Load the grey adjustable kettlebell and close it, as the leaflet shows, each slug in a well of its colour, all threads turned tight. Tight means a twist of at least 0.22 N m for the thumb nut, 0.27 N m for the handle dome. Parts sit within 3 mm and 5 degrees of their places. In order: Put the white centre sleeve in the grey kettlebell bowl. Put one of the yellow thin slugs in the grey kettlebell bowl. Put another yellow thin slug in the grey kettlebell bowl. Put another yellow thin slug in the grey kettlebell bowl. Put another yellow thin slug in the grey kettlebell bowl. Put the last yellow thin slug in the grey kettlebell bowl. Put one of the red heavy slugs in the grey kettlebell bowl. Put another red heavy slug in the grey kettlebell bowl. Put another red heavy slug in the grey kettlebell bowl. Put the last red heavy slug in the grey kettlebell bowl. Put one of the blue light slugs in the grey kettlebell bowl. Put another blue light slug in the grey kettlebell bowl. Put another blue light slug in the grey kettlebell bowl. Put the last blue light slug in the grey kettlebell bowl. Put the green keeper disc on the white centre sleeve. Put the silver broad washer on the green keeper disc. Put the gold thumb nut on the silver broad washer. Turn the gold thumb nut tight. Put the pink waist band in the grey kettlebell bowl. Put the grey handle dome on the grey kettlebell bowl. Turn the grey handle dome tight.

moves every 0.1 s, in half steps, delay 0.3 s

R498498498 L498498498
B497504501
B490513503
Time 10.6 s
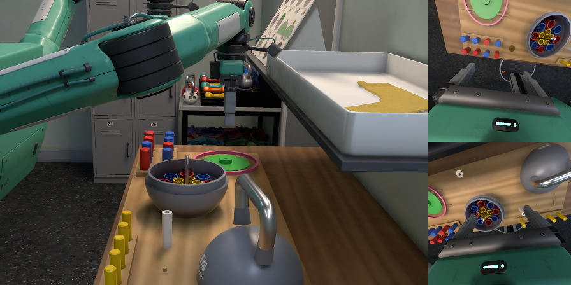C517 R510569513499600499499499400110e473525429 L465550594500600499498499400110e389499648

B480526506
B472536509
B468541510
B468541510
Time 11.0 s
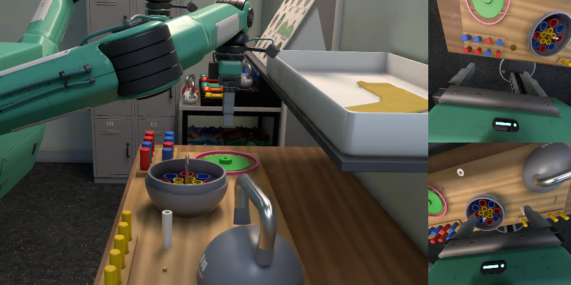C517 R507569519499600500500500400110e470525435 L461550599499600500499500400110e383499654

B471537509
B478529508
B487517505
hold
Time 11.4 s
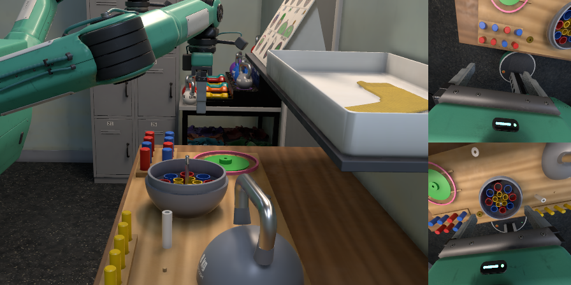C517 R493568541500600499502499400110e461525452 L445550619500600499501499400110e369499668

hold
hold
hold
hold
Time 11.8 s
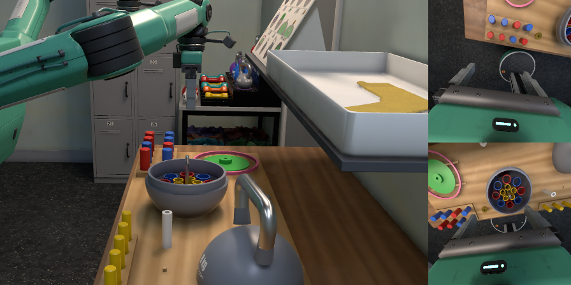C517 R489569547499600499503499400110e456525461 L440550625500600499503499400110e361498676

L493498502
hold
hold
hold
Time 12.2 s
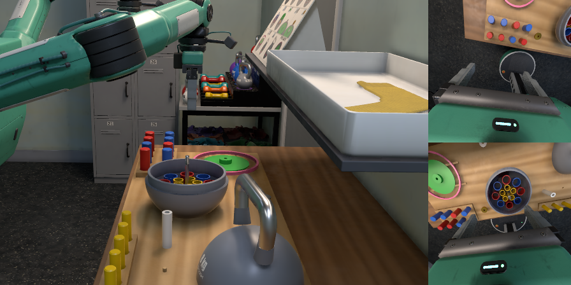C517 R488569548499600499504499400110e456525461 L439550626500600499503499400110e361499677

hold
E495494
E479475
E460452
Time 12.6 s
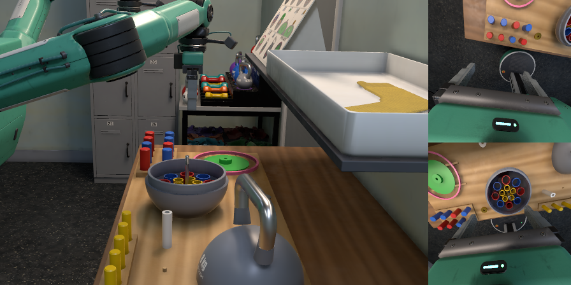C517 R489569547499600499503499400110e456525461 L440550626500600499503499400110e361499677

E451442
E461453
hold
hold
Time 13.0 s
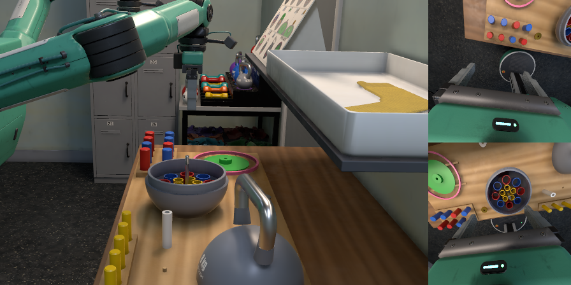C517 R489569548499600499503499400110e456525461 L439550626500600499503499400110e361499677

hold
hold
hold
hold
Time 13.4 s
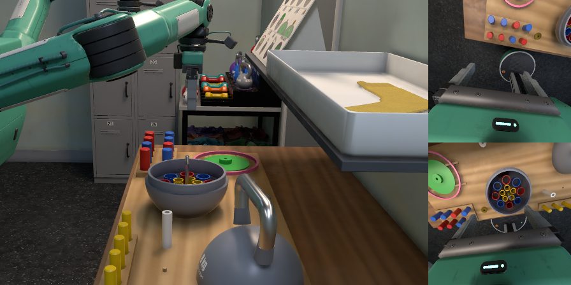C517 R489569548499600499503499400110e456525461 L439550626500600499503499400110e361499677

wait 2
L496500502500498500500
L494500510498494498500
L493502516498490498500
L491506522496486498500
L489508528496482498500e479522515
L487512532494480498500e475526515
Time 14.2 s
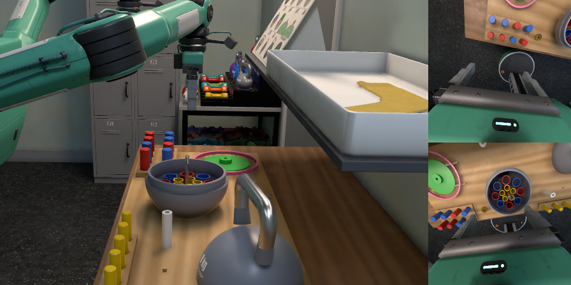C517 R489569548499600499503499400110e456525461 L439550628501600498507498400110e359501678

L485516533494476500500e475536521
L485520533492474500500e477546525
L485526533490474500500e477552525
L487532532490474500500e479556525
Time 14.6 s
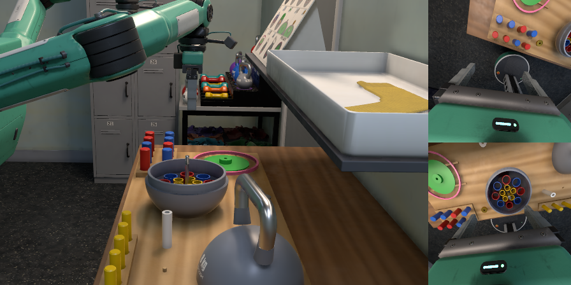C517 R489569547499600499503499400110e456525461 L437553635502600494522494403110e353508683

L487538528490472502500e485564525
L489542520488472502500e491570526
L494546514488474504500e497576526
L498550504488474506500e507580524
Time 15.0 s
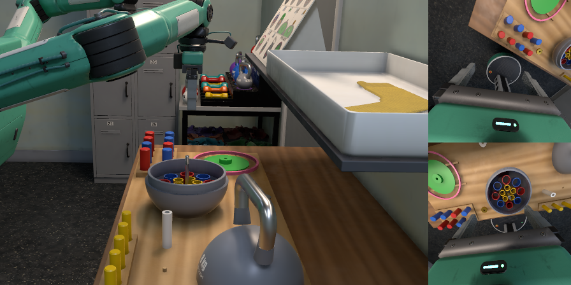C517 R489569548499600499503499400110e456525461 L434559642504599487539487409110e349518687

L502552494486476506500e513582520
L507552484488480506500e525582517
L511552472490482508500e539584515
L517550463492486510500e552580512
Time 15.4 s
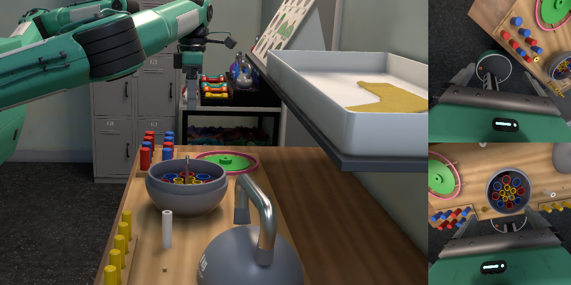C517 R489569548499600499503499400110e456525461 L434572645505597477559478422110e348539694

L522546455492488508500
Re500502504 L522542447496490508500e566568500
L522534441498492508500e576562497
L527530429502494508500e592554491
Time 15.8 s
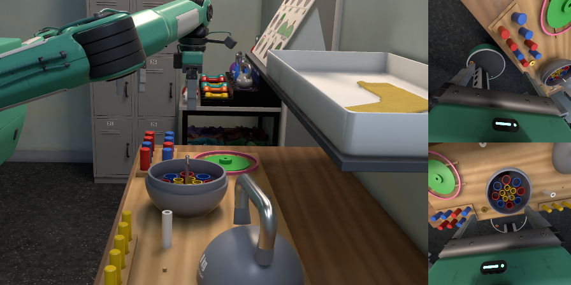C517 R489569548499600499503499400110e456525461 L438583638501595470569477431110e358555696

L529526429504496506500e593536485
L524520433506498504500e581522485
L518514435510498504500e583512481
L516510437512498502500e583504477
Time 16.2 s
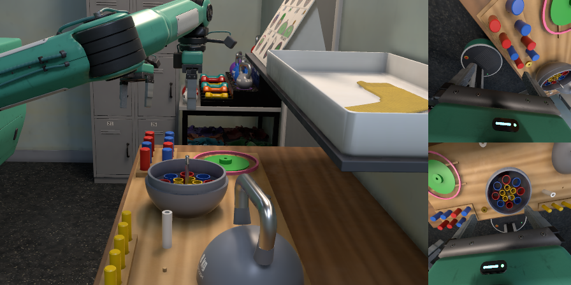C517 R489569548499600499503499400110e456525461 L444590625497595470574482435110e375565694

L516506441512498500500e575492477
L514504446514498500500e571488476
L512500452514500498500e567478472
L510500456514500496500e559476474
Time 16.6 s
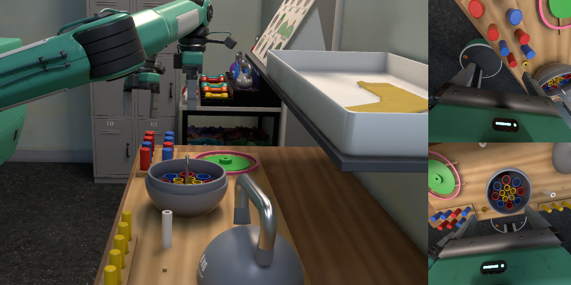C517 R489569548499600499503499400110e456525461 L448593613495597477575488435110e388566691

L507498462514498496500e553472474
Re502504504 L505498468514498496500e547478476
L505496474514498494500e541478479
L503496480512498494500e531480481
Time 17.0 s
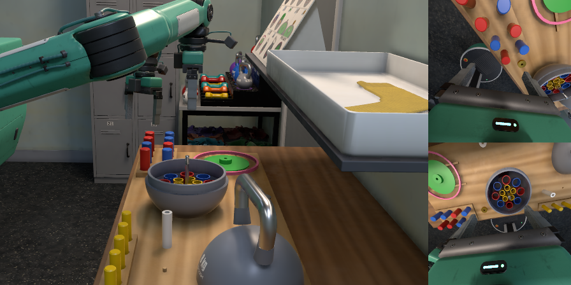C517 R489569547499600499503499400110e456525461 L451594602496599489576496435110e405560684

L503496484508500496500e525482483
L500498486506500498500e518486489
L500498490504498498500e512490492
L500496494504500498500
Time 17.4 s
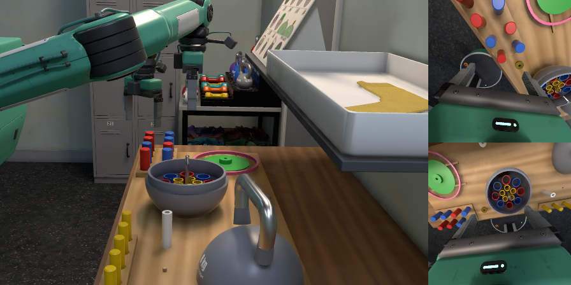C517 R489569547499600499503499400110e456525461 L452594598499600498576499435110e412556680

hold
hold
hold
hold
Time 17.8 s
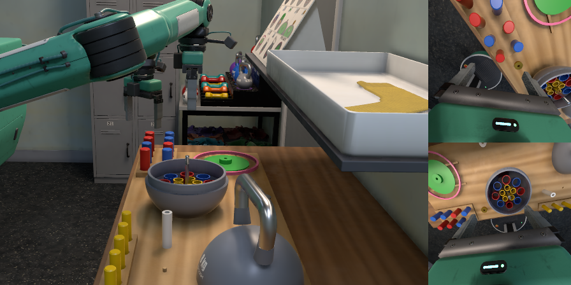C517 R489569548499600499503499400110e456525461 L452594597500600500576500435110e414554679

L496498498
L496496498
L496496498
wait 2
R496500494
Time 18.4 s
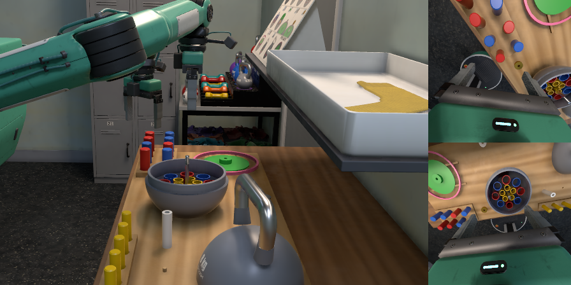C517 R489569548499600499503499400110e456525461 L452594597500600500576500435110e414554679

R495506480
R491514462500502500460
R486526433500504500460 L498498496
R481536409500504500460
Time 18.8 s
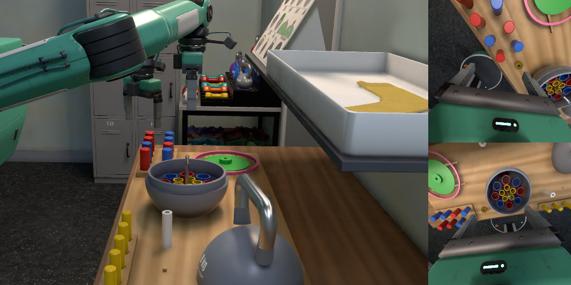C517 R488569547499600499503499400110e456525461 L452594597500600500576500435110e414554679

R478542399502504500460
R478544397500504500500
R478542399500504500500e469524405
R480542399500504500500
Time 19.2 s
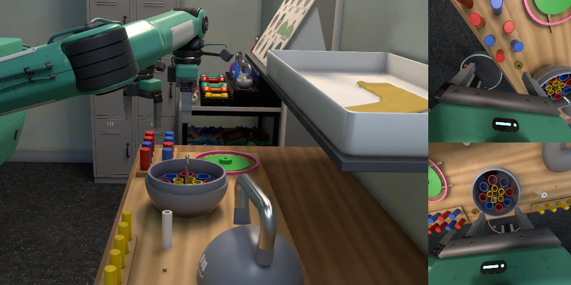C517 R485577529500600500500500400047e453530441 L452594596500600500576500435110e414554679

R480544397500504500500
R480548399500506500500
R479550405500506500500
R481552415500504500500e456530434
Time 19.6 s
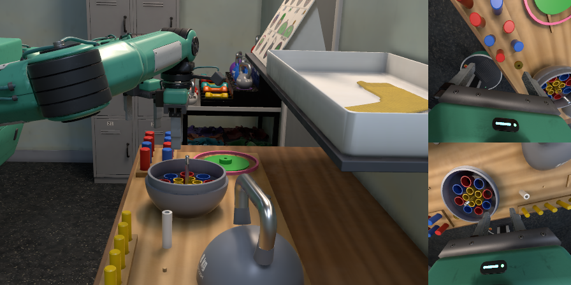C517 R481587507500600500498500400045e445536420 L452594596500600500576500435110e414554679

R486550439500504500500e468524455
R491546466
R496536486
R498520496
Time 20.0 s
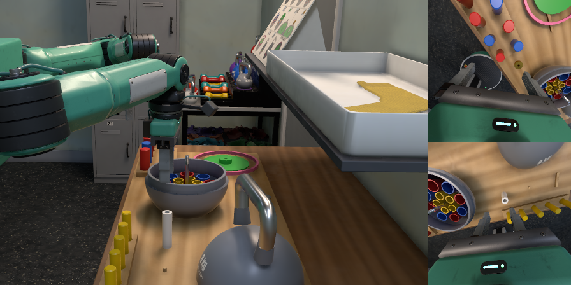C517 R477598489500600501494501400045e436543405 L452593596500600500576500435110e414554679

R498508500
hold
hold
hold
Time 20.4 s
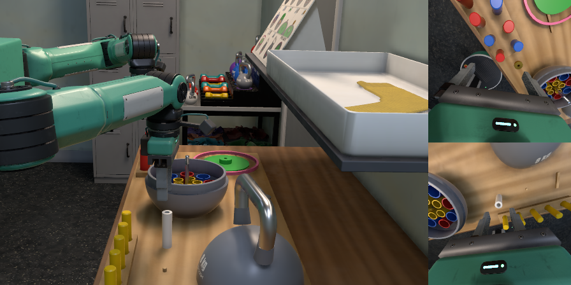C517 R477604487500600500493500400045e435545404 L452594596500600500576500435110e414554679

hold
hold
R496496500
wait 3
R502518502500502500500
R504538502498502500500
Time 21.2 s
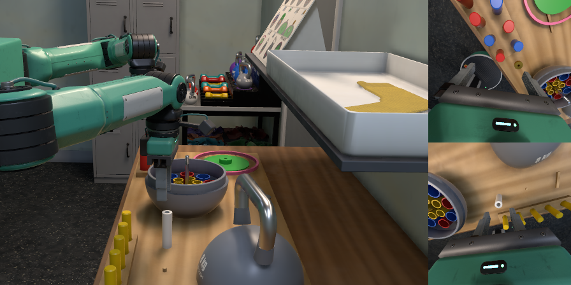C517 R477604487500600500493500400045e435545404 L452593596500600500576500435110e414554679

R504552502
R504556500
R502542500
R498522500
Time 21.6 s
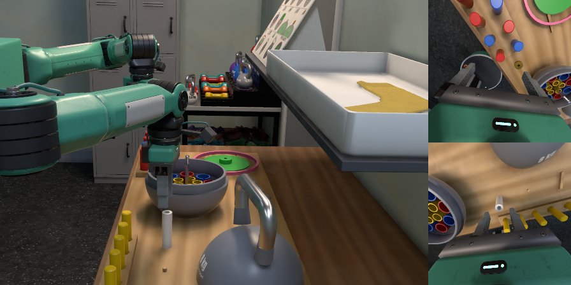C517 R478611488500600499492499400045e436548405 L452594596500600500576500435110e414554679

R496508500
R498504498
R498502498
hold
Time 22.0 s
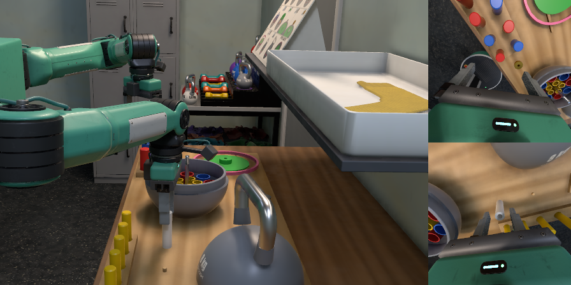C517 R478618488500600499492499400045e437552405 L452593596500600500576500435110e414554679

R498500500500500500460
R498498500500500500460
R498498500500500500460
hold
R498498500500500500460
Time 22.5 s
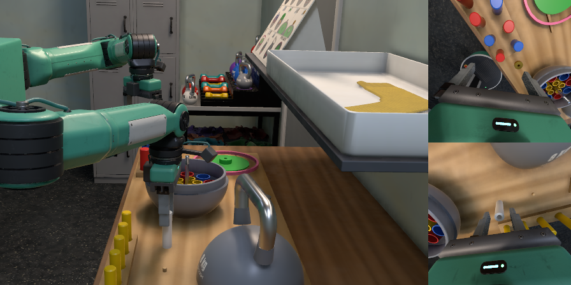C517 R478618488500600499492499400045e437552405 L452593596500600500576500435110e414554679

R498498500500500500479
R498496500
R498480500e502488504
R500458504e502478504
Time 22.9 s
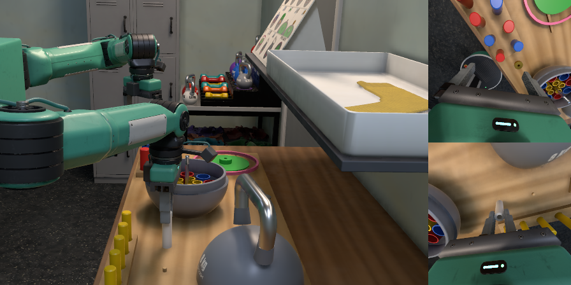C517 R478618488500600499492499400020e437552405 L452593596500600500576500435110e414554679

R501436520e510470514
R505422538e521464531
R508418560e532460549
R509420574
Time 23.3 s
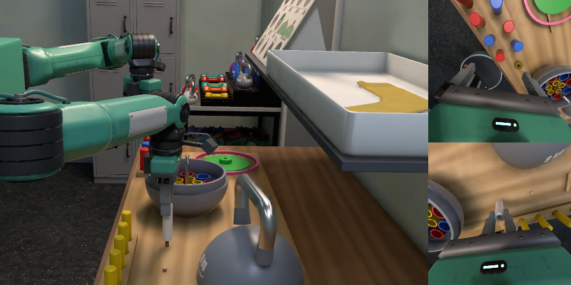C517 R478612488500600499492499400020e437549405 L452593596500600500576500435110e414554679

R511424582
R513428587
R513434591
R513440593e533464587
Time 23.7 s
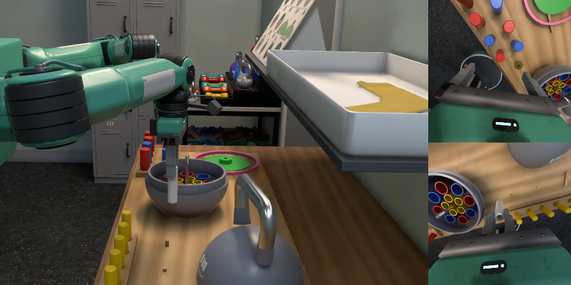C517 R481593504500600499492499400020e445539419 L452594596500600500576500435110e414554679

R513448595e529466591
R513456593502500498500
R511476576
R508494556
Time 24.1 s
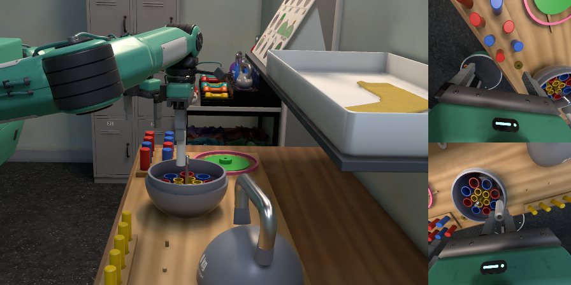C517 R484580525499600499492499400020e452531438 L452593596500600500576500435110e414554679

R503512528
R500520508
R498516498
hold
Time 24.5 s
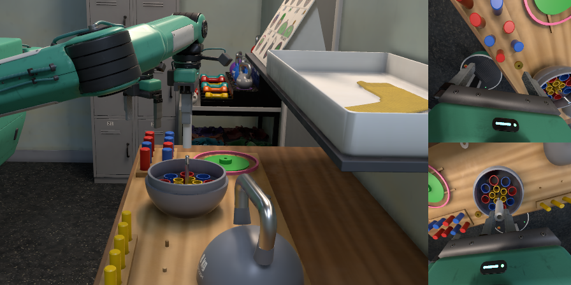C517 R486578538500600500492500400020e455529449 L452594597500600500576500435110e414554679

hold
hold
hold
hold
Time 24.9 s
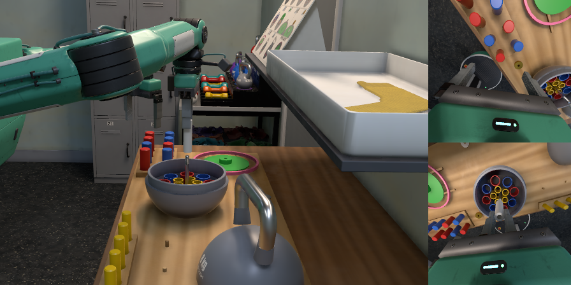C517 R486581538500600500492500400020e456531450 L452594596500600500576500435110e414554679

R498498496
R498498494
hold
hold
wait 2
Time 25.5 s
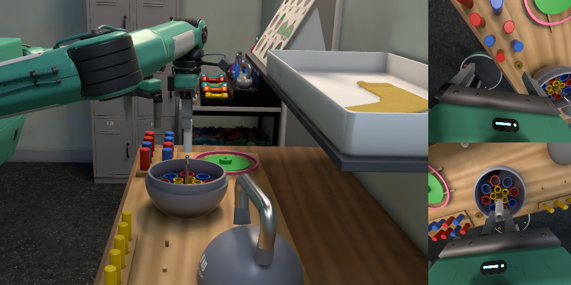C517 R486581538500600500492500400020e456531450 L452594596500600500576500435110e414554679

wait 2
R498508500
R498520500498500502500
R498534500
R498544498
R498564498
R498580498e508538498
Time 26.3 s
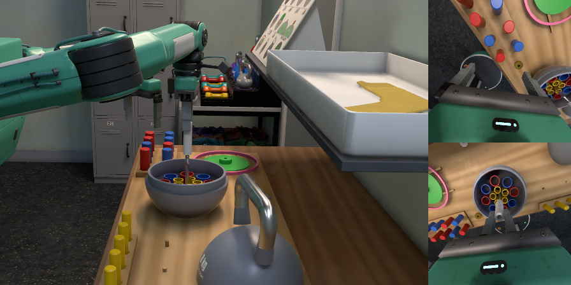C517 R486584538499600499492499400020e457533450 L452594596500600500576500435110e414554679

R496586498e508540500
R498580498e506540498
R498566498
R498546498
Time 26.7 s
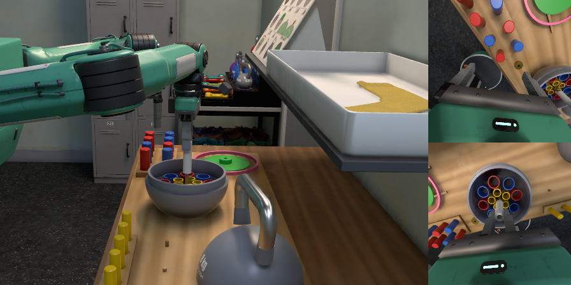C517 R486599538499600499492499400020e458541450 L452593596500600500576500435110e414554679

R498526498
R498512498
hold
hold
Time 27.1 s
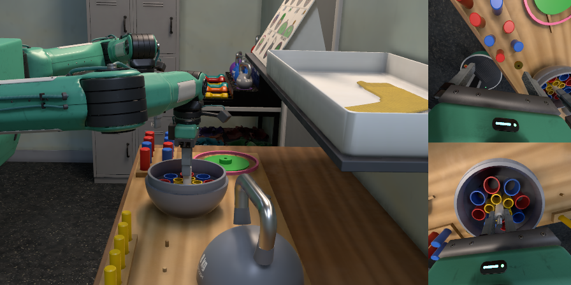C517 R486612538499600499492499400020e459546450 L452594596500600500576500435110e414554679

hold
R498500498500500500510
R498500498500500500505
hold
hold
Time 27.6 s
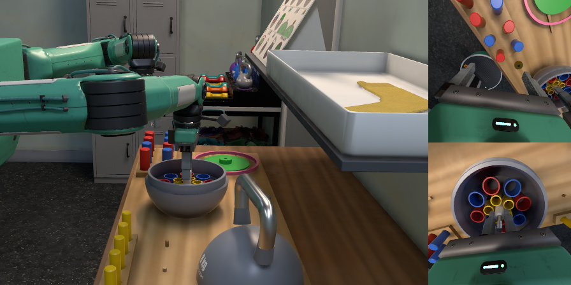C517 R486613538499600499492499400020e459547450 L452594596500600500576500435110e414554679

R496488498
R496470498
R498444498500498498500
R496420498500494500500
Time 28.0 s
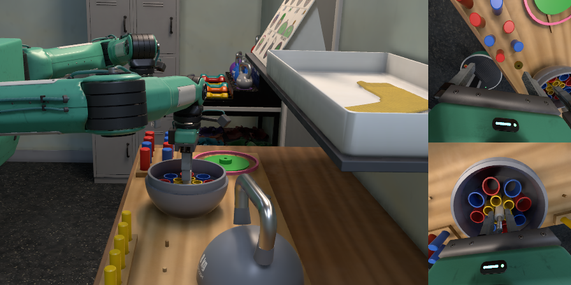C517 R486613538499600499492499400025e459547450 L452594596500600500576500435110e414554679

R485418485500488500513
R469438467502482500500
R456464440502478500500
R447484418500476500500
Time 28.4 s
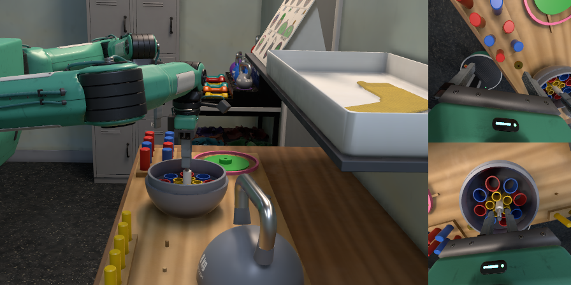C517 R486600538500600499496499400025e458539448 L452594596500600500576500435110e414554679

R443500404500478500500e463498407
R443510400500480500500
R445516400500480502500
R445522402500480502500
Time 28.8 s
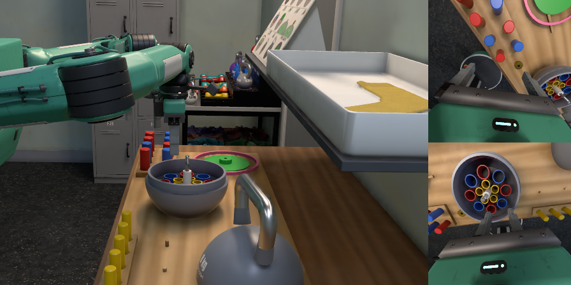C517 R476594524500600500512500401038e451538431 L452594596500600500576500435110e414554679

R447528402500480500500
R449532406498478500500
R459536421498478500500e444524432
R470540443500478502500e458524452
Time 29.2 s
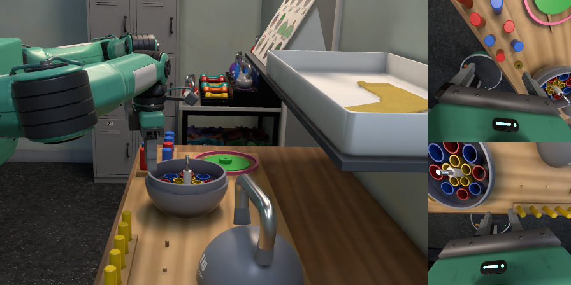C517 R465597503500600500527500404038e439542410 L452594596500600500576500435110e414554679

R481536467500484502500e475522471
R492530488e492512490
R498518498e502506502
Re504502504
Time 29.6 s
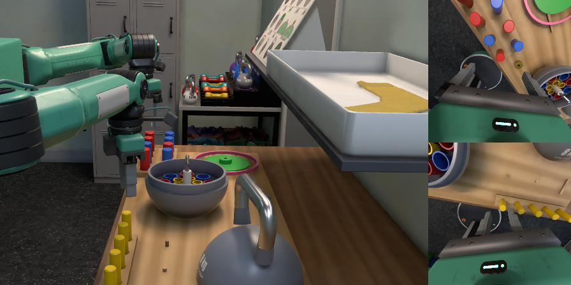C517 R457605488500600500541500409038e431546399 L452593596500600500576500435110e414554679

R498500500
hold
hold
R498498500
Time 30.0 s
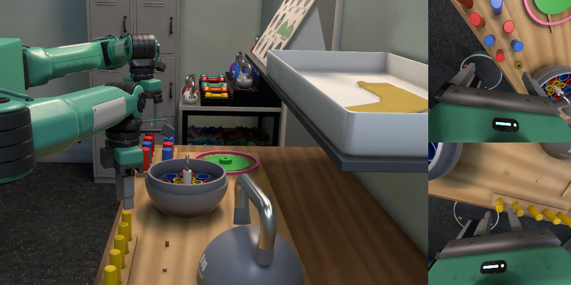C517 R457609487500600500544500410038e429548398 L452593596500600500576500435110e414554679

hold
R498498502
hold
R498498502
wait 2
R500516498
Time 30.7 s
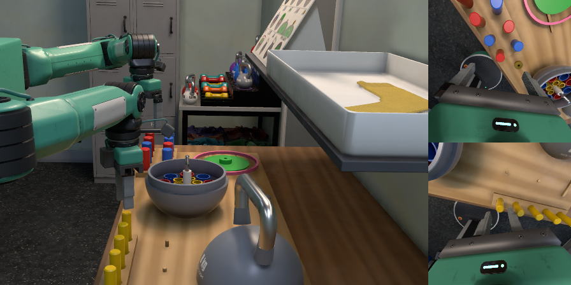C517 R457609487500600500543500410038e430548398 L452593596500600500576500435110e414554679

R502532498498500498500
R502538498
R500534500
R498524500
R498512500
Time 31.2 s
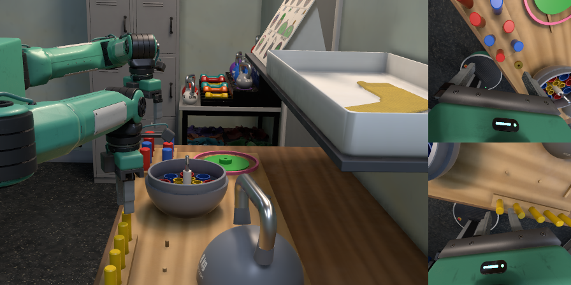C517 R457614487500600499544499410038e431550398 L452593596500600500576500435110e414554679

hold
hold
R498498500500500500462
hold
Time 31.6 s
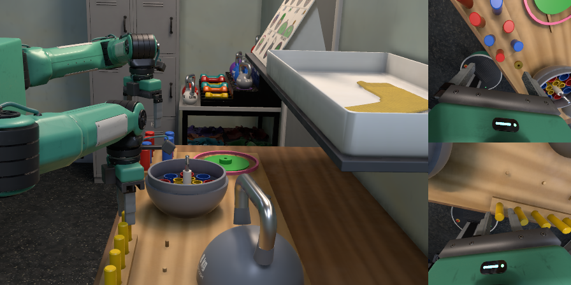C517 R457618487500600499543499410038e431552399 L452593596500600500576500435110e414554679

hold
hold
R498496500
R498480500
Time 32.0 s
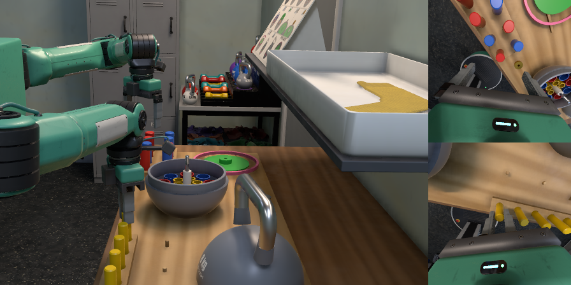C517 R457618487500600499543499410020e431552399 L452593596500600500576500435110e414554679

R498460502
R504440512
R511426526500502500500
R522424549500504500500e537462543
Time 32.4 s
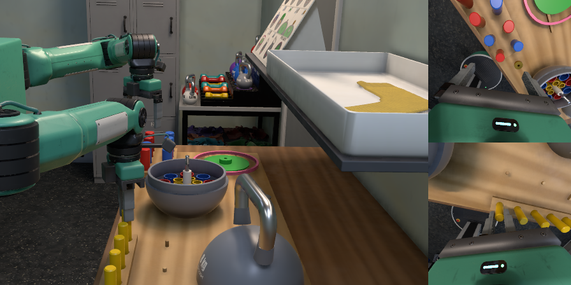C517 R457616487500600499543499410019e431552399 L452594596500600500576500435110e414554679

R534428571500504500500e552458566
R541434583500504500500e557460580
R543442588500504500500e553464582
R543452590502504500500e551472590
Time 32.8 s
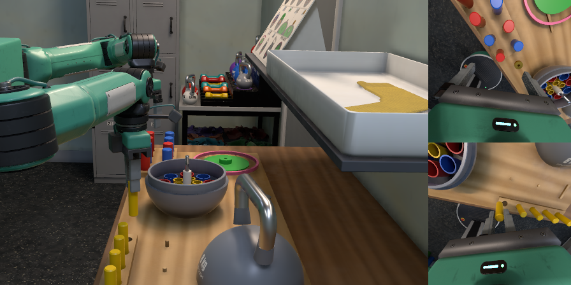C517 R461601495500600499542499409019e435545404 L452593596500600500576500435110e414554679

R545460592502504498500e547478592
R547472594500506498500e543484594
R547486592e539494595
R537504573500504500500e529504577
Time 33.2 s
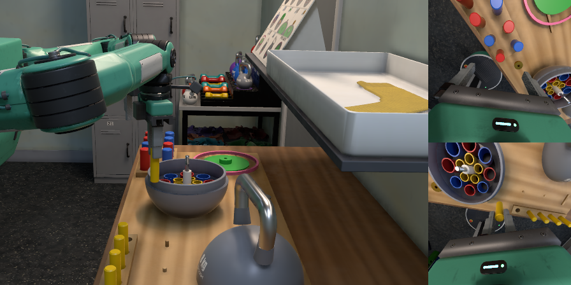C517 R471590514499600499539500408019e447537422 L452593596500600500576500435110e414554679

R526522549502504500500
R513536520
R502542502500502498500
R498534498
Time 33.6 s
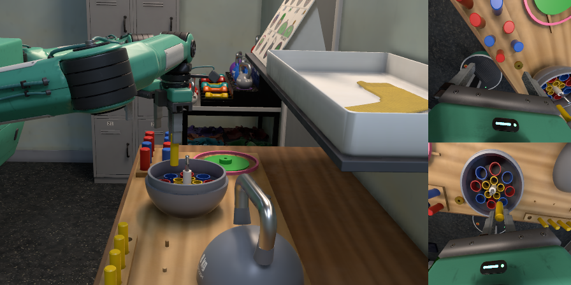C517 R481589533499600499535500406019e456536444 L452594597500600500576500435110e414554679

R498520498
hold
hold
hold
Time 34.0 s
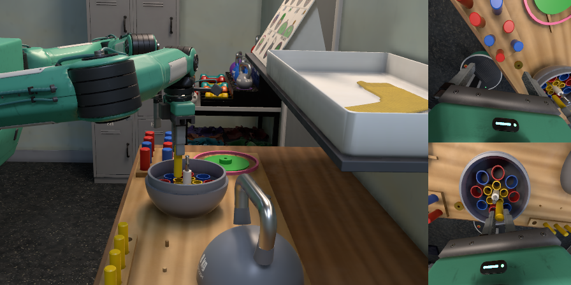C517 R481597534500600499535499406019e457539445 L452593596500600500576500435110e414554679

R498498498
hold
R498498496
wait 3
R498498498
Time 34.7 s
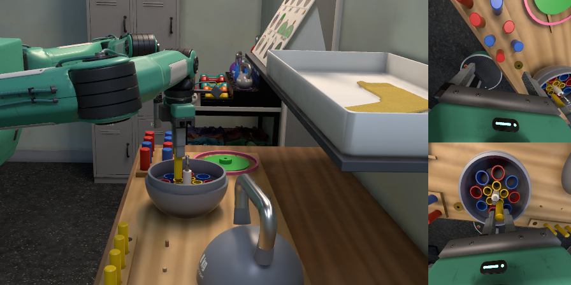C517 R481597534500600499535499406019e457540444 L452594596500600500576500435110e414554679

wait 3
R498508498
R498520500
R498526500
R498530498
R498542498
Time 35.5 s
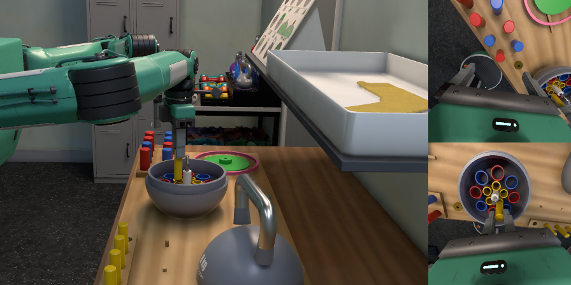C517 R482599534500600499535499406019e457541444 L452594596500600500576500435110e414554679

R498552498
R496544498
R496526498
R498512500
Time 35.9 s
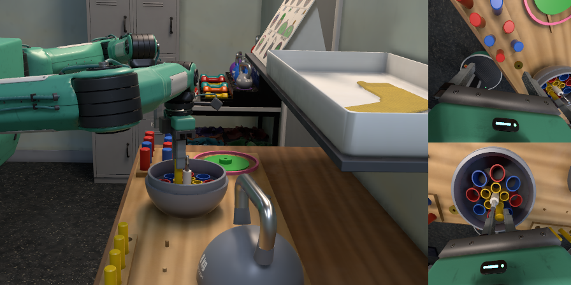C517 R482606534500600499535499406019e457545444 L452594596500600500576500435110e414554679

R498504498
R498500498
hold
hold
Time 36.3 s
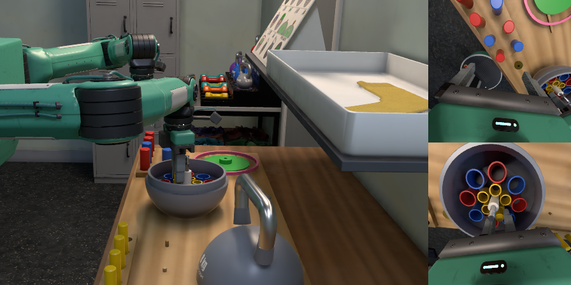C517 R481614534500600499535499406019e458549445 L452594596500600500576500435110e414554679

R498502498500500500510
R498502498500500500505
R498500498
Re500494502
R498488498
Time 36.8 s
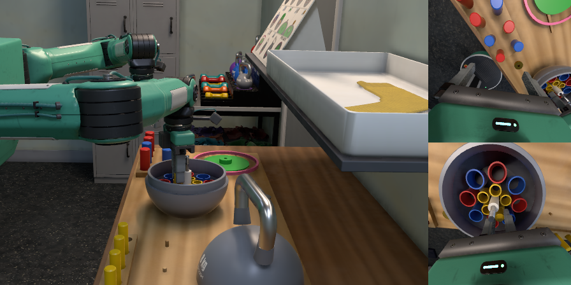C517 R481614534500600499535499406029e458549445 L452594596500600500576500435110e414554679

R498470498
R494458496500506500500
R490456490500518500500
R485462477502526500514
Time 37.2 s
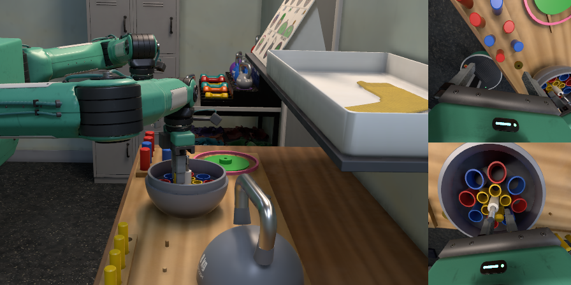C517 R481613534500600499535499406024e458546444 L452594596500600500576500435110e414554679

R475470459502534500500
R470480443500538500500
R468486433500538500500
R469490425500538500500
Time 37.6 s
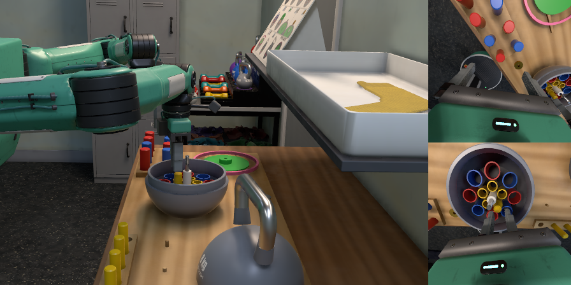C517 R479604531500600500521500402037e455542439 L452594597500600500576500435110e414554679

R469494419500538500500e461490423
R467496417500538500500
R467496415500538500500
R467498413500538502500
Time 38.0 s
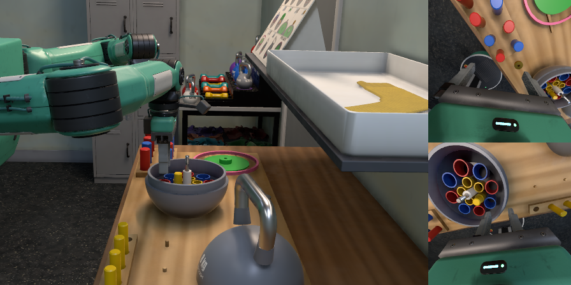C517 R474602518500600500495500400038e451541428 L452594596500600500576500435110e414554679

R469500415500536502500
R469502417500536500500
R471504421500538500500
R473506427500538500500e440506442
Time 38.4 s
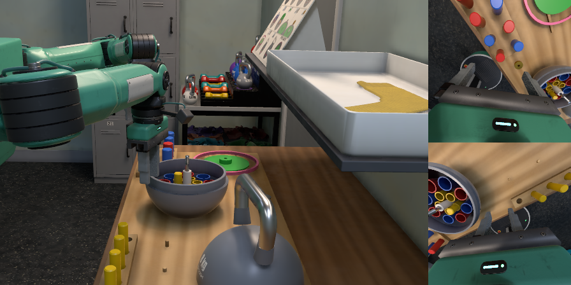C517 R466601497500600500463500407038e437541406 L452594596500600500576500435110e414554679

R476510435500538500500
R480514447500536502500
R483518459500532502500
R489522476500526500500
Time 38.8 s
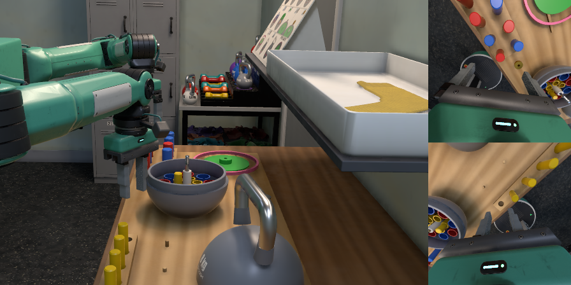C517 R461602482500600500442500419038e426543396 L452593596500600500576500435110e414554679

R494524490500518500500
R498520498
R500512500500502500500
hold
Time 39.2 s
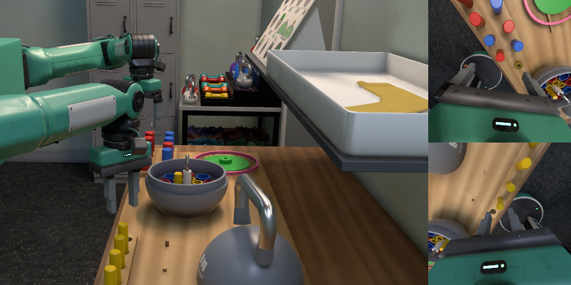C517 R457607473500600500423500437038e418546389 L452593596500600500576500435110e414554679

R498500500
hold
hold
hold
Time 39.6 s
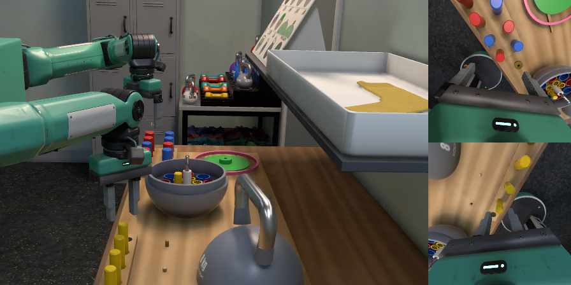C517 R457610473500600500421500438038e418547389 L452593596500600500576500435110e414554679

hold
hold
R498498502
hold
R498498502
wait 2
R498514500
R498530500498502500500
R498534500
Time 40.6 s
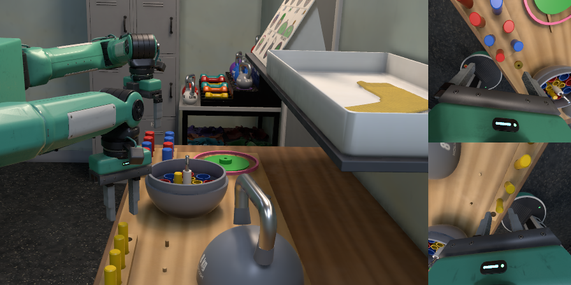C517 R457610473500600500421500438038e418547389 L452593596500600500576500435110e414554679

R500530500500500500500
R498520500
R498510500
hold
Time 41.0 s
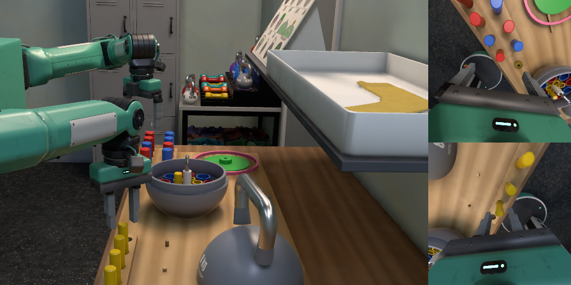C517 R457616473500600500421499439038e419550389 L452593596500600500576500435110e414554679

R498500500
R498498500500500500462
hold
hold
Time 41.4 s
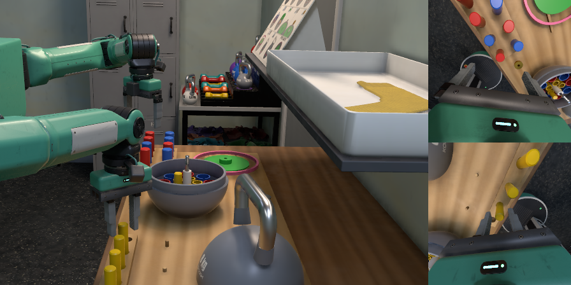C517 R457618473500600500421500439038e419551389 L452593596500600500576500435110e414554679

hold
R498496500
R498480500e502486504
R498460502
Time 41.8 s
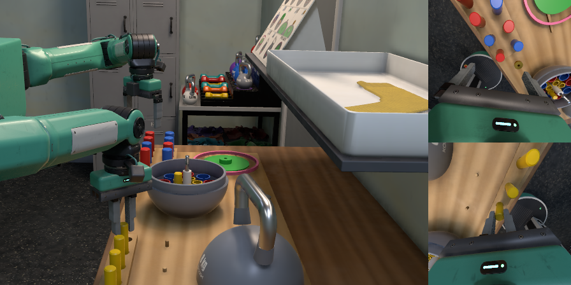C517 R457618473500600500421500439019e419551389 L452593596500600500576500435110e414554679

R502442514
R507432530
R516432557
R521440583e570460568
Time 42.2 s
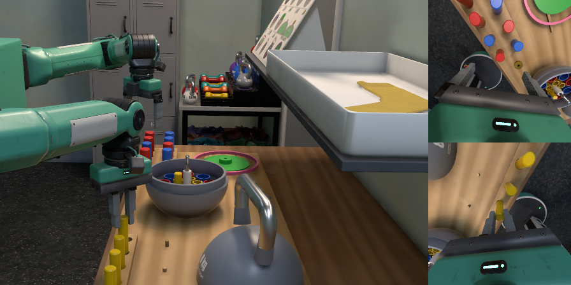C517 R458611474500600500421500439019e420547390 L452593596500600500576500435110e414554679

R527448597e575458581
R526454601e571464585
R526456601e567470590
R528460601e561472594
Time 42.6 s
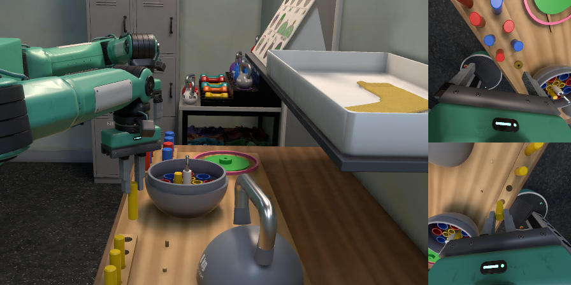C517 R462599488499600499421499439019e429541398 L452593596500600500576500435110e414554679

R528466601e555476598
R530470603e551482600
R532476603e544486602
R534484601e538492601
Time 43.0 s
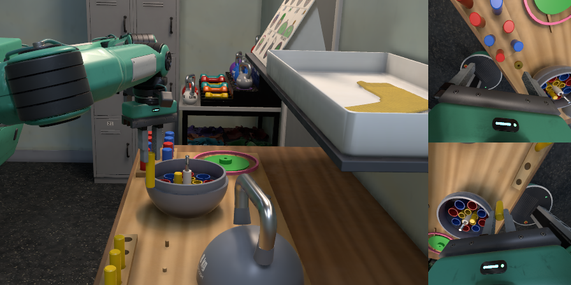C517 R469590513499600499421499439019e446532423 L452594596500600500576500435110e414554679

R537496593e533500597
R535510579
R526528547
R515542519
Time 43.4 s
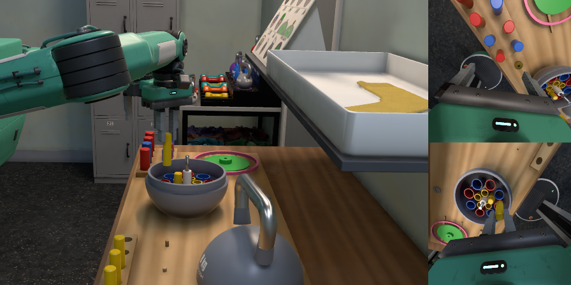C517 R477587535499600499421499439019e454530445 L452594596500600500576500435110e414554679

R506542500
R500532496500498500500
R498516496
R496502498500500500500
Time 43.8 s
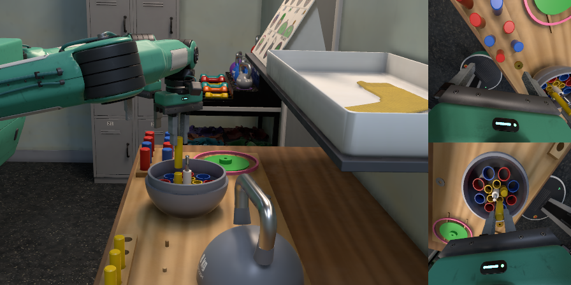C517 R481595542500600500421499439019e457534452 L452594596500600500576500435110e414554679

hold
hold
hold
hold
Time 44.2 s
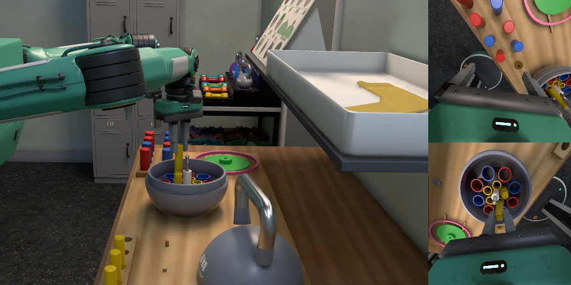C517 R481597542499600499421499438019e458536452 L452594597500600500576500435110e414554679

R498498496
hold
hold
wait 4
R498508498
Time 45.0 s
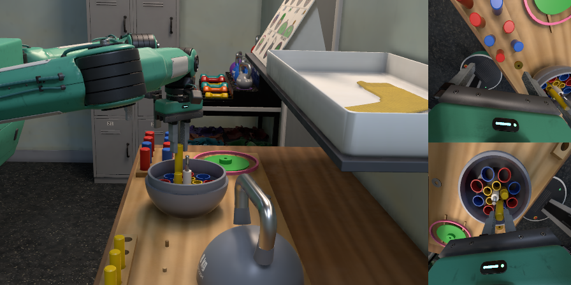C517 R481597542499600499421499438019e458536452 L452594596500600500576500435110e414554679

R498518498502500498500
R498528498
R498536498
R498548498
R498554498
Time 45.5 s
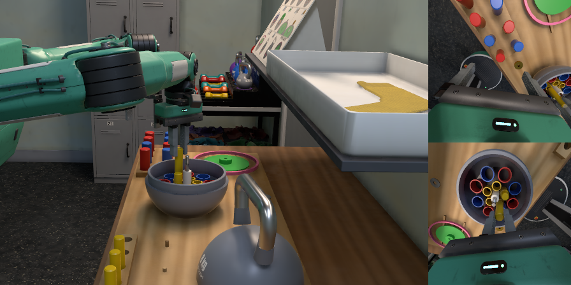C517 R481600542500600500421500438019e458537452 L452594596500600500576500435110e414554679

R498542498
R498522498
R498506498
hold
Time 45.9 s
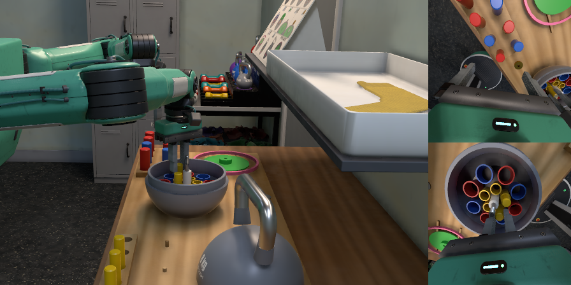C517 R481612542500600500421500438019e459544452 L452594596500600500576500435110e414554679

R498498498
hold
R498500498500500500510
R498500498500500500505
R498496498
R498478498
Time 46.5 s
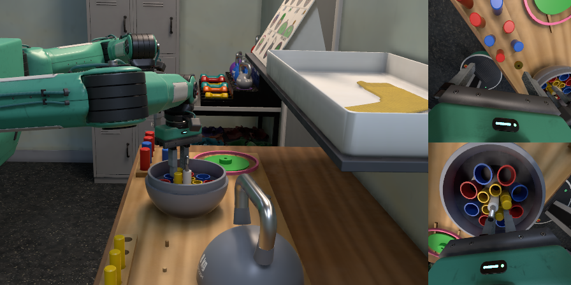C517 R481613542500600500421500438019e459544452 L452594596500600500576500435110e414554679

R496462498500498500500e496476500
R490454496500488500500
R480454493500476500514
R471464479500468500500
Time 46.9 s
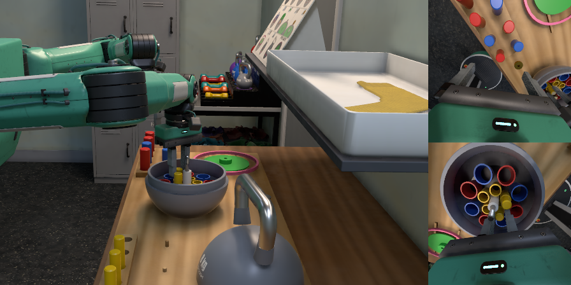C517 R481611541500600500421500438024e459542452 L452594596500600500576500435110e414554679

R463474461500464498500
R462482437500464500500
R467488419500462500500
R471492407500462500500
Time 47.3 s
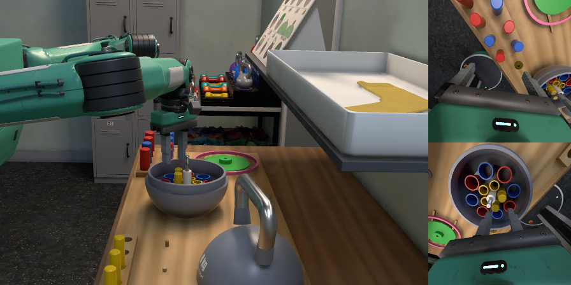C517 R477602539500600500434500424038e457538446 L452594597500600500576500435110e414554679

R472494399500462500500
R474498393498462500500e453506406
R476498391498462500500e445506406
R476498389498464500500e437512406
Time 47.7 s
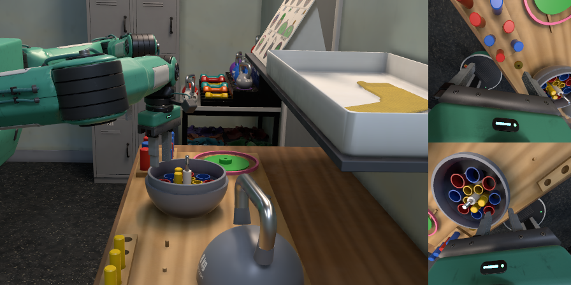C517 R471600524501600501455501411038e452538432 L452594596500600500576500435110e414554679

R478500389498464500500e431518408
R480502389500462502500e427520415
R480502393500462502500
R480504395498462500500
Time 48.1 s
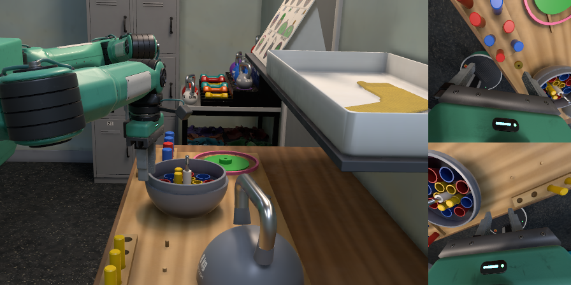C517 R465600497501600500486500401038e436541405 L452594596500600500576500435110e414554679

R479508401498462500500
R483512415498464500500
R486518429498464500500
R492524450498466500500
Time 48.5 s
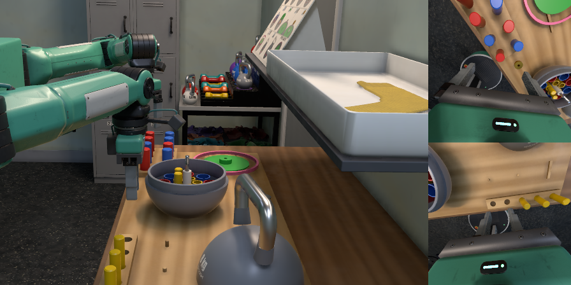C517 R461601474500600501515501401038e417547388 L452593596500600500576500435110e414554679

R495528470498472500500
R496526488500484500500e490506494
R498518498e498502498
R498508502e504500502
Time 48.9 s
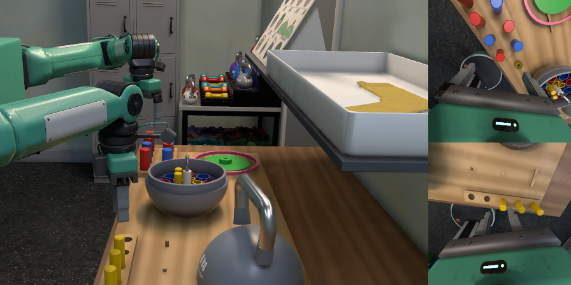C517 R459606460500600500540500408038e407551382 L452593596500600500576500435110e414554679

hold
R498498500
hold
hold
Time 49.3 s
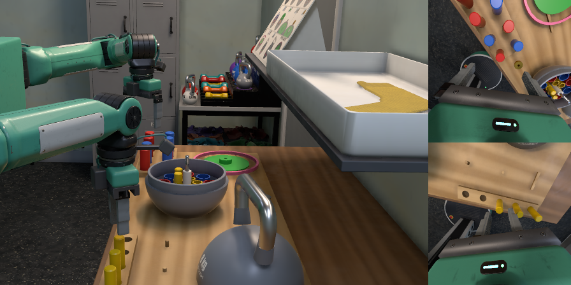C517 R458609459500600501544501410038e407551382 L452594596500600500576500435110e414554679

hold
R498498502
R498498504
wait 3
R498516502498500498500
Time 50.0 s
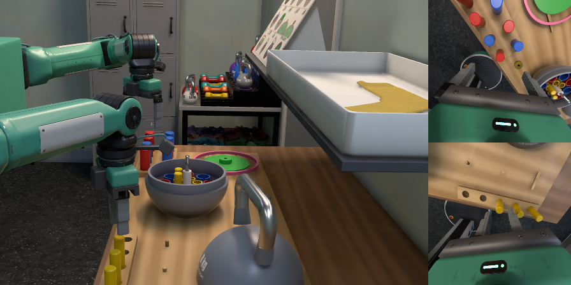C517 R458609460500600501543501410038e407551382 L452593596500600500576500435110e414554679

R500532502
R500538502
R500534500
R498522500
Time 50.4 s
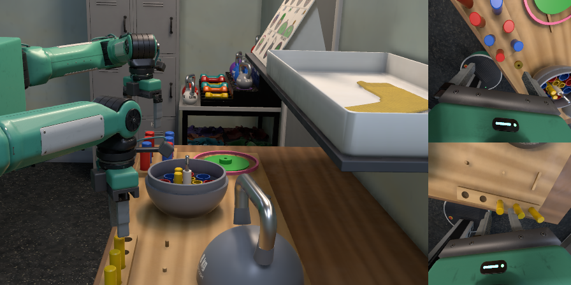C517 R458613460501600500544499410038e408552382 L452593596500600500576500435110e414554679

R498510502
hold
hold
R498498500500498500462
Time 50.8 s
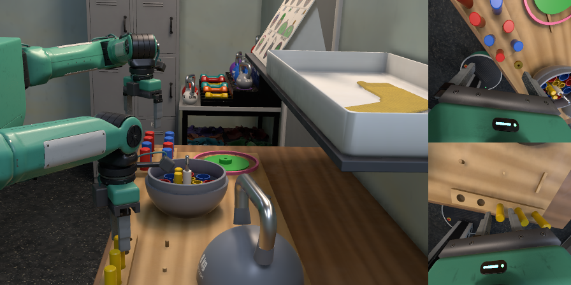C517 R459618460501600500543499410038e408554382 L452593596500600500576500435110e414554679

hold
hold
hold
R498496500
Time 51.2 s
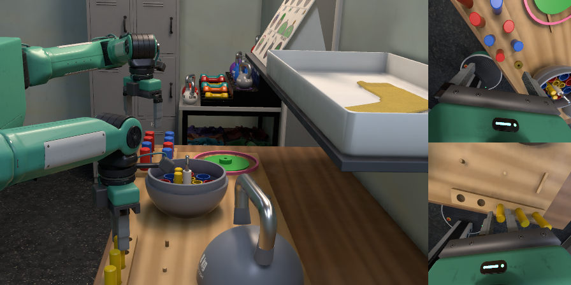C517 R459618460501600500544499410020e408554382 L452593596500600500576500435110e414554679

R498480500
R498460502
R499442516500498500500
R503432532498494500500e531468519
R510436562498492500500e561462540
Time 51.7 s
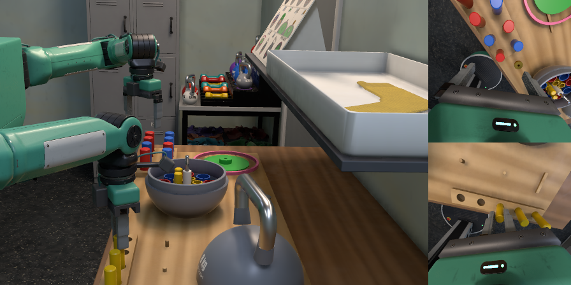C517 R459616460501600500544500410019e408553382 L452593596500600500576500435110e414554679

R517446589500490500500e582466559
R520456603500490500500e590468569
R518462605500492500500e587470577
R518464605500492500500e581472581
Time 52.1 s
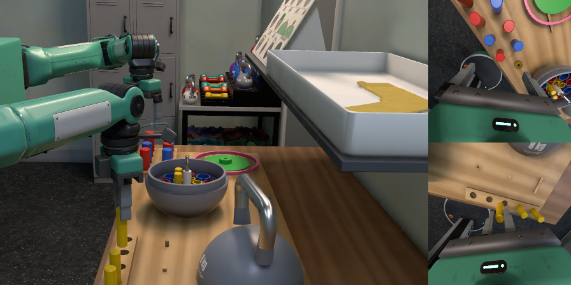C517 R460603470501600499548499412019e419546390 L452593596500600500576500435110e414554679

R518466605502492500500e575476587
R520468607502492500500e569474590
R520470607500492500500e565476598
R520474607500492500500e557480596
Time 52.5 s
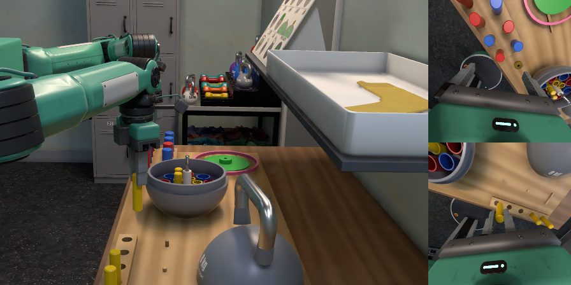C517 R465595493500600499554499416019e437540407 L452594596500600500576500435110e414554679

R522476607502492500500e551484600
R526478605502492498500e544488602
R528482603500492498500e538492603
R534486601500490500500e532496605
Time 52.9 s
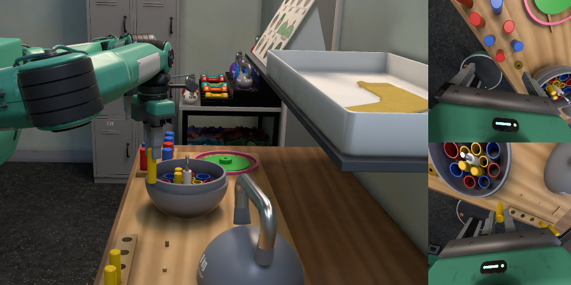C517 R470590516499600499559499419019e450535429 L452594596500600500576500435110e414554679

R543490594500490500500e525500597
R552500564502490498500
R557512532502490498500
R544532504500492500500
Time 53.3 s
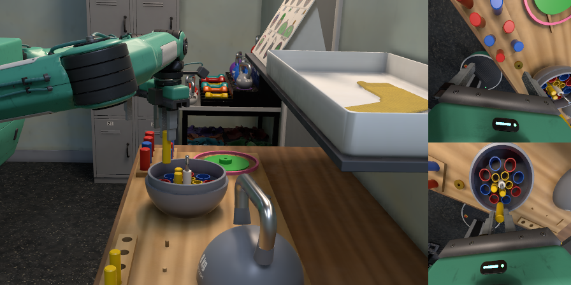C517 R476587536499600499564499423019e456533446 L452594596500600500576500435110e414554679

R526548491500494500500
R510544490
R502530494
R496514496
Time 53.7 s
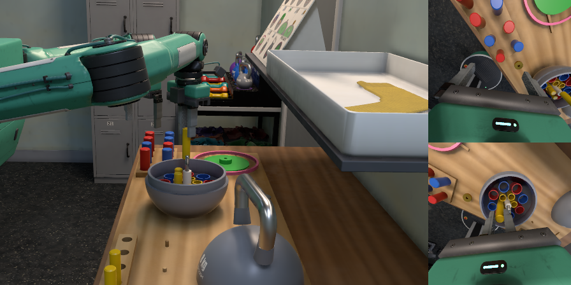C517 R488591546499600499569500428019e459538458 L452594596500600500576500435110e414554679

hold
R498498498
hold
hold
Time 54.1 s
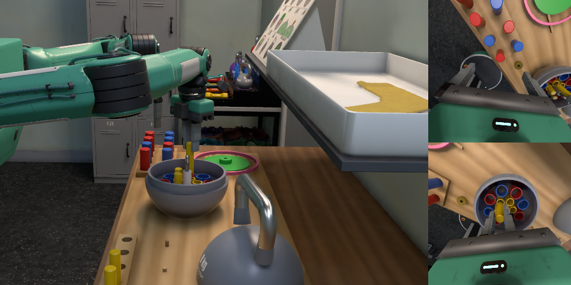C517 R488598545499600499570500428019e459540457 L452594596500600500576500435110e414554679

hold
R498496496
R498496494
hold
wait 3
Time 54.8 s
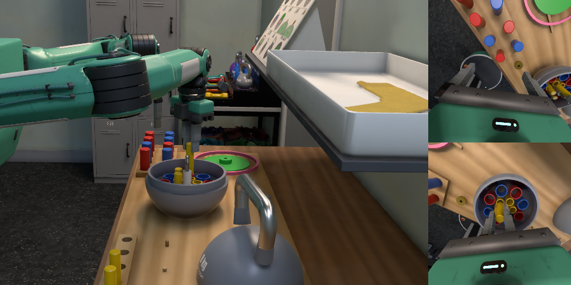C517 R489598545499600499570500428019e459541457 L452594596500600500576500435110e414554679

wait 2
R498508498502500498500
R500520500504500498500
R500530498
R500534498
R498546498
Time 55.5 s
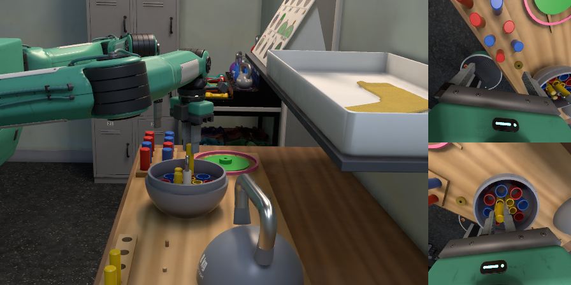C517 R489600545500600501570500428019e460542456 L452594596500600500576500435110e414554679

R498554498
R498544496
R498524498
R496506498
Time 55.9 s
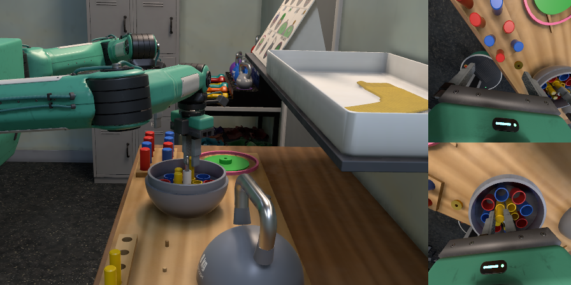C517 R489610545500600501570501428019e460548456 L452594596500600500576500435110e414554679

hold
hold
hold
R498500498500500502510
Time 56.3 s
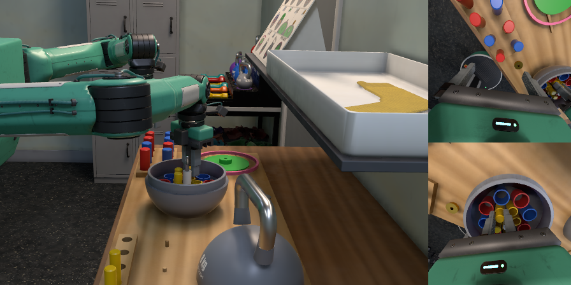C517 R489614545500600501570500428019e460549456 L452594596500600500576500435110e414554679

R498500498500500502505
hold
hold
R498488498e500490504
R498470498
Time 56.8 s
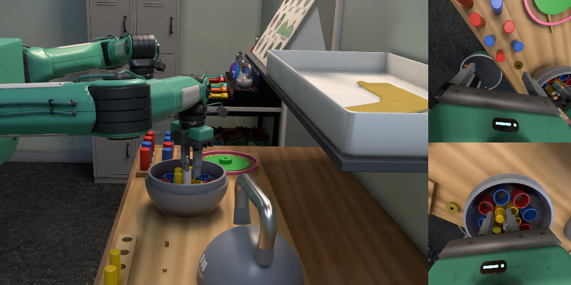C517 R489614545499600501570501428024e461550456 L452594596500600500576500435110e414554679

R502452496500506498500
R506440490500518498500
R507436478500528500514
R503440464500534500500
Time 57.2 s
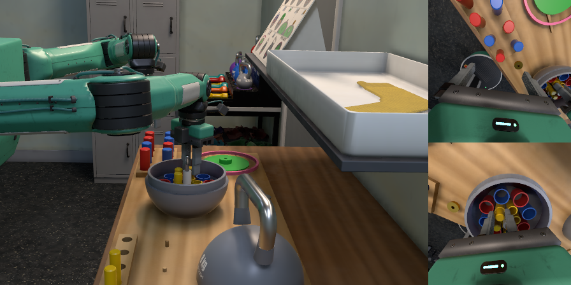C517 R489610545500600501569501428024e460546456 L452594596500600500576500435110e414554679

R496448448500538500500
R486458431500538500500
R477474419500538502500
R469486411502538502500e471488419
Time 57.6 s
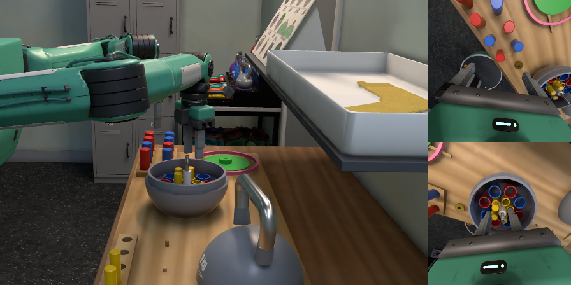C517 R490597539500600501552500415038e458539449 L452594597500600500576500435110e414554679

R467494405500538500500
R464500399500536500500
R462504395500536502500
R462506393500538502500
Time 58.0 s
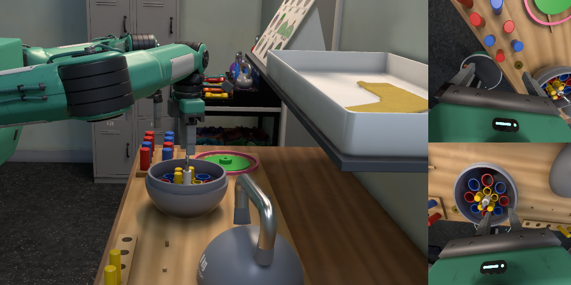C517 R485592522500600501525501403038e451536431 L452594596500600500576500435110e414554679

R462508395500538500500e439506412
R462510395498538500500e433506414
R462510395498538502500e429514415
R462512395500538502500e425520421
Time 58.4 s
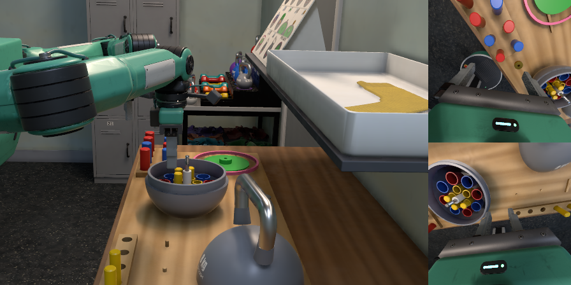C517 R479593502500600501501501400038e443538415 L452594596500600500576500435110e414554679

R462514397500536500500e419522425
R462514399500536500500e416524433
R463516403500538500500e416526441
R465518409498538500500e420526449
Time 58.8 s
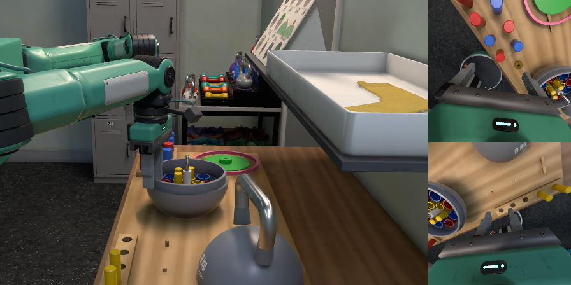C517 R470596476500600501468501405038e421541392 L452593596500600500576500435110e414554679

R469520419498538502500e427522459
R474524433500536502500
R482528451500532500500
R487532470498528500500
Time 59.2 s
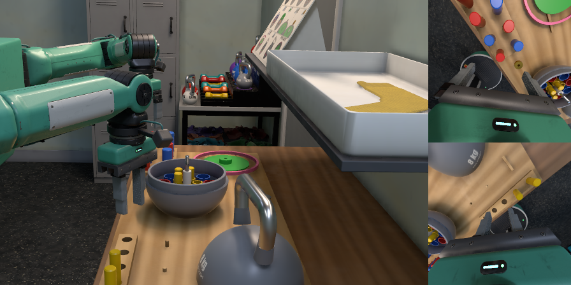C517 R462600455501600500443501418038e403547380 L452593596500600500576500435110e414554679

R492530486498518500500
R498522496500508500500
R498512500
hold
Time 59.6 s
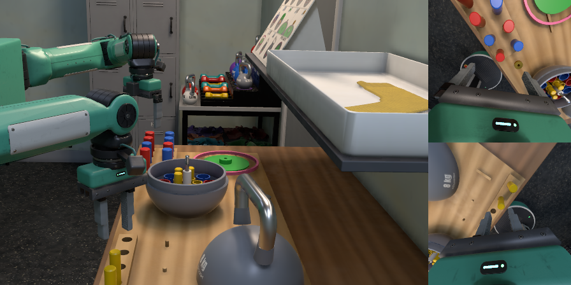C517 R458607446500600500426500433038e396551377 L452593596500600500576500435110e414554679

R498498502
hold
hold
hold
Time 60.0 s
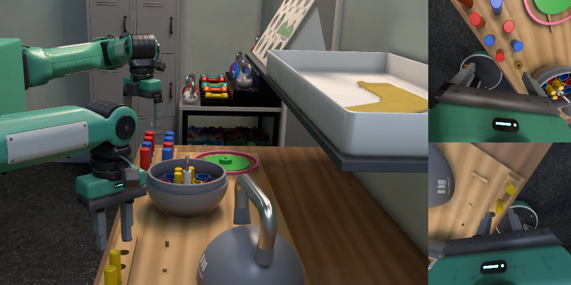C517 R458610446500600500425500434038e395551377 L452593596500600500576500435110e414554679

hold
R498498502
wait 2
R498498502
hold
R498502502
R498516500
R498530500500500502500
R498534500
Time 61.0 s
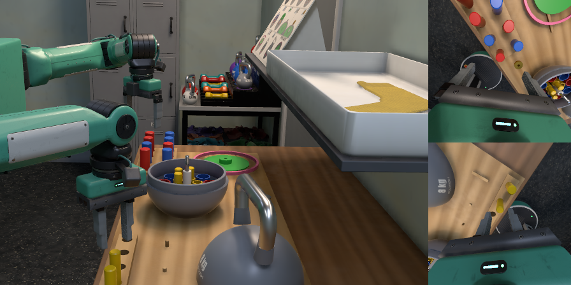C517 R459610446500600500425500434038e396551377 L452593596500600500576500435110e414554679

R498530502
R498520502
R498510500
hold
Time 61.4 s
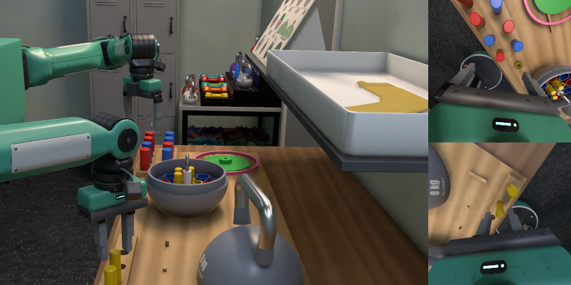C517 R458616446499600500425499434038e396553377 L452593596500600500576500435110e414554679

hold
R498498502500500500462
hold
hold
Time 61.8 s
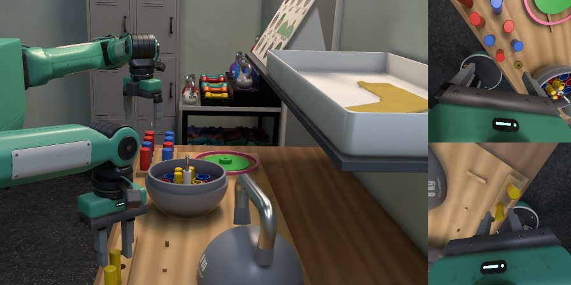C517 R458618446499600500425500434038e397553377 L452593596500600500576500435110e414554679

hold
R498494500
R498480500
R500460502
R504444514
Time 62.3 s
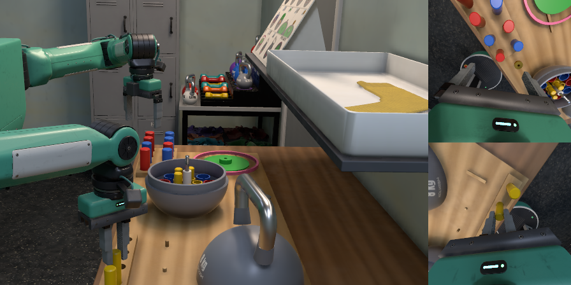C517 R458618446499600500425499434019e397553377 L452593596500600500576500435110e414554679

R509434530498502500500e532472513
R520440561e561462528
R529450585500502500500
R533460599
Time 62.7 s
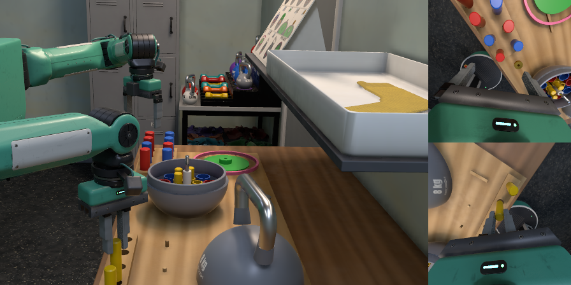C517 R459610448499600500424500435019e399550378 L452593596500600500576500435110e414554679

R532464603
R532468603
R534470603500502498500e587466579
R534472603e579466581
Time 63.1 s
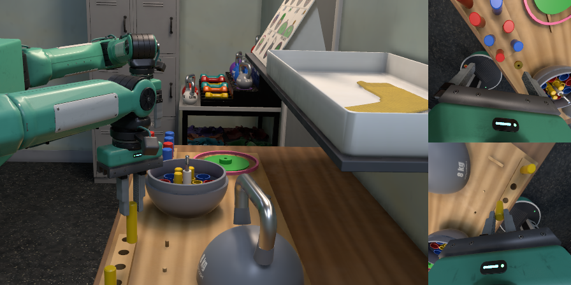C517 R466600466499600499424499435019e419543390 L452594596500600500576500435110e414554679

R534472603e573472585
R534474603502502500500e569478590
R534474603
R534476601
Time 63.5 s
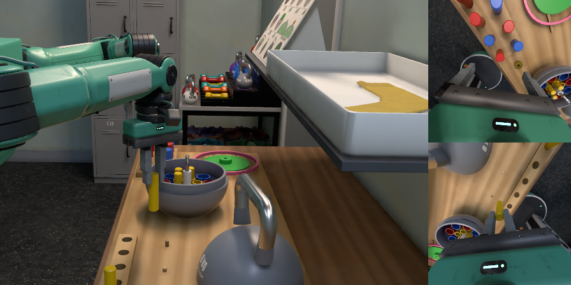C517 R474594489499600499423499436019e436536407 L452594596500600500576500435110e414554679

R534478603
R534482601500502498500
R533490597e539492599
R525506575e527500577
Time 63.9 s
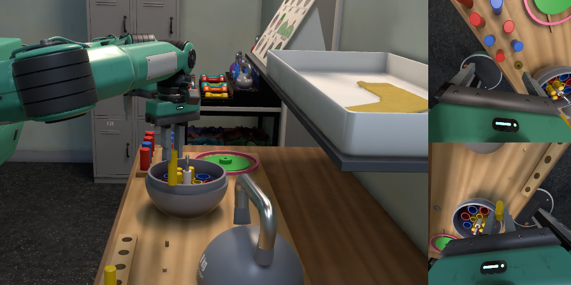C517 R482589511499600500422499437019e449532428 L452594596500600500576500435110e414554679

R516520549500502498500e518510551
R507534520e513522524
R500540502e508524506
R498532496e504518498
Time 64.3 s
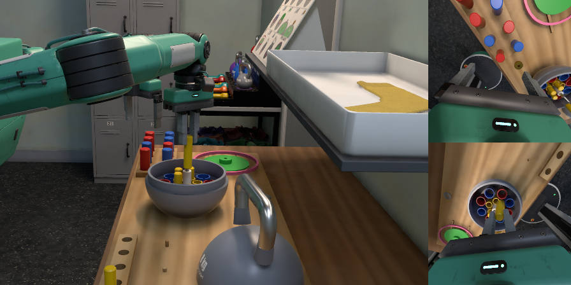C517 R488589531499600499422499438019e455532445 L452594597500600500576500435110e414554679

R498516496e504512502
R498506498e502506502
Re502502504
R498496498
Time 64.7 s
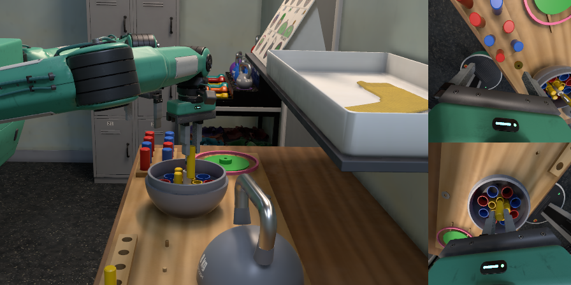C517 R489597532500600499421499438019e456535446 L452593596500600500576500435110e414554679

hold
hold
hold
hold
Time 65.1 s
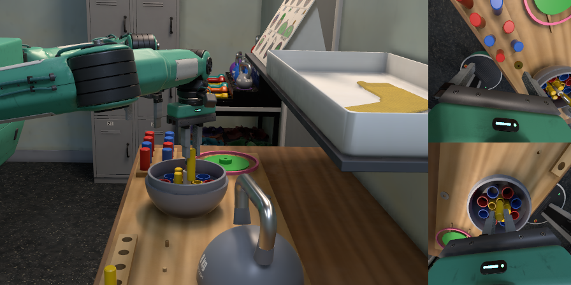C517 R489597532500600499421499438019e456535446 L452594596500600500576500435110e414554679

R496496496
hold
hold
R498498498
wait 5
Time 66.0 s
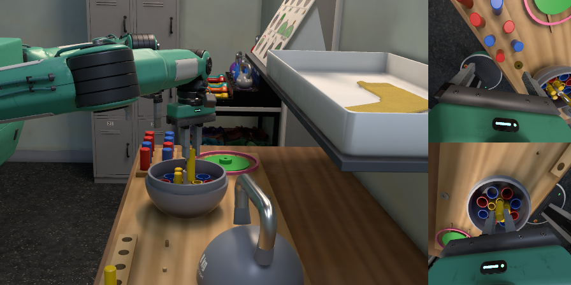C517 R489597532500600499421499438019e456535445 L452594596500600500576500435110e414554679

R496508498502500500500
R496518498504500500500
R498526498
R498530498
R498544498
R498552498
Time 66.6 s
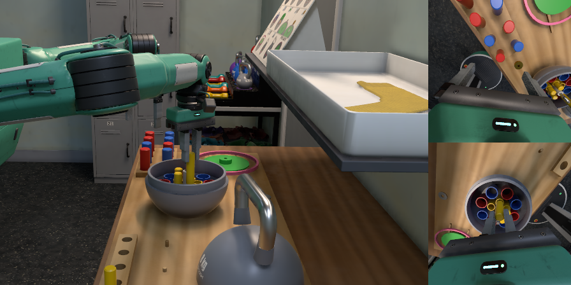C517 R489600532500600501421500438019e456537444 L452594596500600500576500435110e414554679

R498542498
R498526498
R496512498
R496506498
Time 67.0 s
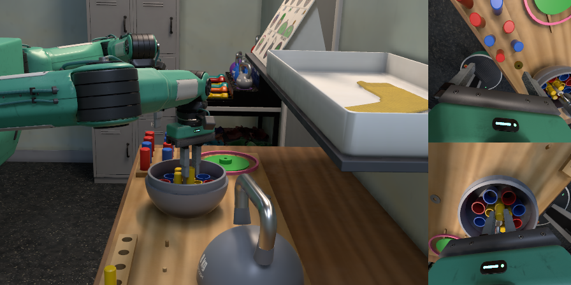C517 R489611532499600501421500438019e457543444 L452594596500600500576500435110e414554679

R498500498
hold
hold
R498500498500500500510
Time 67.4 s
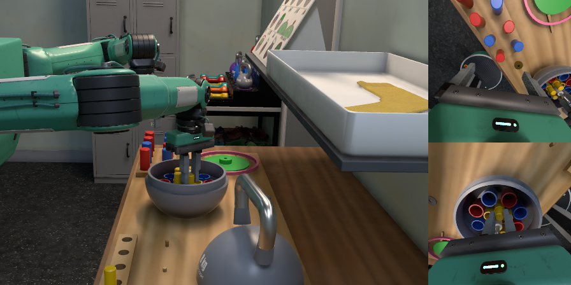C517 R489613532500600501421500438019e457544444 L452594596500600500576500435110e414554679

R498500498500500500505
hold
hold
R498488498
R498470498
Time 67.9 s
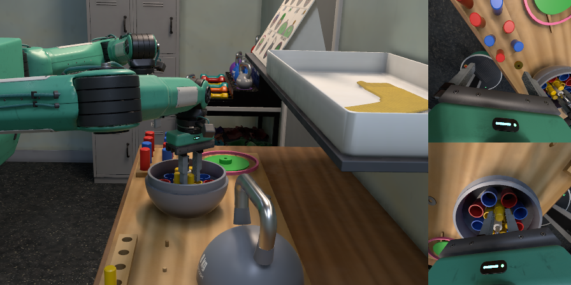C517 R489614532499600501421500438024e457544444 L452594596500600500576500435110e414554679

R498454490500494500500
R497448474500484500500
R490452446500478500514e480474453
R479466415500474498500
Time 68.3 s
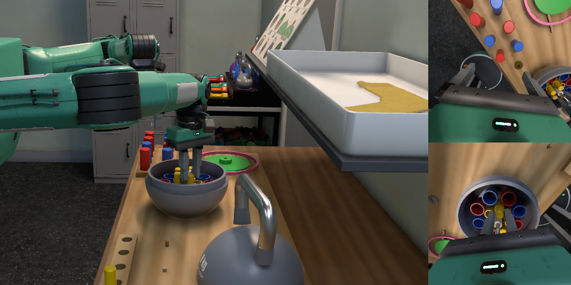C517 R489608531499600501422500437024e457542444 L452594596500600500576500435110e414554679

R472480397500472500500
R468488391500472500500
R468494391500474500500
R466496391500476500500
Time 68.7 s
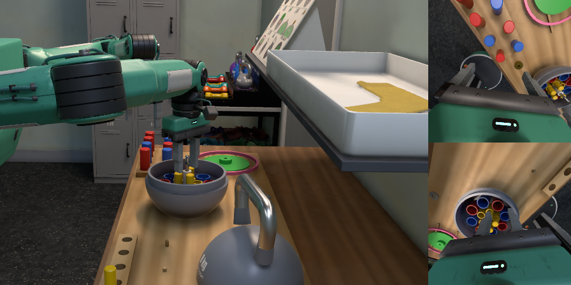C517 R485601515500600501436500423038e450538428 L452593596500600500576500435110e414554679

R466496391498478500500e435510410
R466496391498478500500e431508418
R466498393498476500500e427512421
R466500393500476502500e423514427
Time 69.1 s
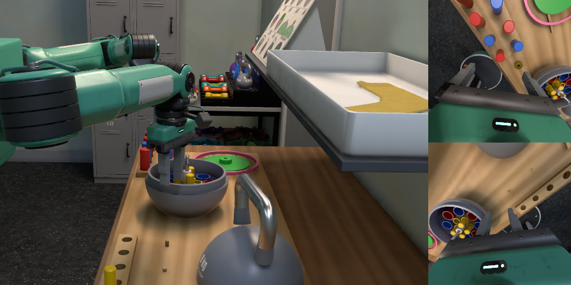C517 R479600494500600501449501414038e441540412 L452594596500600500576500435110e414554679

R466500393500476502500
R464502393498476500500
R466502393498476500500
R466504395498476500500
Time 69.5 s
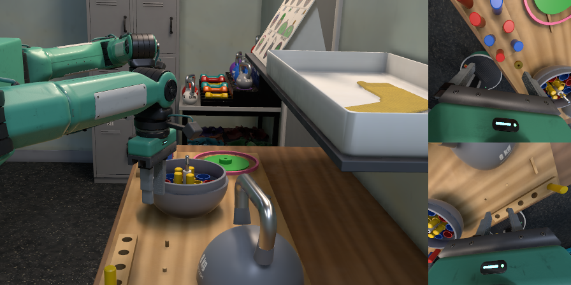C517 R471600468500600501468501405038e419544390 L452594596500600500576500435110e414554679

R466508397498476500500
R467514403500474500500
R475522419500474500500
R482530447498476500500
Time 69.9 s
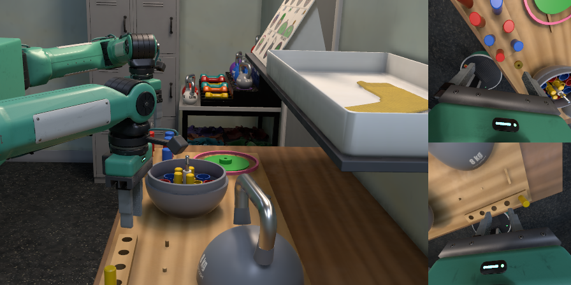C517 R464601445500600501486501401038e398550378 L452593596500600500576500435110e414554679

R491530474498482500500
R496524492
R498514500
hold
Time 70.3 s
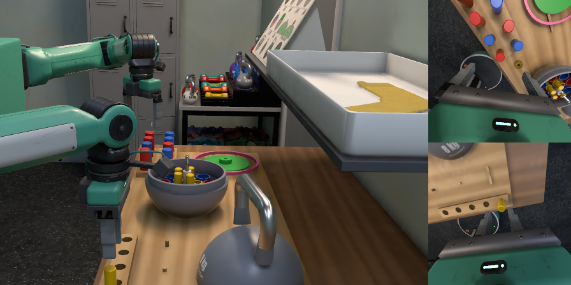C517 R460607432500600501503501400038e387554374 L452593596500600500576500435110e414554679

hold
hold
hold
hold
R500498504
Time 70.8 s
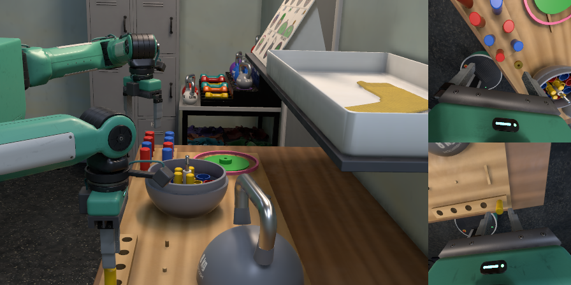C517 R460610432500600501503501400038e386555374 L452593596500600500576500435110e414554679

hold
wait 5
R496514500498500500500
R496530500
R498536500
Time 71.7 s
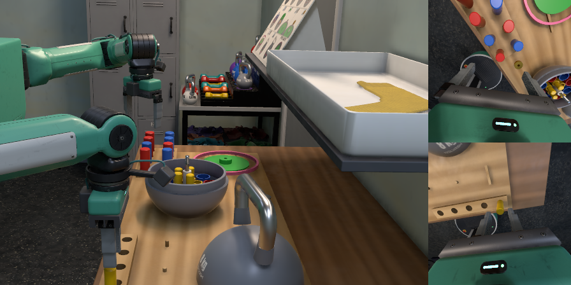C517 R460610432500600501503501400038e387554374 L452593596500600500576500435110e414554679

R498532500e504500502
R498522502e506496502
R498510502
hold
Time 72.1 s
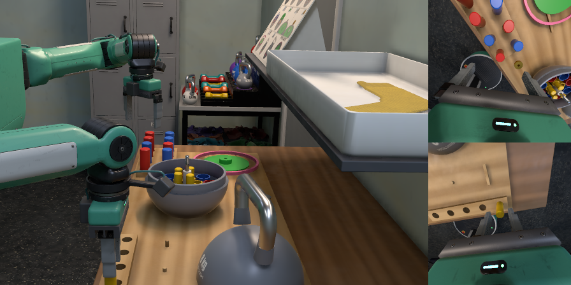C517 R460616432500600500503500400038e387555374 L452593596500600500576500435110e414554679

hold
R498498502500500500462
hold
hold
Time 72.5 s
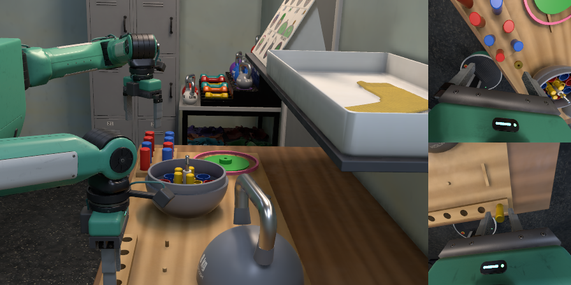C517 R460618432500600500503500400038e387555374 L452593596500600500576500435110e414554679

hold
R498496500 L498502502500500500460
R498480500 L500516500500500500460
R500460504 L502532500498500500460
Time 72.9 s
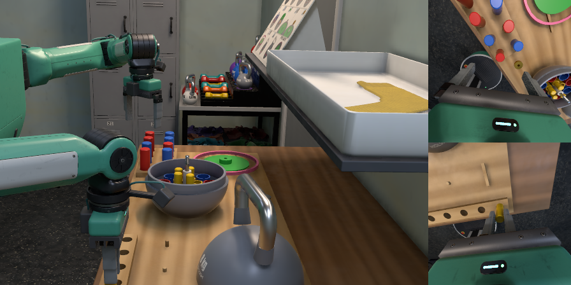C517 R460618432499600500503500400019e387555374 L452593596500600500576500435110e414554679

R503442516 L504548500498500500477
R509434532 L504556502
R520442561 L502544502
R529452587 L500524502
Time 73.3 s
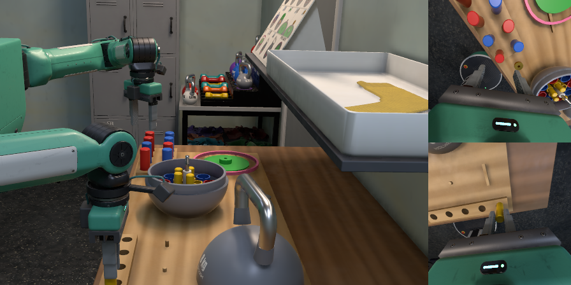C517 R460613432499600500503500400019e388554374 L453598596500600500576500435053e414557679

R532462601e597462543 L498510502
R534470603
R534472603
R534474605 L498498500
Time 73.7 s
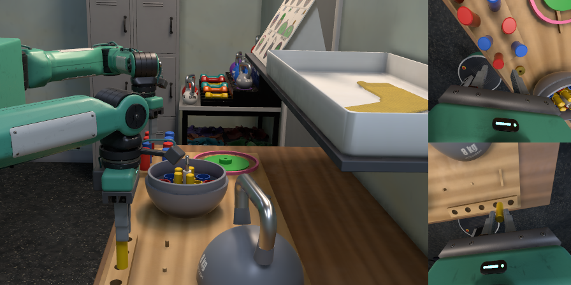C517 R465602447499600500503500400019e404548381 L454607596500600500576500436053e414560679

R534476605
R534476605e583472575
R534476603e577470581
R532476603e573478585
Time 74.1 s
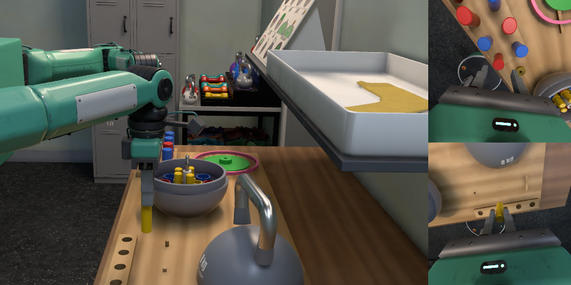C517 R472597467499600499503499400019e420543390 L453607596500600500576500436053e414560679

R532478603e569482590
R534478603e563480594
R534480603
R534480603
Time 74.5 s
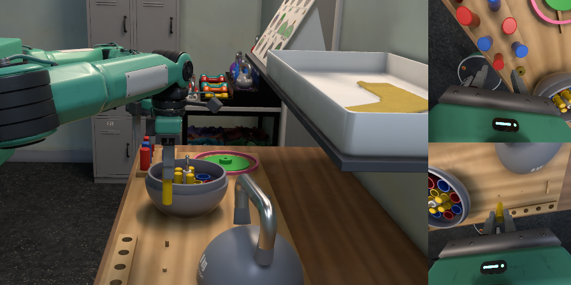C517 R481592493499600499503499400019e440536413 L453607596500600500576500436053e414560679

R532482605
R530486603
R525494599e533496599
R517504589e525498591
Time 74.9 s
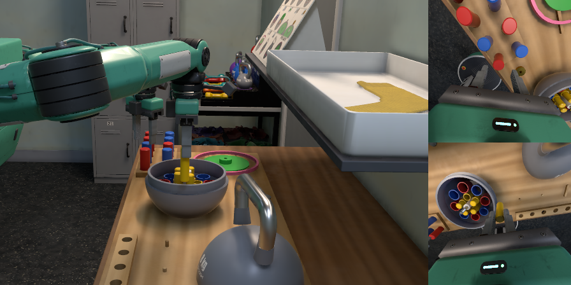C517 R489588515499600499503499400019e452534434 L453607596500600500576500436053e414560679

R506524560
R499544528500498500500
R498544506
R498532498
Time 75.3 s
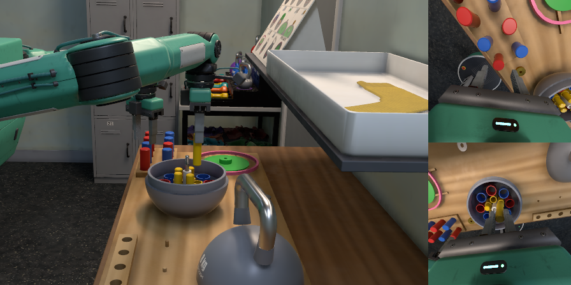C517 R494589537499600499503499400019e457534452 L453607597500600500576500436053e414560679

R496514496
hold
R498498498
hold
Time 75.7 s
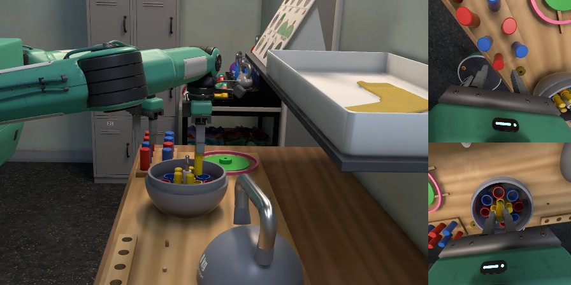C517 R494597539499600499504499400019e458538453 L454607596500600500576500435053e414560679

hold
hold
R496496496
R496496494
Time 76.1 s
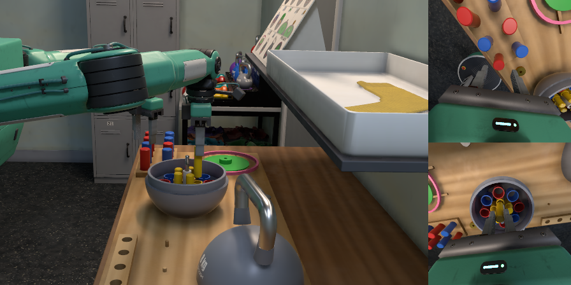C517 R494598539499600499504499400019e458538453 L453607596500600500576500436053e413560679

hold
hold
hold
hold
hold
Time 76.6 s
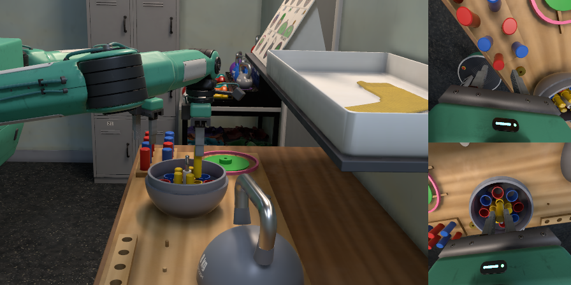C517 R494598538499600499504499400019e458538453 L453607596500600500576500436053e414560679

hold
R498508498502502498500 L498514500
R498520498 L496532504
R500530498 L496542504
R500534498 L496540502e498510500
R498546498 L498528498
R496554498 L498514498
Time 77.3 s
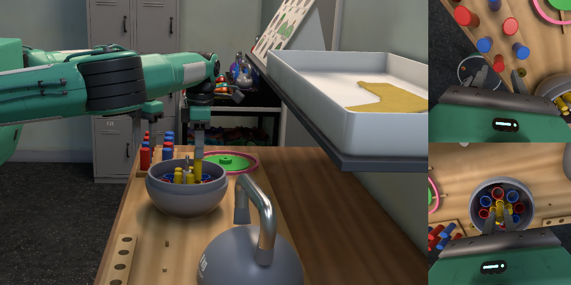C517 R494601538500600500503500400019e459540452 L453612597500600500577500436053e412563680

R498542498
R498524498
hold
L498498498
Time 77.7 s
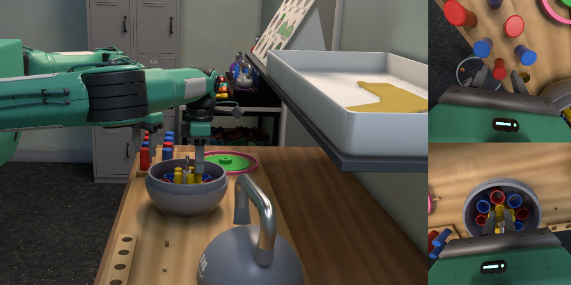C517 R494610538500600500503500400019e459544452 L453617597500600500577500436053e412564680

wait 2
R498500498500500500510 L498498498500500500460
R498500498500500500505 L498498498500500500460
L498498498500500500460
L498498498500500500490
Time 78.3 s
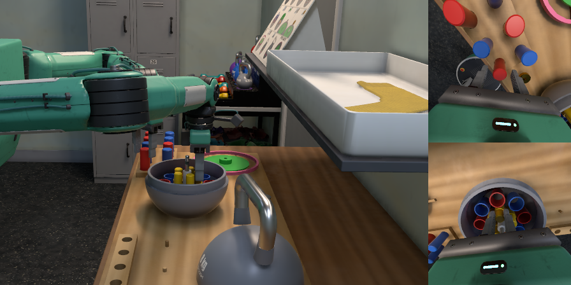C517 R494614538500600500503500400019e459546452 L453617597500600500577500436053e412564680

R496488498 L498498498500500500490
R496470498 L498498498500500500490
R500456494502506498500e496474496 L498488498
R502450488502516496500 L498470498
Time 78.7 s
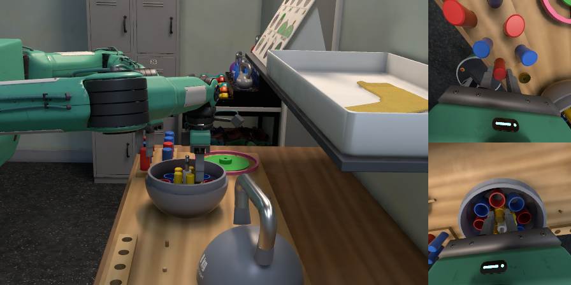C517 R494614538500600500503500400024e459546452 L453617597500600500577500436029e412564680

R505450472502526494530 L500446490
R508454454504534492500 L505428478
R514458434504536492500 L516422455502498498500
R517462423504536492500 L525430427
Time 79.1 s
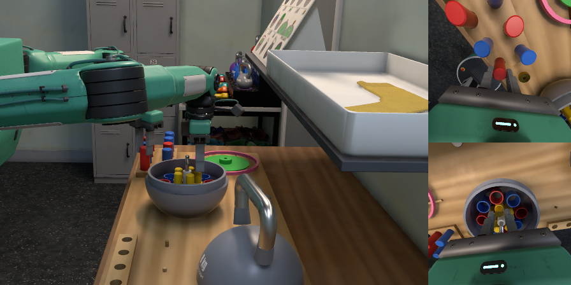C517 R495606537501600500498500400024e458541451 L453615597499600499576500436029e412562680

R519464415504536492500 L529440407
R521464411506536490500 L531446401
R519464407506538490500e464486429 L531452401e575470413
R519464405506536492500e460488433 L532456399e571470412
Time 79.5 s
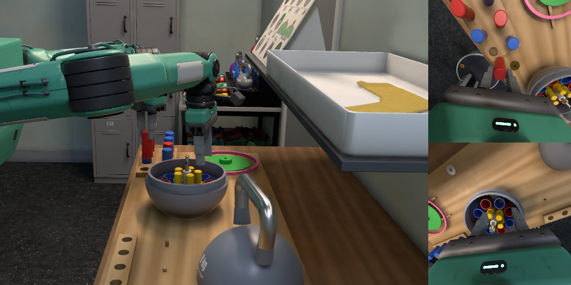C517 R498596522508600502469505405054e452536435 L457599586500600500577500436029e427556668

R519464405508536492500e460494435 L534460399e563474406
R519468405508536492500e460500437 L536466397e558478402
R521468405508536492500e460500443 L540470397500500498500e552480400
R523468405508536494500e460502447 L542476399e544484397
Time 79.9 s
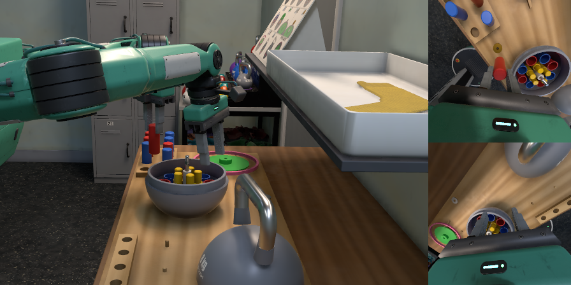C517 R503589502516599504445512418054e444533419 L465590564499600500577501436029e443549649

R521468407510536494500e462504453 L545482402e538486397
R521472413510536492500 L553486404e530486399
R521478419510536492500 L555498416
R521482425510534492500 L550512436
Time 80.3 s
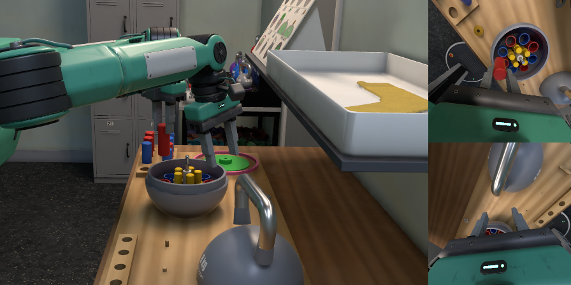C517 R508583484521598505427519434054e436533409 L473585544499600500577501436029e451546632

R520488439512534492500 L537522461
R518498455512532494500 L518528487
R513508472508526494500 L504522502
R510516490506518496500 L500508506
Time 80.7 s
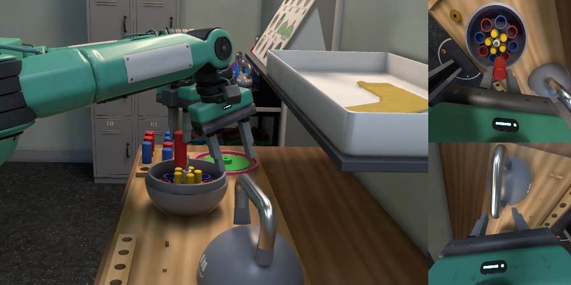C517 R514578463529595507413529461054e427535398 L486586524499600500577501436029e456545610

R508518498504510498500 L498498504
R504512500
R500506502
hold
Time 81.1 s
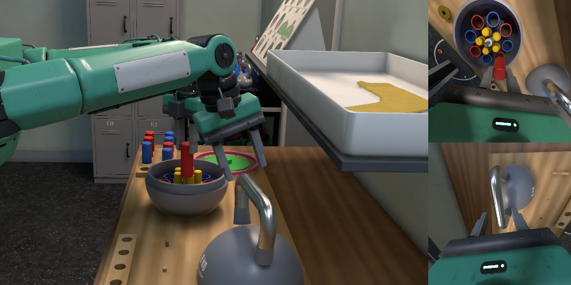C517 R517581458533594508408534479054e425538396 L487590523500600500577500436029e457547610

hold
hold
hold
hold
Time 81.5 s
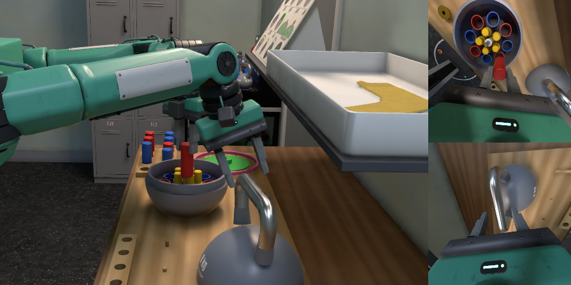C517 R517583458533594508408534480054e426538396 L487590523500600500577500436029e457547609

R498496506 L496496504
L496496506
hold
hold
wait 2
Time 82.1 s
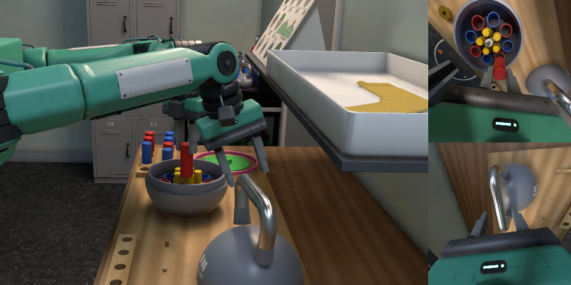C517 R518582458533594508408534480054e426538396 L487590524500600500577500436029e456547610

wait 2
L498506502
L498518502
L498526502500502500500
L498526502
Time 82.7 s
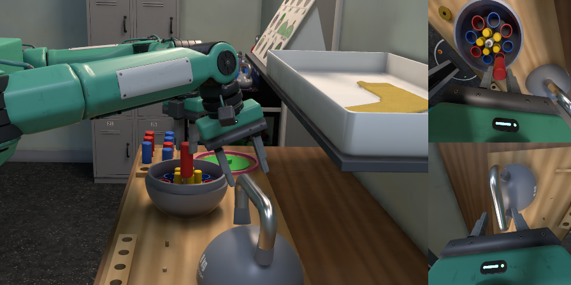C517 R518582458533594508408534480054e426538396 L487590524500600500577500436029e456548610

L498526502498500500500
L498526502498500500500
L498530502
L498536502
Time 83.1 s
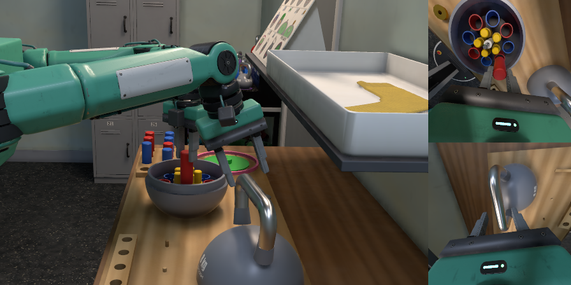C517 R518582458533594508408534480054e426538396 L487597524500600500576500435029e457552611

L498546502e502524498
L496548502e502522498
L496536502
L498518502
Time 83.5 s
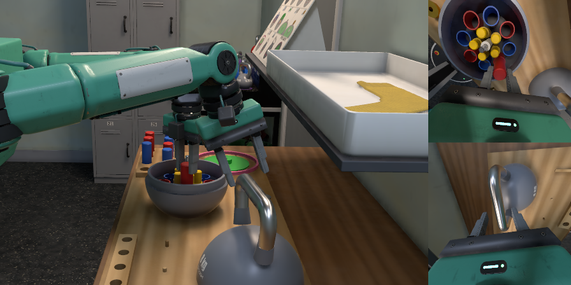C517 R518582458533594508408534480054e426538396 L487605524500600499576500436029e457557611

L498502500
hold
hold
hold
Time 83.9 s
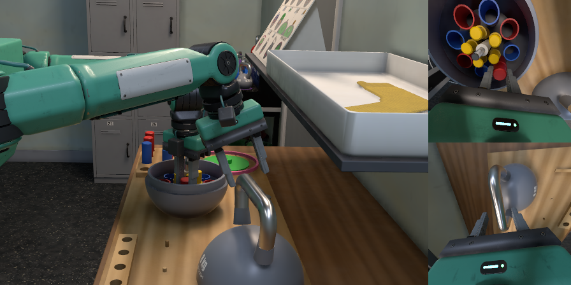C517 R518582458533594508408534480054e426538396 L487612524500600499577500436029e457559611

L496500502500500500510
L496500502500500500504
hold
hold
hold
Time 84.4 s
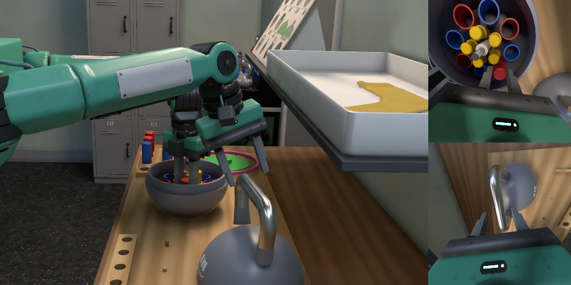C517 R517582458533594508408534480054e426538396 L487613523500600500577500436039e457559611

hold
hold
hold
L498488502
L500470502
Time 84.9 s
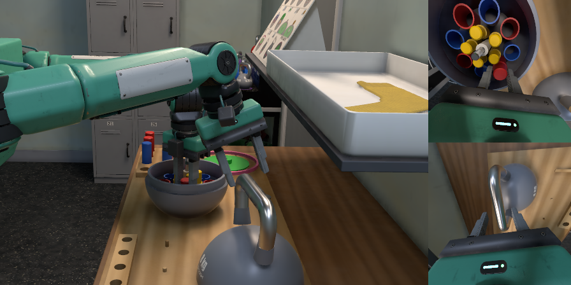C517 R518582458533594508408534480054e426538396 L487613524500600500577500436033e457559611

L494448510500502500500
L485432525500506500500
L478428551500508500514
L473438577500508500500e481468573
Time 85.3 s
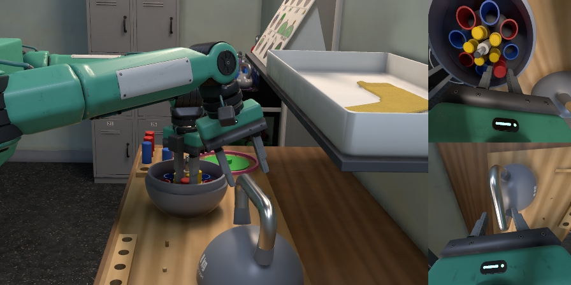C517 R518582458533594508408534480054e426538396 L487607524500600500576500435033e457557612

L473454597500508500500
L474470607500508500500
L476486609500508502500
L478498611502508502500
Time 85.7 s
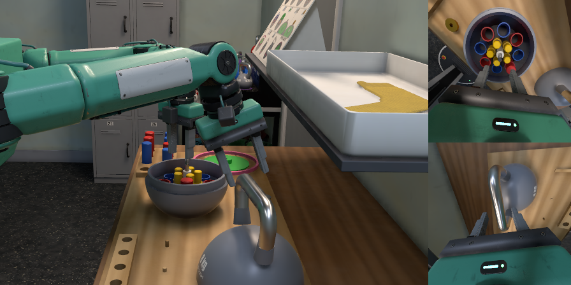C517 R517582458533594508408534480054e426538397 L483595536500600499572499431047e454551621

L480504613502506500500
L480508613500506500500e443506592
Re504496504 L480510611500508500500
L480512611502508500500
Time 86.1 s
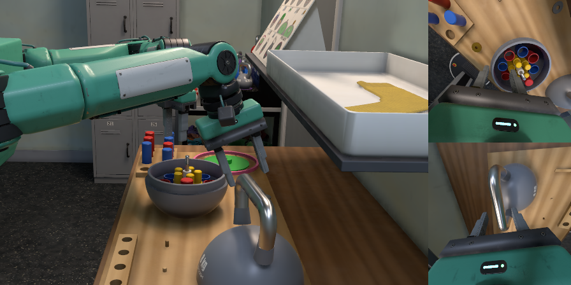C517 R518582458533594508408534480054e426538396 L477593563500600500568499427047e443552648

L480516611502506502500
L482518611502506502500
L482520607500508500500
L482526601500508500500
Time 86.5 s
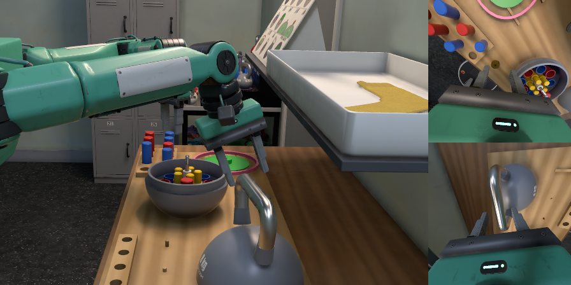C517 R517582458533594508408534480054e426538396 L473596587500600500564499423047e428554667

L483532585502508500500
L488538560502508500500
R498498500 L493538534
L498530512500502500500
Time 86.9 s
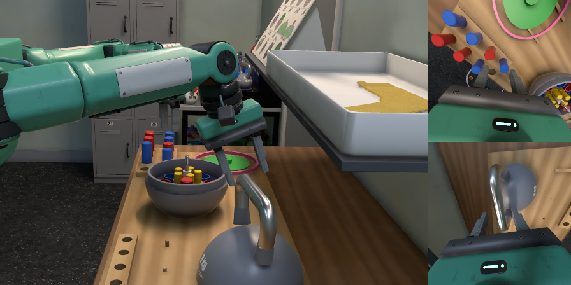C517 R517582459533594508408534480054e426538397 L470602609501600500559499419047e412558680

L498516502
hold
L498500498
hold
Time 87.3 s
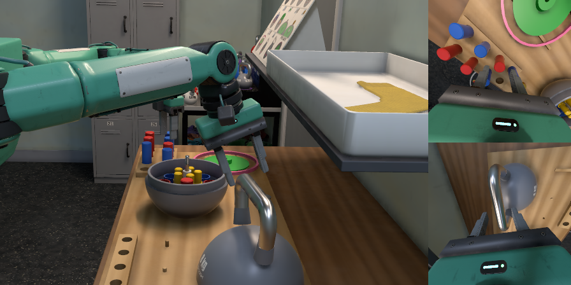C517 R517582459533594508408534480054e426538397 L469608613501600500557499418047e408560683

hold
hold
hold
L498498498
hold
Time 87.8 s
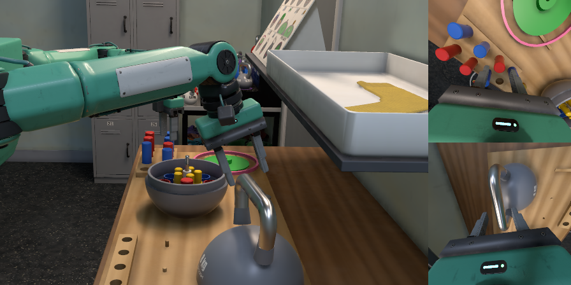C517 R517582459533594508408534480054e426538397 L469609613501600500557500418047e408561682

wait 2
L498514500
L496530500500500502500
L496536500
L498532498498500500500e502506498
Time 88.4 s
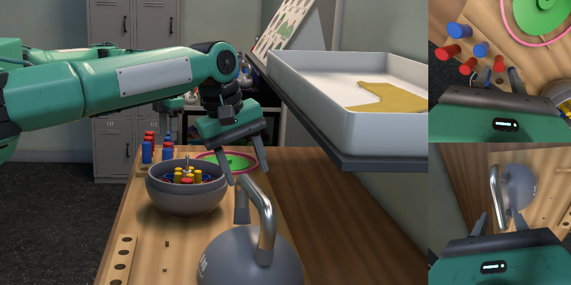C517 R517582459533594508408534480054e426538397 L469609613501600500557499418047e408561682

L498522500
L498510500
hold
hold
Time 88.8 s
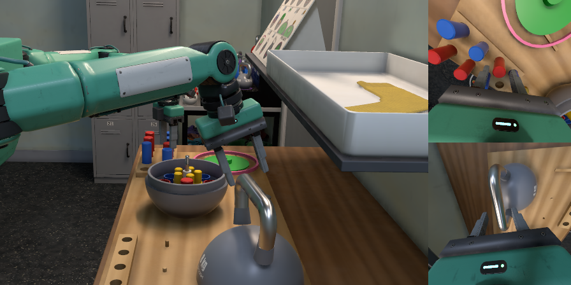C517 R517582459533594508408534480054e426538397 L469617613500600499557500418047e408563682

L498498500500500500460
L498498500500500500460
L498498500500500500462
hold
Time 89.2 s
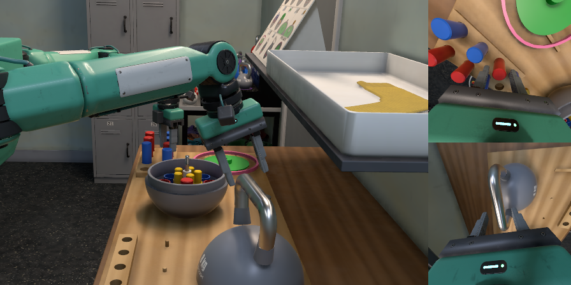C517 R517582459533594508408534480054e426538397 L469617613500600499557499418047e408563682

L498494500
L498480500
L500456498
L500424494500506500500
L501398484500510500500
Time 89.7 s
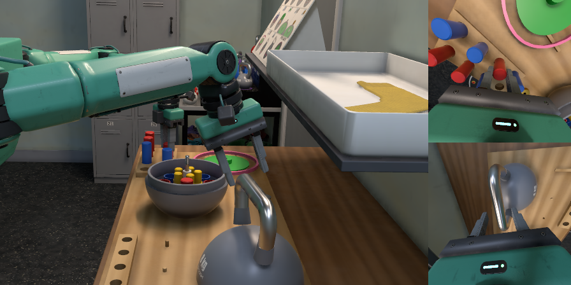C517 R517582459533594508408534480054e426538397 L469617613500600499557500418029e408563682

L503396462500512498500
L504410438500512500500e555462462
L505434416502512500500e568464450
L503452400500512500500
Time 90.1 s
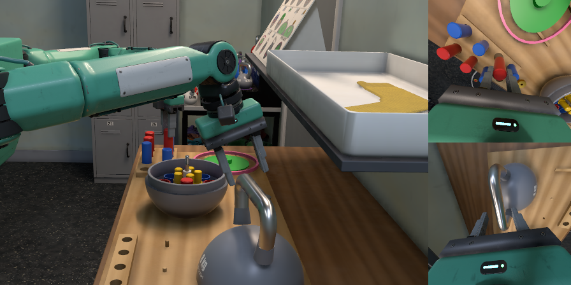C517 R517582459533594508408534480054e426538397 L469600610499600499553499415029e412557680

L502468392500512500500
L500476390500512500500
L500482388500510498500
L500486388498510498500e565484416
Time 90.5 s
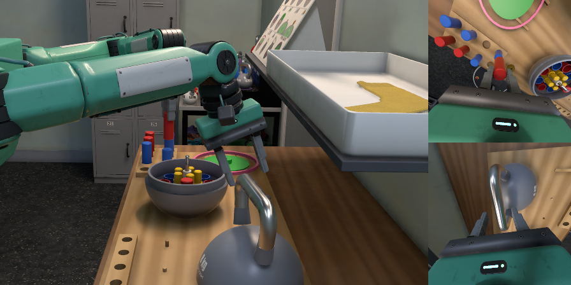C517 R518582459533594508408534480054e426538397 L471588591499600499545500410029e427551668

L500490390498510500500e559482414
L500492390498510500500
L500496390500512500500
L500504394500512500500
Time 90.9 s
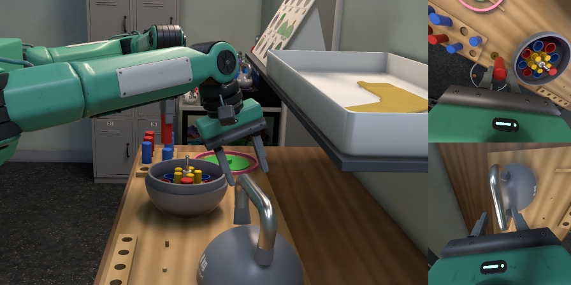C517 R517582459533594508408534480054e426538397 L471585570499600500538500408029e439548654

L499516416498512500500
L500526444498512500500
L499538474
L496542494
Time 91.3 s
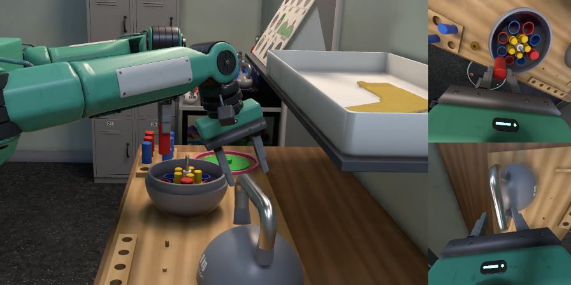C517 R517582458533594508408534480054e426538396 L472586543498600499529500404029e451547630

L498532504500502498500
L498516504
L498504502500500500500
hold
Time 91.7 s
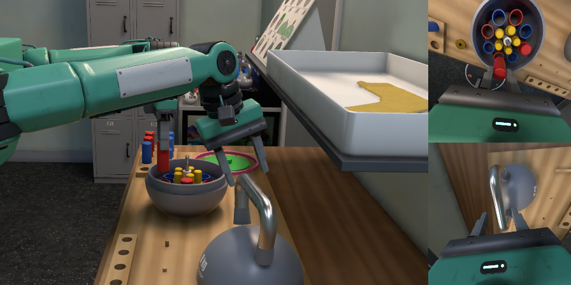C517 R517582459533594508408534480054e426538397 L472595538498600499525499403029e453552627

hold
hold
hold
hold
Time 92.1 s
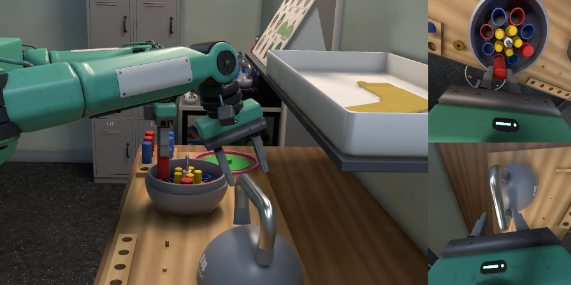C517 R517582458533594508408534480054e426538396 L472596538498600499525500403029e453553627

L496494504
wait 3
L498496502
hold
hold
L498506502498500498500e498500506
L498518502
L498524504
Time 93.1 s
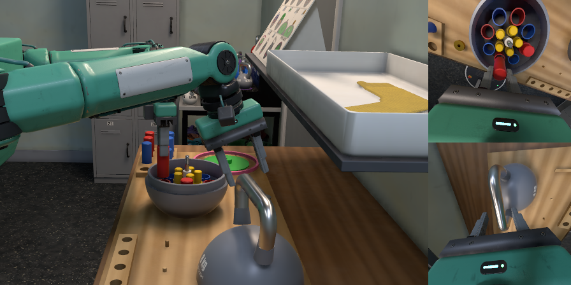C517 R517582458533594508408534480054e426538396 L472596538498600499525500403029e453553628

L498528502
L498542502
L496552500
L496540500498500500500
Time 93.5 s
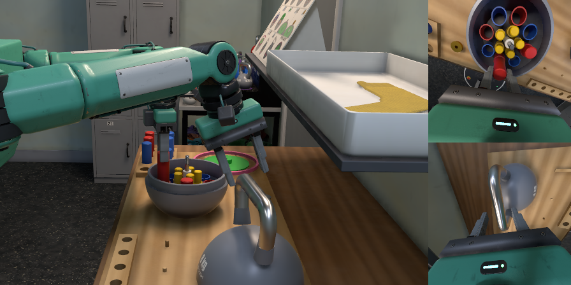C517 R517582458533594508408534480054e426538397 L472601538499600498525499403029e452554629

L498524502
L498510502
L498504502
hold
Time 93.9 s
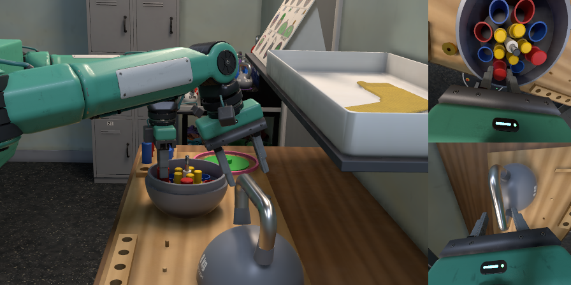C517 R518582459533594508408534480054e426538397 L472612538499600498525498403029e452560629

hold
L498500502500500500510
L498500502500500500505
hold
hold
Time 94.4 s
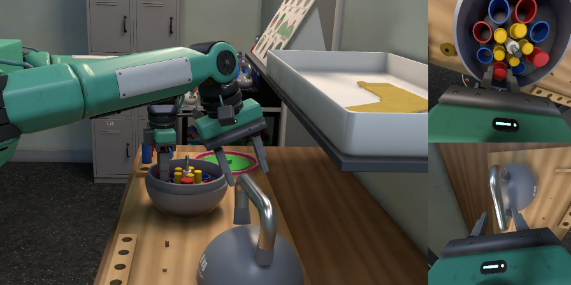C517 R517582458533594508408534480054e426538397 L472612538499600498525498403030e452561629

L498488502
L498470502
L496456510500498500500
L493450526500494500500
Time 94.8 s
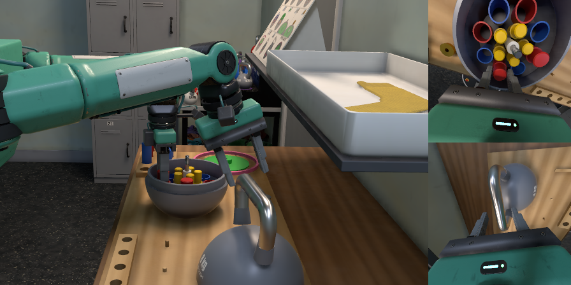C517 R517582458533594508408534480054e426538397 L472613538499600498525498403034e452561629

L488454554500490500514e482474543
L481468583500488500500e467482575
L476480605500488500500e455492590
L474490611502488500500e447500594
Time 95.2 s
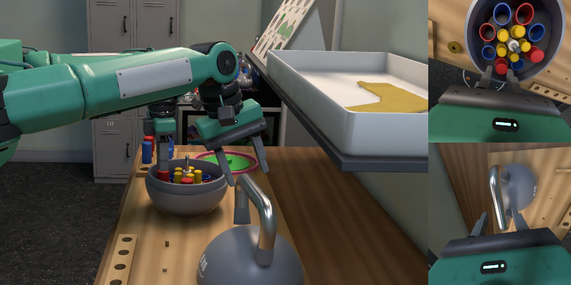C517 R517582458533594508408534480054e426538397 L471603541499600498527498404034e450556634

L474492611502488500500e439498594
L474494611500490500500
L474496611500490500500
L474498611502490500500
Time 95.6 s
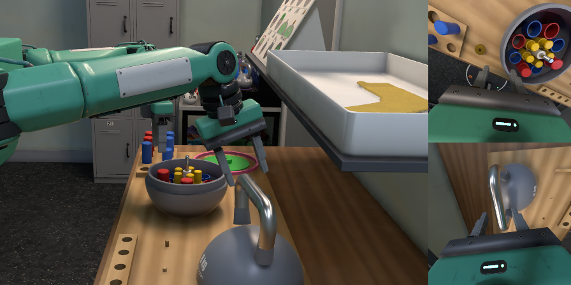C517 R517582459533594508408534480054e426538397 L466600564500600499536499407048e439554655

L474500611502490502500
L474502609502490502500
L474502609502490500500e406504567
L474502609502490500500e402502561
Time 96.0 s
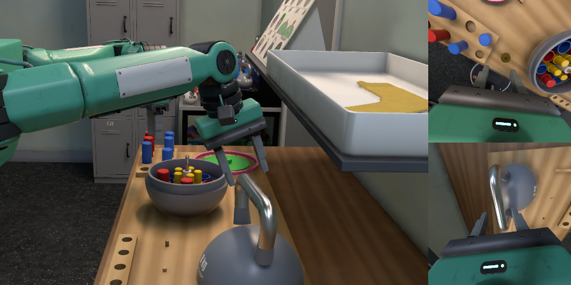C517 R517582459533594508408534480054e426538397 L461599588500600499543499410048e421556674

L474508607500488500500e400500551
L476514601500488500500
L481520581502490500500
L486530552502490500500
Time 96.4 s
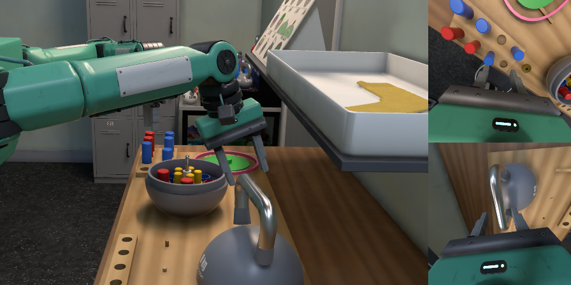C517 R517582459533594508408534480054e426538397 L456600612500600499550499413048e398557687

L491532526
L498524510
L498514500
L498504498
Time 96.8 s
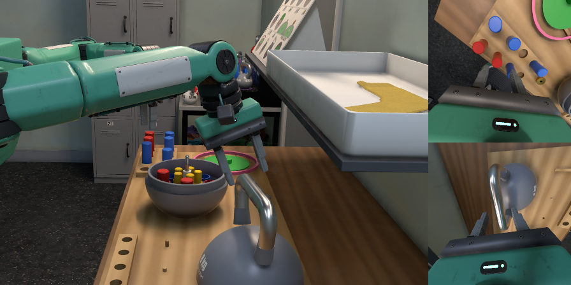C517 R517582459533594508408534480054e426538397 L452606627500600499557499418048e386558692

hold
hold
hold
hold
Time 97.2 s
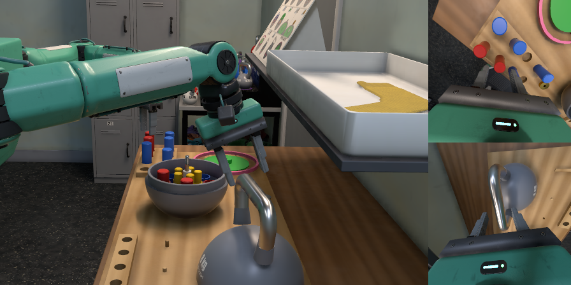C517 R517582459533594508408534480054e426538397 L452609627500600500557500418048e386559692

L500498496
hold
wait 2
L496514500500498500500
L496530498
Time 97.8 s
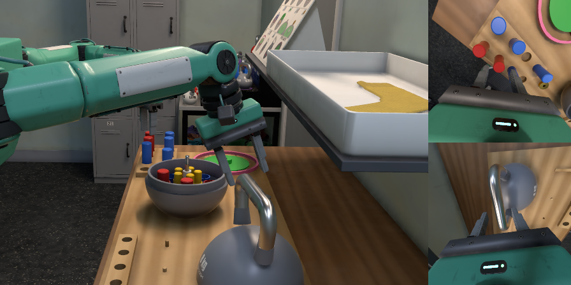C517 R517582459533594508408534480054e426538397 L452609627500600500557500418048e386559692

L498536498
L500532500
L498520500
L498510500
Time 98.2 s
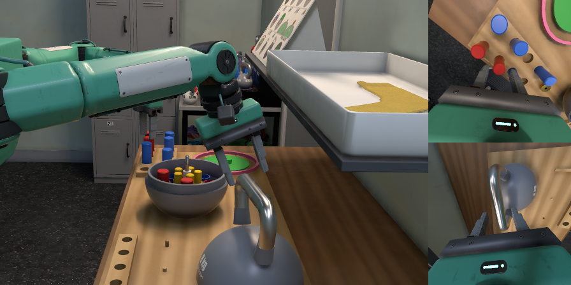C517 R517582459533594508408534480054e426538397 L452614627500600500558500418048e386560692

hold
hold
L498498498500500500460
L498498498500500500460
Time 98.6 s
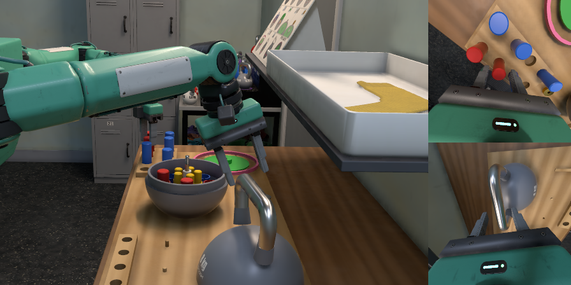C517 R517582459533594508408534480054e426538397 L452617627500600500558500418048e386561692

L498498500500500500464
hold
L498496500
L498480498
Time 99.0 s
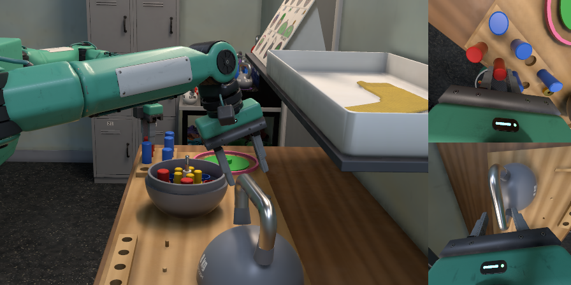C517 R517582459533594508408534480054e426538397 L452617627500600500558500418029e386561692

L500456498
L510426492500504500500
L523406483500508500500
L539408461500510500500e567474474
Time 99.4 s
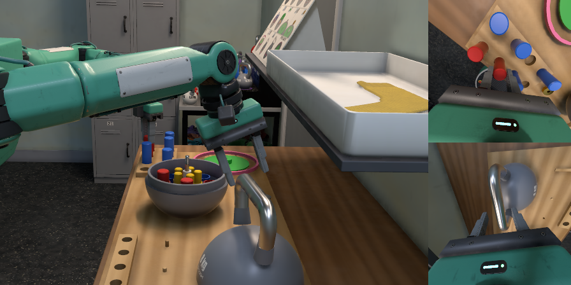C517 R517582459533594508408534480054e426538397 L452614627500600500558500418029e386560692

L552422442500510500500e591472461
L555442422500510500500e602480452
L553458410500510498500e602484444
L551470406500510498500e598484437
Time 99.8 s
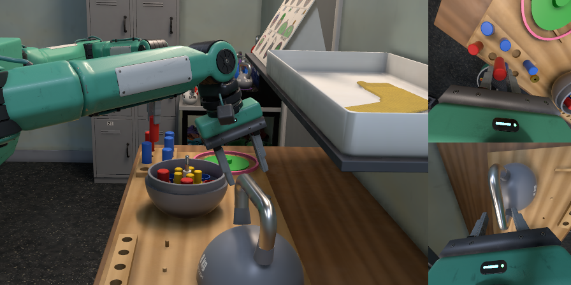C517 R517582459533594508408534480054e426538397 L460596619499600499552500414029e399555687

L549476404500510500500e594484431
L547480402500508500500e589486427
L548482400500508498500e585486419
L548486400500508498500e579488415
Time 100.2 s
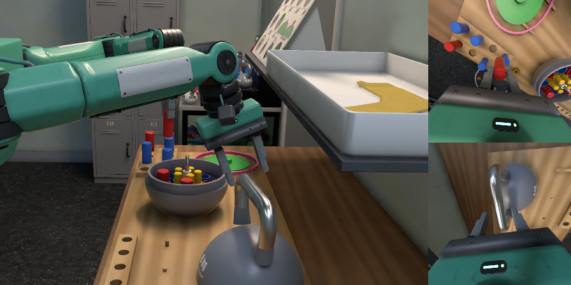C517 R517582459533594508408534480054e426538397 L472589599499600499545500411029e421552674

L548486400498510500500e573488411
L548486400498510500500e565490410
L546488400500508498500e559490406
L545490402500508498500e553494404
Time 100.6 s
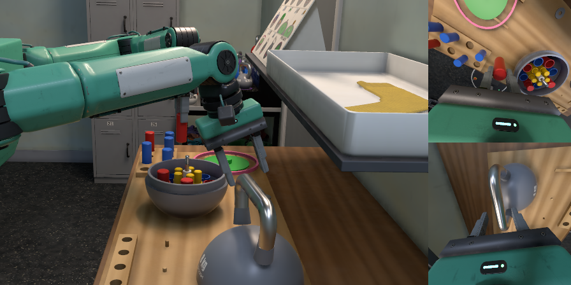C517 R517582459533594508408534480054e426538397 L483586577499600499539500408029e438549656

L547492402500510498500e548492400
L547498404498510500500e542494397
L543506409498510500500
L530520433500510498500
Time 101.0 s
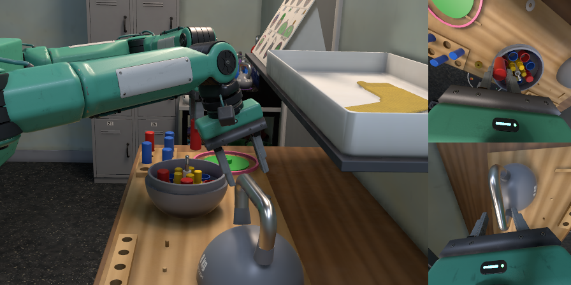C517 R517582458533594508408534480054e426538396 L494585555499600500533500406029e450547635

L517532461500508498500
L508538486
L500538500498502500500
L498526504
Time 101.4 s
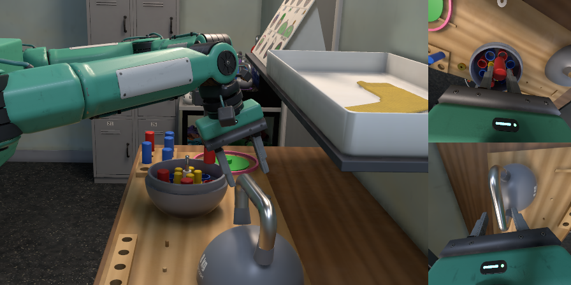C517 R518582458533594508408534480054e426538396 L501589540499600500527500404029e454547620

L498512502
hold
hold
hold
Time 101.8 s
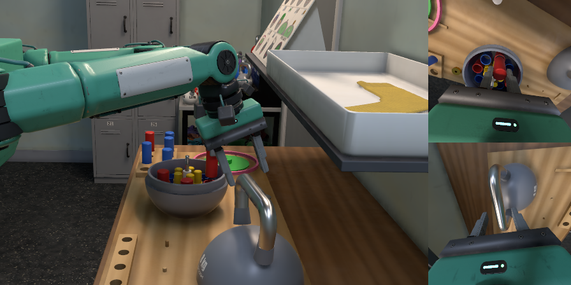C517 R517582459533594508408534480054e426538396 L502597539499600499525499403029e455552619

hold
hold
hold
L496496506
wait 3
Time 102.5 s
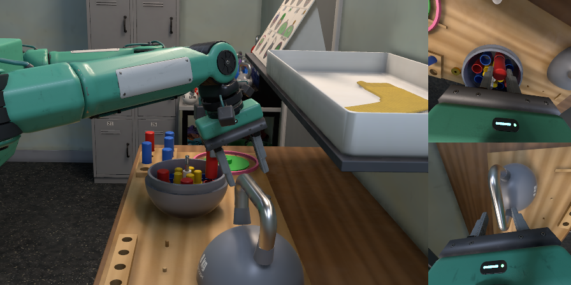C517 R517582458533594508408534480054e426538396 L502597539499600499525499403029e455552619

hold
L498494502
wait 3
L496506500500502498500
L494518498498502498500
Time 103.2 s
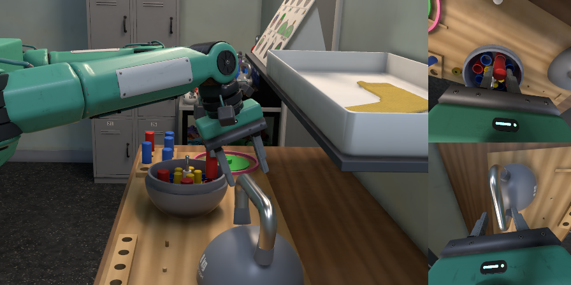C517 R517582458533594508408534480054e426538396 L502597540499600499525499403029e455552619

L494528498
L498534500e500516500
L498546502e502520496
L496550502e502526500
L496540502
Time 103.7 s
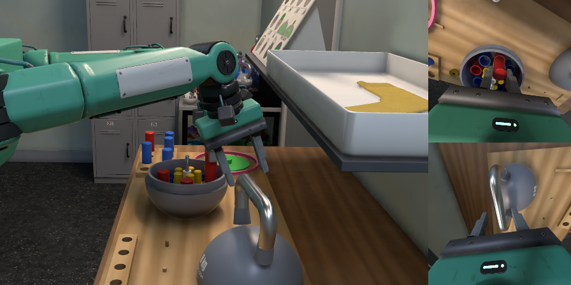C517 R517582458533594508408534480054e426538396 L501602539499600498524498403029e455555620

L498520502
L498504502
hold
hold
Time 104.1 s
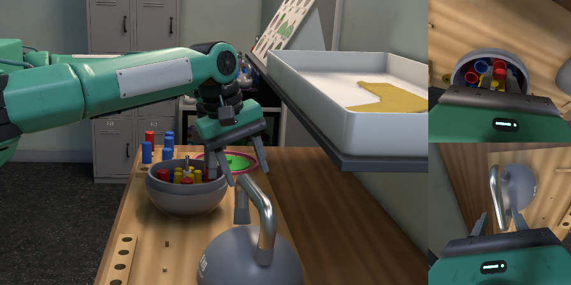C517 R518582458533594508408534480054e426538397 L501612539499600498525498403029e455560620

hold
L498498502500500500510
L496498502500500500505
hold
L498500502
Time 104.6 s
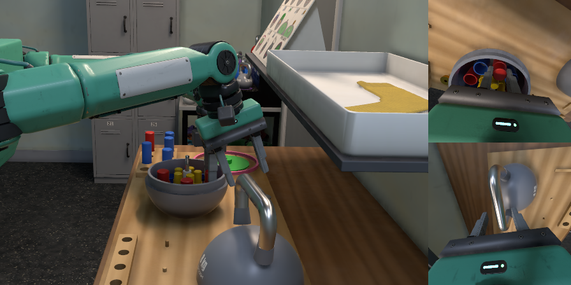C517 R517582458533594508408534480054e426538396 L501613539499600498525498403034e455560620

L500490502
L498470502
L494454510500496498500
L487448526500488498500
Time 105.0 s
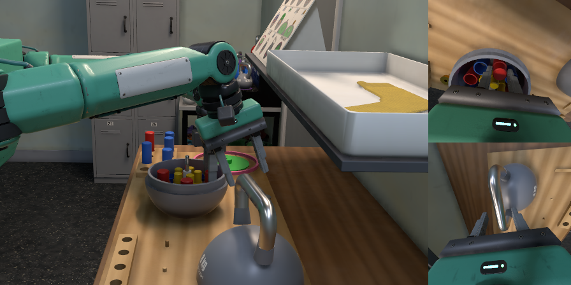C517 R517582458533594508408534480054e426538397 L501612539499600498525498403034e455560620

L476454551500480500514
L463466579500476500500e475482573
L453480598500476500500
L448488604500478502500
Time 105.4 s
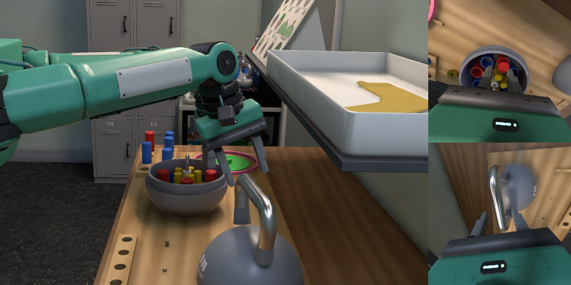C517 R517582458533594508408534480054e426538397 L499602544500600498532498405039e453555626

L448494602500480502500
L450496602500480502500
L450498602500480502500e441500586
L448498602502480500500
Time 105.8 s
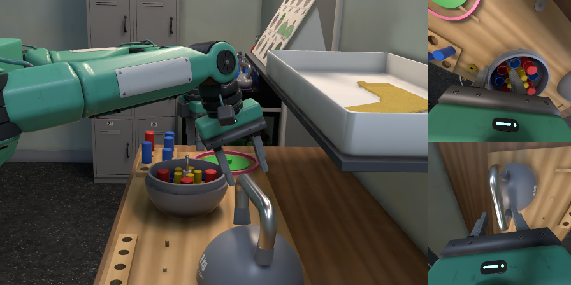C517 R517582459533594508408534480054e426538396 L489599566500600498548498412048e444554647

L448498604502482500500
L448498604500482502500
L450498602500480502500
L450500600502480500500
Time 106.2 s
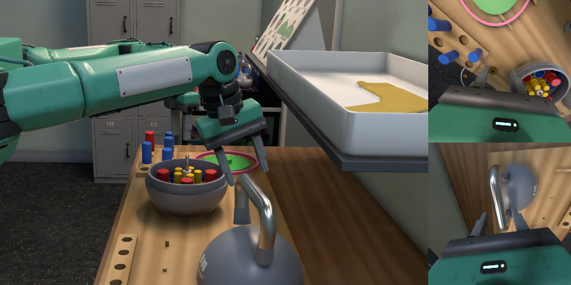C517 R517582459533594508408534480054e426538396 L478599588501600499560499420048e429555666

L450500600502482500500
L450500602500480500500e404496555
L450502602500480500500
L450504600500480502500
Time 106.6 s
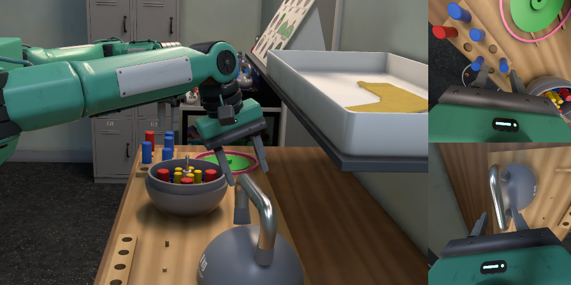C517 R517582459533594508408534480054e426538397 L467599610501600500571499430048e409556682

L453508594502478502500
L455516586502478500500
L466524567500480500500
L479532541500484500500
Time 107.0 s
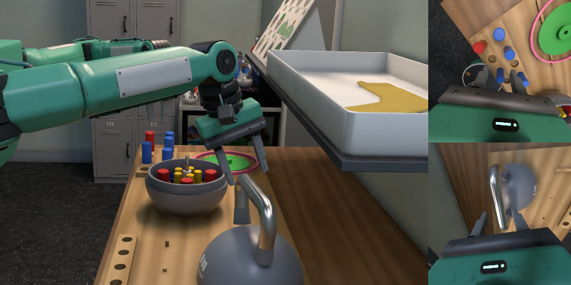C517 R517582459533594508408534480054e426538397 L457601632500600500581500442048e387557692

L491530518502488500500
L496522504
L498510500
hold
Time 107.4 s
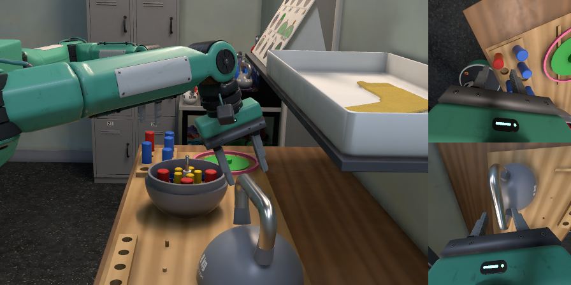C517 R517582459533594508408534480054e426538397 L452607642500600500588500453048e376559694

L498498498
L498498498
hold
hold
hold
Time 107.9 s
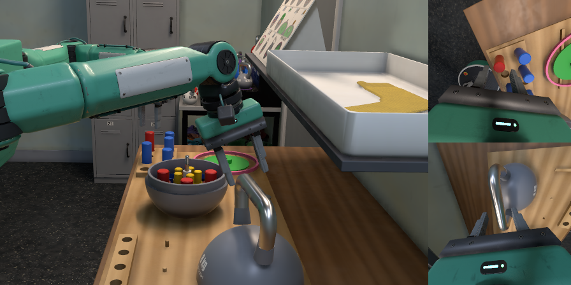C517 R517582459533594508408534480054e426538397 L452608642500600500588500453048e376559694

L500498496
hold
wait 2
L496516500498500500500
L494532500
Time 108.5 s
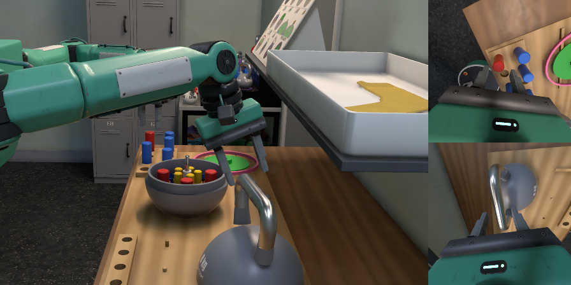C517 R517582459533594508408534480054e426538397 L452608642500600500588500453048e376559694

L496536500
L498532498
L498522498
L498510498
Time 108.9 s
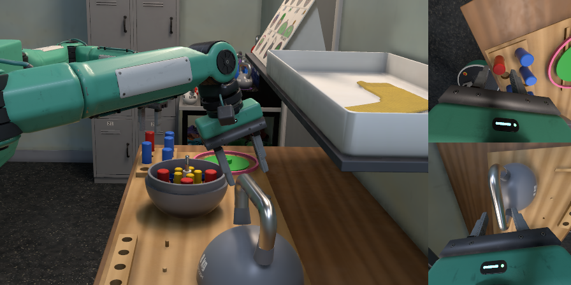C517 R517582459533594508408534480054e426538397 L452613642500600499588500453048e375560694

L498502500
hold
L498498500500500500460
L498498500500500500460
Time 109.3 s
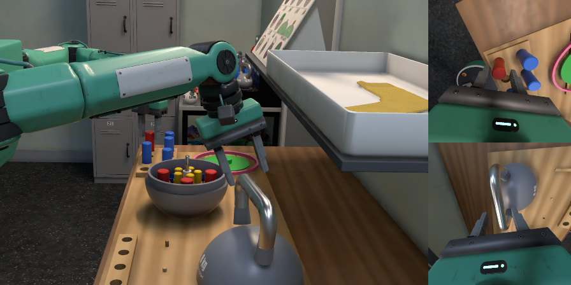C517 R517582459533594508408534480054e426538397 L452617642500600499588500453048e375561694

L498498500500500500460
hold
L498496498
L498480498
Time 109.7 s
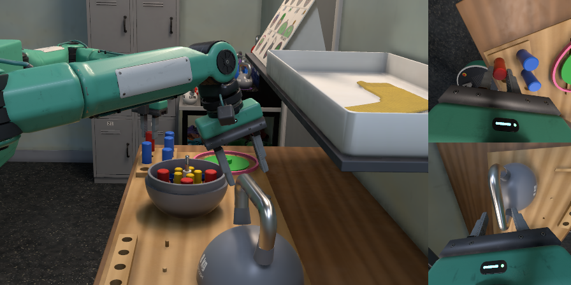C517 R517582459533594508408534480054e426538397 L452617642500600499588500453029e375561694

L500458496
L502436486
L507422470
L516424443
L525432417e585482477
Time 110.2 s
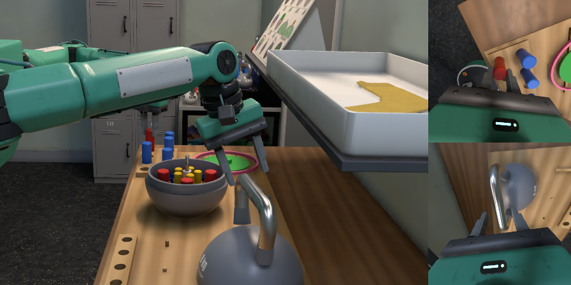C517 R517582459533594508408534480054e426538397 L452612641500600499588500453029e376560694

L531444403e599482469
L535454401e603478460
L538464399
L538470399
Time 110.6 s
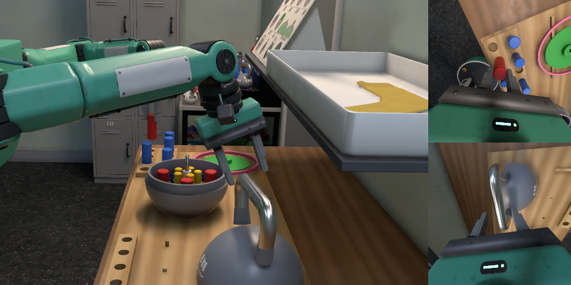C517 R517582459533594508408534480054e426538397 L456597628500600499588500453029e393556690

L538474397498500500500
L540476397
L540478397
L540480397e583480423
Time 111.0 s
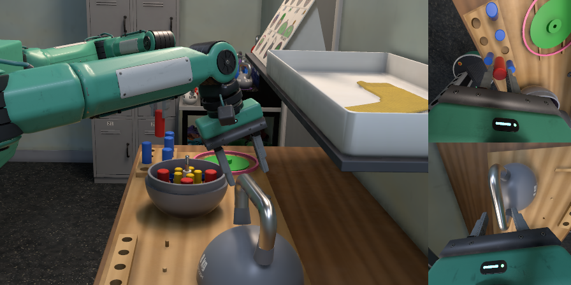C517 R517582459533594508408534480054e426539397 L465591606499600499588500453029e415553678

L538482397e577482419
L538484397e571484414
L540488397e567484406
L540490399
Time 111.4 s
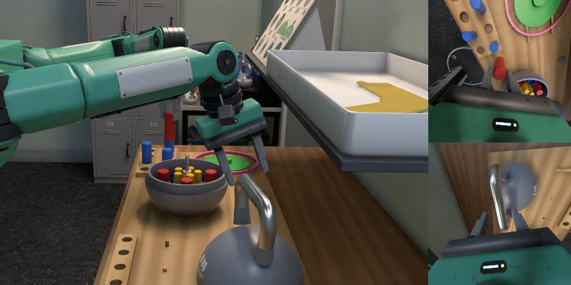C517 R518582459533594508408534480054e426538397 L474587583499600499588501453029e433549661

L533502413
L526516431
L515532461
L504544486
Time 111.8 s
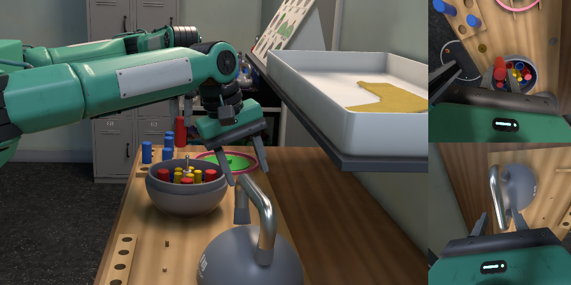C517 R517582459533594508408534480054e426538397 L482585563498600499588501453029e444546646

L498538502
L496524504
hold
L498500502
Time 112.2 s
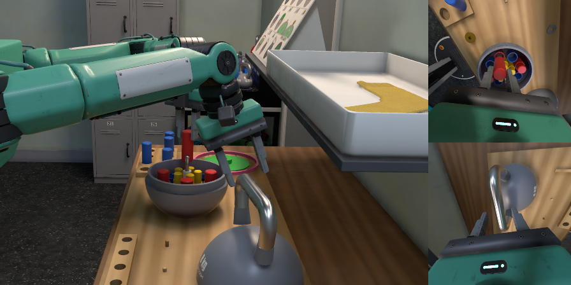C517 R517582458533594508408534480054e426538397 L486592553499600499588501453029e449550637

hold
hold
hold
hold
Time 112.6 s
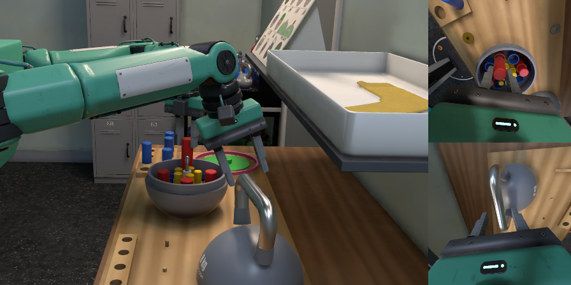C517 R517582458533594508408534480054e426538397 L486596553499600499588500453029e449552637

L498494504
hold
L496496504
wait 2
L498494502
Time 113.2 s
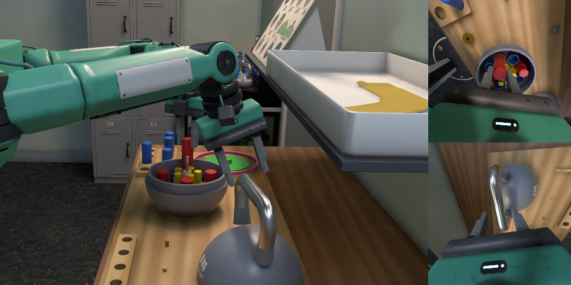C517 R517582458533594508408534480054e426538397 L486596553499600499588500453029e449552638

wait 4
L498506500500498498500
L498518498
L498526498
L498528500e500514502
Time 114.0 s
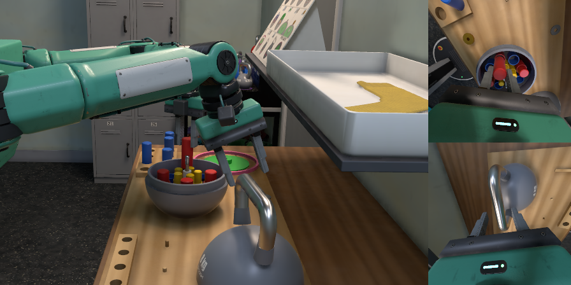C517 R517582458533594508408534480054e426538397 L486596554499600499588500453029e449552638

L496540500e500518502
L496550502e500524502
L496542502
L498526502
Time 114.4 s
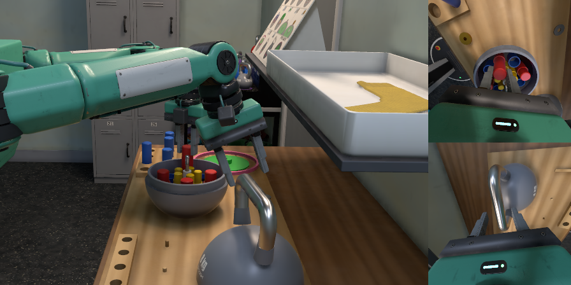C517 R517582458533594508408534480054e426538397 L486603553500600499589500454029e449556638

L498512500
L496504500
hold
hold
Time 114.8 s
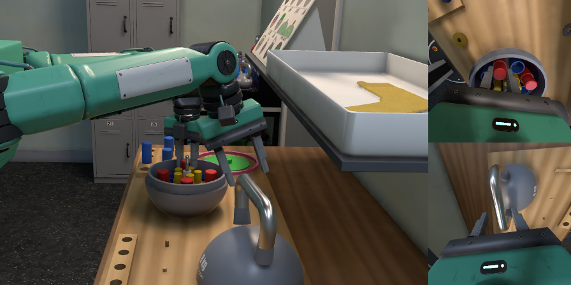C517 R518582459533594508408534480054e426539397 L486611553500600499589500454029e449559638

L498498502498500500510
L498498502498500500505
hold
L498500502
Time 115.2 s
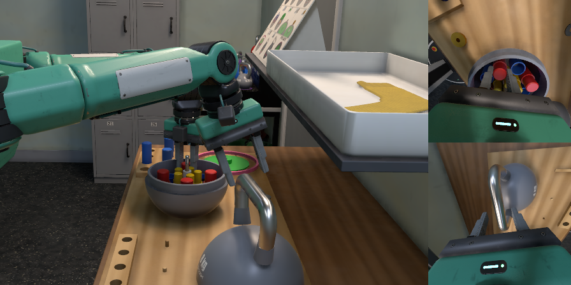C517 R517582459533594508408534480054e426539397 L486612553500600499589500454029e449559638

L498498502
L498480502
L498462504500502500514
L494454514500510500500
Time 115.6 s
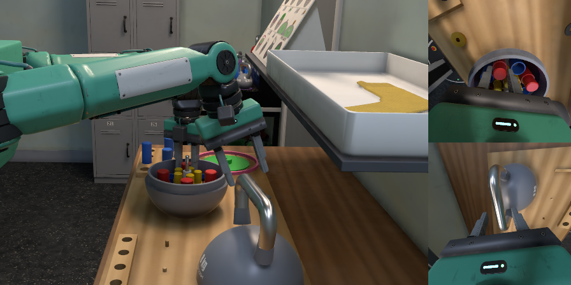C517 R517582458533594508408534480054e426539397 L486612553500600498589499454034e449560638

L487456530500522500500
L478464559502530500500
L467478585502536500500e459492571
L460488601500536500500e445494586
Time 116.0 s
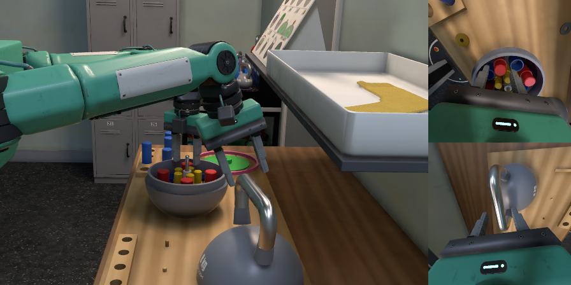C517 R517582458533594508408534480054e426539397 L485605555500600498586499449048e447556641

L458494607500534500500
L458500607502534500500
L460506603502536500500
L465514589502536502500
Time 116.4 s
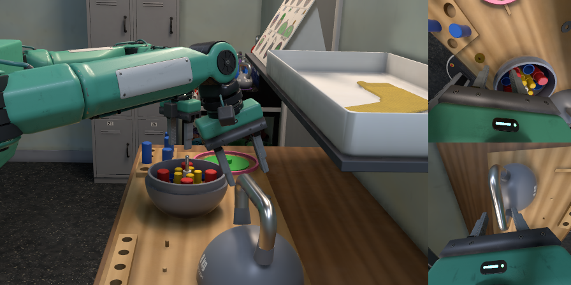C517 R517582459533594508408534480054e426538397 L480601570500600499572499431048e439554654

L471520571502532502500
L483524541502524500500
L493526518502516500500
L498522506
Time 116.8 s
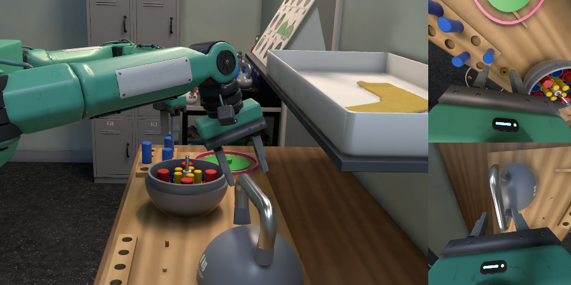C517 R517582459533594508408534480054e426538397 L470603594500600499549499413048e421558674

L498512502500502500500
hold
hold
hold
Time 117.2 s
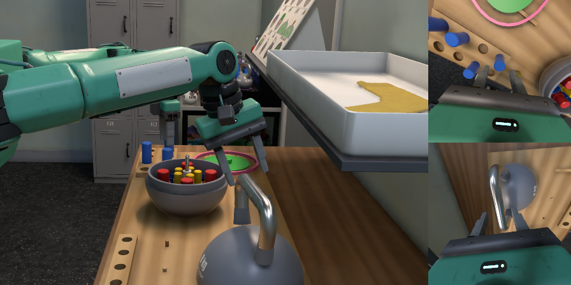C517 R517582459533594508408534480054e426538397 L469608598500600500540500408048e419560675

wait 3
L498500498
hold
hold
L500498500
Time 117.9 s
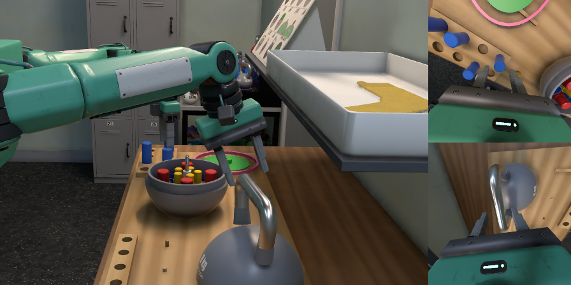C517 R517582459533594508408534480054e426538397 L469609598500600500539500408048e419560675

hold
L498498500
hold
hold
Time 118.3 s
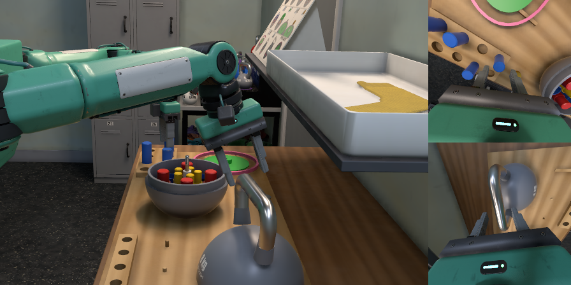C517 R517582459533594508408534480054e426538397 L469609597500600500539500408048e419560675

hold
L498514502
L498530504500502502500
L498536504e500512500
L498532502e500510500
L498522500e502506498
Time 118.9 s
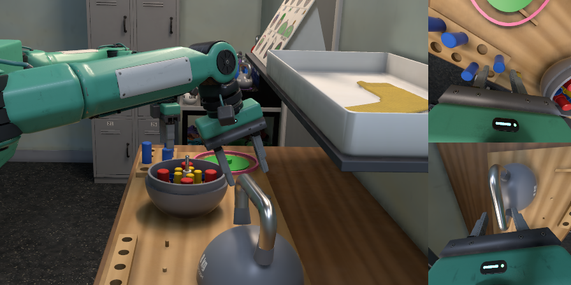C517 R517582459533594508408534480054e426538397 L469612598500600500539500408048e419561675

L498512500
hold
hold
L498498500498500498460
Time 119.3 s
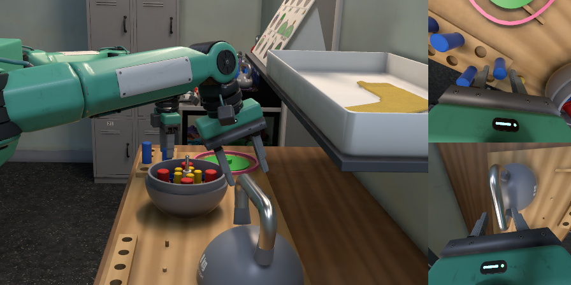C517 R517582459533594508408534480054e426538397 L469617598499600500539500408048e419562675

L498498500498500498460
L498498500500500500460
L498498500500500500471
L498494500500500500500
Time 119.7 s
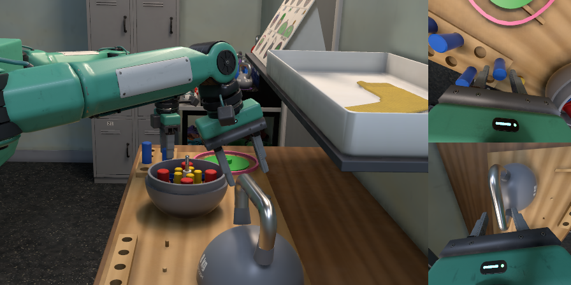C517 R517582459533594508408534480054e426538397 L469618598500600499539499408029e418563676

L498478500
L498458498
L500440486
L501428470
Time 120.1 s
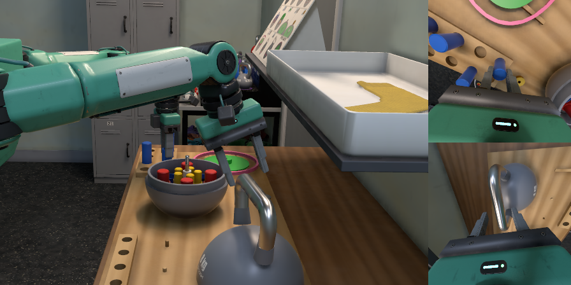C517 R517582459533594508408534480054e426538397 L469616598500600499539499408029e418562676

L504426444
L505432418e562464442
L505438404500498500500
L505444400
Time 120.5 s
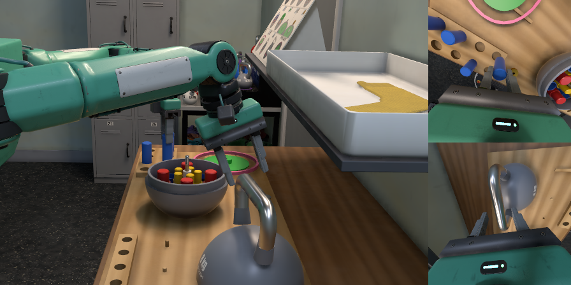C517 R517582459533594508408534480054e426538397 L470602591500600499539499408029e424557671

L508452398
L508458396
L510468394e555474408
L510476392e549474404
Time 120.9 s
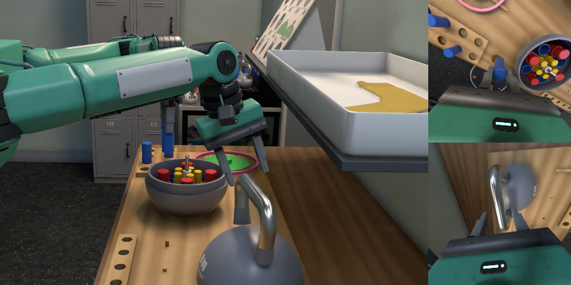C517 R517582459533594508408534480054e426538397 L472590570499600499539500408029e438550655

L510484390
L512492392
L511502404
L507514420498500500500
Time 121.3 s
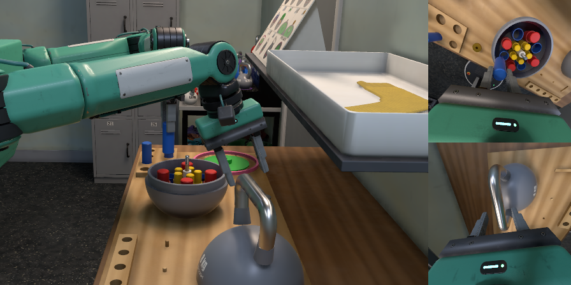C517 R517582458533594508408534480054e426538397 L475585546499600499539500408029e449545634

L504532450
L501544480
L498542498e502518500
L498528502e502514498
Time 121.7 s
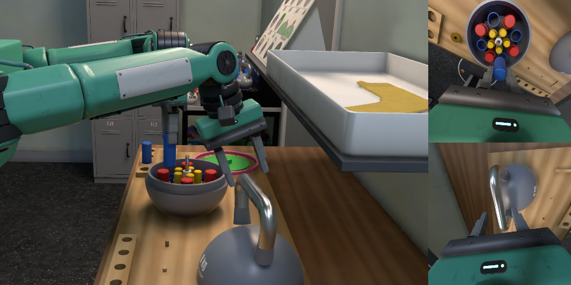C517 R517582458533594508408534480054e426538397 L477587529498600499539500408029e454545619

L498512502e502510498
Le500502500
hold
hold
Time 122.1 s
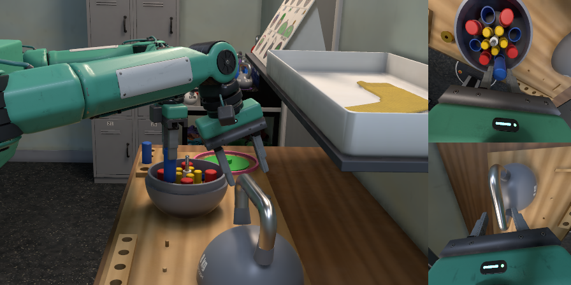C517 R517582459533594508408534480054e426538397 L477595528498600499539499408029e455549617

hold
hold
L498498504
L498498506
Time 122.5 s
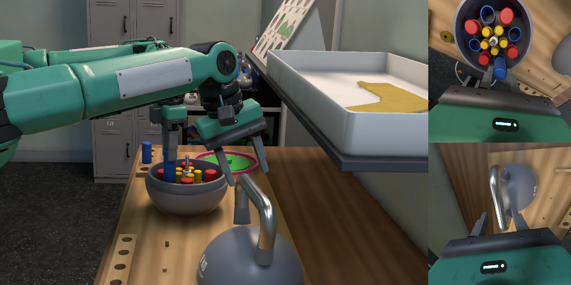C517 R517582458533594508408534480054e426539397 L477595528498600499539499408029e455549617

hold
hold
hold
hold
hold
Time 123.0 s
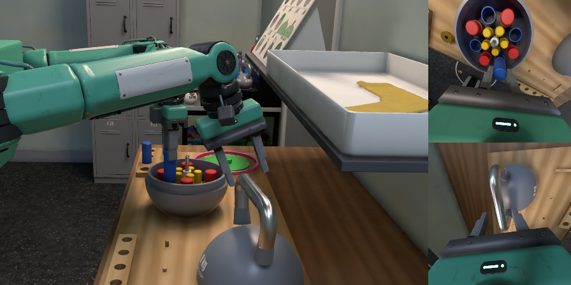C517 R517582458533594508408534480054e426539397 L477596528498600499539499408029e455549618

hold
L496508500
L496518500502500498500
L496524500
L496528500
L496542500
L496552502
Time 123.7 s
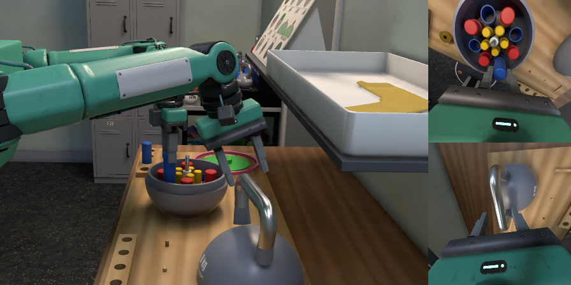C517 R517582458533594508408534480054e426539397 L477598528499600500539500408029e455551617

L496546502
L498532502
L498518500
L498508502
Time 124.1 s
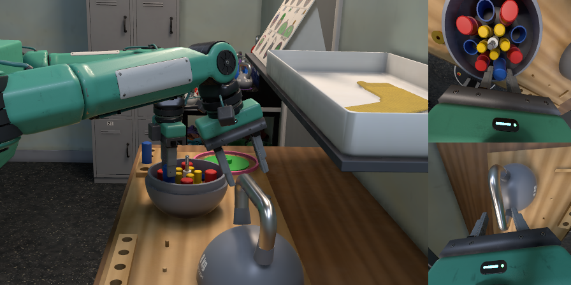C517 R517582458533594508408534480054e426539397 L476608528499600500539500408029e456556617

L496502502
hold
hold
L498500502500500500510
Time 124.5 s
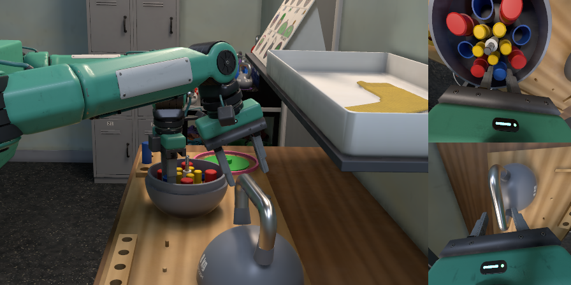C517 R517582458533594508408534480054e426539397 L477612528499600500540500408029e456558618

L498500500500500500505
hold
L498498502
L498488504
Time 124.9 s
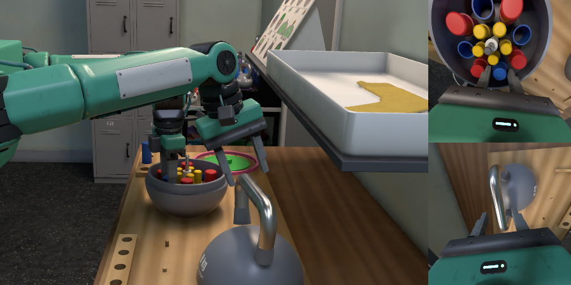C517 R517582458533594508408534480054e426539397 L476613527499600500540500408038e456558618

L498470504
L496454510
L493448524500504500500e493470522
L484456551500506500514
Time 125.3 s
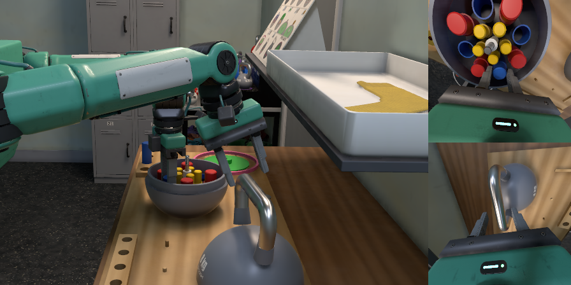C517 R517582458533594508408534480054e426539397 L476611528499600500540500408034e456558617

L475468581500508500500
L470480603500508500500
L468488609500506500500
L466492609500506500500
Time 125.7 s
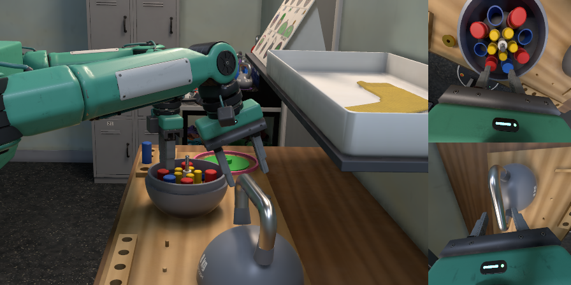C517 R517582458533594508408534480054e426539397 L473601538500600500536500407048e452552628

L468496609500506502500e445502598
L468498609500506502500e437500598
L466498609502506500500
L466500609502506500500
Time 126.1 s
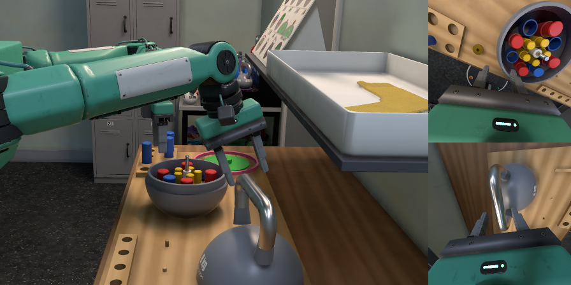C517 R517582459533594508408534480054e426539397 L468599558500600499532499405048e445553645

L468500609502506502500
L468502609500508502500
L466506609500508500500
L468512603502506500500
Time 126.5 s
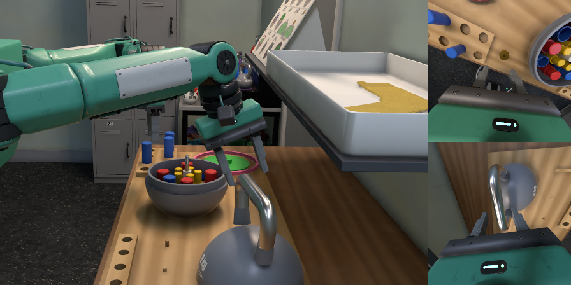C517 R517582459533594508408534480054e426538397 L460599585500600500527500404048e425554670

L473516591502506500500
L480524565502506500500e435506536
L489530536500506500500
L496528514
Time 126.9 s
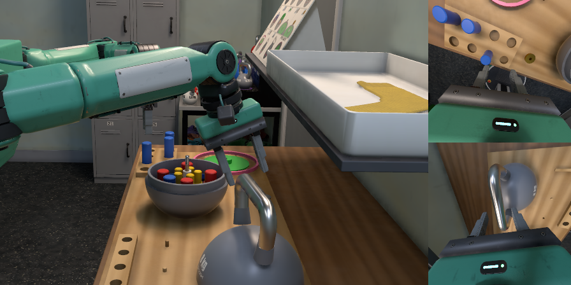C517 R517582459533594508408534480054e426538397 L453602607500600500521500402048e404557685

L498520504
L498508500
L498502500
hold
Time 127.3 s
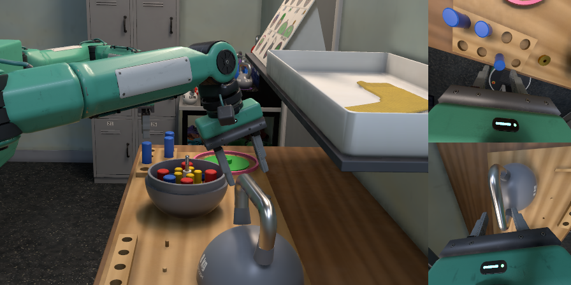C517 R517582459533594508408534480054e426538397 L452608612500600499519499402048e398559687

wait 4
L498498496
hold
hold
hold
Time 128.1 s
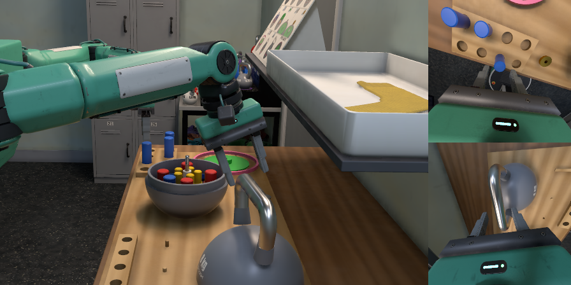C517 R517582459533594508408534480054e426538397 L452609612500600500519500402048e399559687

L496516500
L496532500
L498536500
L500532500
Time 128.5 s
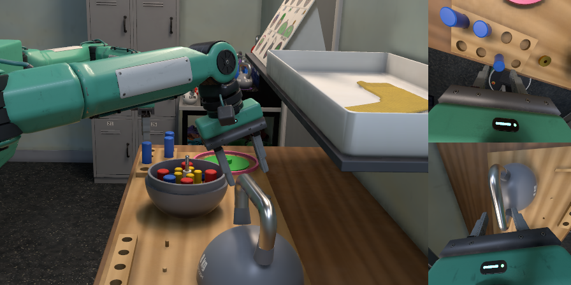C517 R517582459533594508408534480054e426538397 L452609612500600500519500402048e399559687

L498522500
L498510500
L498502500
hold
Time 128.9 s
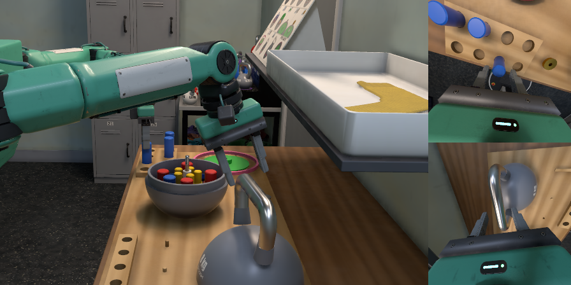C517 R517582459533594508408534480054e426538397 L452617612500600500519500402048e399562687

L498498500500500500460
L498498500500500500460
L498498500500500500460
L498498500500500500471
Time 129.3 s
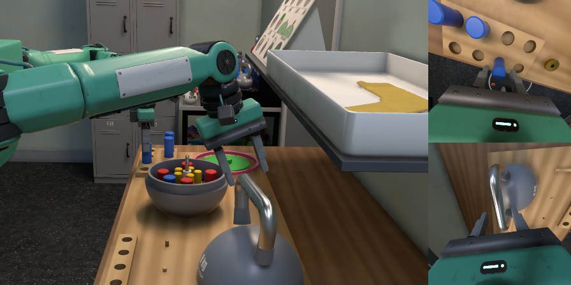C517 R517582459533594508408534480054e426538397 L452617612500600500519500402048e399562687

L498496500
L498480500
L500460498
L506442488
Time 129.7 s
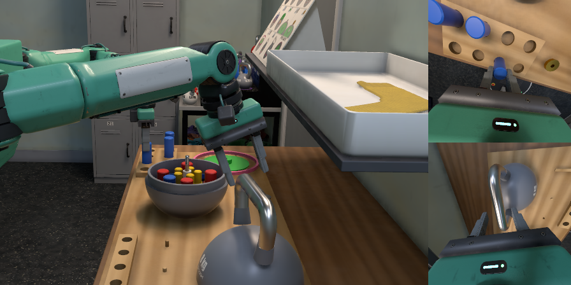C517 R517582459533594508408534480054e426538397 L452617612500600500519500402029e398562687

L515432473
L532438447e569472462
L547446426
L555454414
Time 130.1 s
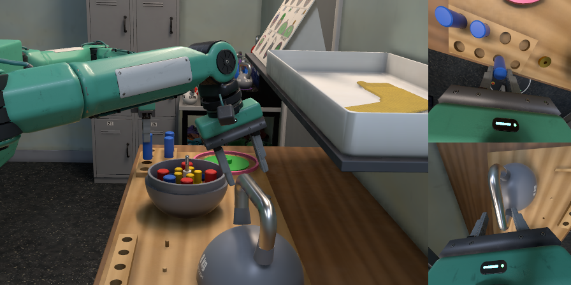C517 R517582459533594508408534480054e426538397 L453608610500600500519500402029e400560687

L555460410
L555464410
L555466410e581478419
L555468410e575474413
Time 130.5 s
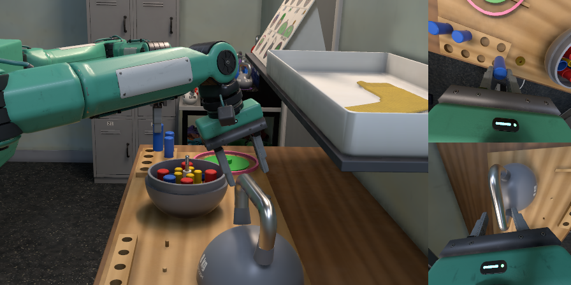C517 R518582459533594508408534480054e426538397 L465597592499600500519500402029e422553672

L555470408
L555472408
L555476408
L553480406
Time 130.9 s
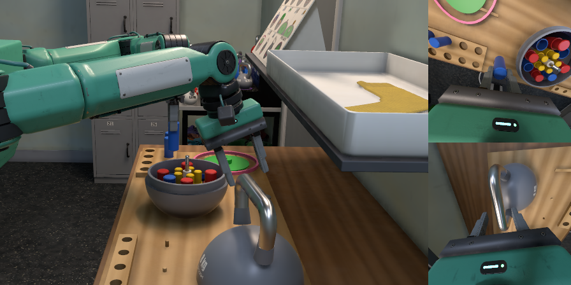C517 R517582459533594508408534480054e426538397 L476591574499600500519500402029e435550659

L549484404e546488398
L545490402500498500500e538488397
L539496401e532492395
L527506409e523502409
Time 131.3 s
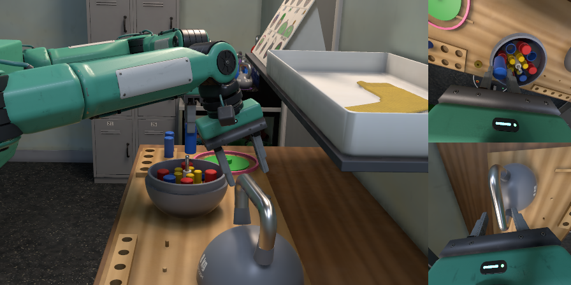C517 R517582459533594508408534480054e426538397 L490586551499600500519500402029e450546632

L515518424498500498500e517510427
L506536456e509520460
L501548484
L498542500
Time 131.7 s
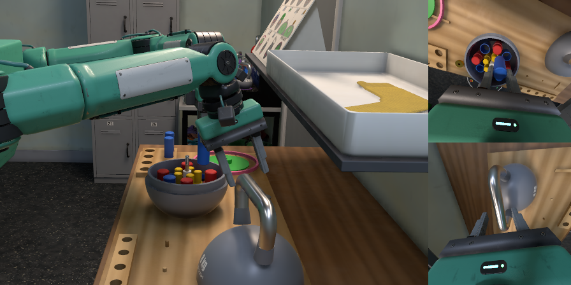C517 R517582458533594508408534480054e426538397 L497587530498600500520500402029e456545612

L496526504
L498510502
L498502502
hold
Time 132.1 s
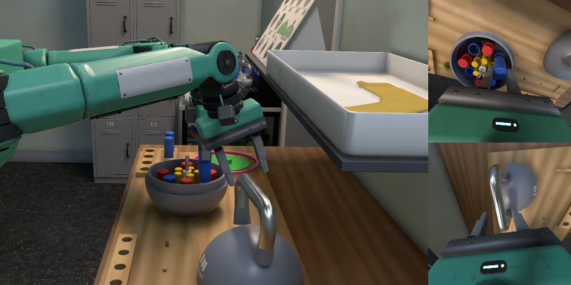C517 R517582459533594508408534480054e426538397 L497596528499600499520499402029e456549611

hold
hold
hold
hold
L496496504
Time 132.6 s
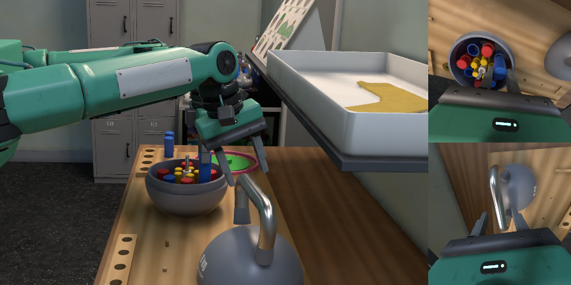C517 R517582458533594508408534480054e426538397 L497597528499600499520499402029e456550611

hold
L498496504
hold
hold
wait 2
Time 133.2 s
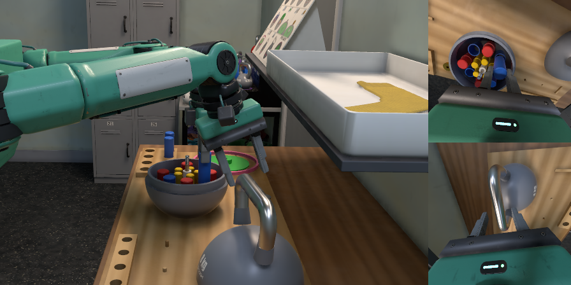C517 R517582458533594508408534480054e426538397 L497597529499600499520500402029e456550611

hold
L496508500498500498500
L496520500496502498500
L496528502
L498534502498500500500
L498548500
L496554500e502530496
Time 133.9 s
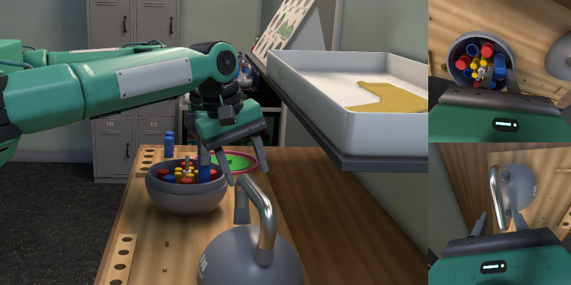C517 R517582458533594508408534480054e426538397 L497600528499600498519498402029e456552613

L496542500e500522500
L496522502e500512500
L496508502e500508498
Le500502496
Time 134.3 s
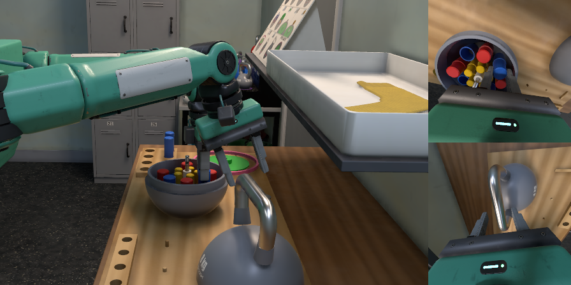C517 R518582459533594508408534480054e426538397 L497611528499600498520498402029e457558613

hold
hold
L498500500500500500510
L498500500500500500505
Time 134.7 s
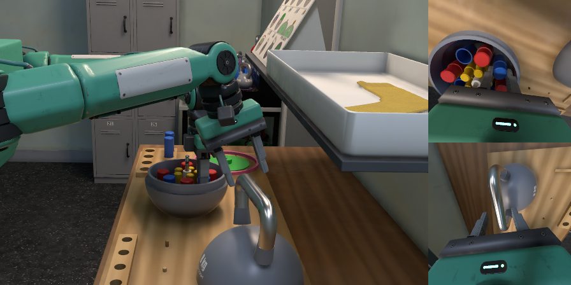C517 R517582458533594508408534480054e426538397 L497612528500600497520497402029e457558613

L498496502
L498478504
L498460506
L497450518500508498500
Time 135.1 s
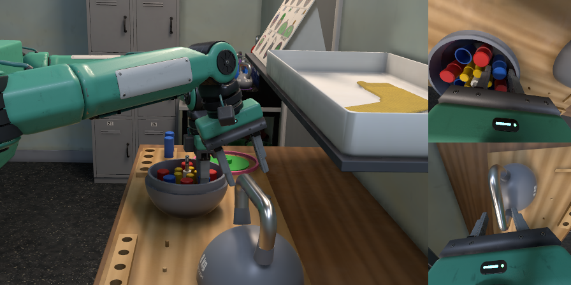C517 R517582458533594508408534480054e426539397 L497613528499600498519498402034e457558613

L497448538500516498514
L491460572500520500500
L486474600500522502500
L480486611502522500500e471494591
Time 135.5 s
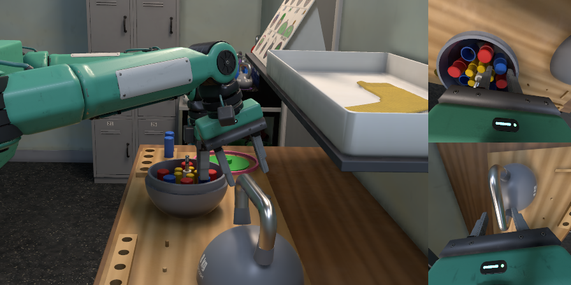C517 R517582458533594508408534480054e426539397 L496605530500600498515498401035e456554617

L476492611502522500500e463492595
L470494609502520500500
L466496609502518502500
L466496609500518502500
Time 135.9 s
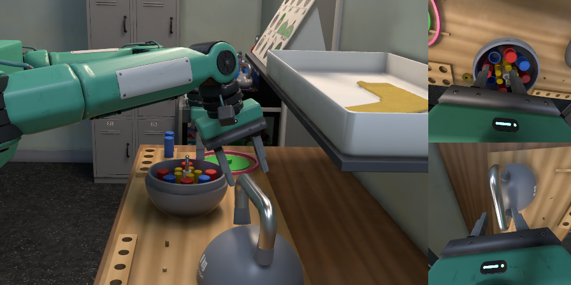C517 R517582459533594508408534480054e426538397 L493600551500600498499498400048e449552637

L464498609500518500500
L462498609502518500500
L462498607502518502500e433500576
L462500607502518502500
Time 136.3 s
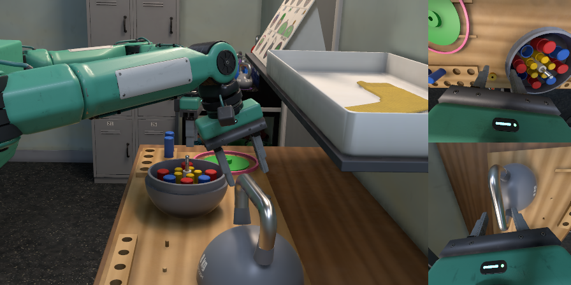C517 R517582458533594508408534480054e426539397 L487599575500600498485498401048e437554657

L462500607502518500500
L462504607502520500500
L464506605502520502500
L465510599502520502500
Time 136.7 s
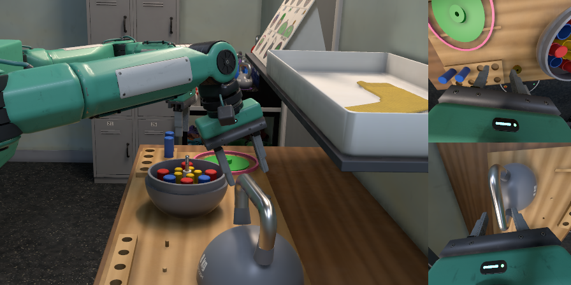C517 R517582459533594508408534480054e426538397 L479599598500600499471499404048e420555674

L469518589502522500500
L476528563500520500500
L485532537500516500500
L493526516e490504506
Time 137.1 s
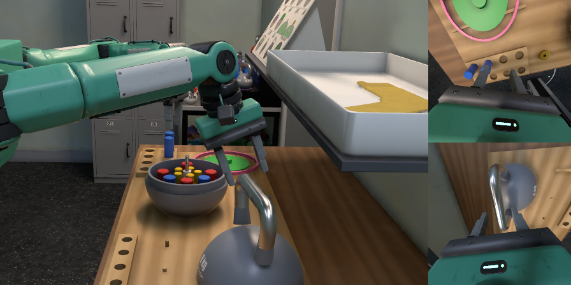C517 R517582459533594508408534480054e426538397 L471601620500600499456500410048e403557685

L498518504502502500500e504500500
L498508500e506500498
Le504502498
hold
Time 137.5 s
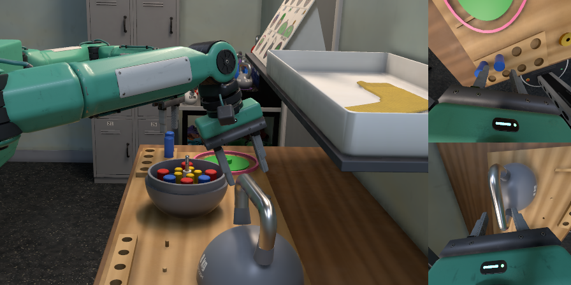C517 R517582459533594508408534480054e426538397 L469607628500600499448499415048e398559688

hold
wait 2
L500498496
hold
hold
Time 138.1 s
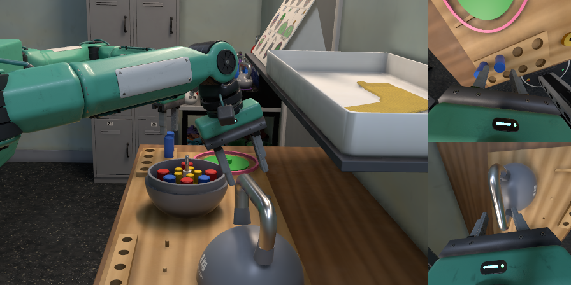C517 R517582459533594508408534480054e426538397 L468609628500600500448500414048e398559688

hold
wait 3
L496516500498500500500
L494532502
L494536504498500502500
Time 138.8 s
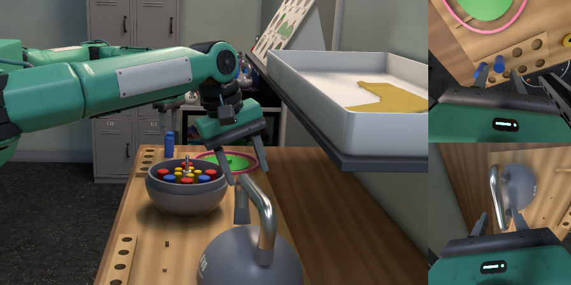C517 R517582459533594508408534480054e426538397 L469608627500600500448500414048e398559687

L498532502
L498522500
L498512498
hold
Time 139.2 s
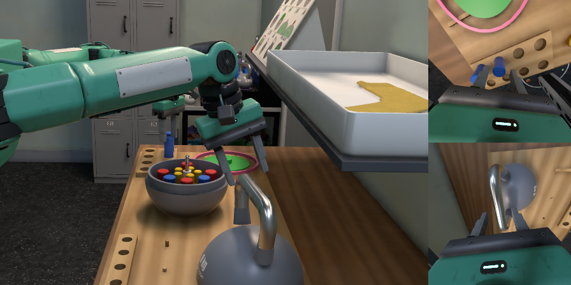C517 R517582459533594508408534480054e426538397 L468616628499600498448498414048e397561688

hold
L498498500500500498460
L498498500500500498460
L498498500500500500462
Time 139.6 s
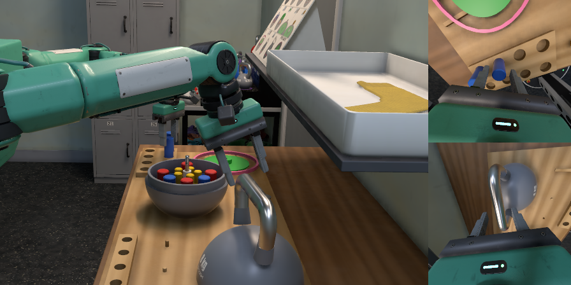C517 R517582459533594508408534480054e426538397 L468618628499600499448498414048e398562688

hold
L498494500
L498480500
L498460498
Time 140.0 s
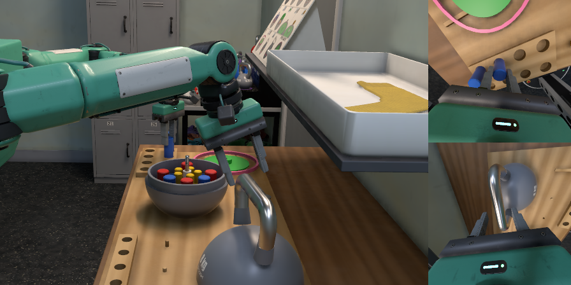C517 R517582459533594508408534480054e426538397 L468618628500600498448498414029e397562688

L500444486500498500500
Re502500502 L501436470500494500500e526478487
L504438440500492500500e549474476
L507448412500492500500
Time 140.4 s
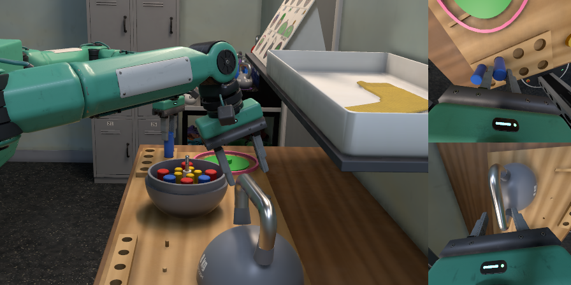C517 R517582459533594508408534480054e426538397 L468611627500600498449498414029e398560687

L510458396500494500500
L508462392500494500500
L508466392500492500500
L508468392500492500500e578478437
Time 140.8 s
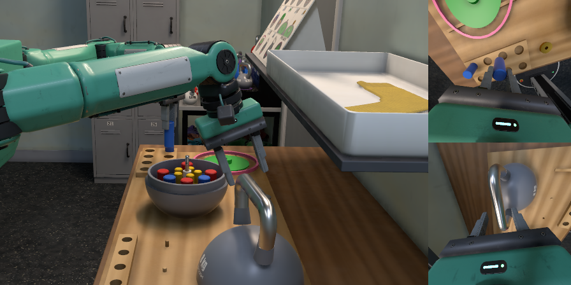C517 R517582459533594508408534480054e426538397 L470599610499600498453498411029e411556681

L508470392500494500500e577474429
L508470392500494500500e573478425
L508472390498494500500e569480418
L510472392498494498500e563480416
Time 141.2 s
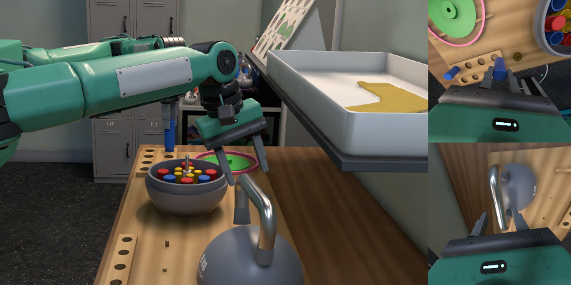C517 R517582459533594508408534480054e426538397 L472593589499600499458499409029e424552670

L508478392500492498500e559480410
L506484396500492500500e553486410
L505498416498492500500e539494427
L504514442498494500500
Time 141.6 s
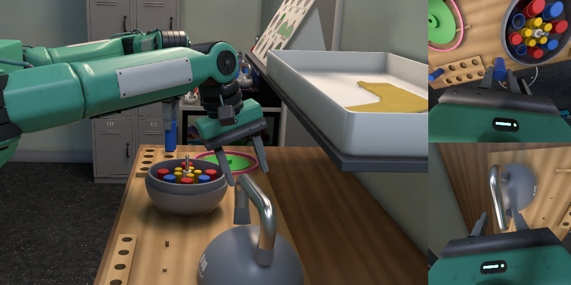C517 R517582459533594508408534480054e426538397 L475588565499600499462499407029e439547653

L501532472
L498542492500498500500
L496534502
L496520502
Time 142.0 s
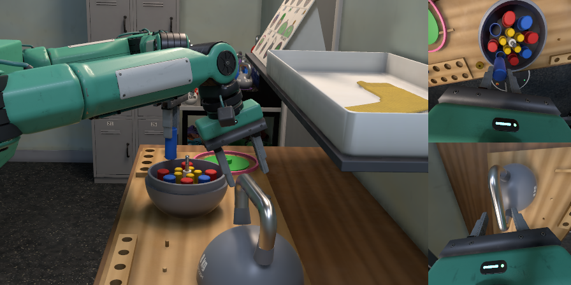C517 R517582458533594508408534480054e426538397 L476591548498600499467498406029e449546636

hold
L498500502
hold
hold
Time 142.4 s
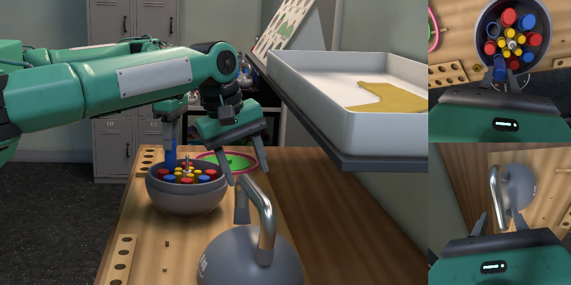C517 R517582459533594508408534480054e426538397 L476596548498600499468498405029e449549636

hold
L498498502
L498498504
hold
L496498504
hold
L498498502
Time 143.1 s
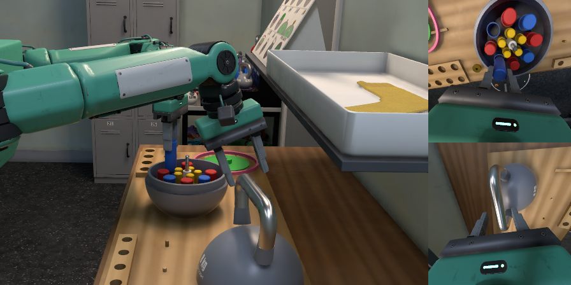C517 R517582458533594508408534480054e426538397 L476596548498600499468498405029e449549637

hold
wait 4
L498508502498500498500
L498520500
L498526500498500498500
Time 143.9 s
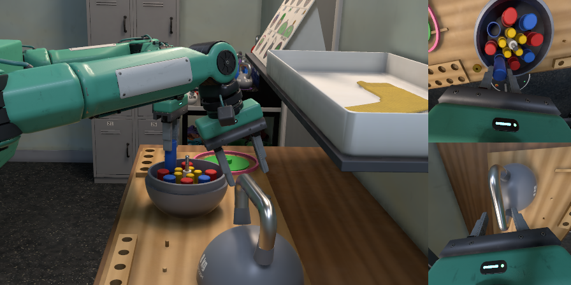C517 R517582458533594508408534480054e426538397 L476596549498600499468498405029e449550637

L498530500
L498542502
L498554502
L498544500
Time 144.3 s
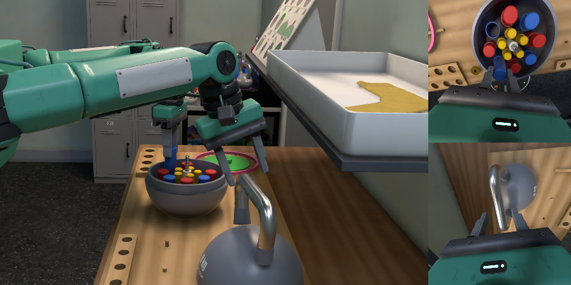C517 R517582458533594508408534480054e426538397 L476602548500600498468498405029e449553637

L496526502e500514502
L496512500e500502500
L498506500
hold
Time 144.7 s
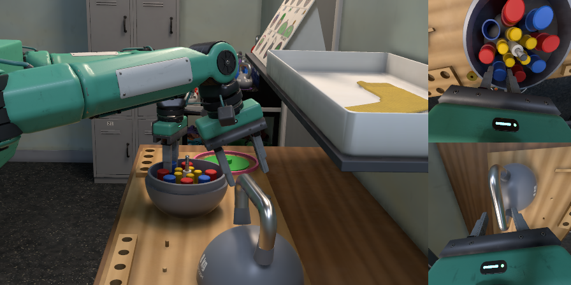C517 R518582459533594508408534480054e426538397 L476612548500600498468498405029e449558638

hold
hold
L498500500498500500510
L498500500498500500505
L498500502500500500500
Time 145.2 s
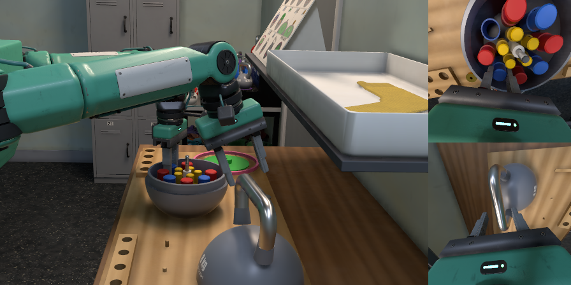C517 R517582459533594508408534480054e426538397 L476613548499600498468498405029e449558638

L498498502
L498488502
L498470502
L498454512
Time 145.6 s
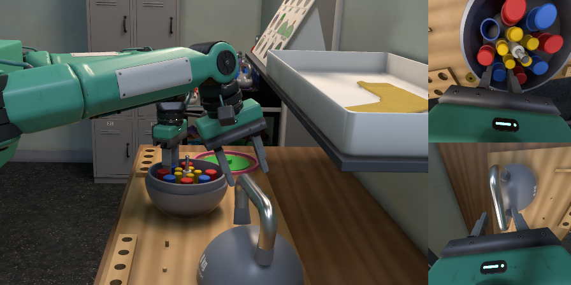C517 R517582458533594508408534480054e426538397 L476613548499600498468498405034e449558638

L497448526500496500500
L494456554500494500514
L491468586500494500500
L488480608500494500500e447494586
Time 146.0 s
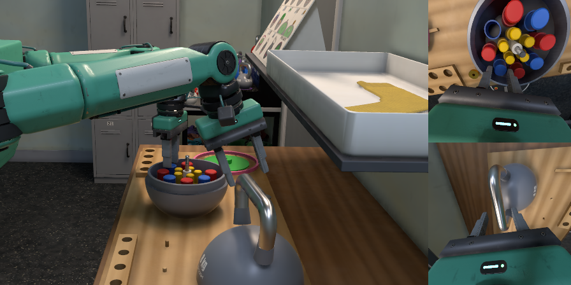C517 R517582458533594508408534480054e426538397 L476605551499600498469498405034e448554640

L488488614502494500500e441496586
L488494614502494500500e435500584
L488496612502494500500
L488496612502494500500
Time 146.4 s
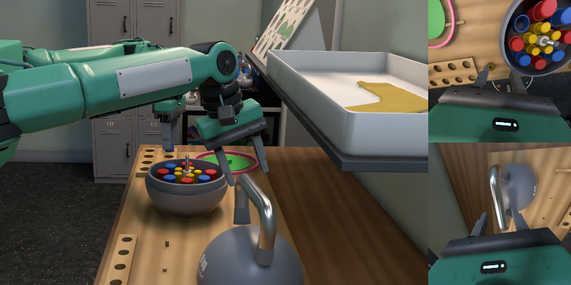C517 R517582459533594508408534480054e426538397 L474600572500600498473498404048e437552657

L488498612500494500500
L488500614500494500500
L488500614502494500500e424502553
L490500612502494500500
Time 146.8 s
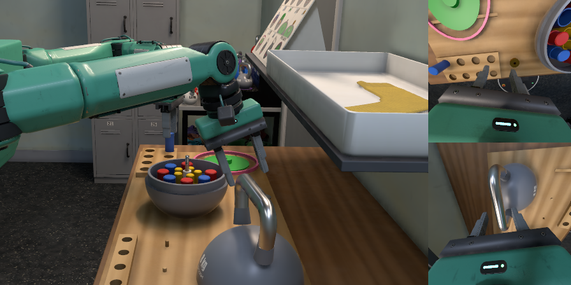C517 R517582459533594508408534480054e426538397 L472600596500600498478498403048e421554674

L490500610502494500500
L488504610502494500500
L488510608502494500500
L491516592502494500500
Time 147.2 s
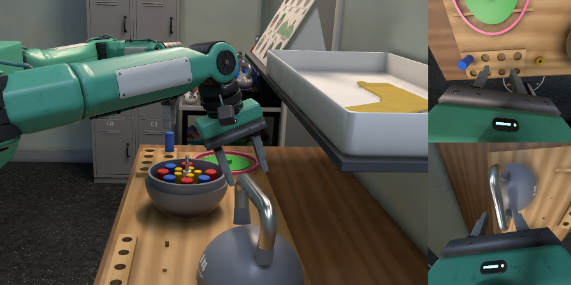C517 R517582459533594508408534480054e426539397 L470600617500600499481499402048e407555683

L492524568502494500500e461506515
L495528542e478502507
L497526518500498500500
L498520504
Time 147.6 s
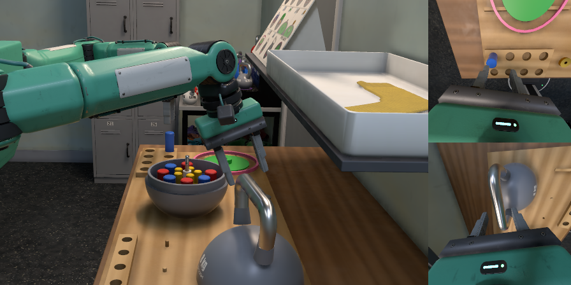C517 R517582459533594508408534480054e426538397 L467604640500600500486500401048e390558691

L498512498
L498506498
hold
hold
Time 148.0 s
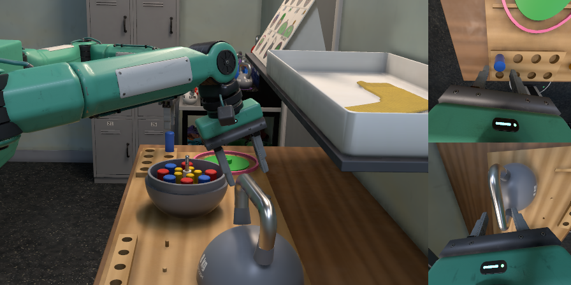C517 R517582459533594508408534480054e426538397 L467608643500600499487499401048e388558691

hold
hold
hold
L498496496
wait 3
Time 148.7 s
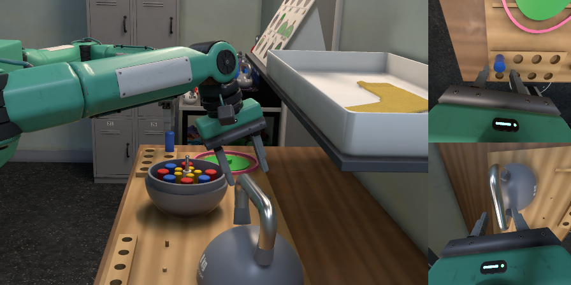C517 R517582459533594508408534480054e426538397 L467609643500600500487500401048e388558691

L498514500
L498530502498498500500
L496536502
L496530500500500500500
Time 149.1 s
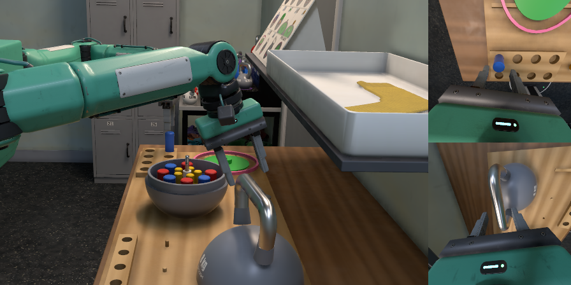C517 R517582459533594508408534480054e426538397 L468609642501600500487500401048e389558691

L498518498
L500508498
L498502498
hold
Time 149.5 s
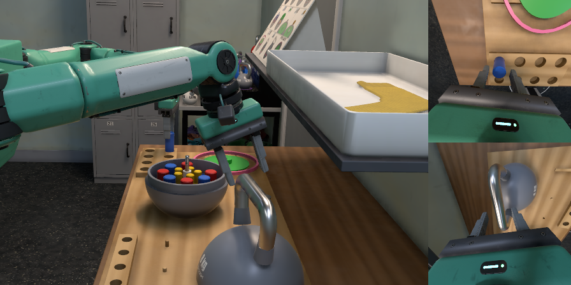C517 R517582459533594508408534480054e426538397 L467617643500600499488499401048e388560691

L498498500
L498498500500500500460
L498498500500500500460
L498498500500500500462
hold
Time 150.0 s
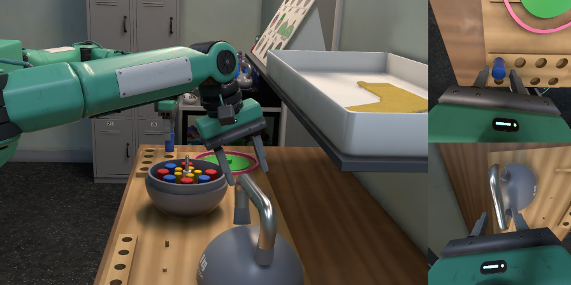C517 R517582459533594508408534480054e426538397 L467617643500600499488499401047e388560691

L498494500
L498480500
L500460496
L502444486
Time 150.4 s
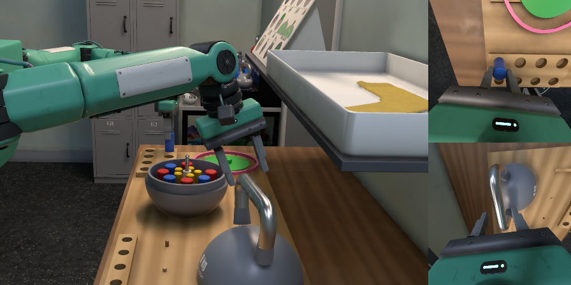C517 R517582459533594508408534480054e426538397 L467617643500600499488499401029e388560691

L507436470
L516440441e553480480
L525452413e575476469
L530462399
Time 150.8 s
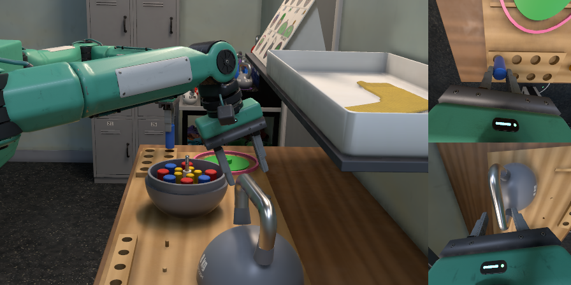C517 R517582459533594508408534480054e426538397 L468607640500600499488499401029e391558690

L532466395
L532470395
L530472395
L530474395
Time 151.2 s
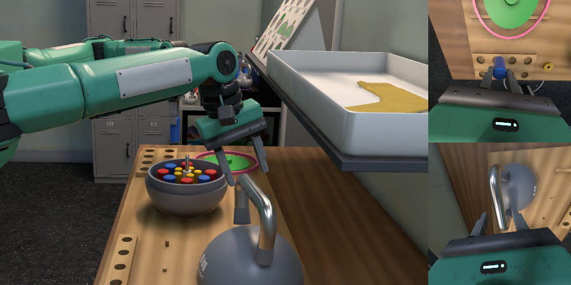C517 R518582459533594508408534480054e426539397 L475598619500600499488499401029e408554682

L530474395500498500500e580480431
L532476395e577476425
L532476395
L530478395
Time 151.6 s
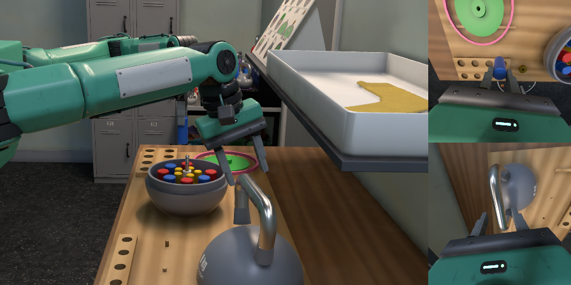C517 R517582459533594508408534480054e426538397 L481593599499600499488499401029e422552673

L530478397
L530480397
L530484397e551484406
L527494405e543490411
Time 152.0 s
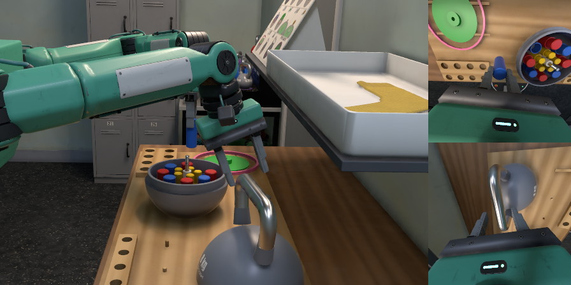C517 R517582459533594508408534480054e426538397 L489588573499600499489499401029e441547651

L523504421e533498425
L514526450
L505542478
L500542496
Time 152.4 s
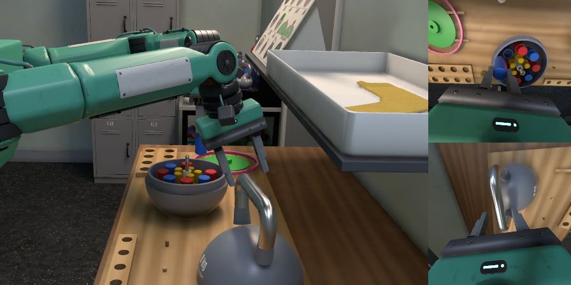C517 R517582458533594508408534480054e426538397 L495587554498600499488499401029e449545636

L498530504
hold
L496502502
hold
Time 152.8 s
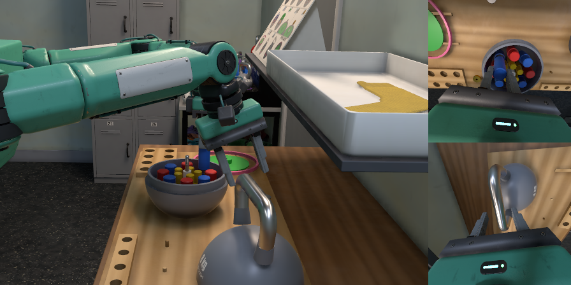C517 R517582459533594508408534480054e426538397 L497595549499600499489499401029e452548630

L498498502
hold
hold
L498498504
hold
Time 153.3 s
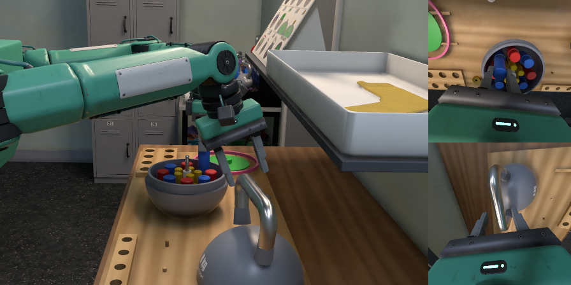C517 R517582458533594508408534480054e426538397 L497597549499600499489499401029e452549630

L498496504
hold
hold
L498498502
hold
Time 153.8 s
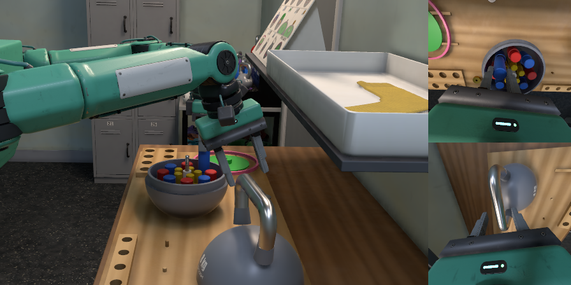C517 R517582458533594508408534480054e426538397 L497597550499600499489499401029e451549630

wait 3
L496508500496500500500
L496520498494500500500
L496530500
L498534500
L496546500e502522498
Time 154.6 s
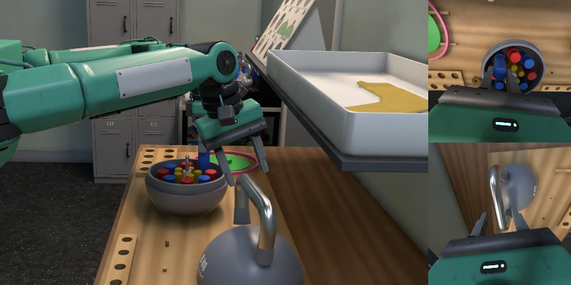C517 R517582458533594508408534480054e426538397 L496599549499600497489497401029e451551631

L496554500e502524498
L498542502
L496524502
hold
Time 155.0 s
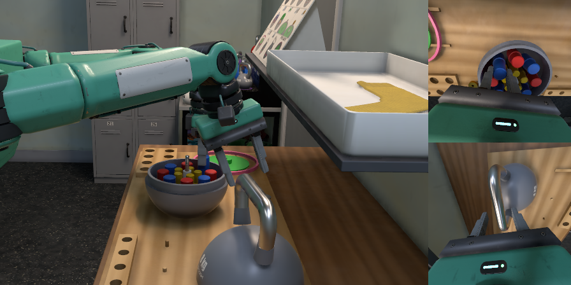C517 R517582458533594508408534480054e426538397 L496609549499600497489497401029e451556631

L498500500
hold
hold
L498500502500500500510
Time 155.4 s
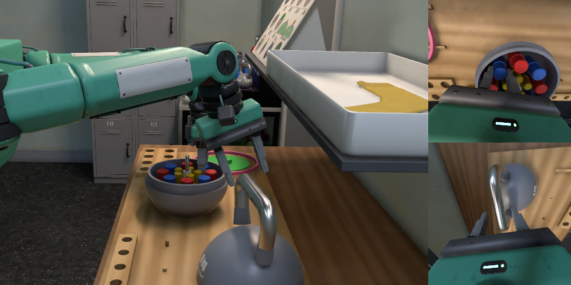C517 R517582458533594508408534480054e426538397 L496612549499600497489497401029e451558632

L498500502500500500505
hold
hold
L498494502
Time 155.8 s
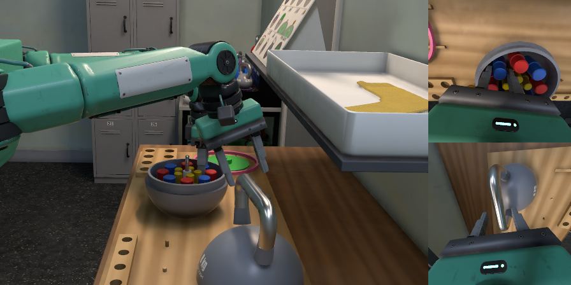C517 R517582458533594508408534480054e426538397 L496613549499600497489497401034e451558631

L498480502
L498462504
L501454516500498500500
L507454534500494500524
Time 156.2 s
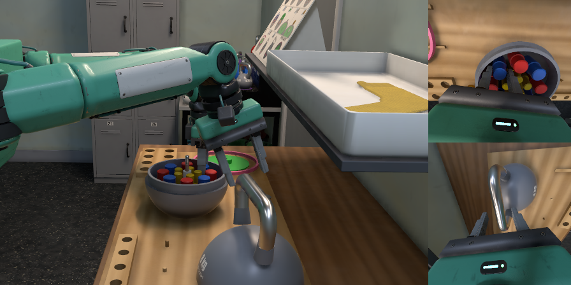C517 R517582458533594508408534480054e426538397 L496611549499600497489497401034e451557631

L514470567500490500500
L521488595500490500500e476492553
L524502609502490500500
L526508609502490498500
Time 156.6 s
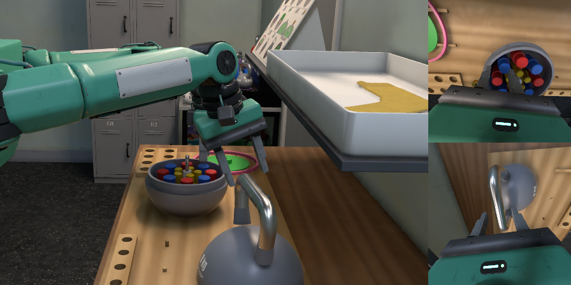C517 R517582458533594508408534480054e426538397 L498603557499600497493497400058e449554636

L524516609502490500500
L524520609502492500500
L524522607502492500500e470510543
L524524607502492500500e471506539
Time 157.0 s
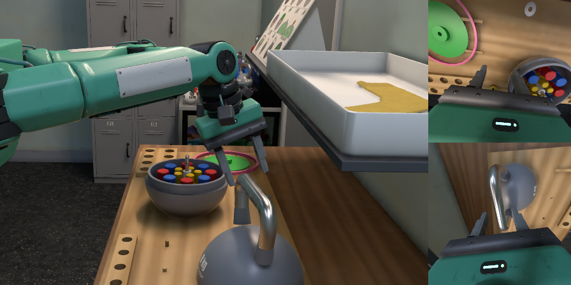C517 R517582459533594508408534480054e426538397 L504605580499600498500498400058e442555650

L524526607502490498500
L522530601502490498500
L519536587500490500500
L516540571500492500500
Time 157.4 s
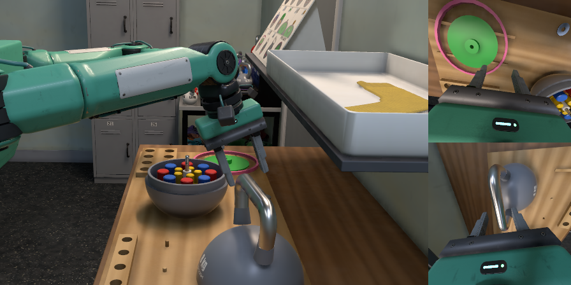C517 R517582459533594508408534480054e426539397 L510610604500600499507499400058e435557659

L509538542502494498500
L503532516502496498500
L500518502
L498508500
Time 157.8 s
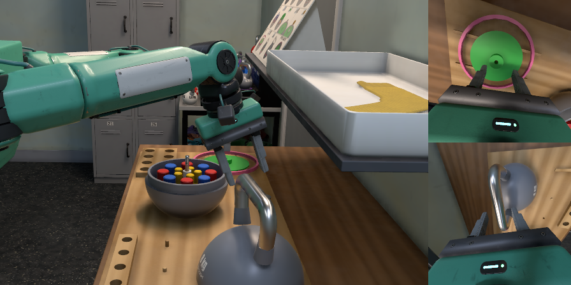C517 R517582459533594508408534480054e426538397 L513618618500600499512499401058e432560663

L498502500
hold
hold
hold
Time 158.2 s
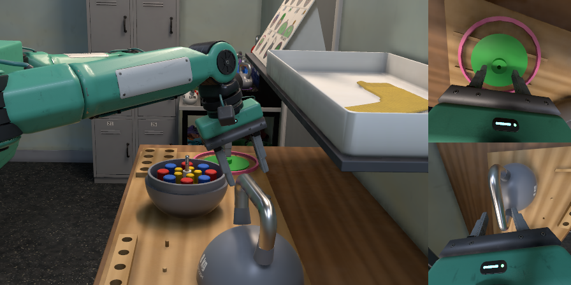C517 R517582459533594508408534480054e426538397 L514622619500600500514500401058e432562663

hold
L498498498
L496498496
Le506492494
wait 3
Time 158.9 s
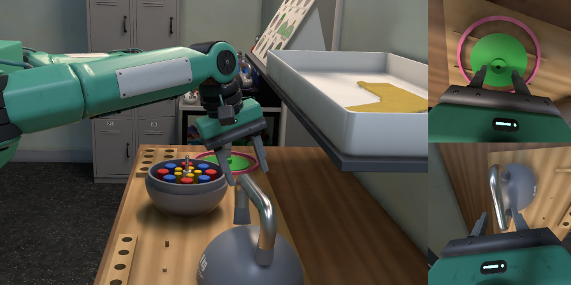C517 R517582459533594508408534480054e426538397 L513622619500600500514500401058e432562663

L500512504
L500526506498500502500
L498530504
L498524500
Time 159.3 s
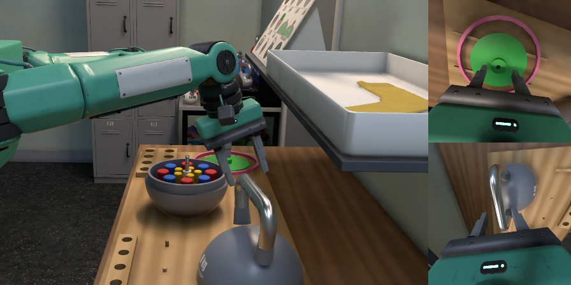C517 R517582459533594508408534480054e426538397 L514622619500600500514500401058e432561663

L498514500
L498506500
hold
hold
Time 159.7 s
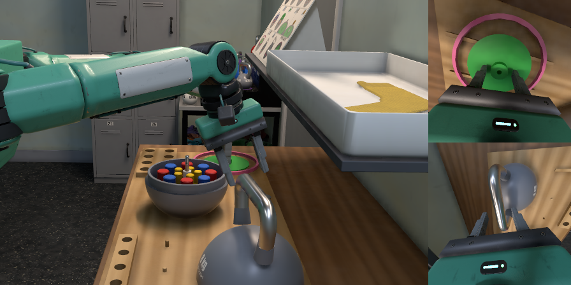C517 R517582459533594508408534480054e426538397 L514629619499600499514499401058e432565663

L498498500500500498460
L498498500500500498460
L498498500500500500460
L498498500500500500490
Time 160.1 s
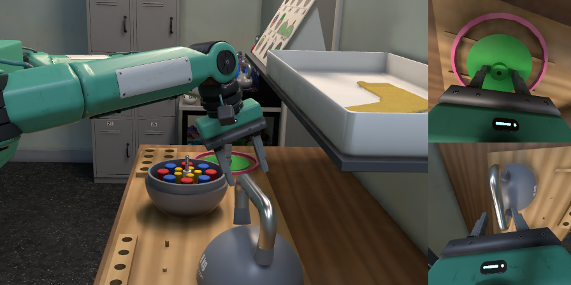C517 R517582459533594508408534480054e426538397 L514629619500600499514499401046e432565663

L498496500500500500490
L498480500500500500490
L496460494
L487444472
L478436445
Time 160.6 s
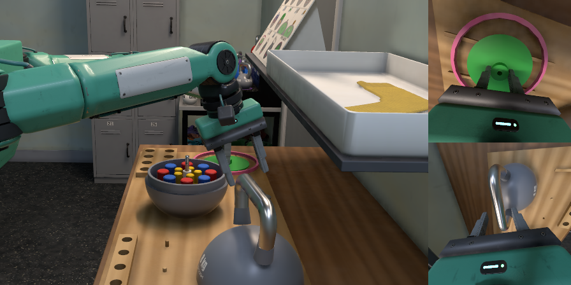C517 R517582459533594508408534480054e426538397 L514629619500600499514499401039e432564663

L473436421e521476479
L469444409e523476473
L467450405e527478467
L465454403e529478461
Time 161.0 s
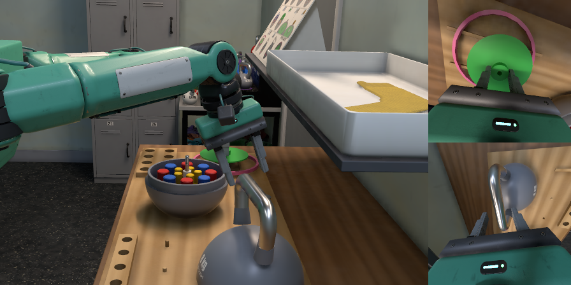C517 R517582459533594508408534480054e426538397 L511617611500600499514499401039e433559661

L465454403e529480459
L465454403e530482457
L465452403e532480451
L465458403e532478445
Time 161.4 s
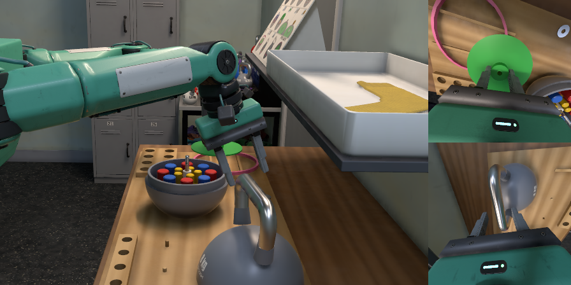C517 R517583459533594508408534480054e426539397 L504607590500600499513499401039e439554654

L467458401
L465458401498498500500
L463462401
L465464403
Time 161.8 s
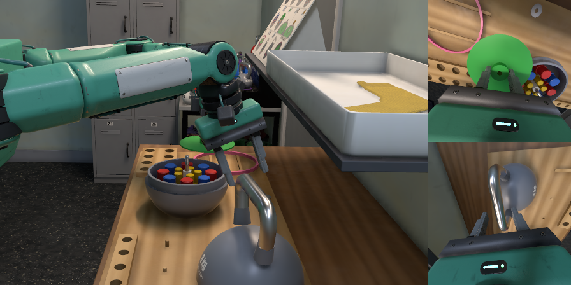C517 R517582459533594508408534480054e426538397 L497597569499600499513499401039e446549643

L469476415e522482437
L474492431e518488445
L483510457
L491522482
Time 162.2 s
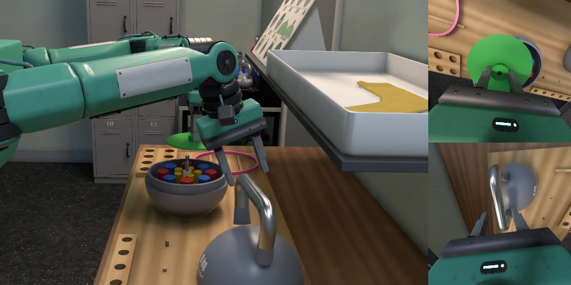C517 R517582459533594508408534480054e426538397 L491590549499600499514499401039e450546632

L496520496
L498510502
L498504502
hold
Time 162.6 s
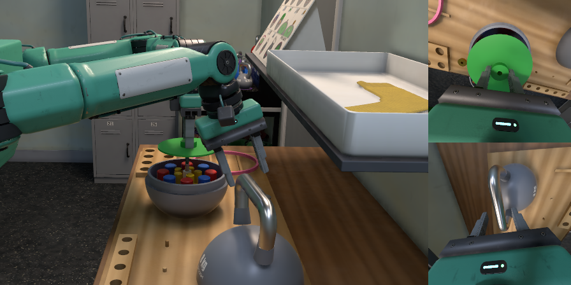C517 R517582458533594508408534480054e426538397 L487592538499600499514499401039e453546624

hold
hold
hold
L498496504
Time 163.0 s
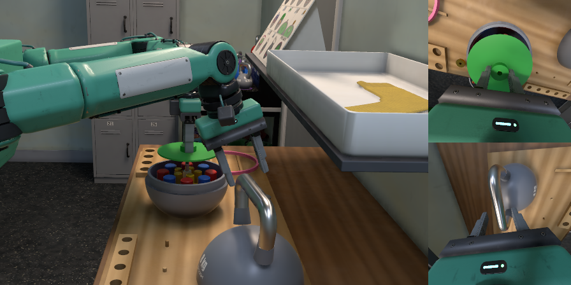C517 R517582458533594508408534480054e426538397 L487594538499600499514499401039e453547624

L498496506
hold
hold
hold
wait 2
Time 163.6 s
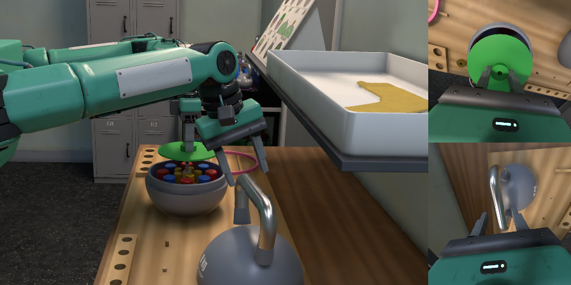C517 R517582458533594508408534480054e426538397 L487593539499600499514499401039e453547625

hold
L494508500500502500500
L492518500
L494530500
L496536500
L496538500
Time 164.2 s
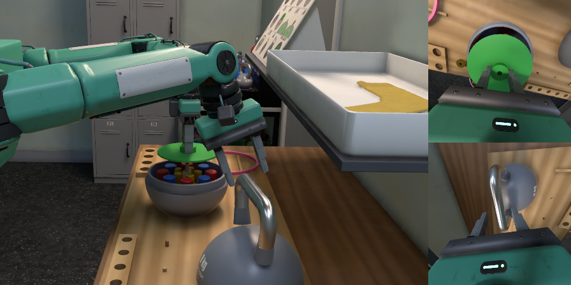C517 R517582458533594508408534480054e426538397 L487596539499600499513499401039e453548625

L498536502
L498528502
L498518502
hold
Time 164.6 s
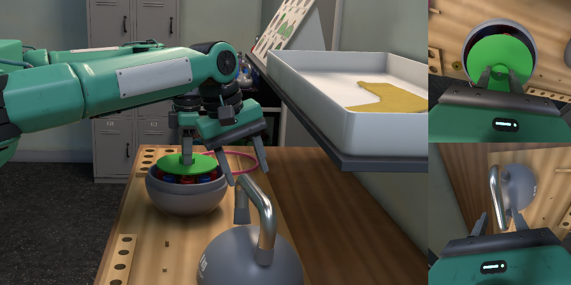C517 R517582459533594508408534480054e426538397 L487603538499600499514499401039e453552625

L496498502500500500500
hold
hold
L498498500500500500510
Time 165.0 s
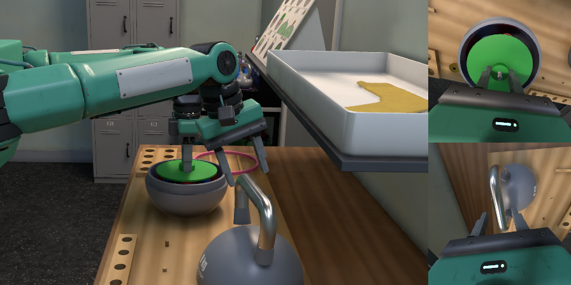C517 R517582458533594508408534480054e426538397 L487606538499600499514499401039e454554625

L498498500500500500507
L498498502
hold
L498494502
L498480502
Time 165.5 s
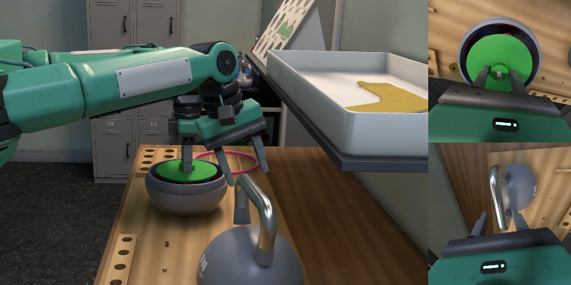C517 R517582458533594508408534480054e426538397 L486606538499600499514499401046e454554625

L500462504e500474494
L512454508e498470498
L529458517500500500504e500480494
L555476536
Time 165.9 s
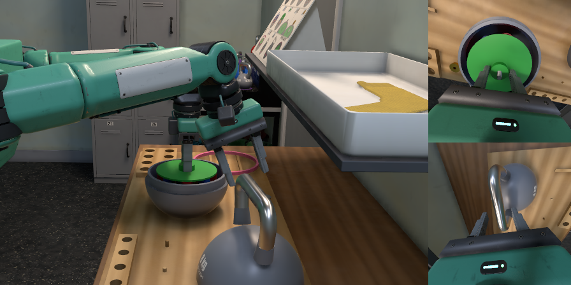C517 R517582458533594508408534480054e426538397 L487603538499600499513499401046e453551625

L574496557
L580516569
L578532571502500498500
L568554562
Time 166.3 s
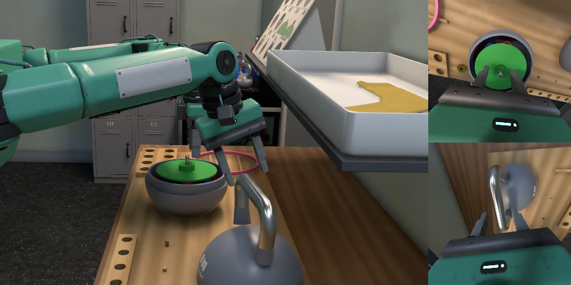C517 R517582458533594508408534480054e426538397 L496597544499600499513499401050e453549626

L558570550
L553586530e507542484
L552590512e511538466
L564574498
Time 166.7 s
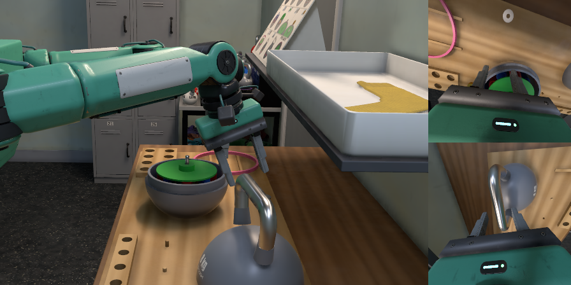C517 R517582458533594508408534480054e426538397 L512606558499600499514500401050e453556628

L578552491
L575530487
L560520488
L540508491
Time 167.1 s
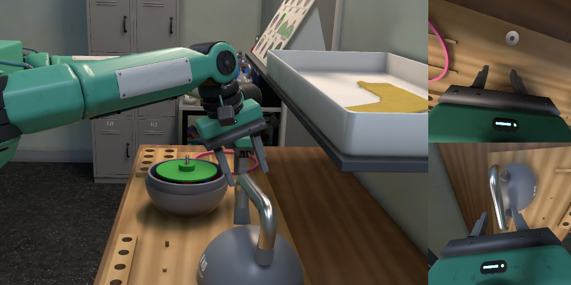C517 R517582459533594508408534480054e426538397 L526623560499600499514500401050e456563617

L520502495
hold
L500498500502502498500
hold
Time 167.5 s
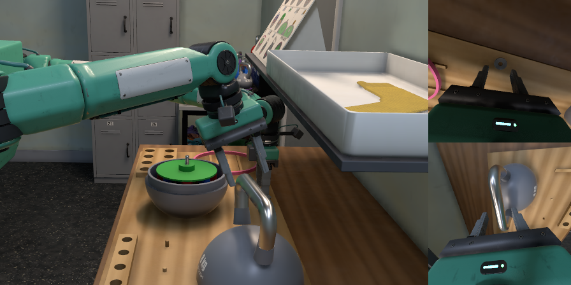C517 R517582458533594508408534480054e426538397 L538628558499600499514500401050e458566604

hold
hold
hold
hold
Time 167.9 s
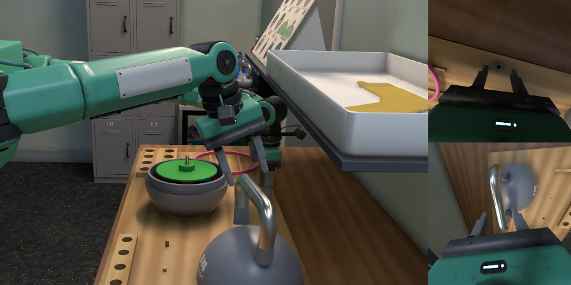C517 R517582458533594508408534480054e426538397 L538628557500600500513500401050e458566603

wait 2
Re504494502 L500512506498498500500
L500524510
L498524508498498500500
L498516504
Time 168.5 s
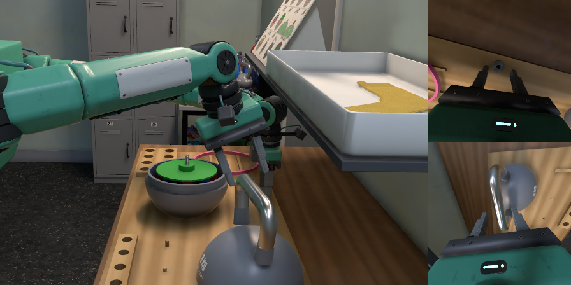C517 R517582458533594508408534480054e426538397 L539629558500600500514500401050e458566603

hold
hold
L496500502500500500460
L498498502500500500460
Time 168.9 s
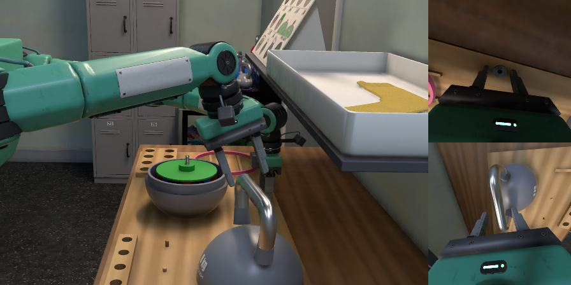C517 R517582458533594508408534480054e426537397 L539633559500600499514499401050e457568603

L498498502500500500461
hold
L496496502
L496482502
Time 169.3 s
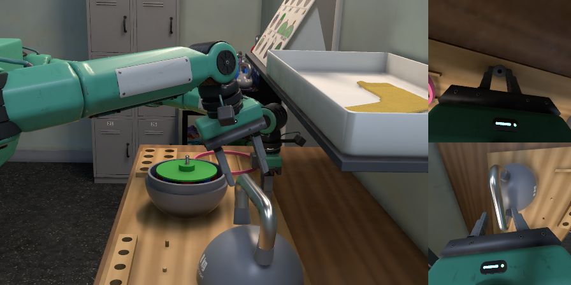C517 R517582458533594508408534480054e426537396 L539633558499600499514499401030e457568603

L492466504
L466460505
L438462506
L416458509498500500500e485474590
L404450507
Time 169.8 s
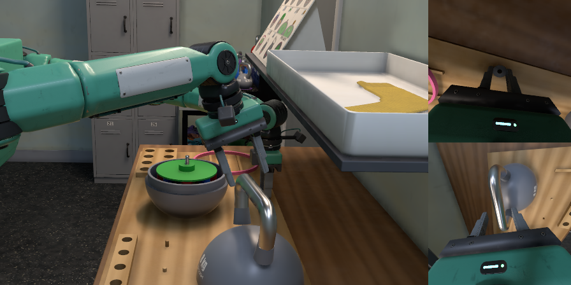C517 R517582458533594508408534480054e426537397 L539630559500600499514499401030e457566604

L412432501
L428414491
L437408480
L435414468
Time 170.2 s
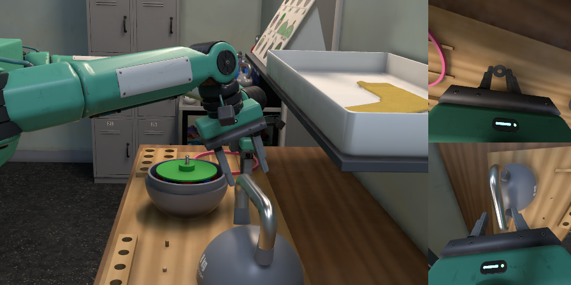C517 R517582459533594508408534480054e426538396 L520619560500600499514499401030e453559627

L430424456e500458492
L424436447498500502500
L422450441
L426466443
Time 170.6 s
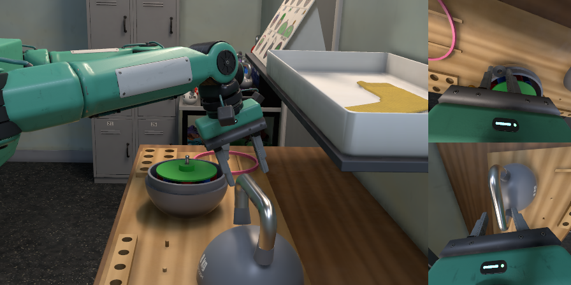C517 R517582458533594508408534480054e426538397 L508602555500600499514499401030e452553630

L442486456
L461506471
L480518487
L492520498
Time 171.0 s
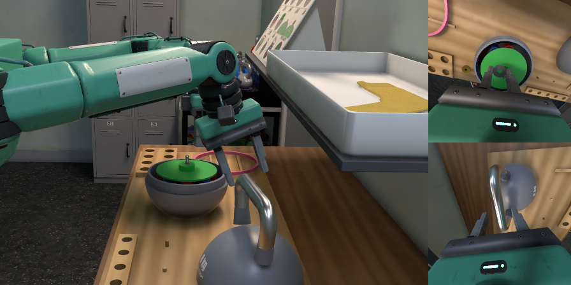C517 R517582458533594508408534480054e426538397 L490591542499600498514498401030e453546626

L496512502
L498504502
hold
hold
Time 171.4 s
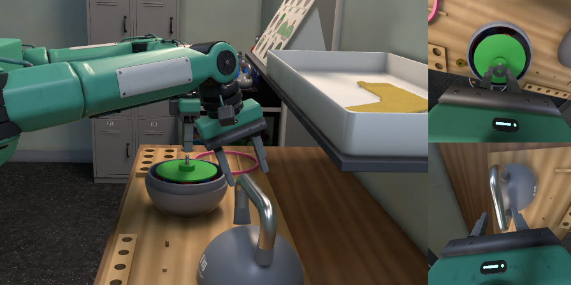C517 R517582459533594508408534480054e426538397 L487595539499600498514498401030e453548625

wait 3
L496508502
L496520500502500498500
L498528500e502508496
L498528500
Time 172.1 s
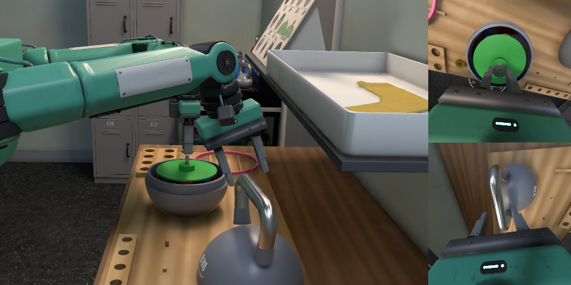C517 R517582458533594508408534480054e426538397 L487595539499600498514498401030e453549625

L498522502
L498516502
L498506502
hold
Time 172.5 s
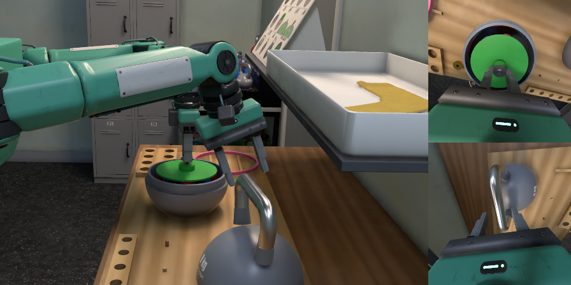C517 R517582458533594508408534480054e426537397 L487601538499600499514499401029e453551625

hold
L498498502500500500510
L498498502500500500509
hold
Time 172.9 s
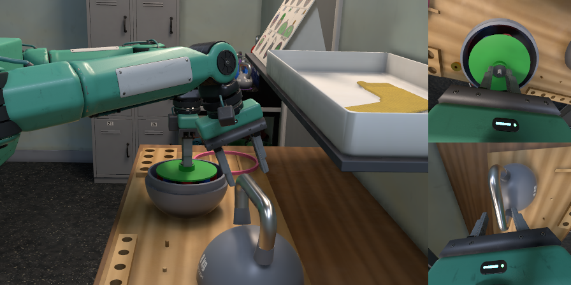C517 R517582458533594508408534480054e426537397 L487603538500600499514499401029e453551625

hold
L498488502
L498472502
L496460508500492500517
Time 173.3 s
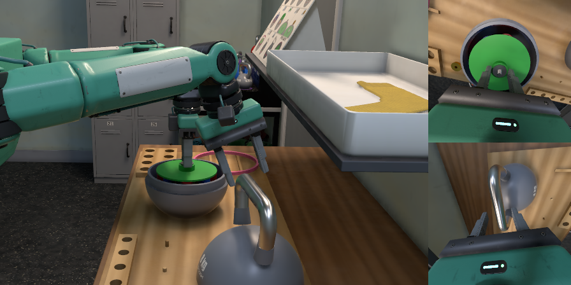C517 R517582458533594508408534480054e426537397 L487603538499600499514499401038e454551625

L487456518500476500500
L479462533500466500500
L468476549500464500500
L460494565498462500500e474496565
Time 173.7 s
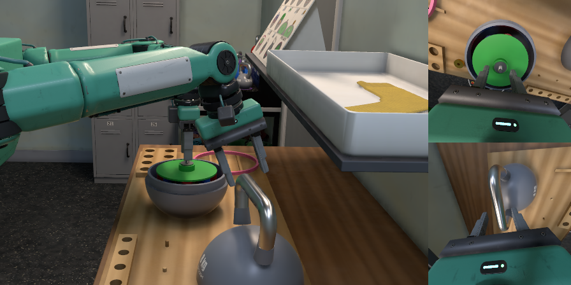C517 R517582458533594508408534480054e426537397 L486596540499600499522500402055e453548626

L455510574500462500500e467502575
L451522578500462500500e463508575
L449534578500462500500
L453546574500462500500
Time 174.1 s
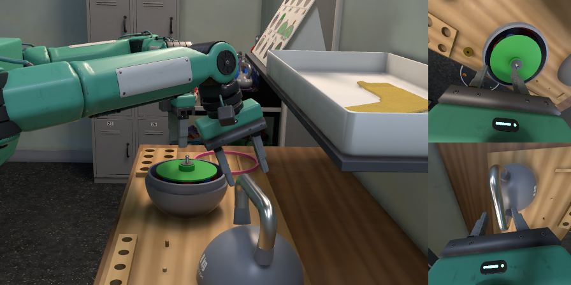C517 R517582459533594508408534480054e426537397 L478594553500600499548499413055e447547640

L458558567500462500500
L464564555500464500500
L473570541500464500500
L479568525500466500500
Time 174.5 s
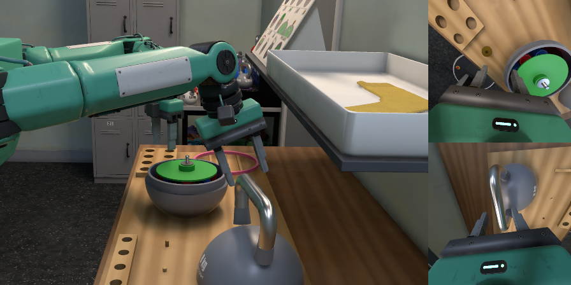C517 R517582459533594508408534480054e426537397 L468604568500600499572499430055e438552656

L488560514500470500500e492526510
L494546508500478500500
L496532504500486500500
L496522502500492500500
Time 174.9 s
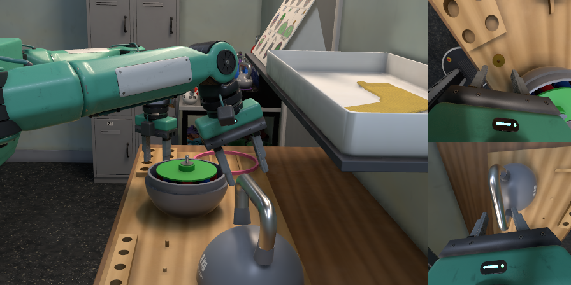C517 R517582459533594508408534480054e426537397 L464619575500600500587500451055e433559662

L498512500
L498504500
hold
hold
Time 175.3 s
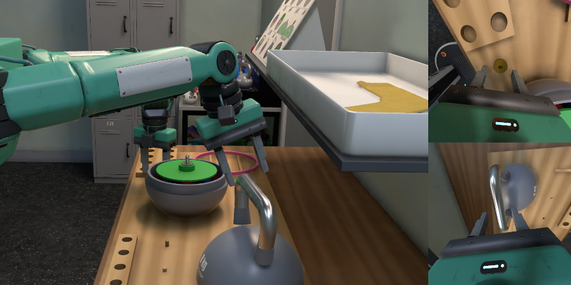C517 R517582459533594508408534480054e426537397 L464624575500600500590500457055e433561662

hold
hold
hold
L500498500
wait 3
L500514502
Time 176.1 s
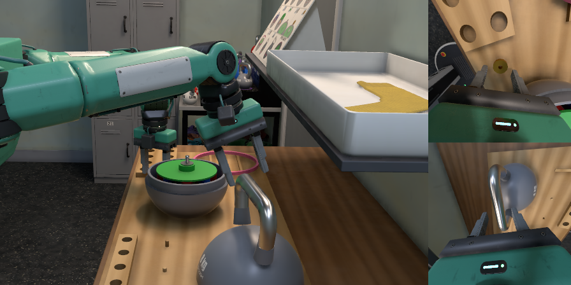C517 R517582459533594508408534480054e426537397 L464625575500600500590500457055e433561662

L502528502
L500530502
L498524500498500500500
L498514500
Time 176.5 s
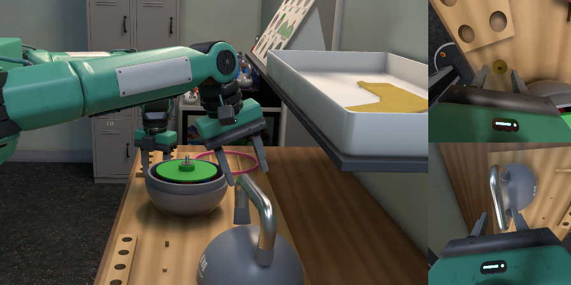C517 R517582459533594508408534480054e426537397 L464627575500600500590500457055e433562662

L498508502500500500500
hold
L498500500
L498498500500500500460
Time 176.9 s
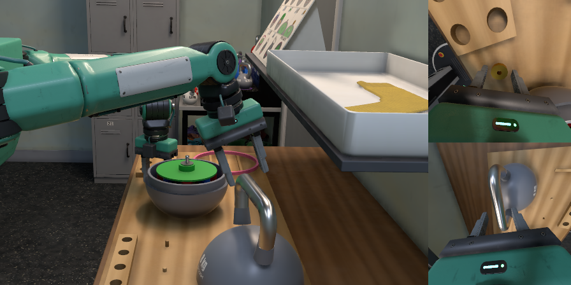C517 R517582459533594508408534480054e426537397 L464632575500600499590500457055e433565662

L498498500500500500460
L498498500500500500460
hold
L498494500
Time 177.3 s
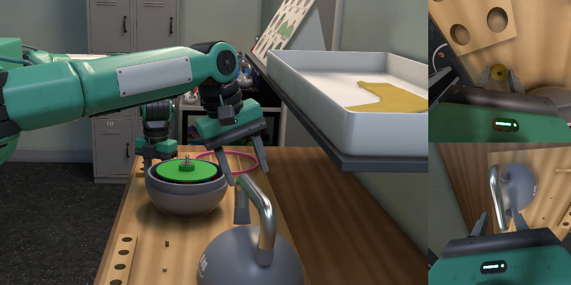C517 R517582459533594508408534480054e426537397 L464632575499600500590500457036e433565661

L498480502
L500458500500498500500e502478500
L506428490500490500500e510464490
Re504500504 L515406477500482500500e519454479
L523398463500480500500e529452463
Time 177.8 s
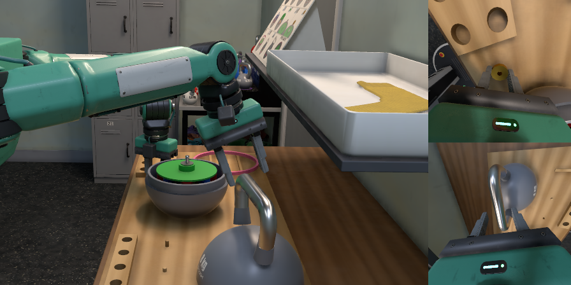C517 R517582459533594508408534480054e426537397 L464629575499600500590500457036e433563662

L530402453500480500500e534454455
L536414439500482500500e540458441
L540426429500482500500e545462426
L547436422500482498500e545468418
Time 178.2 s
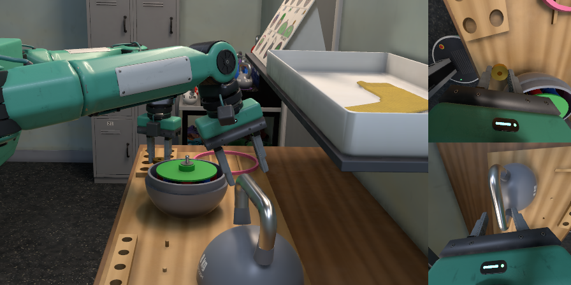C517 R517582459533594508408534480054e426537397 L468609569499600499595501469036e439553655

L549446418498482498500e541472413
L547460420498482500500
L541476429500482500500
L528496451500484498500
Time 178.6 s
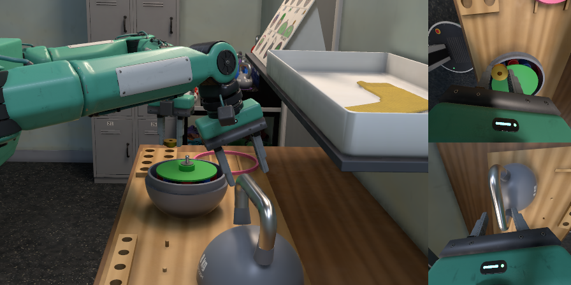C517 R517582459533594508408534480054e426537397 L478594553499600499598501482036e448545638

L515514473498488498500
L506520490498492498500
L500516498
L498508502
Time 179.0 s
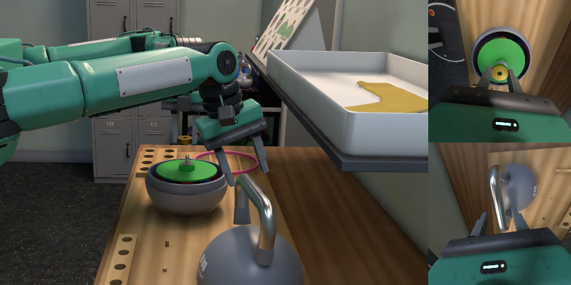C517 R517582458533594508408534480054e426537397 L486591539498600499600501495036e453544625

L496502502
hold
hold
hold
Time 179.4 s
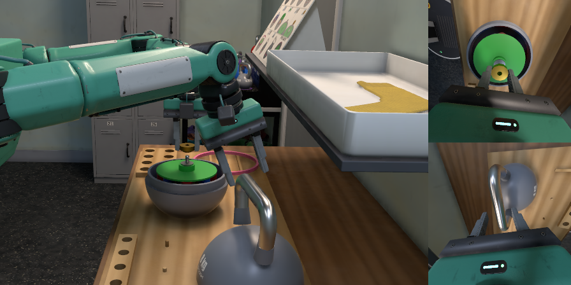C517 R517582459533594508408534480054e426537397 L487594538499600498600501497036e453545625

L498498502
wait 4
L498506502
L498514502
L498518502
L498516502
L498514502
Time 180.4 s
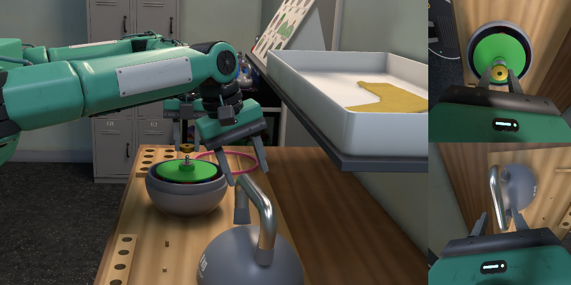C517 R517582458533594508408534480054e426537397 L487595538499600498600501497036e453546625

L498512502
hold
hold
hold
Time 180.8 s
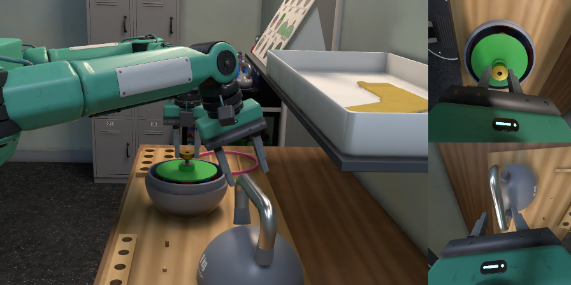C517 R517582458533594508408534480054e426537397 L487599538499600499600501497036e453548625

hold
L498500502500514500500
L498502502500532500500e502500494
L498502502500556500500
L498502502500578500500
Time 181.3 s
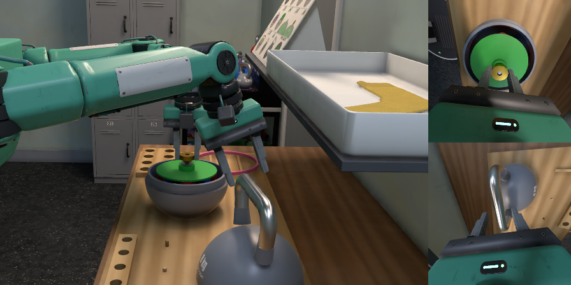C517 R517582458533594508408534480054e426537397 L487600538499600499600501496036e453549625

L498502502500594500500
L498502502500606500500e502510496
L498502502500610500500
L498502502500610500500
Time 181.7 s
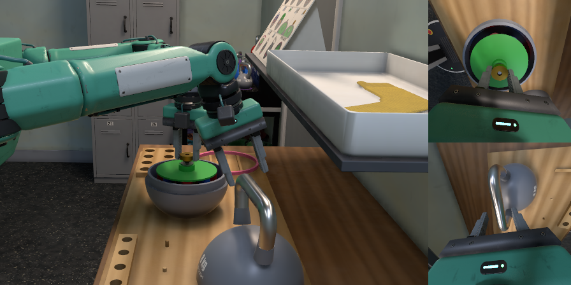C517 R517582458533594508408534480054e426537397 L487600538499600498587500451036e453550625

L498500502500612500500e502510496
L498500502500612500500
L498500502500612500500
L498500502500610500500e502504494
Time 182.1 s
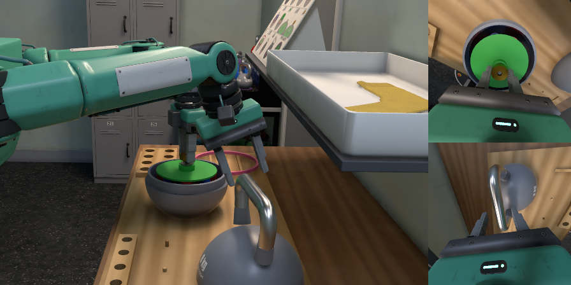C517 R517582458533594508408534480054e426537397 L487600539499600498524499403036e453551625

L498500500500610500500
L498500500500612500500
L498500500500612500500
L498500500500610500500e500506500
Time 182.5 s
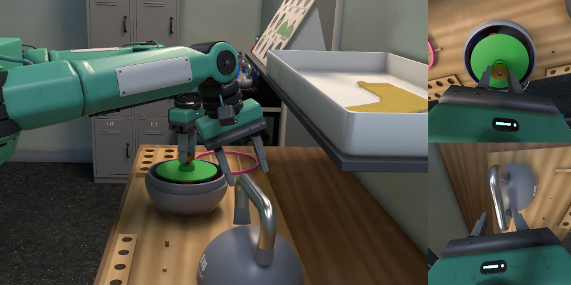C517 R517582458533594508408534480054e426537397 L487600539498600498444498417036e454552625

L498500500500610500500
L498500500498610500500
L498500500498612500500e500502500
L496500500500612500500
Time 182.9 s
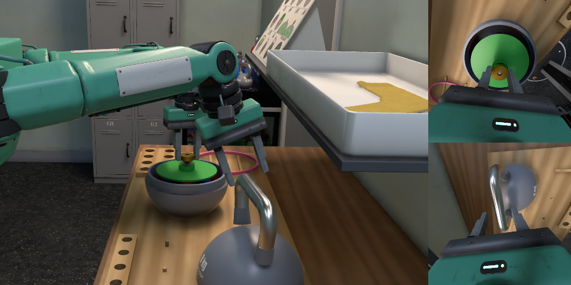C517 R517582459533594508408534480054e426537397 L487600539498600499403498475036e454553625

L496500500500610498500
L496500500498610500500
L498500502500610500500
L498498502500610500500e500504500
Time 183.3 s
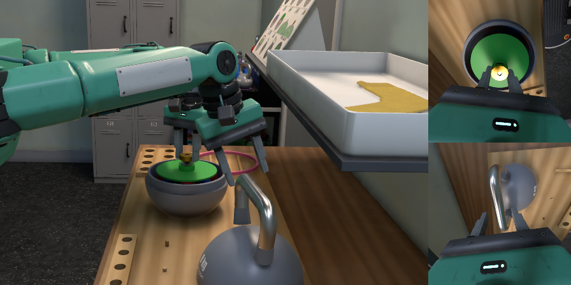C517 R517582458533594508408534480054e426537397 L487600539499600499423500563036e454554625

L498498500500612500500
L498498500500612500500
L498498500500608500500e500504500
L498498500500602500500
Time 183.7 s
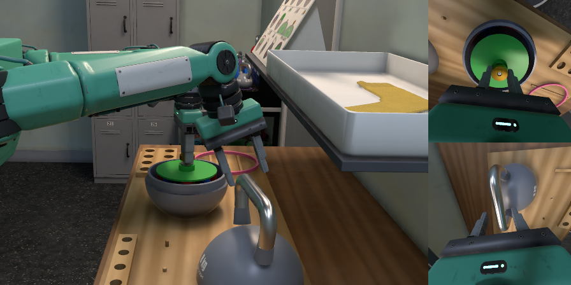C517 R517582458533594508408534480054e426537397 L487600539499600499494501600035e454555625

L498498500500590500500
L498498500500572500511
L498498500500542500500
hold
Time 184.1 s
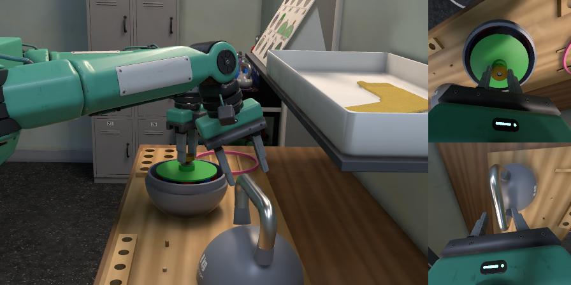C517 R517582459533594508408534480054e426537397 L487600539499600499567502575035e454556625

hold
hold
hold
hold
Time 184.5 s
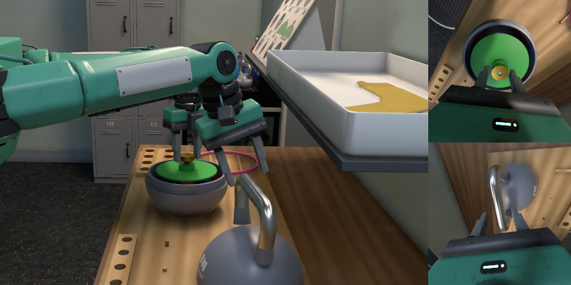C517 R517582458533594508408534480054e426537396 L487600538499600499584502555046e454556624

hold
L498500504
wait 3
Re504502504 L496498502500472500500e500496498
L496498502500442500500
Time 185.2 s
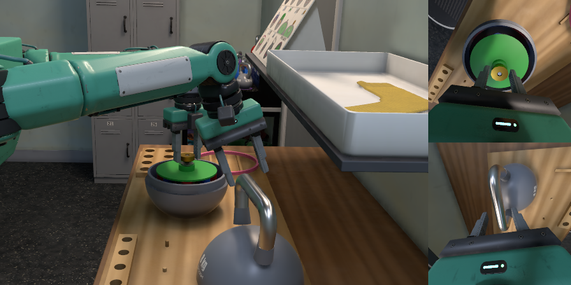C517 R517582458533594508408534480054e426537397 L487601539499600499583502555046e454556625

L498496502500418500500
L500496502500400500500e500498500
Re506508502 L498498502500392500500
L498500502500390500500e500494498
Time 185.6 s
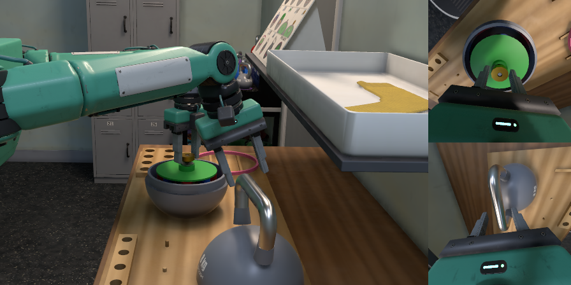C517 R517582458533594508408534480054e425537397 L487600539498600499557502582046e454556625

L498500502500390500500
L498496502500390500500
L496498502500390500500
L498498502500390500500e500496500
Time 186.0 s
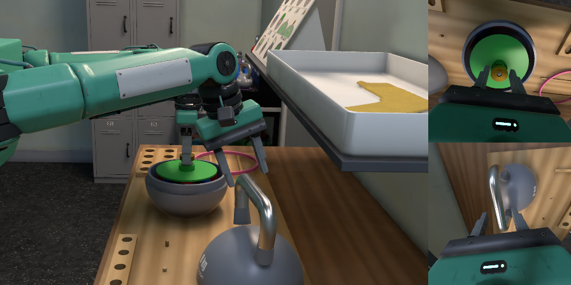C517 R517583458533594508408534480054e426538397 L487601539498600499479501598046e454555625

L498498502500390500500
L498498500500388500500
L498500500500388500500e500494498
L498498502500390500500
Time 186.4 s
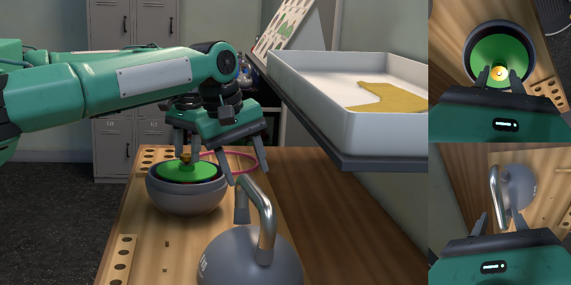C517 R517582458533594508408534480054e426538397 L487600539499600498414500551046e454554625

L498498504500390500500
L498498502500390500500
L498498502500390500500e500492498
L498498502500390500500
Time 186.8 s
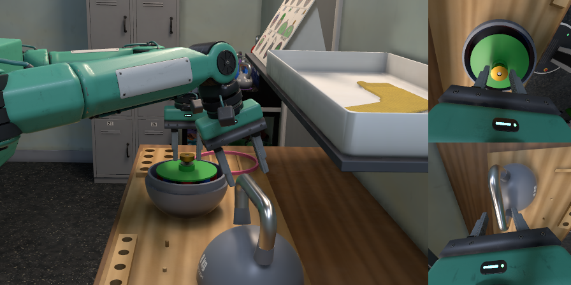C517 R517582458533594508408534480054e426538397 L487600539499600498405498470046e453553625

L498498502500390500500
L498498502500390500500
L498498502500388500500e500492498
L498498502500390500500
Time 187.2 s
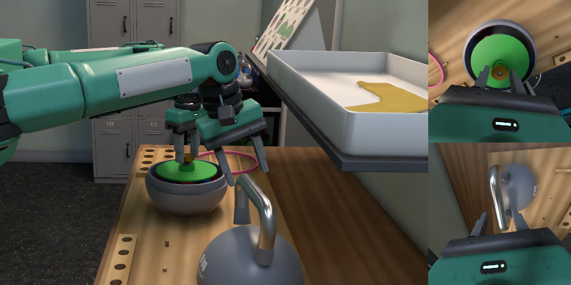C517 R517582458533594508408534480054e426538397 L487600539499600499448498414046e453552625

L498498502498390500500
L498500502498390500500e500496500
L498498502500390500500
L498498502500390500500
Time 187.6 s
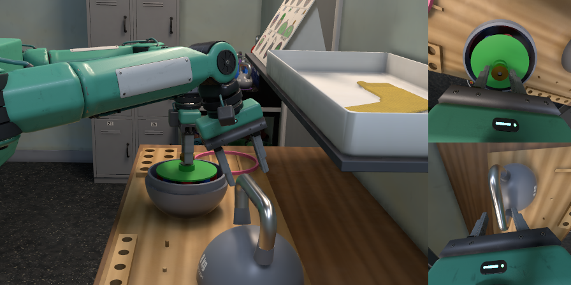C517 R517582458533594508408534480054e426538397 L487600539499600499528499404046e453551625

L498498502500394500500e500496498
L498498502500404500500
L498498502500426500500
L496498502500452500500
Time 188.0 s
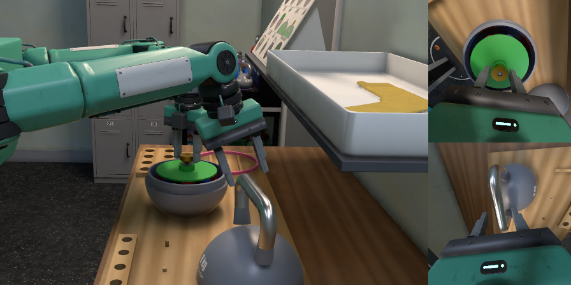C517 R517582458533594508408534480054e426538396 L487601539498600499594501465046e453549625

L498498502500476500500
hold
hold
L496498502500500498460
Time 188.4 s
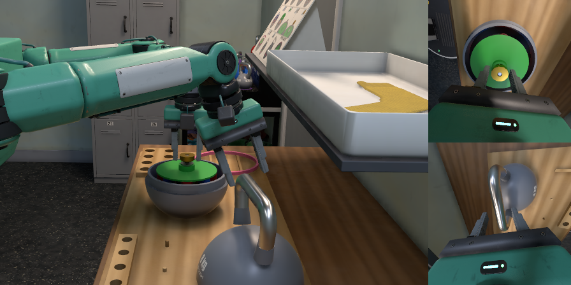C517 R517582458533594508408534480054e426538396 L487600539498600499600502504046e453549625

L496498502500500498460
L496498502500500500464
hold
hold
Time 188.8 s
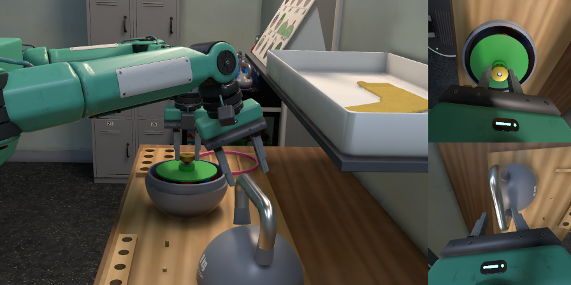C517 R517582458533594508408534480054e426538396 L487600539499600499600501504036e453549625

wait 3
L496500502500516500500
L496500502500534500500e500502500
L496500502500554500500
L496500500500574502500
L496500500500592502500e502510496
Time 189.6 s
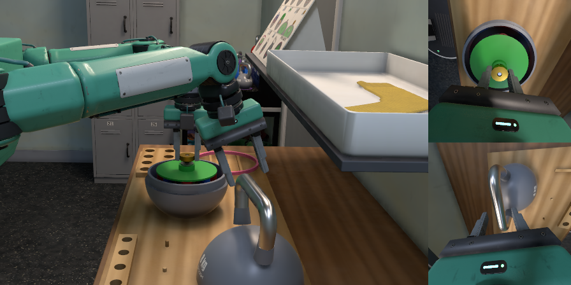C517 R517582458533594508408534480054e426538396 L487600539499600499600501493036e453549625

L496500500500604500500
L496500500500610500500
L494500500500612502500e500508500
L494500502500612502500
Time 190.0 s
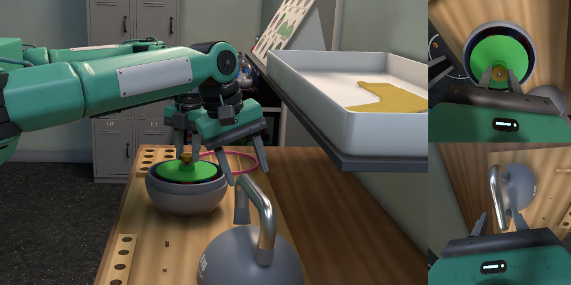C517 R517582459533594508408534480054e426538396 L487601539499600499575500434035e453550625

L494500502500612500500
L494500502500612500500
L494500502500614502500e502508496
L494500502500614502500
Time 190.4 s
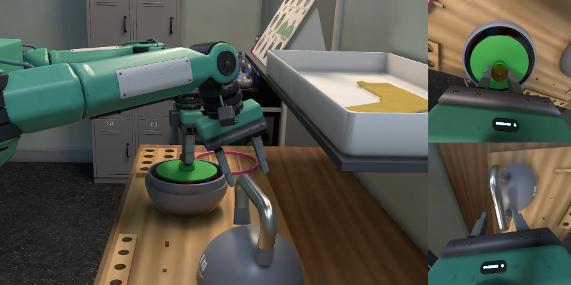C517 R518582458533594508408534480054e426538396 L487601539499600498503498400035e453552625

L494498504500612500500
L494498504502612500500e500502498
L494498504502612500500
L496498504500612500500
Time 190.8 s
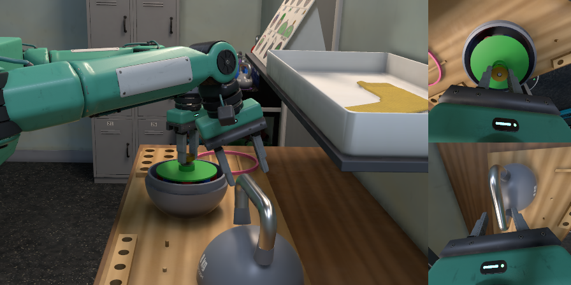C517 R517582458533594508408534480054e426537396 L487601538499600498428498431035e454553625

L496498504500612500500
L496498504502612500500e502504494
L498498504500612500500
L498498504500612500500
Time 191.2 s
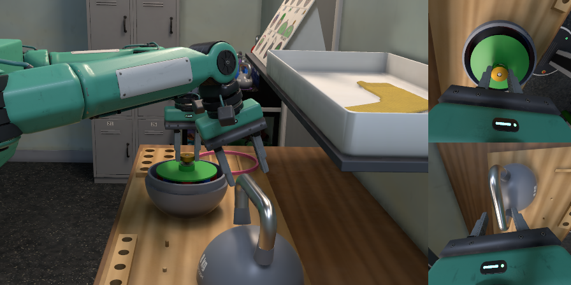C517 R517582458533594508408534480054e426538397 L487601538499600498400499507035e454554625

L498498504500610498500e500502500
L498498504500610498500
L498498504500612498500
L500498504500612500500
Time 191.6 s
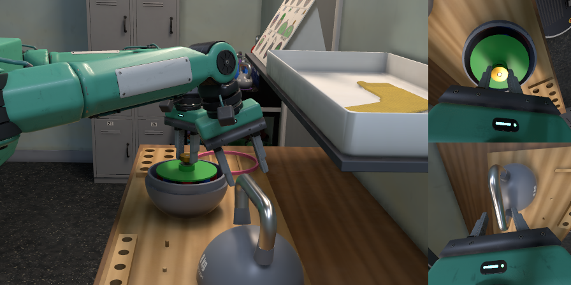C517 R517582458533594508408534480054e426538397 L487601538498600498438500578035e454555625

L500498502500610500500e500498498
L500498502500606498500
L500498502500600498500
L500498502498584500500
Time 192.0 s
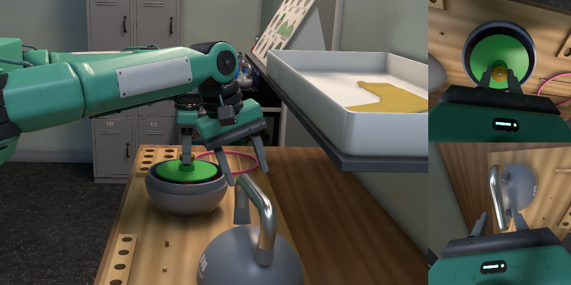C517 R517582459533594508408534480054e426538397 L487601539498600499516502599035e454555625

L498498500498566500511
L498498500498538500500
hold
hold
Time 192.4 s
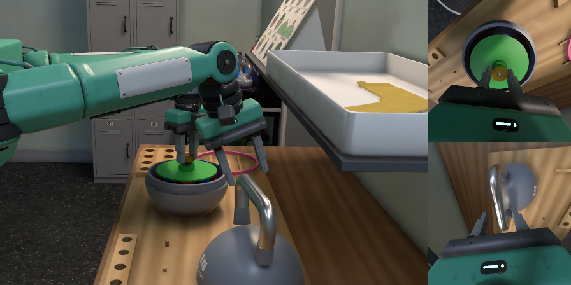C517 R517582459533594508408534480054e426538397 L487601539498600499572502570037e454556625

hold
hold
L498498502500466498500
L498498502500430498500e500494500
L498498502500408500500
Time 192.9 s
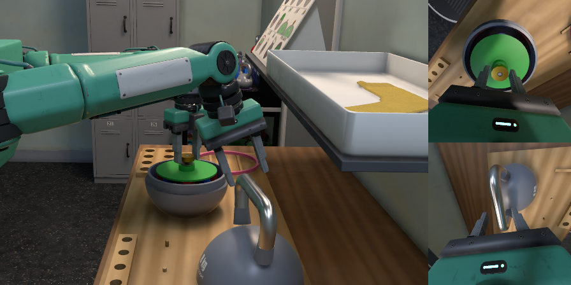C517 R517582458533594508408534480054e426538397 L487601539498600498575503566046e454557625

L498498502500398500500
L498500502500392500500e500496498
L498498502500390500500
L498496502500390500500
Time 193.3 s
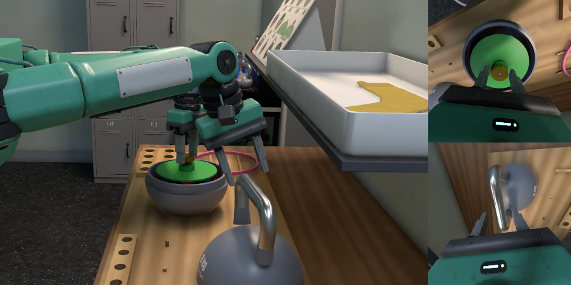C517 R517582458533594508408534480054e426538396 L487601539499600498531502595046e454556625

L498496502500390500500
L498500502500390500500e500494500
L498500502500390500500
L498498502500390500500
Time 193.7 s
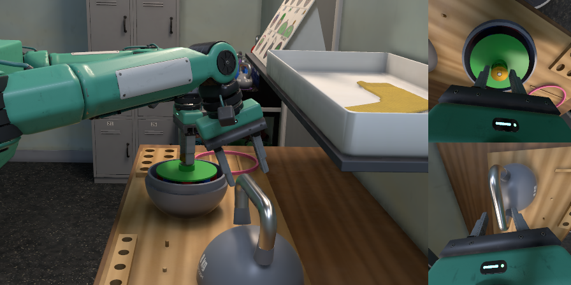C517 R517582458533594508408534480054e426538397 L487601539499600499452501588046e454555625

L498500502500390500500e500502500
L498498502500390500500
L498498502500390500500e500492498
L498498502500388500500
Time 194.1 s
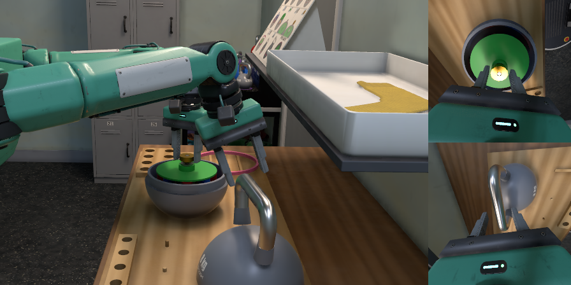C517 R517582458533594508408534480054e426538396 L487601539499600499403499524046e454554625

L498496502500390500500
L498498502498390500500e500498500
L498498502500390500500
L498498502500390500500
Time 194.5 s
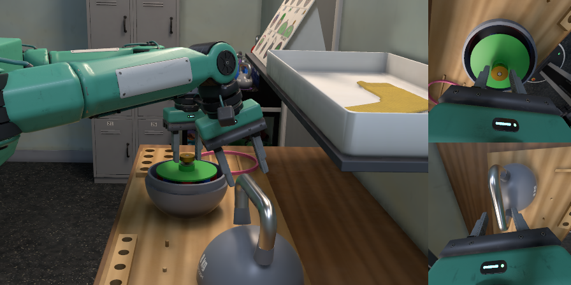C517 R517582458533594508408534480054e426538396 L487601539499600499412498453046e454553625

L498498502500390500500e500496498
L498498502500390500500
L498498502500390500500
L496498502500390500500e500492498
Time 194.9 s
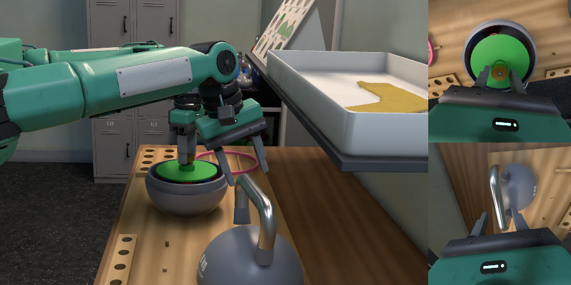C517 R517582458533594508408534480054e426538396 L487601539498600499475498403046e454552625

L498498502500390498500
L498498502500392498500
L498498502500400500500e500494498
L498498502500416500500
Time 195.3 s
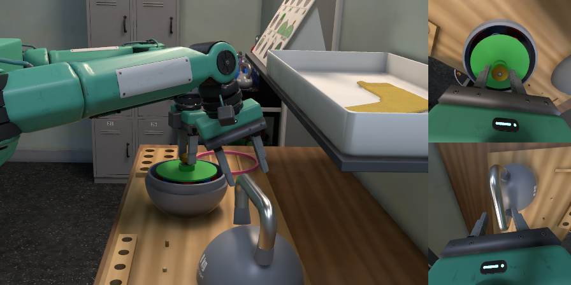C517 R517582458533594508408534480054e426538397 L487601539498600499563500422046e453550625

L498498502500436500500
L496500502498464500500
L498498502
hold
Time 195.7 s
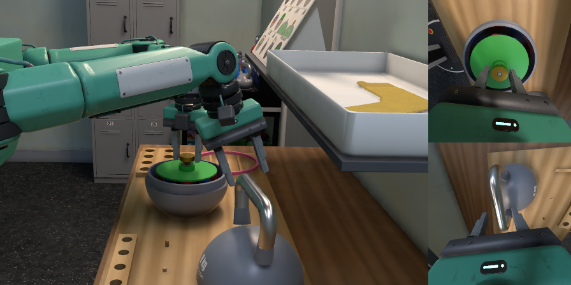C517 R517582458533594508408534480054e426538397 L487601539499600499598501480046e453549625

L498498502500500500460
L498498502500500500460
L498498502500500500462
hold
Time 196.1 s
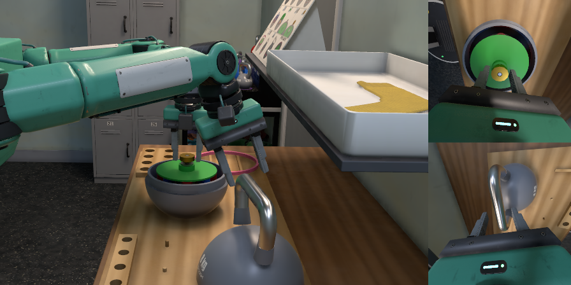C517 R517582458533594508408534480054e426538397 L487601539498600498600501490046e453549625

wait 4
L496500502500516500500
L496500502500532500500
L496500502500554500500
L496500502500574500500
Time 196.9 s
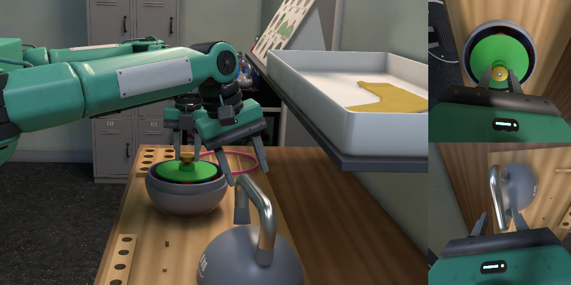C517 R517582458533594508408534480054e426538396 L487601539498600498600501491036e453549625

L496500502500592500500e502502494
L496500502500604500500
L496500502500610500500
L496500502500610500500
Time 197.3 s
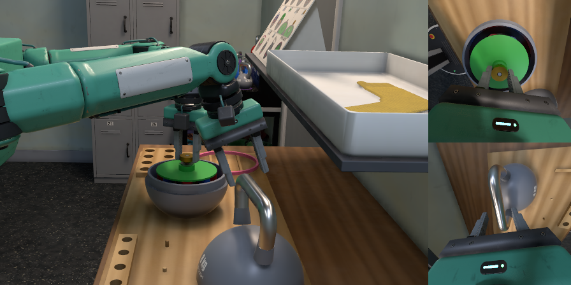C517 R517582458533594508408534480054e426538396 L487601539499600498589501454036e453550625

L498500502500610500500e500506500
L498500502500612500500
L498500502500612500500
L498500502500610500500
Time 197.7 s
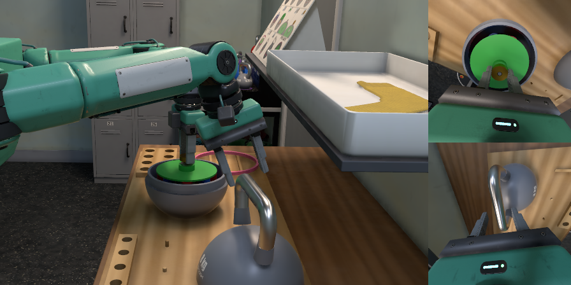C517 R517582458533594508408534480054e426538396 L487601539499600498519499402035e453551625

L498500502500610500500e500502500
L498500502500610500500
L498500502500610500500
L498500502500610500500
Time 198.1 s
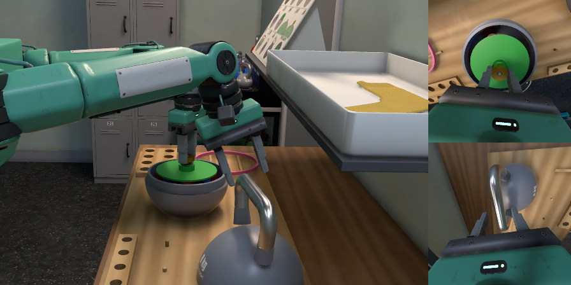C517 R517582458533594508408534480054e426538397 L487601539499600499440498420035e454553625

L496500502500612500500
L496498502500612500500e500502500
L496498502500610500500
L496498502500610500500
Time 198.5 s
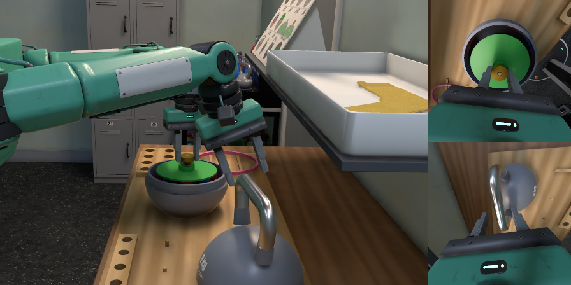C517 R517582458533594508408534480054e426538397 L487601539499600499401499490035e454554625

L496498502500610500500
L496498502500610500500e500504500
L496498502500612500500
L496498502500610500500
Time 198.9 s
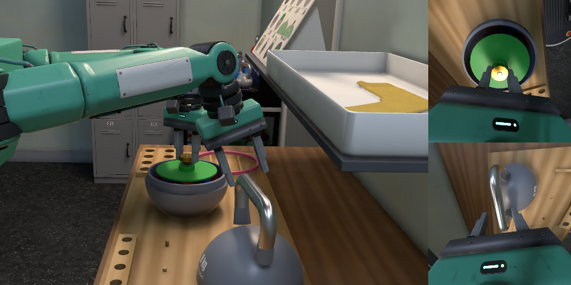C517 R517582458533594508408534480054e426538396 L487601539499600499425500567035e454555625

L496498502500606500500
L496498502500602500500e500502500
L496498502500586500500
L496498502500566500511
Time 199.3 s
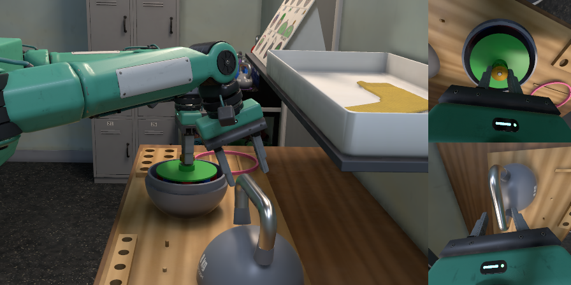C517 R517582458533594508408534480054e426538396 L487601539499600499498501600035e454556625

L496498502500538500500
hold
hold
hold
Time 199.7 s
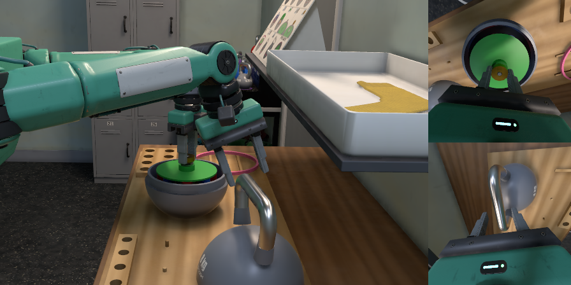C517 R517582458533594508408534480054e426537396 L487601539499600499550502586035e454556625

hold
L498498502500470500500
L498498502500440500500e500496498
L498498502500416500500
L498496502500400500500
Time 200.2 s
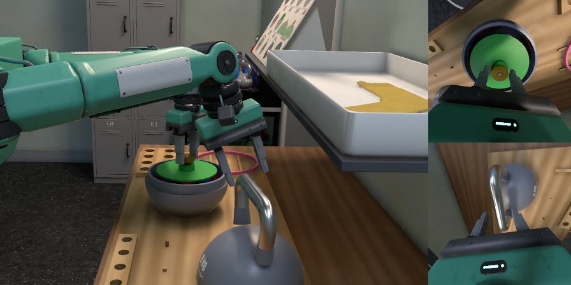C517 R517582458533594508408534480054e426537396 L487601539499600499555502583046e454556625

L498496502500392500500e500496500
L498500502500390500500
L498500502500390500500
L498500502500390500500e500500500
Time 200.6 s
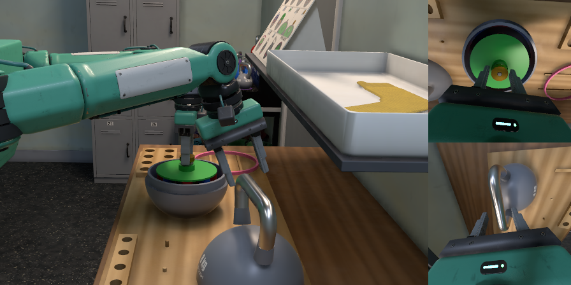C517 R517582458533594508408534480054e426538397 L487601539499600499499501600046e454556625

L498498502500390500500
L498498502500390500500e500494498
L498498502500390500500
L498496502500390500500
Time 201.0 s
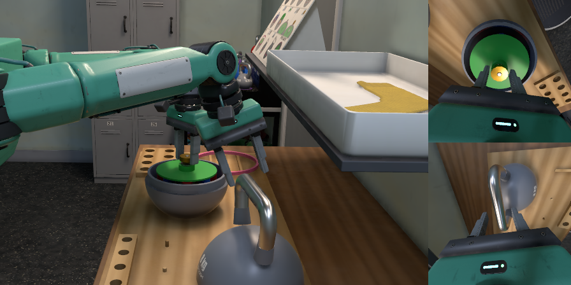C517 R517582458533594508408534480054e426537396 L487601539499600499419500559046e454555625

L498498502500390500500e500498500
L498498502500390500500
L498498502500390500500e500492498
L496500502500390500500
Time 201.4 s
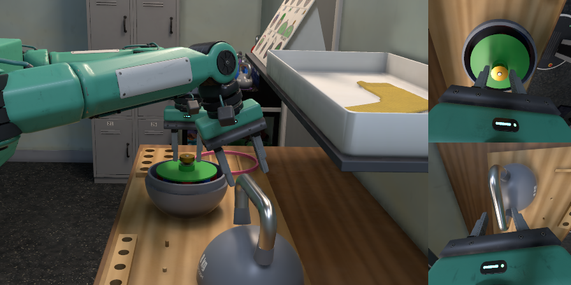C517 R517582458533594508408534480054e426538397 L487601539499600499402498481046e454554625

L498498502500388500500
L498498502500388500500e500494498
L498498502500390500500
L498496502500390500500
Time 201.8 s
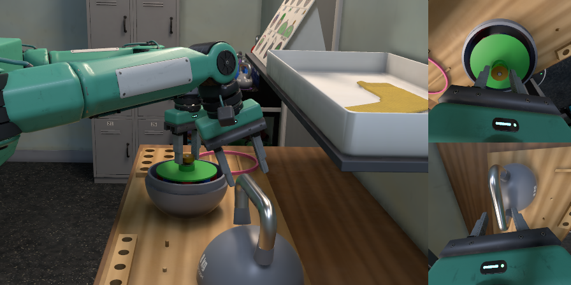C517 R517582458533594508408534480054e426538396 L487601539499600499448498415046e453553625

L498498502500390500500
L498500502500390500500e500492498
L498500502500394500500
L498498502500404498500
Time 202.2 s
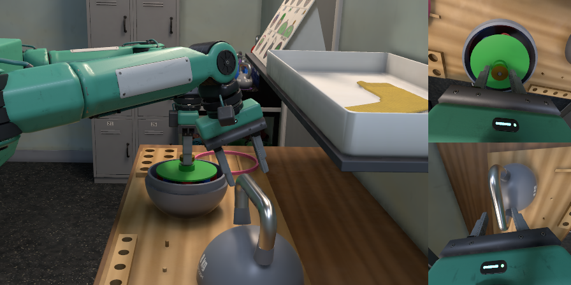C517 R517582458533594508408534480054e426538397 L487601539498600499528499404046e453552625

L498498502500426498500
L498496502498450500500
L498498502498474500500
L498498502500492500500
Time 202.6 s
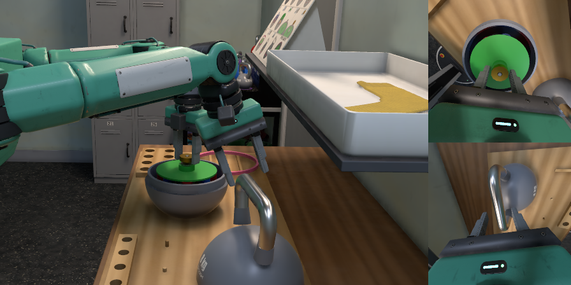C517 R517582458533594508408534480054e426538397 L487601539499600499586501449046e453550625

hold
L498498502500500500460
L498498502500500500460
L496498502500500500464
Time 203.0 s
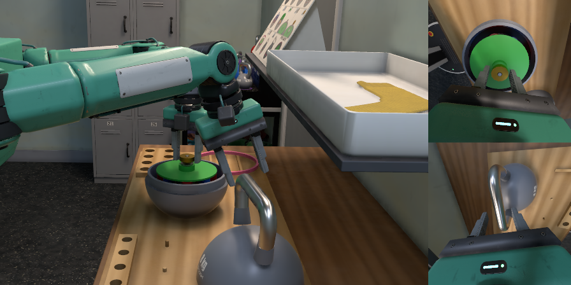C517 R517582458533594508408534480054e426538397 L487601539498600499593501464046e453550625

hold
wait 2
L496500502500516500500
L496500502500534500500e500502500
L496502502500556500500
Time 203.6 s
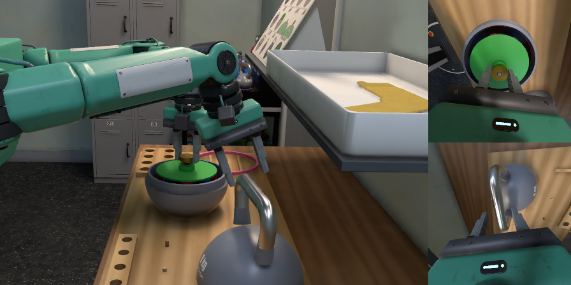C517 R517582458533594508408534480054e426538396 L487601539499600499593501464036e453550625

L496502502500574500500
L496500502500592500500e500504500
L496500502500604500500
L496500502500610500500
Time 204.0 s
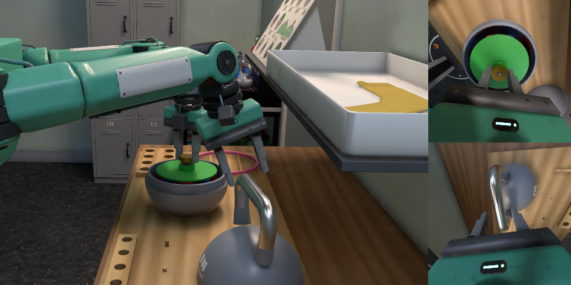C517 R517582458533594508408534480054e426538396 L487601539499600499578500438036e453551625

L498500502500612500500
L498500502500612500500e502508496
L498500502500610500500
L498500502500610500500
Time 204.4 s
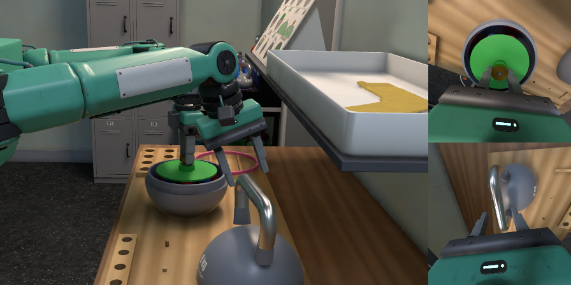C517 R517582458533594508408534480054e426538397 L487601539499600499512499401035e453552625

L498500502500612500500e500508500
L498500502500612500500
L498500502500610500500
L498500502500610500500e502502494
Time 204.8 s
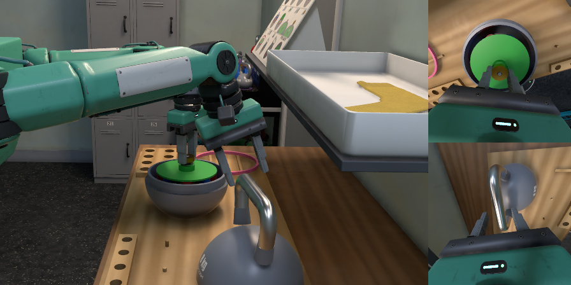C517 R517582458533594508408534480054e426538396 L487601539499600499435498424035e453553625

L496500502500610500500
L496500502500610500500
L496500502500612500500
L496500502500612500500e502506494
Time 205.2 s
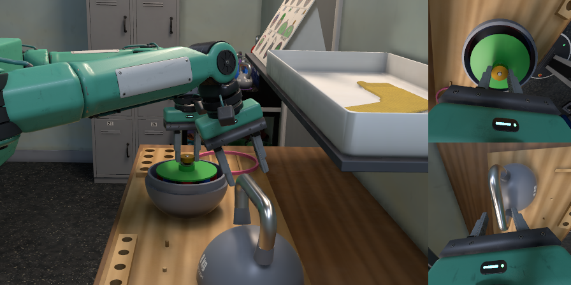C517 R517582459533594508408534480054e426538397 L487601539499600498400499497035e454554625

L496500502500612500500
L496500502500610500500
L496498502500610500500e502502494
L496498502500608500500
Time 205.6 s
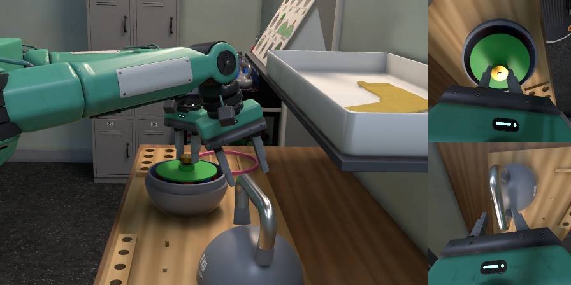C517 R517582458533594508408534480054e426538396 L487601539499600498423500564035e454555625

L496498502500602500500
L496498502500586500500
L496498502500568500511
L496498502500540500500
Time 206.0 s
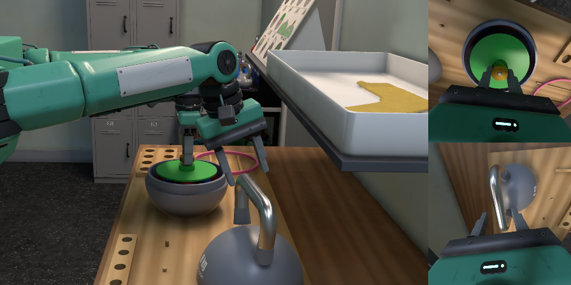C517 R517582458533594508408534480054e426537396 L487601539499600498504502600035e454556625

hold
hold
hold
hold
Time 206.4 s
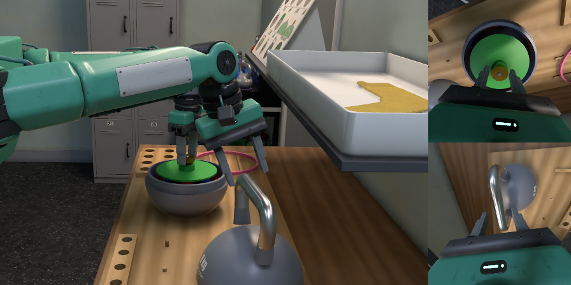C517 R517582458533594508408534480054e426537396 L487601539498600499545502590046e454556625

L498498502500464500500
L498498502500428500500
L498498502500408500500
L498498502500396500500e502498500
L498498502500392500500
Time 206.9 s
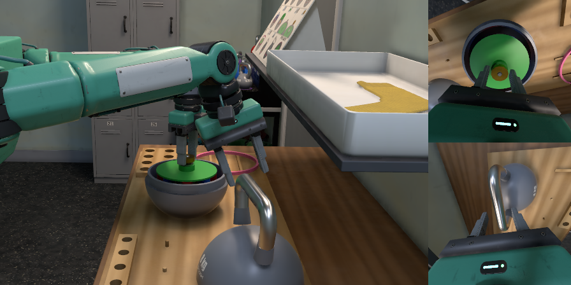C517 R517582458533594508408534480054e426537396 L487601539498600499535502594046e454557625

L498498502500390500500
Re504500504 L498500502500390500500e500498498
L498498502500390500500
L498496502500390500500
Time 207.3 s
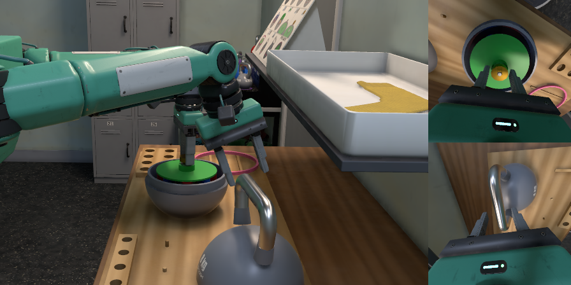C517 R517582458533594508408534480054e426537396 L487601539498600498462501592046e454557625

L496498502500390500500e500498498
L498500502500390500500
L498498502500388500500
L498498502500390500500e502498494
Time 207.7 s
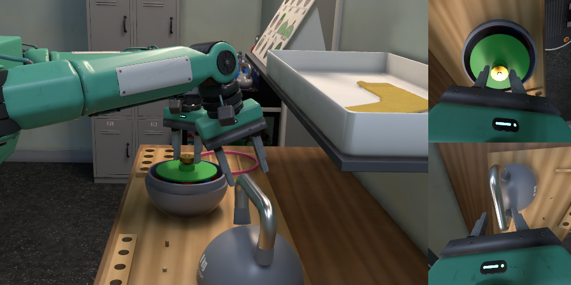C517 R517582458533594508408534480054e426537396 L487601539499600498403499524046e454556625

L498498502500390500500
L498498502500390500500
L498500502500390500500e500498498
L498498502500390500500
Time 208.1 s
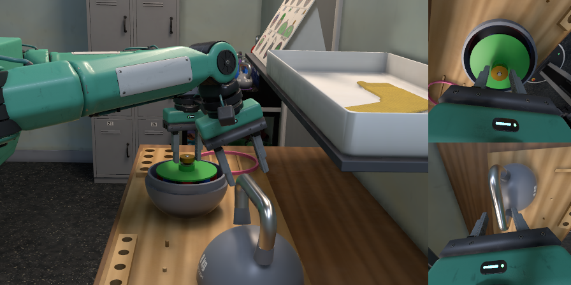C517 R517582458533594508408534480054e426536396 L487601539499600499417498445046e454555625

L498498502500388500500
L498496502500390500500e500496500
L498498502500390500500
L498498502498392500500
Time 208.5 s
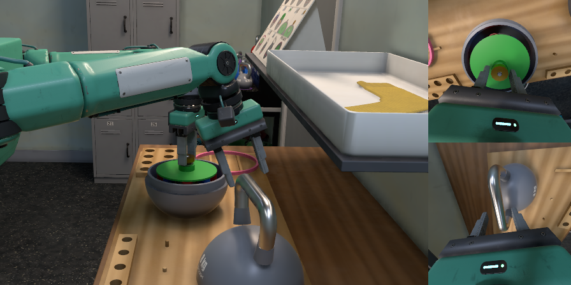C517 R517582458533594508408534480054e426537397 L487601539499600499485499401046e454555625

L498500502498398500500e500500500
L498498502500414500500
L498498502500432500500
L496498502500460500500
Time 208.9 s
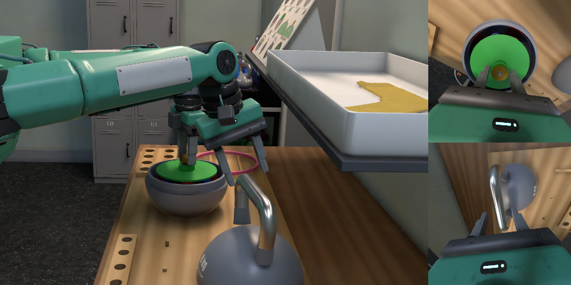C517 R517582458533594508408534480054e426537396 L487601539498600498562500421046e454554625

hold
L498498502
L498498502500502500460
L498498502500500500460
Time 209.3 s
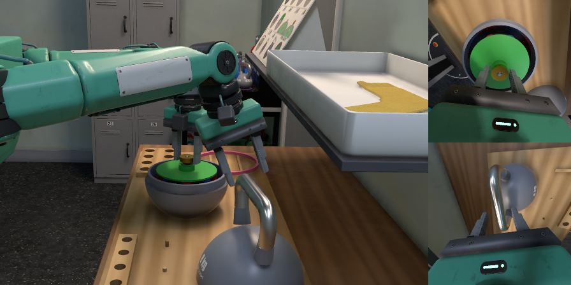C517 R517582458533594508408534480054e426537396 L487601539498600498588501452046e454554625

L498498502500500498460
L496498502500500500490
L496498502500500500490
L496498502500500500490
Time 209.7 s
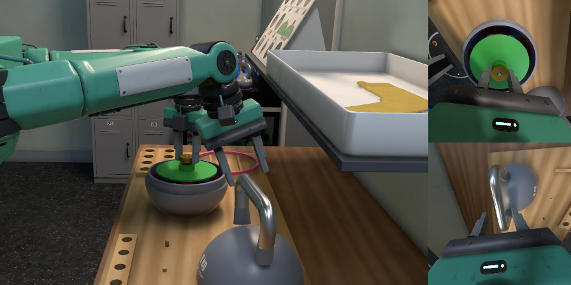C517 R517582458533594508408534480054e426537396 L487601539498600499588501453036e454554625

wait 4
L496498502500516500500
L496500502500534500500
L496500502500554500500
L496500502500574500500
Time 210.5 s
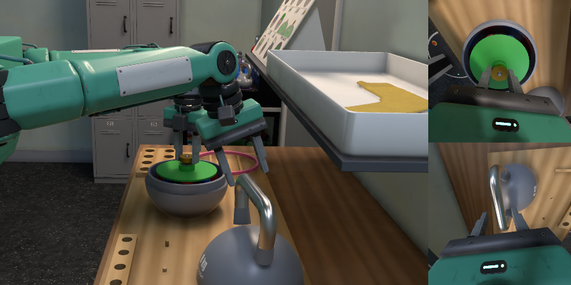C517 R517582458533594508408534480054e426537396 L487601539499600499586500449036e454554625

L496500502500592500500e500502500
L496500502500604500500
L496500502500610500500
L496500502500612500500
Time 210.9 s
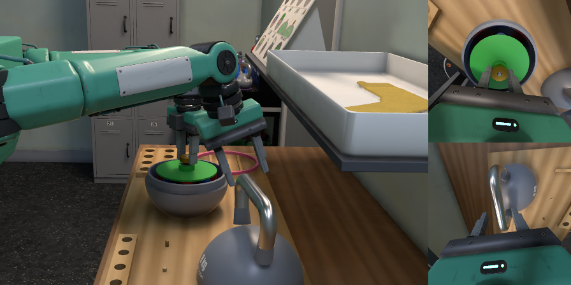C517 R517582458533594508408534480054e426536396 L487601539499600499550500413036e454555625

L496500502500614500500e500500498
L496500502500612500500
L496500502500612500500
L496498502500612500500
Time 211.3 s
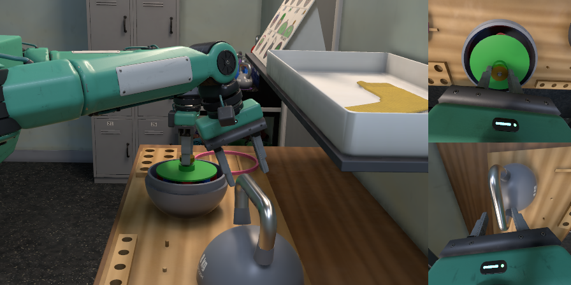C517 R517582458533594508408534480054e426536396 L487601539499600499480498402036e454556625

L496498502500612500500e502504494
L496498502500612500500
L496498502500612500500
L496498502500612500500e500500498
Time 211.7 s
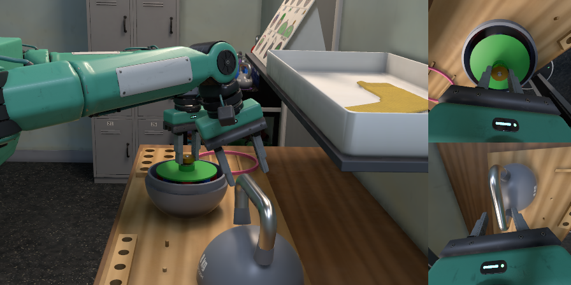C517 R517582458533594508408534480054e426537396 L487602539499600498409498458036e454556625

L496498502500612500500
L496498502500612500500
L496498502500612500500
L496498502500610500500e500502496
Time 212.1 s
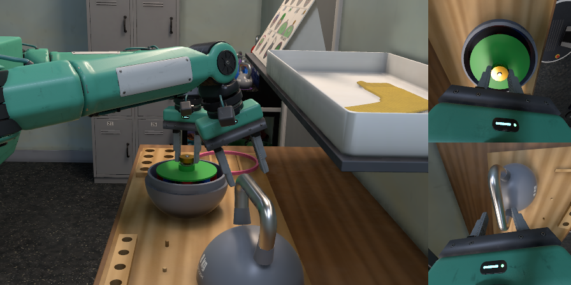C517 R517582458533594508408534480054e426537396 L487602539499600498408499539036e454556625

L496498502500608500500
L496498502500602500500
L496498502500586500500e502500498
L496498502500570500500
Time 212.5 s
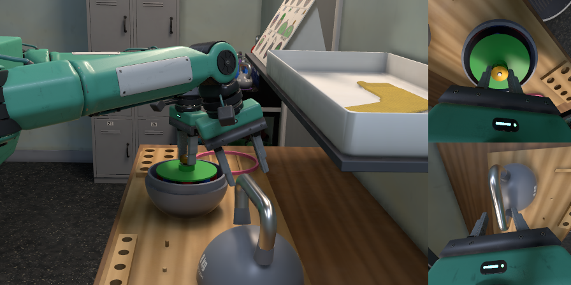C517 R517582458533594508408534480054e426537396 L487602539498600499465501594036e454557625

L496498502500558500500
L496498502500552500500
L496498502500550500500
L496498502500546500500
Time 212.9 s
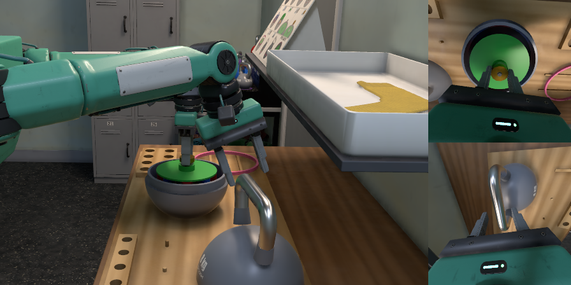C517 R517582458533594508408534480054e426536396 L487602539498600499519502598036e454557625

L498498502500530500500
hold
hold
L498498502498518498500
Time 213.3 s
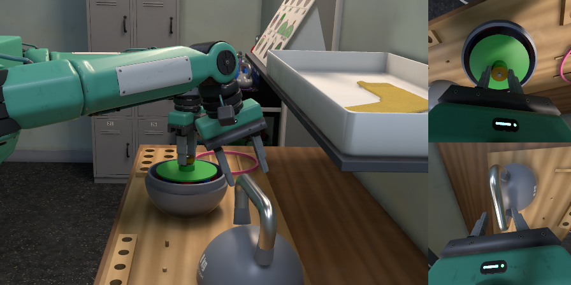C517 R517582459533594508408534480054e426536396 L487602539498600499546502589038e454557625

L498498502498532498500
L498498502500538500500
L498498500500536500500e502496496
L498498500500524500500
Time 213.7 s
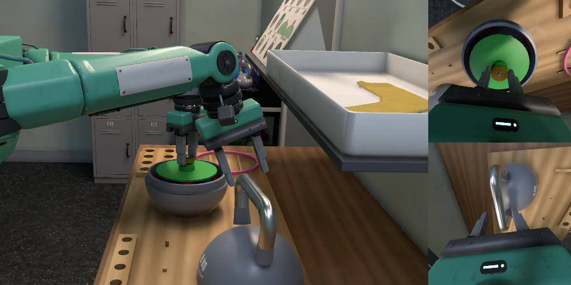C517 R517582458533594508408534480054e426536396 L487602539499600498554502584038e454557625

hold
hold
L498498502500500500510
L498498502500500500509
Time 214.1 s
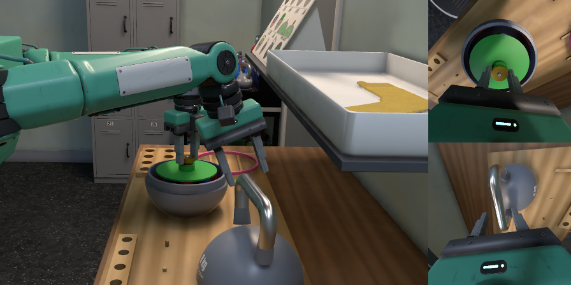C517 R517582458533594508408534480054e426537396 L487602539499600499570502571037e454557625

hold
hold
L498496502
L498480502500498500500
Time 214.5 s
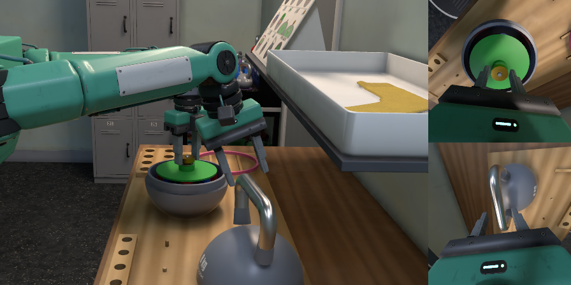C517 R517582458533594508408534480054e426537396 L487602539499600499570502571045e454557625

L500464504500494500480
L505458516500482500500
L515458533500470498500
L526478551500462498500
L536500565500462500500
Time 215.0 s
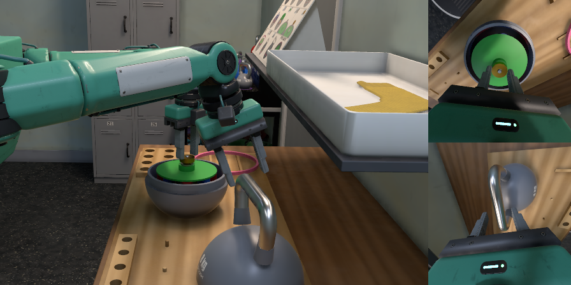C517 R517582458533594508408534480054e426537396 L487596540498600499566502575025e454554625

L541520576500462500500e485506541
L543532582500462500500
L545540584500462498500
L545548586502462498500
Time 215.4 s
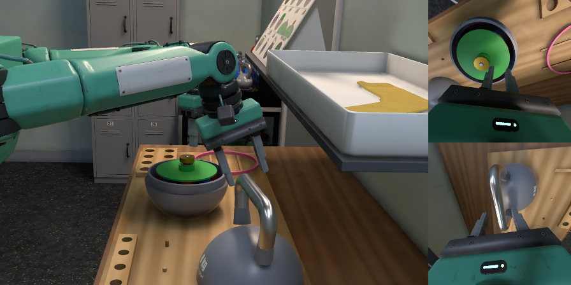C517 R517582459533594508408534480054e426536396 L494594551499600499545501589025e452553631

L545554584502464500500
L547556584500464500500
L547558584500464498500
L543558580502466498500e485522521
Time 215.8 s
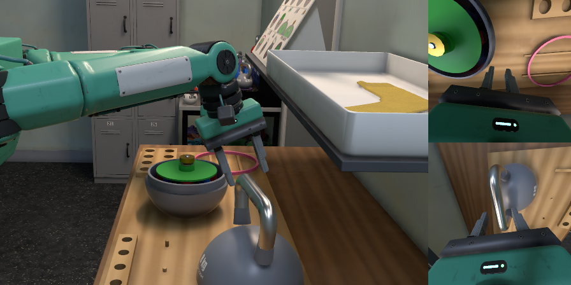C517 R517582459533594508408534480054e426537396 L505606571499600500515501599025e447559642

L538552571502470498500e492516512
L532542559500474498500
L523530543500480498500
L515522529500488498500
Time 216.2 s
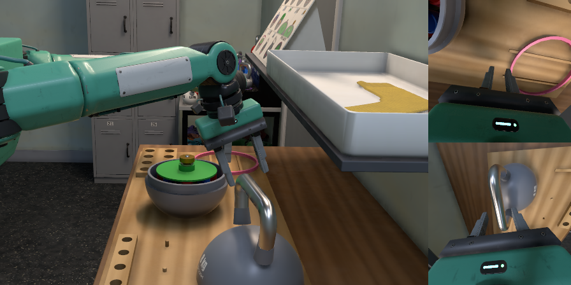C517 R517582459533594508408534480054e426537396 L515618588499600500489500599025e444564647

L507510516500494498500
L502502508500496500500
hold
hold
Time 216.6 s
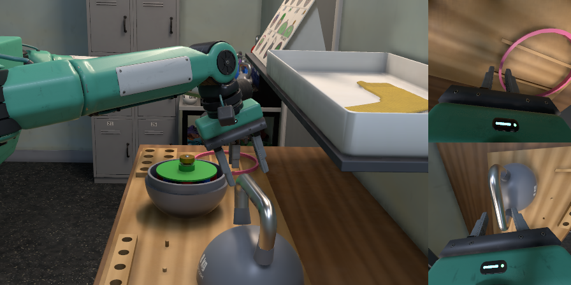C517 R517582459533594508408534480054e426537396 L519624595500600500478500598025e443566648

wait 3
L498498500
hold
L498498500
hold
hold
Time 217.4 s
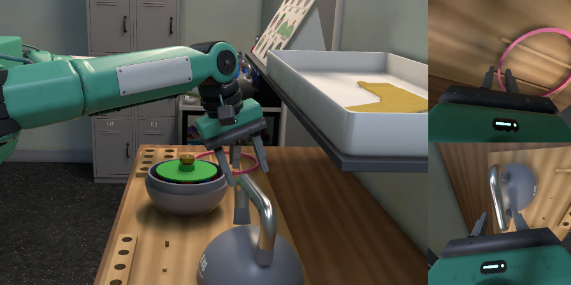C517 R517582459533594508408534480054e426537396 L519624595500600500477500597025e443566648

L498512500
L498526500498500500500
L498526502
L498516502
L498508500
L496506500
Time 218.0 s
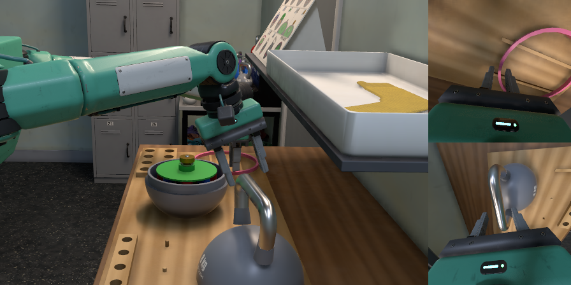C517 R517582459533594508408534480054e426537396 L519628595500600499477501597025e443569648

hold
hold
L498498500500500500474
hold
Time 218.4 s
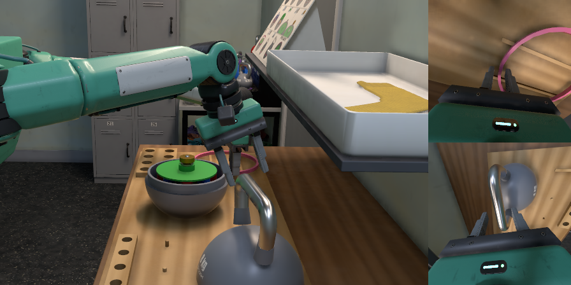C517 R517582459533594508408534480054e426537396 L519630595500600499477501597025e443569648

hold
hold
L498494502
L498478500
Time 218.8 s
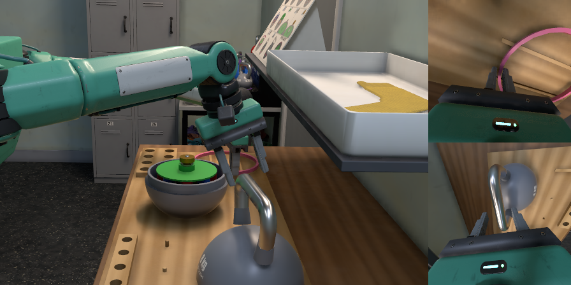C517 R517582459533594508408534480054e426537396 L519630595500600499477501597003e443569648

L496460496
L487442472
L478432445e515468481
L469434425e517468475
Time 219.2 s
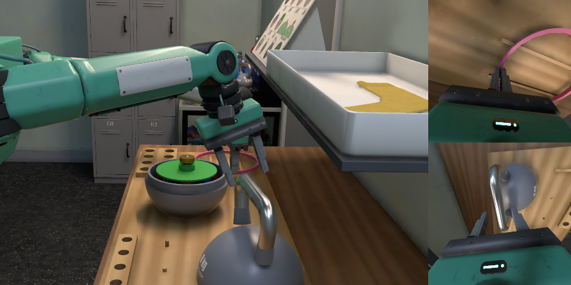C517 R517582459533594508408534480054e426537396 L519628595500600499477501597003e443569648

L465440415e519476467
L463444407e521480459
L463446407e524478453
L463450405e526478445
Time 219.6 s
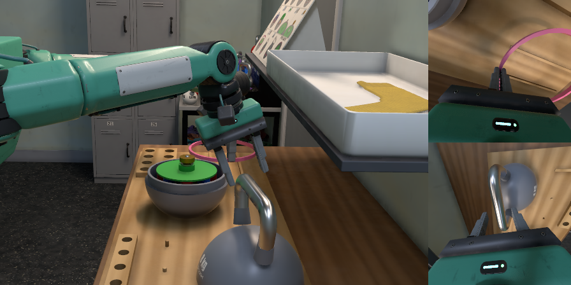C517 R517582459533594508408534480054e426537396 L515615584500600499477501597003e445562645

L463452407e524480443
L465454409e524480439
Re506508502 L469460413e518482437
L471466417e518482439
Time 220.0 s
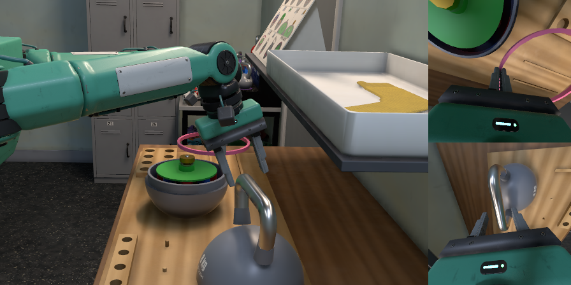C517 R517582459533594508408534480054e426537396 L508604564499600499477501597003e450558636

L471470417
L469470409
L467478401
L467488401
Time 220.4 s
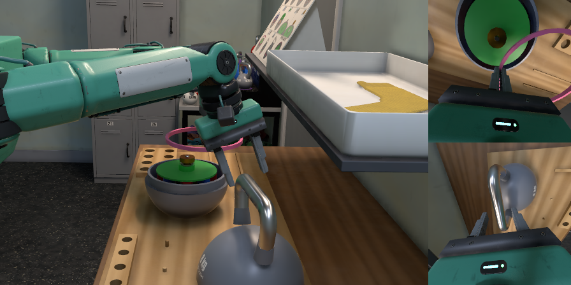C517 R517583458533594508408534480054e426538396 L501595542499600499478501597003e455552620

L471500411e507494426
L480524441
L487542470
L494546490
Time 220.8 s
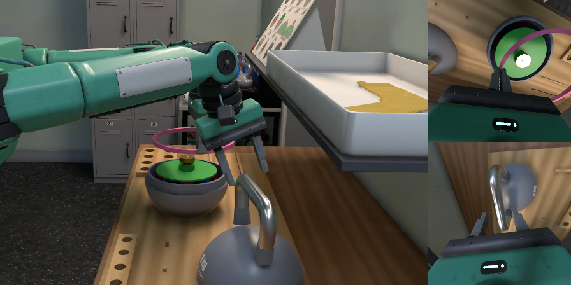C517 R517582458533594508408534480054e426538396 L494591520499600499478500597003e458550602

L498534500
L496518502
hold
hold
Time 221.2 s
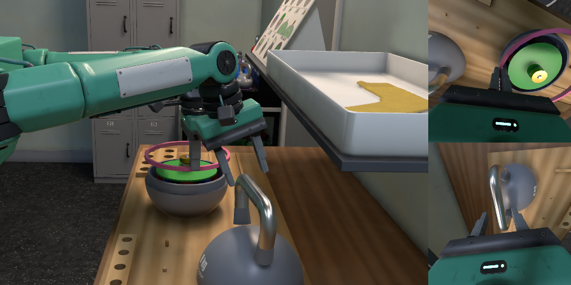C517 R517582459533594508408534480054e426538397 L492599514499600499478500597003e458554599

hold
hold
hold
L500498504
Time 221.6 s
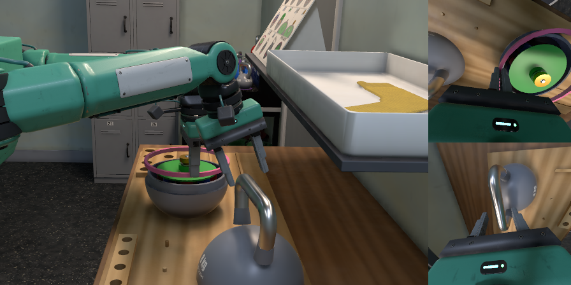C517 R517582458533594508408534480054e426538396 L492601514499600499478500597003e458555599

hold
L498498504
hold
hold
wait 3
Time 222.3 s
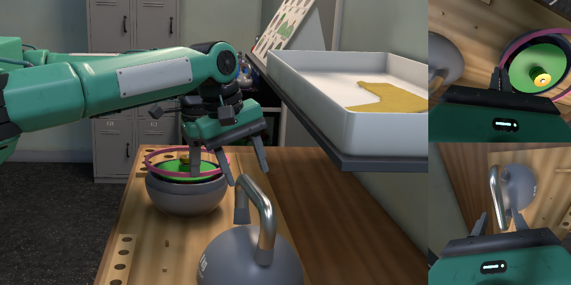C517 R517582458533594508408534480054e426538396 L492601514499600499478500597003e458555600

hold
R506514502500502500500 L496512502
R514532504498502500500 L496524502
R518546507 L498526502
R518550507 L498518502
R514542504e518512513 L496510502
R508526502 L496504502
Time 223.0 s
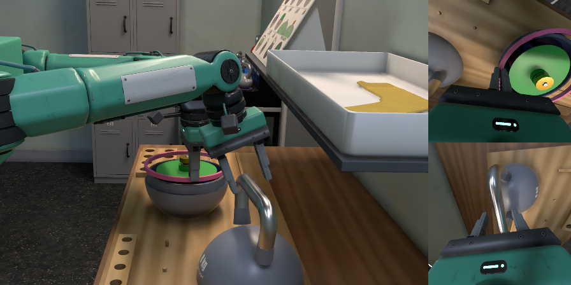C517 R520589459533594507408534480054e428540398 L492606514499600499478500597003e458558600

R502514504
R500508504 L498500504
hold
L498498502
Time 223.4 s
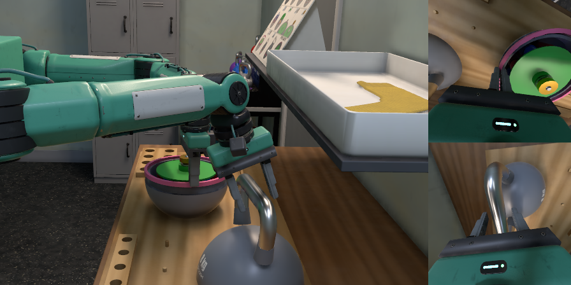C517 R523596459533594507408534480054e430542399 L492607514499600499478500597003e458559600

hold
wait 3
R498498502500500500460 L498498502500500500511
R498498502500500500460
R498496502500500500460
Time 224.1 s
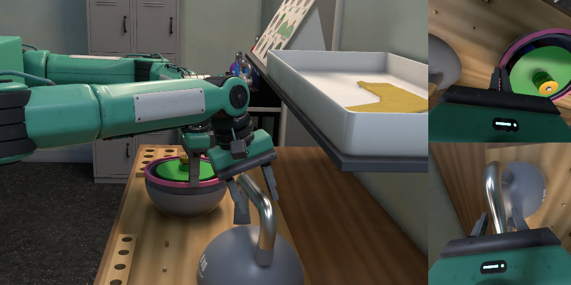C517 R523597460533594507408534480054e430542399 L492607514499600499478500597003e458559600

R498496502500500500472
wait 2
R496486504 L498488502500498500500
R492470506500502500500 L498472504500494500500
R481444521500504500500 L491454518500484498540
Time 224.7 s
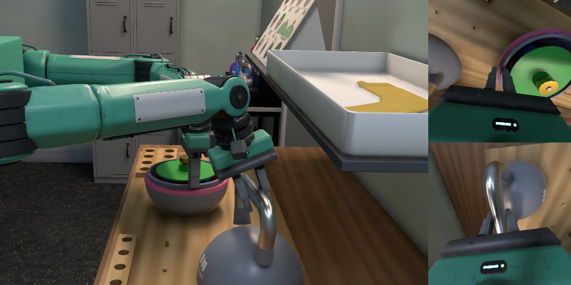C517 R523597459533594507408534480028e430542399 L492607514499600499478500597014e458559600

R466416551500504498500 L481440539500472498540
R455394576500504498500 L472440565500466498538e494472556
R455400588500504500500 L469452587500462500500e489478576
R459414591500504500500 L466468601500462500500e483488591
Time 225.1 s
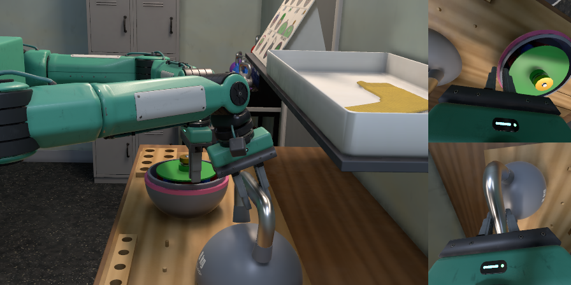C517 R522594460532594506407533482028e430541399 L492603515499600500472500596022e458556601

R461428591500504498500 L466482607500464500500e477496597
R461432591500504498500 L464490607500466500500
R459430591502504498500e526458553 L464492609500466500500
R457434593502504500500e524458557 L464496611500468500500
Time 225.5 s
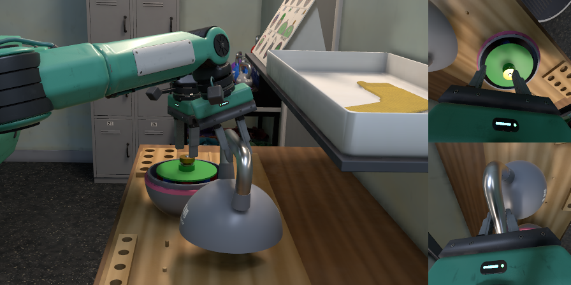C517 R513577478533594505407533485028e433531406 L486592532500600500447500585060e455551618

R459438595500504500500e526458565 L464498611500468500500
R459446595498504498500e526460567 L464498609500468502500
R461452589e522464565 L464498609500468502500
R461460587500502500500e520468567 L464500609500468500500
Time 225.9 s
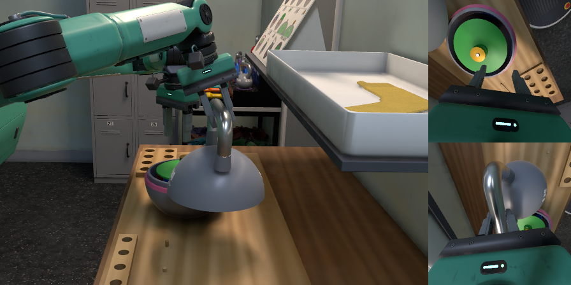C517 R505564500533594504406533489028e440521420 L478591558500600500425500567060e444552646

R459466593500504500500e521472575 L464500607500468500500
R457474597500506498500e519472581 L464498607500468500500
R459484593500506498500e517478579 L464498607500468500500
R467502571500504500500e516490563 L466498603500470500500
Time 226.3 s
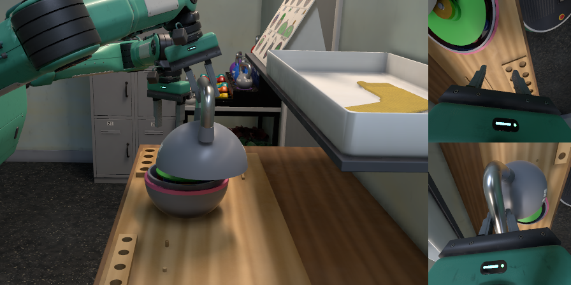C517 R497557519533594502406533492028e444513435 L471591582500600499411501546060e429553666

R479524539500502500500e515504537 L469498595502472500500
R490540512e514516514 L473498579502476500500
R494540496e512520504 L480498555502482500500
R496528494e508516500 L487498536500488500500
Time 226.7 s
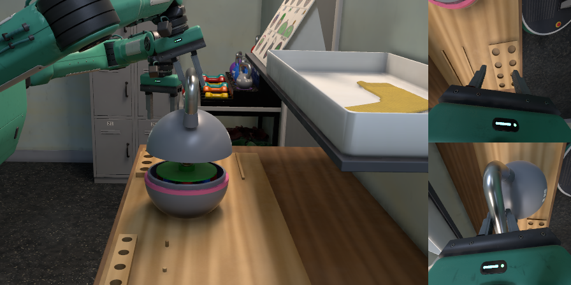C517 R490558538534594501406534496028e448511447 L464591605500600499403501524060e410554681

R496512496e504510502 L491496520500494500500
R494498498e502504504 L494496508
Re500500502
hold
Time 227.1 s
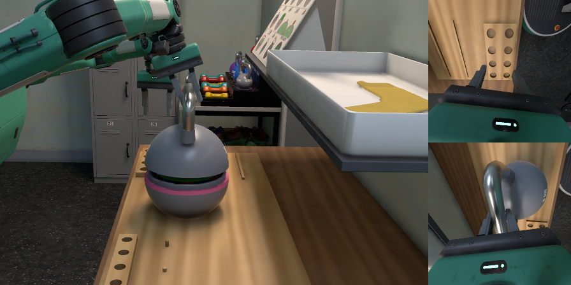C517 R490568539534594501406534496028e450515447 L460592617500600499401501512060e401555686

L496498498
hold
hold
hold
R494486494 L496496494
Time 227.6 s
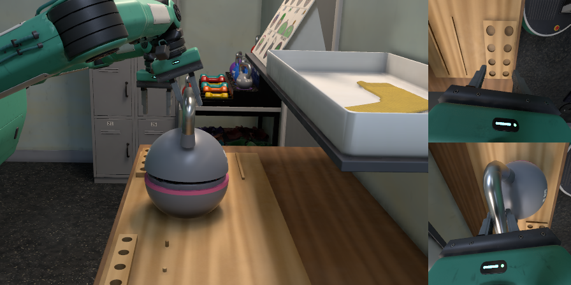C517 R490569539534594501406534496028e450515447 L460592618500600499401500512060e401555686

hold
hold
hold
R494486498 L496498498
hold
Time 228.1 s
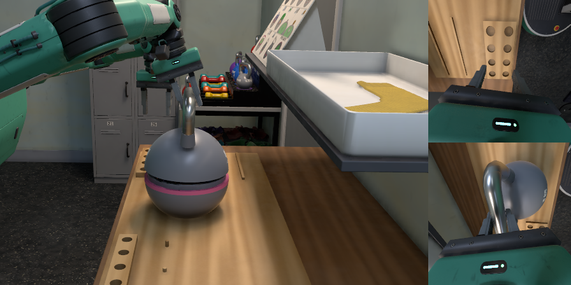C517 R490569538534594501406534496028e449515447 L460591617500600499401500512060e401555686

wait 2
R494494498
R494500498
R494502498502502500500
R494500498
R494498498500500500500
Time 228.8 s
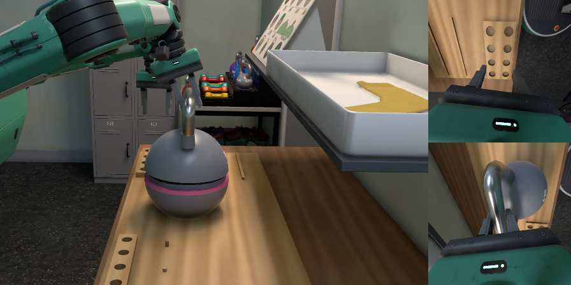C517 R490570538534594501406534496028e450516447 L460592617500600499401500512060e401555686

R494494498
R494492498
hold
hold
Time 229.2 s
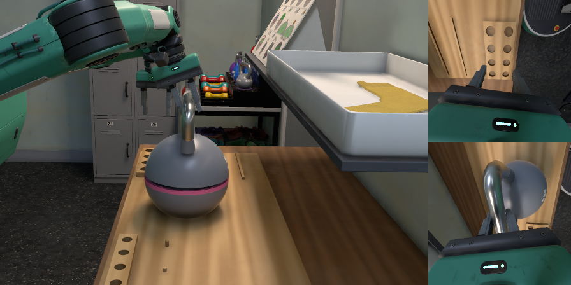C517 R489572538534594501406534497028e450517447 L460592617500600499401500512060e401555686

hold
R500500500500500500514
hold
hold
hold
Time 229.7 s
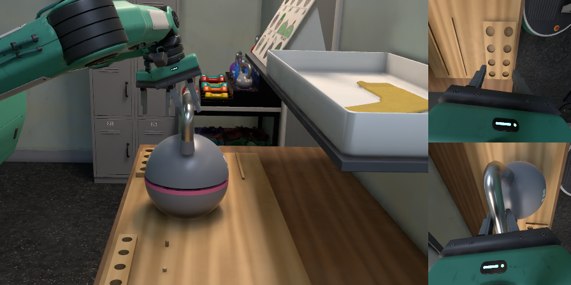C517 R489573538534594501406534497028e450517446 L460592617500600499401500512060e401555686

R498502496500500502500
R494498496500500512500
R490494496499500524500e506506508
R488492498499500530500
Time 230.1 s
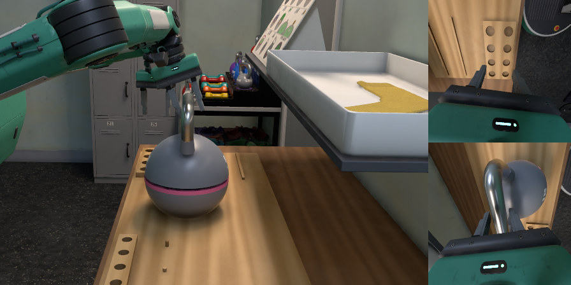C517 R489573538534594501406534497042e450517447 L460592617500600499401500512060e401555686

R486490498499500532500
R488492498499500530500
R490492496499500526500
R492494496499500516500
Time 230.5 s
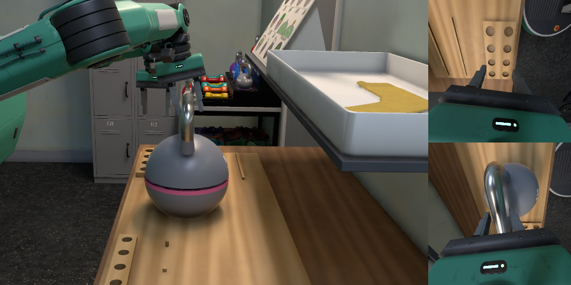C517 R488572538517599500402517497042e452519449 L460592617500600499401500512060e401555686

R494494498500500508500
hold
hold
hold
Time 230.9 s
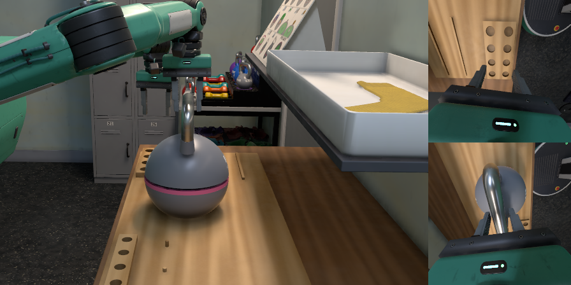C517 R486571538501600500400501496042e453521451 L460592617500600499401500512060e401555686

hold
hold
R500500498
hold
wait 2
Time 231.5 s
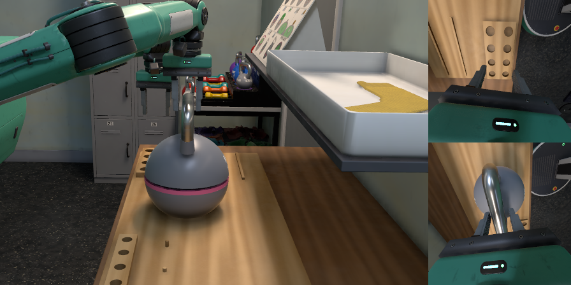C517 R486570538500600499400500496042e453521451 L460592617500600499401500512060e401555686

R500498498500500502500
R502498498502500502460
R500500498502500500460
R498498496500500500470
hold
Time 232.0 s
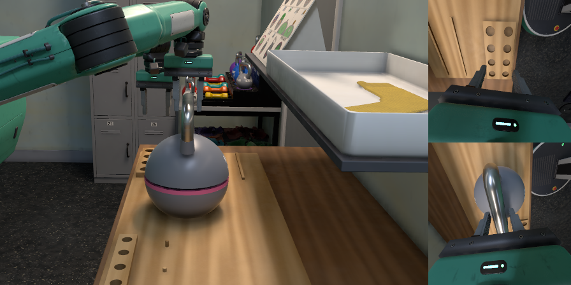C517 R487571538499600500400499496031e453521451 L460592617500600499401500512060e401555686

R500500496500504500500
R500500496500516500500
R500502496500532500500
R500502496500558500500
R500502496500582500500e494480508
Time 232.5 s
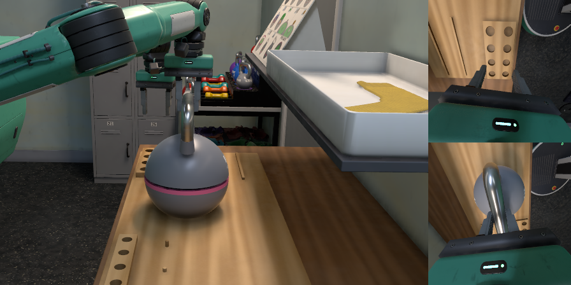C517 R487571538499600500400499497028e453521451 L460591617500600499401500512060e401555686

R500502496498598500500
R500500496498604500500
R500500496500606500500
R500500496500608500500
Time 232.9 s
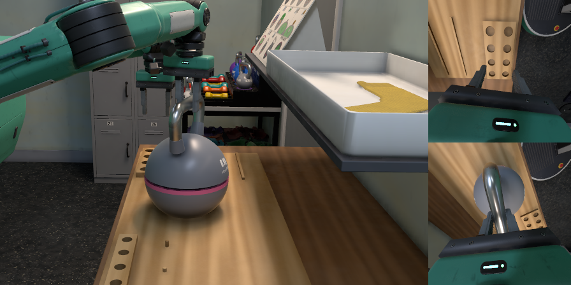C517 R487571538499600500412499547028e452517452 L460592617500600499401500512060e401555686

R500500496500606500500e488470512
R500500496498602500500
R498500498498594500500
R498500498498582500500
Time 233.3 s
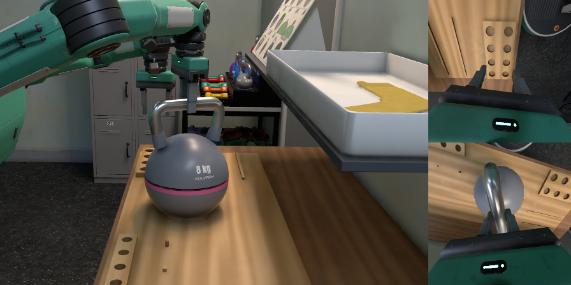C517 R487571538499600500475499597028e449511453 L460591617500600499401500512060e401555686

R498498498500548500500
R498498498500514500530
hold
hold
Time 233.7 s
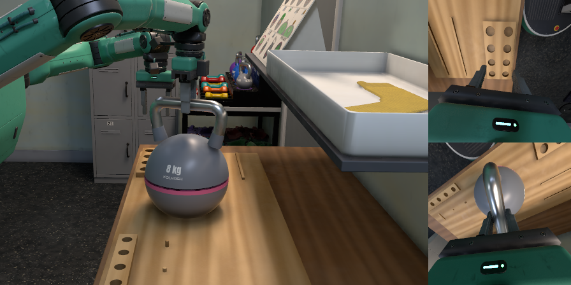C517 R487571538499600500540501592028e447506454 L460591617500600499401500512060e401555686

R498498498
R498496498500498498500
R498480498500486498500
R498462496500470500500
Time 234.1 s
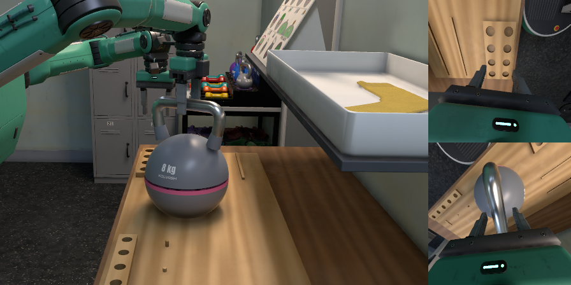C517 R487571538499600500542501591058e447506454 L460592617500600499401500512060e401555686

R498454496500464500500
R498458498500460500500
R498474498500444500500
R498492498500426500500
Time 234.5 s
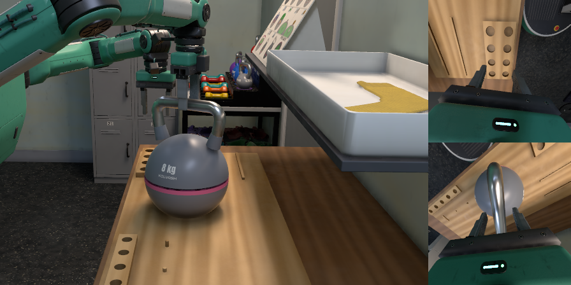C517 R487566538499600500528500596058e446506454 L460591617500600499401500512060e401555686

R498498498500410500500e514524498
R496498498500398500500
R496498498502390500500
R498500498502390500500
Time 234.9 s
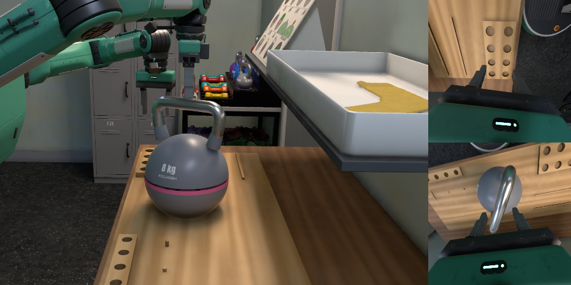C517 R487561538499600499481500598058e448509453 L460591617500600499401500512060e401555686

R498500498502390500500e512526500
R498498498500390500500
R498498498500390498500
R498498498500390498500
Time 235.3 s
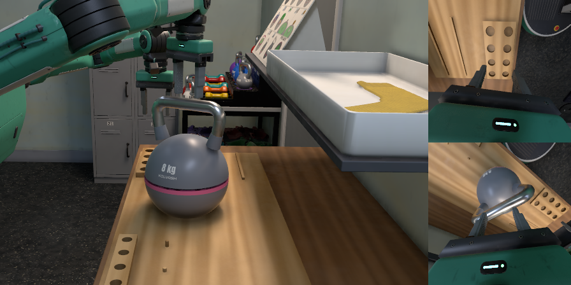C517 R487561538499600500422499562058e450514453 L460591617500600499401500512060e401555686

R498498496502392500500
R498498496500400500500
R498498498500416500500e506514504
R496502500500430500500
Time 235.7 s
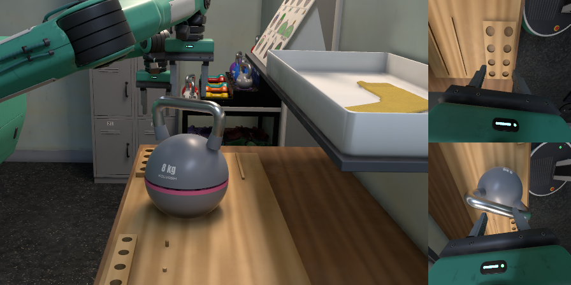C517 R487561538499600500403499474058e453520452 L460591617500600499401500512060e401555686

R496516498500446500500
R498534498500458500500
R498542496500464500500
R498540498500466500500
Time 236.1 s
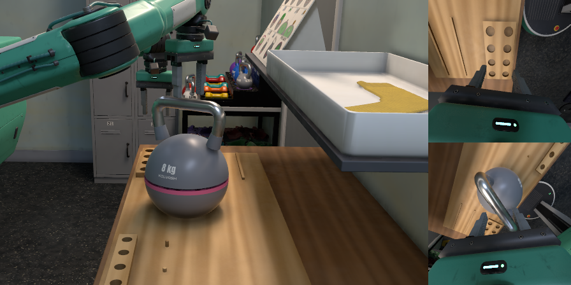C517 R487562538499600500435499424058e454524452 L460591617500600499401500512060e401555686

R498524498500478500500
hold
R496498498
hold
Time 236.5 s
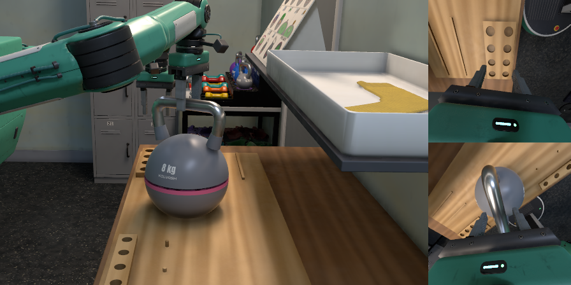C517 R487571538499600499457499410058e456529451 L460591617500600499401500512060e401555686

R498498498502500500460
R498498498502500500460
R498498498500500500460
R498498498500500500472
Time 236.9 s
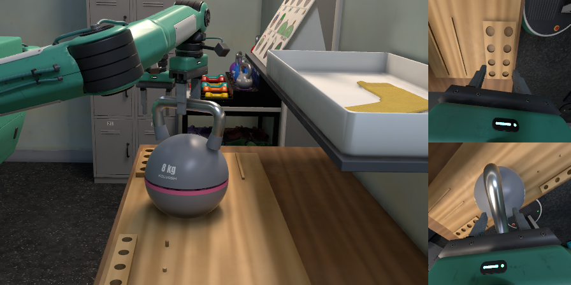C517 R487571538499600499459499409058e456529451 L460591617500600499401500512060e401555686

R498498498500504500500
R498500498500516500500
R498502498500530500500
R498502498500552500500
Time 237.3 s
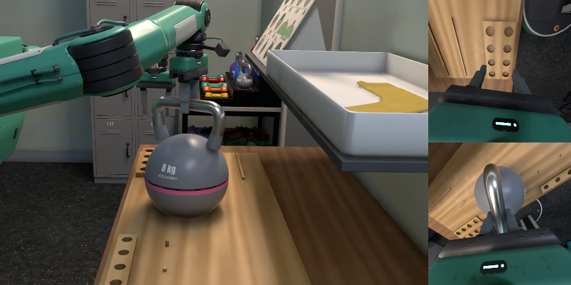C517 R487571538499600500458499409028e456529451 L460591617500600499401500512060e401555686

R498502498500574500500
R498502500500590500500e496480506
R498502500498600500500
R498502500498606500500
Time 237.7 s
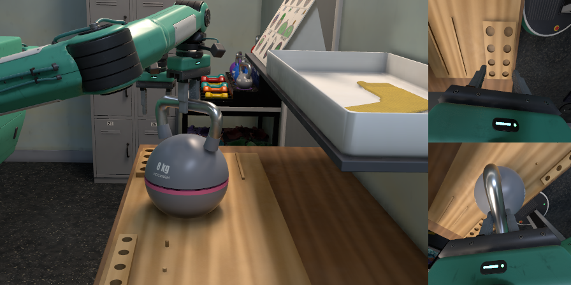C517 R487571538499600500432499427028e455528451 L460591617500600499401500512060e401555686

R500502500500608500500
R500502500500608500500
R500500500500606500500e492476506
R500500500500606500500
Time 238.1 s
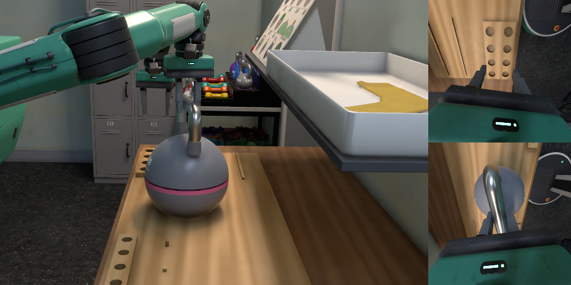C517 R487571538499600500400499496028e454523451 L460591617500600499401500512060e401555686

R502500500500608500500
R502500498500608500500
R502500498500606500500e490472508
R502500498498604500500
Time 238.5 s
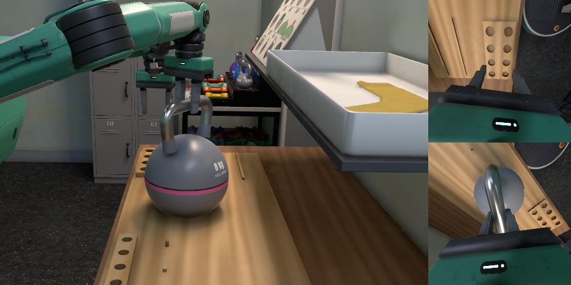C517 R486571538499600500429499571028e452518451 L460591617500600499401500512060e401555686

R502500498498598500500
R502500498500584498500
R502498498500566498500
R502498496500538500500
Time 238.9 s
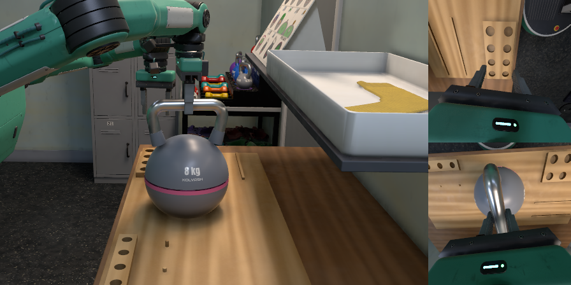C517 R486571538499600500493500600028e450513452 L460591617500600499401500512060e401555686

R502498496500512500530
hold
hold
R496498498
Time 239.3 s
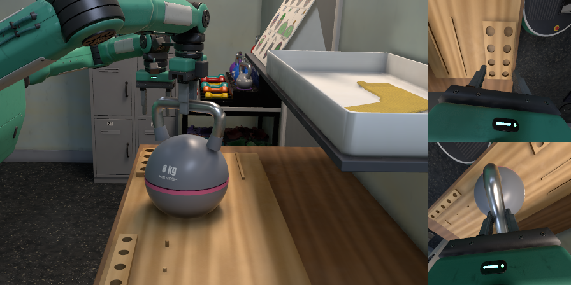C517 R487571538499600500542500591028e448509453 L460591617500600499401500512060e401555686

R494494498500496500500
R496480498500484500500
R498464498500470500500
R498456498500464498500
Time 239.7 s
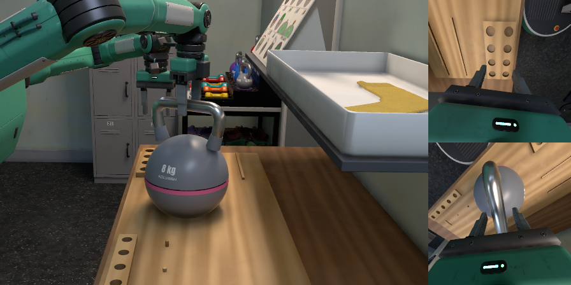C517 R487571538499600500542500591058e448509453 L460592617500600499401500512060e401555686

R498458498500460498500
R498472498500444500500
R498490498500426500500
R498498498500410500500e512524500
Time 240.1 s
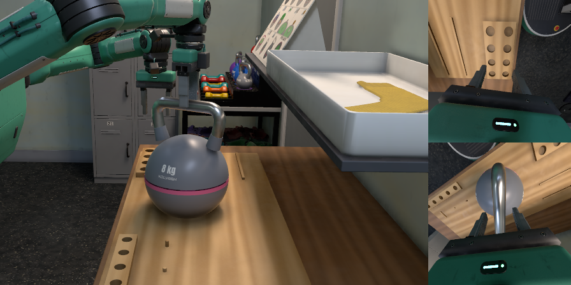C517 R487565538499600500524500597058e448508453 L460591617500600499401500512060e401555686

R498500498500398500500
R498498498500392500500
R498498498502390500500
R498498498502390500500e510524498
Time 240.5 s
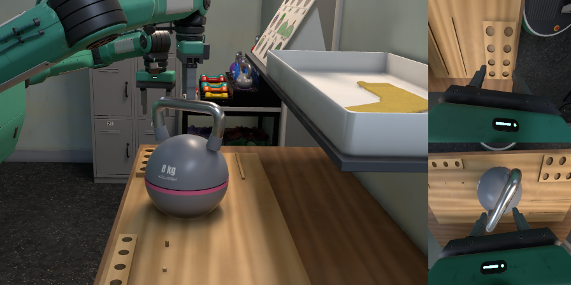C517 R487562538499600500472500596058e449511453 L460592617500600499401500512060e401555686

R498500496500390500500
R498498498500390500500
R498500498502390500500
R498498498502394500500
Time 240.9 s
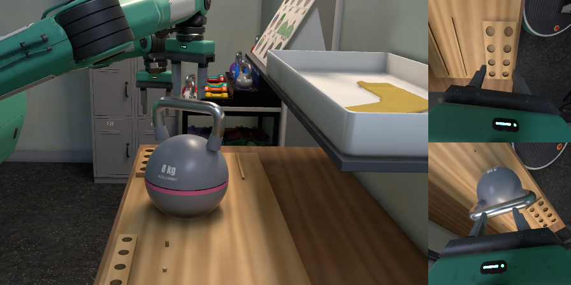C517 R487562538499600500406499535058e452518452 L460592617500600499401500512060e401555686

R498498496500400498500
R496498498500414498500e506512504
R496502498500430500500
R498516498500446500500
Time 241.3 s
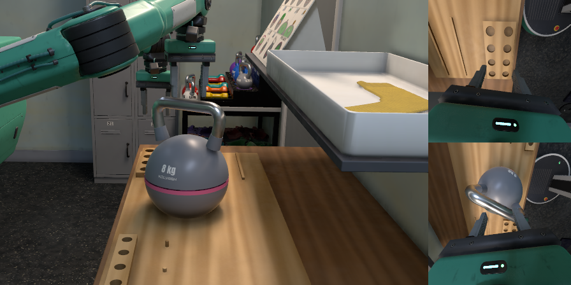C517 R487562538499600500410499456058e454524452 L460591617500600499401500512060e401555686

R498534498500458500500
R498542498500464500500
R496540498500466500500
R496522498502478500500
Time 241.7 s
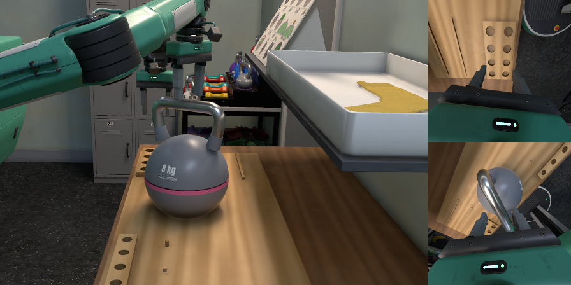C517 R487563538499600500438499421058e455526452 L460591617500600499401500512060e401555686

R498506498
R498498498500500500500
hold
hold
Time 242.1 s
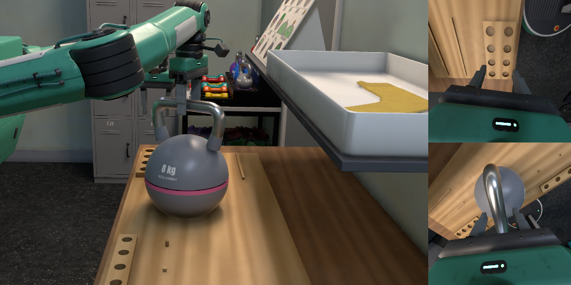C517 R487571538499600500459500409058e457531451 L460592617500600499401500512060e401555686

hold
R496498498500500500460
R496498498500500500460
R498498498500500500460
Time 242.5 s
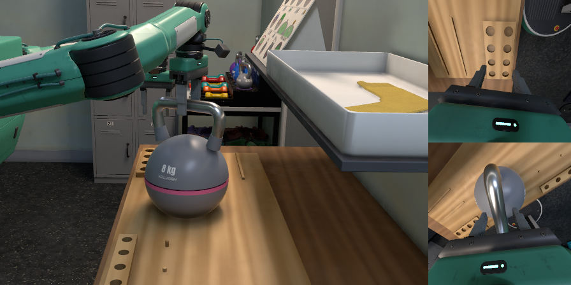C517 R487571538499600500458499409058e457531451 L460592617500600499401500512060e401555686

R498498498500500500464
hold
hold
R498500498500508500500
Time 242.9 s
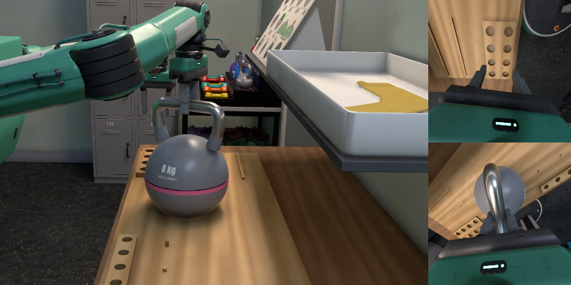C517 R487571538499600500458499409028e457531451 L460591617500600499401500512060e401555686

R498502498500522500500
R498504498500548500500
R498504498500580500500
R498504498500602500500e494482500
R500504498500608500500
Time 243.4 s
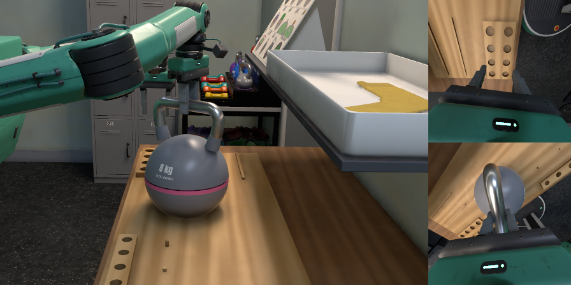C517 R487572538499600500447499415028e456531451 L460591617500600499401500512060e401555686

R500502498500608500500
R500502498500606500500
R500502498498608500500
R500502498498608500500
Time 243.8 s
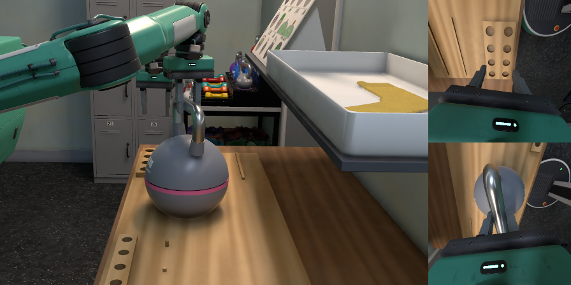C517 R487572538499600500403499476028e455527451 L460591617500600499401500512060e401555686

R500502498500608500500e492476504
R500502498500606500500
R500500498500606500500
R500500498500608500500
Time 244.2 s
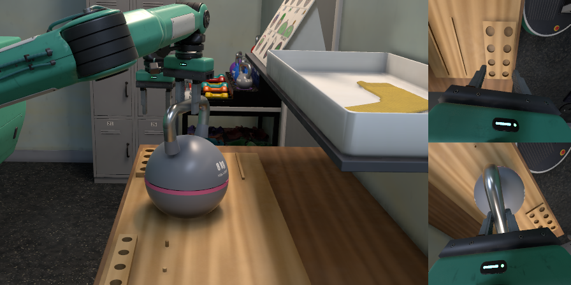C517 R487572538499600500423499564028e453521451 L460591617500600499401500512060e401555686

R500500498500608500500
R500500498498608500500e490472510
R500500498498606500500
R500500498498606500500
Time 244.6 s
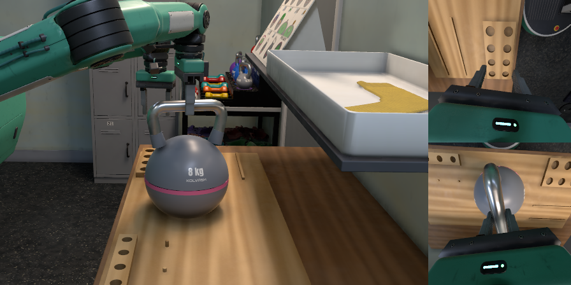C517 R487572538499600500495500600028e451516452 L460591617500600499401500512060e401555686

R500500498500608500500
R500500498500608500500e486468514
R500498498500592500500
R500498498498566500500
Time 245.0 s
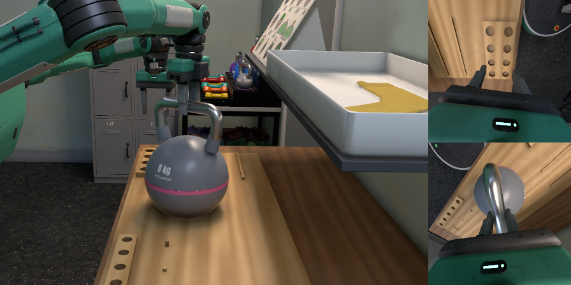C517 R487572538499600500570501571028e448510453 L460591617500600499401500512060e401555686

R500498498498550500500
R500498498500546500500
R500498498500546500500
R500498498500546500500
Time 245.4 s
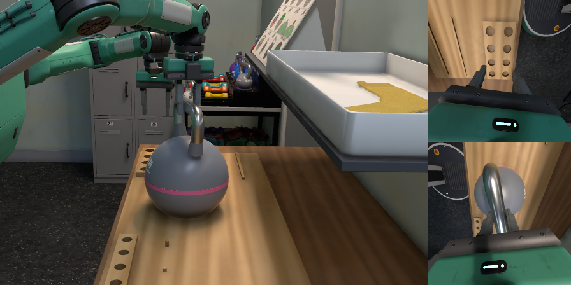C517 R487572538499600500597501522028e446504455 L460591617500600499401500512060e401555686

R500498498500536500500
R500498498500522500500
hold
hold
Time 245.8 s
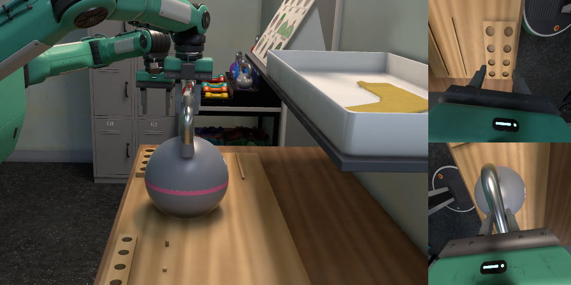C517 R487572538499600500600501494030e444502456 L460591617500600499401500512060e401555686

R500498498500504498521
hold
hold
hold
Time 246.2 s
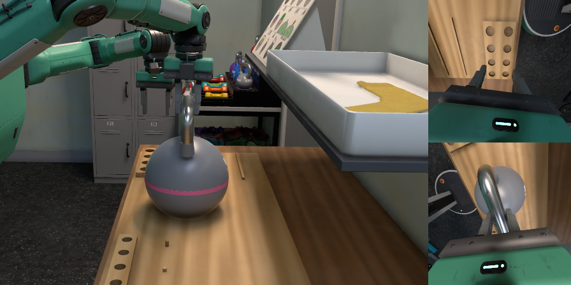C517 R487572538499600500600501491033e444502456 L460591617500600499401500512060e401555686

R496494498
R498480498
R498462498
R496444496500496500500
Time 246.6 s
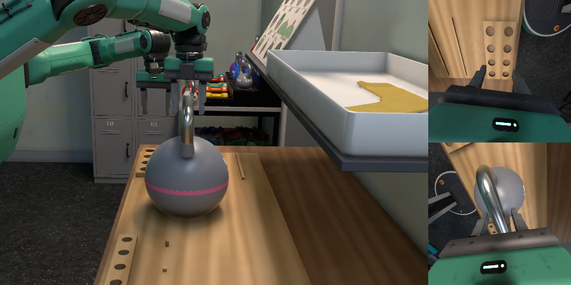C517 R487572538499600500599501490052e444502456 L460592617500600499401500512060e401555686

R492438490500488500528
R481450473502476500500
R466470455502466500500
R452486436500462500500
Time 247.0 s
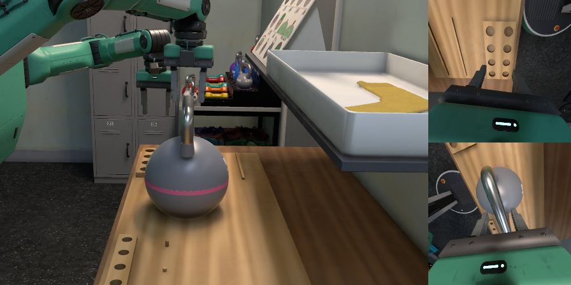C517 R487561537499600499600501493064e442498456 L460591617500600499401500512060e401555686

R445494426500462500500
R439500420500462500500
R435504416500462500500
R433506412500462500500
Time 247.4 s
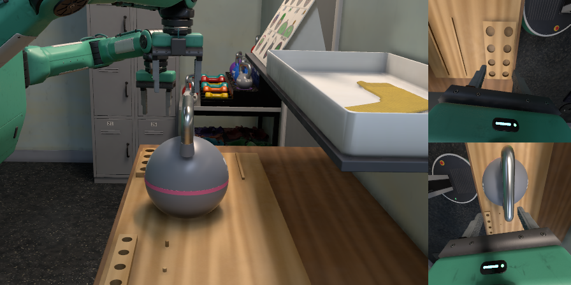C517 R478557525499600500598501520080e437498441 L460591617500600499401500512060e401555686

R433506412500464500500e455520408
R435506416500466500500
R441506424500468500500
R458504444498476500500
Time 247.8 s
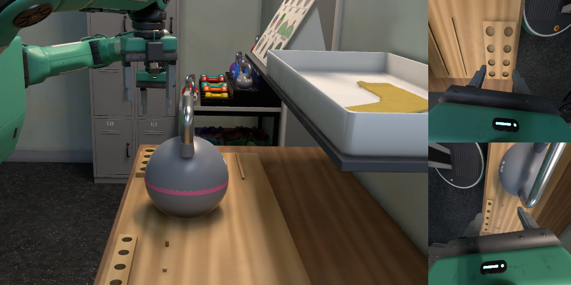C517 R465559509500600501590500544080e431501425 L460591617500600499401500512060e401555686

R475502465498486502500
R487500486
hold
R498498500
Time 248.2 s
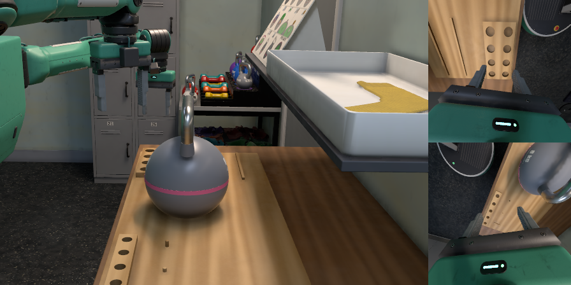C517 R454560494500600500578500562080e421506407 L460591617500600500401500512060e401555686

hold
hold
hold
hold
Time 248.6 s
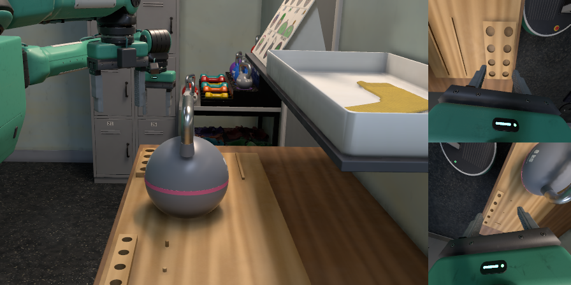C517 R454560494499600500578500563080e420507407 L460591617500600499401500512060e401555686

hold
hold
hold
hold
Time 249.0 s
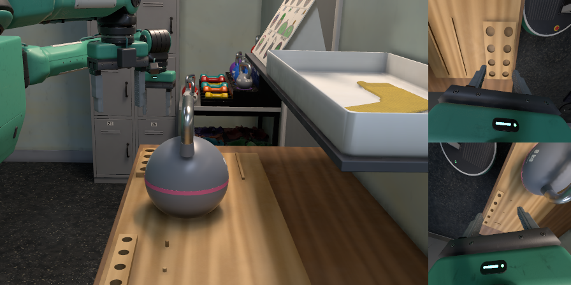C517 R454560494499600500578501563080e420506407 L460591617500600500401500512060e401555686

hold
hold
hold
hold
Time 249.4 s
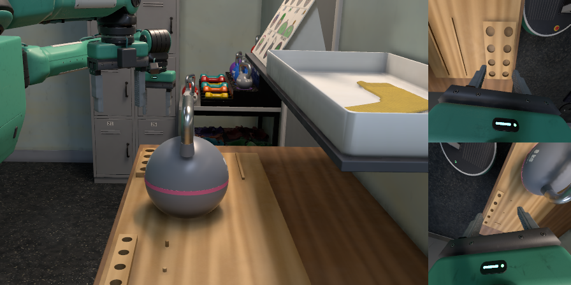C517 R454560494499600500578501563080e420506407 L460591617500600500401500512060e401555686

done
